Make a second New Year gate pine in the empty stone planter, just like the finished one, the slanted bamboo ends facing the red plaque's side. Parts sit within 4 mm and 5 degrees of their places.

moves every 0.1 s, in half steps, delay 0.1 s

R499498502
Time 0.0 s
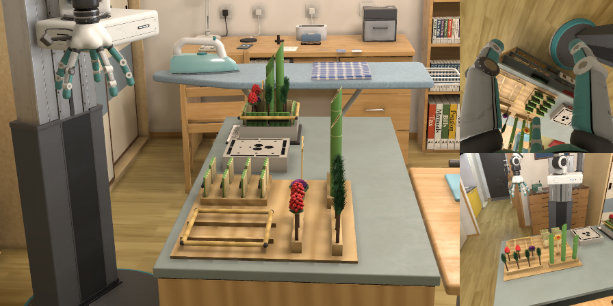C519 R416594668500600500553500585158t500410647i585472647m553573647r447573647l415472647e401462741

R507500511t500504500i496501500m498497500r502497500l504501500
R519502525500498500500t500507500i493502500m496494500r504494500l507502500
R534502543500496500500t500510500i491503500m494492500r506492500l509503500
R550502558500494500500t500510500i490503500m494492500r506492500l510503500
R559504565500492500500t500509500i490503500m494491500r506491500l510503500
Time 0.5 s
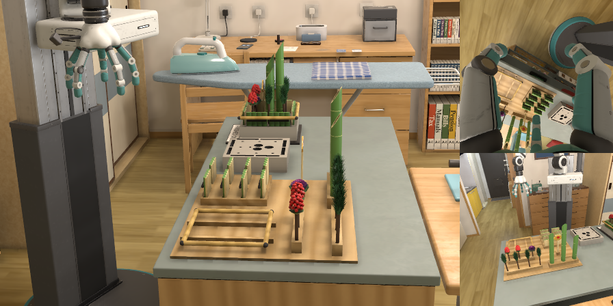C519 R422595675500600500551500586146t500419647i577475647m548566647r452566647l423475647e402461743

R560506568500492500500t500506500i490504500m494491500r506491500l510504500
R560504568501492498500t500505500i490504500m494491500r506491500l510504500
R560504568501494498500t500505500i490504500m493491500r507491500l510504500
R559506570501494498500t500507500i490503500m493491500r507491500l510503500
R557506569501492498500t500508500i489503500m493491500r507491500l511503500
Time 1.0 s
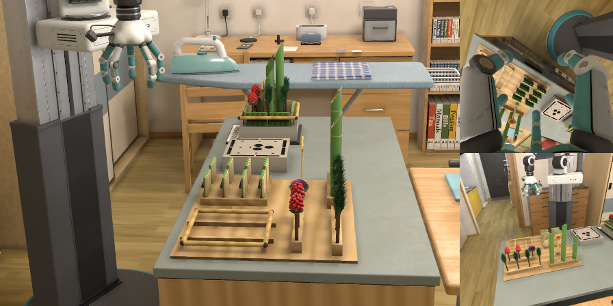C519 R439597693499600500545501589118t500429647i562480647m538552647r462552647l438480647e406458752

R558504567501492498500t500508500i489503500m493491500r507491500l511503500
R558504567501494498500t500508500i489503500m493491500r507491500l511503500
R558506567501494498500t500509500i489504500m493491500r507491500l511504500
R561504566503492499500t500509500i489504500m493490500r507490500l511504500
R560504568502492501500t500509500i490504500m497495500r503495500l510504500
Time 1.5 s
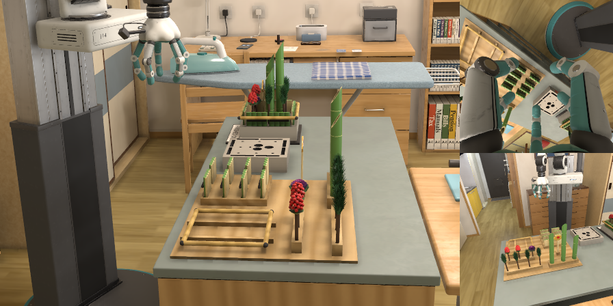C519 R455598711500600499539501592087t500442647i547485647m528539647r472539647l453485647e410457759

R558506567501492498500t500509500i495502500m497495500r503495500l505502500
R558506567501492498500t500510500i496501500m498497500r502497500l504501500
R559504565503494499500t500511500
R559504565503494499500t500505499i492502498m495494498r505494498l508502498
R559506565501492498500t500511496i483505494m489485494r511485494l517505494
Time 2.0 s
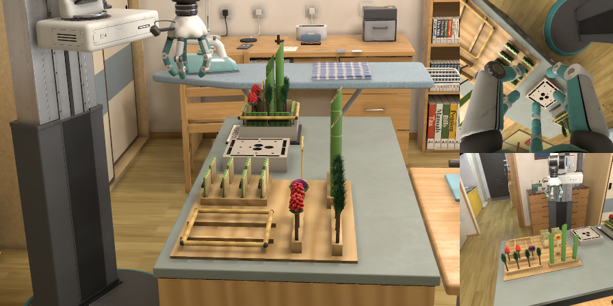C519 R472600730499600500533501595067t500457647i538488647m524533647r476533647l462488647e417458763

R559504565501492498500t500502500i500500499m499499500r501499500l500500499
R558504567503494499500i506498501m503504501r497504501l494498501
R558504567503494499500
R557506565501492498500
R557504565501492498500
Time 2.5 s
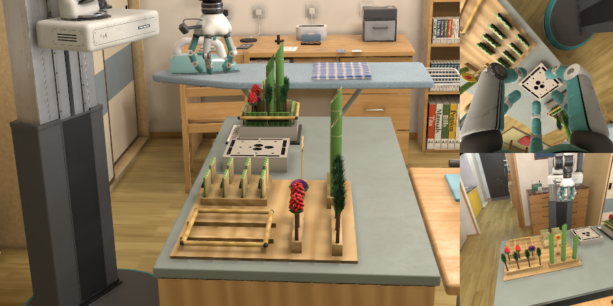C519 R488602748500600499526501597062t500460647i537488646m523531646r477531646l463488646e425460767

R559504565503492499500
R550504558503494499500
R536504543501496498500
R519500525
hold
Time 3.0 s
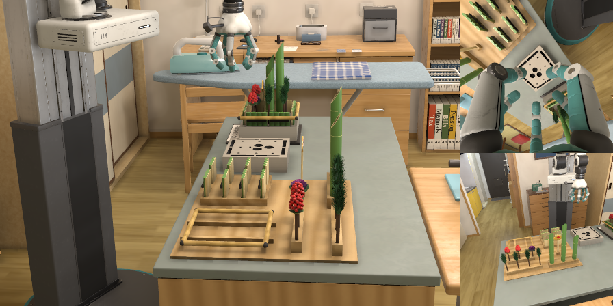C519 R502603763500600499521501598064t500460647i538487646m523532646r477532646l462487646e434464772

R498498499
hold
R498498499
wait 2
R494496498
hold
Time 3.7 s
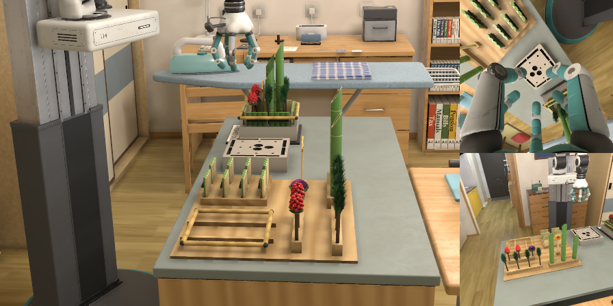C519 R502603764500600500521500598064t500460647i538487646m523532646r477532646l462487646e435464773

hold
hold
B500499500
B502494504
B504486509
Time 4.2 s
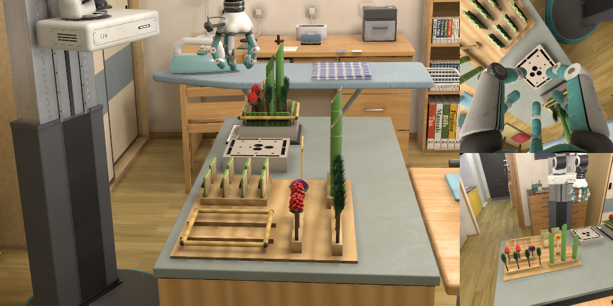C519 R502603763500600500521500598064t500460647i538487646m523532646r477532646l462487646e435464772

B507476515
B510467521
B513458526
B515451531
R498498499 B517445535
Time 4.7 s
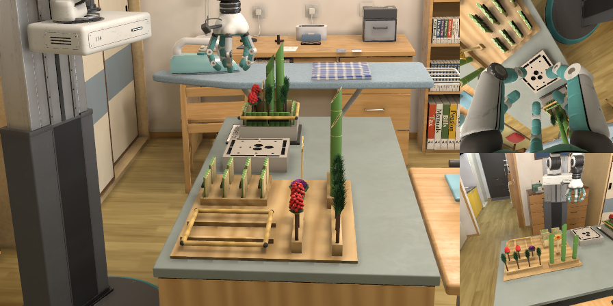C519 R499603755501600500513500599064t500460647i538487646m523532646r477532646l462487646e431464761

B519441538
B520438540
B521436541
B521435542
B521435542
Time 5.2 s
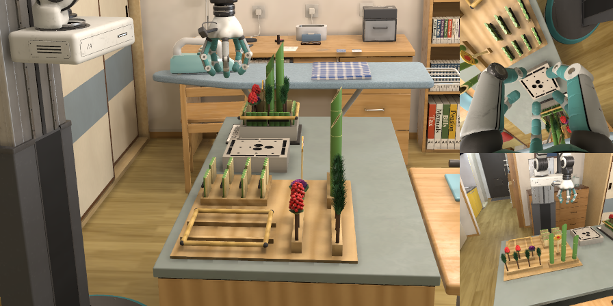C519 R495603739501600500499500600064t500460647i538487646m523532646r477532646l462487646e427464736

B520438540
B519442537
B517447534
B514454530
B511461525
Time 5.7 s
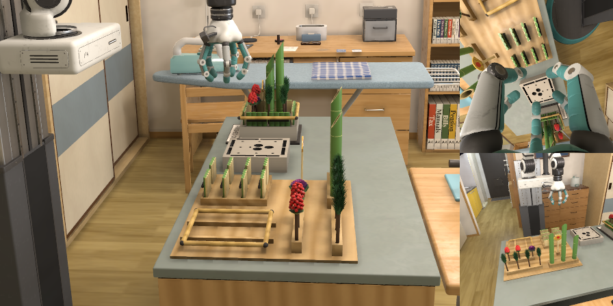C519 R494603723501600500484500599064t500460647i538487646m523532646r477532646l462487646e427464710

B509469519
B507478514
B504488508
hold
hold
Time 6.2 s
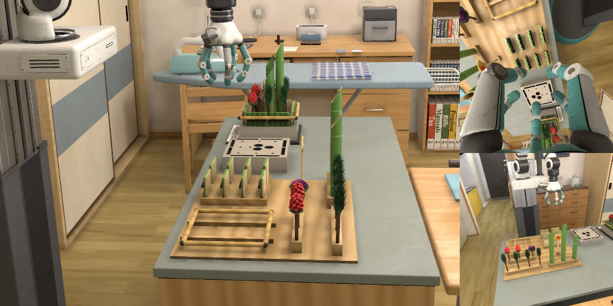C519 R494603717501600500479500598064t500460647i538487646m523532646r477532646l462487646e428464698

hold
hold
hold
R507494484500502500500
R519494468500510500500
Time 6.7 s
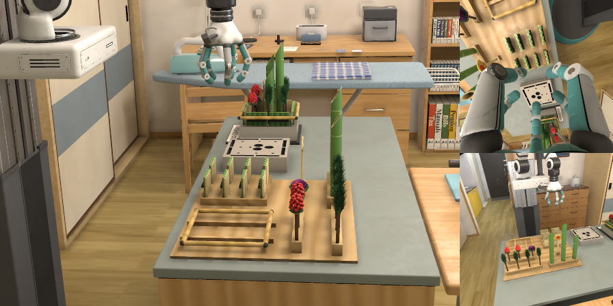C519 R494603717500600500479500598064t500460647i538487646m523532646r477532646l462487646e428464698

R536514447500530500500
R551536426500554500500
R559554414500574500500
R561560410501586498500
R561564410499590497500
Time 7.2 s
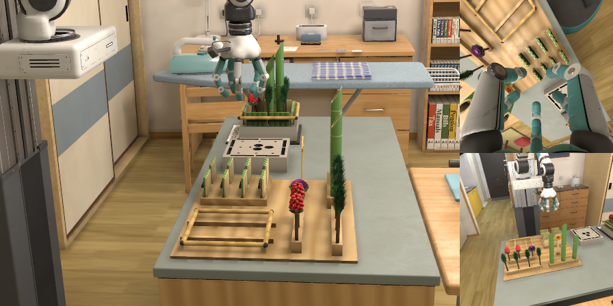C519 R507611700500600500524500597064t500460647i538487646m523532646r477532646l462487646e439469693

R561564409499590497500
R561564409500590500500
R561564410500592500500
R563566411499592497500
R562566413499590497500
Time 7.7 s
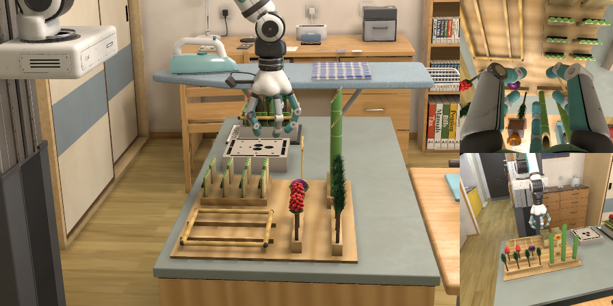C519 R524629675499600500589501545064t500460647i538487646m523532646r477532646l462487646e457486682

R556568417499580497500
R549568426499566497500
R536560449501540498500
R520546471501516498500
R506524487498504499500
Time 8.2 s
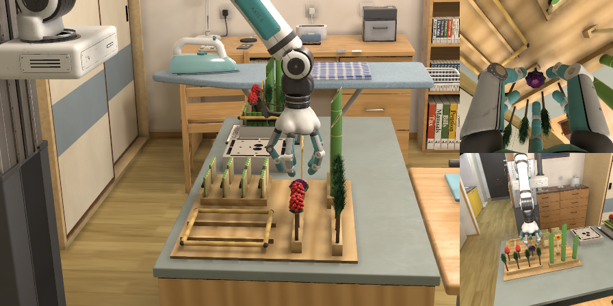C519 R537647657500600501599501488064t500460647i538487646m523532646r477532646l462487646e469508671

hold
hold
R497498501
hold
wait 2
R499498502
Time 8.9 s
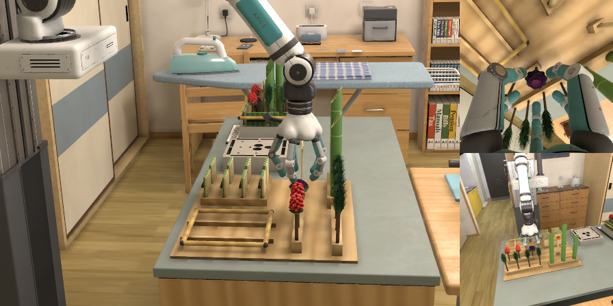C519 R538649656500600500599500488064t500460647i538487646m523532646r477532646l462487646e470511670

hold
hold
hold
R495524496t500504500i498501501m499498501r501498501l502501501
R494550498501500498500t500508500i494502501m496495501r504495501l506502501
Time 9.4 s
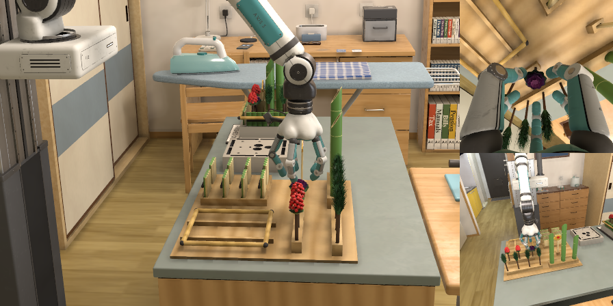C519 R538649657500600500599500488064t500460647i538487646m523532646r477532646l462487646e470511670

R494562498t500510500i491503500m494492500r506492500l509503500
R498556499t500511500i489504500m493491500r507491500l511504500
R498542499t500511500i489504500m493490500r507490500l511504500
R498524499t500512500i489504500m493490500r507490500l511504500
R498510499t500512500i488504500m493490500r507490500l512504500
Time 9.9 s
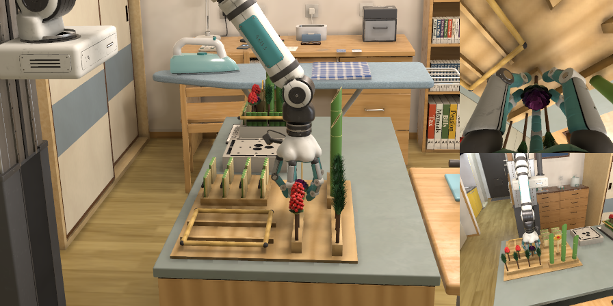C519 R538663657500600500599500488039t500474647i528491647m517523647r483523647l472491647e473522669

Rt500511499i488504499m493490499r507490499l512504499
Rt500506499i494502499m496495499r504495499l506502499
Rt500504499i494502499m496495499r504495499l506502499
Rt500502499i496501498m498497498r502497498l504501498
Rt500505498i492502496m495494496r505494496l508502496
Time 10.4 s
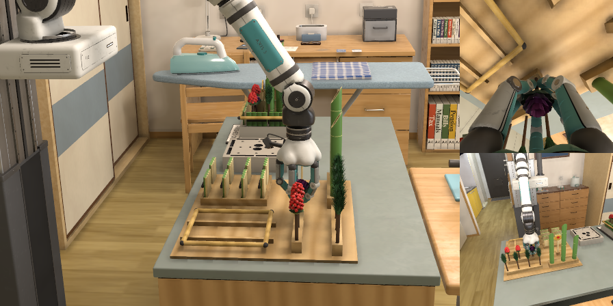C519 R538665657500600500599500488012t500487646i515495647m508512647r492512647l485495647e474523669

Rt500501500i498500500m499499500r501499500l502500500
Ri499500500m499499500r501499500l501500500
Rt500503498i495502497m497495497r503495497l505502497
Rt500507495i490503493m494491493r506490493l510503493
Ri490503494m494491494l510503494
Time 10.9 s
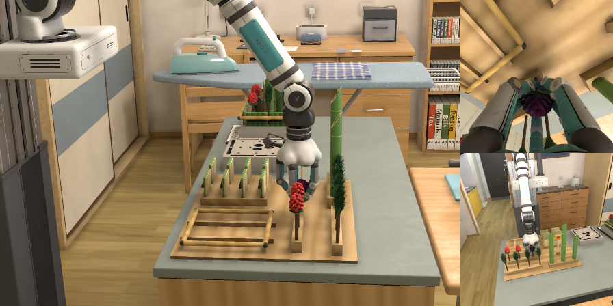C519 R538665657500600500599499488007t500489646i511497645m506509646r494509646l489497645e474523669

Rt500506497
hold
R496494499t500505498r506493495
R496480499
R497460501
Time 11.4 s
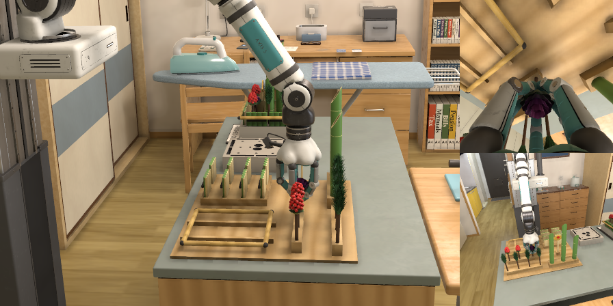C519 R538664657501600500599499488004t500490645i509497644m506508645r494508645l491497644e473523669

R496442507
R491430520
R482432555
R473442590500500500500
R467458613
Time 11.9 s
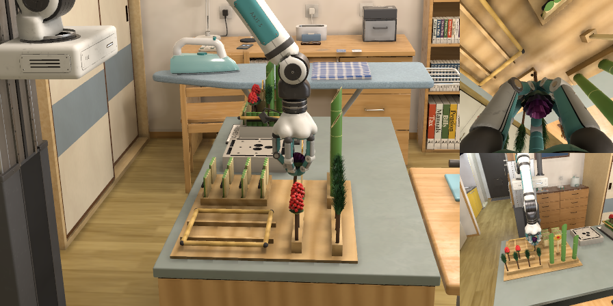C519 R535649665501600500599499488004t500491645i509497644m506508645r494508645l491497644e470509673

R464470623501500498500
R461478626501500498500
R461480626501500498500
R462480624501500498500
R464480625501500498500
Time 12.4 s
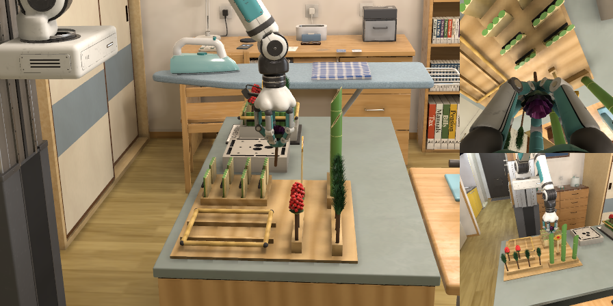C519 R526642699503600499599497488004t500491645i509497644m506508645r494508645l491497644e465497692

R462480624501500498500
R462482624
R464480625501500496500
R463480627
R461482626
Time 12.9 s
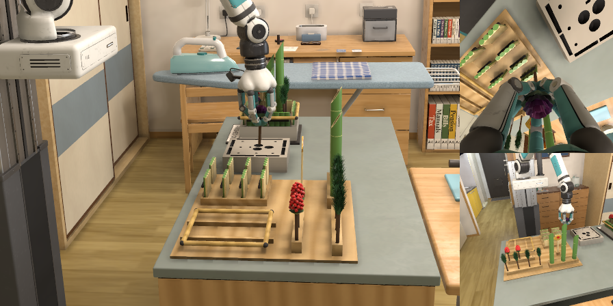C519 R516637733506600498599494487004t500491645i509497644m506508645r494508645l491497644e457492711

R462482624503500499500i492503495l507504495
R464484625501500496500
R464488623
R465504613
R469524595
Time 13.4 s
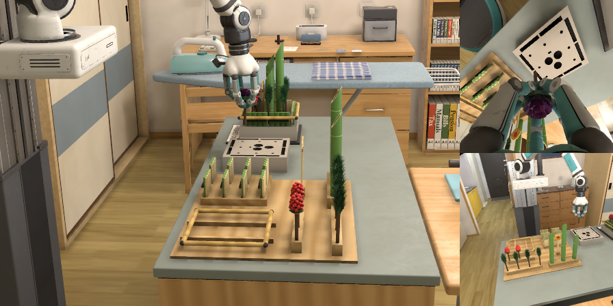C519 R506634768508600498599492487004t500491645i509497644m506508645r494508645l491497644e449492728

R480542561
R491550529
R496548505
R496538499
R497520497
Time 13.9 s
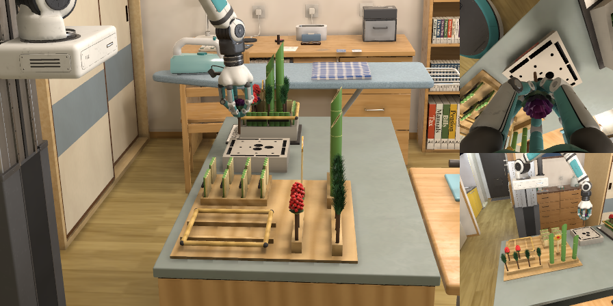C519 R503646779507600498599493487004t500491645i509497644m506508645r494508645l491497644e449503738

hold
R499496497501500498500
Rt500504498i492504495m493493495l507503496
hold
hold
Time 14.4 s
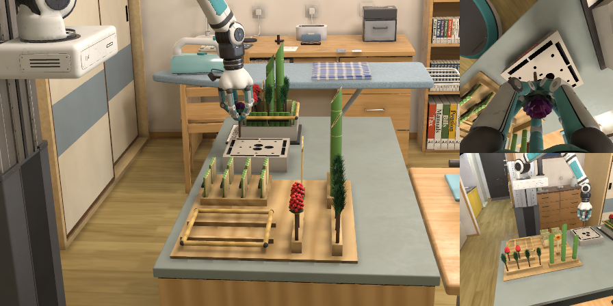C519 R503647779508600499599492487004t500491645i509497644m506508645r494508645l491497644e450504738

hold
Rr507494496
R497498497
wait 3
R496514499503498499500
R496530501
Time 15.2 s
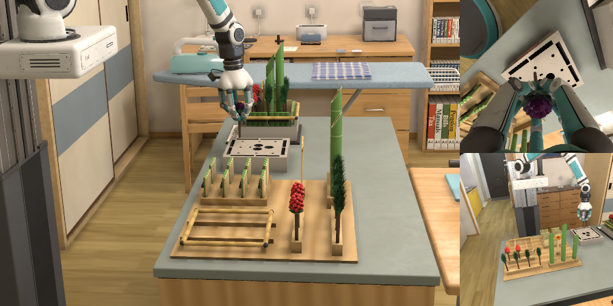C519 R503647779508600499599492487004t500491645i509497644m506509645r494509646l491497644e450504738

R496530499
R498518499
R499512497
R501510496
R501510496
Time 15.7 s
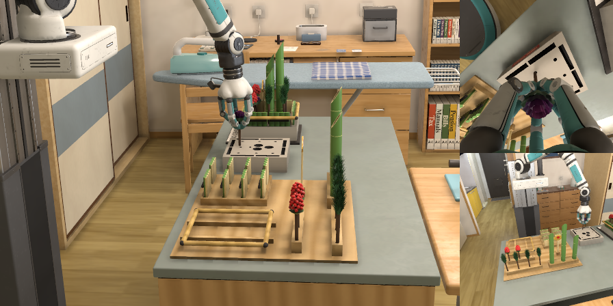C519 R503654779508600500599492488004t500491645i509497644m506509645r494509646l491497644e451509740

R499510497
hold
hold
hold
R499504497r506493494
R498510499
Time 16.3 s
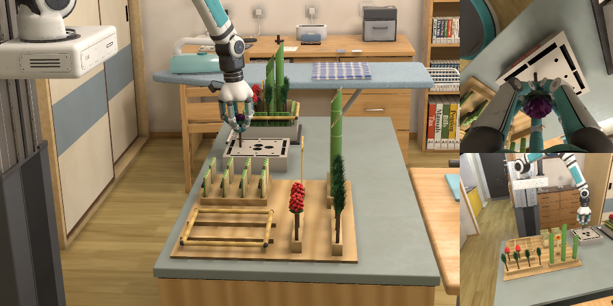C519 R503656779508600500599492488004t500491645i509497644m506509645r494509646l491497644e452511740

R496516499
R496520499
R499518497
R499512497
hold
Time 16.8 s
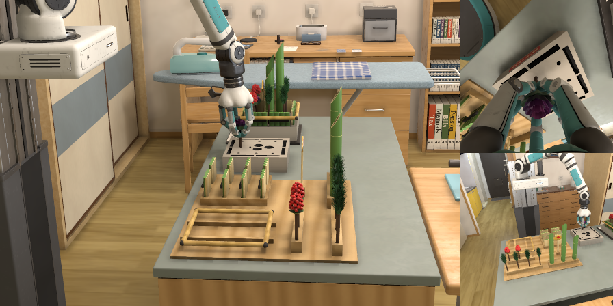C519 R503661779508600500599492488004t500491645i509497644m506509645r494509645l491497644e453515741

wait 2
Rt500502499i496502497m497496497r503497497l504502497
Rt500501500i499500500m500499500r500499500l501500500
Rt500499500i501500500m500501500r500501500l499500500
Rm500501500r500501500
Rt500499499i501500499m500501499r500501499l499500499
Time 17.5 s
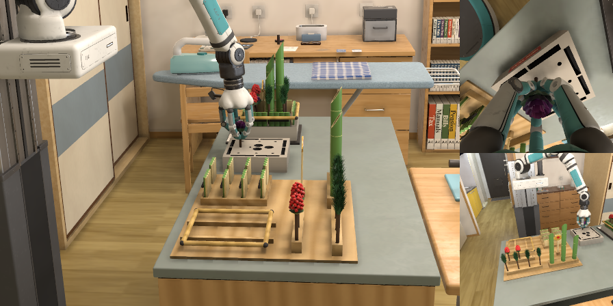C519 R503662779508600500599492488007t500490645i510497645m507510646r493510646l490497645e453515741

R498498499t500498500i501500500m501501500l499500500
Rt500494500i505498500m503504500r497504500l495498500
Rt500490501i510496501m506508500r494508501l489496501
Rt500487501i513495501m508510500r492510501l487495501
Rt500487501i515495502m508511501r492511501l486495502
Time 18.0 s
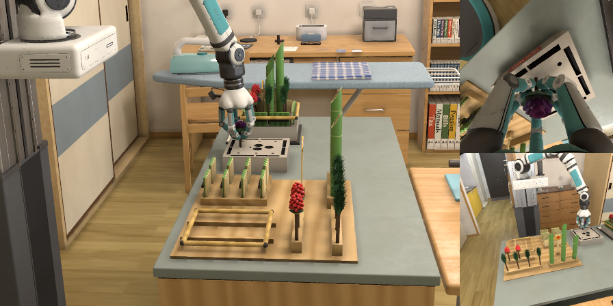C519 R503662779508600500599492488020t500482645i516495644m510515645r489515645l483495645e453515741

Rt500487501i514496502m508511501r492511501l487496502
Rt500488501i513496501m508510501r492510501l487496501
Rt500488500i512496500m507510500r493510500l488496500
Rt500492500i508498500m505507500l492498500
Ri504499500
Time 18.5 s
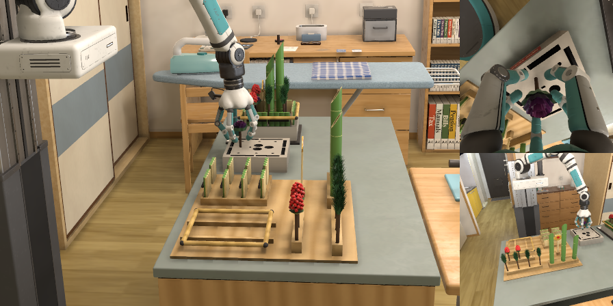C519 R503662779508600500599492488058t500463647i535488646m521530646r478530646l465488646e453515741

hold
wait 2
R498488499
R496472499
R497454497
R499436497
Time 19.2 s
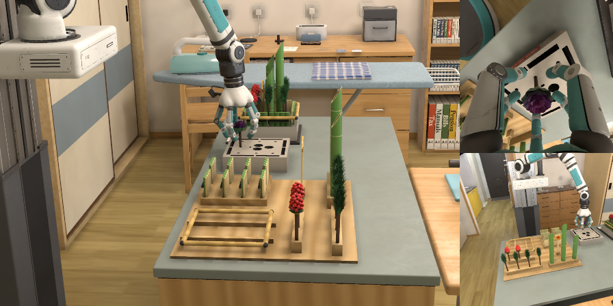C519 R503659779508600500599492488064t500460647i538488646m523532646r477532646l462488646e453513741

R499434497
R498446499
R498468499
R498484499
hold
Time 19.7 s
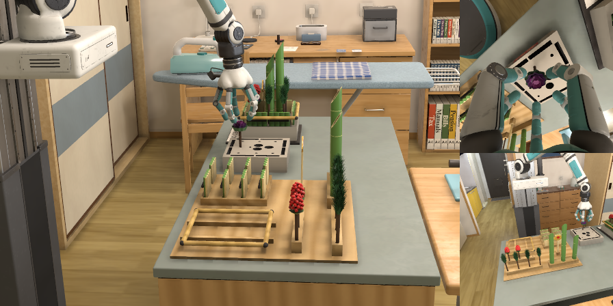C519 R503646779509600500599491488064t500460647i538488646m523532646r477533646l462488646e449503738

hold
hold
Rt500497501i504498502m502502501r498502501l496498501
Rt500486504i519494504m509512504r491511504l482494504
Rt500468504i545485500m519526504r483524504l455485500
Rt500461501i558481490m523531501r475535500l442481491
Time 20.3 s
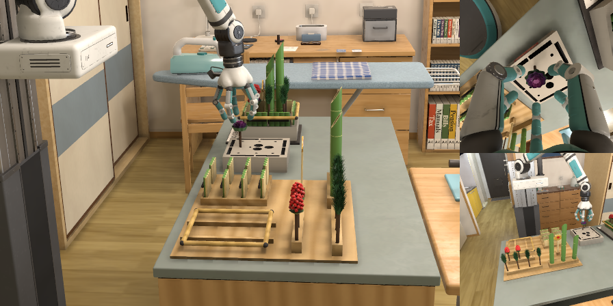C519 R503645779508600500599492488080t500452649i548485649m528539649r472538649l452485649e449503738

Rt500467497i552483483m521529497l448483484
Rt500480496i535489482m513519496r486519496l465489482
Rt500488497i517495489
Rt500494498i509497493l491497492
Rm501501499
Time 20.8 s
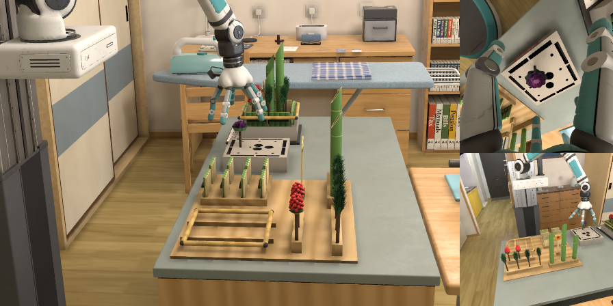C519 R503645779508600500599492488158t500410647i610465632m552572647r448572647l390465632e449503738

R497496497t500509499i502499498m499497499r502498499
R497492497t500513500m497494499r504495499
R497490495t500512500m495492500r505492500
R495488490t500509500m494492500r506492500
R494488485t500507500m494492500r506492500
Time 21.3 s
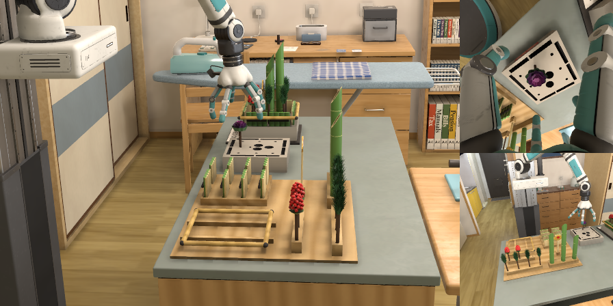C519 R503644779508600500599492488145t500422647i612463630m548566647r452566647l387463629e449502737

R493490483t500505500m493491500r507491500
R490492478t500504500m493491500r507491500
R488496473t500505500m493491500r507491500
R487498468t500506500m493491500r507491500
R488498467501500503500t500507500m493491500r506490500
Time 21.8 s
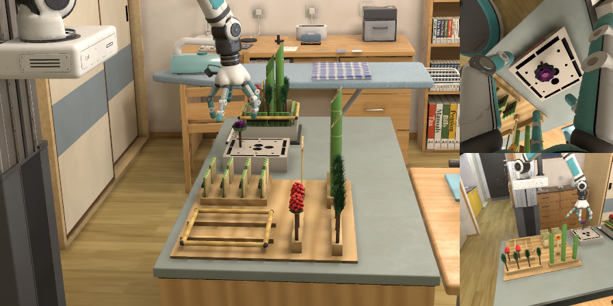C519 R501643773508600500599492488117t500431647i612463630m538553647r462553647l387463629e448498735

R486500466t500507500m493491500r506490500
R485502463t500508500m493491500r507490500
R483504461499502502500t500508500m493490500r507491500
R483504461t500508500m493490500r507491500
R485506462499500502500t500508500m493490500r507490500
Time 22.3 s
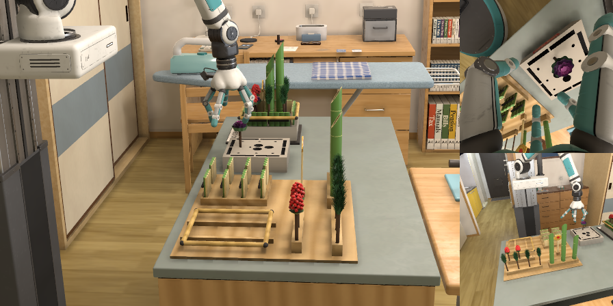C519 R497644764507600500599494487087t500442647i612463630m528539647r472539647l387463629e449495731

R486506460t500510500m493490500r507490500
R484506459499500502500t500511500m493490500r507490500
R483506461t500511500m493490500r507490500
R485506462499500502500t500511500m493490500r507490500
R485506462t500511500m496495500r504495500
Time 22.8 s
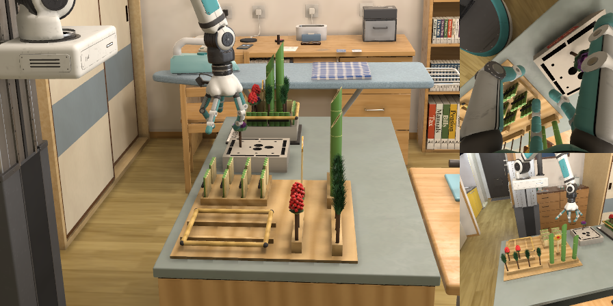C519 R494646753505600500599495487054t500458647i612463630m518525647r482525647l387463629e450493727

R485506462499500502500t500511500m496495500r504495500
R483506461t500511499m498497499
R483506461501500503500t500509499m499498499r501499499
R483506461t500503499m497496498r503496498l502500501
R485506462499500502500t500500501m500499500r500499499l501500500
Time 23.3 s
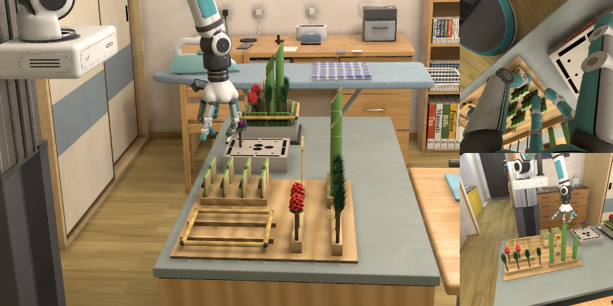C519 R490648743503600500599497488033t500474646i612463630m514519646r486519647l387463629e452492723

R485506462t500502500l500500499
R483506461499500502500t500501500m501500500r501500500l499500499
R485508462t500505498i499500501m498497499r503497499l500500501
R485510462499500502500t500502500i500500499m500501500r500501500l499500500
R486510466t500501500m499499500r500499500l500500501
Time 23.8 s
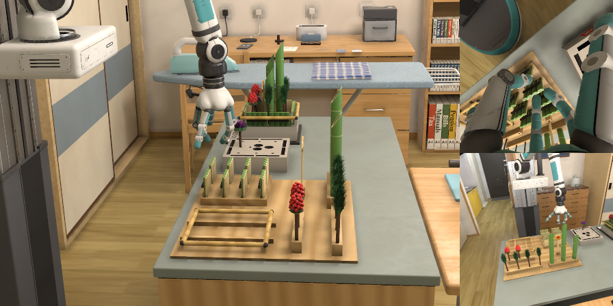C519 R486651732501600500599499488027t500477645i612464630m512517646r488517646l387463629e455492718

R485510468t500504499i499501501m498498499r501498499l503501502
R487512470499500502500t500501501i502499498m501501501r499501501l500500499
R491512476t500500501i504499496m501502501l499500499
R492512479i504499496
R492512485i504499496
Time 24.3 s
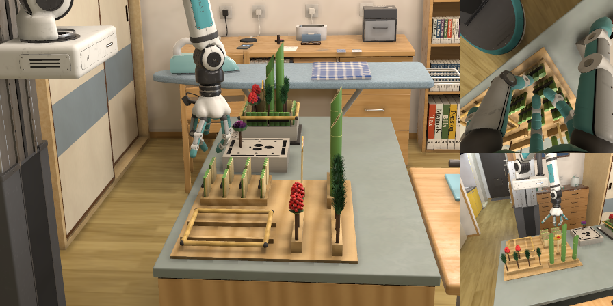C519 R484654726500600500599500488028t500478647i610464632m513518646r487518646l388464629e457493715

R493514489i502499498
R496512492
R499510496
R499506497i504499496
hold
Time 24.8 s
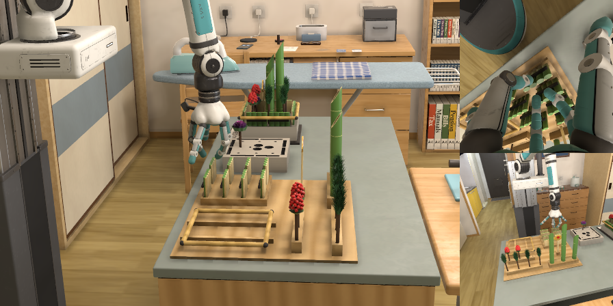C519 R483658724500600500599500488029t500477647i610464632m513518647r487518647l387464629e459496714

hold
hold
R498518499t500504500i503499497m498497500r502497500
R500538500t500505500m497496500r503496500
R500536500t500505500m497496500r503496500
R499522497t500505500m497495500r503496500
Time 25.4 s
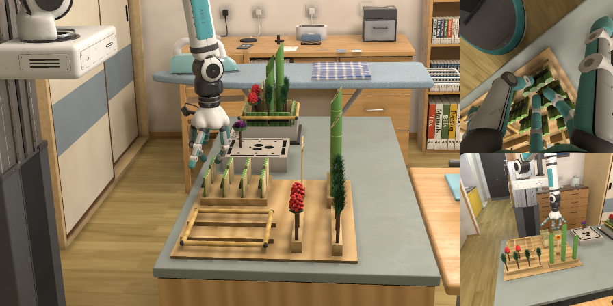C519 R483663724500600499599500488023t500481647i610464632m511516647r489516647l387464629e462502716

R497510497t500505500m497495500r503496500
Rt500505500m497495500r503496500
R498498499t500505500m496495500r503495500
Rt500505500m496495500r504495500
Rt500500499m499499499r504495499
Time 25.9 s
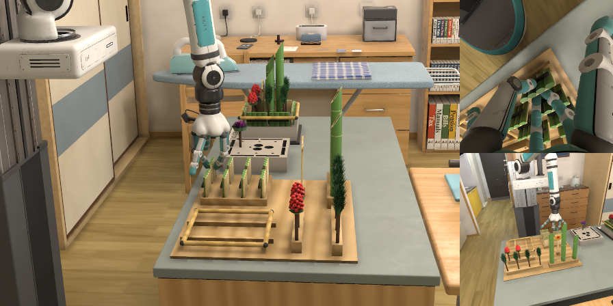C519 R483666724500600500599500488011t500487647i610464631m508511648r492511647l387464629e463503716

R498496499t500508495i501499499m495493495r505494495l502500502
R498482499t500517489i498500501m491487490r508488490l506502505
R498462499t500523485i495501504m488484487r511485487
R500440500502496501500i494502505r510485488l506502505
R505426504502486501500i494502505m489484487l506502505
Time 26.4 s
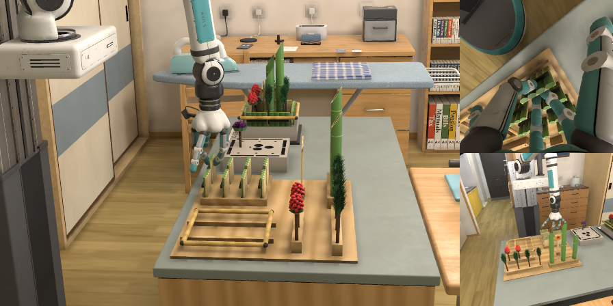C519 R483660724500600500599500488006t500489646i607465634m506509647r494509646l393465634e459497714

R519422519500458500500i494502505l506502505
R531426535500430500500i494502504l506502504
R541440547500416500500i495502504m490484488l506502504
R545458550500412500500i497501502l506502504
R548472553500410500500i497501502l507502504
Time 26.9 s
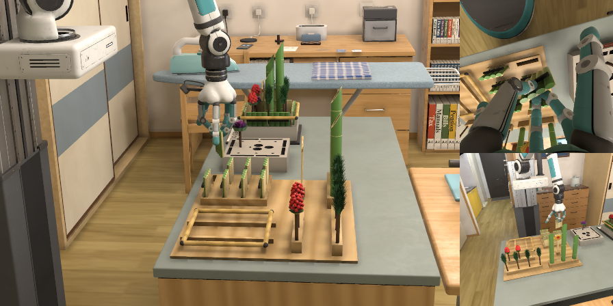C519 R489643731500600500594500533006t500489646i600467640m506509646r494509646l400468640e452487714

R551478557500410500500i500501500
R551484557500410500500
R551486557500410500500i504499497l503501502
R553486557501410498500l503501502
R551488557501410498500
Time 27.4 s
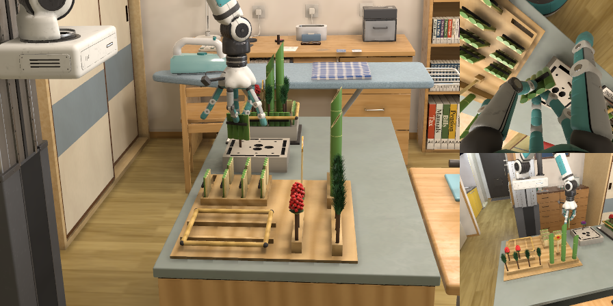C519 R504638747500600500537500593006t500489646i596469643m506509646r494509646l407470644e453491720

R550488558500410500500m491483488l501500500
R550488558502412501500
R553488557503412499500
R551488557501410498500l501501500
R550488558501410498500
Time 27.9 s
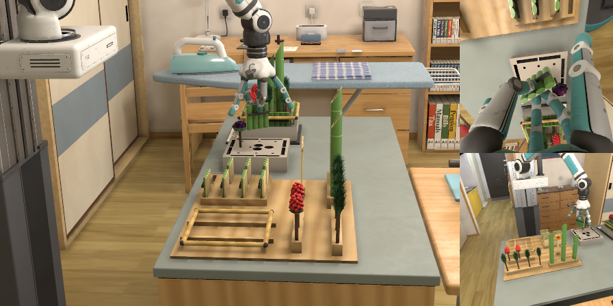C519 R518635763500600500456500590006t500489646i595470643m506509646r494509646l409470645e456500726

R552492559500410500500
R554500562500410500500
R554510562503416499500
R543532548503440499500
R531552533501468498500
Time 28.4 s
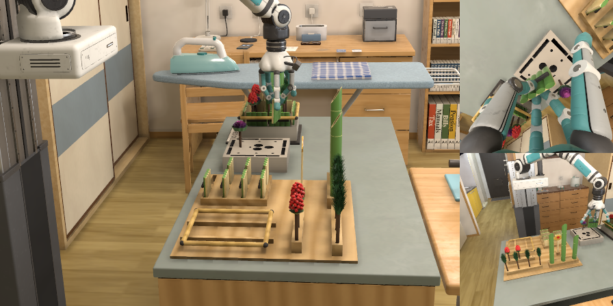C519 R533635780499600500404499528006t500489646i595470643m506509646r494509646l411471645e460518733

R515560518501486498500
R503556505
R497546497
R497534497
R499518497m491483488r509484488
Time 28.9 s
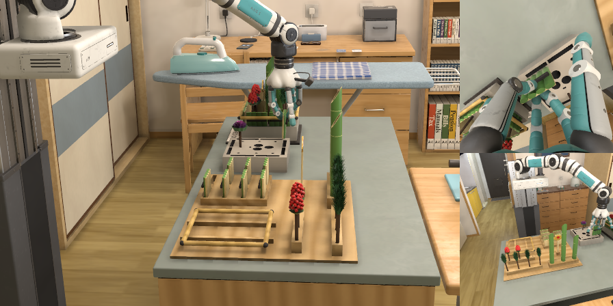C519 R538650784499600499401499512006t500489646i595470643m506509646r494509646l411471645e463538735

hold
hold
hold
hold
R496504499499500497500
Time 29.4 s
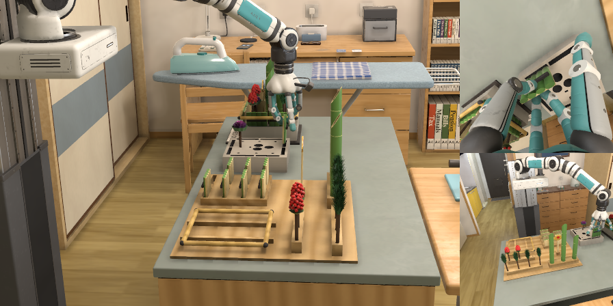C519 R538653784500600500401500513006t500489646i595470643m506509646r494509646l411471645e463540735

R496510501497500495500
R494512500497500495500
R494508500
R496508499
R499508497
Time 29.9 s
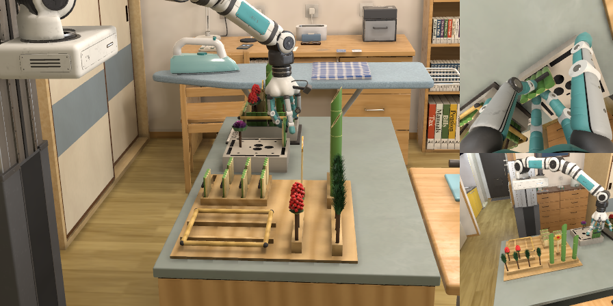C519 R537655785503600498401503512006t500489646i595470643m506509646r494509646l411471645e462541736

R497514497
R497518497m492483489r508484489
R496518499
R497518497
R498512499
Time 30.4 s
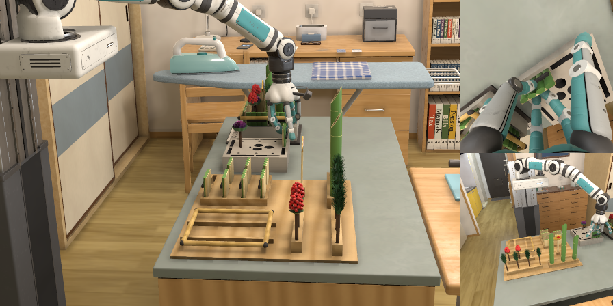C519 R537661785502600498401503512006t500489646i595470643m506509647r494509646l411471645e462546736

R497510497
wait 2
Rt500516490i504498497m494487492r506488492
Rt500506497i501499499m498495498r502496498
Rt500499500i501500500m500501500r500501500
hold
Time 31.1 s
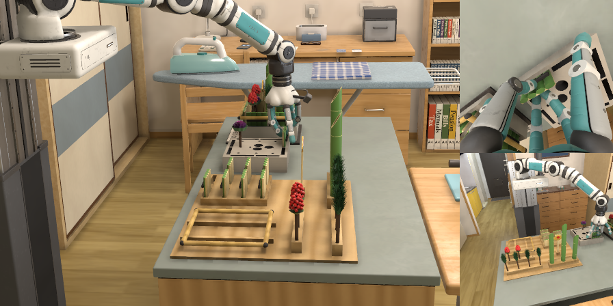C519 R537662785503600498401503512007t500488647i593469644m507509647r493509647l411471645e462549736

Rt500500499i502500499m501501499r500500499
Rt500500499r499500499
Rt500497499i503499498m503503499r498502499l496499498
Rt500493500i508497495m504506500r495506500l490496494
Rt500489500i506498496m506508500r493510500l484495491
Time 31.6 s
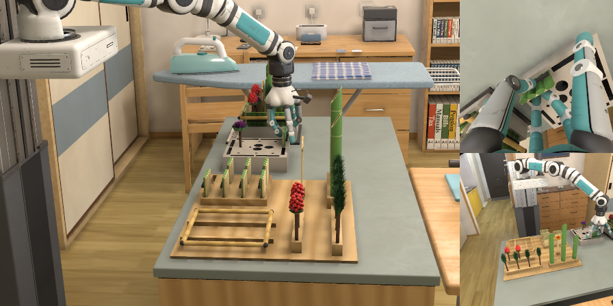C519 R537663785503600498401503512013t500485646i596469643m508511646r492511646l409471644e462549736

Rt500493501i511496492r495507501l485495490
Rt500497500i507498495l487496491
Ri505498496l492497493
Ri504499496l494498495
Ri504498496
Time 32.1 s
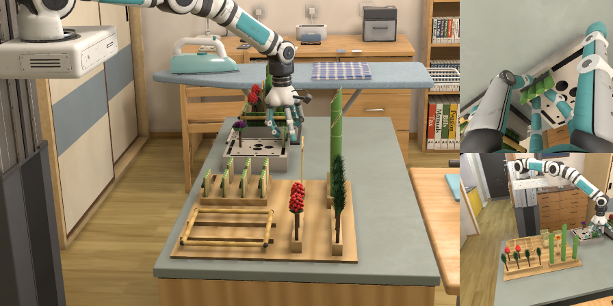C519 R537663785503600498401503512031t500477646i606466635m514519646r486519647l390464631e462549736

R498492499
R498478499
R495460496500502500500i504499497
R490444486500508500500
R480438472500516500500i504499497
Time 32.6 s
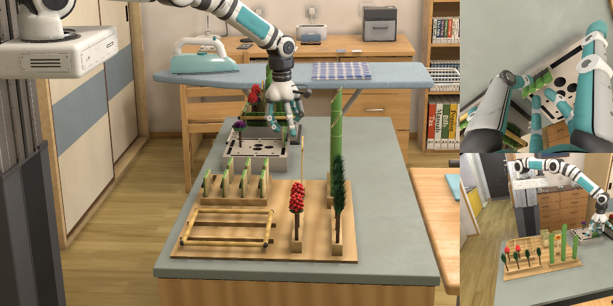C519 R537657785503600498401503514031t500477646i608465634m514519646r486519647l387464629e462545736

R467450452500538500500i504499496
R456468435498558499500
R449482424498574499500i504499497
R446490421500586500500i502499498
R444498419500592500500i503499497
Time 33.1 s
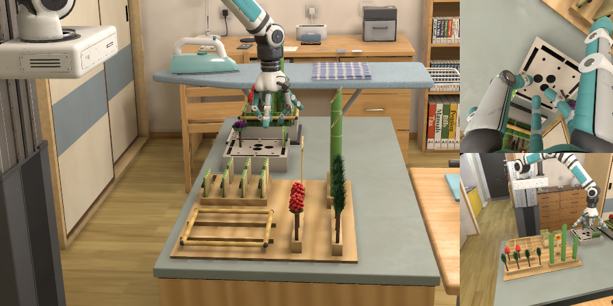C519 R527648769502600497420504559031t500477646i611464631m514519646r486519647l387464629e461519732

R444500419500592500500
R446502419500594500500
R446504421500594500500
R444504419498594499500
R444502419500594500500
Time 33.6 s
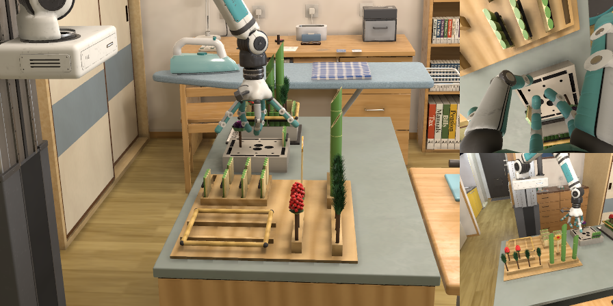C519 R513649748500600497494503600031t500477646i613463629m514519646r486519647l387464629e460504723

R444502419501592498500
R444504419501592498500
R444504419501594498500
R444502419500594500500
R444504419501594498500
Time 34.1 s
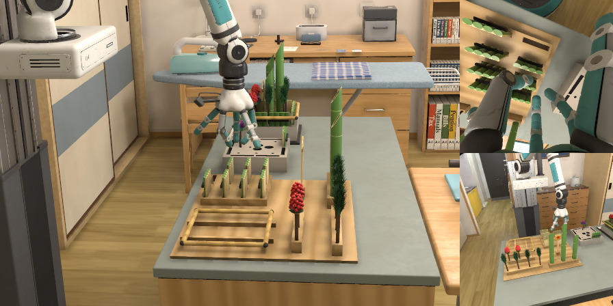C519 R498650726499600498574502568031t500477646i613463629m514519646r486519647l387464629e459495713

R444506419503594499500
R443508416503586499500
R440514413501578498500
R448524426501556498500
R466530451500526500500
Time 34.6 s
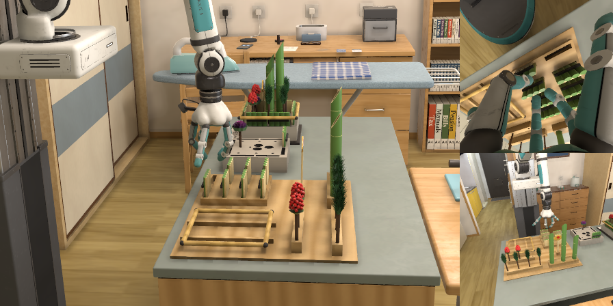C519 R483654704500600500600500494031t500477646i613463629m514519646r486519647l387464629e460491701

R481524475500508500500
R492510491
hold
hold
R497502497
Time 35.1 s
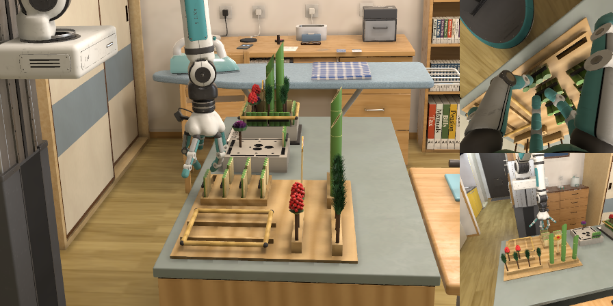C519 R480658699500600500599500487031t500477646i613463629m514519646r486519647l387464629e463495696

R499520497t500503500m498497500r502497500
R498536499t500504500m497496500r503496500
R498534499t500504500r503496500
R498524499500500500500t500504500m497496500r503496500
Rt500504500m497496500r503496500
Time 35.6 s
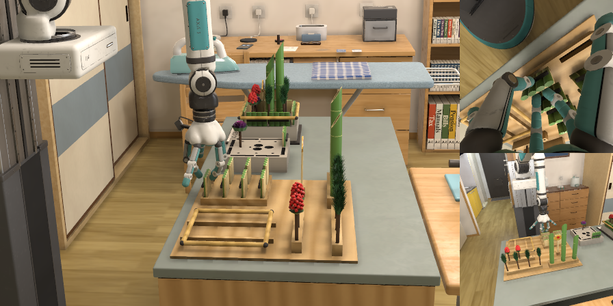C519 R480665699500600500599500488021t500481646i613463629m511515647r489515647l387464629e467501697

R499502497t500504500m497496500r503495500
Rt500505500m497496500r503495500
Rt500505500m497496500r504495499
Rt500505500m497496500r504495499
R498494499t500499500m497495500r501499499
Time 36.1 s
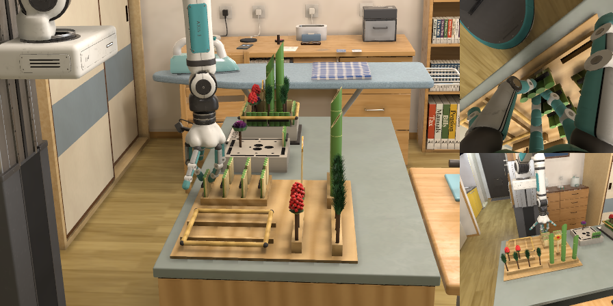C519 R480666699500600500599500488010t500487647i613463629m508511647r493510647l387464629e467502697

R498480499t500505497i499500501m497496497r503495497
R498462499t500513491i495501504m493491492r507490492l503501502
R498442499500496500500t500522486i494502505m490487488r511485488l506502505
R501424503500486500500t500522486i494502505m489486488r512484488l506502505
R512410514500460500500t500520487i494502505l506502505
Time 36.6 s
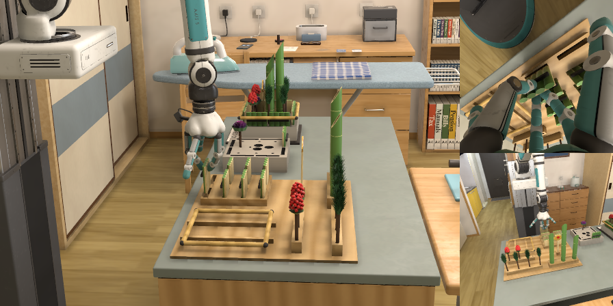C519 R480656699500600500599500490006t500488646i608465633m506509646r494508646l391465633e463495697

R524406529500434500500i494502505r510484488l506502505
R534420543500418500500i494502504l506502505
R542438552500414500500i494502504l506502504
R550456560499412502500i494502504l506502504
R555468564500410500500i493502504m490486489
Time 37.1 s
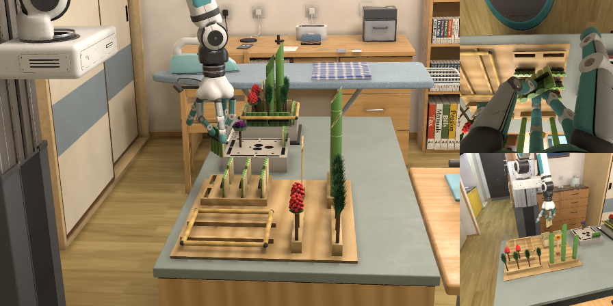C519 R489635710500600500584500554006t500488646i600467639m506509646r494508646l400468640e450479700

R556480567500410500500i493502504l505501503
R555484569500410500500
R555486569502410501500i495502502l504501502
R555488569502412501500
R555488569503412499500
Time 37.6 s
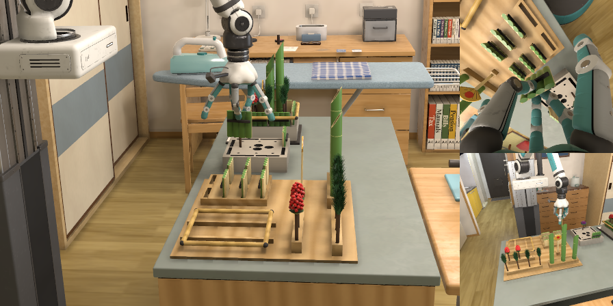C519 R505631729499600500515500599006t500488646i591470644m506509646r494508646l406469643e451483708

R555486569501410498500i499500501l502501501
R556486567501410498500
R557486569501410498500
R557490569500410500500l502501501
R555496569500412500500
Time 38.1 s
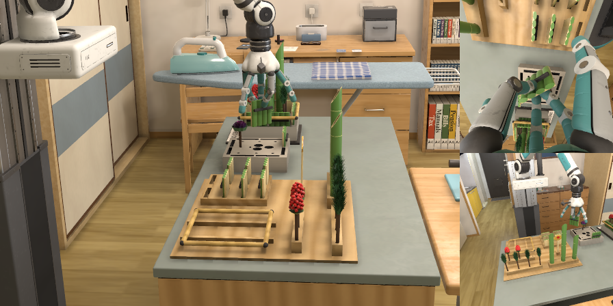C519 R521628748500600500436500577006t500488646i589471645m506509646r494508646l408470644e455491717

R556512567503412499500
R552530565503416499500
R540558551501438498500
R526578531501462498500r509483488l502500500
R510578514503482499500
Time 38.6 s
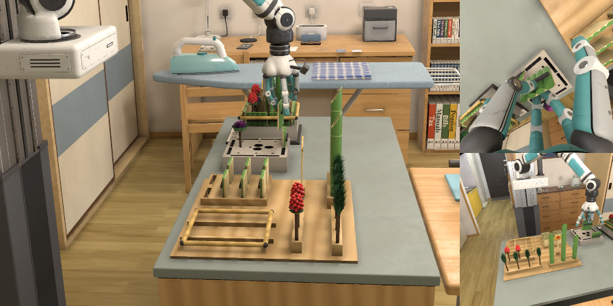C519 R534637765500600499402500518006t500488646i589471645m506509646r494508646l410471645e462510725

R501566503
R497550497
R497536497
R499518497
R499504497
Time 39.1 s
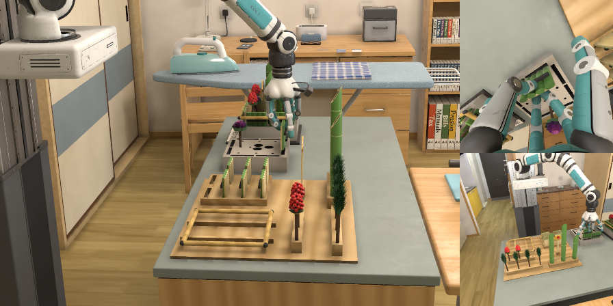C519 R535652766500600500401500513006t500488646i589471645m506509646r494508646l412471645e465525728

hold
hold
R497504497501496498500
R495510496503494497500
R495512496
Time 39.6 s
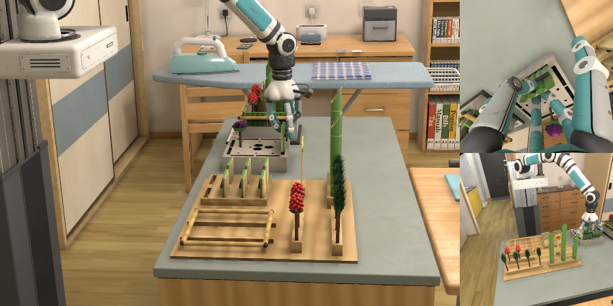C519 R535654766501600501401501511006t500488646i589471645m506509646r494508646l411471645e465525728

R496508499
R496508501
R496508501
R497514497
R497522495
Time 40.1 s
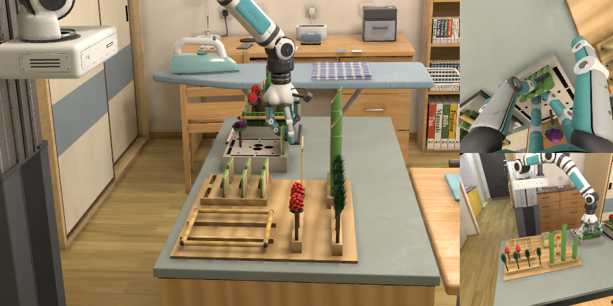C519 R535656766502600502401501510006t500488646i589471645m506509646r494508646l411471645e466527728

R496528492m492486490r509483487
R494530492
R491530489m492486490r512485488
R490532486
R490534486
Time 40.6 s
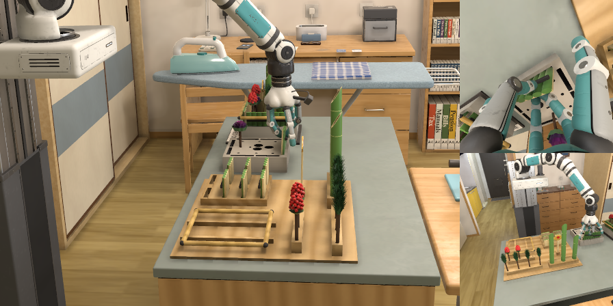C519 R536658767503600503401503510006t500489645i589471645m504509645r493509646l411471645e466530728

hold
R494522492
Rm490485488
Rt500515491m492489492r508488492
Rt500505497m497496497r503496497
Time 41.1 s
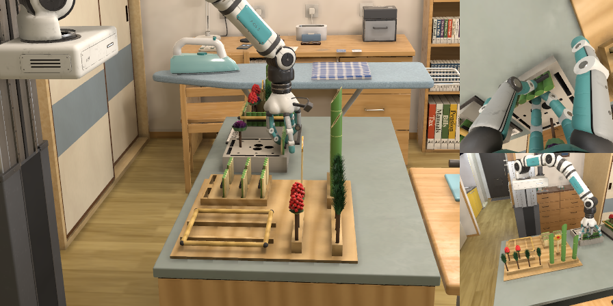C519 R535663765501600502401501510006t500489646i589471645m505509646r494509646l411471645e466532728

Rt500499500m501500500r500500499
Rm501500500r500501500
Rt500499500m500501500
Rm500501499r500501499
Rt500497499i503499499m502503499r498503499l497499499
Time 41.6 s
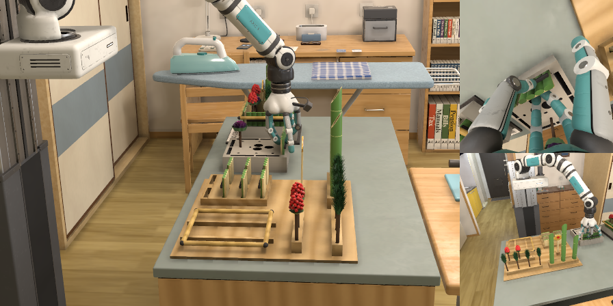C519 R535663766501600502401501510010t500486646i589471645m507511646r492510647l411471645e466532728

Rt500493500i510497495m504505500r496506500l490497495
Rt500489500i513496492m506507501r495507501l487496493
Rt500493501i512496492r496506501l487496492
Ri510497493l488496491
Ri511497491m502502500l490497492
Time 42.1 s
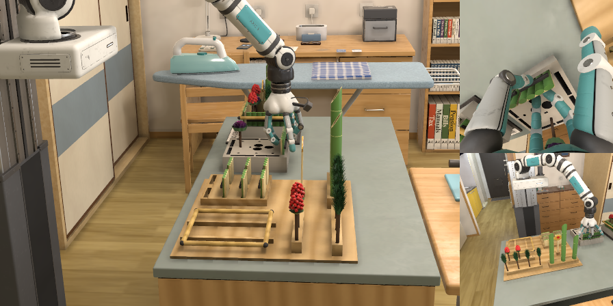C519 R535663766501600502401501510028t500476646i602466638m512517646r487517647l398467638e466532728

Rl492498494
hold
R498492499i502499498l497499498
R498478499l498499499
R495464496
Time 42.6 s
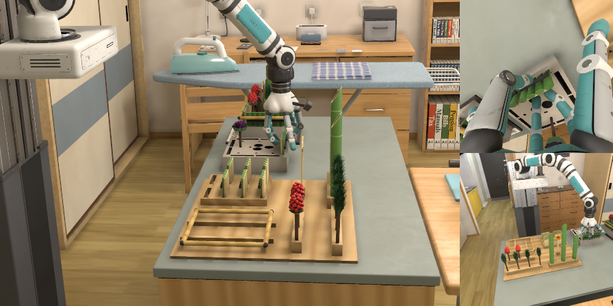C519 R535662766501600502401501510030t500476647i608465634m513519646r487518647l388464630e466532728

R487456487i504499496
R478456476
R455466452
R431480427499502502500i502499498
R418490410
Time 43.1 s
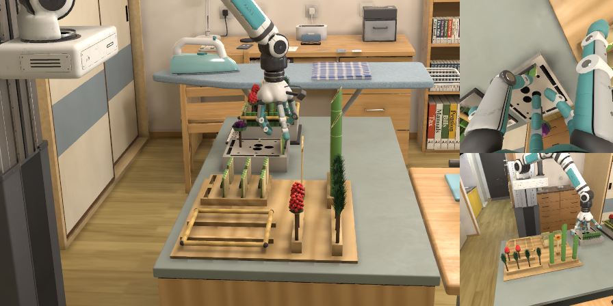C519 R528652758502600502401501510030t500476647i608465634m513519646r487518647l388464630e464518726

R413496404497502501500
R411498404
R411500406
R414506409497502501500
R424514418497502503500
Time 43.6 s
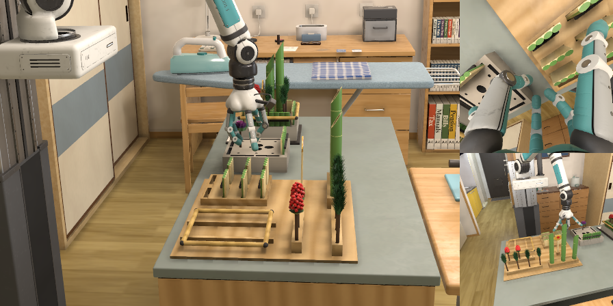C519 R505652733501600501401501512030t500476647i607465634m513519646r487518647l389464631e461500716

R446524445
R470530469
R485520487
hold
R497498497
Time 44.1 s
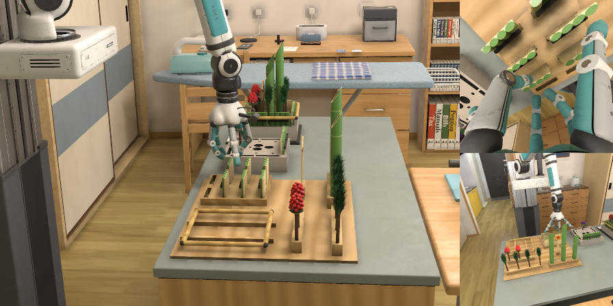C519 R495658723500600500401500513030t500476647i607465634m513519646r487518647l389464631e462499711

hold
R498502499t500502500i506498495m500499500r501498500
R498520499t500505500m498496500r503495500
R498536499t500505500
R498534499t500505500m497496500r503495500
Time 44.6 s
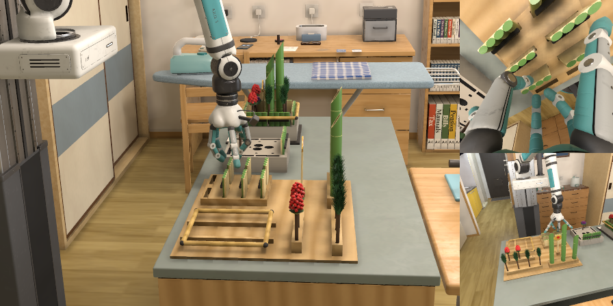C519 R495661722500600500401500513025t500479647i610464632m513517647r488516647l389464631e463501712

R498524499t500505500m497496500r504495500
Rt500505500m497496500r504495500
R497502497t500505500m497496500r504495499
Rt500505500m497496500r504495499
Rt500501500m497496500r501499500
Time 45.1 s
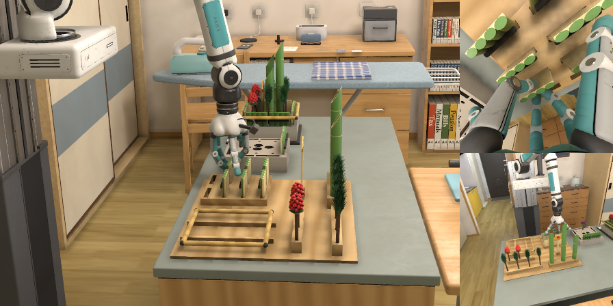C519 R495666722500600500401500513011t500486647i611464631m509512647r493510647l389464631e465506712

Rt500500499m497496500r500499499
R498496499m496495499
R498480499t500511495i501500499m496494496r505493496l500500499
R498462499t500519489i498501502m492490491r510487491l502501502
R497442501t500524485i495502505m489485487r513483487l505502505
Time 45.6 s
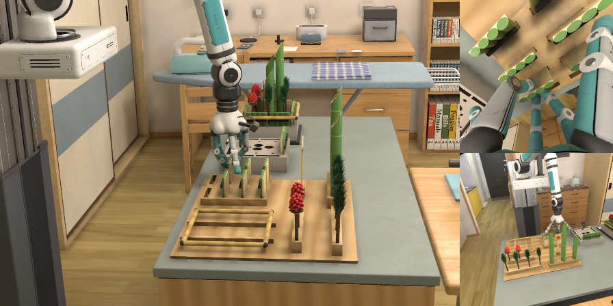C519 R495663723500600500401500513008t500487647i611464631m507509647r493509647l390464632e465504712

R498426508i493502506l506502505
R499414529i493502506r512482487l507502505
R499410554i494502505r511482487l506502504
R500422584l506502504
R498438604i497501502l507502504
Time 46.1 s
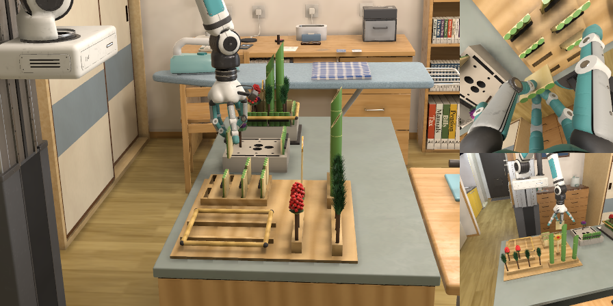C519 R495640734500600500401500513006t500489646i602467639m506509647r494509647l399467639e452487715

R500454618
R500462624t500521486r511482486l506502503
R499466626l506502503
R498466623
R498474621l504501502
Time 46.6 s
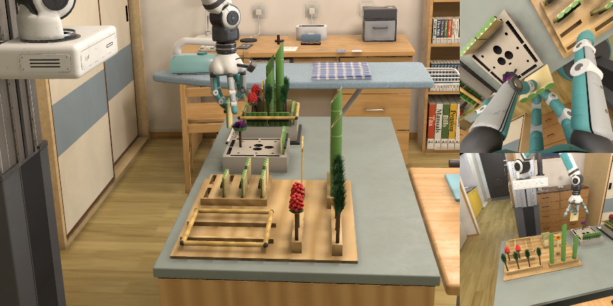C519 R495631765500600499401500513006t500489646i597468642m506509647r494508647l407470643e445487726

R498486617
R499510594
R499532563
R499542529t500521487r510481486
R498536508
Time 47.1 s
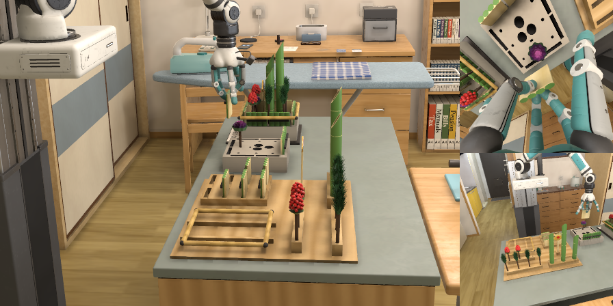C519 R495635790500600499401500513006t500489647i597468642m506509646r494508647l410471645e444499740

R497520497
hold
hold
hold
R499520497505500497500
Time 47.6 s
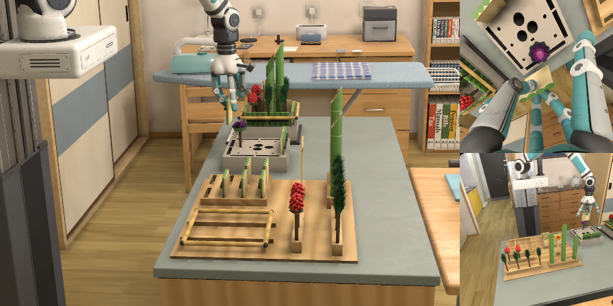C519 R495638790500600500401500513006t500488647i597468642m506509646r494508647l410471645e445500741

R501542498507498498500
R506556496m491484488r510480485
R511558497
R508550496
R501538498501500498500
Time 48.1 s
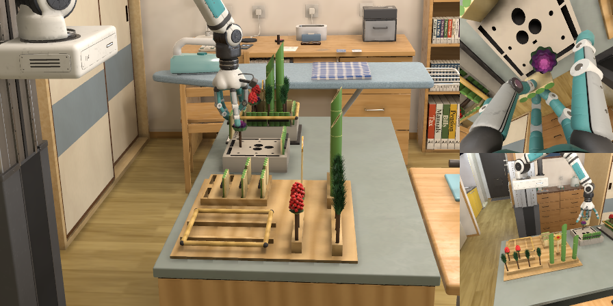C519 R497650790500600502401500512006t500488647i597468642m506508646r494508647l410471645e448508743

R496522499
R496510501
R496506501
R496510499
R499514497
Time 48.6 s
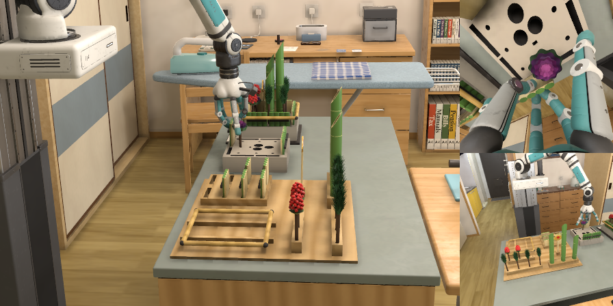C519 R497656790501600502401501512006t500488647i597468642m506508646r494508647l410471645e450513744

R499518497
R498520499
R496518499
R498512499
R499510497
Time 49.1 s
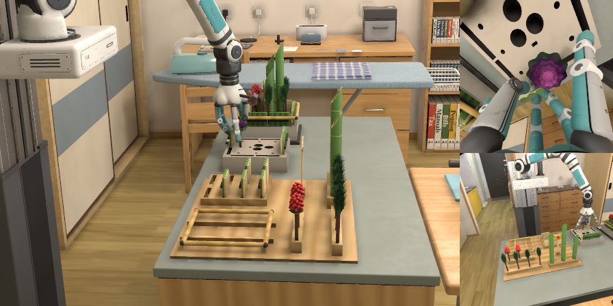C519 R497661790501600502401501512006t500488647i597468642m506508646r494508647l410471645e450517745

hold
R497500497t500521486m492485489r509480485
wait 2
Rt500511494i501500499m496492495r505489494
Rt500501500i501500500m499500500r501500500
Rt500499500m500501500r500501500
Ri502499499m500501500r499501500
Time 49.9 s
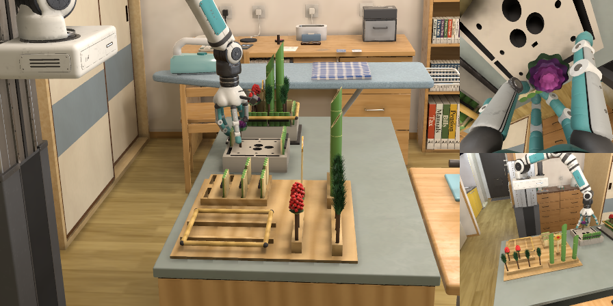C519 R497662790501600503401501512008t500487648i596469643m507509647r494508647l410471645e451518745

Rt500500499m501501499
Rt500500499i501500499m501501500r499501500l499500499
Rt500496499i501500499m503504500r496505500l497499499
Rt500492499i509497493m505507501r493509500l488496493
Rt500490499i509497494m507510501r491512500l484495490
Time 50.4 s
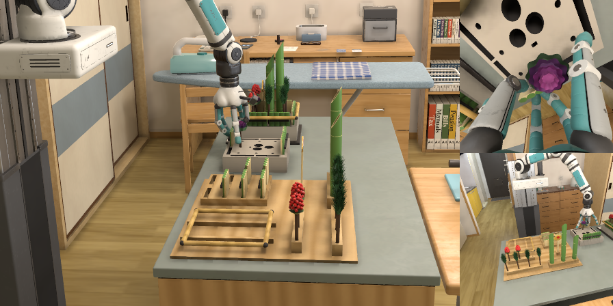C519 R497662790501600503401501512013t500484647i595469643m508511646r492511646l408470644e451519745

Rt500494500i515495489m507510501r493510500l486495490
Rt500498500i510497492m507509501r498504500l489496492
Ri506498495m503503500r501500500l492498494
R498496499t500501500i504499497m500499500l494499495
Rm498498500
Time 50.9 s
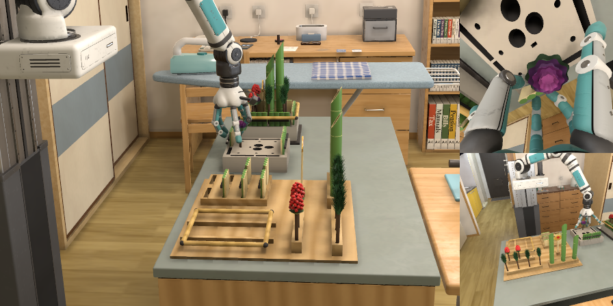C519 R497663790501600502401501512034t500476647i606466635m516521646r486520646l389464631e451519745

R498486499i504499497m498498500l498499498
R499470497i505498496r500499501
R499448497
R497428497i503499497
R498406493
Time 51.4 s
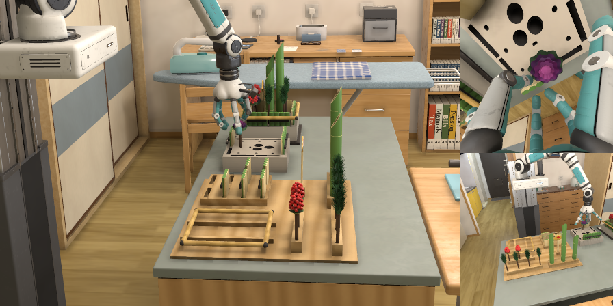C519 R497655790501600503401501512031t500477647i611464631m514519646r486519647l387463629e450514744

R501386485
R503378472
R504384455497500501500
R507408439
R511438421
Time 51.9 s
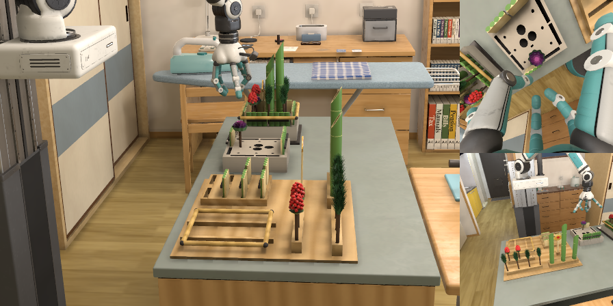C519 R498625783501600502401501512030t500477647i613464629m514519646r486519647l387463629e443492735

R513470401
R514498385
R515514377497502501500
R516518373
R518522373
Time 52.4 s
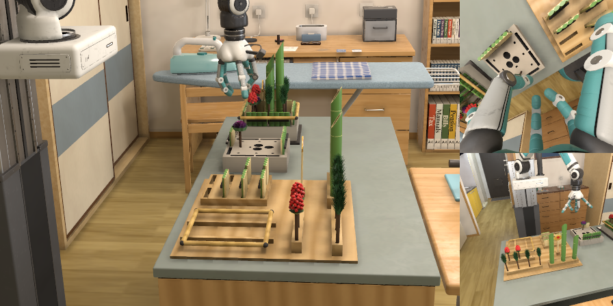C519 R502622754500600502401500512030t500477647i613464629m514519646r486519647l387463629e444482720

R515534377
R513554390
R512578411498500499500
R508598437
R502610461498500499500
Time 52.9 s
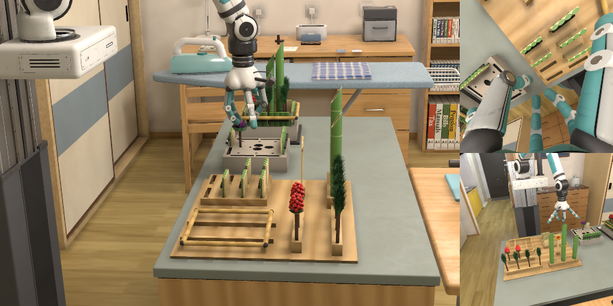C519 R507637725500600501401500512030t500477647i613464629m514519646r486518647l387463629e454486708

R500600479498500499500
R499574489
R497544495
hold
hold
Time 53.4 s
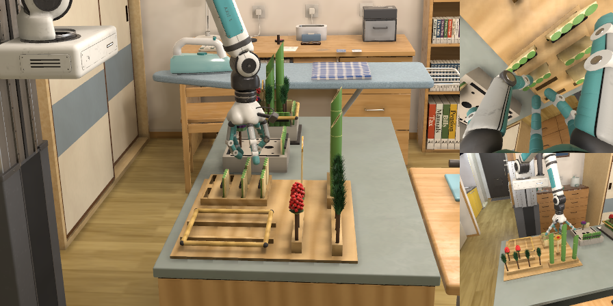C519 R507658721499600500401499512030t500477647i613464629m514519646r486519647l387463629e465503708

hold
R498498499
R498510499t500503500m498498500r503497500
R499530497t500505500m497497500r504495500
R499538497t500505500m497496500
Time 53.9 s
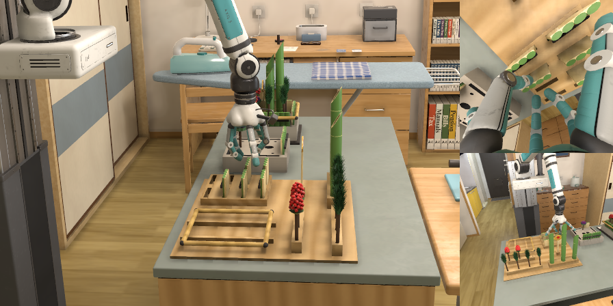C519 R507660721500600500401500512028t500478647i613464629m513518646r487517647l387463629e465504709

R499530497t500505500m498496500r504495499
R498516499t500505500m498496500r504495499
Rt500505500m497496500r503495500
Rt500505500m497496500r503496500
Rt500505500m497496500r503496500
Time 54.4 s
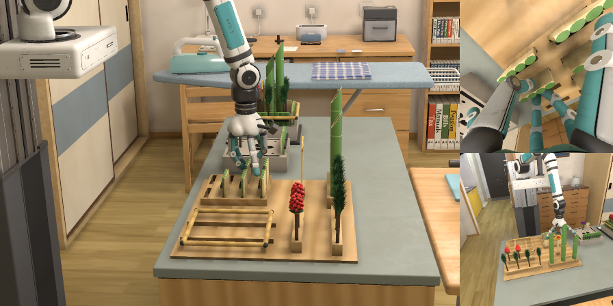C519 R507665721500600500401500512013t500486647i613464629m509513647r492511647l387463629e468509709

Rt500500499m497496500r500499500
Rt500499499m497495500r500499499
R499490497t500507496i499500501m497496497r504494496l501500501
R499474497t500516492i495501504m494492493r508489492l504501504
R497458501t500523486i494502505m491487488r512484488l506502505
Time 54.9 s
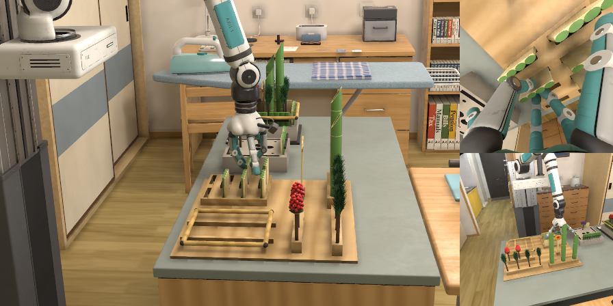C519 R507664721500600500401500512008t500487647i612464629m507509647r493509647l387463629e468509709

R496446505t500522486i494502505m489485488r512482487l507502506
R490440524i494502505l506502505
R482438555i494502505l506502505
R475440582i494502504m490485489l506502505
R468444597i494502504r510482487l506502504
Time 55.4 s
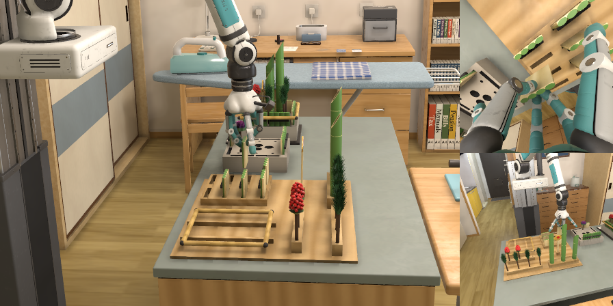C519 R505650730500600500401500512006t500489646i603466637m507509646r494509647l396466637e461498712

R467446603i494502504
R468446605i493502504
R468448605i493502504r510481487l504502502
R469454601l505502503
R472468587i495502502l506502503
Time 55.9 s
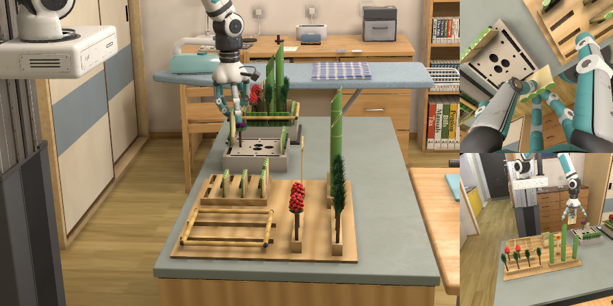C519 R497636758500600500401500512006t500489646i594469643m507509646r494509647l403468641e449489724

R478486568l505502503
R484508541
R494524517i499500501r510481486l504501502
R497524501
hold
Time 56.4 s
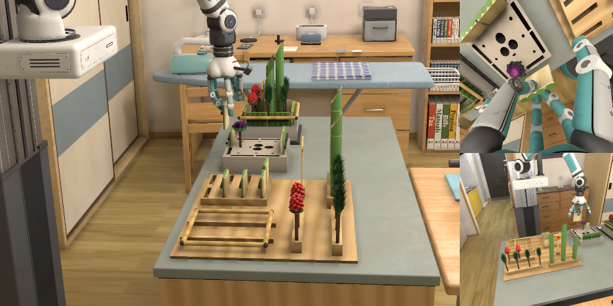C519 R493637771500600500401500512006t500489646i590471645m507509646r494509647l410471645e445491732

R497500497
R496498499
hold
R499510497503500499500
R499532496507500498500t500520487r509480486
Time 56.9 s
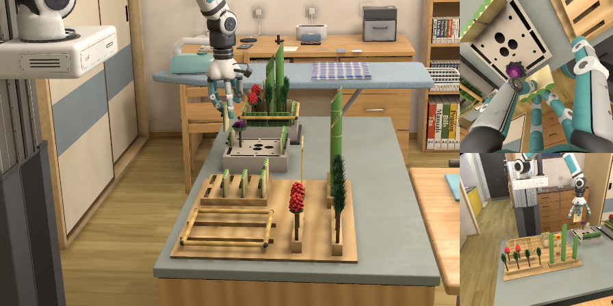C519 R493638771500600501401500512006t500489646i589471645m507509646r494509647l411471645e446492733

R503550497506500500500
R509558497
R509554497
R503544497
R498528499
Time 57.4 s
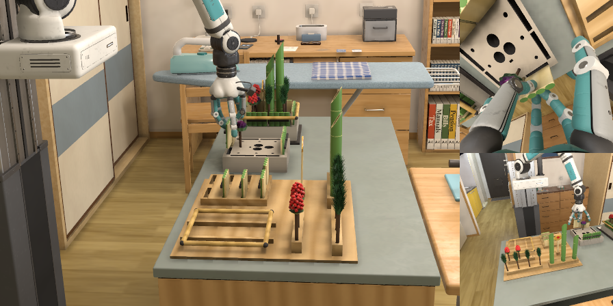C519 R495652771500600503401499512006t500489646i589471645m506509646r494509647l411471645e451502735

R496516501
R496510501
R496508499
R498510499
R498516499
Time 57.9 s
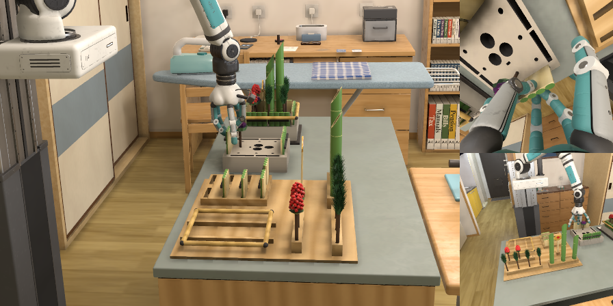C519 R494656771500600504401500512006t500489646i589471645m506509646r494509647l411471645e453506736

R498520499m492486489r509479485
R497518497
R499514497
R499512497
R498508499
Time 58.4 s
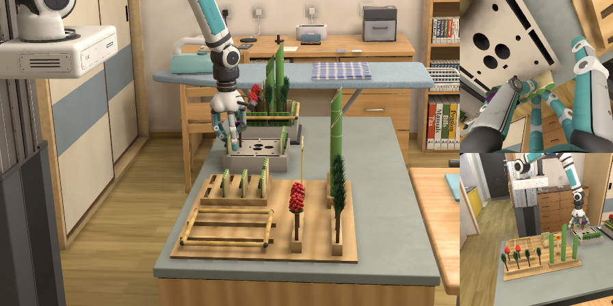C519 R494662771500600504401500512006t500489647i589471645m506509646r494508647l411471645e454510737

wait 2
Rt500511494m496493495r504489493
Rt500499500m500499500r500499500
Rm500501500r500501500
Rr499500500
Rt500500499m500501499r499501500
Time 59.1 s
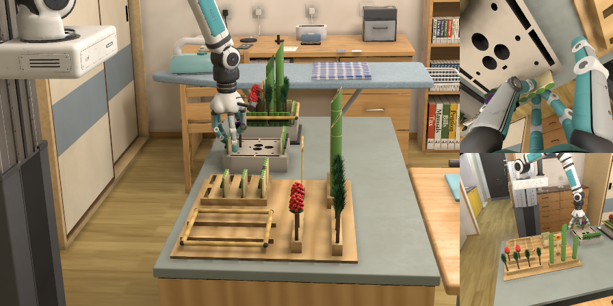C519 R495662771500600504401500512009t500486647i589471645m507510646r494509647l411471645e454511737

R497500497
Rt500496499i502500499m502504500r496505500l498500499
Rt500491499i512496493m505507500r492510500l488496493
Rt500490500i513496492m506508501r490512500l485495491
Rt500494500i513496492m506507501r493509500l485495490
Ri512496491r498503501l488496491
Ri510497492m501501501r501499501l490497492
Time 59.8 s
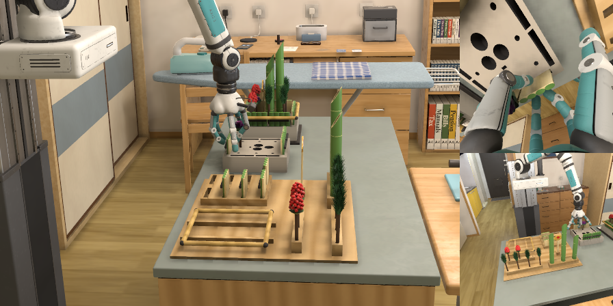C519 R494663771500600504401500512031t500477646i601467638m513518646r485520646l398467638e454511737

Ri508497493
R498496499
R498486499
R498470499l499500499
R499452496501506498500i501500499
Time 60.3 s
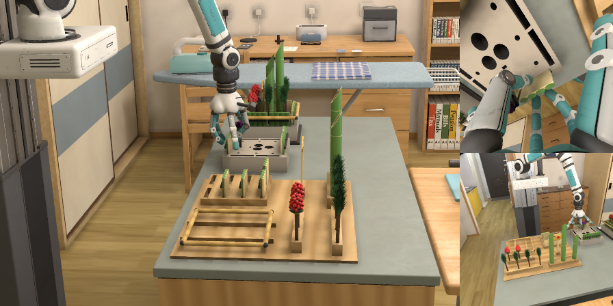C519 R494662771500600504401500513031t500476646i612463630m514519647r486519647l388464630e454510737

R497436489500516500500
R497432476502536501500
R497438457502564501500
R496454442500582500500
R496474434500588500500
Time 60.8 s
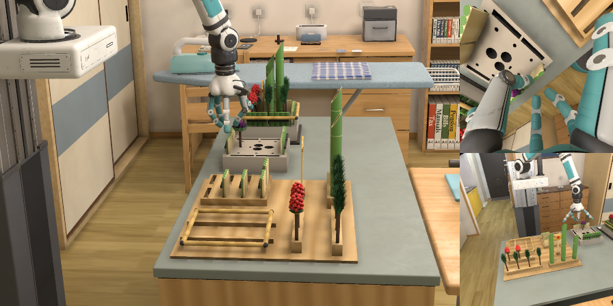C519 R494645765502600504412500547031t500476646i613463629m514519647r486519647l387464629e450494729

R496490429502590501500
R496500427501590503500
R494506427499590502500
R494508427499590502500
R496510429502590501500
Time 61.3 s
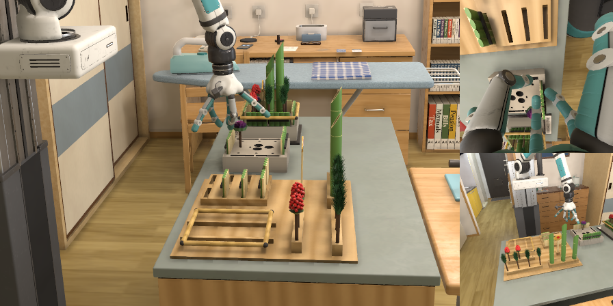C519 R494644748504600503468499595031t500476646i613463629m514519647r486519647l387464629e451490722

R496510429502590501500
R496510427499590502500
R496510427499590502500
R496510429501588503500
R494510429501590503500
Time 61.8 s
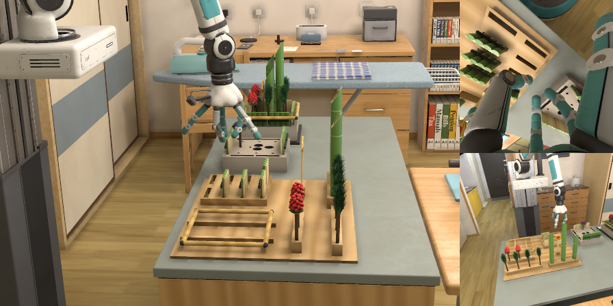C519 R493647728504600500550498586031t500476646i613463629m514519647r486519647l387464629e455490713

R496510427501590503500
R496510429501590503500
R494514427501588503500
R496520421501584503500
R496528429499564502500
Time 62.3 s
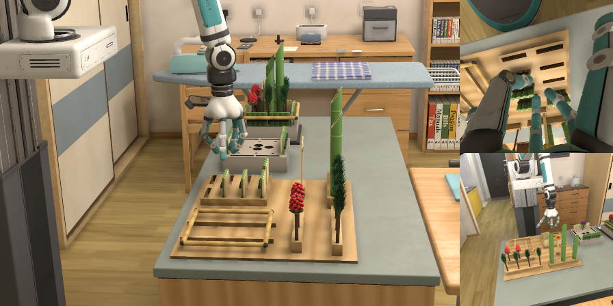C519 R493651709501600500598499520031t500476646i613463629m514519647r486519647l387464629e460491702

R497534451499536502500
R499528472500514500500
hold
R497500497
R496498499
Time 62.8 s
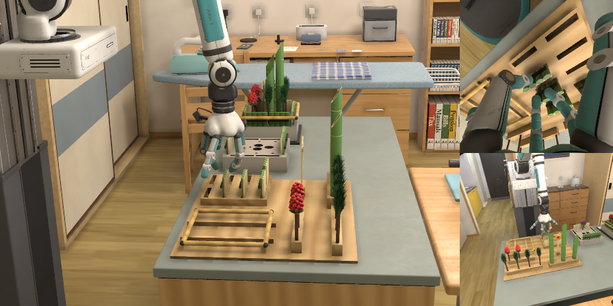C519 R492658698500600500599500487031t500476646i613463629m514519647r486519647l387464629e465497694

hold
R498510499t500503501m497497500r503497500
R499530497t500504501m496496500r504495500
R499538497t500505500m496495499
R498530499t500506499m496495499r504495499
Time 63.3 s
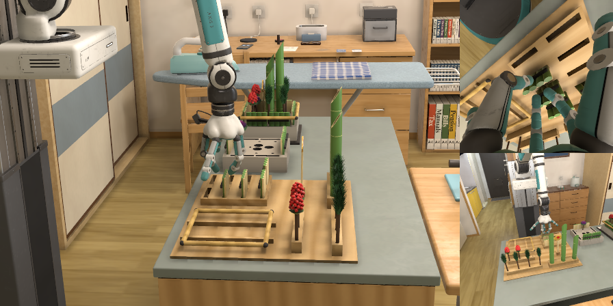C519 R492661698500600500599500487026t500479647i613463629m512517647r488517647l387464629e466500694

R498516499t500506500m497495500r504495500
Rt500505500m497496500r503495500
Rt500505500m497496500r503495500
Rt500505500m497495500r504495500
Rt500501500m497495500r501499499
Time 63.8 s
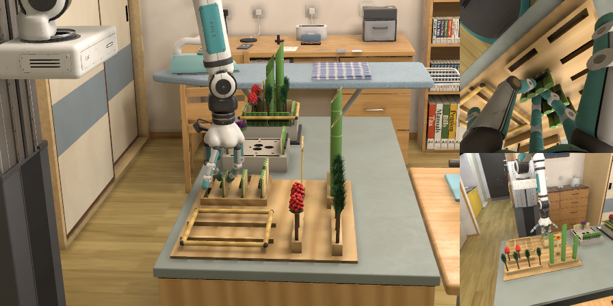C519 R492665698500600500599500487011t500486647i613463629m508511647r492510647l387464629e468504695

Rt500505497i500500501m497496497r503495496
R498490499t500513492i497501503m493491492r507489492l505501504
R498474499t500521486i494502505m490486488r511485488l506502505
R498454499t500522485i494502505m489485487r512484487l506502505
R497438501500502500500i494502505m489485488l506502505
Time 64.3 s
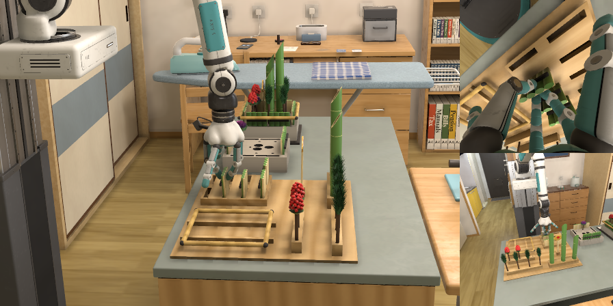C519 R492663698500600500599500487007t500488647i610464631m506509646r494509647l391465632e467502695

R501424517500510500500i494502505r511484488l506502505
R507414544500522500500i494502505l506502504
R512418573500534500500i494502504l506502504
R515436597500546500500i494502504l507502504
R518456613500554500500i493502504l507502504
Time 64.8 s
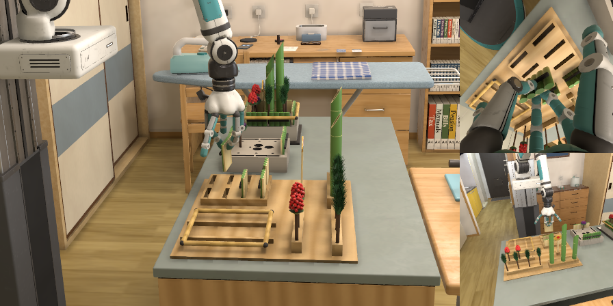C519 R494643707500600500596500472006t500488646i602467638m506509646r494508646l399468639e456486700

R520470620502556501500i493502504l507502504
R520474620502556501500i493502504l506502503
R518476619502556501500i494502503l506502503
R518478619502556501500
R517480621502556501500
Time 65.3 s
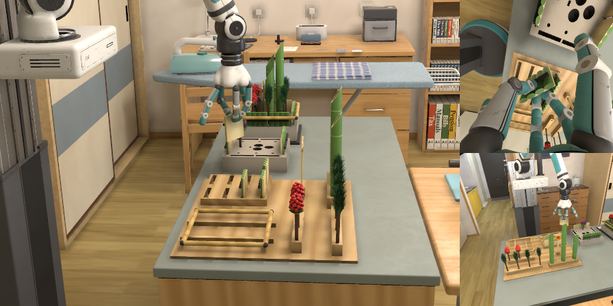C519 R499635739500600499570500429006t500488646i592470644m506509646r494508646l409470644e450485716

R519478622500556500500
R520478620501554498500
R520480620503554499500
R517482621503556499500
R517496617502552501500
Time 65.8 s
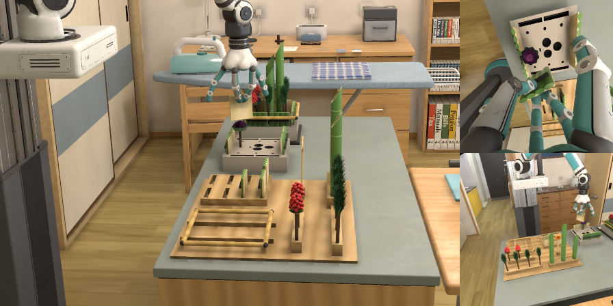C519 R505630773500600499525500403006t500488646i590471645m506509646r494508646l411471645e448493730

R515518608502546501500
R513546582501534498500
R507572551501520498500
R501580521503510499500i499500500r510484489
R501568504
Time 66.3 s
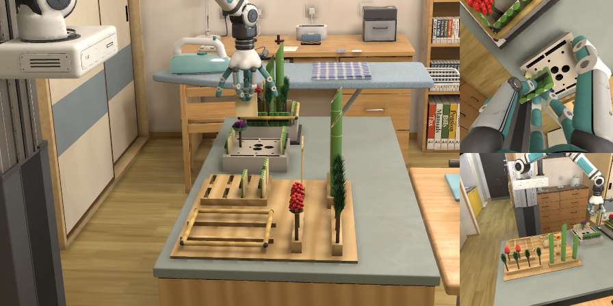C519 R509638798499600499489499401006t500488646i590471645m506509646r494509646l411471645e450513743

R499550497
R499538497
R497526497
hold
R499500497
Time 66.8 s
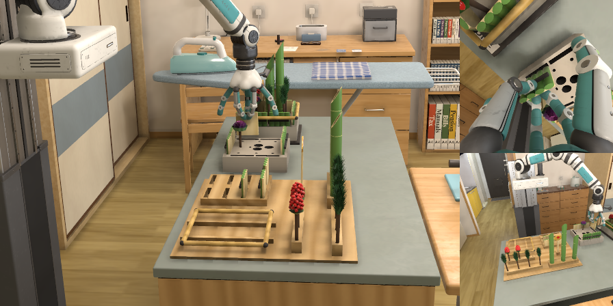C519 R509652799500600500487500401006t500488646i589471645m506509646r494508647l411471645e452523745

hold
hold
R501500498503498503500
R503504499504498506500
R503506499
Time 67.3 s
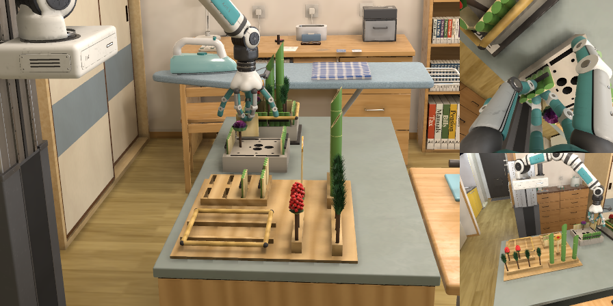C519 R510653799498600501488501401006t500488646i589471645m506509646r494508647l411471645e453524745

R499506497502500501500
R495506496
R495506496
R497508497
R499508497
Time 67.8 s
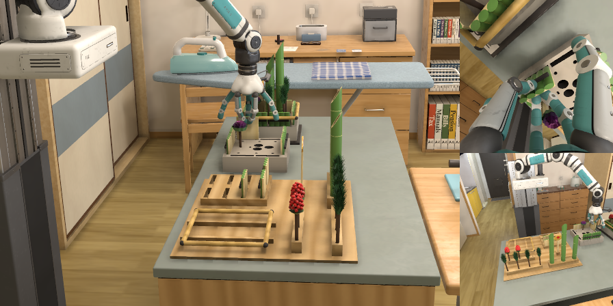C519 R510656799497600503488502401006t500488646i589471645m506509646r494508647l411471645e453526745

R499512497
R498518499
R496520499
R497518497
R499512497
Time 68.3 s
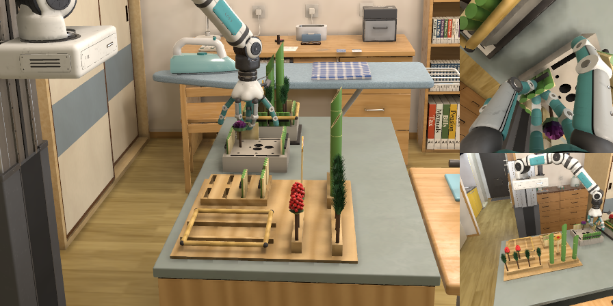C519 R510660799497600503488502401006t500488646i589471645m506509646r494508647l411471645e454530745

R499510497
hold
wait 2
Rt500511494m495492495r505491495
Rt500499500m500499500r501500500
Rm500501500r500501500
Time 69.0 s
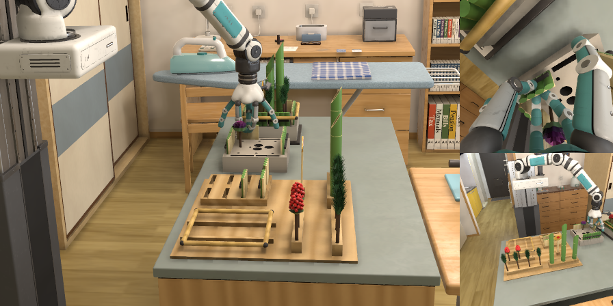C519 R510662799497600503488502401006t500488646i589471645m506509646r494508647l411471645e454532745

Rm500501500r500501500
Rt500500499m500501499r500501499
R496498499t500499499i502500499m501501499r499501499l498499499
Rt500495499i503499499m503504499r497504499l497499499
Rt500491500i513496493m505506500r495507500l488496494
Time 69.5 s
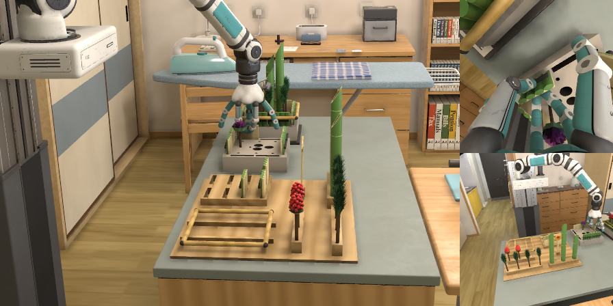C519 R510663799497600503488502401011t500486646i589471645m507511646r492511647l411471645e454532745

Rt500491500i516495491m505507500r494507500l487496492
Rt500495501i515495490m504505501l487496492
Ri512496491r498503500l489496491
Ri508498493l490497492
Ri505498495m501501500l495498495
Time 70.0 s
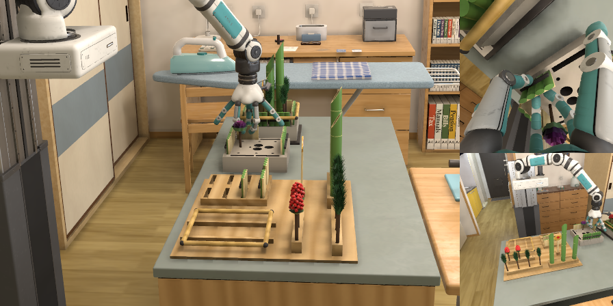C519 R510663799497600503488502401029t500477647i607465634m513518646r487518646l394465635e454532745

Rl497499498
R499488497l496499496
R499472497i502499498
R497454497500498500500i502500498
R496440492l498499498
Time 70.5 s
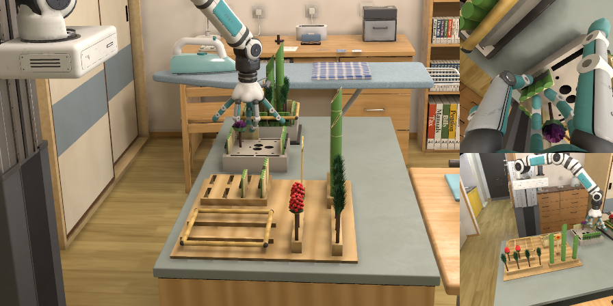C519 R510660799497600503488502401030t500477647i608464633m513519646r487518646l389464631e454530745

R497432476500490500500
R496432448500478500500i503499497
R495446418500464500500
R492468394500452500500
R493490380500446500500
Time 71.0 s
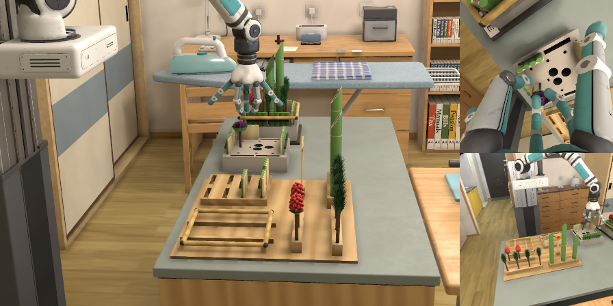C519 R509644786498600503509503400030t500477647i606466635m513519646r487518646l387463629e453508736

R492504375500442500500
R492510375500442500500
R492512377501442498500
R492512377499442497500
R492512377499442497500
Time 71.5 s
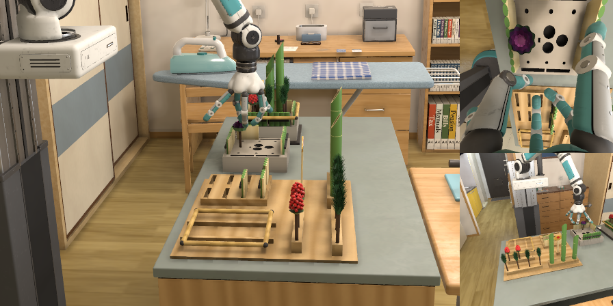C519 R508645756497600502555503416030t500477647i606466635m513519646r487518646l387463629e457500724

R492512377499442497500
R492512375499442497500
R492512377499442497500
R492514377499442497500
R490518381499450497500
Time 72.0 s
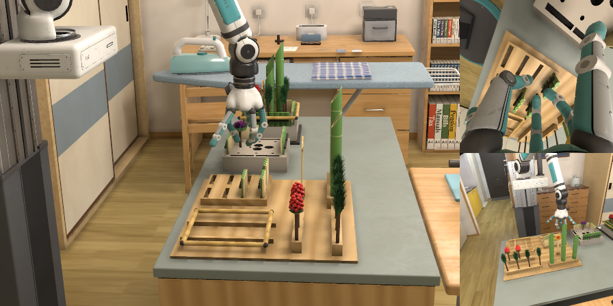C519 R506649722499600501590502457030t500477647i606466635m513519646r487518646l387463629e461496708

R492522388498460499500
R493528412498474499500
R495532444498488499500
R496526473498496499500
hold
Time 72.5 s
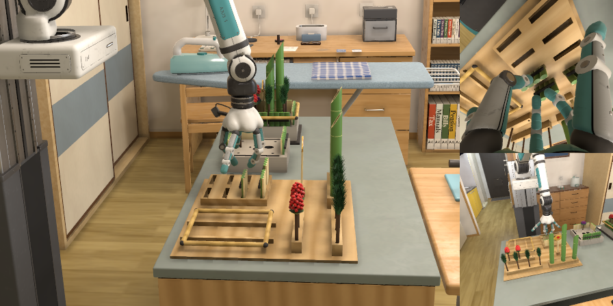C519 R505656697499600501599501487030t500477647i606466635m513519646r487518646l387463629e466499693

R499500497
hold
hold
R498518499t500504500i507498494m498497500r502497500
R498538499t500505500m497496500r503496500
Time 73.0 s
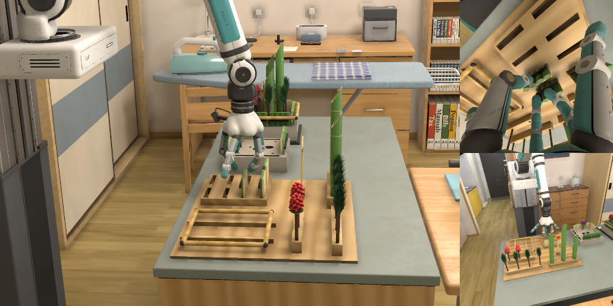C519 R505658696500600500599500488030t500477647i606466635m513519646r487518646l387463629e467501693

R499538497t500505500
R499524497t500505500m497496500r503496500
Rt500505500m497496500r503496500
Rt500505500m497496500r503496500
Rt500506500m497496500r503496500
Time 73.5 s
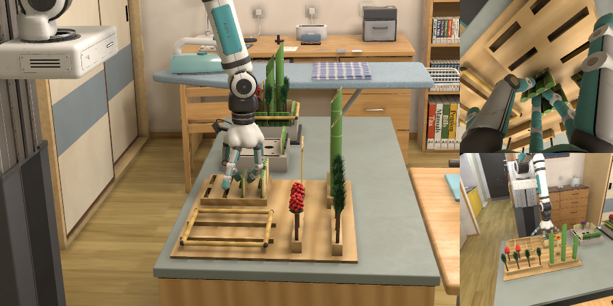C519 R505665696500600500599500488017t500484647i613464630m510514647r490514647l387463629e470507693

Rt500506500m497496500r503496500
Rt500501500m497495500r503495500
R498496499t500505497m497496497r503496497l501500501
R498482499t500513491i497501502m493490492r507490492l505502504
R498464499t500522485i494502505m490486488r510486488l506502505
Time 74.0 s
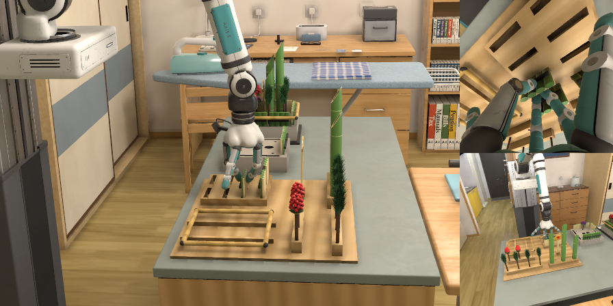C519 R505665696500600500599500488009t500487648i613464629m507510648r493510648l387463629e470507693

R500450506t500522485i494502505m490485488r511485488l506502505
R503446522500504500500i494502505l506502505
R513452557500518500500i494502505l506502505
R520460588500534500500i494502505r510484488l506502504
R525468611500548500500i494502504l506502504
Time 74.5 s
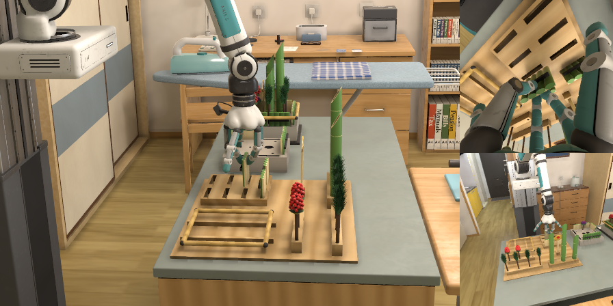C519 R506654702500600500598500482006t500489646i605466636m506509646r494510646l396466636e465498697

R528472621502558501500i494502504l506502504
R527474624502564501500l506502504
R527476624501566498500i495501503l507502504
R527476624501566498500r509484488l507502504
R527476624503566499500
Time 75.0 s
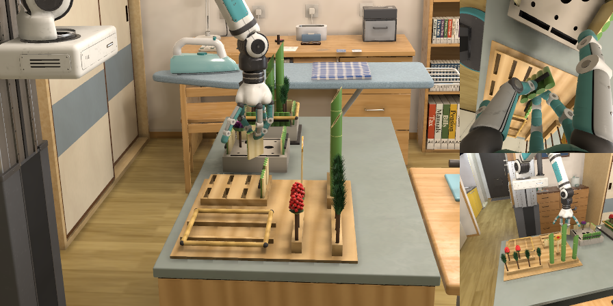C519 R514647735500600499575500434006t500489646i597469641m506509646r494509646l405469642e461499714

R527478624502566501500i497501501m491485489l504502502
R527478624502564501500
R527476624501564498500
R527476623501564498500i497501501
R528482621503558499500
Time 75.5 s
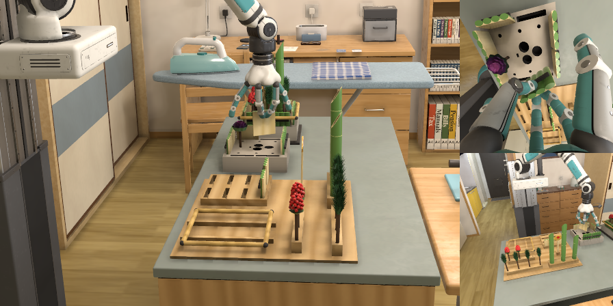C519 R522641769500600499524499403006t500489646i592470644m506509646r494509646l411471645e458508730

R526492614503548499500
R518506586503530499500
R511522556501512498500
R504540527
R500550506502500501500
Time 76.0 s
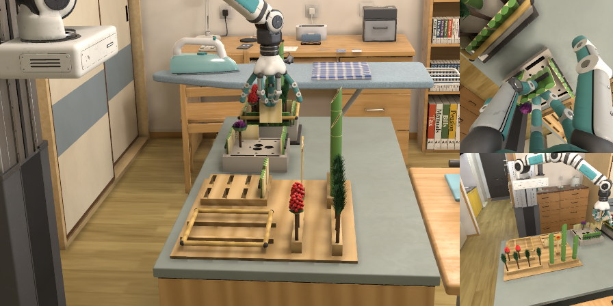C519 R528643796500600499488499401006t500489646i590471644m506509646r494509646l411471645e458532741

R499548497
R497536495
R497518497501500498500
hold
hold
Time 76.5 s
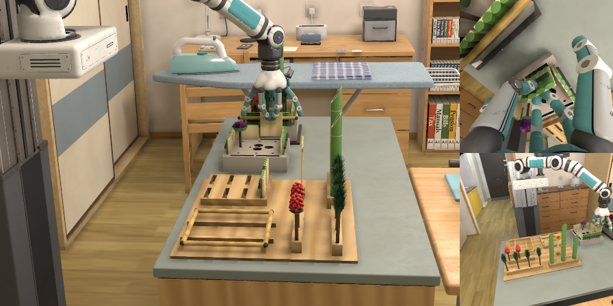C519 R528652797500600500487500401006t500489646i590471644m506509646r494509646l411471645e458539741

hold
R498504499503500499500m492484489r508484489
R498512499504500499500
R497512497
R497508495502500501500
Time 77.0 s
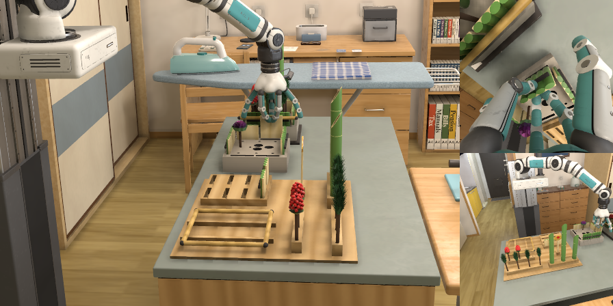C519 R528655797500600502487502401006t500489646i590471644m506509646r494509646l411471645e458540741

R497506497
R497508497
R496512499
R497518497
R497520497
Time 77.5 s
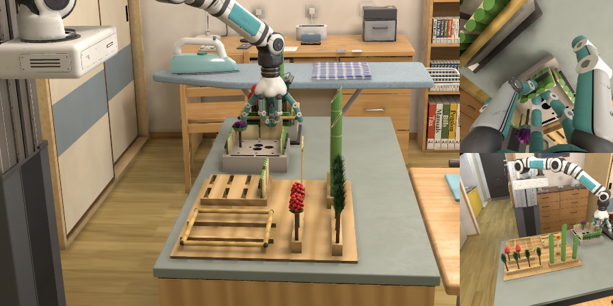C519 R528658797500600502487502401006t500489646i590471644m506509646r494509646l411471645e459543741

R499516497
R496514499
R498508499
R497504497
hold
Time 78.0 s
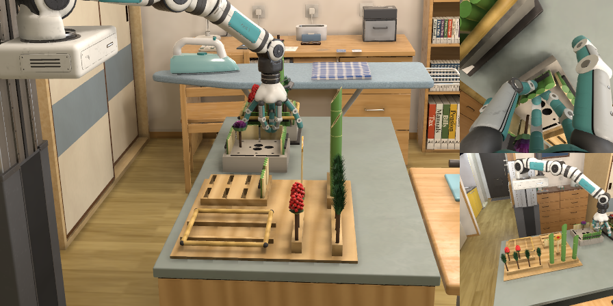C519 R528662797500600502487502401006t500489646i590471644m506509646r494509646l411471645e458549741

hold
Rt500516490m494488492r506487492
Rt500506497m498496498r502496498
Rt500499500m500501500r500501500
hold
Rm501500500r500500499
Rt500500499m501500499r499500499
Rt500497499m502502499r498502499
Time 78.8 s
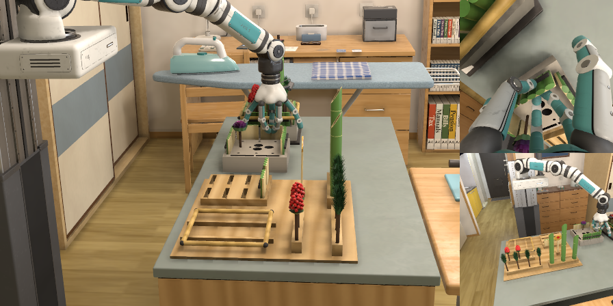C519 R528663797500600502487502401010t500487647i590471644m507511647r493511646l411471645e458549741

Rt500493500i508498496m505506500r495506500l492497496
Rt500488499i513496493m507509500r493509500l487496492
R496496499t500492500i513496492m505506501r495506501l484495490
Ri513496491l487496491
Rt500500501i511496491l490497493
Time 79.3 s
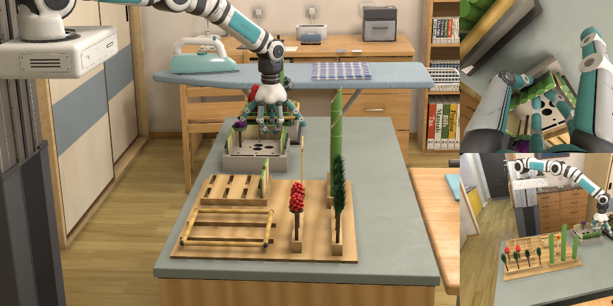C519 R528663797500600502487502401030t500476646i603467637m514518646r486518646l396466636e458549741

Rl492497494
Ri505498495
R497492497l497499497
R497478497i502500499
R497462497l498499498
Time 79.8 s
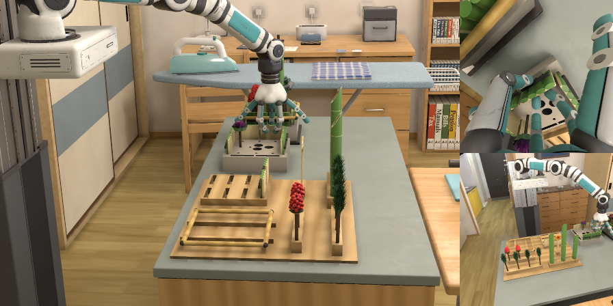C519 R528662797500600502487502401031t500477647i612463629m514519647r486519646l389464631e458548741

R498444493500496500500l497499497
R496432486500490500500
R493432462500474500500
R491442436500458500500
R488462408500444500500
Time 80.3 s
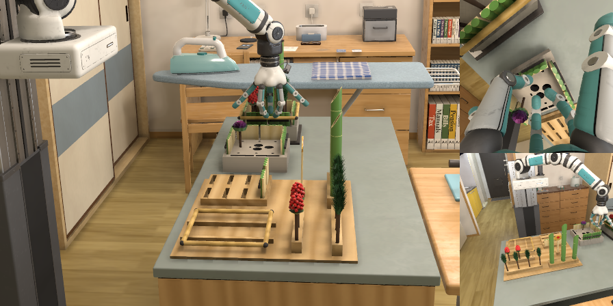C519 R528646789500600502506502400031t500477647i613464629m514519647r486519646l388464630e459525737

R487484386500432500500
R485502377498426499500
R484512375498424499500
R485518373498424499500
R485518373498424499500
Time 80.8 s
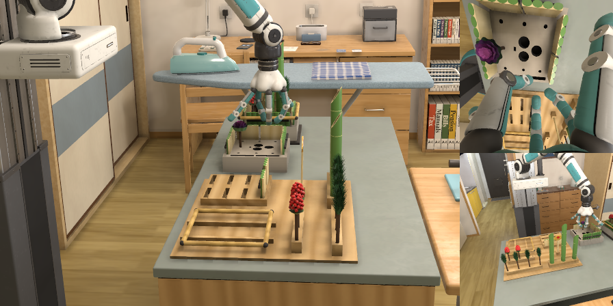C519 R524646757500600502567502426031t500477647i613464629m514519647r486519646l388464630e462509724

R485518373498422499500
R486518376498424499500
R486524382498434499500
R486528394498446499500
R489534425498466499500
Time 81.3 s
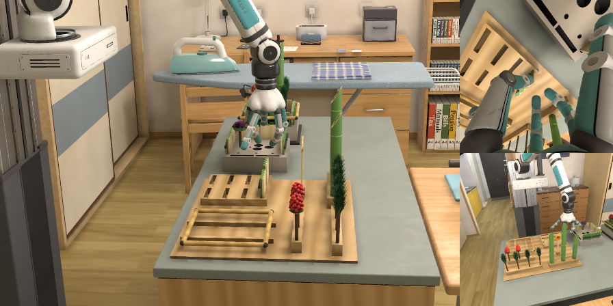C519 R521652727500600501597501477031t500477647i613464629m514519647r486519646l388464630e465505711

R493532456498486499500
R497520482
R497506495500500500500
R498498499
hold
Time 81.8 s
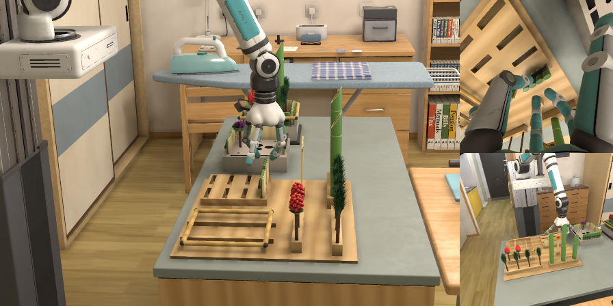C519 R520658719500600500599500487031t500477647i613464629m514519647r486519646l388464630e468508706

R499500497t500502500m499499500r501499500l499499499
R498518499t500505500m497496500r503496500
R498536499t500505500
R496536499t500505500m497496500r503496500l499500499
R499522497t500505500m497496500r503496500
R496510499t500505500m497496500r503496500
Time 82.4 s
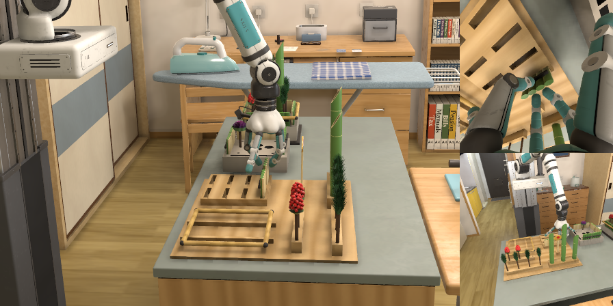C519 R520664719499600500599501487021t500482647i613464629m511515647r489515647l388463630e470513706

Rt500505500m497496500r503496500
R498498499t500505500m497496500r504496500
Rt500505500m496495500r504496500
Rt500502499m499498499r501498499
R499494497t500509494i498500501m495493495r504493495l500500499
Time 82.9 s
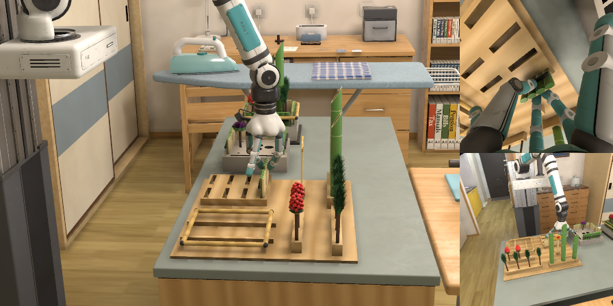C519 R520665719500600500599500487010t500488648i613464629m508511648r493511648l389464631e470515706

R497480497t500517488i496501504m491487489r508487490l502501502
R498460499500498500500t500522485i494502505m489484487r511484487l505502504
R497440503500492500500t500520486i494502505r510485488l506502505
R492426512500480500500t500520486i494502505l506502505
R483424532500452500500i494502505r509485489l506502505
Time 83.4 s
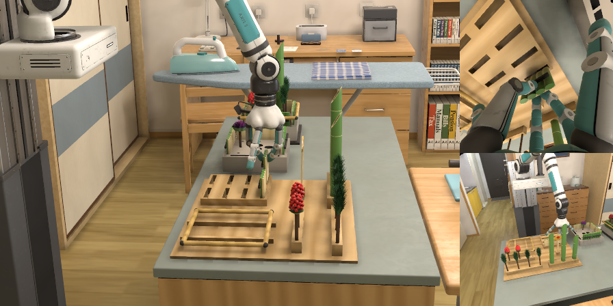C519 R520658719500600500599500490006t500489646i607465634m506510646r494509646l394466635e468508706

R476430553500424500500i494502504
R470442572500410500500i494502504
R468454580500408500500i495501503m491484489
R465460583500408500500i494502504
R465462583500408500500
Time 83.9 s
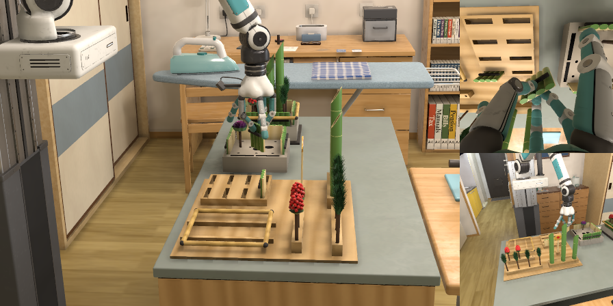C519 R514641735500600500584500554006t500489646i599468640m506510646r494509646l400468640e459495713

R463470582499408502500
R465482581501414503500
R473514563502436501500
R481546538502460501500
R491560516500480500500
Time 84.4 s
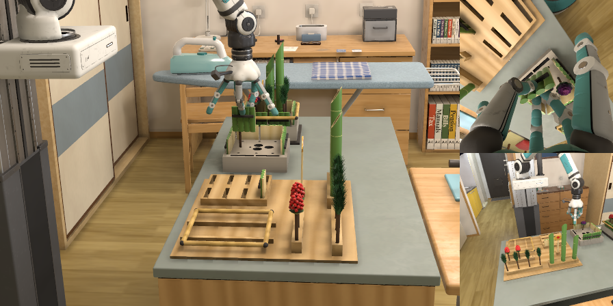C519 R506637756500600500521500598006t500489646i594470643m506509646r494509646l400468640e452493724

R496558505
R496548499
R497536497r508484489
R499520497
hold
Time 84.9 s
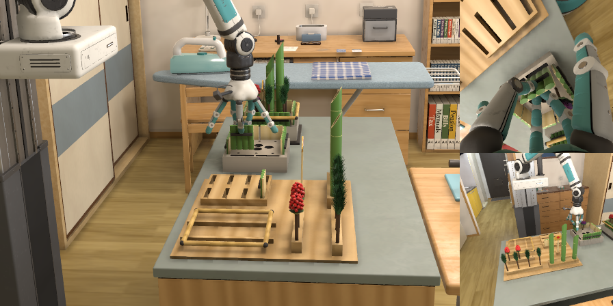C519 R505651759500600499513501599006t500489646i594470644m506509646r494509646l400468640e456504729

hold
hold
R497500497499498502500m492483488
R495504496497498503500
R495508496
R496508499
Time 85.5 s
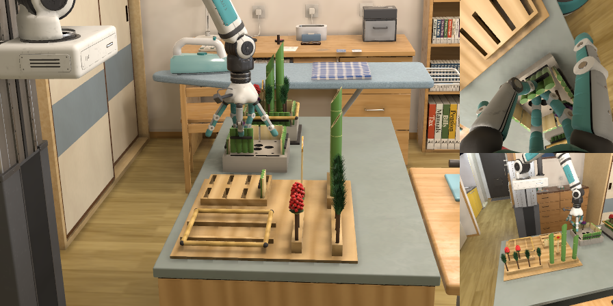C519 R504653758498600498512502599006t500489646i594470644m507509646r494509646l400468640e457505729

R500506500
R500506500
R498508499
R498510499
R498514499
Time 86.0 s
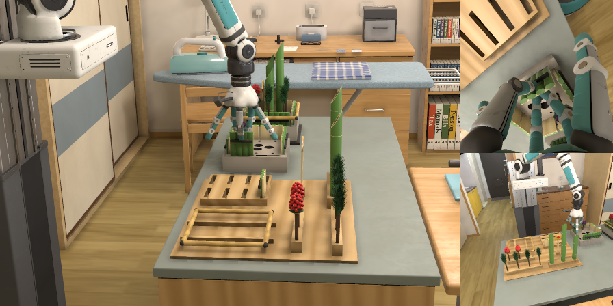C519 R504656759498600498512502599006t500489646i594470644m506509646r494509646l400468640e458508730

R496520499
R498518499
R497518497r507484489
R499514497
R499510497
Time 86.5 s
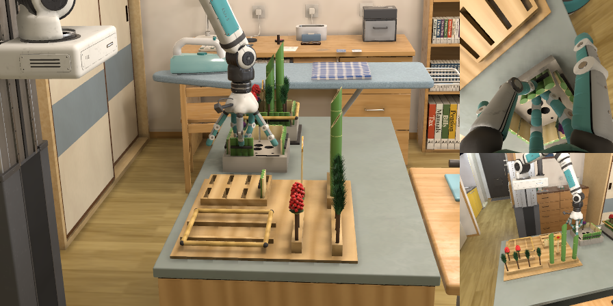C519 R504661759498600498512502599006t500489646i594470644m506509646r493509646l400468640e459512731

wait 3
Rt500511494m496491495r503491495
Rt500499500m500499500r500499500
Rm500501500r500501500
Rm500501500r500501500
Rt500500499m501501499r499501499
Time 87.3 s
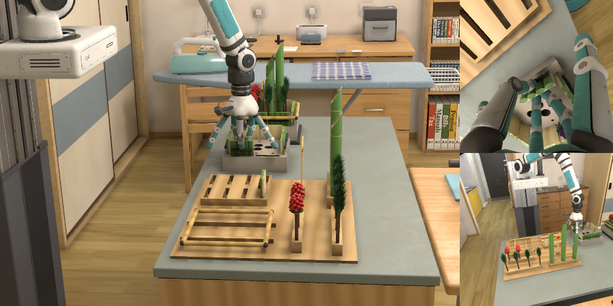C519 R504662759498600498512502599010t500487647i594470644m507510647r493510646l400468640e460513731

Rt500499499
Rt500495499i501500499m503504499r497504499l499500499
R498498499t500490500i510497493m506508500r494508500l493498495
Ri511496492m506508501l490497492
Ri513496491m504505501r496505501
Ri511496491l493497494
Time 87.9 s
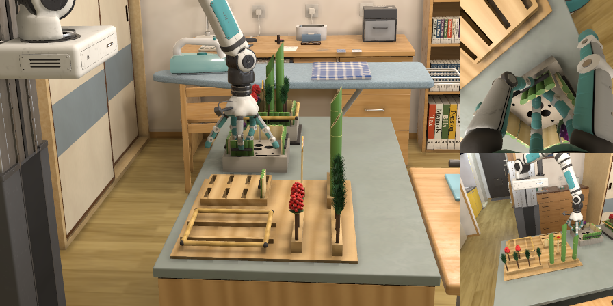C519 R504663759498600498512502599026t500479646i600468639m512517646r488517645l395466636e460513731

Ri508497493l495498496
hold
Ri503499497
R499486497l498500498
R499470497l498499498
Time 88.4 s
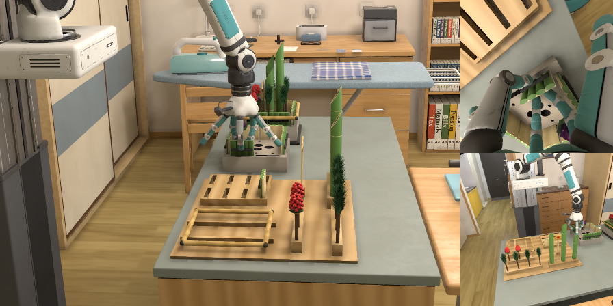C519 R504663759498600498512502599030t500477646i612464630m513519646r487519646l389464631e460513731

R497454495500502500500
R498444487500506500500
R505446464500522500500l499500499
R512458432500546500500
R516474406500568500500
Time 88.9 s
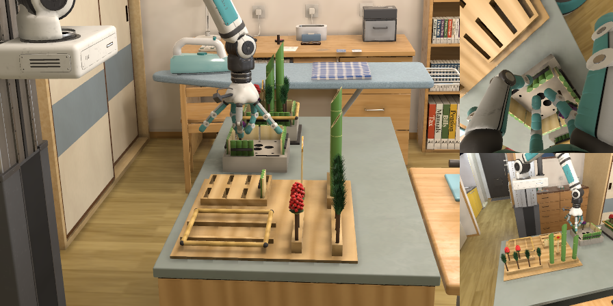C519 R505651755499600498519502598030t500477646i613463629m513519646r487519646l387463629e457503727

R519490390498580499500l498499498
R521502383499586497500
R521508383499588497500l498499498
R519508382501588498500
R521508383501588498500
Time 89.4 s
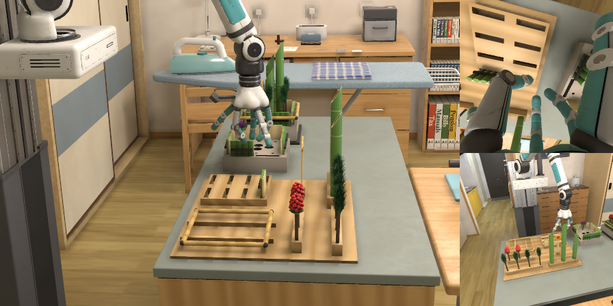C519 R511649727499600499580502559030t500477646i613463629m513519646r487519646l387463629e462499711

R521512385499584497500
R519518390499576497500
R514526412501556498500
R508530442500528500500
R503526472498510499500
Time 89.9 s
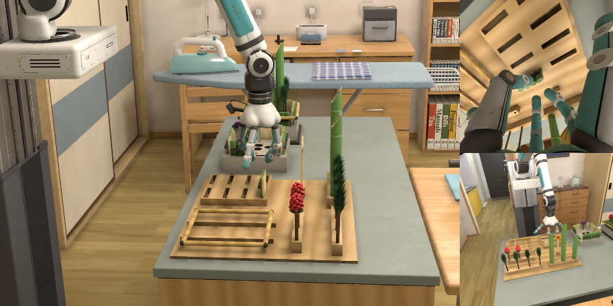C519 R517654698500600501600500492030t500477646i613463629m513519646r487519646l387463629e467502693

hold
R499500497
hold
hold
R499520497t500503500m498497500r501498500
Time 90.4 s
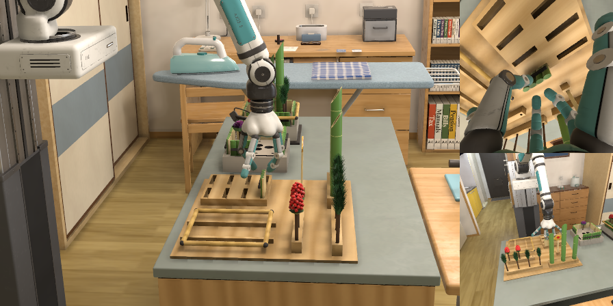C519 R517658694500600500599500487030t500477646i613463629m513519646r487519646l387463629e469505691

R499538497t500504500m498496500r502497500
R496536499t500504500m497496500
R498522499t500504500m497496500r503497500
R496510499t500504500m497496500r502497500
Rt500504500m497496500r502497500
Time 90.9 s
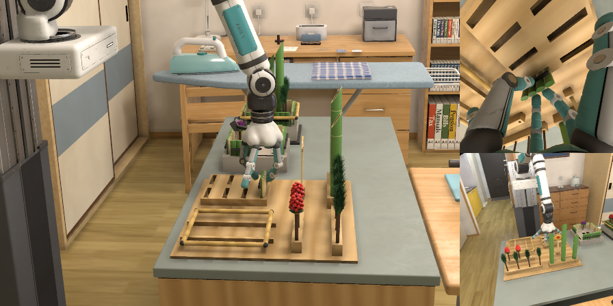C519 R517665694500600500599500487021t500482646i613463629m510514647r489516646l387463629e472511691

Rt500504500m497496500r502496500
Rt500504500m497496500r503496500
Rt500504500m497496500r503496500
R498496499t500504500m497495499r503496500
R498482499t500499500m500499499r503496500
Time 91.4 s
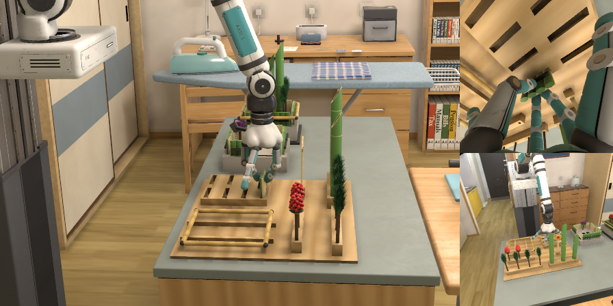C519 R517665694500600500599500487011t500487647i613463629m507510647r492511647l387463629e472511691

R498464499t500502499m498497498r501499499
R499446502500496500500t500510494i498501502m494492494r505494495l502501502
R499434510500490500500t500519489i496501504m490486491r508489491l505502504
R502428539500468500500t500522485i494502505m488483487r511485488l507503506
R505430569500444500500t500521486i494502505l506502505
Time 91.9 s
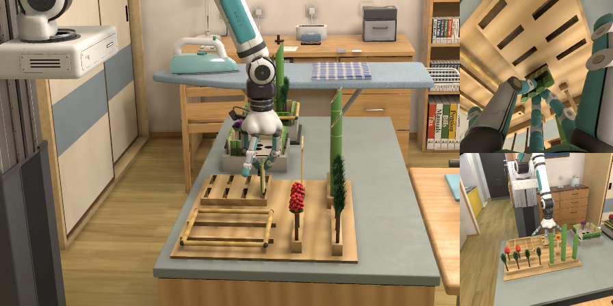C519 R517655695500600500600500491007t500488646i611464630m506509647r493509646l389464631e468503692

R509442595500426500500i494502505m489483487l506502505
R509456608501416503500i494502505l506502505
R510464613501414503500i494502504l506502504
R509466614500414500500i494502504l506502504
R509466614500414500500i494502504l506502504
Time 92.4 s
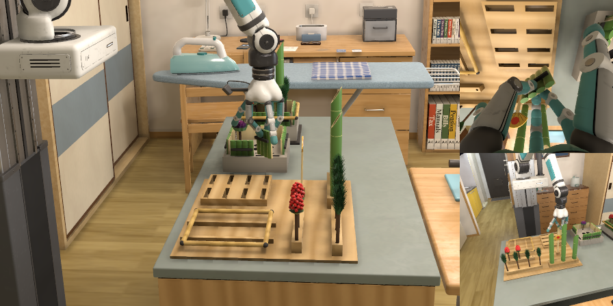C519 R520641721500600500583500555006t500489646i602467638m506509647r493509646l398467638e462496705

R509468614502414501500i493502504l507502504
R510482611502420501500
R508500599502432501500i494502503m490482487
R505528569502456501500i494502503l503501502
R502552539503478499500
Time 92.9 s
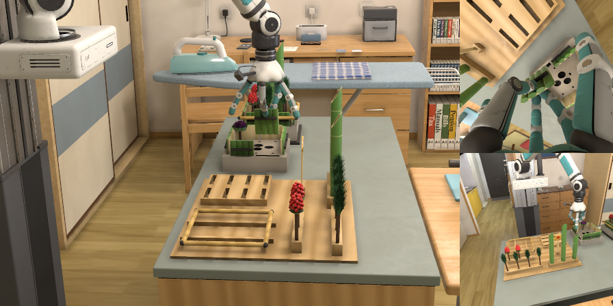C519 R523636751499600499523501597006t500489646i594469643m506508647r493509646l407470643e459500720

R499558515501492498500
R497552501
R497542497l499500499
R497534497
R499518497
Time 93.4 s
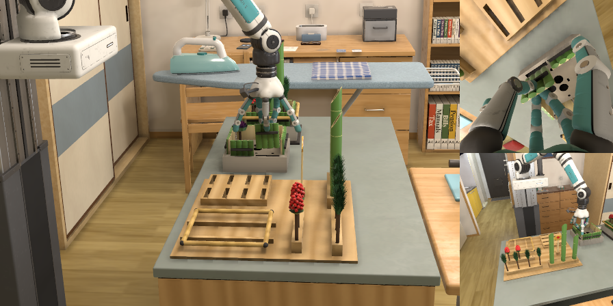C519 R523650756500600499513501599006t500488646i589471645m506508647r494509646l409470645e462511725

Rl502500500
hold
Rr509486490l503501501
R498498499502500501500
R499502497503502505500
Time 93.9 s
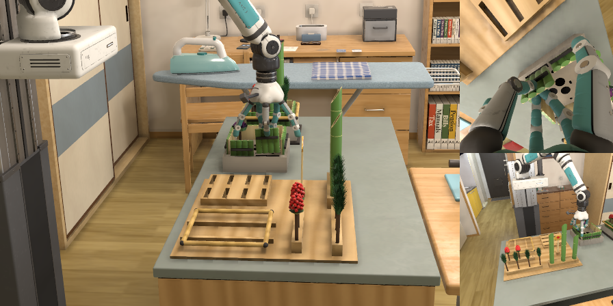C519 R523652756500600500513500599006t500488646i589471645m506508647r494509646l410471645e463513725

R499506496501504509500
R501508498
R500508500501502503500
R497506501t500520487m490481487
R496510499
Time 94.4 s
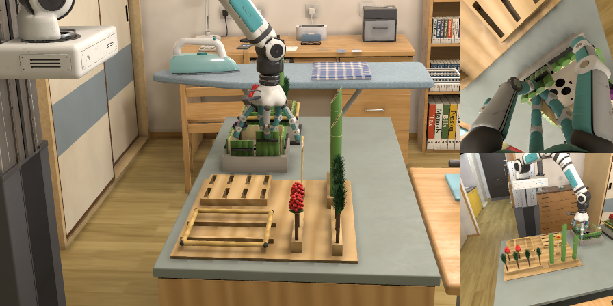C519 R524655757495600501515500599006t500488646i589471645m506508647r493509646l411471645e465517724

R496514499
R499518497
R499518497
R499518497
R498514499
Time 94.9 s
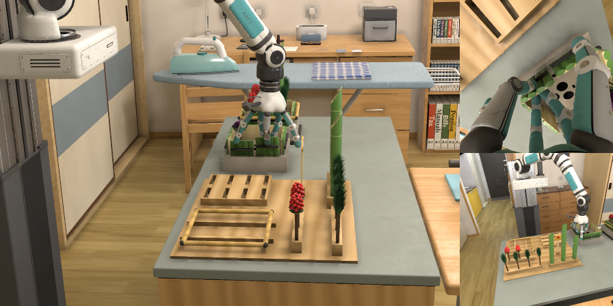C519 R524660756495600501515500599006t500488646i589471645m506508647r493509646l411471645e465520725

R498510499
hold
Rm491481486
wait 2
Rt500511494m495490494r505493496
Rt500501500m500500501r500500501
Rt500499500m500501500r500501500
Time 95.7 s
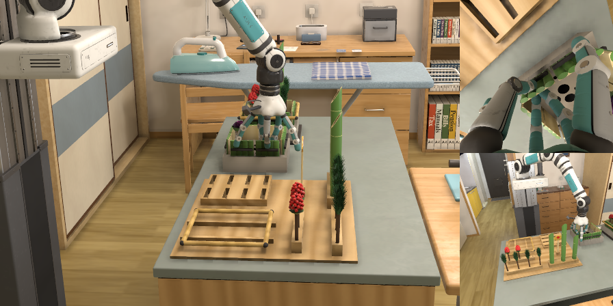C519 R524662757495600501515499599006t500488646i589471645m506508647r493509646l411471645e466522725

Rm500500499r500500499
Rt500500499m500500499r500500499
Rt500499499m501501499r499501499
Rt500496499i502500499m503504499r497504499l498499499
Rt500494499i512496493m505506499r497504500l489496494
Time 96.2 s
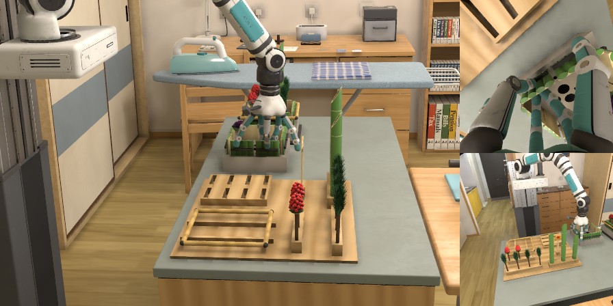C519 R524662757495600501515500599011t500486647i589471645m507510647r492510646l411471645e466523725

Rt500495500i516495491m504505500l487496492
Rt500499501i516495490l484495490
Ri513496490l486496490
Ri508497493l489497492
R498486499i506498495l494498495
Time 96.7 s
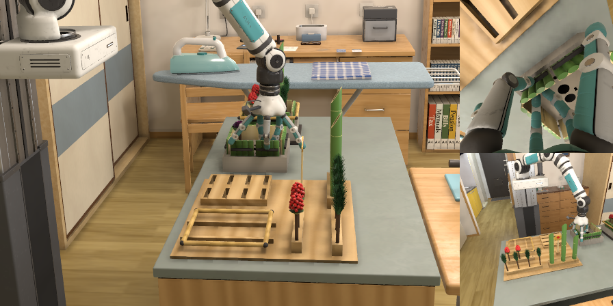C519 R524662757495600501515500599021t500481647i607466635m511515646r489514646l394466635e466523725

R498470499l497499497
R497452491500502500500
R492442479500504500500l499499499
R487446449504516499500
R478460413508534501500
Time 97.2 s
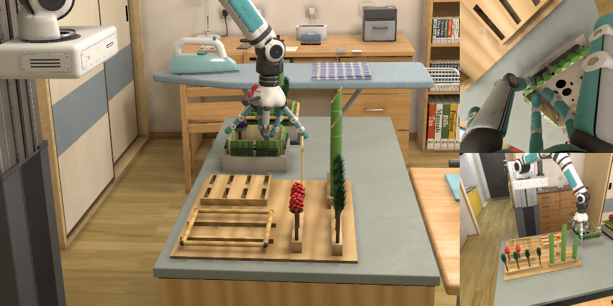C519 R523653755495600501517499599021t500482647i613463629m511515646r489514646l388464629e464514723

R473480384511556504500
R468496372515576505500
R467506367516586507500
R466510367518590510500
R467512367519590513500
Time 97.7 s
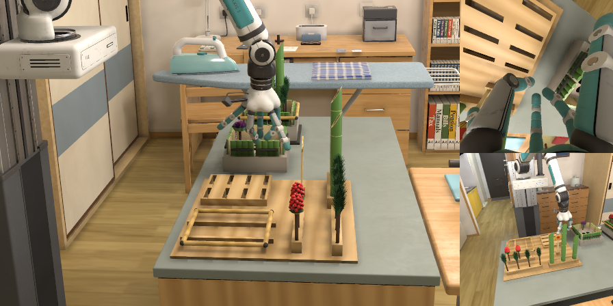C519 R516649725497599515567490574021t500482647i613463630m511515646r489514646l387463629e465500704

R467512367518588516500
R466514367518588521500
R466514367520588523500
R467512367519586525500
R467512369520584530500
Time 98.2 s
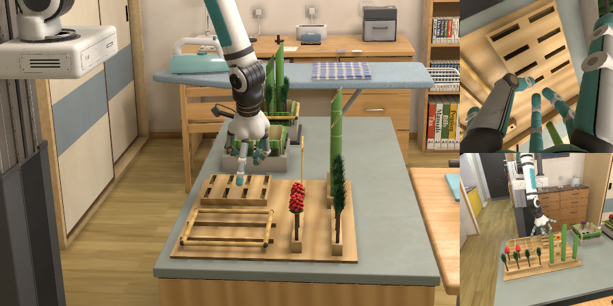C519 R507653687503594535599501489021t500482647i613463630m511515646r489514646l387463629e465501669

R467514369519584531500
R467514369519582533500
R467512369519580538500
R467512369521580540500
R467514369520578542500
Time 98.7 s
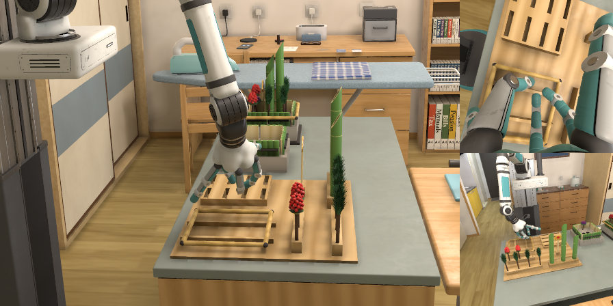C519 R500656655506588548564533431021t500482647i613463630m511515646r489514646l387463629e460508646

R468518372519576546500
R470528379516564541500
R471542388511548531500
R479550415506530521500
R488552454503514509500
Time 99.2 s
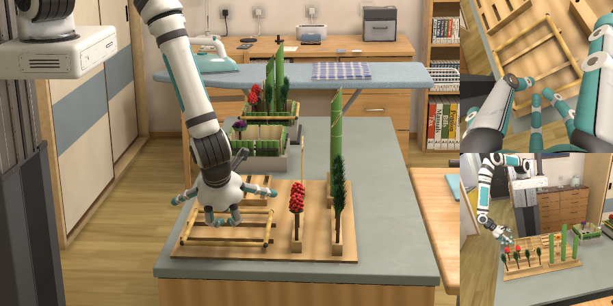C519 R492663621508581558497558419021t500482647i613463630m511515646r489514646l387463629e449525624

R494538485
R498516499
hold
hold
R499498502
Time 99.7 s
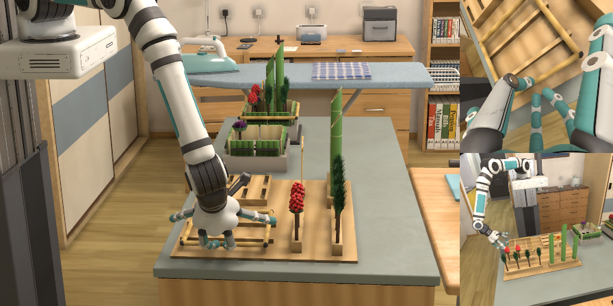C519 R490671615508581559489559420021t500482647i613463630m511515646r489514646l387463629e447536620

hold
R499504504
R501514511500498500500
R501520517
R501520517
R502514513
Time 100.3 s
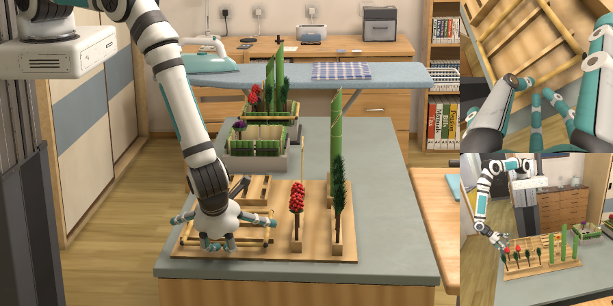C519 R490674617507581559490559420021t500482647i613463630m511515646r489514646l387463629e448538621

R501510511
R498506508
hold
hold
Rm499500500
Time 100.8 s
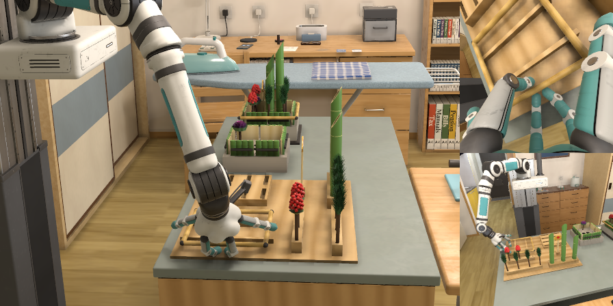C519 R491677619508581558490559420021t500482647i613463630m511515646r489514646l387463629e449540621

hold
hold
R499498502
R501498504
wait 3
Rt500504499m499498500r502498500
Rt500506499m498496500r503497500
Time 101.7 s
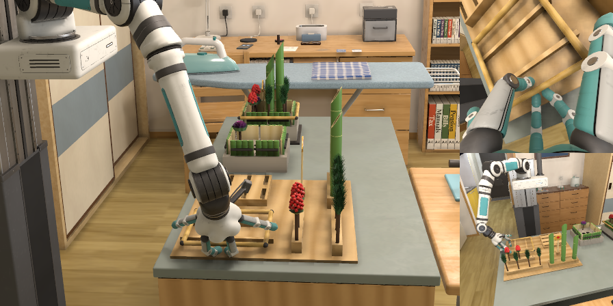C519 R491677619508581558490559420021t500482647i613463630m510515646r489514646l387463629e449540622

Rt500505500r503496500
Rt500504500m497496500r503496500
Rt500499500m497496500r500499500
Rt500505497m497496498r503496497
Rt500515490i497501502m493490492r508489491l504502504
Rt500524483i495502505m489484486r512483486l506502505
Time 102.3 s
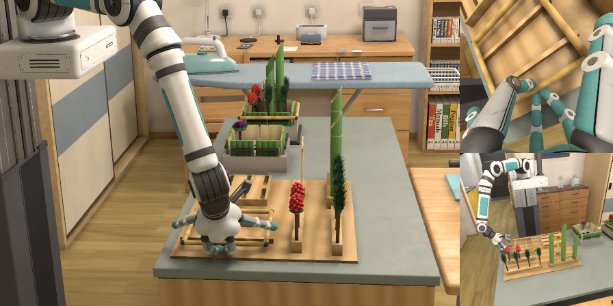C519 R491677619508581558490559420011t500486646i612463630m507511647r492511646l387463629e449540622

R497490501t500525482i494502505m488483485r512482486l506502505
R497472501t500524483i494502505m489483486r511483487l506502505
R499452502i494502505m490483487l506502505
R499436504i494502505l506502505
R501418515i494502504r510483487l506502504
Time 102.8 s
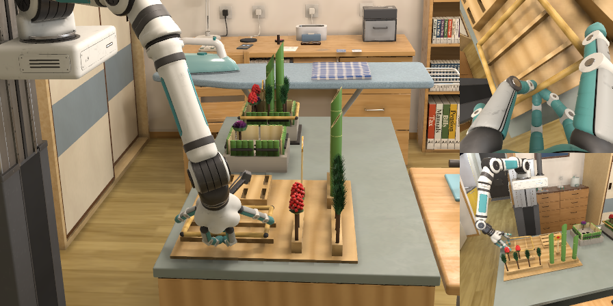C519 R491670619508581558490559420008t500488645i604466637m506510645r494510645l396466637e449534622

R503400535l506502504
R509402562
R514422593i495501503m491483487r509483488l505502503
R518448613499498502500i494502503
R519470622
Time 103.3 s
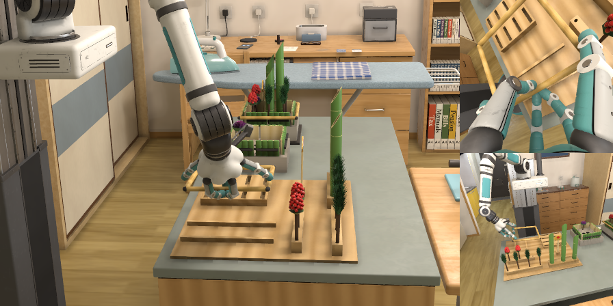C519 R494648635508581558490558419008t500488645i597468641m506510645r494510645l404469642e450510630

R520482626i496501502l503501501
R518488626i496501502
R518490626l503501501
R518490626r508482488l503501502
R520490626
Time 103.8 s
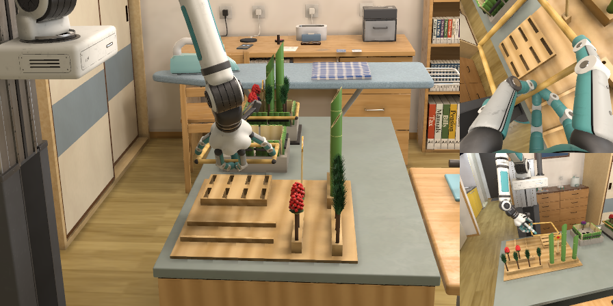C519 R499644669506582557490558419008t500488645i590470645m506510645r494510645l408470644e458500649

R520492626500502500500
R520490624
R519490624501500498500
R519490624m492483488l499500499
R520490624
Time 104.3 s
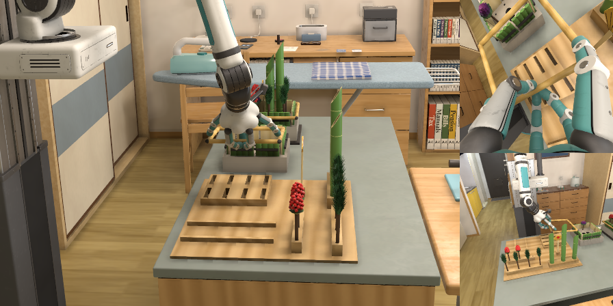C519 R505642703507582557490557418008t500488645i590471645m506510645r494510645l410471646e463496672

R520490624
R520490624m492482488r507482489l501500500
R520494624
R519500622
R517516609
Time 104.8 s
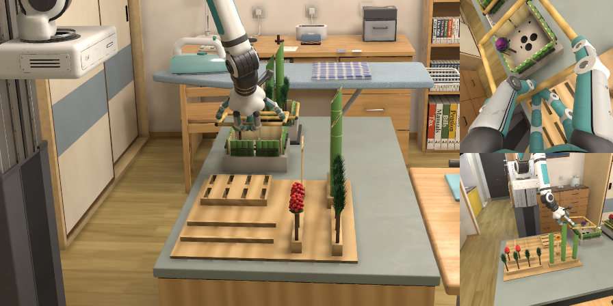C519 R511641738507582557490557418008t500488645i590471645m507509645r494509645l411471645e464496694

R513536584500500500500
R508546553
R504544520
R501530503
R499512497t500525482m493482487r507482488
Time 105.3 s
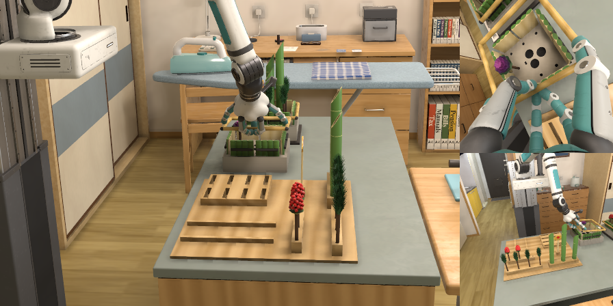C519 R513651754506583556490556418008t500488645i590471645m507509645r494509645l411471645e467506707

hold
R497498497
hold
R499500497503500499500
R497504497506500500500
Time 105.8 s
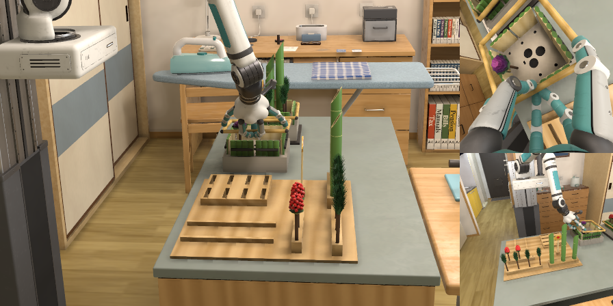C519 R513652754507582557490557419008t500488645i590471645m507509645r494509645l411471645e468508707

R497506497
R497506495r506482488
R497506497502500501500
R496510499m494482487
R496512499
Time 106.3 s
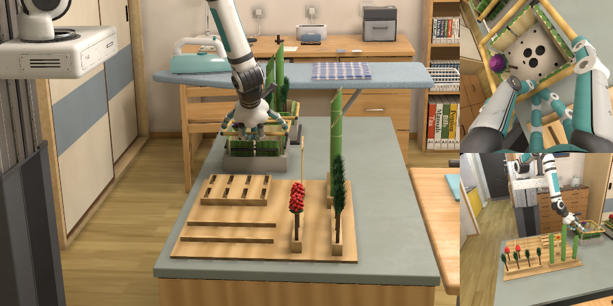C519 R513654754506581559489559420007t500488645i590471645m507509645r494509645l411471645e469510706

R498512499
R499512497
R499512497m494482488r505482489
R498510499
R496506499
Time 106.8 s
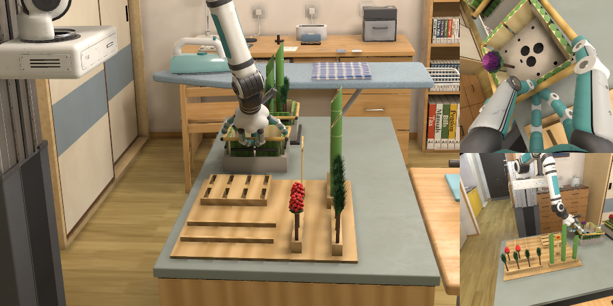C519 R513658754506581559489559420007t500488646i590471645m507509645r494509645l411471645e470514707

R496502499
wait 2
R499498497
Rm495482489r504482489
Rt500514492m497491495r503491495
Rt500501500m499500500r501500500
Rt500499500m500501500r500501500
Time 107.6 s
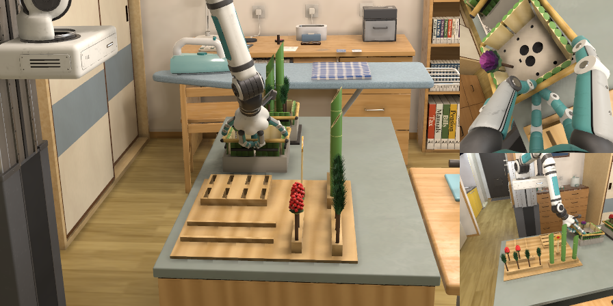C519 R513659754506581559489559420008t500487646i590471645m507509645r494509645l411471645e470515707

hold
Rt500500499m501500499r499500499
Rt500500499m501500499r499500499
Rt500496499i502500499m503504500r496504500l498499499
Rt500490500i512496493m507509501r492509501l488496494
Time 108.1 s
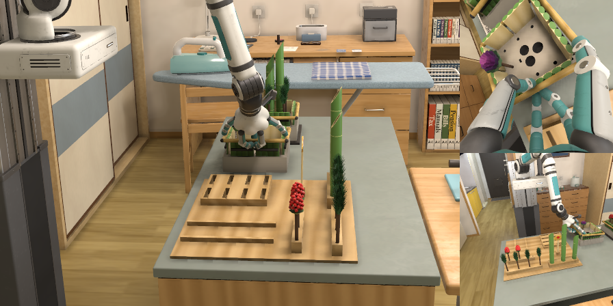C519 R513659754506580559489559420013t500484646i590471645m508511645r493511645l411471645e470515707

Rt500489500i513496492m507510501r492510501l487496492
Rt500493500i513496492m505507501r495507501l487496492
Rt500497501i512496491l488496491
Ri510497492m501501501l490497492
Ri508497494l492497493
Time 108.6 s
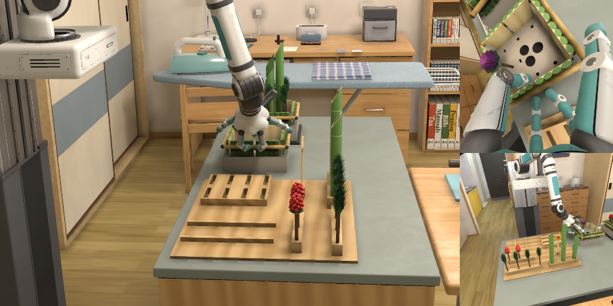C519 R513659754506580559489559420036t500474646i606465635m515521646r485521646l394466635e470515707

hold
R496482499l497499497
R496454499
R498448499i501500499
R498470499
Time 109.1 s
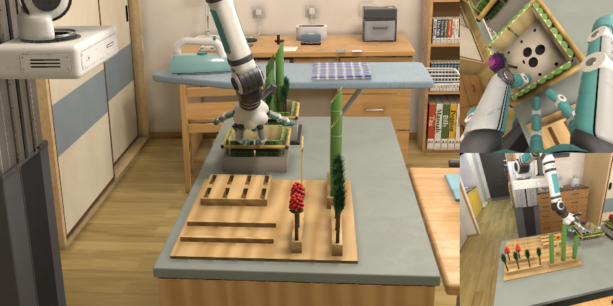C519 R513653754506580559490559420036t500474647i611464630m515521647r485521646l388463629e469511706

hold
hold
Ri502499498
hold
R497498495
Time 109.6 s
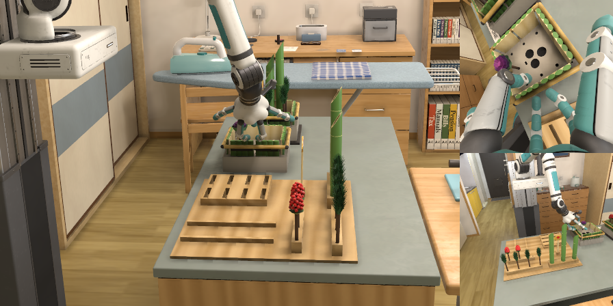C519 R513652754506580559489559420036t500474647i611464630m515521647r485521646l388463629e468508706

Ri501500499
hold
hold
R498496499t500497501i499500500m502503501r498503502l501500502
Rt500482505i494502505m511515505r489515506l507502507
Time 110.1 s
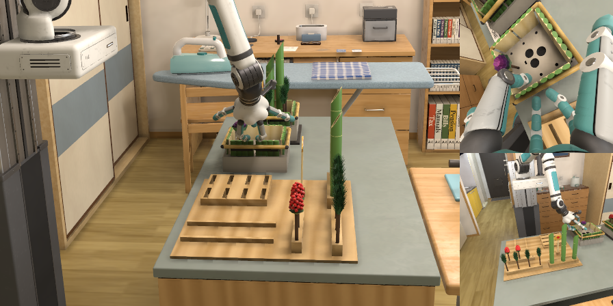C519 R513652753506580559489559420036t500474647i611464631m515521647r485521646l388463629e468508706

Rt500464505i485505511m524533505r476533506l517506513
Rt500447500i481506512m531543500r468543500l524508515
Rt500454495i484505508m528539495r472539495l521507512
Ri491503503
Rt500487496
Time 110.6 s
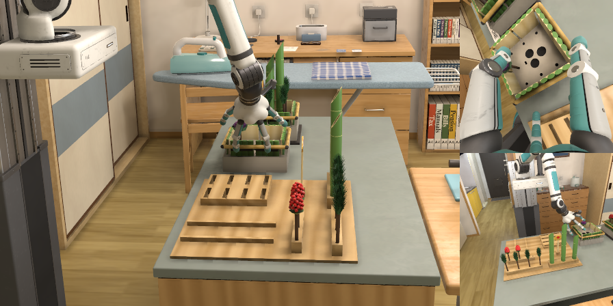C519 R513651754506580559489559420148t500417649i588471647m548566649r452566650l411471645e468508706

hold
hold
hold
R497490491t500509500i496501500m498497500r502497499l504501500
R495480482t500513500i493503500m496494500r504494499l507502500
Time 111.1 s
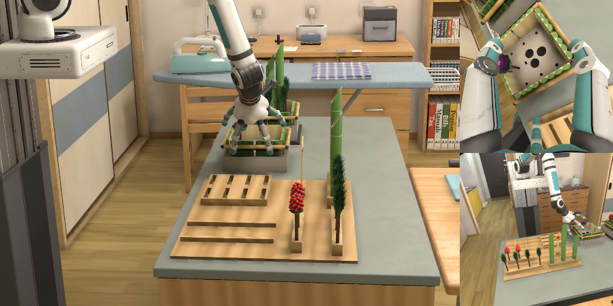C519 R513651753506580559489559420158t500411647i585472646m552572647r448572647l415472647e468507706

R494476467498500499500t500512500i490503500m494492500r505492500l509503500
R493478451497500501500t500509500i490503500m494492500r505492500l510503500
R493480437495502503500t500506500i490503500m494492500r506492500l510503500
R491482425491504503500t500505500i490503500m494491500r507491500l511504500
R489484417488506505500t500504500i489504500m493491500r507491500l511504500
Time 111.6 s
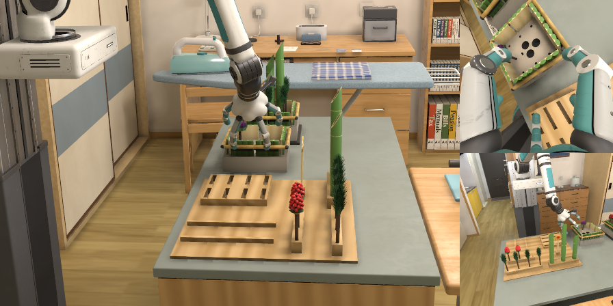C519 R512646741506582556488557419134t500426647i571477646m544561647r456561647l428477647e467502700

R490488415487508506500t500505500i489504500m493491500r507491500l511504500
R490490415485508506500t500506500i489504500m493491500r507491500l511503500
R494490416485506506500t500507500i489504500m493491500r507490500l511503500
R494492416485506506500t500508500i489504500m493491500r507490500l511503500
R498490415486508504500t500508500i488504500m493490500r507490500l511504500
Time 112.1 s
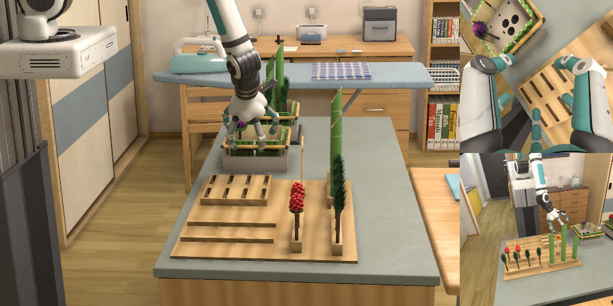C519 R510643718505589546480546413105t500435647i555482646m534548647r466547647l445482647e464495689

R500490416486508504500t500509500i488503500m493490500r507490500l511504500
R503492415485506506500t500508500i489503500m493490500r507490500l511504500
R508490416484506505500t500509500i489503500m493490500r507490500l512504500
R510490417484506503500t500510500i489504500m493490500r507490500l512504500
R512490418486506504500t500511500i494502500m497495500r503496500l505502500
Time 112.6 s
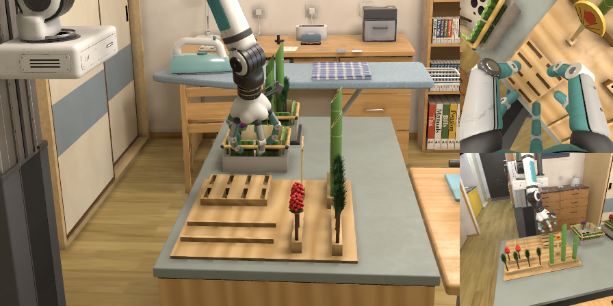C519 R511641695504594533472533410073t500448647i539487647m524533647r476533647l461487647e462492680

R515492416486508504500t500511500i495502500m497495500r503496500l505502500
R520492418484508503500t500511500i496501500m498497500r502497500l504501500
R522492419484506503500t500508500i499500500m499499500r501499500l501500500
R526490420484506503500t500507497i489504496m493490496r507491496l511504496
R528490421484506503500t500501500i499500500m499499500r501499500l501500500
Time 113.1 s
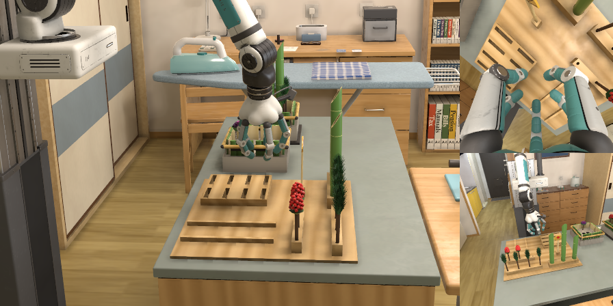C519 R517640672503598521466520408054t500464647i532489647m520528647r480528647l467489647e461492672

R530490421484506503500t500501500l501500500
R531492424485506501500t500506499i494502498m496494498r504494498l507502498
R535492425485506501500t500500501i502499501m501502501r499502501l498499501
R535494425485506501500t500501500i500501500m500500499r500500499l499500500
R535496425487506502500i505499501m503505501r497505501l494498501
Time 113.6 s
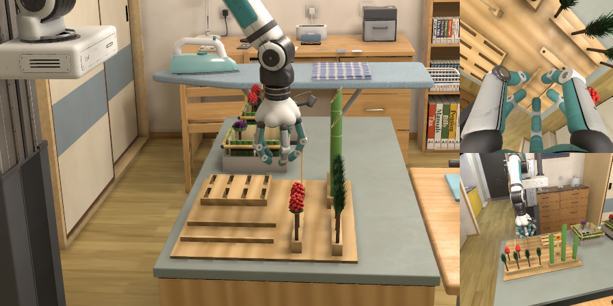C519 R526638651501600507460507409044t500468646i527491645m517523646r483523645l473491646e462496666

R534500429489504501500i503499501r498503501l497499501
R530504440494502500500
R522510452496500501500
R512516470
R505518485
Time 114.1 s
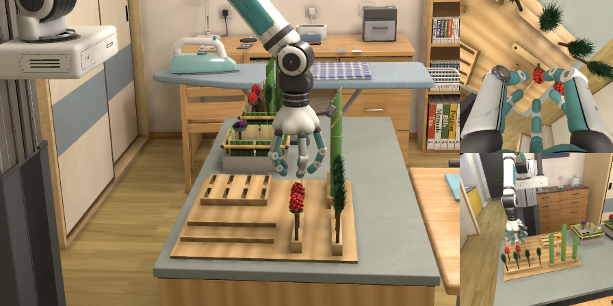C519 R534640635500600500458500409050t500467646i531490647m519526646r481527647l469490647e465505660

R499510496
R498502499
hold
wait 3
R499500502
hold
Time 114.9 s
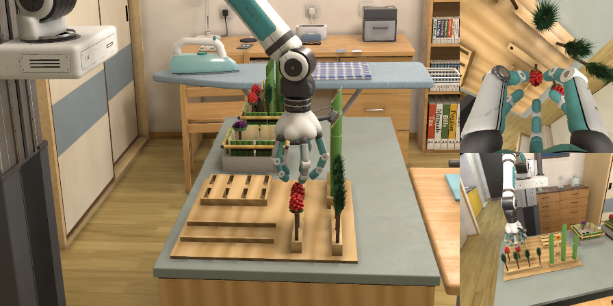C519 R535642634500600500458500409050t500467646i531490647m519527646r481527647l469490647e466508659

hold
hold
R498516499t500502501i497501500m499498501r502497500l504501500
R499536502t500504501i495502500m498497501r503496500l505502500
R497548501m498496500r503496500l506502500
R497548501t500506500i495502500m497495500r503495500l506502500
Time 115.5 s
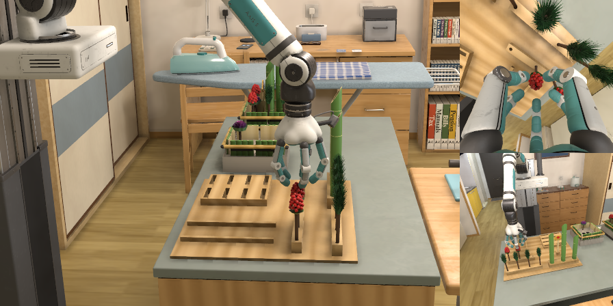C519 R535646634500600500458500409046t500469647i529490647m518526647r482525647l471491647e467511658

R497534501t500506500i495502500m497495500r503495500l506502500
R497518501t500506500i495502500m497496500r503495500l506502500
R498506499t500506500i495502500m496495500r503495500l506502500
Rt500506500i495501500m496495500r503495500l506502500
Rt500506500i499500500m498497500r502498500l502501500
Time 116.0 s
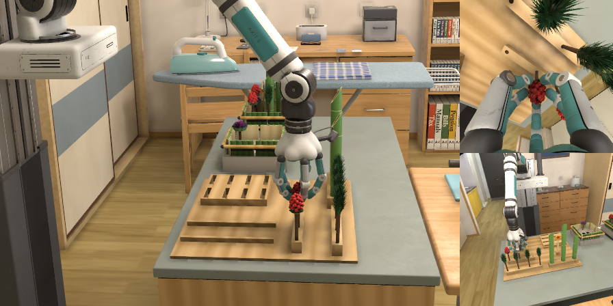C519 R535654635500600500458500409030t500478647i522493647m514519647r486518647l479493648e469517658

R498496499t500505497i493502496m495494496r505494496l508503496
R498482499t500509494i486504492m491488492r509488492l515505491
R497462501t500513492i480506489m488483488r512483488l520506488
R494448511i482506490m488484489
R491446529r511485490l518506489
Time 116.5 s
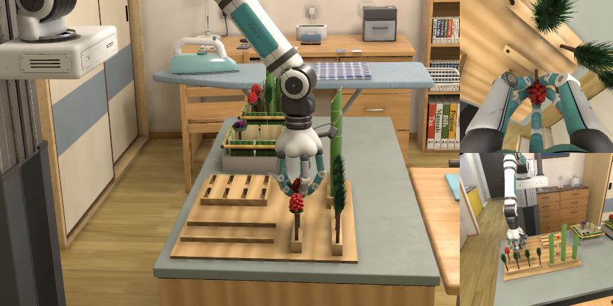C519 R535650635500600500458500409027t500480646i521493646m513518647r488517647l481494647e468514658

R482454561
R475462597
R468472618500502500500
R465476625
R465480627
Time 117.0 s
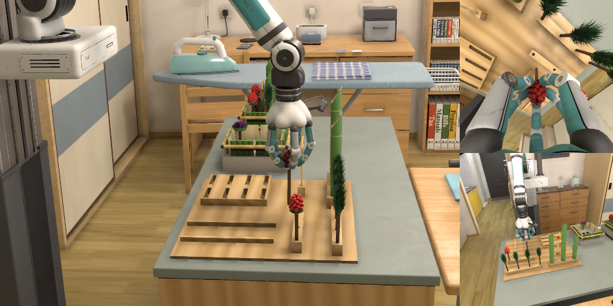C519 R530639654500600499457500410026t500480646i521493646m513518647r488517646l481494647e464499669

R465482627
R465482627503500499500
R465482627
R465482627
R465482627
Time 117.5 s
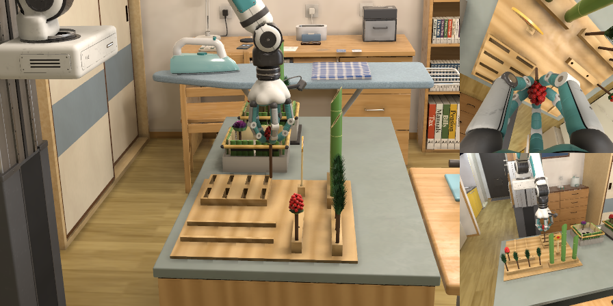C519 R521634689501600500457500410026t500480646i521493646m513518647r488517646l481494647e460489688

R465482627
R465482625
R465480625
R465480625
R465482627
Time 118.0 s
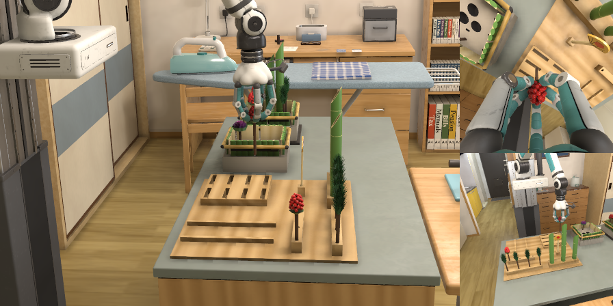C519 R512630724501600500457500410026t500480646i521493646m513518647r488517646l481494647e453485706

R465484625503500499500
R467488622
R470496612
R477512585
R483526551
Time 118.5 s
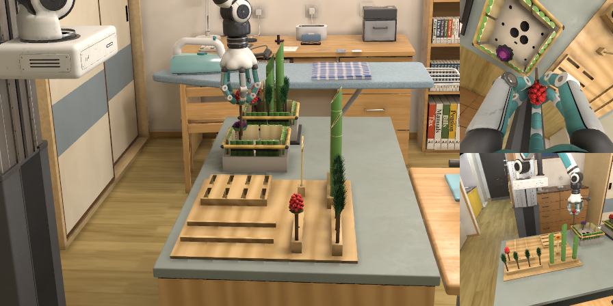C519 R503627758502600500457501410026t500480646i521493646m513518647r488517646l481494647e447486723

R491532520
R497532503i483507490r510485490l518505489
R499520497
hold
hold
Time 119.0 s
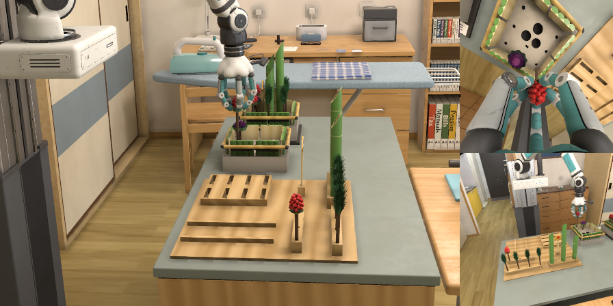C519 R502635765501600500457501410026t500480646i521494646m513518647r487517646l481494647e449492728

hold
hold
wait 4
R498502499
R500508500498498499500
R499512502
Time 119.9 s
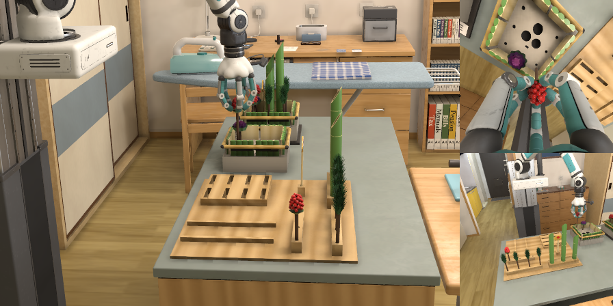C519 R502635765502600500457501410026t500480646i521494646m513518647r487517646l481494647e449492728

R498512499
R498516499
R499522497
R496524499
R496518499
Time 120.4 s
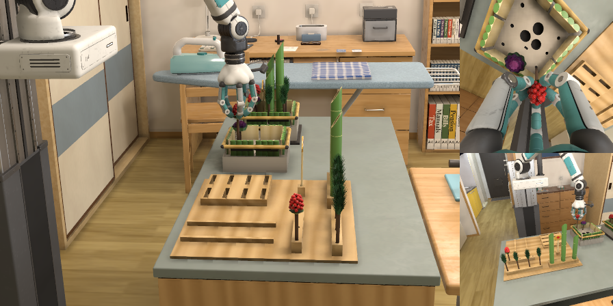C519 R502641765502600500458500409026t500480646i521494646m513518647r487517646l481494647e450496730

R497512497
R495510496
R497510497
R496510499
hold
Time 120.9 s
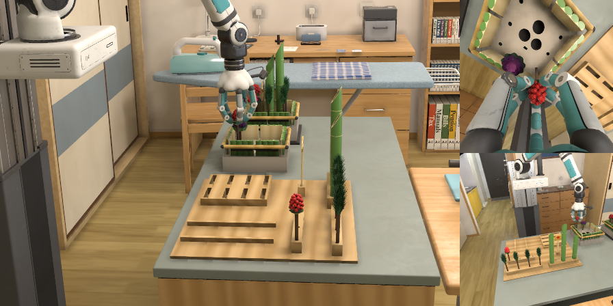C519 R501645765502600500458500409026t500480646i521494646m513518647r487517646l481494647e452499731

R499500497
R499498497i483506491m489484489l518506490
hold
R496500499
R496504499
R497510497
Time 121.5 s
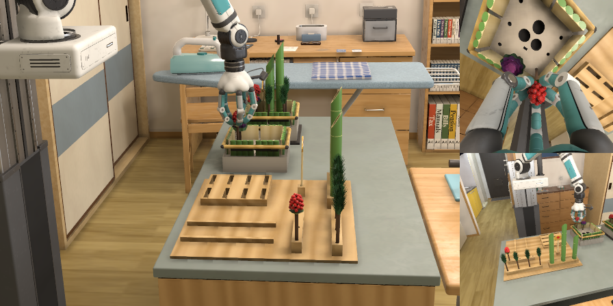C519 R501646765502600500458501409026t500480646i521494646m513518646r487517646l481494647e452499731

R499516497
R499518497
R498516499
R498512499
hold
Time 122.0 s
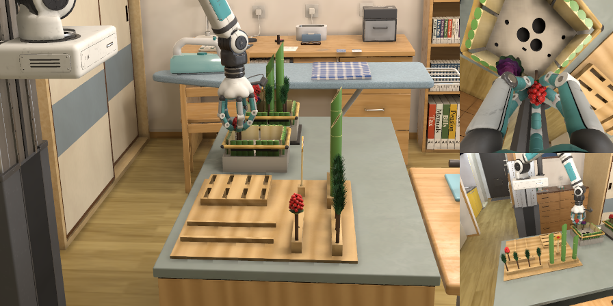C519 R501651765502600500458500409026t500480646i521494646m513518646r487517646l481494647e454503732

hold
Rt500510495i487505494m492488493r508489494l514505493
Rt500503498i496502498m497496498r503496498l505502498
Rt500499500i501500500m500501500r499500500l499500500
hold
Rt500499500m500500499r500501500
Ri501500500m501500500r500501500l499500500
Rt500497500i503499500m502502500r499502500l497499500
Rt500494500i505498500m503504500r497504500l494498500
Rt500495500
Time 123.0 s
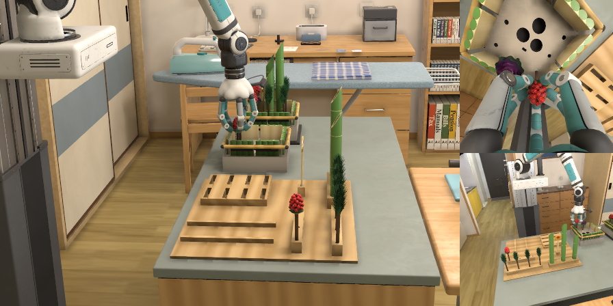C519 R501651765502600500458500409032t500477647i523493647m515520647r486519647l478493647e454503732

Ri502499500m501502500r498502500l497499500
Rr500501500
Rt500501500i499500500
R499494497
R499482497
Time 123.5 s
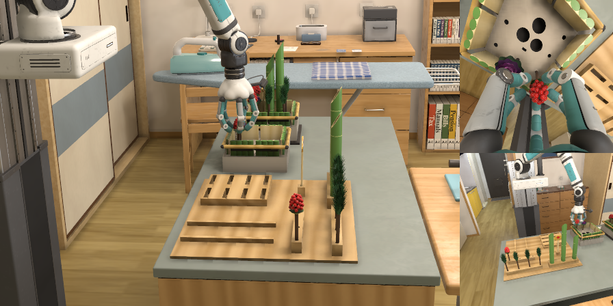C519 R501651765502600500458500409040t500472647i527491647m517523647r484522647l474491647e454503732

R498472499
R498478499
hold
hold
R498480499t500498500i501500500m500501500r499501500l499500500
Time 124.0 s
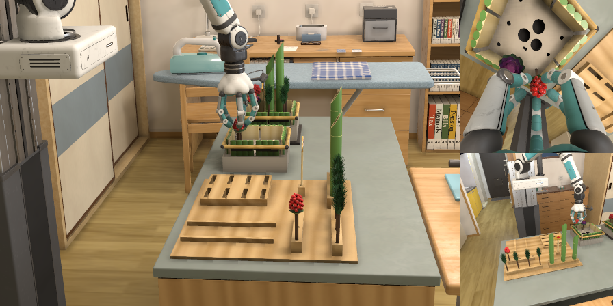C519 R501647765502600500458501409039t500473647i526491647m517523647r484522647l474491647e453500731

R497462497t500495500i505499500m502503500r497504500l496499500
R499446491t500494500i505498500m503504500l495498500
R500442479t500496500
R508446448500498500500
R516458413500494500500r499501500
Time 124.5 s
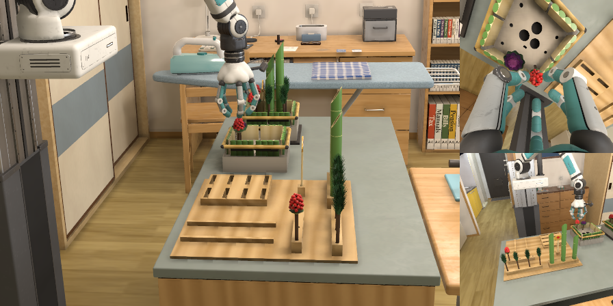C519 R502637763502600500458501409048t500467647i530490647m519526647r482526647l470490647e450493728

R521474389500488500500
R523488379498486499500
R524498375497484501500
R524502375499482502500
R524504375500484500500
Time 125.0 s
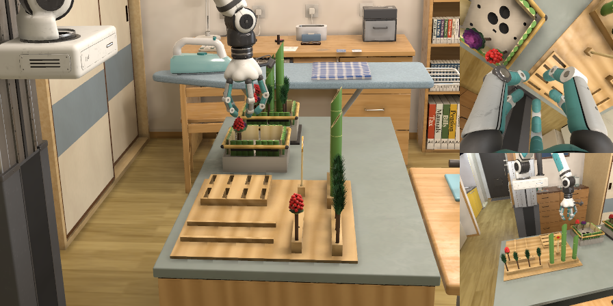C519 R508631735502600500468501405050t500467647i531490647m519527647r481527647l469490647e452485712

R522502375498484499500
R524502375498482499500
R524502375498482499500
R524504375500484500500
R524504375500484500500
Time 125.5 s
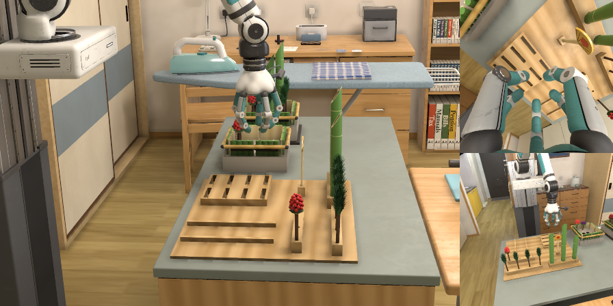C519 R515633701501600500484500401050t500467647i531490647m519527647r481527647l469490647e457486694

R522504375497482501500
R523502377497482501500
R523502377498484499500
R524502375498484499500
R522504375500484500500
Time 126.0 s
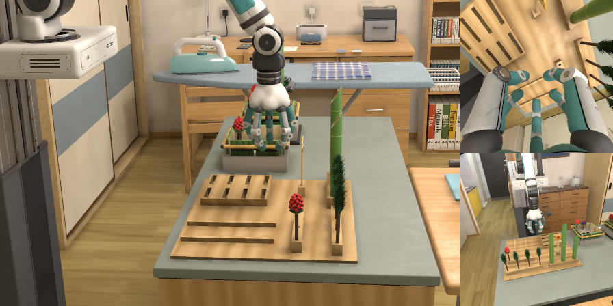C519 R522634668501600500500500400050t500467647i531490647m519527647r481527647l469490647e460490676

R524504375500484500500
R524504375498484499500
R523506377498484499500
R521510383498488499500
R520516395498492499500
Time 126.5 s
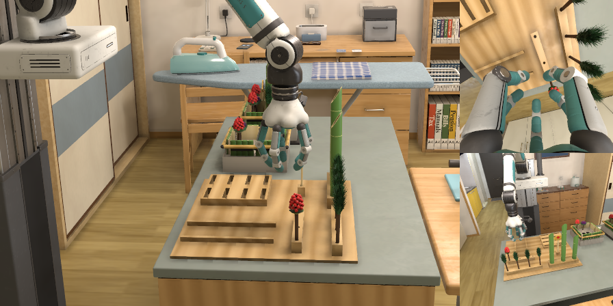C519 R529636634500600501515500401050t500467647i531490647m519527647r481527647l469490647e462500659

R514524425
R507528458
R501518484
R499506497
hold
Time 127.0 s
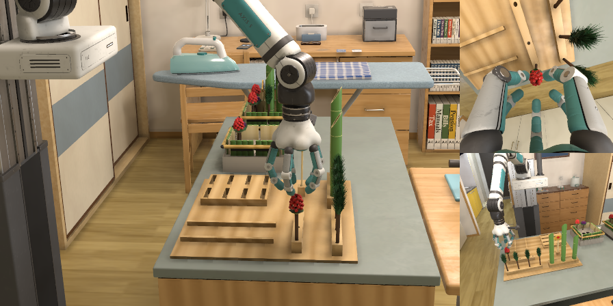C519 R532642616500600500519500402050t500467647i531490647m519527647r481527647l469490647e463511650

R499498502500500500500
hold
R497498501
R497502501t500502500i498501500m499499500r501498500l503501500
R497518501t500505500i495502500m497496500r503495500l506502500
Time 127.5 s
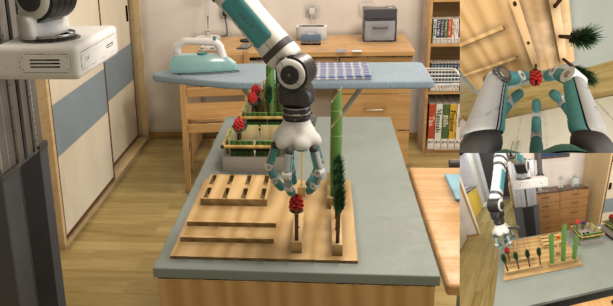C519 R532642616500600500519500402050t500467647i531490647m519527647r481527647l469490647e463511650

R499536502t500505500
R499546502t500505500i495502500m497496500r504495500l506502500
R497546501t500505500i495502500m497496500r504495500l506502500
R497534501t500505500i495502500m497496500r504495500l506502500
R497518501t500505500i495502500m497496500r504495500l506502500
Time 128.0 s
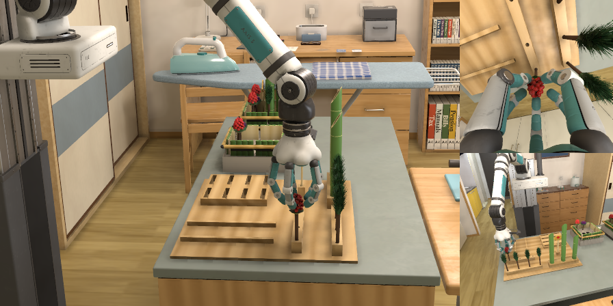C519 R533651617500600500519500402037t500474647i525492647m516522647r485521647l476492647e466518649

R498506499t500505500i495502500m497496500r504495500l506502500
Rt500505500i499500500m497496500r501499500
Rt500503498i495501497m498497498r503495497l505502497
R497496501t500507496i488504494m493491494r508489493l512504493
R497480501t500511493i481506490m489485490r512484489l518506489
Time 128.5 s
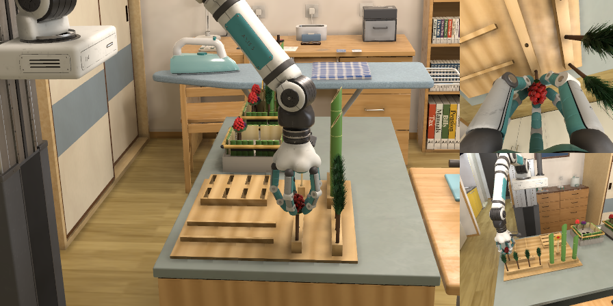C519 R532654617500600500519500402029t500479647i523493647m514519648r487518648l480493648e466521649

R499460502t500513493i480506489m488484489r512483488l519507488
R499440504m489485490r512484489
R498426512i481506490
R500416540
R501416574t500512494l518506489
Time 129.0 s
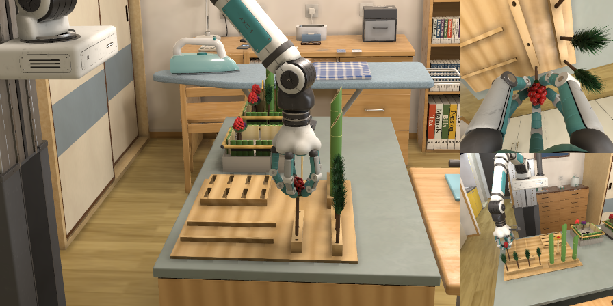C519 R533643618500600500519500402026t500479646i521493647m513518646r488517647l482494647e464511651

R502434604
R502458623
R502476629
R502482631
R499484632
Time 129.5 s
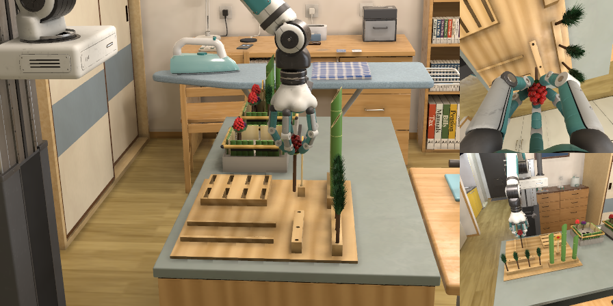C519 R534628646500600499518499402026t500479646i521493647m513518646r488517647l482494647e461495666

R495486631
R493486630
R489486631
R487486630
R485486630
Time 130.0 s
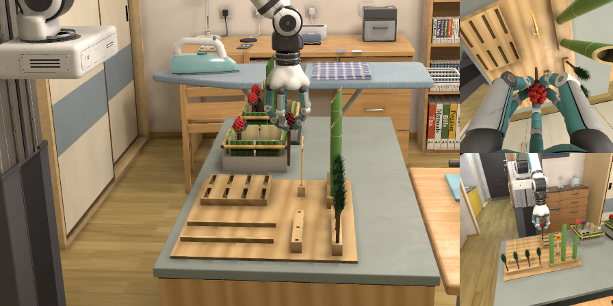C519 R533624682500600499518499402026t500479646i521493647m513518646r488517647l482494647e460489684

R481486629504500499500
R477486627
R476486627
R473484628
R471484627
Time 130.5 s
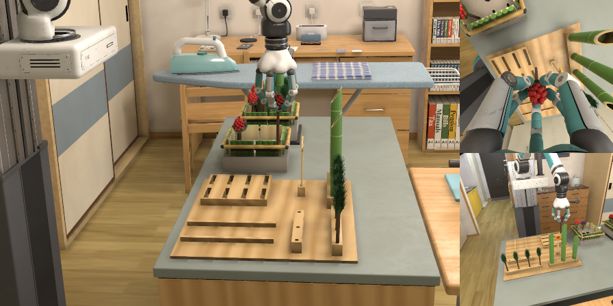C519 R527621721501600500518500402026t500479646i521493647m513518646r488517647l482494647e455486705

R467484626i481507489
R465486625
R462486624
R460486624
R458486623
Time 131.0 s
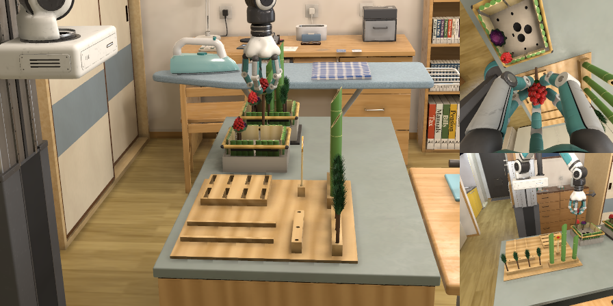C519 R519618752501600500518500402026t500479646i521493647m513518646r488517647l482494647e451487717

R454492622
R453500619
R458522608
R464548591
R477566558
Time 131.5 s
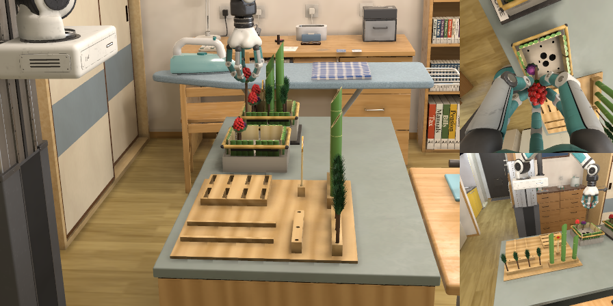C519 R508618785501600500518500402026t500479646i521493647m513518646r488517647l482494647e445493733

R488568525
R496554505
R496538499
R499518497
hold
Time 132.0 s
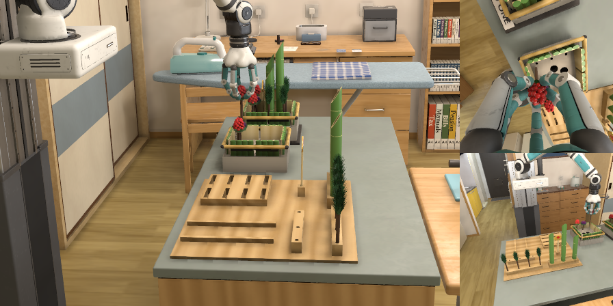C519 R505634794500600501518501402026t500479646i521493647m513518646r488517647l482494647e448504740

R497498497
hold
R498500499
R499508502499500497500
R497518501499500496500
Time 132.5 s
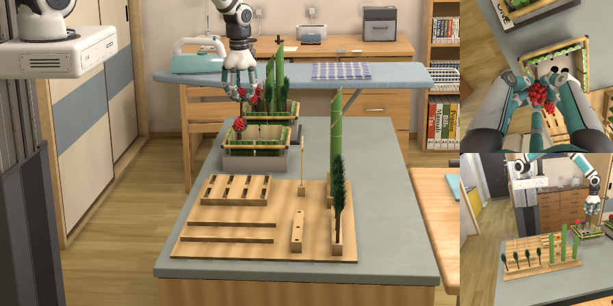C519 R505635794500600501518501402026t500479646i521493647m513518646r488517647l482494647e448505741

R497524501
R498526499
R497522497
R497516497
R497512497
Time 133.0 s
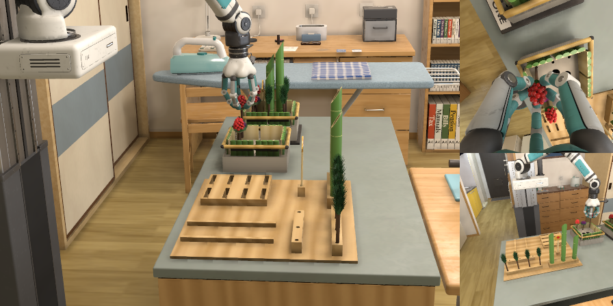C519 R505642794502600501518500402026t500479646i521493647m513518646r488517647l482494647e449509742

R497510495
R497510495
R499510497498500499500
hold
hold
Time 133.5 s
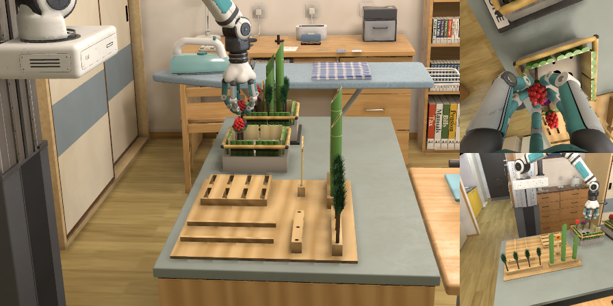C519 R505645794502600500519499402026t500479646i521493647m513518646r488517647l482494647e450512743

Ri482508490m488485490r511484490l518505490
R497498497
hold
hold
R498504499
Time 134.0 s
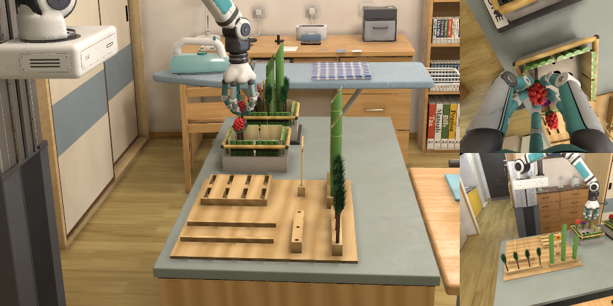C519 R505646794502600500519499402026t500479646i521494647m513518646r488517647l482493647e450512743

R498510499
R496516499
R496518499i481507489m489484490l517507490
R499516497
R499512497
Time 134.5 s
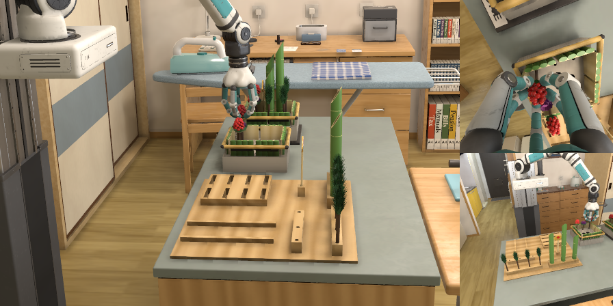C519 R505649794502600500518499402027t500479646i521494646m513518646r488517647l482493647e450514744

hold
R498500499
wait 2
Rt500509496i486505493m492488493r509488493l513505493
Rt500503499i495502498m497496498r503496498l505502498
Rt500499500i501500500m500501500r499500500l499500500
hold
Rt500499500m500501500r500501500
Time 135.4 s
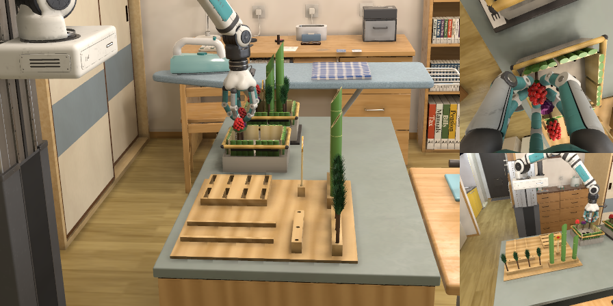C519 R505651794502600500518499402029t500478647i523493647m514519647r487518647l480493647e451516744

Ri501500500m501500500r500501500l499500500
Rt500497500i503499500m502502500r499502500l497499500
Rt500494499i505498499m503504499r497505499l494498499
Rt500495499r497504499l494498499
Rt500498500i501499500m501501500l496499500
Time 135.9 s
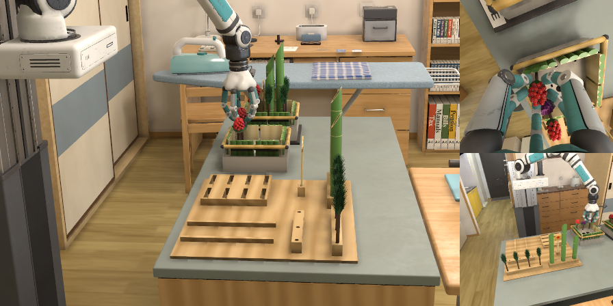C519 R505651794502600500518499402037t500474646i526492646m516522646r485521647l476492647e451516744

Rt500500501r499501500
hold
R499492497
R499480497
R496472499
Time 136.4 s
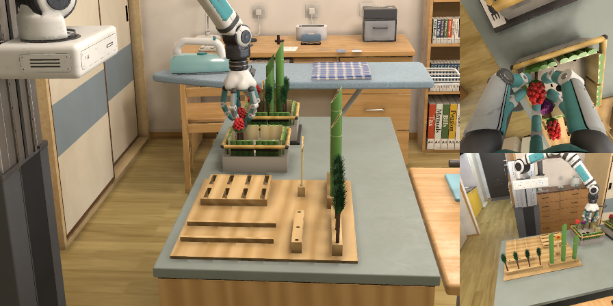C519 R505650794502600500518499402040t500473647i526492647m516523646r483523647l473491647e450516744

R496478499
hold
hold
hold
hold
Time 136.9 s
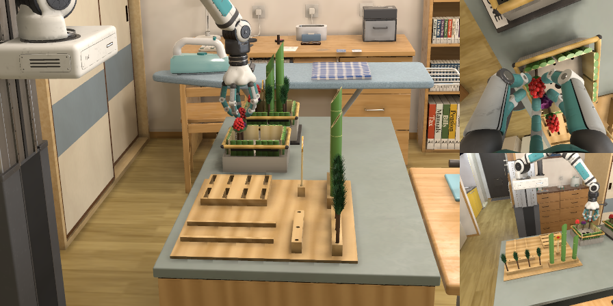C519 R505647794502600500518499402040t500473647i526492647m516523646r483523647l473491647e450513744

hold
R499480497t500496500i503499500m502502500r498502500l497499500
R499460497t500494500i505498500m503504500r497504500l495498500
R497438497
R496424494
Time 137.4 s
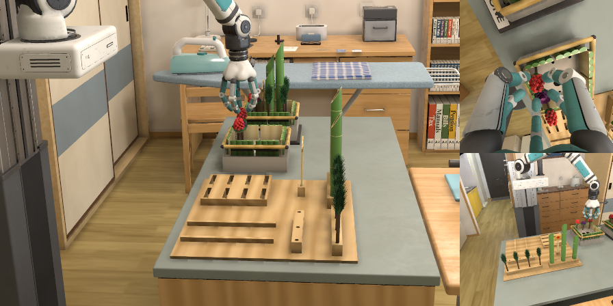C519 R505642794502600500518499402046t500469647i529491647m518525646r482525646l470490647e449510743

R497402482500502500500
R497388465500506500500
R496390440500510500500
R494408416499512502500
R493438393499514502500
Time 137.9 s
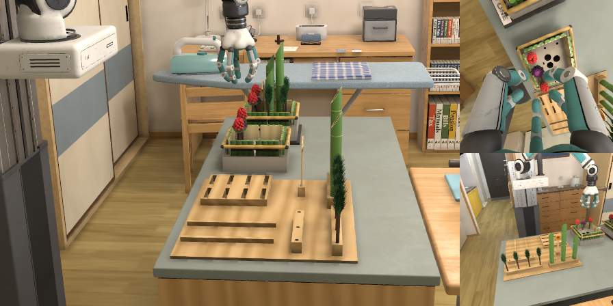C519 R504616784503600500513500401050t500467647i531490647m519526647r481527647l468490647e443490734

R493464378499514502500
R496482370499514502500
R500488370500514500500
R507492370500514500500
R515492370497514501500
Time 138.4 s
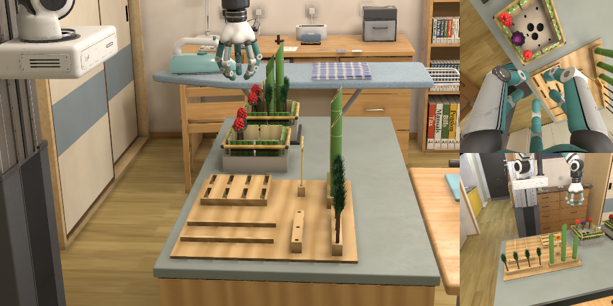C519 R504608751502600501500501400050t500467647i531490647m519526647r481527647l468490647e439475716

R524492373497514501500
R532492376500514500500
R538492378500514500500
R546490378497514501500
R557490384497514501500
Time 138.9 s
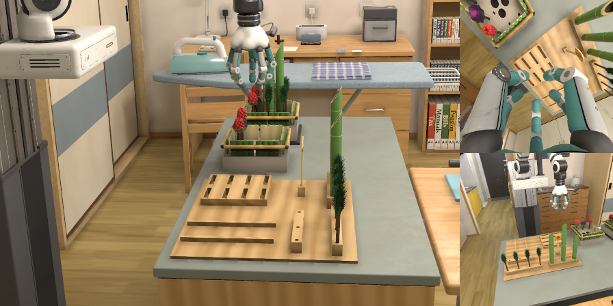C519 R513606717501600501487501401050t500467647i531490647m519526647r480527647l468490647e441472701

R562492388498514499500
R571492393498516499500
R576492396500516500500
R582492403500514500500
R587494406498514499500
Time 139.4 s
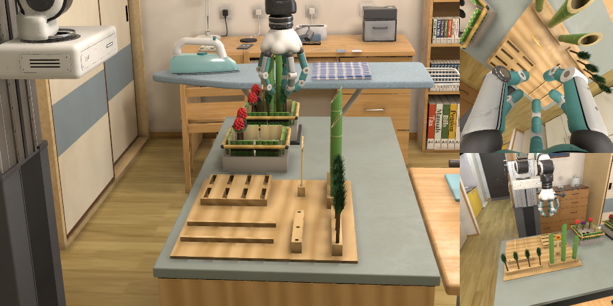C519 R532605688500600501473501404050t500467647i531490647m519526647r480527647l468490647e450478688

R590500411498514499500
R590514416500514500500
R581546425500512500500
R567576438499512497500
R545598458499510497500
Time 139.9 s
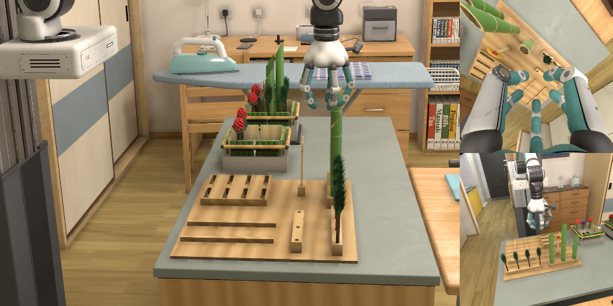C519 R556611666499600501461500408050t500467647i531490647m519526647r480527647l468490647e465498677

R525602476
R509586490499502497500
R501560498
R498528499
R497508501
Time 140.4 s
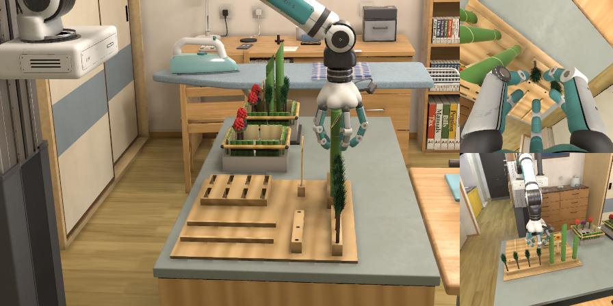C519 R561633661500600500457500409050t500467647i531490647m519526647r480527647l468490647e473519674

hold
hold
R496498499
hold
R498506499t500504500i497501500m498497500r502497500l504502500
R501520498t500506500i495502500m497496500r503496500l506502500
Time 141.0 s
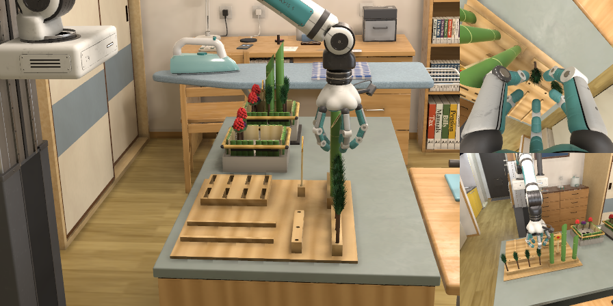C519 R561633661500600500458500409050t500467647i531490647m519526647r480527647l468490647e473519674

R500534500
R498536499t500506500i495502500m497496500r503496500l506502500
R496530499t500505500i495501500m497496500r503496500l506502500
R497518497t500505500i495501500m497496500r503496500l506502500
R498510499t500505500i495501500m497496500r503496500l506502500
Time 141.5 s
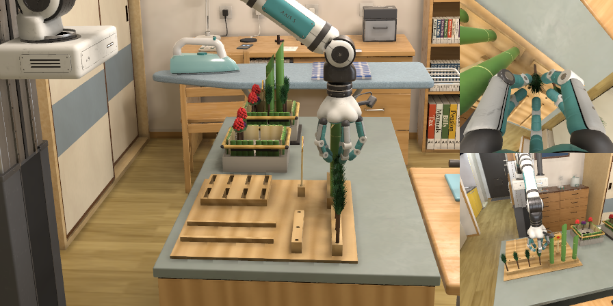C519 R562641661500600500458500409036t500475647i525492647m516521647r484522647l476492647e475526674

R498502499t500502499i498501499m499498499r501499499l503501498
R498490499t500507496i491503495m494491495r506492495l511503494
R496472499t500512493i483506490m489484489r511485490l518506489
R498450499t500515492i479507488m486481487r513482488l522507487
R498432499m486482488l521507488
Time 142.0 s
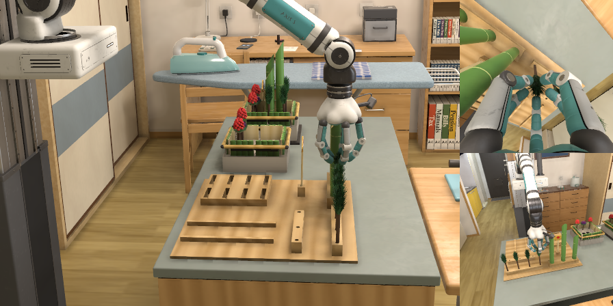C519 R562641661500600500458500409032t500478646i523493646m515520647r486520646l479493647e475525674

R495412503
R493388508
R487376521
R480376536
R471390556500500500500
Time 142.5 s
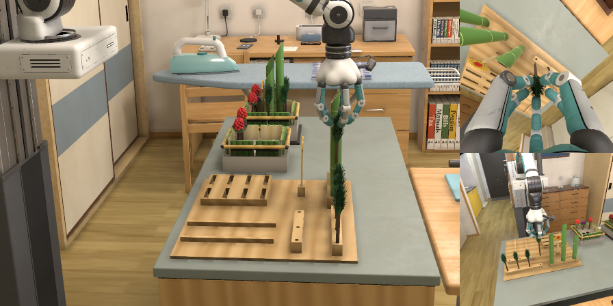C519 R561615664501600500458500409031t500478646i522493646m515520646r486519646l479493646e469507676

R462412578
R451442598500500500500
R445472610
R443490616500500500500
R443498616
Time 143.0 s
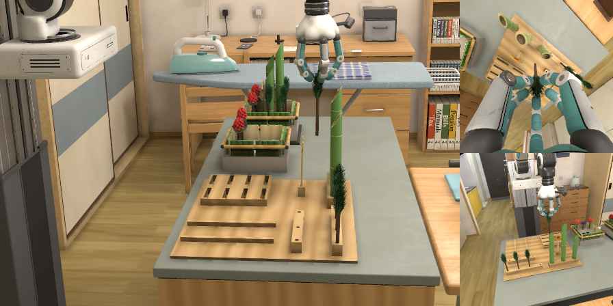C519 R550596686502600499458500409031t500478646i522493646m515520646r486519646l479493646e458487686

R443498616500500500500
R443498616
R443498616500500500500
R441498616
R441500616501500498500
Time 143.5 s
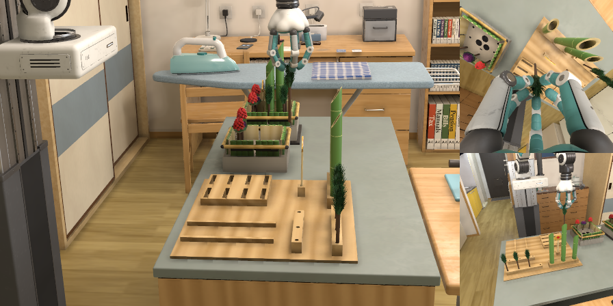C519 R534596722502600498458499409031t500478646i522493646m515520646r486519646l479493646e448478703

R443500616
R444508614
R444522612500500500500
R451546600i481507489r513484490l520507489
R462574578
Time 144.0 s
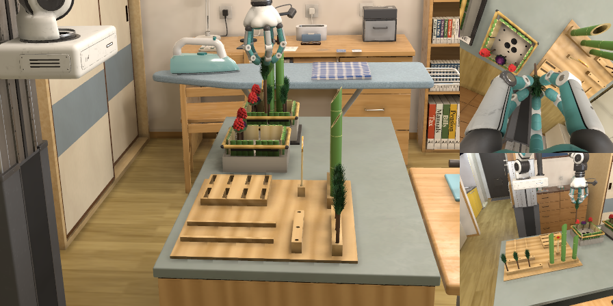C519 R520598750503600497458499409031t500478646i522493646m515520646r486519646l479493646e443478714

R473588550
R486582523
R494564506
R496546499501500498500
R496528499
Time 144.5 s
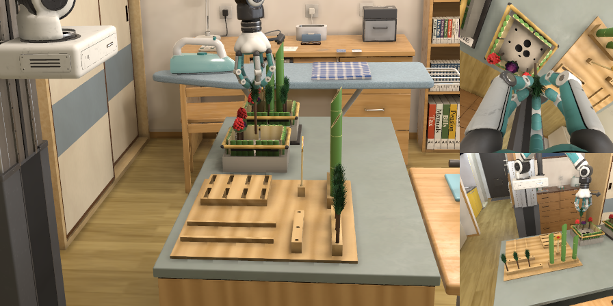C519 R515619763503600497457499410031t500478646i522493646m515520646r486519646l479493646e448488724

R496510499
hold
R499498497
hold
R499504497
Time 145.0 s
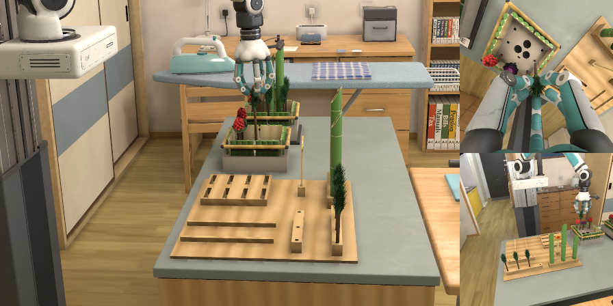C519 R515623763504600497458499409031t500478646i522493646m515520646r486519646l479493646e449490725

R500516500
R499526502
R498528499
R497526497
R499518497
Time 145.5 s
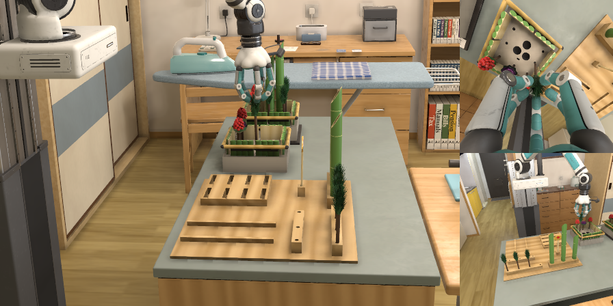C519 R515629764504600497458499409031t500478646i522493646m515520646r486519646l479493646e451494726

R496514499
R495510496
R495510496
R497510497
R498508499
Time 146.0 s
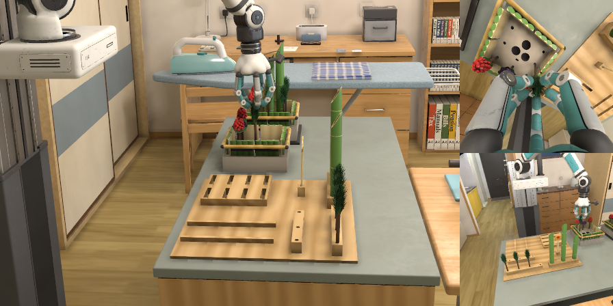C519 R514633763504600497457499409031t500478646i522493646m515520646r486519646l479493646e453496727

Ri481508489m485483488r513484489l520508489
hold
hold
R499504497
R499510497
R499516497
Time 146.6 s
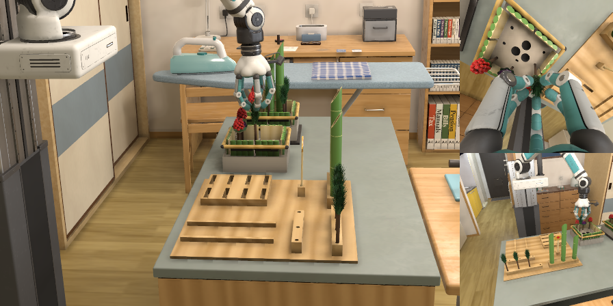C519 R515635763504600497458499409031t500478646i522493646m514520646r486519646l479493646e453497727

R498518499
R496518499499500497500
R497514497
hold
hold
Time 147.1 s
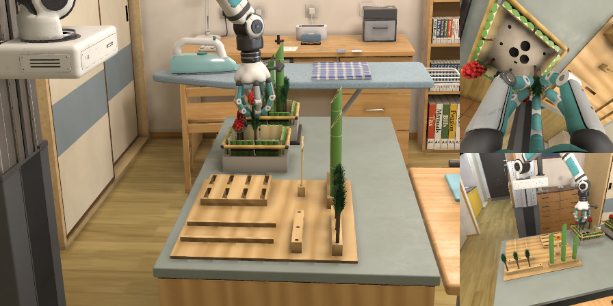C519 R515640763504600497458499409031t500478646i522493646m514520646r486519646l479493646e455501729

R498498499500500500500
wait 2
Rt500510495i485506492m489486491r510488492l515506492
Rt500503499i495502498m496495498r504496498l505502498
Rt500499500i501500500m500501500r500501500l499500500
hold
Rt500499500m500500499r499500500
Ri500500499m500500499r500500499l499500500
Rt500497500i503499500m501502500r498502500l497499500
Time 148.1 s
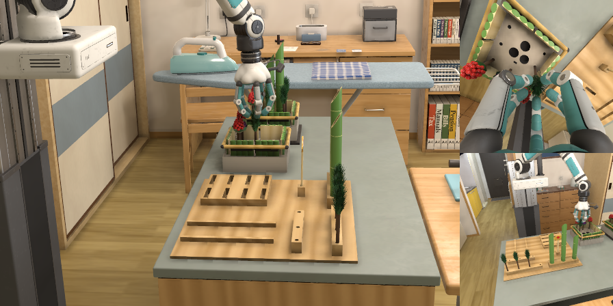C519 R515640764504600497458499409035t500476646i524493646m516522647r485521647l477493647e455501729

Rt500492500i507498500m504506500r496506500l492497500
Rt500491499i508497500m505507500r495507500l492497499
Rt500494500i505498500m503504500r497504500l494498500
Rm501501500
hold
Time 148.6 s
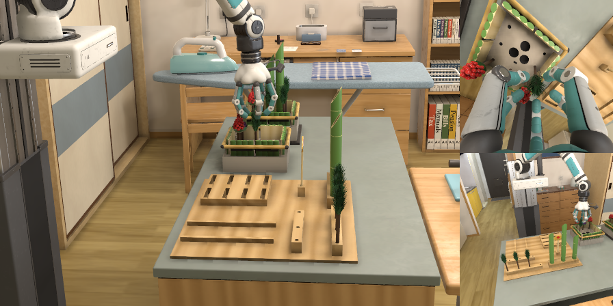C519 R515640764504600497458499409051t500467646i531490646m520528646r480527646l469490646e455501729

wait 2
R499494497
R499478497
R497460497
R498444493
R502436480
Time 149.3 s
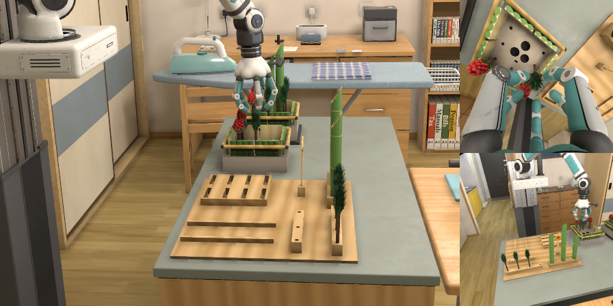C519 R515634763504600497458499409050t500467646i531490646m519527646r480527646l469490647e453498728

R515442448
R523456415
R532474390501500503500
R535488379
R537498373
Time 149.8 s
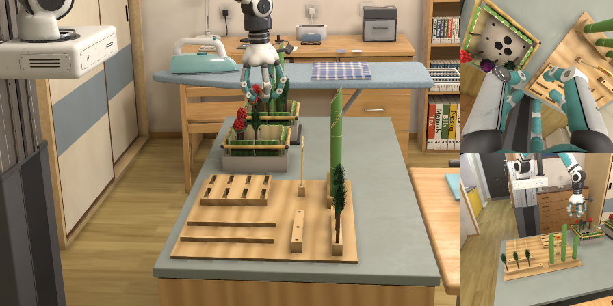C519 R521623744504600497458499409050t500467646i531490646m519527646r480527646l469490647e452488717

R536502375500500500500
R536504375
R537504373499500502500
R537504373
R536502375500500500500
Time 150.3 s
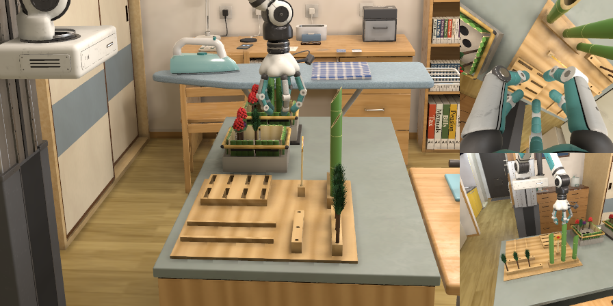C519 R532624710502600498458499409050t500467646i531490646m519527646r480527646l469490647e458489700

R536502375502500501500
R535504375
R537504373
R536504375500500500500
R536502375
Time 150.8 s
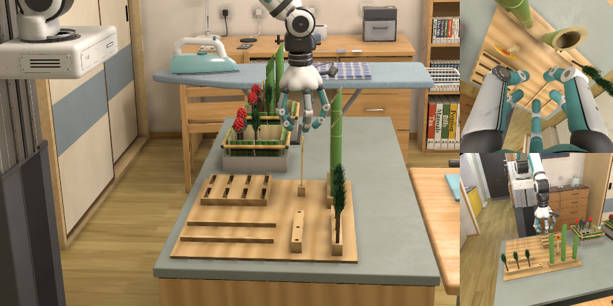C519 R542626676501600500458500409050t500467646i531490646m519527646r480527646l469490647e464495683

R536502375500500500500
R537504373
R536506375499500502500
R535512381
R531518392
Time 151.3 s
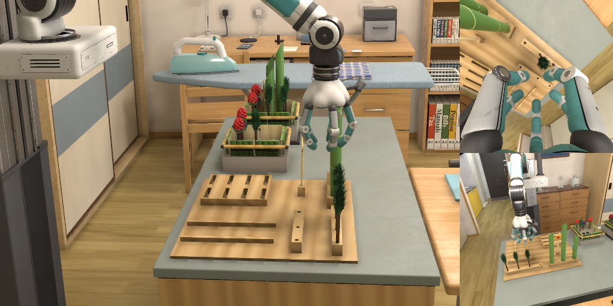C519 R553627642500600500458500409050t500467646i531490646m519527646r480527646l469490647e468509666

R521526423
R510528455
R504518482
hold
R497498501
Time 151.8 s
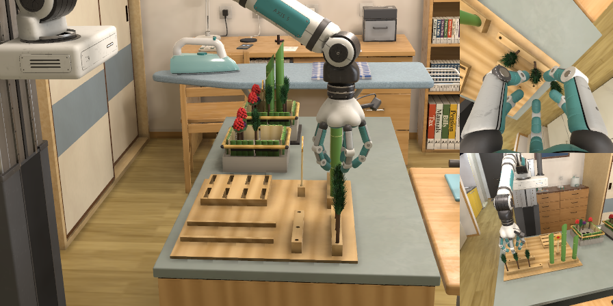C519 R557633627500600500458500409050t500467646i531490646m519527646r480527646l469490647e471525657

hold
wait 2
R497498501
R497498503
hold
hold
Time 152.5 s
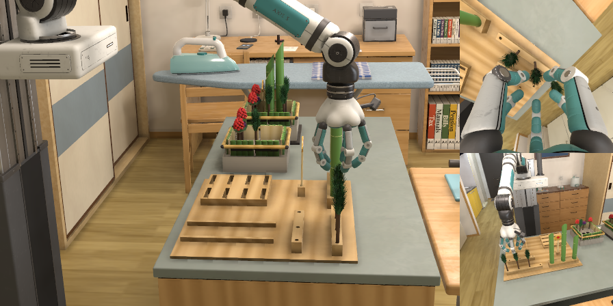C519 R557633628500600500458500409050t500467646i531490646m519527646r480527646l469490647e471525658

hold
R500512500t500503500i498501500m499498500r502498500l504501500
R499528502t500505500i496501500m498496500r503497500l505501500
R499538504r503497500
R499534502t500505500i496501500m497496500r502496500l505502499
R496526499t500504500i496501500m497497500r502496500l505502499
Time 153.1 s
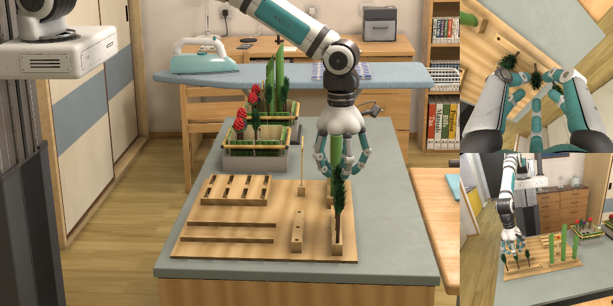C519 R558639628500600500458500409044t500471646i529491646m518524646r482525646l472491647e472529658

R496514499t500504500m497497500r502496500l505502500
R498504499t500505500i496501500m497496500r503496500l504501500
Ri496501500l504501500
Rt500499500m501500500r501499500l499500500
R497496501t500503498i497501498m497496498r503496498l505501498
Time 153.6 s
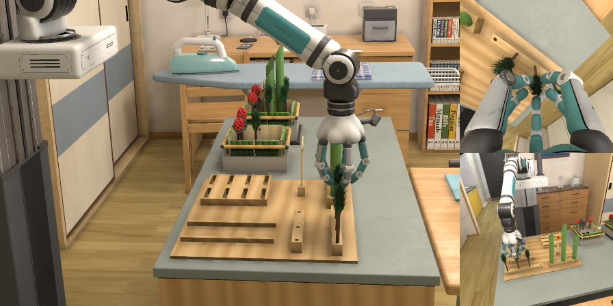C519 R558643628500600500458500409034t500477647i524492647m515521647r485520647l477493647e472533658

R497482501t500509496i489504495m492489494r508490494l512504494
R498460499t500515492i482506490m487483489r512484489l520506489
R496438501t500516492i481507489m487482488r513483488l521507488
R492422506r512483489
R485406527t500514493
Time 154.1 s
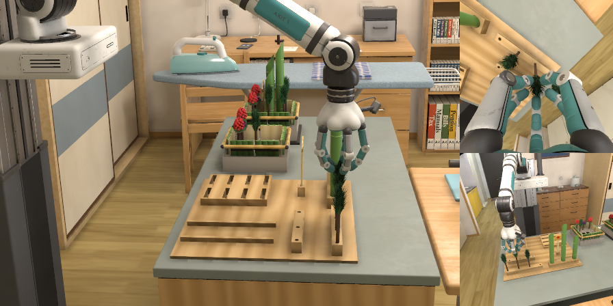C519 R557633628500600500458500409031t500478646i523493646m514520646r486519646l479493646e471526658

R473398552i482506490
R457416581
R446444602500502500500
R441474616
R440490619500500500500
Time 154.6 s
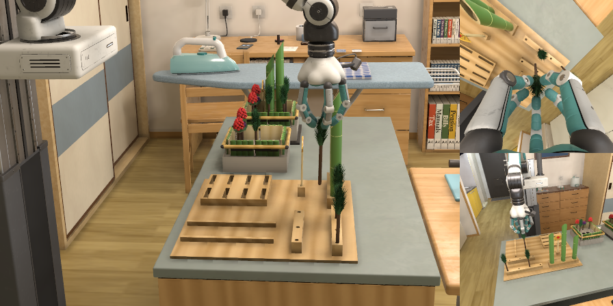C519 R548613648501600499457500410031t500478646i523493646m514520646r486519646l479493646e464499667

R444498621
R448498622
R451500625503500499500
R457500627501500498500
R463498627
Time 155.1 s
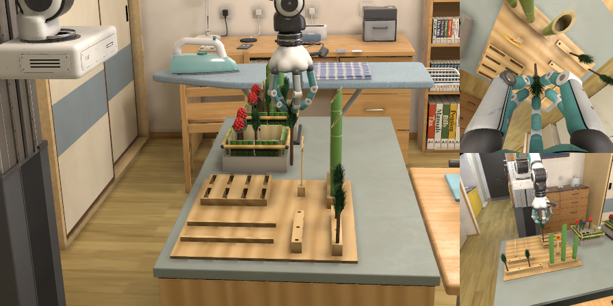C519 R534613682502600499457500410031t500478646i523493646m514520646r486519646l479493646e456484683

R469498627
R473498628
R477500629501500498500
R483500631
R487498630
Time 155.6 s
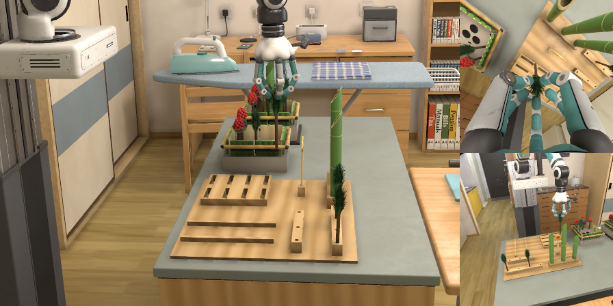C519 R527613717503600498457500410031t500478646i523493646m514520646r486519646l479493646e452481699

R493498630
R498500630
R500504628
R501510620501500498500
R499520592
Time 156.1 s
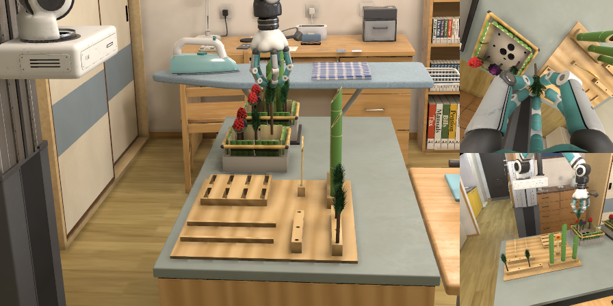C519 R526614753503600498457499410031t500478646i523493646m514520646r486519646l479493646e452488716

R499530561
R499534529
R498532508
R497518497
hold
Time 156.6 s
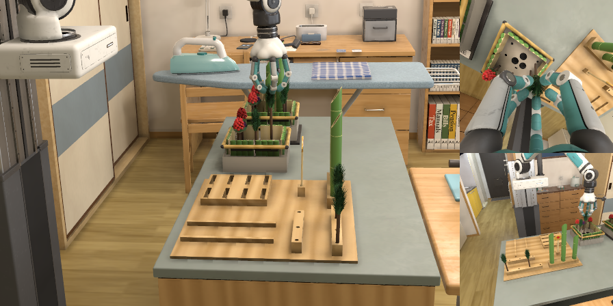C519 R527623765504600498457500410031t500478646i523493646m514520646r486519646l479493646e454497725

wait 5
R497498497
hold
hold
hold
R501504490
R503510484
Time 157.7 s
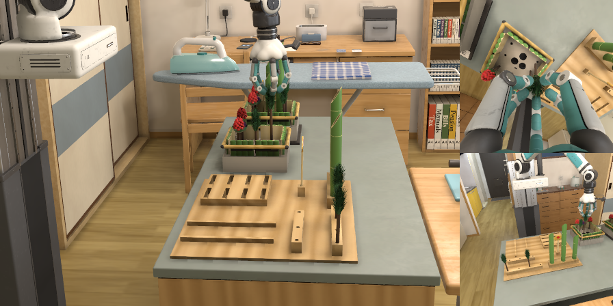C519 R527623764504600498457500410031t500478646i523493646m514520646r486519646l479493646e455497725

R502512486
R500514494
R499518497
R499522497
R497522497
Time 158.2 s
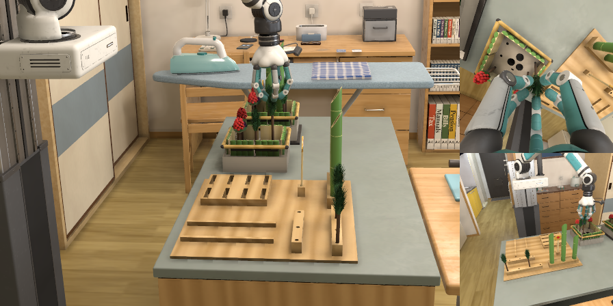C519 R527628762504600498457500410031t500478646i523493646m514520646r486519646l479493646e456499724

R497518497
R497512497
R495510496
R495510496
R496510499
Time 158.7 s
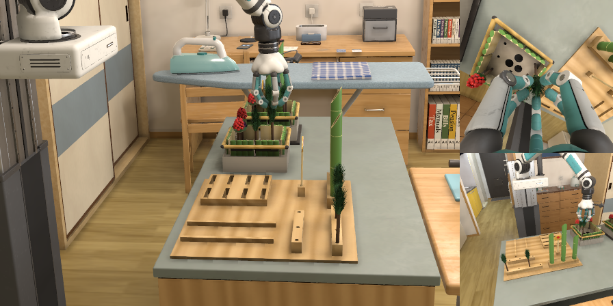C519 R527633762504600498457500410031t500478646i523493646m514520646r486519646l479493646e458502725

R498506499
hold
hold
R499502497
R499510497
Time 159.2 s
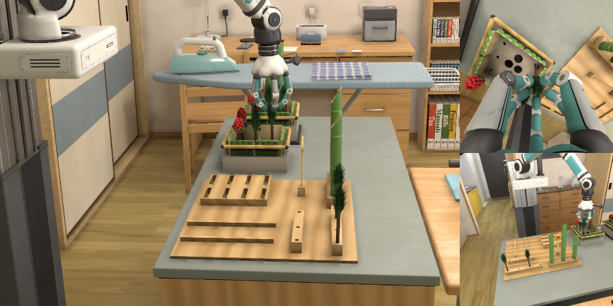C519 R527634762504600498457500410031t500478646i523493646m514520646r486519646l479493646e458503725

R496516499499500497500
R496518499i481505490m487483489r511483490
R498516499
R499512497
R499506497
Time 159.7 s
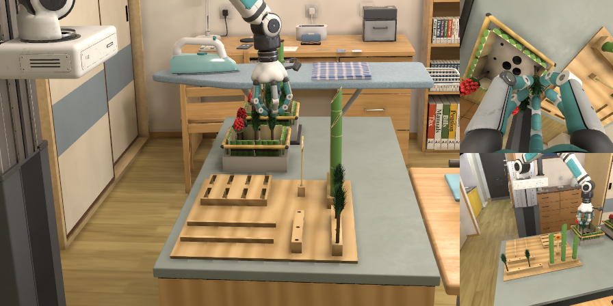C519 R527639762505600498457500410031t500478646i522492646m514520646r486519646l479493646e459506726

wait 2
Rt500507496i490503495m493491495r506491495l510503495
Rt500501500i499500500m500499500r500499500l501500500
Rt500499500i501500500m500501500r500501500l499500500
Rm500501500r500501500
Rt500499500m500501500r500501500l499500500
Ri501500500r499501500
Rt500498499i502499499m502501499r498501499l498499499
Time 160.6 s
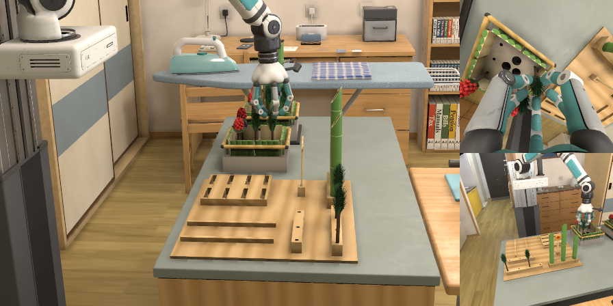C519 R527640762505600498457500410036t500475646i524492646m515522647r485521646l477492647e459507726

hold
Ri501499500m501501500r499501500
Rt500498501l498499501
hold
R496496499t500498501i501500501l498500501
R496482499r500501500
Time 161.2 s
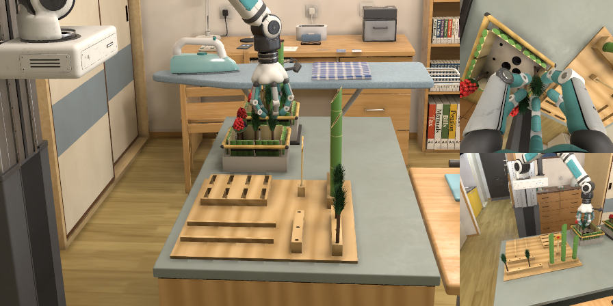C519 R527640762505600498457500410040t500473646i526491646m517523646r483522646l474491646e459507726

R499460497l499500500
R499456497
hold
R498494499
R498498499
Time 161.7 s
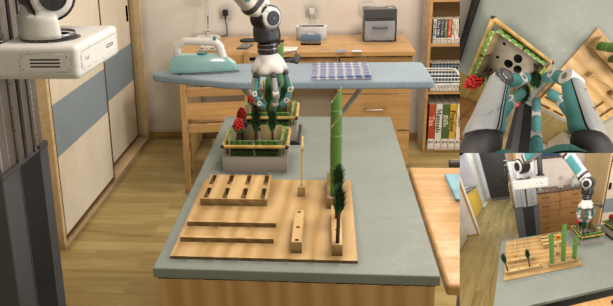C519 R527633762505600498457500410041t500472647i527491647m517523646r483523646l473491647e458503725

hold
Rt500499500
R497484495t500496500i504499500m502503500r498503500l496499500
R497464491t500495500m503504500l496498500
R497452465r498503501
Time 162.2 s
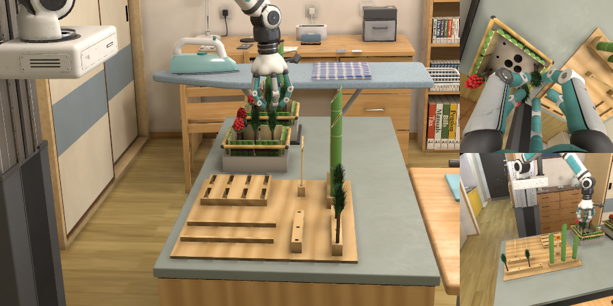C519 R527632762505600498457500410042t500471647i528491647m517523647r483523646l472491647e457502725

R498454430l498499500
R497466398
R497482379501500503500
R500494372
R500500370
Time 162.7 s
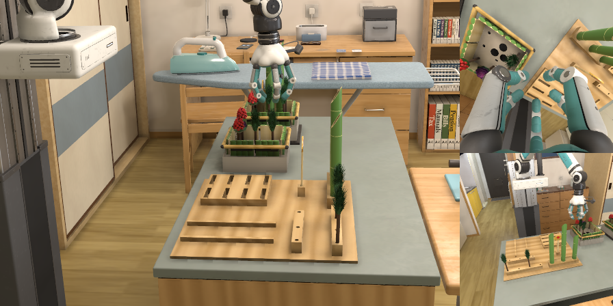C519 R527623742505600498457500410050t500467647i531490647m519527647r481526647l469490647e455490714

R504504371499500502500
R512504373
R520504374499500502500
R524504373501500503500
R533504374
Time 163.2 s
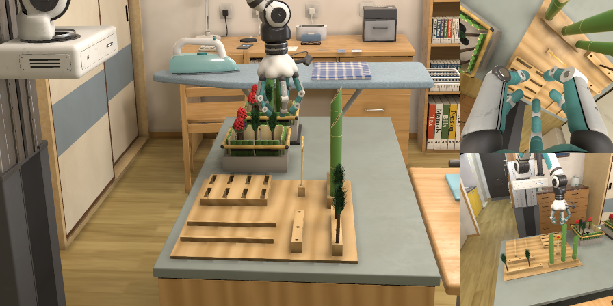C519 R530624707503600499457500410051t500467647i531490647m519527647r481526647l469490647e458488697

R540504376
R545504380499500502500
R550504384
R556504386
R560506387500500500500
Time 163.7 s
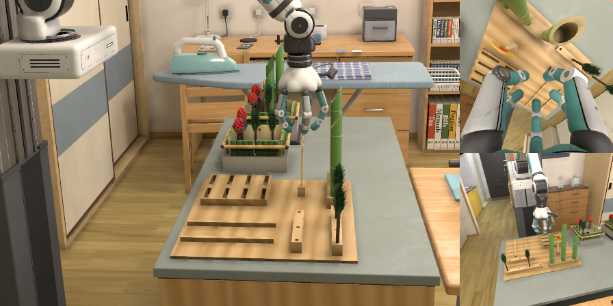C519 R542626674501600500457500409051t500467647i531490647m519527647r481526647l469490647e464496680

R560510393
R558516399500500500500
R544522422
R526528452
R512522477
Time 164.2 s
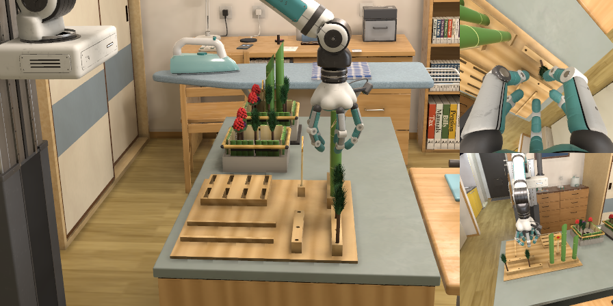C519 R557630647500600501457501410051t500467647i531490647m519527647r481526647l469490647e471516667

R502510492
hold
hold
hold
hold
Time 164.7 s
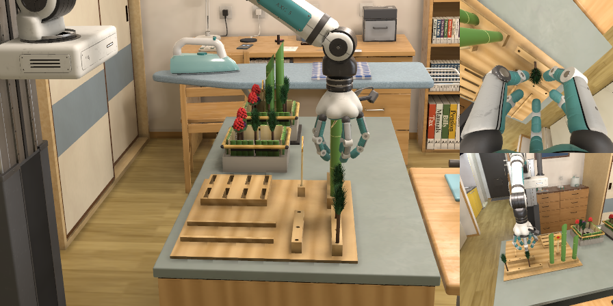C519 R559633644500600500457500410051t500467647i531490647m519527647r481526647l469490647e472521665

hold
R497498501
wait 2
R498500499t500501500r501499500
R498512499t500504500i496501500m498497500r503496500l503501500
R497528501t500505500i495502500m497496500r504495500l505502500
R497536501t500505500r504495500
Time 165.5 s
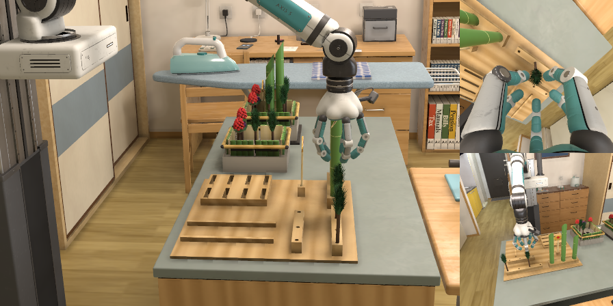C519 R559635645500600500457500410049t500468647i531490647m519527647r481525647l469490647e472522666

R500536500t500505500i495502500m497496500r504495500l505502500
R500524500t500505500i495502500m497496500r504495499l505502500
R496514499t500505500i495501500m497496500r504495499l505502500
Rt500503500i497501500m497496500r501499500l505502500
R496498499t500500499i500500499m497496500l505502500
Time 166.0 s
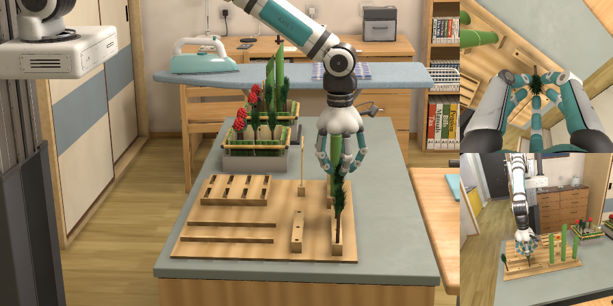C519 R560642645500600500457500410034t500475647i524492647m515521647r486520647l476492647e474528665

R498482499t500506497i491503495m495493496r506492495l507502496
R498464499t500512494i483506491m491487491r511485490l515504491
R497440501t500517492i477508487m487482487r514480486l520506487
R495424503i478507489r513482488
R492402512m488484489
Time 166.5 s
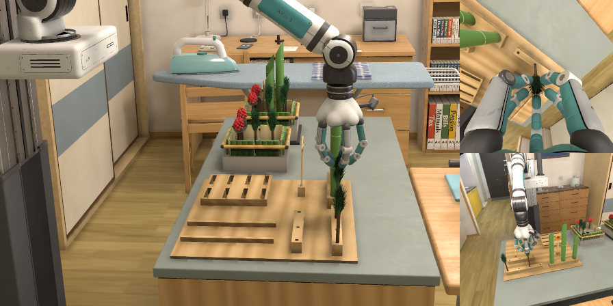C519 R560634645500600500457500410030t500477646i523493646m514519646r487518646l479493646e472519666

R484386524l519506489
R472386546r513482488
R461400567
R450428589
R443452603500500500500
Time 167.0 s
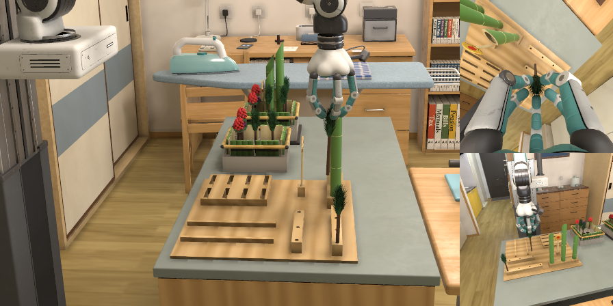C519 R554609654501600500458500409030t500477646i523493646m514519646r487518646l479493646e464498672

R438472612
R439480615
R443484616
R448484615500500500500
R450484616
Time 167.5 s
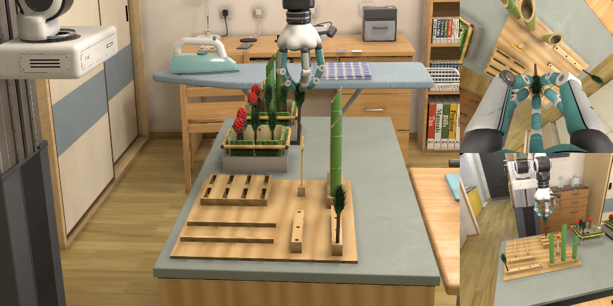C519 R539600685501600500458500409030t500477646i523493646m514519646r487518646l479493646e453481686

R453484619500500500500
R457484620
R463484620
R467484622500500500500
R469484622
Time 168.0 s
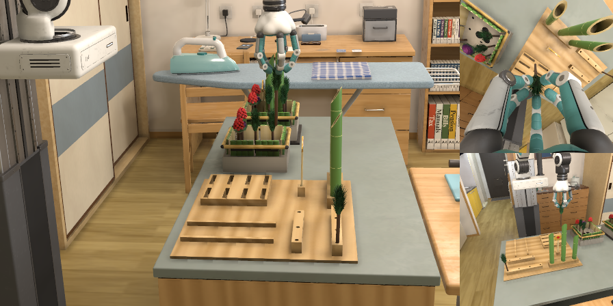C519 R527597718502600499457499409030t500477646i523493646m514519646r487518646l479493646e445475699

R472484624
R476484625
R480484626
R484484625501500498500
R488488627
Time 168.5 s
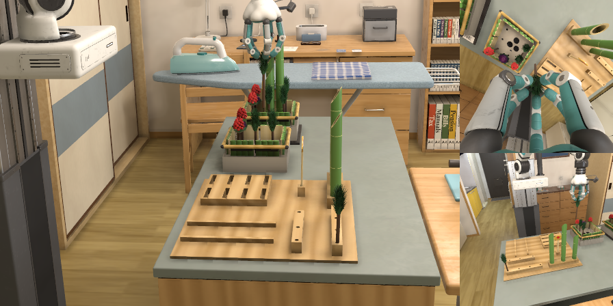C519 R521593752502600498457499410030t500477646i523493646m514519646r487518646l479493646e442477714

R489496625
R491522617
R494552603
R494584576
R495602549
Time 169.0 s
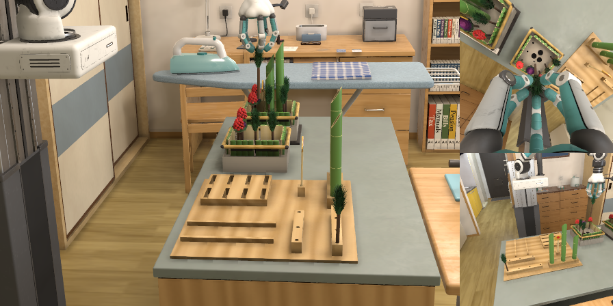C519 R519599787502600497457499410030t500477646i523493646m514519646r487518646l479493646e446493733

R496598524501500498500
R498580508
R499556497
R497538495
R497518497m489483489l519507489
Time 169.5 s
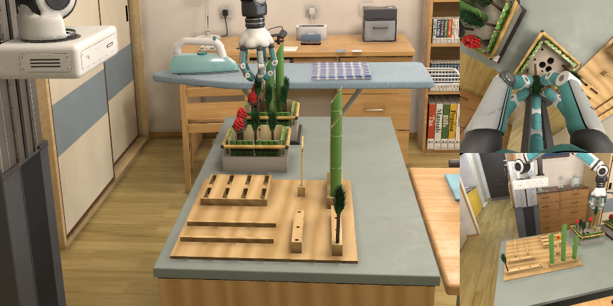C519 R518621792503600497457499410030t500477646i523493646m514519646r487518646l479493646e450505738

R497506497
hold
hold
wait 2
R497496497
hold
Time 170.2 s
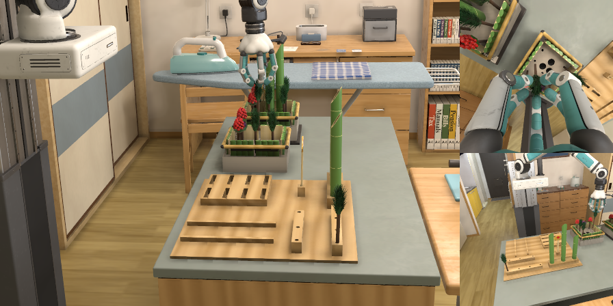C519 R518623792503600497457499410030t500477646i523493646m514519646r487518646l479493646e450505738

hold
hold
R499510497503500499500
R501522498503500497500
R501528498
R498526499
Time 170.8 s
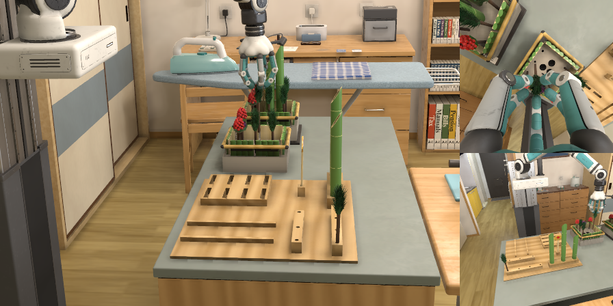C519 R519626792504600499457500410030t500477646i523493646m514519646r487518646l479493646e451506738

R496522499
R496516499
R497512497
R495510496
R497510497
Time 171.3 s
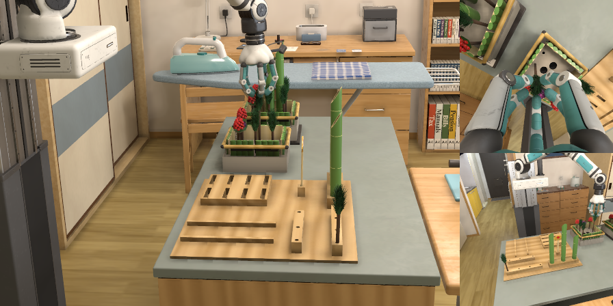C519 R519632792504600499457501410030t500477646i523493646m514519646r487518646l479493646e452509739

R497510497
R499506497
hold
hold
R496496499
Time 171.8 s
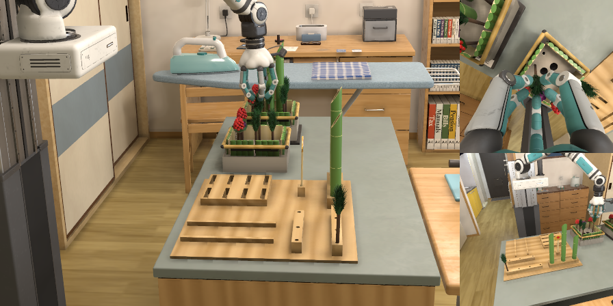C519 R519634792504600499457501410030t500477646i523493646m514519646r487518646l479493646e452511740

hold
hold
R497504497
R499510497499500497500
R499516497
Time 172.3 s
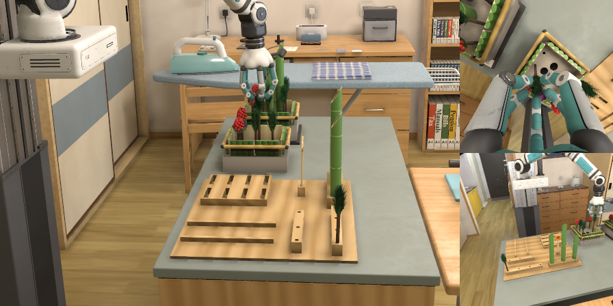C519 R518635792504600499457501410030t500477646i523493646m514519646r487518646l479493646e452511740

R496518499
R496518499
R498512499
R499504497
Ri479508488m488483488r512483489l519506489
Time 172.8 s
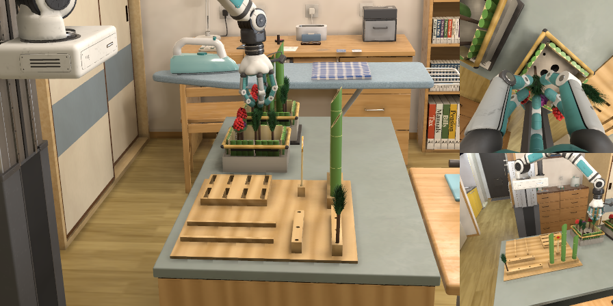C519 R518639792505600498457501410030t500477646i523493647m514519646r487518646l479493646e453514741

hold
hold
hold
Rt500509496i487504494m492489494r508489494l512504494
Rt500502499i498501499m499498499r501498499l502501499
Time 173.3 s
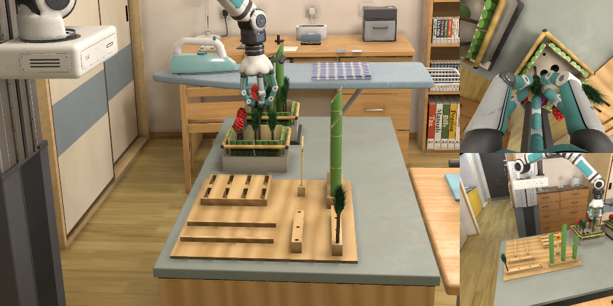C519 R519639792505600498457501410030t500477646i523493646m514519646r487518646l479493646e453514741

Rt500499500i501500500m500501500r500501500l499500500
hold
Rt500499500m500500499r500500499
Ri501500500m501500500r499500500l499500500
Rt500496500i503499500m503503500r497503500l496499500
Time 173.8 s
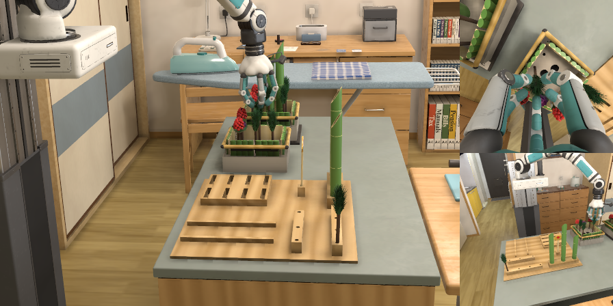C519 R519640792505600498457501410035t500474647i525492647m515521646r486520646l477493646e453514741

Rt500492500i508497500m505507500r494507500l492497500
Ri506497500r495507500
Rt500496500i504498500m503503500r497504500
Rm501501500
hold
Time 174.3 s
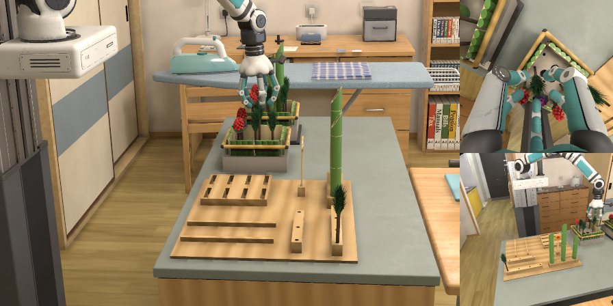C519 R519640792505600498457501410050t500467647i531490647m520527646r481527647l469490646e453514741

hold
hold
R498490499
R498474499
R497454497
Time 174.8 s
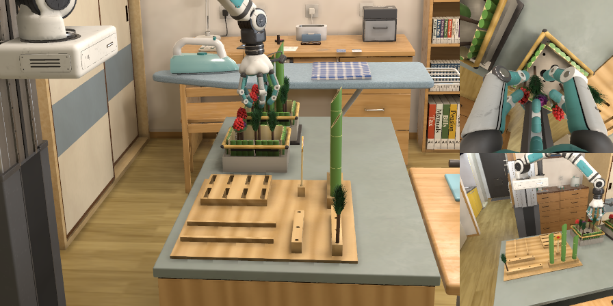C519 R519639792505600498457501410050t500467647i531490647m520527646r481526647l469490646e453514741

R499438491
R503436472
R510444436
R517460402
R522478381499500502500
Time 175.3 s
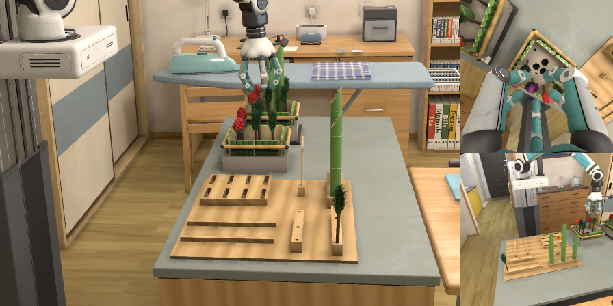C519 R520624783506600498457501410050t500467647i531490647m520527646r481526647l469490646e451502735

R523490373
R523498371499500502500
R523500371
R523502371
R523502371500500500500
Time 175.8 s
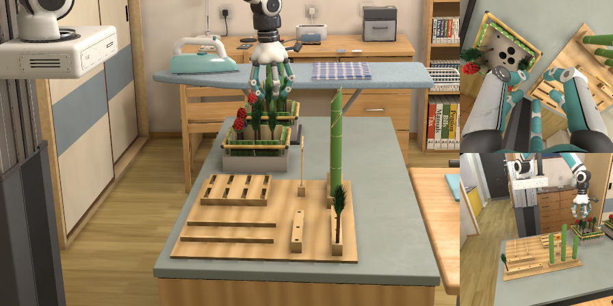C519 R527623749504600499457501410050t500467647i531490647m520527646r481526647l469490646e455493719

R523502371499500502500
R523502371
R523502371
R523502371500500500500
R523502371
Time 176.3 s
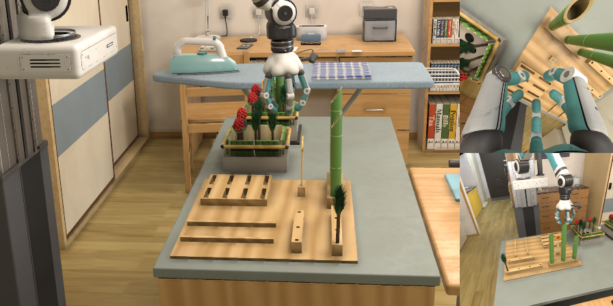C519 R534624714503600499457500410050t500467647i531490647m520527646r481526647l469490646e459491702

R523502371499500502500
R523502371
R523502371
R523502371500500500500
R523502373
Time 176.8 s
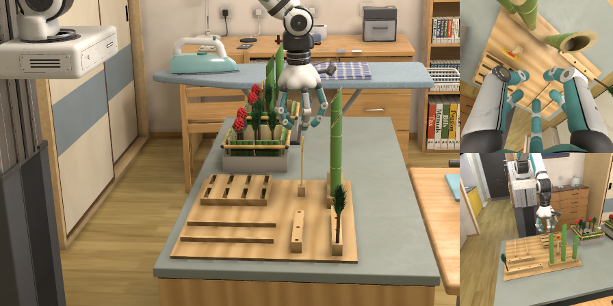C519 R541625679502600499458500409050t500467647i531490647m520527646r481526647l469490646e463494684

R523502373500500500500
R523502371499500502500
R523502371
R523502371
R523502371500500500500
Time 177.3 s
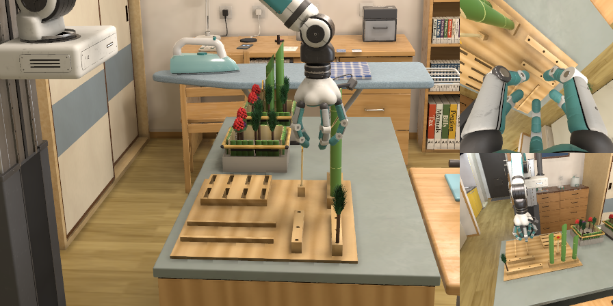C519 R548626644500600500458500409050t500467647i531490647m520527646r481526647l469490646e466504667

R522506375
R522512381
R519520397
R510528430
R505526464
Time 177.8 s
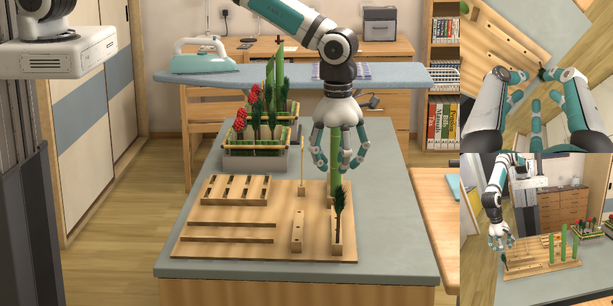C519 R554630613500600501458501409050t500467647i531490647m520527646r481526647l469490646e468524652

R501514490
R498502499
hold
hold
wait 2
R499498504
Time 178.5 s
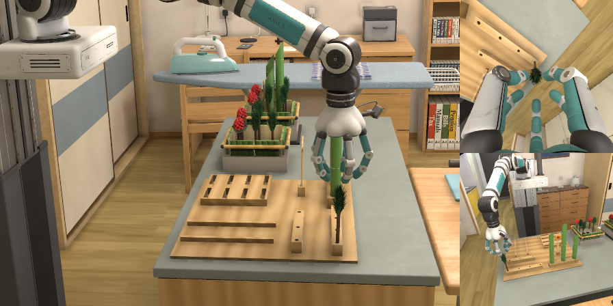C519 R555633610500600500458500409050t500467647i531490647m520527646r481526647l469490646e469531650

hold
hold
hold
R499514502t500503500i497501500m499499500r502498500l502501500
R499530502t500505500i494502500m497497500r503496500l504501500
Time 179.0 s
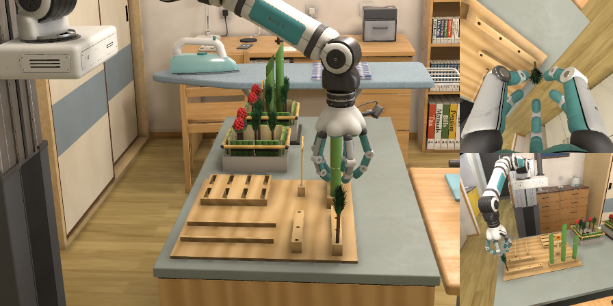C519 R555633611501600500458500409050t500467647i531490647m520527646r481526647l469490646e469531650

R499538502t500505500l504501500
R497534501500500500500t500505500i494502499m498497500r503496500l504501500
R497526501t500505500i494502499m498496500r503496500l504501500
R497514501t500505500i495502500m498496500r503496500l504501500
Rt500505500i495502500m498497500r503496500l504502500
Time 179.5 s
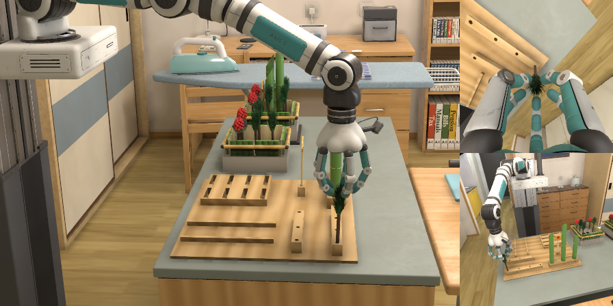C519 R556643611500600500458500409037t500475647i523492646m516523646r485521647l474491646e469540650

R497496501t500501500i501500500m497497500r500499500l504502500
R498480499i501500499m497497500r500500499l505502500
R498460499t500502499i497501499m500499500r502497499l501500500
R496436501t500509496i488503495m495494496r507490495l508503495
R495416503t500514493i481506491m490487491r512484491l516505491
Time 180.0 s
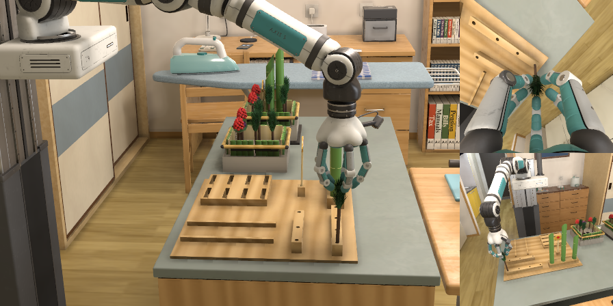C519 R555636611500600500458500409033t500477647i522493647m515520647r485521647l477492647e469533650

R497392510t500517492i477507488m487483488r514480488l521507488
R496378520t500514493i480506489m489485490r513482489l518506490
R492374537t500512494i483505491m491487492r512484491l516505492
R489382553t500514493i481506490m490485491r513483489l518506490
R487402578t500515492i479506488m489483489r514481488l520506489
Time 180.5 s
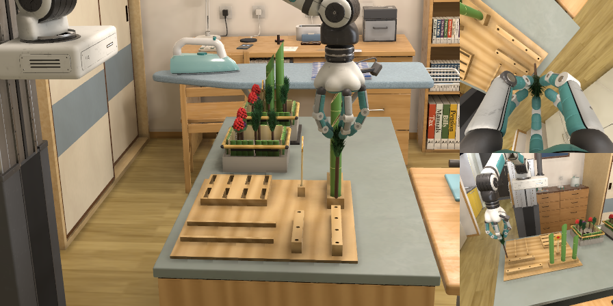C519 R555608617501600500458500409031t500478646i521494646m514520646r486520647l477493646e466514653

R484426602
R481456618500500500500t500513494i482505490m490486491r512483490l517505491
R480478626t500514493i480506489m489484490r513482488l519506490
R481492630t500513494i482506490m490486491r512484490l517505491
R481494630500500500500t500511495i484505492m491488493r511485492l515505493
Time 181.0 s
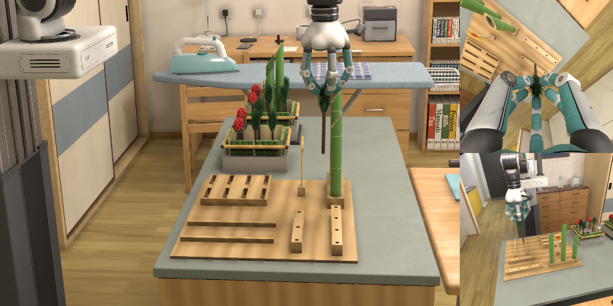C519 R551594646501600499458500409031t500478646i521494646m514519646r486520647l478493646e459492667

R479494628i485505492m492488493r510486492l514504493
R479492628
R479492628
R479492628
R480494626500500500500l514505493
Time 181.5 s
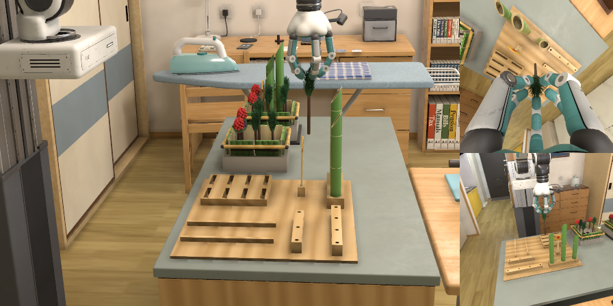C519 R545593685501600499458499409031t500478647i521494646m514519646r485520647l477493646e454482686

R480494626
R479494628501500498500
R479492628
R480492626
R482492627i485504493r511486492
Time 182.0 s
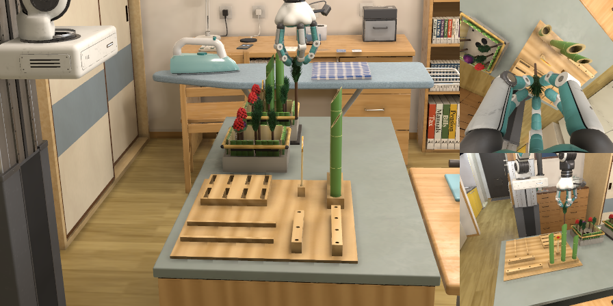C519 R540591721502600498457499409031t500478647i521494646m514519646r485520647l477493646e451481701

R481492629
R479494628
R479494628
R480492626501500498500
R480496626
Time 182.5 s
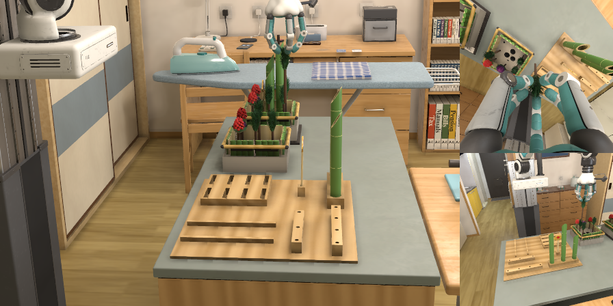C519 R536590753502600498457499410031t500478647i521493647m514519646r486520647l477493646e450484713

R478502625
R480524620500500500500
R484550608i484505492r511485491l515505492
R486582582
R490604556t500513493i482506490m490486491r512484489l517505490
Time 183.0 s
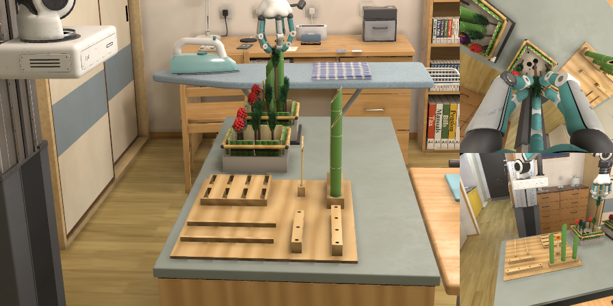C519 R531601786502600497457498410031t500478647i521493647m514519646r486520647l477493646e452501732

R493604527t500515492i480507489m489484490r513482488l519506489
R495590509i479507488m488483489r514481488l520506489
R496564499
R497542497t500513493i482506490m490486491r511484490l517505491
R499518497t500511495i484505492m491488493r510486492l515504493
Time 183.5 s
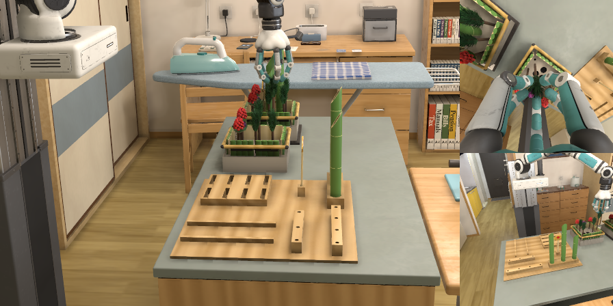C519 R531622791502600497457499410031t500478646i521493647m514519646r486520647l478493646e455513737

R499504497501500498500i485505492l514504493
hold
Rm492488493
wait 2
R497496497
hold
R497496497
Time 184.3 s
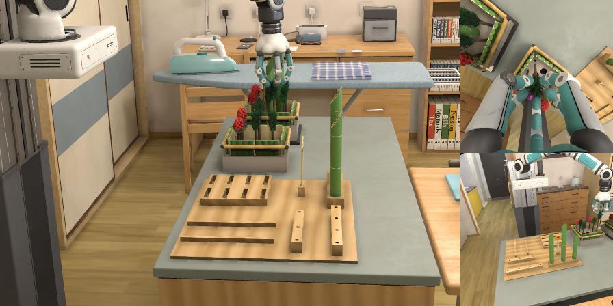C519 R531623791503600497457499410031t500478647i521493647m515519646r486520647l478493646e456514737

hold
hold
R499510497503500499500
R499522497
R499528497503500499500
R499526497
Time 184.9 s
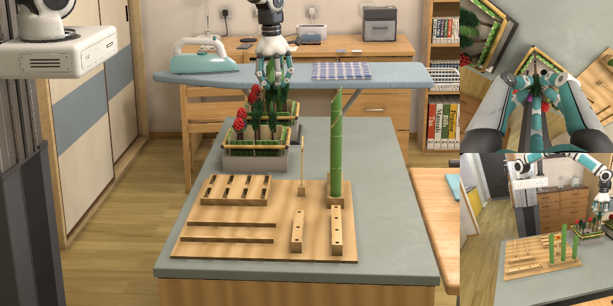C519 R531626790504600498457500410031t500478647i521493647m515519646r486520647l478493646e456515737

R499522497
R496516499
R494512498
R495510496
R497510497
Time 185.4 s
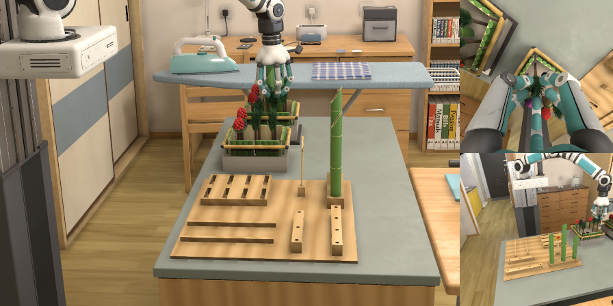C519 R531632790504600499457501410031t500478647i521493647m515519646r486520647l478493646e457518737

R499510497
hold
hold
hold
R496504499
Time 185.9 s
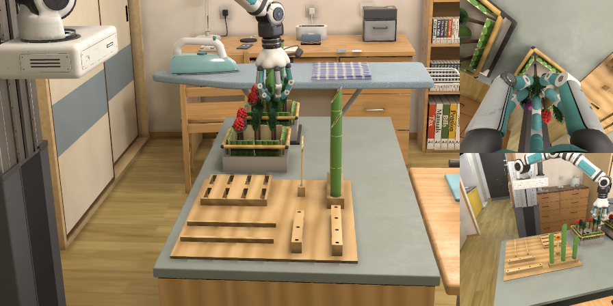C519 R531634790504600499457501410031t500478647i521493647m515519646r486520647l478493646e457520738

R496510499498500499500
R496516499
R499518497499500497500
R499516497
R497512497
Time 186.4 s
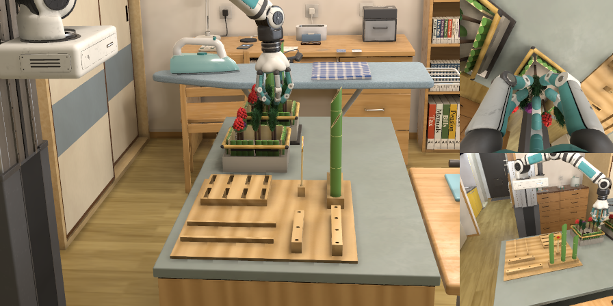C519 R531638790505600498457500410031t500478647i521493647m515519646r486520647l478493646e458522738

R497506497m491488493r510487493
hold
Rt500513494i483506491m490487492r511485491l516505492
Rt500514493i481507490m489485490r512483490l518506490
Rt500511494i484505492m491488492r510486492l514504492
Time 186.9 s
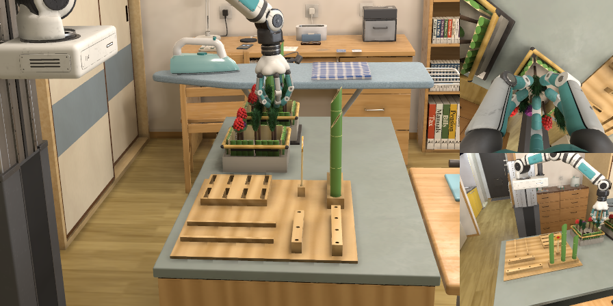C519 R531639790505600498457501410031t500478647i521493647m514519646r486520647l478493646e458523738

Rt500504499i495502498m497496498r503495498l505501498
Rt500499500i500499500m501500500r500501500l499500500
R496500499i501500500m501501500
Rt500499500i501500500r500501500l499500500
Rt500499500m500501500r499500500
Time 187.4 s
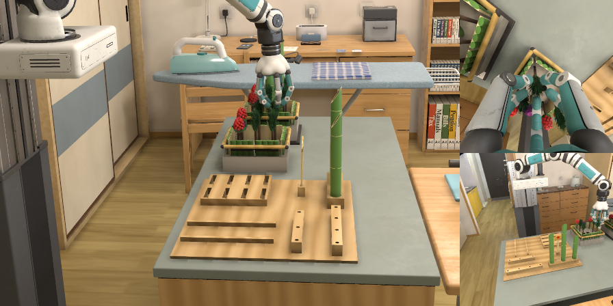C519 R531640790505600498457500410035t500476647i523493647m516521646r485522647l476492646e458524739

Rt500497500i502499500m501502500r498502500l497499500
Rt500496499i504499499m502503499r497503499l496498499
Ri503499500m502502500r498502500l497499500
Rt500498500m501501500r499500500l499499500
Ri501499500m500500501r500499500l500500501
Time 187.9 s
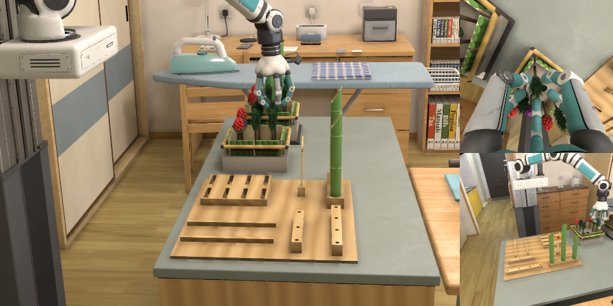C519 R531640790505600498457500410041t500473646i526492647m517523646r483524647l473491646e458524739

hold
R499494497
R499488497
R497478497r501500500
R496468499
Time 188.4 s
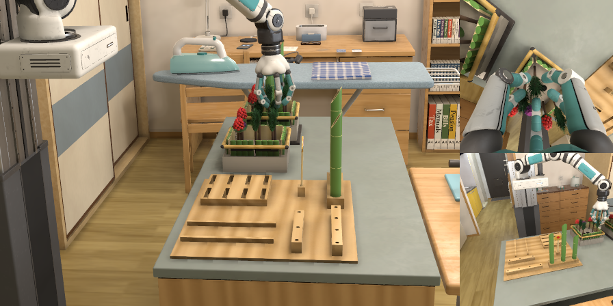C519 R531639790505600498457500410042t500472647i527491647m517523647r483523647l473491647e458523738

R496462499
R497464497
R497474497
R499486497
hold
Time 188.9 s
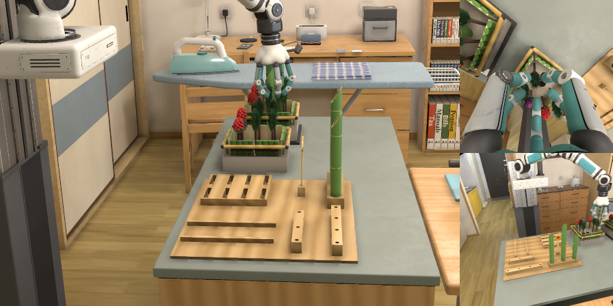C519 R531631790505600498457501410041t500472647i527491647m517523647r483523647l473491647e457517738

hold
R496496499t500497501i505499502m501502501r498502501l496499502
R496496499t500482505i519494505m510514505r489514505l476492505
Rt500461506i557481500m521529505r478530505l453485503
Rt500450500i575475485m531543500r469542500l433478490
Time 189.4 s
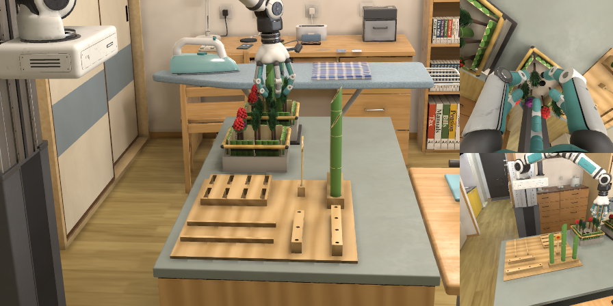C519 R531631790505600498457500410060t500462650i537488650m522530650r478530650l461487651e457517738

Rt500458495i564479479m525535496r474535495l443482484
Rt500474494m517524494r483524494l458486479
Rt500487496i516495488
Rl488496490
hold
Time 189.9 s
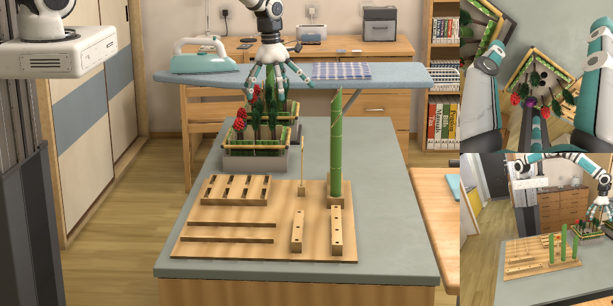C519 R531631790505600498457500410158t500410647i611464631m552571647r448572647l391465633e457517738

Rt500501500
R497494497t500509501m498497500r502497500
R497490495t500513501m496494500r504494500
R499486489500498500500t500512500m494492500r505492500
R499484483t500508499m494492499r506492499
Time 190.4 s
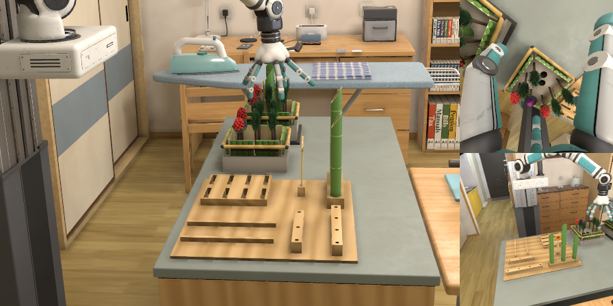C519 R531630790505600498457500409150t500420647i613463629m549568647r451568647l388463629e456516737

R501484477500496500500t500506499m494492499r506492499
R502488469500492500500t500504500m494492500r506492500
R502490461500486500500t500505500m494491500r506491500
R502490454500480500500t500505500m493491500r507491500
R503494453500474500500t500507500m493490500r507491500
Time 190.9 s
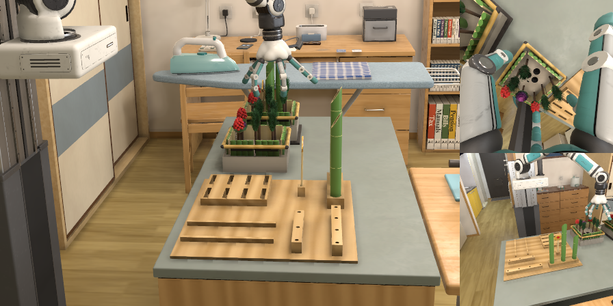C519 R532627781505600499468500405120t500430647i613463629m539553646r461554647l388463629e457510733

R504494449498468499500t500507500m493490500r507491500
R505496447497466501500t500508500m493490500r507491500
R505496447499466502500t500508500m493490500r507490500
R503500446500464500500t500508500m493491500r507490500
R505498447498464499500t500508500m493491500r507490500
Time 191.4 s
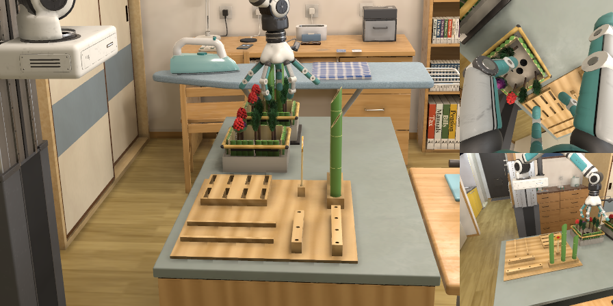C519 R534627769505600499495499400092t500440647i613463629m530541646r470542647l388463629e458505727

R503498446497464501500t500509500m493491500r507490500
R505500447500464500500t500510500m493490500r507490500
R505500447500466500500t500511500m493490500r507490500
R503500444497466501500t500511500m493490500r507490500
R505500447497464501500t500511500m493490500r507490500
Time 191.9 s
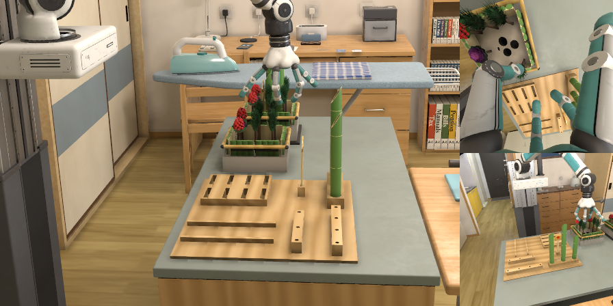C519 R536627753505600500532498405056t500457647i613463629m519526647r481526647l388463629e460501719

R505500447500464500500t500511500m493490500r507490500
R505498447500464500500t500511500m497496500r504495500
R503498446499464502500t500511500m497496500r503495500
R505500447499466502500t500511500
R505500447497466501500t500502499m498498499r502498499
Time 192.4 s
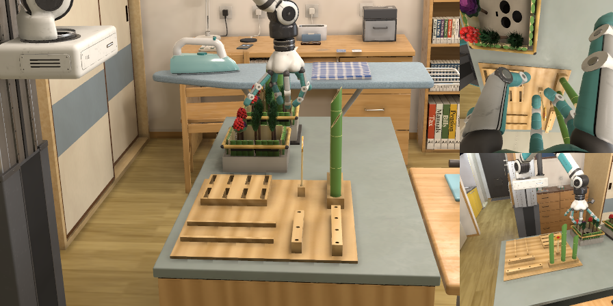C519 R537627740504600501559499420032t500472647i613463629m513518647r487518647l388463629e461499713

R505500447497464501500t500505497i499501501m496494497r504495497l501500501
R505500447499464502500t500502500i500500499m500499500r501500500l499500500
R505500447500464500500t500503501i500500499
R505498447500464500500m501502501
R505500447499466502500t500501500i501500499m499500500r500499500l501500501
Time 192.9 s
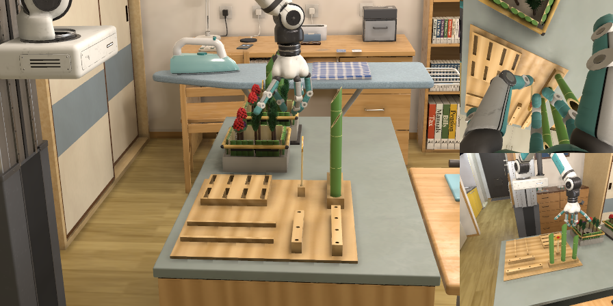C519 R539628725502600501585499447025t500478647i612464629m512515646r489516647l386463628e463498705

R505502447497466501500t500503500i500500501m500501500r499500500
R505502447497464501500
R505502447499466502500t500502500i500500501
R504504449499470502500
R503506453499474502500
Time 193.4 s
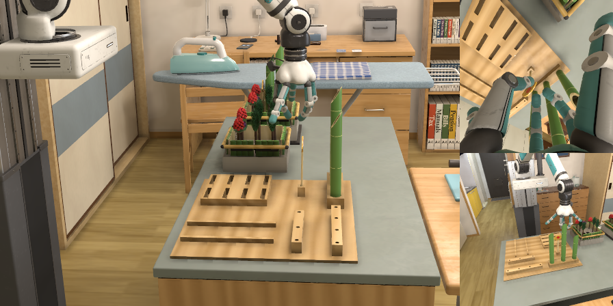C519 R541629712500600501596500473024t500480646i613464629m512516646r488516647l387463629e465499700

R502508456500480500500
R502510463500488500500i502499498
R502510469498494499500
R501512477498496499500
R499512485i500500499
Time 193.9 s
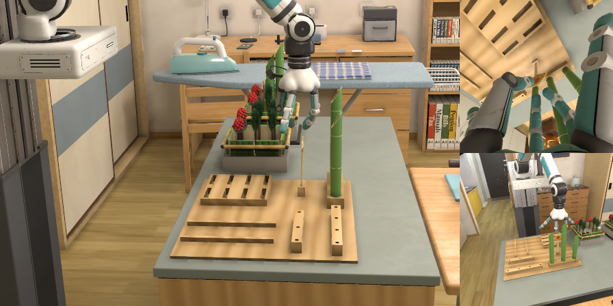C519 R542632702500600500599500487024t500480646i613463629m512516647r488516647l387463629e467501695

R499512491
R499508497
hold
R496498499i500500501
hold
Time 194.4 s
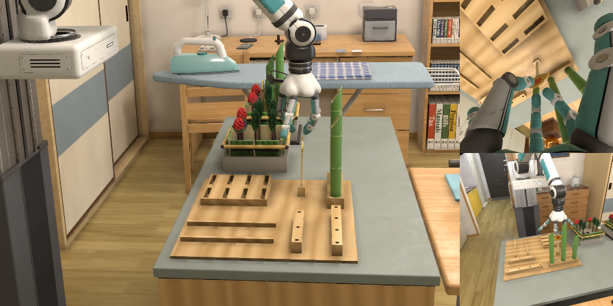C519 R542635701500600500599500487024t500480646i613463629m512516647r488516647l387463629e468502694

Ri500500501
R501510498t500503500m498497500r503497500
R505534497t500505500m497496500r503496500
R505544497r504496500
R501534496t500505500i501500499m497496500r504495500
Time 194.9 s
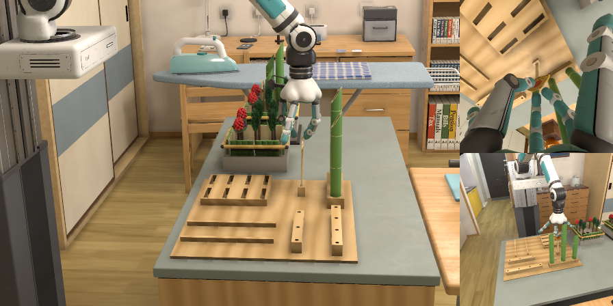C519 R543640701500600500599500487017t500484647i612464630m510514647r490513647l387463629e469505694

R499518497t500505500m497496500r504495500
Rt500505500m497496500r503495499
Rt500505500m497495500r504494499
Rt500505500m496495500r505494502
Rt500505500m495494501
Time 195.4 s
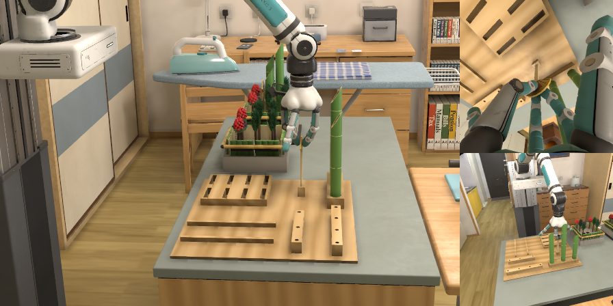C519 R543644701500600500599500487005t500490647i611464631m507508648r494507648l387463629e471509694

Rt500502499r504496498
Rt500503498i500500499m497497496r504496494l502501502
Rt500503497i499500501l503501503
Ri498500501m497498495r504497495l504501503
Ri499500500l503501503
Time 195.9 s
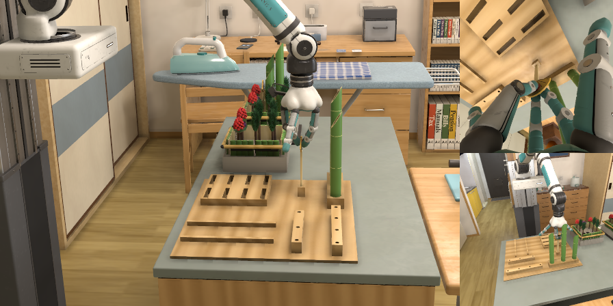C519 R543644701500600500599500487003t500491647i609465633m507507648r494507648l389464631e471509694

Ri499500500l502501502
Ri496501503l504501503
R498488499l501501501
R498472499
R498450499l501501501
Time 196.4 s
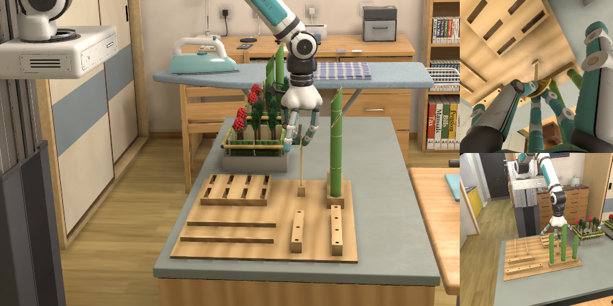C519 R543641701500600500599500487003t500491647i604466636m507507647r494507648l393465634e470507694

R498430499i499501501
R497410501l501500501
R498390508l501500500
R498380520
R499378535l500500499
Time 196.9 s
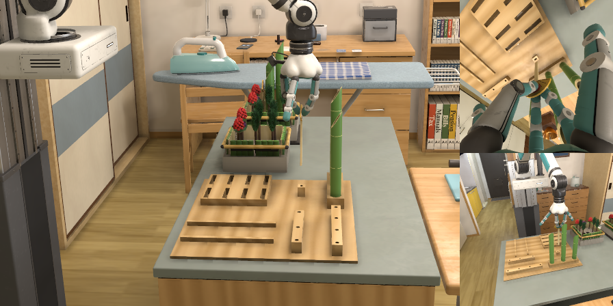C519 R543619703500600500599500487003t500491647i603467637m507507647r494507648l395466636e464496694

R501390555l501500501
R503408575
R503432595
R501458612
R493476620
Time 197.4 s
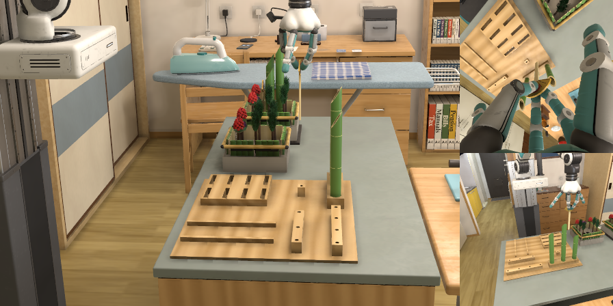C519 R544595723500600499599500487003t500491646i603467637m507507647r494507648l396466636e456486701

R480484620
R460486615503500499500
R441488609l500500499
R425492600501500498500
R417500593l501500500
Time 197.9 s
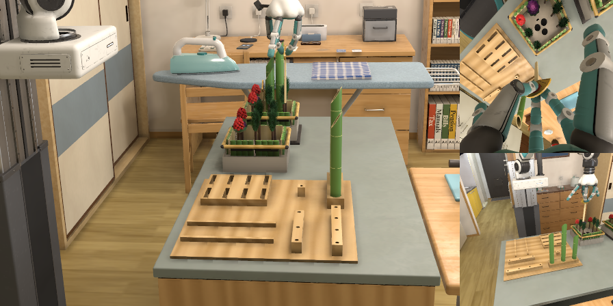C519 R535592754501600500599499487003t500491646i603467637m507507647r494507648l397466637e452486714

R418522583
R427552569
R443580551
R462600534l499500500
R477598518
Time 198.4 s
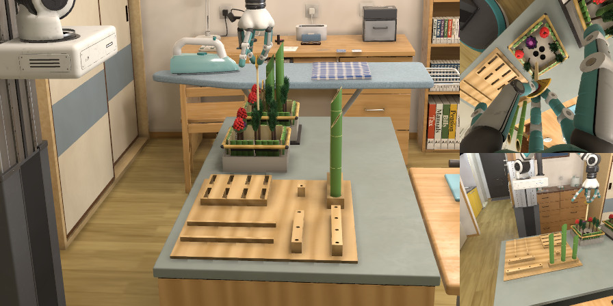C519 R517605774501600499599499487003t500491646i603467637m507507647r494507648l397466637e445485724

R489580507
R496556501
R496540499
R497526497
hold
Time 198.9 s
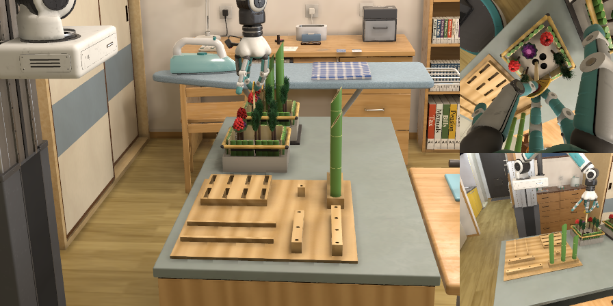C519 R515624775501600499599499487003t500491646i603467637m507507647r494507648l396466637e450496730

hold
R498496499
hold
R491500503501498498500
R477506512501494498500
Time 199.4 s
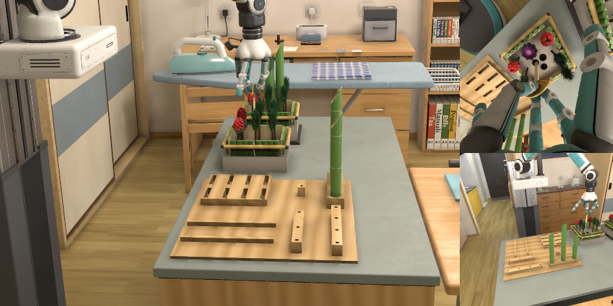C519 R515624776501600500599499487003t500491646i603467637m507507647r494507648l396466637e450496730

R472508514498492499500
R482508509
R491514501
R496522499
R496524499
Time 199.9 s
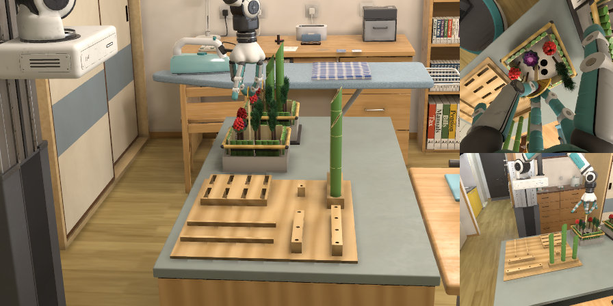C519 R511628778501600499600499491003t500491646i603467637m507507647r494507648l396466637e449496732

R498520499
R499512497503500499500
R499510496
R499510496
R499512497
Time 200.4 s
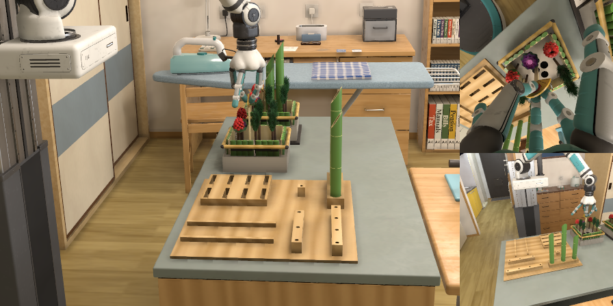C519 R511633778502600500600498491003t500491646i603467637m507507647r494507648l396466637e451500733

R498508499
hold
hold
hold
R497504497
R497510497
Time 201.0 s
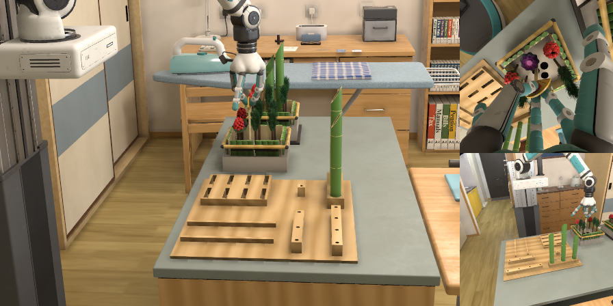C519 R511635778502600500600498491003t500491646i603467637m507507647r494507648l396466637e451501734

R498516499
R498518499
R496518499
R499512497
hold
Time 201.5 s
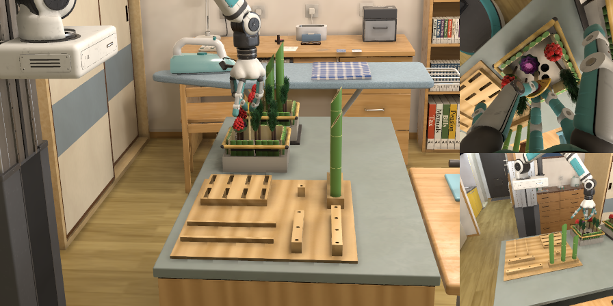C519 R511640778502600500600498491003t500491646i603467637m507507647r494507648l396466637e452504735

R499500497
hold
R496498499
Rt500502499m498498499r503497498
Rt500501500m499499500r501499500
Rt500499500m500501500r500501500
hold
Rt500499499m501501499r499501499
Rt500499500
Rt500497500m502502500r498502500
Rt500494500i503499498m503505500r496506500l497499498
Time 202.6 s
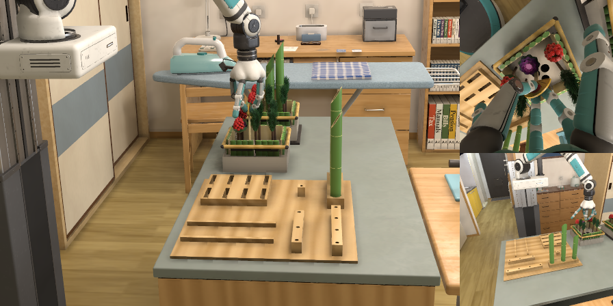C519 R511640778502600500600498491006t500490646i603467637m508509647r493508648l396466637e453504735

Rt500491500i506498495m504507500r495508499l494498495
Rt500489500i507498494m505509500r494509499l494498495
Rt500488500i506498495m506510499r494510499l496499496
Rt500488500m506510500r494510500
Rt500493500i502499498l496499496
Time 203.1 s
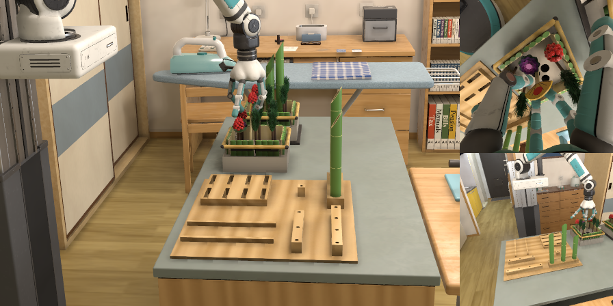C519 R511640778502600500600498491032t500475646i611464631m514519646r486519646l392465633e453504735

Rl494498494
hold
Ri503499497l494498494
R499492497i503499498l496499496
R499478497l496499496
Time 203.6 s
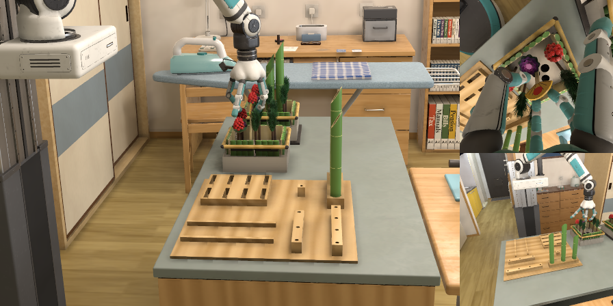C519 R511640778502600500600498491044t500470647i610464632m517525647r482524647l390464632e453504735

R499464497i502499498
R502454492
R512452483500506500500
R534456461500522500500
R556462436500542500500
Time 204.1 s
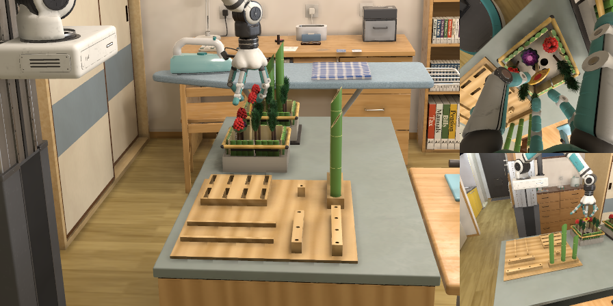C519 R513630776502600500599498487044t500470647i613463629m517525647r482524647l390465632e451499732

R573468419500560500500
R582476411500574500500
R583480407500580500500
R583480407500580500500
R583480407500580500500
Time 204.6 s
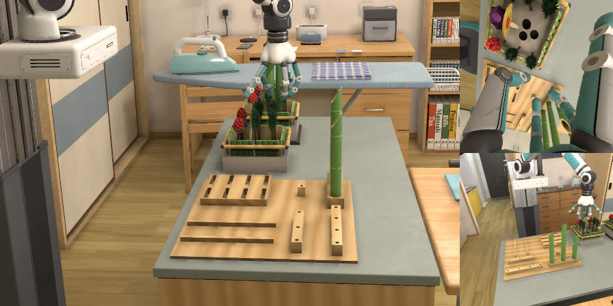C519 R535623753501600499573499431044t500470647i613463629m517525647r482524647l390465632e458499720

R583482407500580500500
R583482407501580498500
R582484409501578498500
R577490413500566500500
R570500422500552500500
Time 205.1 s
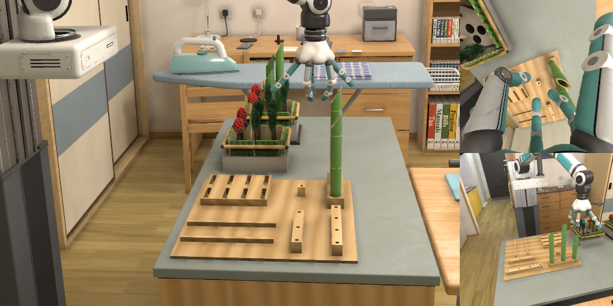C519 R558619729500600500507500400044t500470647i613463629m517525647r482524647l390465632e468509708

R548512444501532498500
R525520468501512498500
R508514488
R499504496
hold
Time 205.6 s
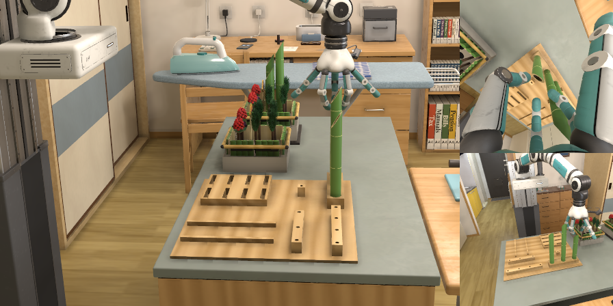C519 R567623718500600500487500401044t500470647i613463629m517525647r482524647l390465632e474522701

hold
R499522497t500502500m499498500r501498500l497499497
R501546498t500505500m497495500r503496500
R499560497500502500500r503496500
R499556497t500505500m497495500r503496500
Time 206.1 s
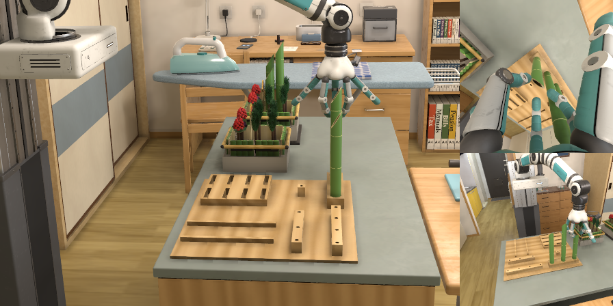C519 R568630718500600500488500401039t500473647i613463629m516522647r484522647l390465632e475526701

R497540497t500505500m496495500r503495500
R496522499t500505500m496495500r503495500
Rt500505500m496495500r503495500
R496500499t500505500m496495499r504495499
Rt500504498m497496498r503497498l498499498
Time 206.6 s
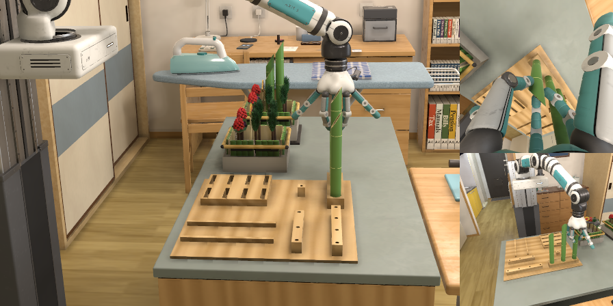C519 R568638718500600500487500401025t500479647i613463629m512516648r487517647l390465632e476533702

R497496497t500513493i498501502m493490493r508490494l500499500
R497482497t500520487i495502505m488484488r512485489l503501503
R498462499t500522485i493503506m487483487r513483487l506502505
R498440499i493502506l507503506
R496424499t500521487i494502505l507502505
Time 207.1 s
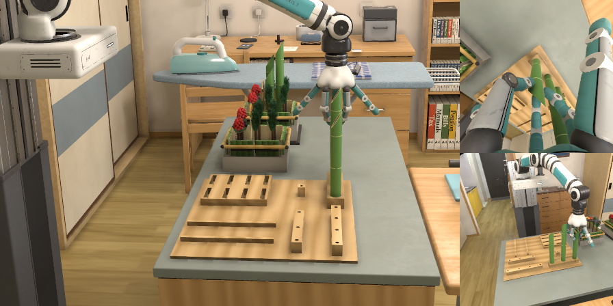C519 R568633718500600500487500401022t500481646i607465634m511514647r489516646l393465635e475530701

R495402503i494502505l506502504
R494382506l504501503
R494372513l505502503
R491372520
R488378532i499500501l502501501
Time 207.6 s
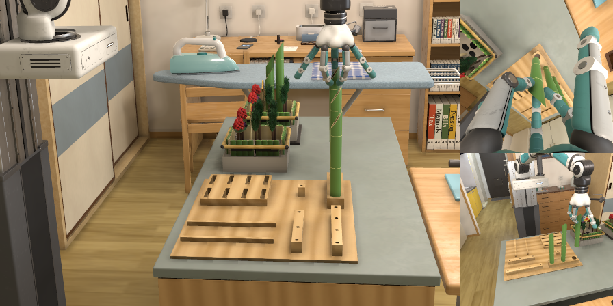C519 R567604720501600500487500401021t500482646i601467639m511514646r489516646l402468641e471513702

R483384545l503501502
R476398566t500520487l504501502
R470418585
R463450601
R454474609499500502500l502500501
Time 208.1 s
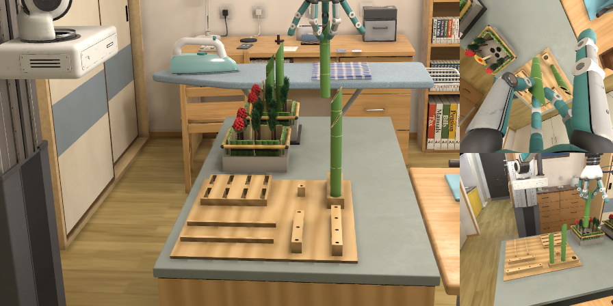C519 R562578738500600500487500401021t500482645i598468641m511514646r489516646l407470644e465502708

R436486605m486485488l503501501
R421490594
R401490577
R392498561
R392518549500500500500
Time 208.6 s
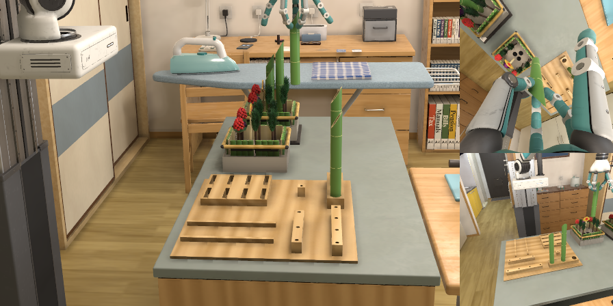C519 R542575764500600499487499401022t500482645i598468641m511515646r488516646l411471645e454492718

R400546541
R420576533
R440600523
R460612514
R474614508
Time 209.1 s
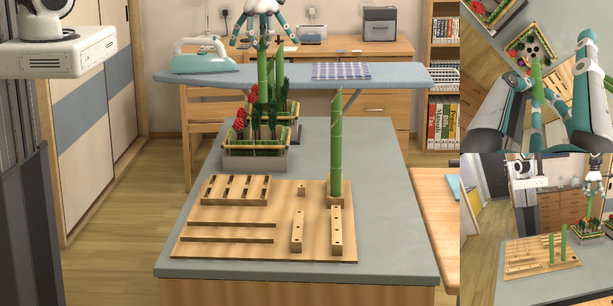C519 R520594774500600499487499401022t500482645i598468641m511515646r488516646l411471645e444484723

R487596502
R492574498
R496552499
R496538499
R497518497
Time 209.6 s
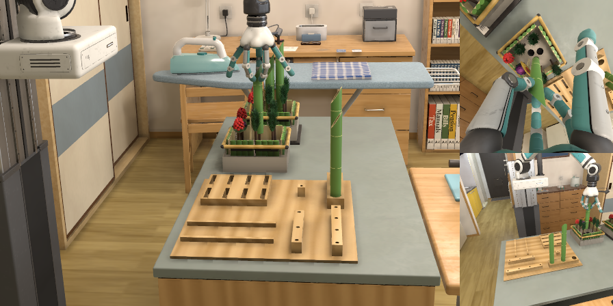C519 R518617775499600499487499401022t500482645i598468641m511515646r488516646l411471645e450494728

hold
R499496497
hold
hold
R494504498495504503500
R493510496492508504500
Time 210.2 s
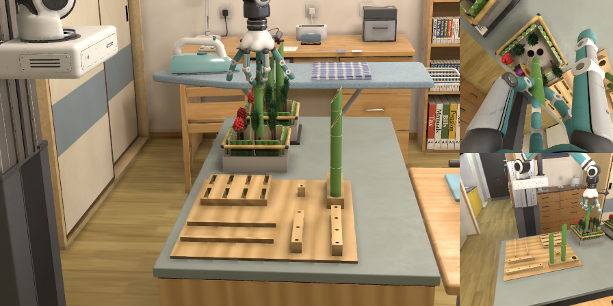C519 R518618775500600499487499401022t500482645i598468641m511515646r488516646l411471645e450494728

R495514496495506503500
R496512499
R496518499
R496524499
R499522497
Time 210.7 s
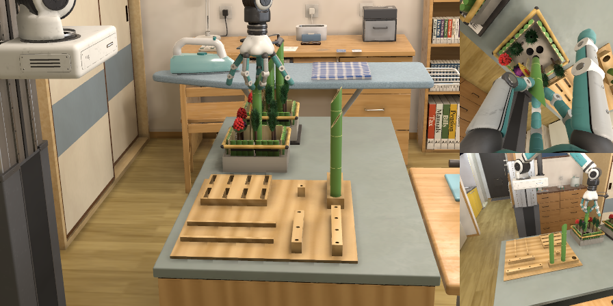C519 R517622774497600495483495402022t500482645i598468641m511515646r488516646l411471645e452498730

R499516497
R497512497t500519488r513483487
R495510496
R497508497
R496508499
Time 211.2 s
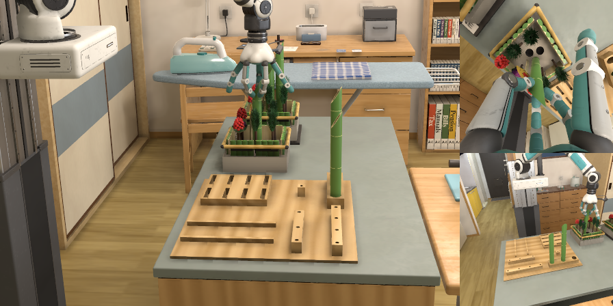C519 R517628774497600495483495402022t500482645i598468641m511515646r488515646l411471645e453501731

R498506499
hold
hold
hold
R497502497
R497510497
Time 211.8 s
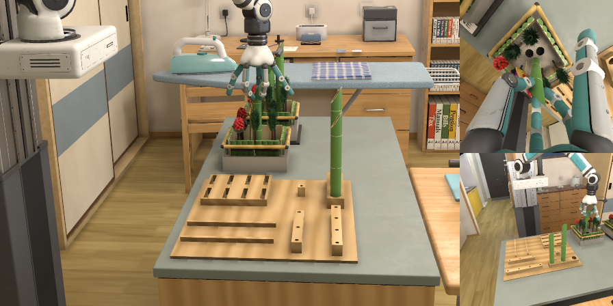C519 R517629774497600495483495402021t500481645i598468641m511515646r488515646l411471645e453502731

R497516497
R498518499
R498516499
R496512499
hold
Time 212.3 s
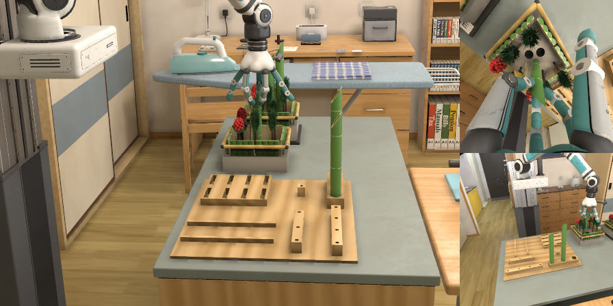C519 R517634774497600495483495402021t500481645i598468641m511515646r488515646l411471645e455505732

R499500497
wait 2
Rt500515492m489488491r510487491
R496498499t500505497i501500500m496496497r504495497
Rt500499500m500501500r500501500
hold
Rm500501500r500501500
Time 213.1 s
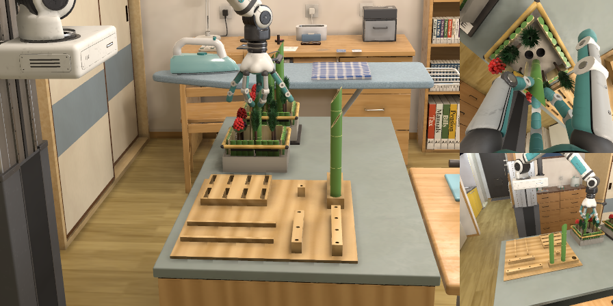C519 R517635774497600495483495402025t500480646i598468641m511516647r487517647l411471645e455505732

Rt500499500i499500501m500501500
Rt500498500m501501500r499501500
Ri499500501m501501499r499501499
hold
Ri505498496m502502500l492497496
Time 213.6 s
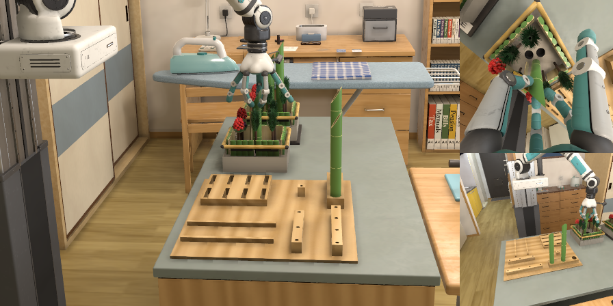C519 R517635774497600495483495402028t500478646i598468641m512517646r486518646l411471645e455505732

Rt500499500i509497493l485495491
Ri507498494r500501501l484495490
R499496497t500499501i512496490l486496490
R499492497l490497492
R498488499l493498494
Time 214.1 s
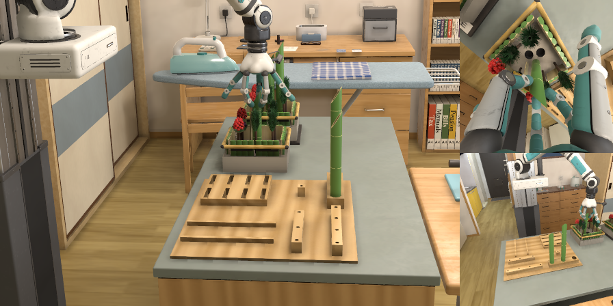C519 R517635774497600495483495402031t500477646i604466637m514519647r486519647l393466634e455505732

R496490499i507498494l496498496
Ri504499496
Ri504499496
hold
R499494497t500498500m501501500r499501500l499500500
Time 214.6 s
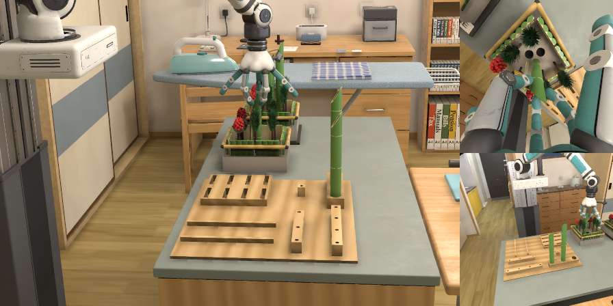C519 R517633774498600495483495402031t500476647i611464630m514519647r486519647l388463629e454504732

R499480497t500495500m503504500r497504500
R499460497t500492500m505507500r495506500
R497438497t500492500m505507500r495506500
R500424494500498500500t500495500
R512420470500490500500
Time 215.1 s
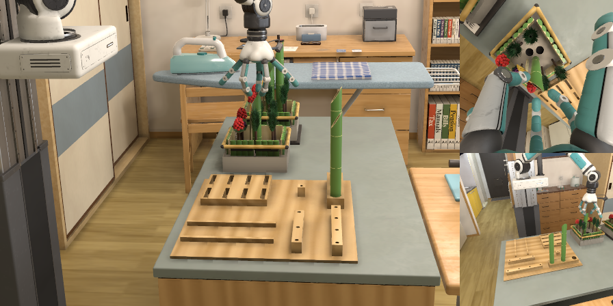C519 R517624774498600496483495402047t500468647i613463629m519525646r482525647l387463629e452499731

R528426440500476500500
R542440411499456502500
R550456390499438502500
R555468381501430503500
R555476381501428503500
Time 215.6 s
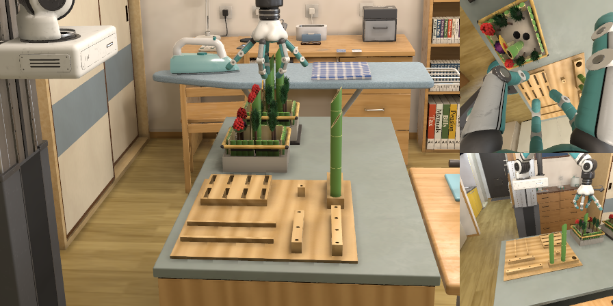C519 R527608753499600495521496402050t500467647i613463629m520527647r480526647l387463629e452489719

R555478381500428500500
R556478379500428500500
R556478379502428501500
R554480379501426503500
R556478379502426501500
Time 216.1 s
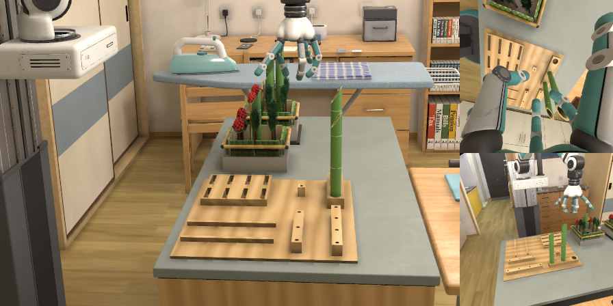C519 R543602721500600497578498437050t500467647i613463629m520527647r480526647l387463629e457488704

R556480379502428501500
R556486379502428501500
R553500383502430501500
R545528399502442501500
R536552423502458501500
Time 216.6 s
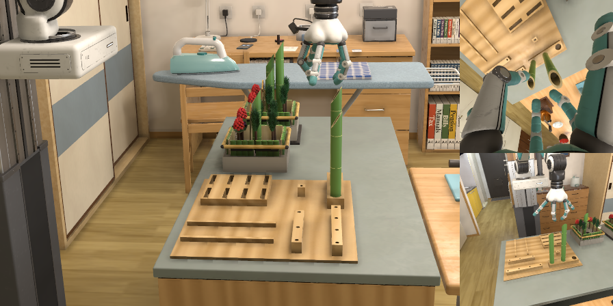C519 R559600689500600500600500498050t500467647i613463629m520527647r480526647l387463629e464495689

R519560456500476500500
R506552481
R497528495499498497500
R496508499
hold
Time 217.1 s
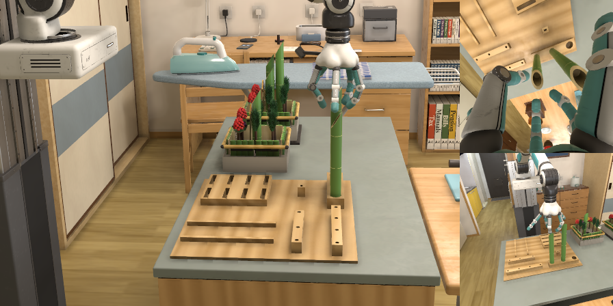C519 R563613681500600500599500514050t500467647i613463629m520527647r480526647l387463629e470507684

hold
hold
R499526497t500502500m499499500r502498500
R501552498t500505500m497496500r504495500
R499568497t500505500
R498564499t500505500m497496500r504495500
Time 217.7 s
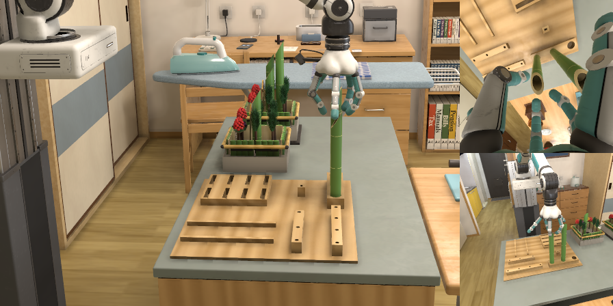C519 R563619681500600500599500514047t500469647i613463629m519526647r482525647l387463629e472511684

R496548499t500505500m497496500r504495500
R498524499t500505500m497496500r504495500
R499508497t500505500m497496500r504495500
Rt500505500m497496500r504495499
Rt500505500m497496500r504495499
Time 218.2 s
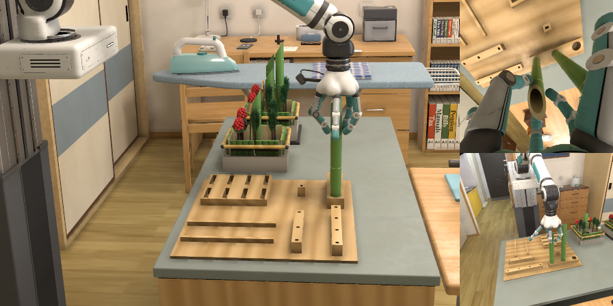C519 R563630681500600500599500514030t500477647i613463629m515520647r487518647l387463629e474518684

R496494499t500505500m497496500r504495500
R496478499t500500499m497496500r500499500
R498458499t500505497m497497498r503495497
R498432499t500515492i496501504m493491494r507489492l503501502
R496412499t500523487i494502505m490486489r512484488l506502505
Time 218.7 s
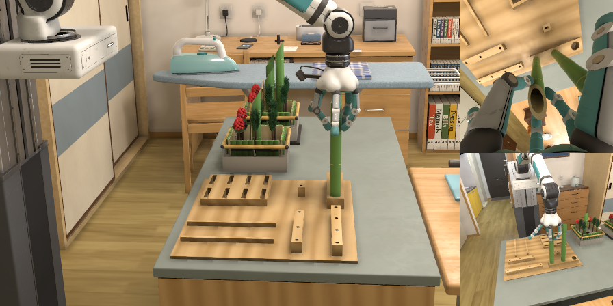C519 R563626681500600500599500514024t500479647i613463629m512516647r489515648l387463629e473515684

R493388502t500519490i494502505m492489492r509487491l506502505
R490372505t500517490i494502505l506502505
R486366512t500518490i494502505m491488492r509486491l506502505
R480368517t500520488i494502505m490486491r510484489l506502505
R472372527t500522487i494502504m489484490r512482488l506502504
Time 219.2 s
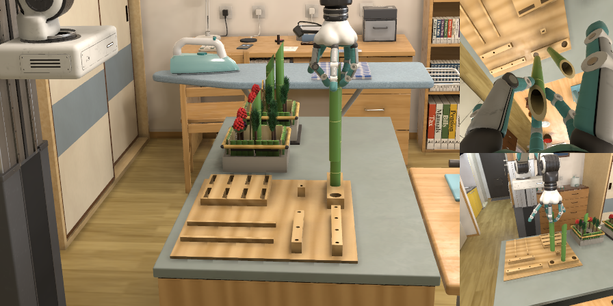C519 R561593683501600500599500514021t500481646i604466637m511516646r490515647l396466636e463494685

R464378539t500523486i494502504m489483489r512481487l506502504
R449392553i494502504l506502504
R436408567i494502504l507502504
R425430583501500503500
R420448592
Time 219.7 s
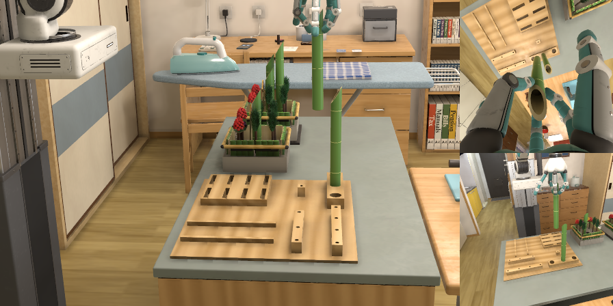C519 R551566695501600500599500514021t500481646i596469642m511515646r490514647l404469642e451479690

R422458599l503501501
R428460605
R435460609l503501501
R443460612
R450460614
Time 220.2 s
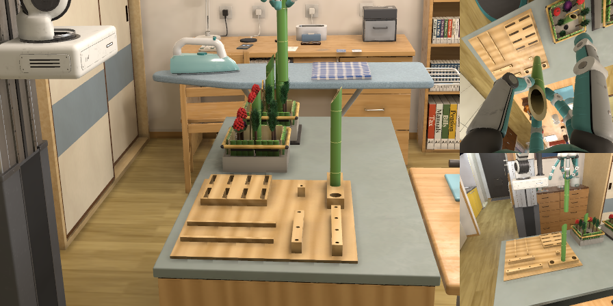C519 R531554723500600500599500514021t500481646i594469644m511515646r490514647l409471644e435467698

R457460619t500521487m490486490r510483488l501500501
R467458622t500522487m489485490r511482488
R473464622t500517491m492489493r508486491
R478482619502500501500t500519489m491487492r509484490
R481506611t500518490m492488493r509485491
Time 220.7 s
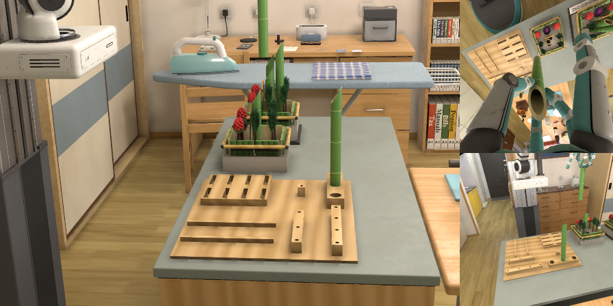C519 R521544756500600500599500514021t500481647i593469644m511516646r490514647l411471645e431468709

R485548592t500517490m493488493r508486491
R489588572t500519489m492487492r509484490
R493614548t500521487m490485490r511483488
R495624530t500523486m489484489r512481487
R493628515
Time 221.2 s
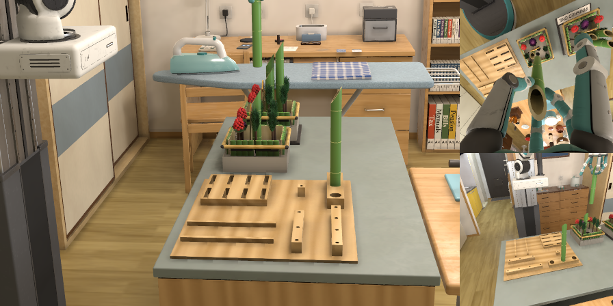C519 R518560779499600500599501513021t500481647i593469644m511516646r490514647l411471645e437476721

R496630507
R497630501
R496624499
R497602497
R497578497
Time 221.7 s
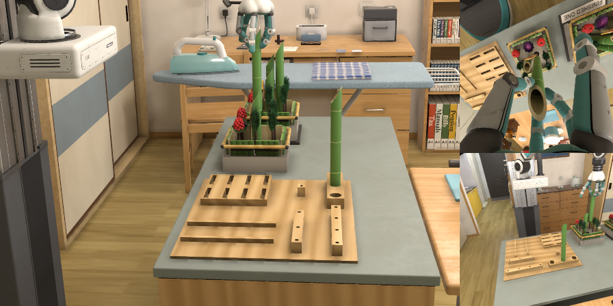C519 R518596782499600500599501514021t500481646i593469644m511515646r490514647l411471645e445487728

R497554497
R497538497
R497518497t500521487m490485490r510483488
Rt500517491m493488493r508486491
hold
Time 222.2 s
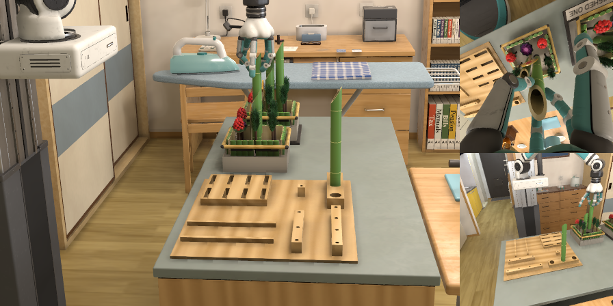C519 R518610782499600500599501514021t500481646i593469644m511515646r490514647l411471645e448493730

hold
R499510497500502500500
R499522497498504499500
R497528497
R496526499
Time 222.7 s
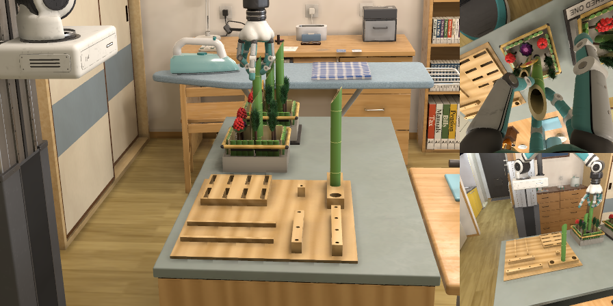C519 R518613782499600500599501512021t500481647i593469644m512515646r490514647l411471645e449494731

R496522499
R498514499
R499512497
R499510496
R499510497
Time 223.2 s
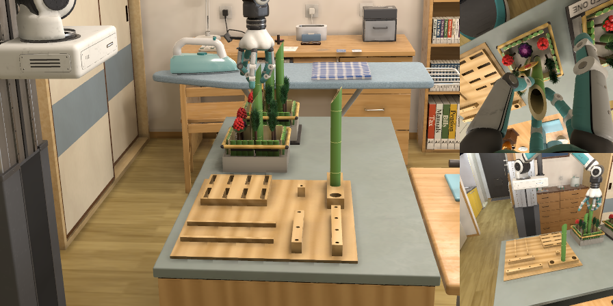C519 R518619782500600499599501512021t500481647i593469644m512515646r490514647l411471645e450498732

R499508497
R497510497t500520489m491487492r508484490
Rt500522487m490486491r509483489
Rt500524485m489484489r510481487
hold
R497506497
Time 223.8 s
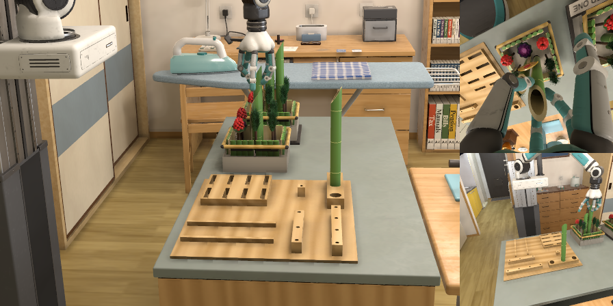C519 R518620782500600500599500512021t500481646i593469644m511515646r490514646l411471645e451499732

R497498497
R497486497
R497466497
R497450497t500518490m493488493r508485491l501501500
R497454497t500517491m493489494r507486492
R496468499
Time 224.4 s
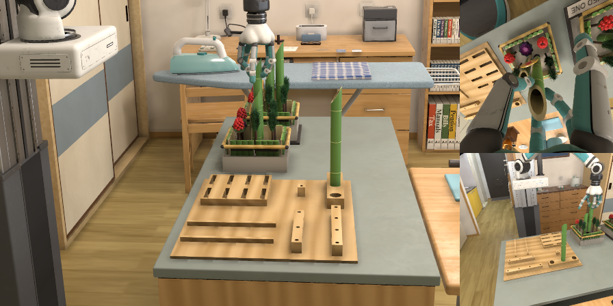C519 R518612782500600500599500512021t500481647i593469644m511515646r490514647l412471646e449494730

R498484499l499500500
R498492499
hold
hold
R496510499
R494522498501498503500
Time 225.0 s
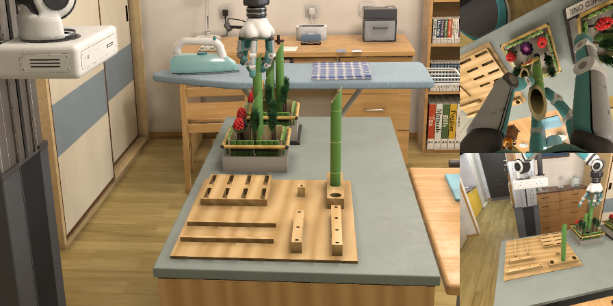C519 R518610782500600499599501512021t500481647i593469644m511515646r490514647l411471646e448493730

R494528498
R499526497
R499522497
R497516497
R497512497
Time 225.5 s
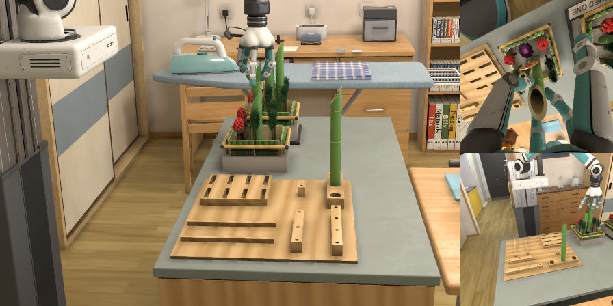C519 R518617782498600500599502513021t500481647i593469644m511515646r490514647l411471646e450497731

R499510497
R501510498
R499510497
hold
hold
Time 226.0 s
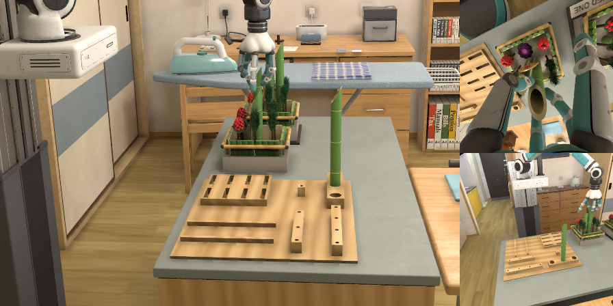C519 R518621782498600500599502513021t500481647i593469644m511515646r490514647l411471646e451499732

R496498499
hold
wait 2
R499504497
R499510497
R497516497
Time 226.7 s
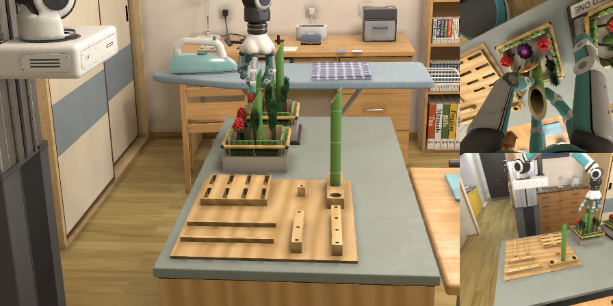C519 R518622782498600500599502513021t500481647i593469644m511515646r490514647l411471646e451500732

R496516499
R498516499
R498512499
hold
Rt499518490m494488493
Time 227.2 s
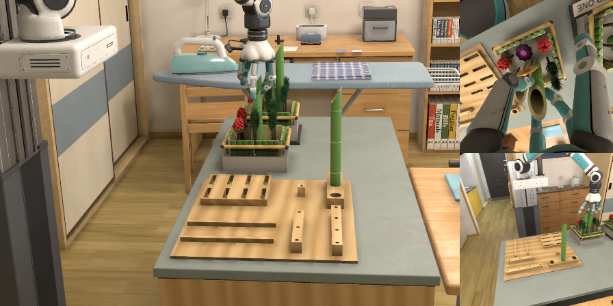C519 R518627782498600500599502513021t500481647i593469644m511515646r490514647l411471646e453502733

Rt499518490
Rt499518490
Rt499514493m495491495r506489494
Rt500505498m498497499r502496498
Rt500499500m500501500r500501500
hold
Rm501501500r499501500
Rt500500499
Rt500497500m502502500r498502500
Rt500493499i506498496m504506499r495507499l492497496
Rt500490500i511497493m506508500r493509500l487496492
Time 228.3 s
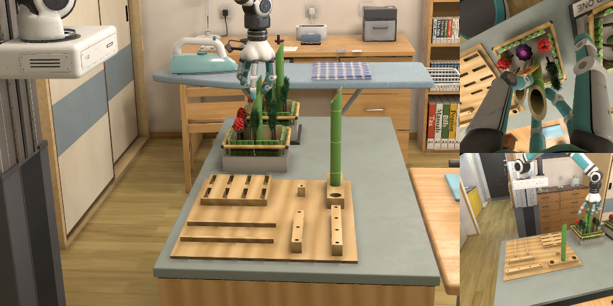C519 R518627782498600500599502513028t500477647i594469644m513518647r488517647l411471646e453502733

Rt500491500i514495490m506509500r493509500l487496492
Ri513496490m504505500l488496491
Ri509497492m502503500l488496491
Rl490497492
Ri503499497l493498494
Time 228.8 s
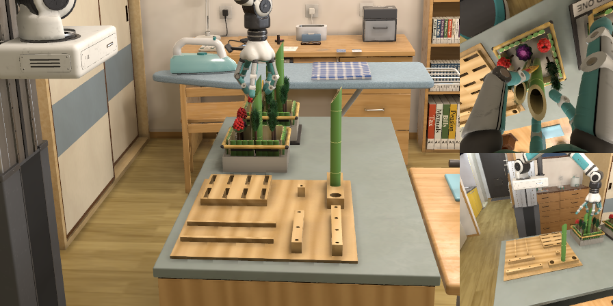C519 R518627782498600500599502513050t500467647i610464632m519526646r481526647l392465633e453502733

Rl497499497
hold
R499494497i501500499
R497480497
R497464497
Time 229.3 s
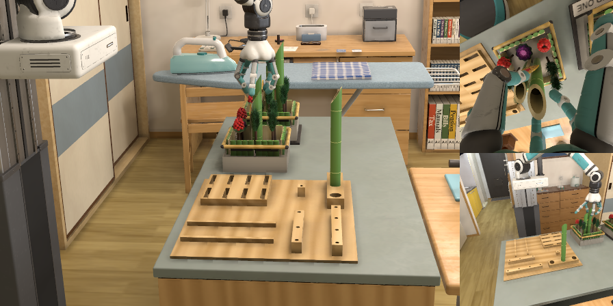C519 R518625782498600500599502513050t500467647i612464629m519527646r481527647l387464629e452501733

R497446497
R499432497
R503424490500504500500
R509422478500510500500
R525432449500526500500
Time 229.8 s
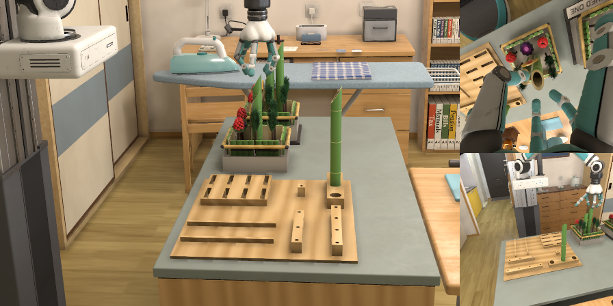C519 R518610780499600500599501511050t500467647i613464629m519527646r481527647l387464629e449494730

R542448421500544500500
R556468400500558500500
R558480393498568499500
R558486393498570499500
R558488393498570499500
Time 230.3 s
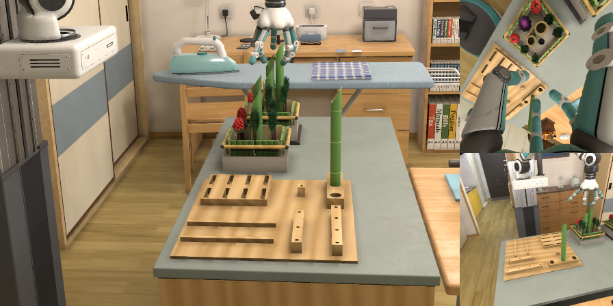C519 R532600757499600500593501462050t500467647i613464629m519527646r481527647l387464629e451488718

R558492393500570500500
R559492391500570500500
R559490391498570499500
R558490393498570499500
R558492393499570497500
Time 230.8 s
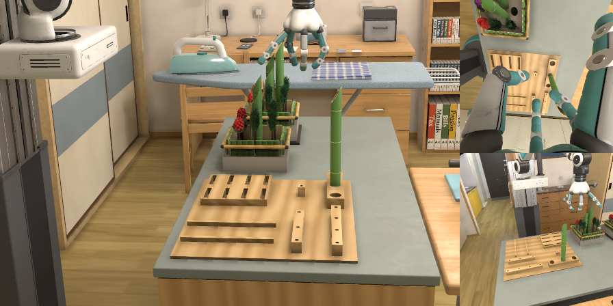C519 R549598728499600501549501413050t500467647i613464629m519527646r481527647l387464629e459491706

R558494393499568497500
R556500398499558497500
R548508410498542499500
R533518437498524499500
R516522463
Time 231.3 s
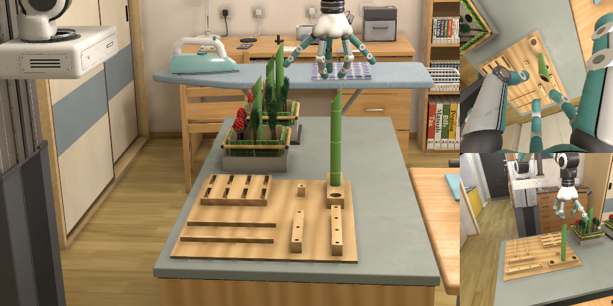C519 R564599702499600500500500400050t500467647i613464629m519527646r481527647l387464629e467501694

R505514485
R499504496
R498498499501500498500
hold
R496500499t500503500m499499501r502498500
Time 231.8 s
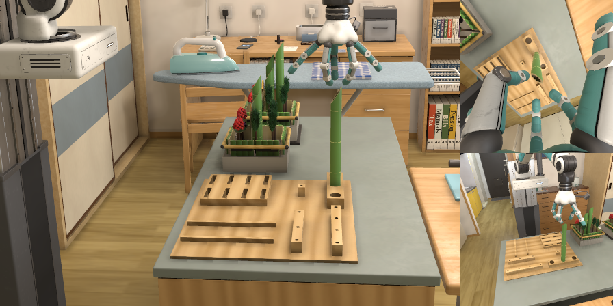C519 R566602699500600500498500400050t500467647i613464629m519527646r481527647l387464629e469505692

R496522499t500506500m498496501r503496500
R498544499m497496500r503496500
R498556499t500506500m496495500r503495500
R498554499t500506500m496495500r503495500
R496538499t500506500m497495500r503495500
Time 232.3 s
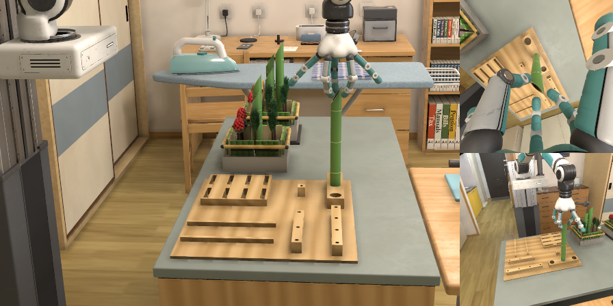C519 R566611700500600500498500400038t500474647i613464629m516523647r484522647l387464629e471509692

R496520499t500506500m496495500r504495500
R497506497t500506499m496495499r504495499
Rt500506499m496495499r504495499
Rt500501499m499499499r501499499
Rt500509495i498501502m495493496r505493496l502500502
Rt500517489i495501504m490487491r510487491l505501504
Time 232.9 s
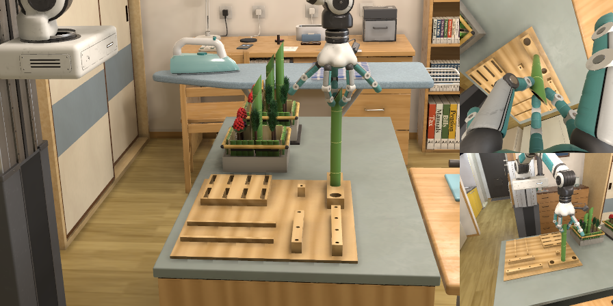C519 R566616699500600500498500400025t500481647i613464629m512517647r488517647l387464629e472512692

R496496499t500523485i494502505m487482487r513483487l506502505
R496480499t500522486i494502505r513484488l506502505
R496462499t500521487i494502505l506502505
R498444499i494502505l506502505
R497430501i494502504l506502504
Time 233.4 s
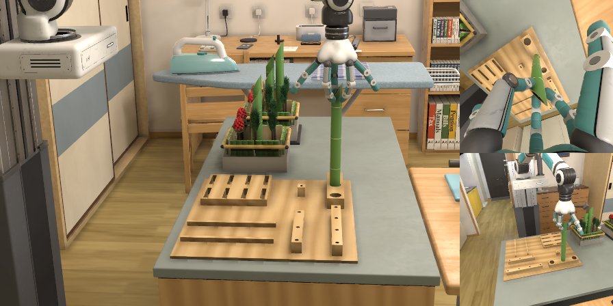C519 R565612699500600500498500400022t500483645i606466635m512516646r488515646l394466635e471510692

R497410510i494502504l506502504
R496392520i494502504l506502504
R493386540i493502504l507502504
R492394563i493502504m487483488l507502504
R491416585i493502504
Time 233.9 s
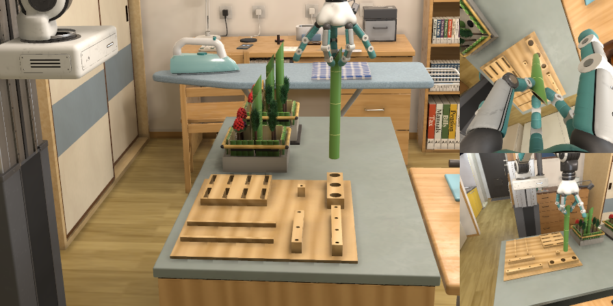C519 R565588705501600500498500400022t500483645i597469641m512516646r489515646l403469641e466500694

R488438601i495502503l505502502
R484456613
R477468617
R465474615
R451474610
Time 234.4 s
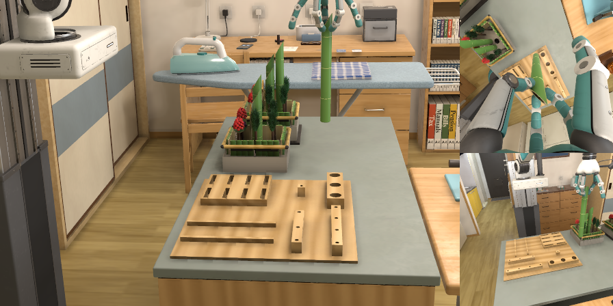C519 R562572733500600500498500400022t500483645i590471645m512516646r488515646l411471645e463499706

R436474601
R425474595
R415478588
R409490580502500501500
R414516571
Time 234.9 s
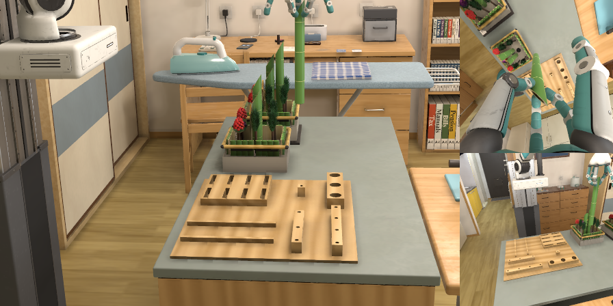C519 R545567761500600500498500400022t500483645i590471645m512516646r488515646l411471645e453489717

R426546560
R446578543
R464596528
R479594514
R490576505
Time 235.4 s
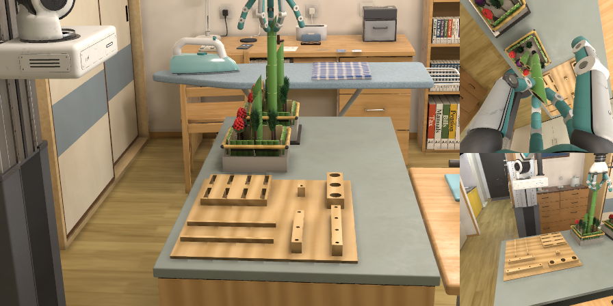C519 R528582776500600500498500400022t500483645i590471645m512516646r488515646l411471645e446486723

R496554499
R497536497
R497516497
hold
hold
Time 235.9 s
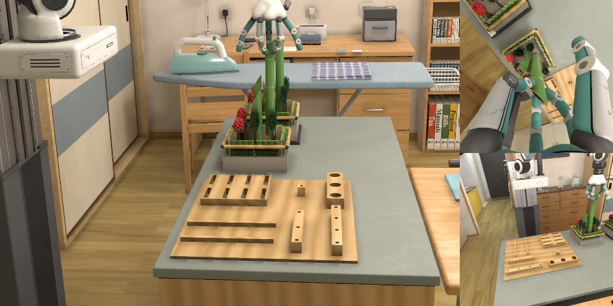C519 R527596776500600500498500400022t500483645i590471645m512516646r488515646l411471645e449490725

hold
R492504499499500497500
R487510502
R487512502499500497500
R492514499
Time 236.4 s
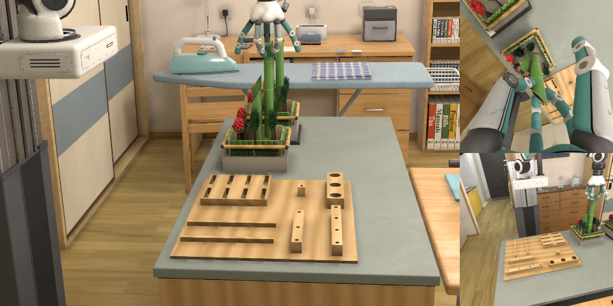C519 R526598777501600500498500400022t500483645i590471645m512516646r488515646l411471645e448490726

R496520499
R499524497
R499520497
R497514497
R495512496
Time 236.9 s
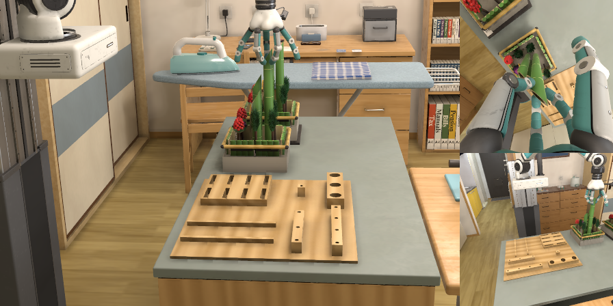C519 R525604777502600499498499400022t500483645i590471645m512516646r488515646l411471645e449492727

R495510496
R496510499
R498510499
Rt500520488m486483487r514485489
hold
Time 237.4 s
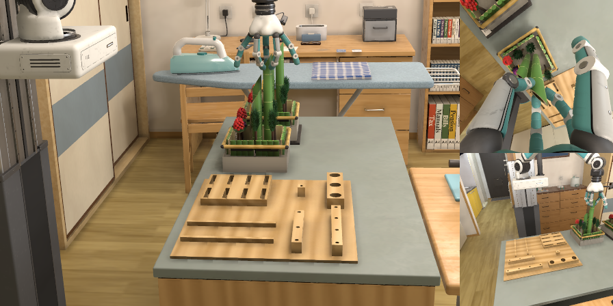C519 R525608777502600499498499400022t500483645i590471645m512516646r489515646l411471645e450493728

hold
hold
R499504497
R499510497
R497516497
R496518499
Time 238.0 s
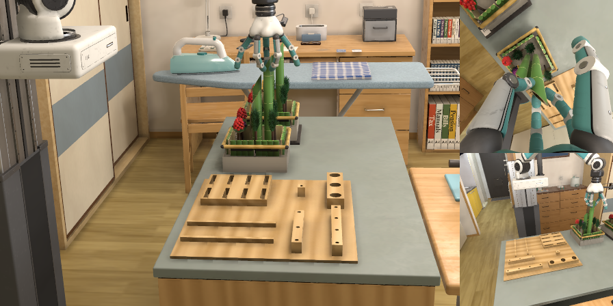C519 R525609777502600499498499400022t500483646i590471645m512516646r489515646l411471645e451494728

R496518499
R498512499
hold
hold
R497500497
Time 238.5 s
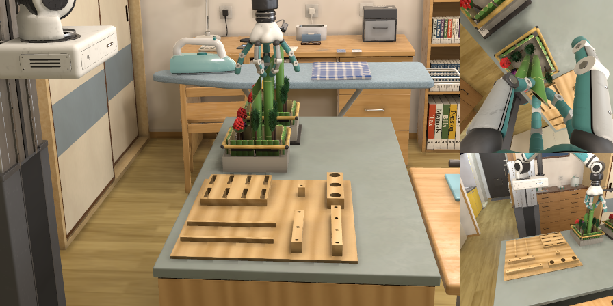C519 R525613777502600499498499400022t500483646i590471645m512516646r489515646l411471645e452496729

hold
Rt500515491m489487491r510489492
Rt500505498m496495498r504496498
Rt500499500m500501500r500501500
hold
Rm500501500r500501500
Rt500500499m500500499r500501499
Rt500497500i502499499m502502500r498502500l498499499
Rt500495500m503503500r497504500
Rt500495500m503503500
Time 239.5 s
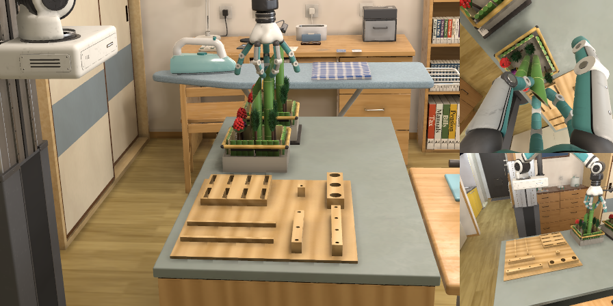C519 R525613777502600499498499400027t500480646i590471645m513518646r487517646l411471645e452496728

Rt500497500i509497495m501502500l491497495
Ri513496492l485495491
Rt500499501i516495489
R496492499i512496491l489497492
R496476499i510497492l491497493
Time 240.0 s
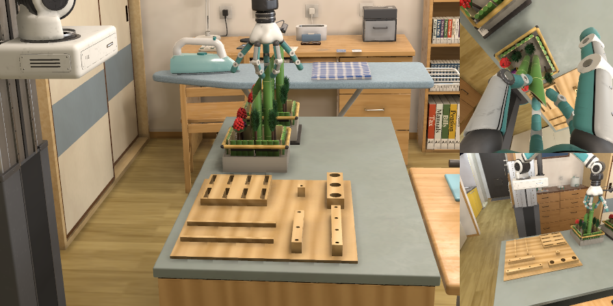C519 R525613777502600499498499400036t500475646i602467638m515521647r485521646l397467637e452496729

R499458497
R499438497l495498496
R495426496500494500500i502499498
R482418496500468500500
R468420496499438502500
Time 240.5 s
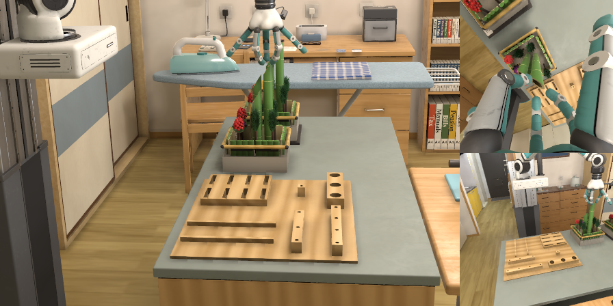C519 R525601777502600500499500400036t500474647i612464630m515521647r485521646l387463629e448490726

R447434493497418501500
R432452490497410501500
R421466489499408502500
R420472489499408502500
R420478489499410502500
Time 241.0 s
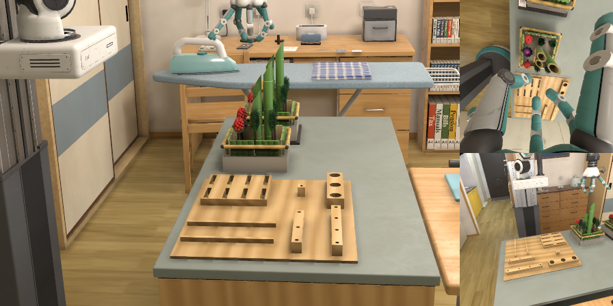C519 R511586775502600500567499425036t500474647i613463629m515521647r485521646l387463629e436476721

R421484491499414504500
R439502493499440504500
R462518494501470503500
R482518496501488503500
hold
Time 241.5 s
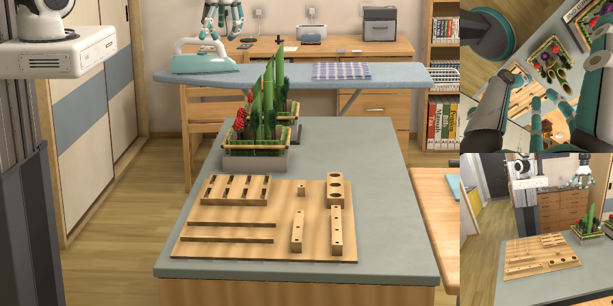C519 R493585773500600500598500479036t500474647i613463629m515521647r485521646l387463629e426468718

R497498497500500500500
hold
hold
hold
hold
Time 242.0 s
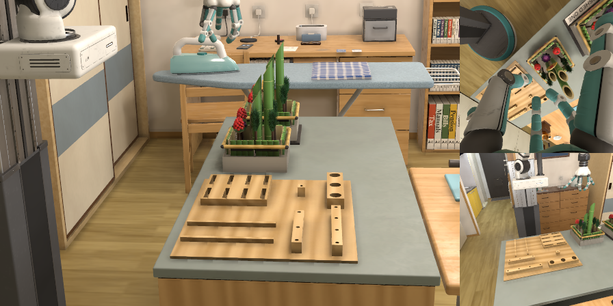C519 R493586773500600500598500481036t500474647i613463629m515521647r485521646l387463629e426468718

hold
hold
hold
hold
hold
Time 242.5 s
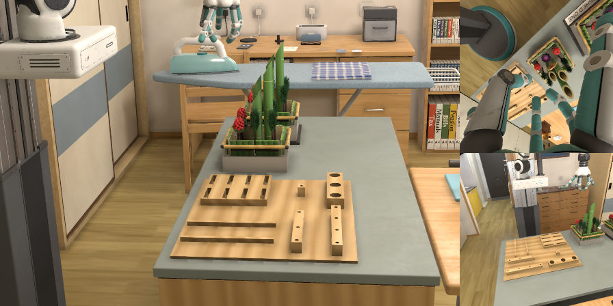C519 R493586773500600500598500481036t500474647i613463629m515521647r485521646l387463629e426468718

hold
hold
hold
hold
hold
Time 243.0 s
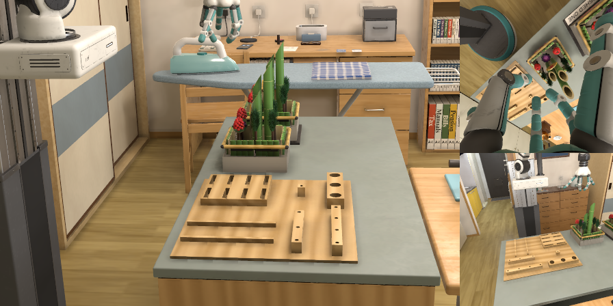C519 R493586773500600500598500481036t500474647i613463629m515521647r485521646l387463629e426468718

done
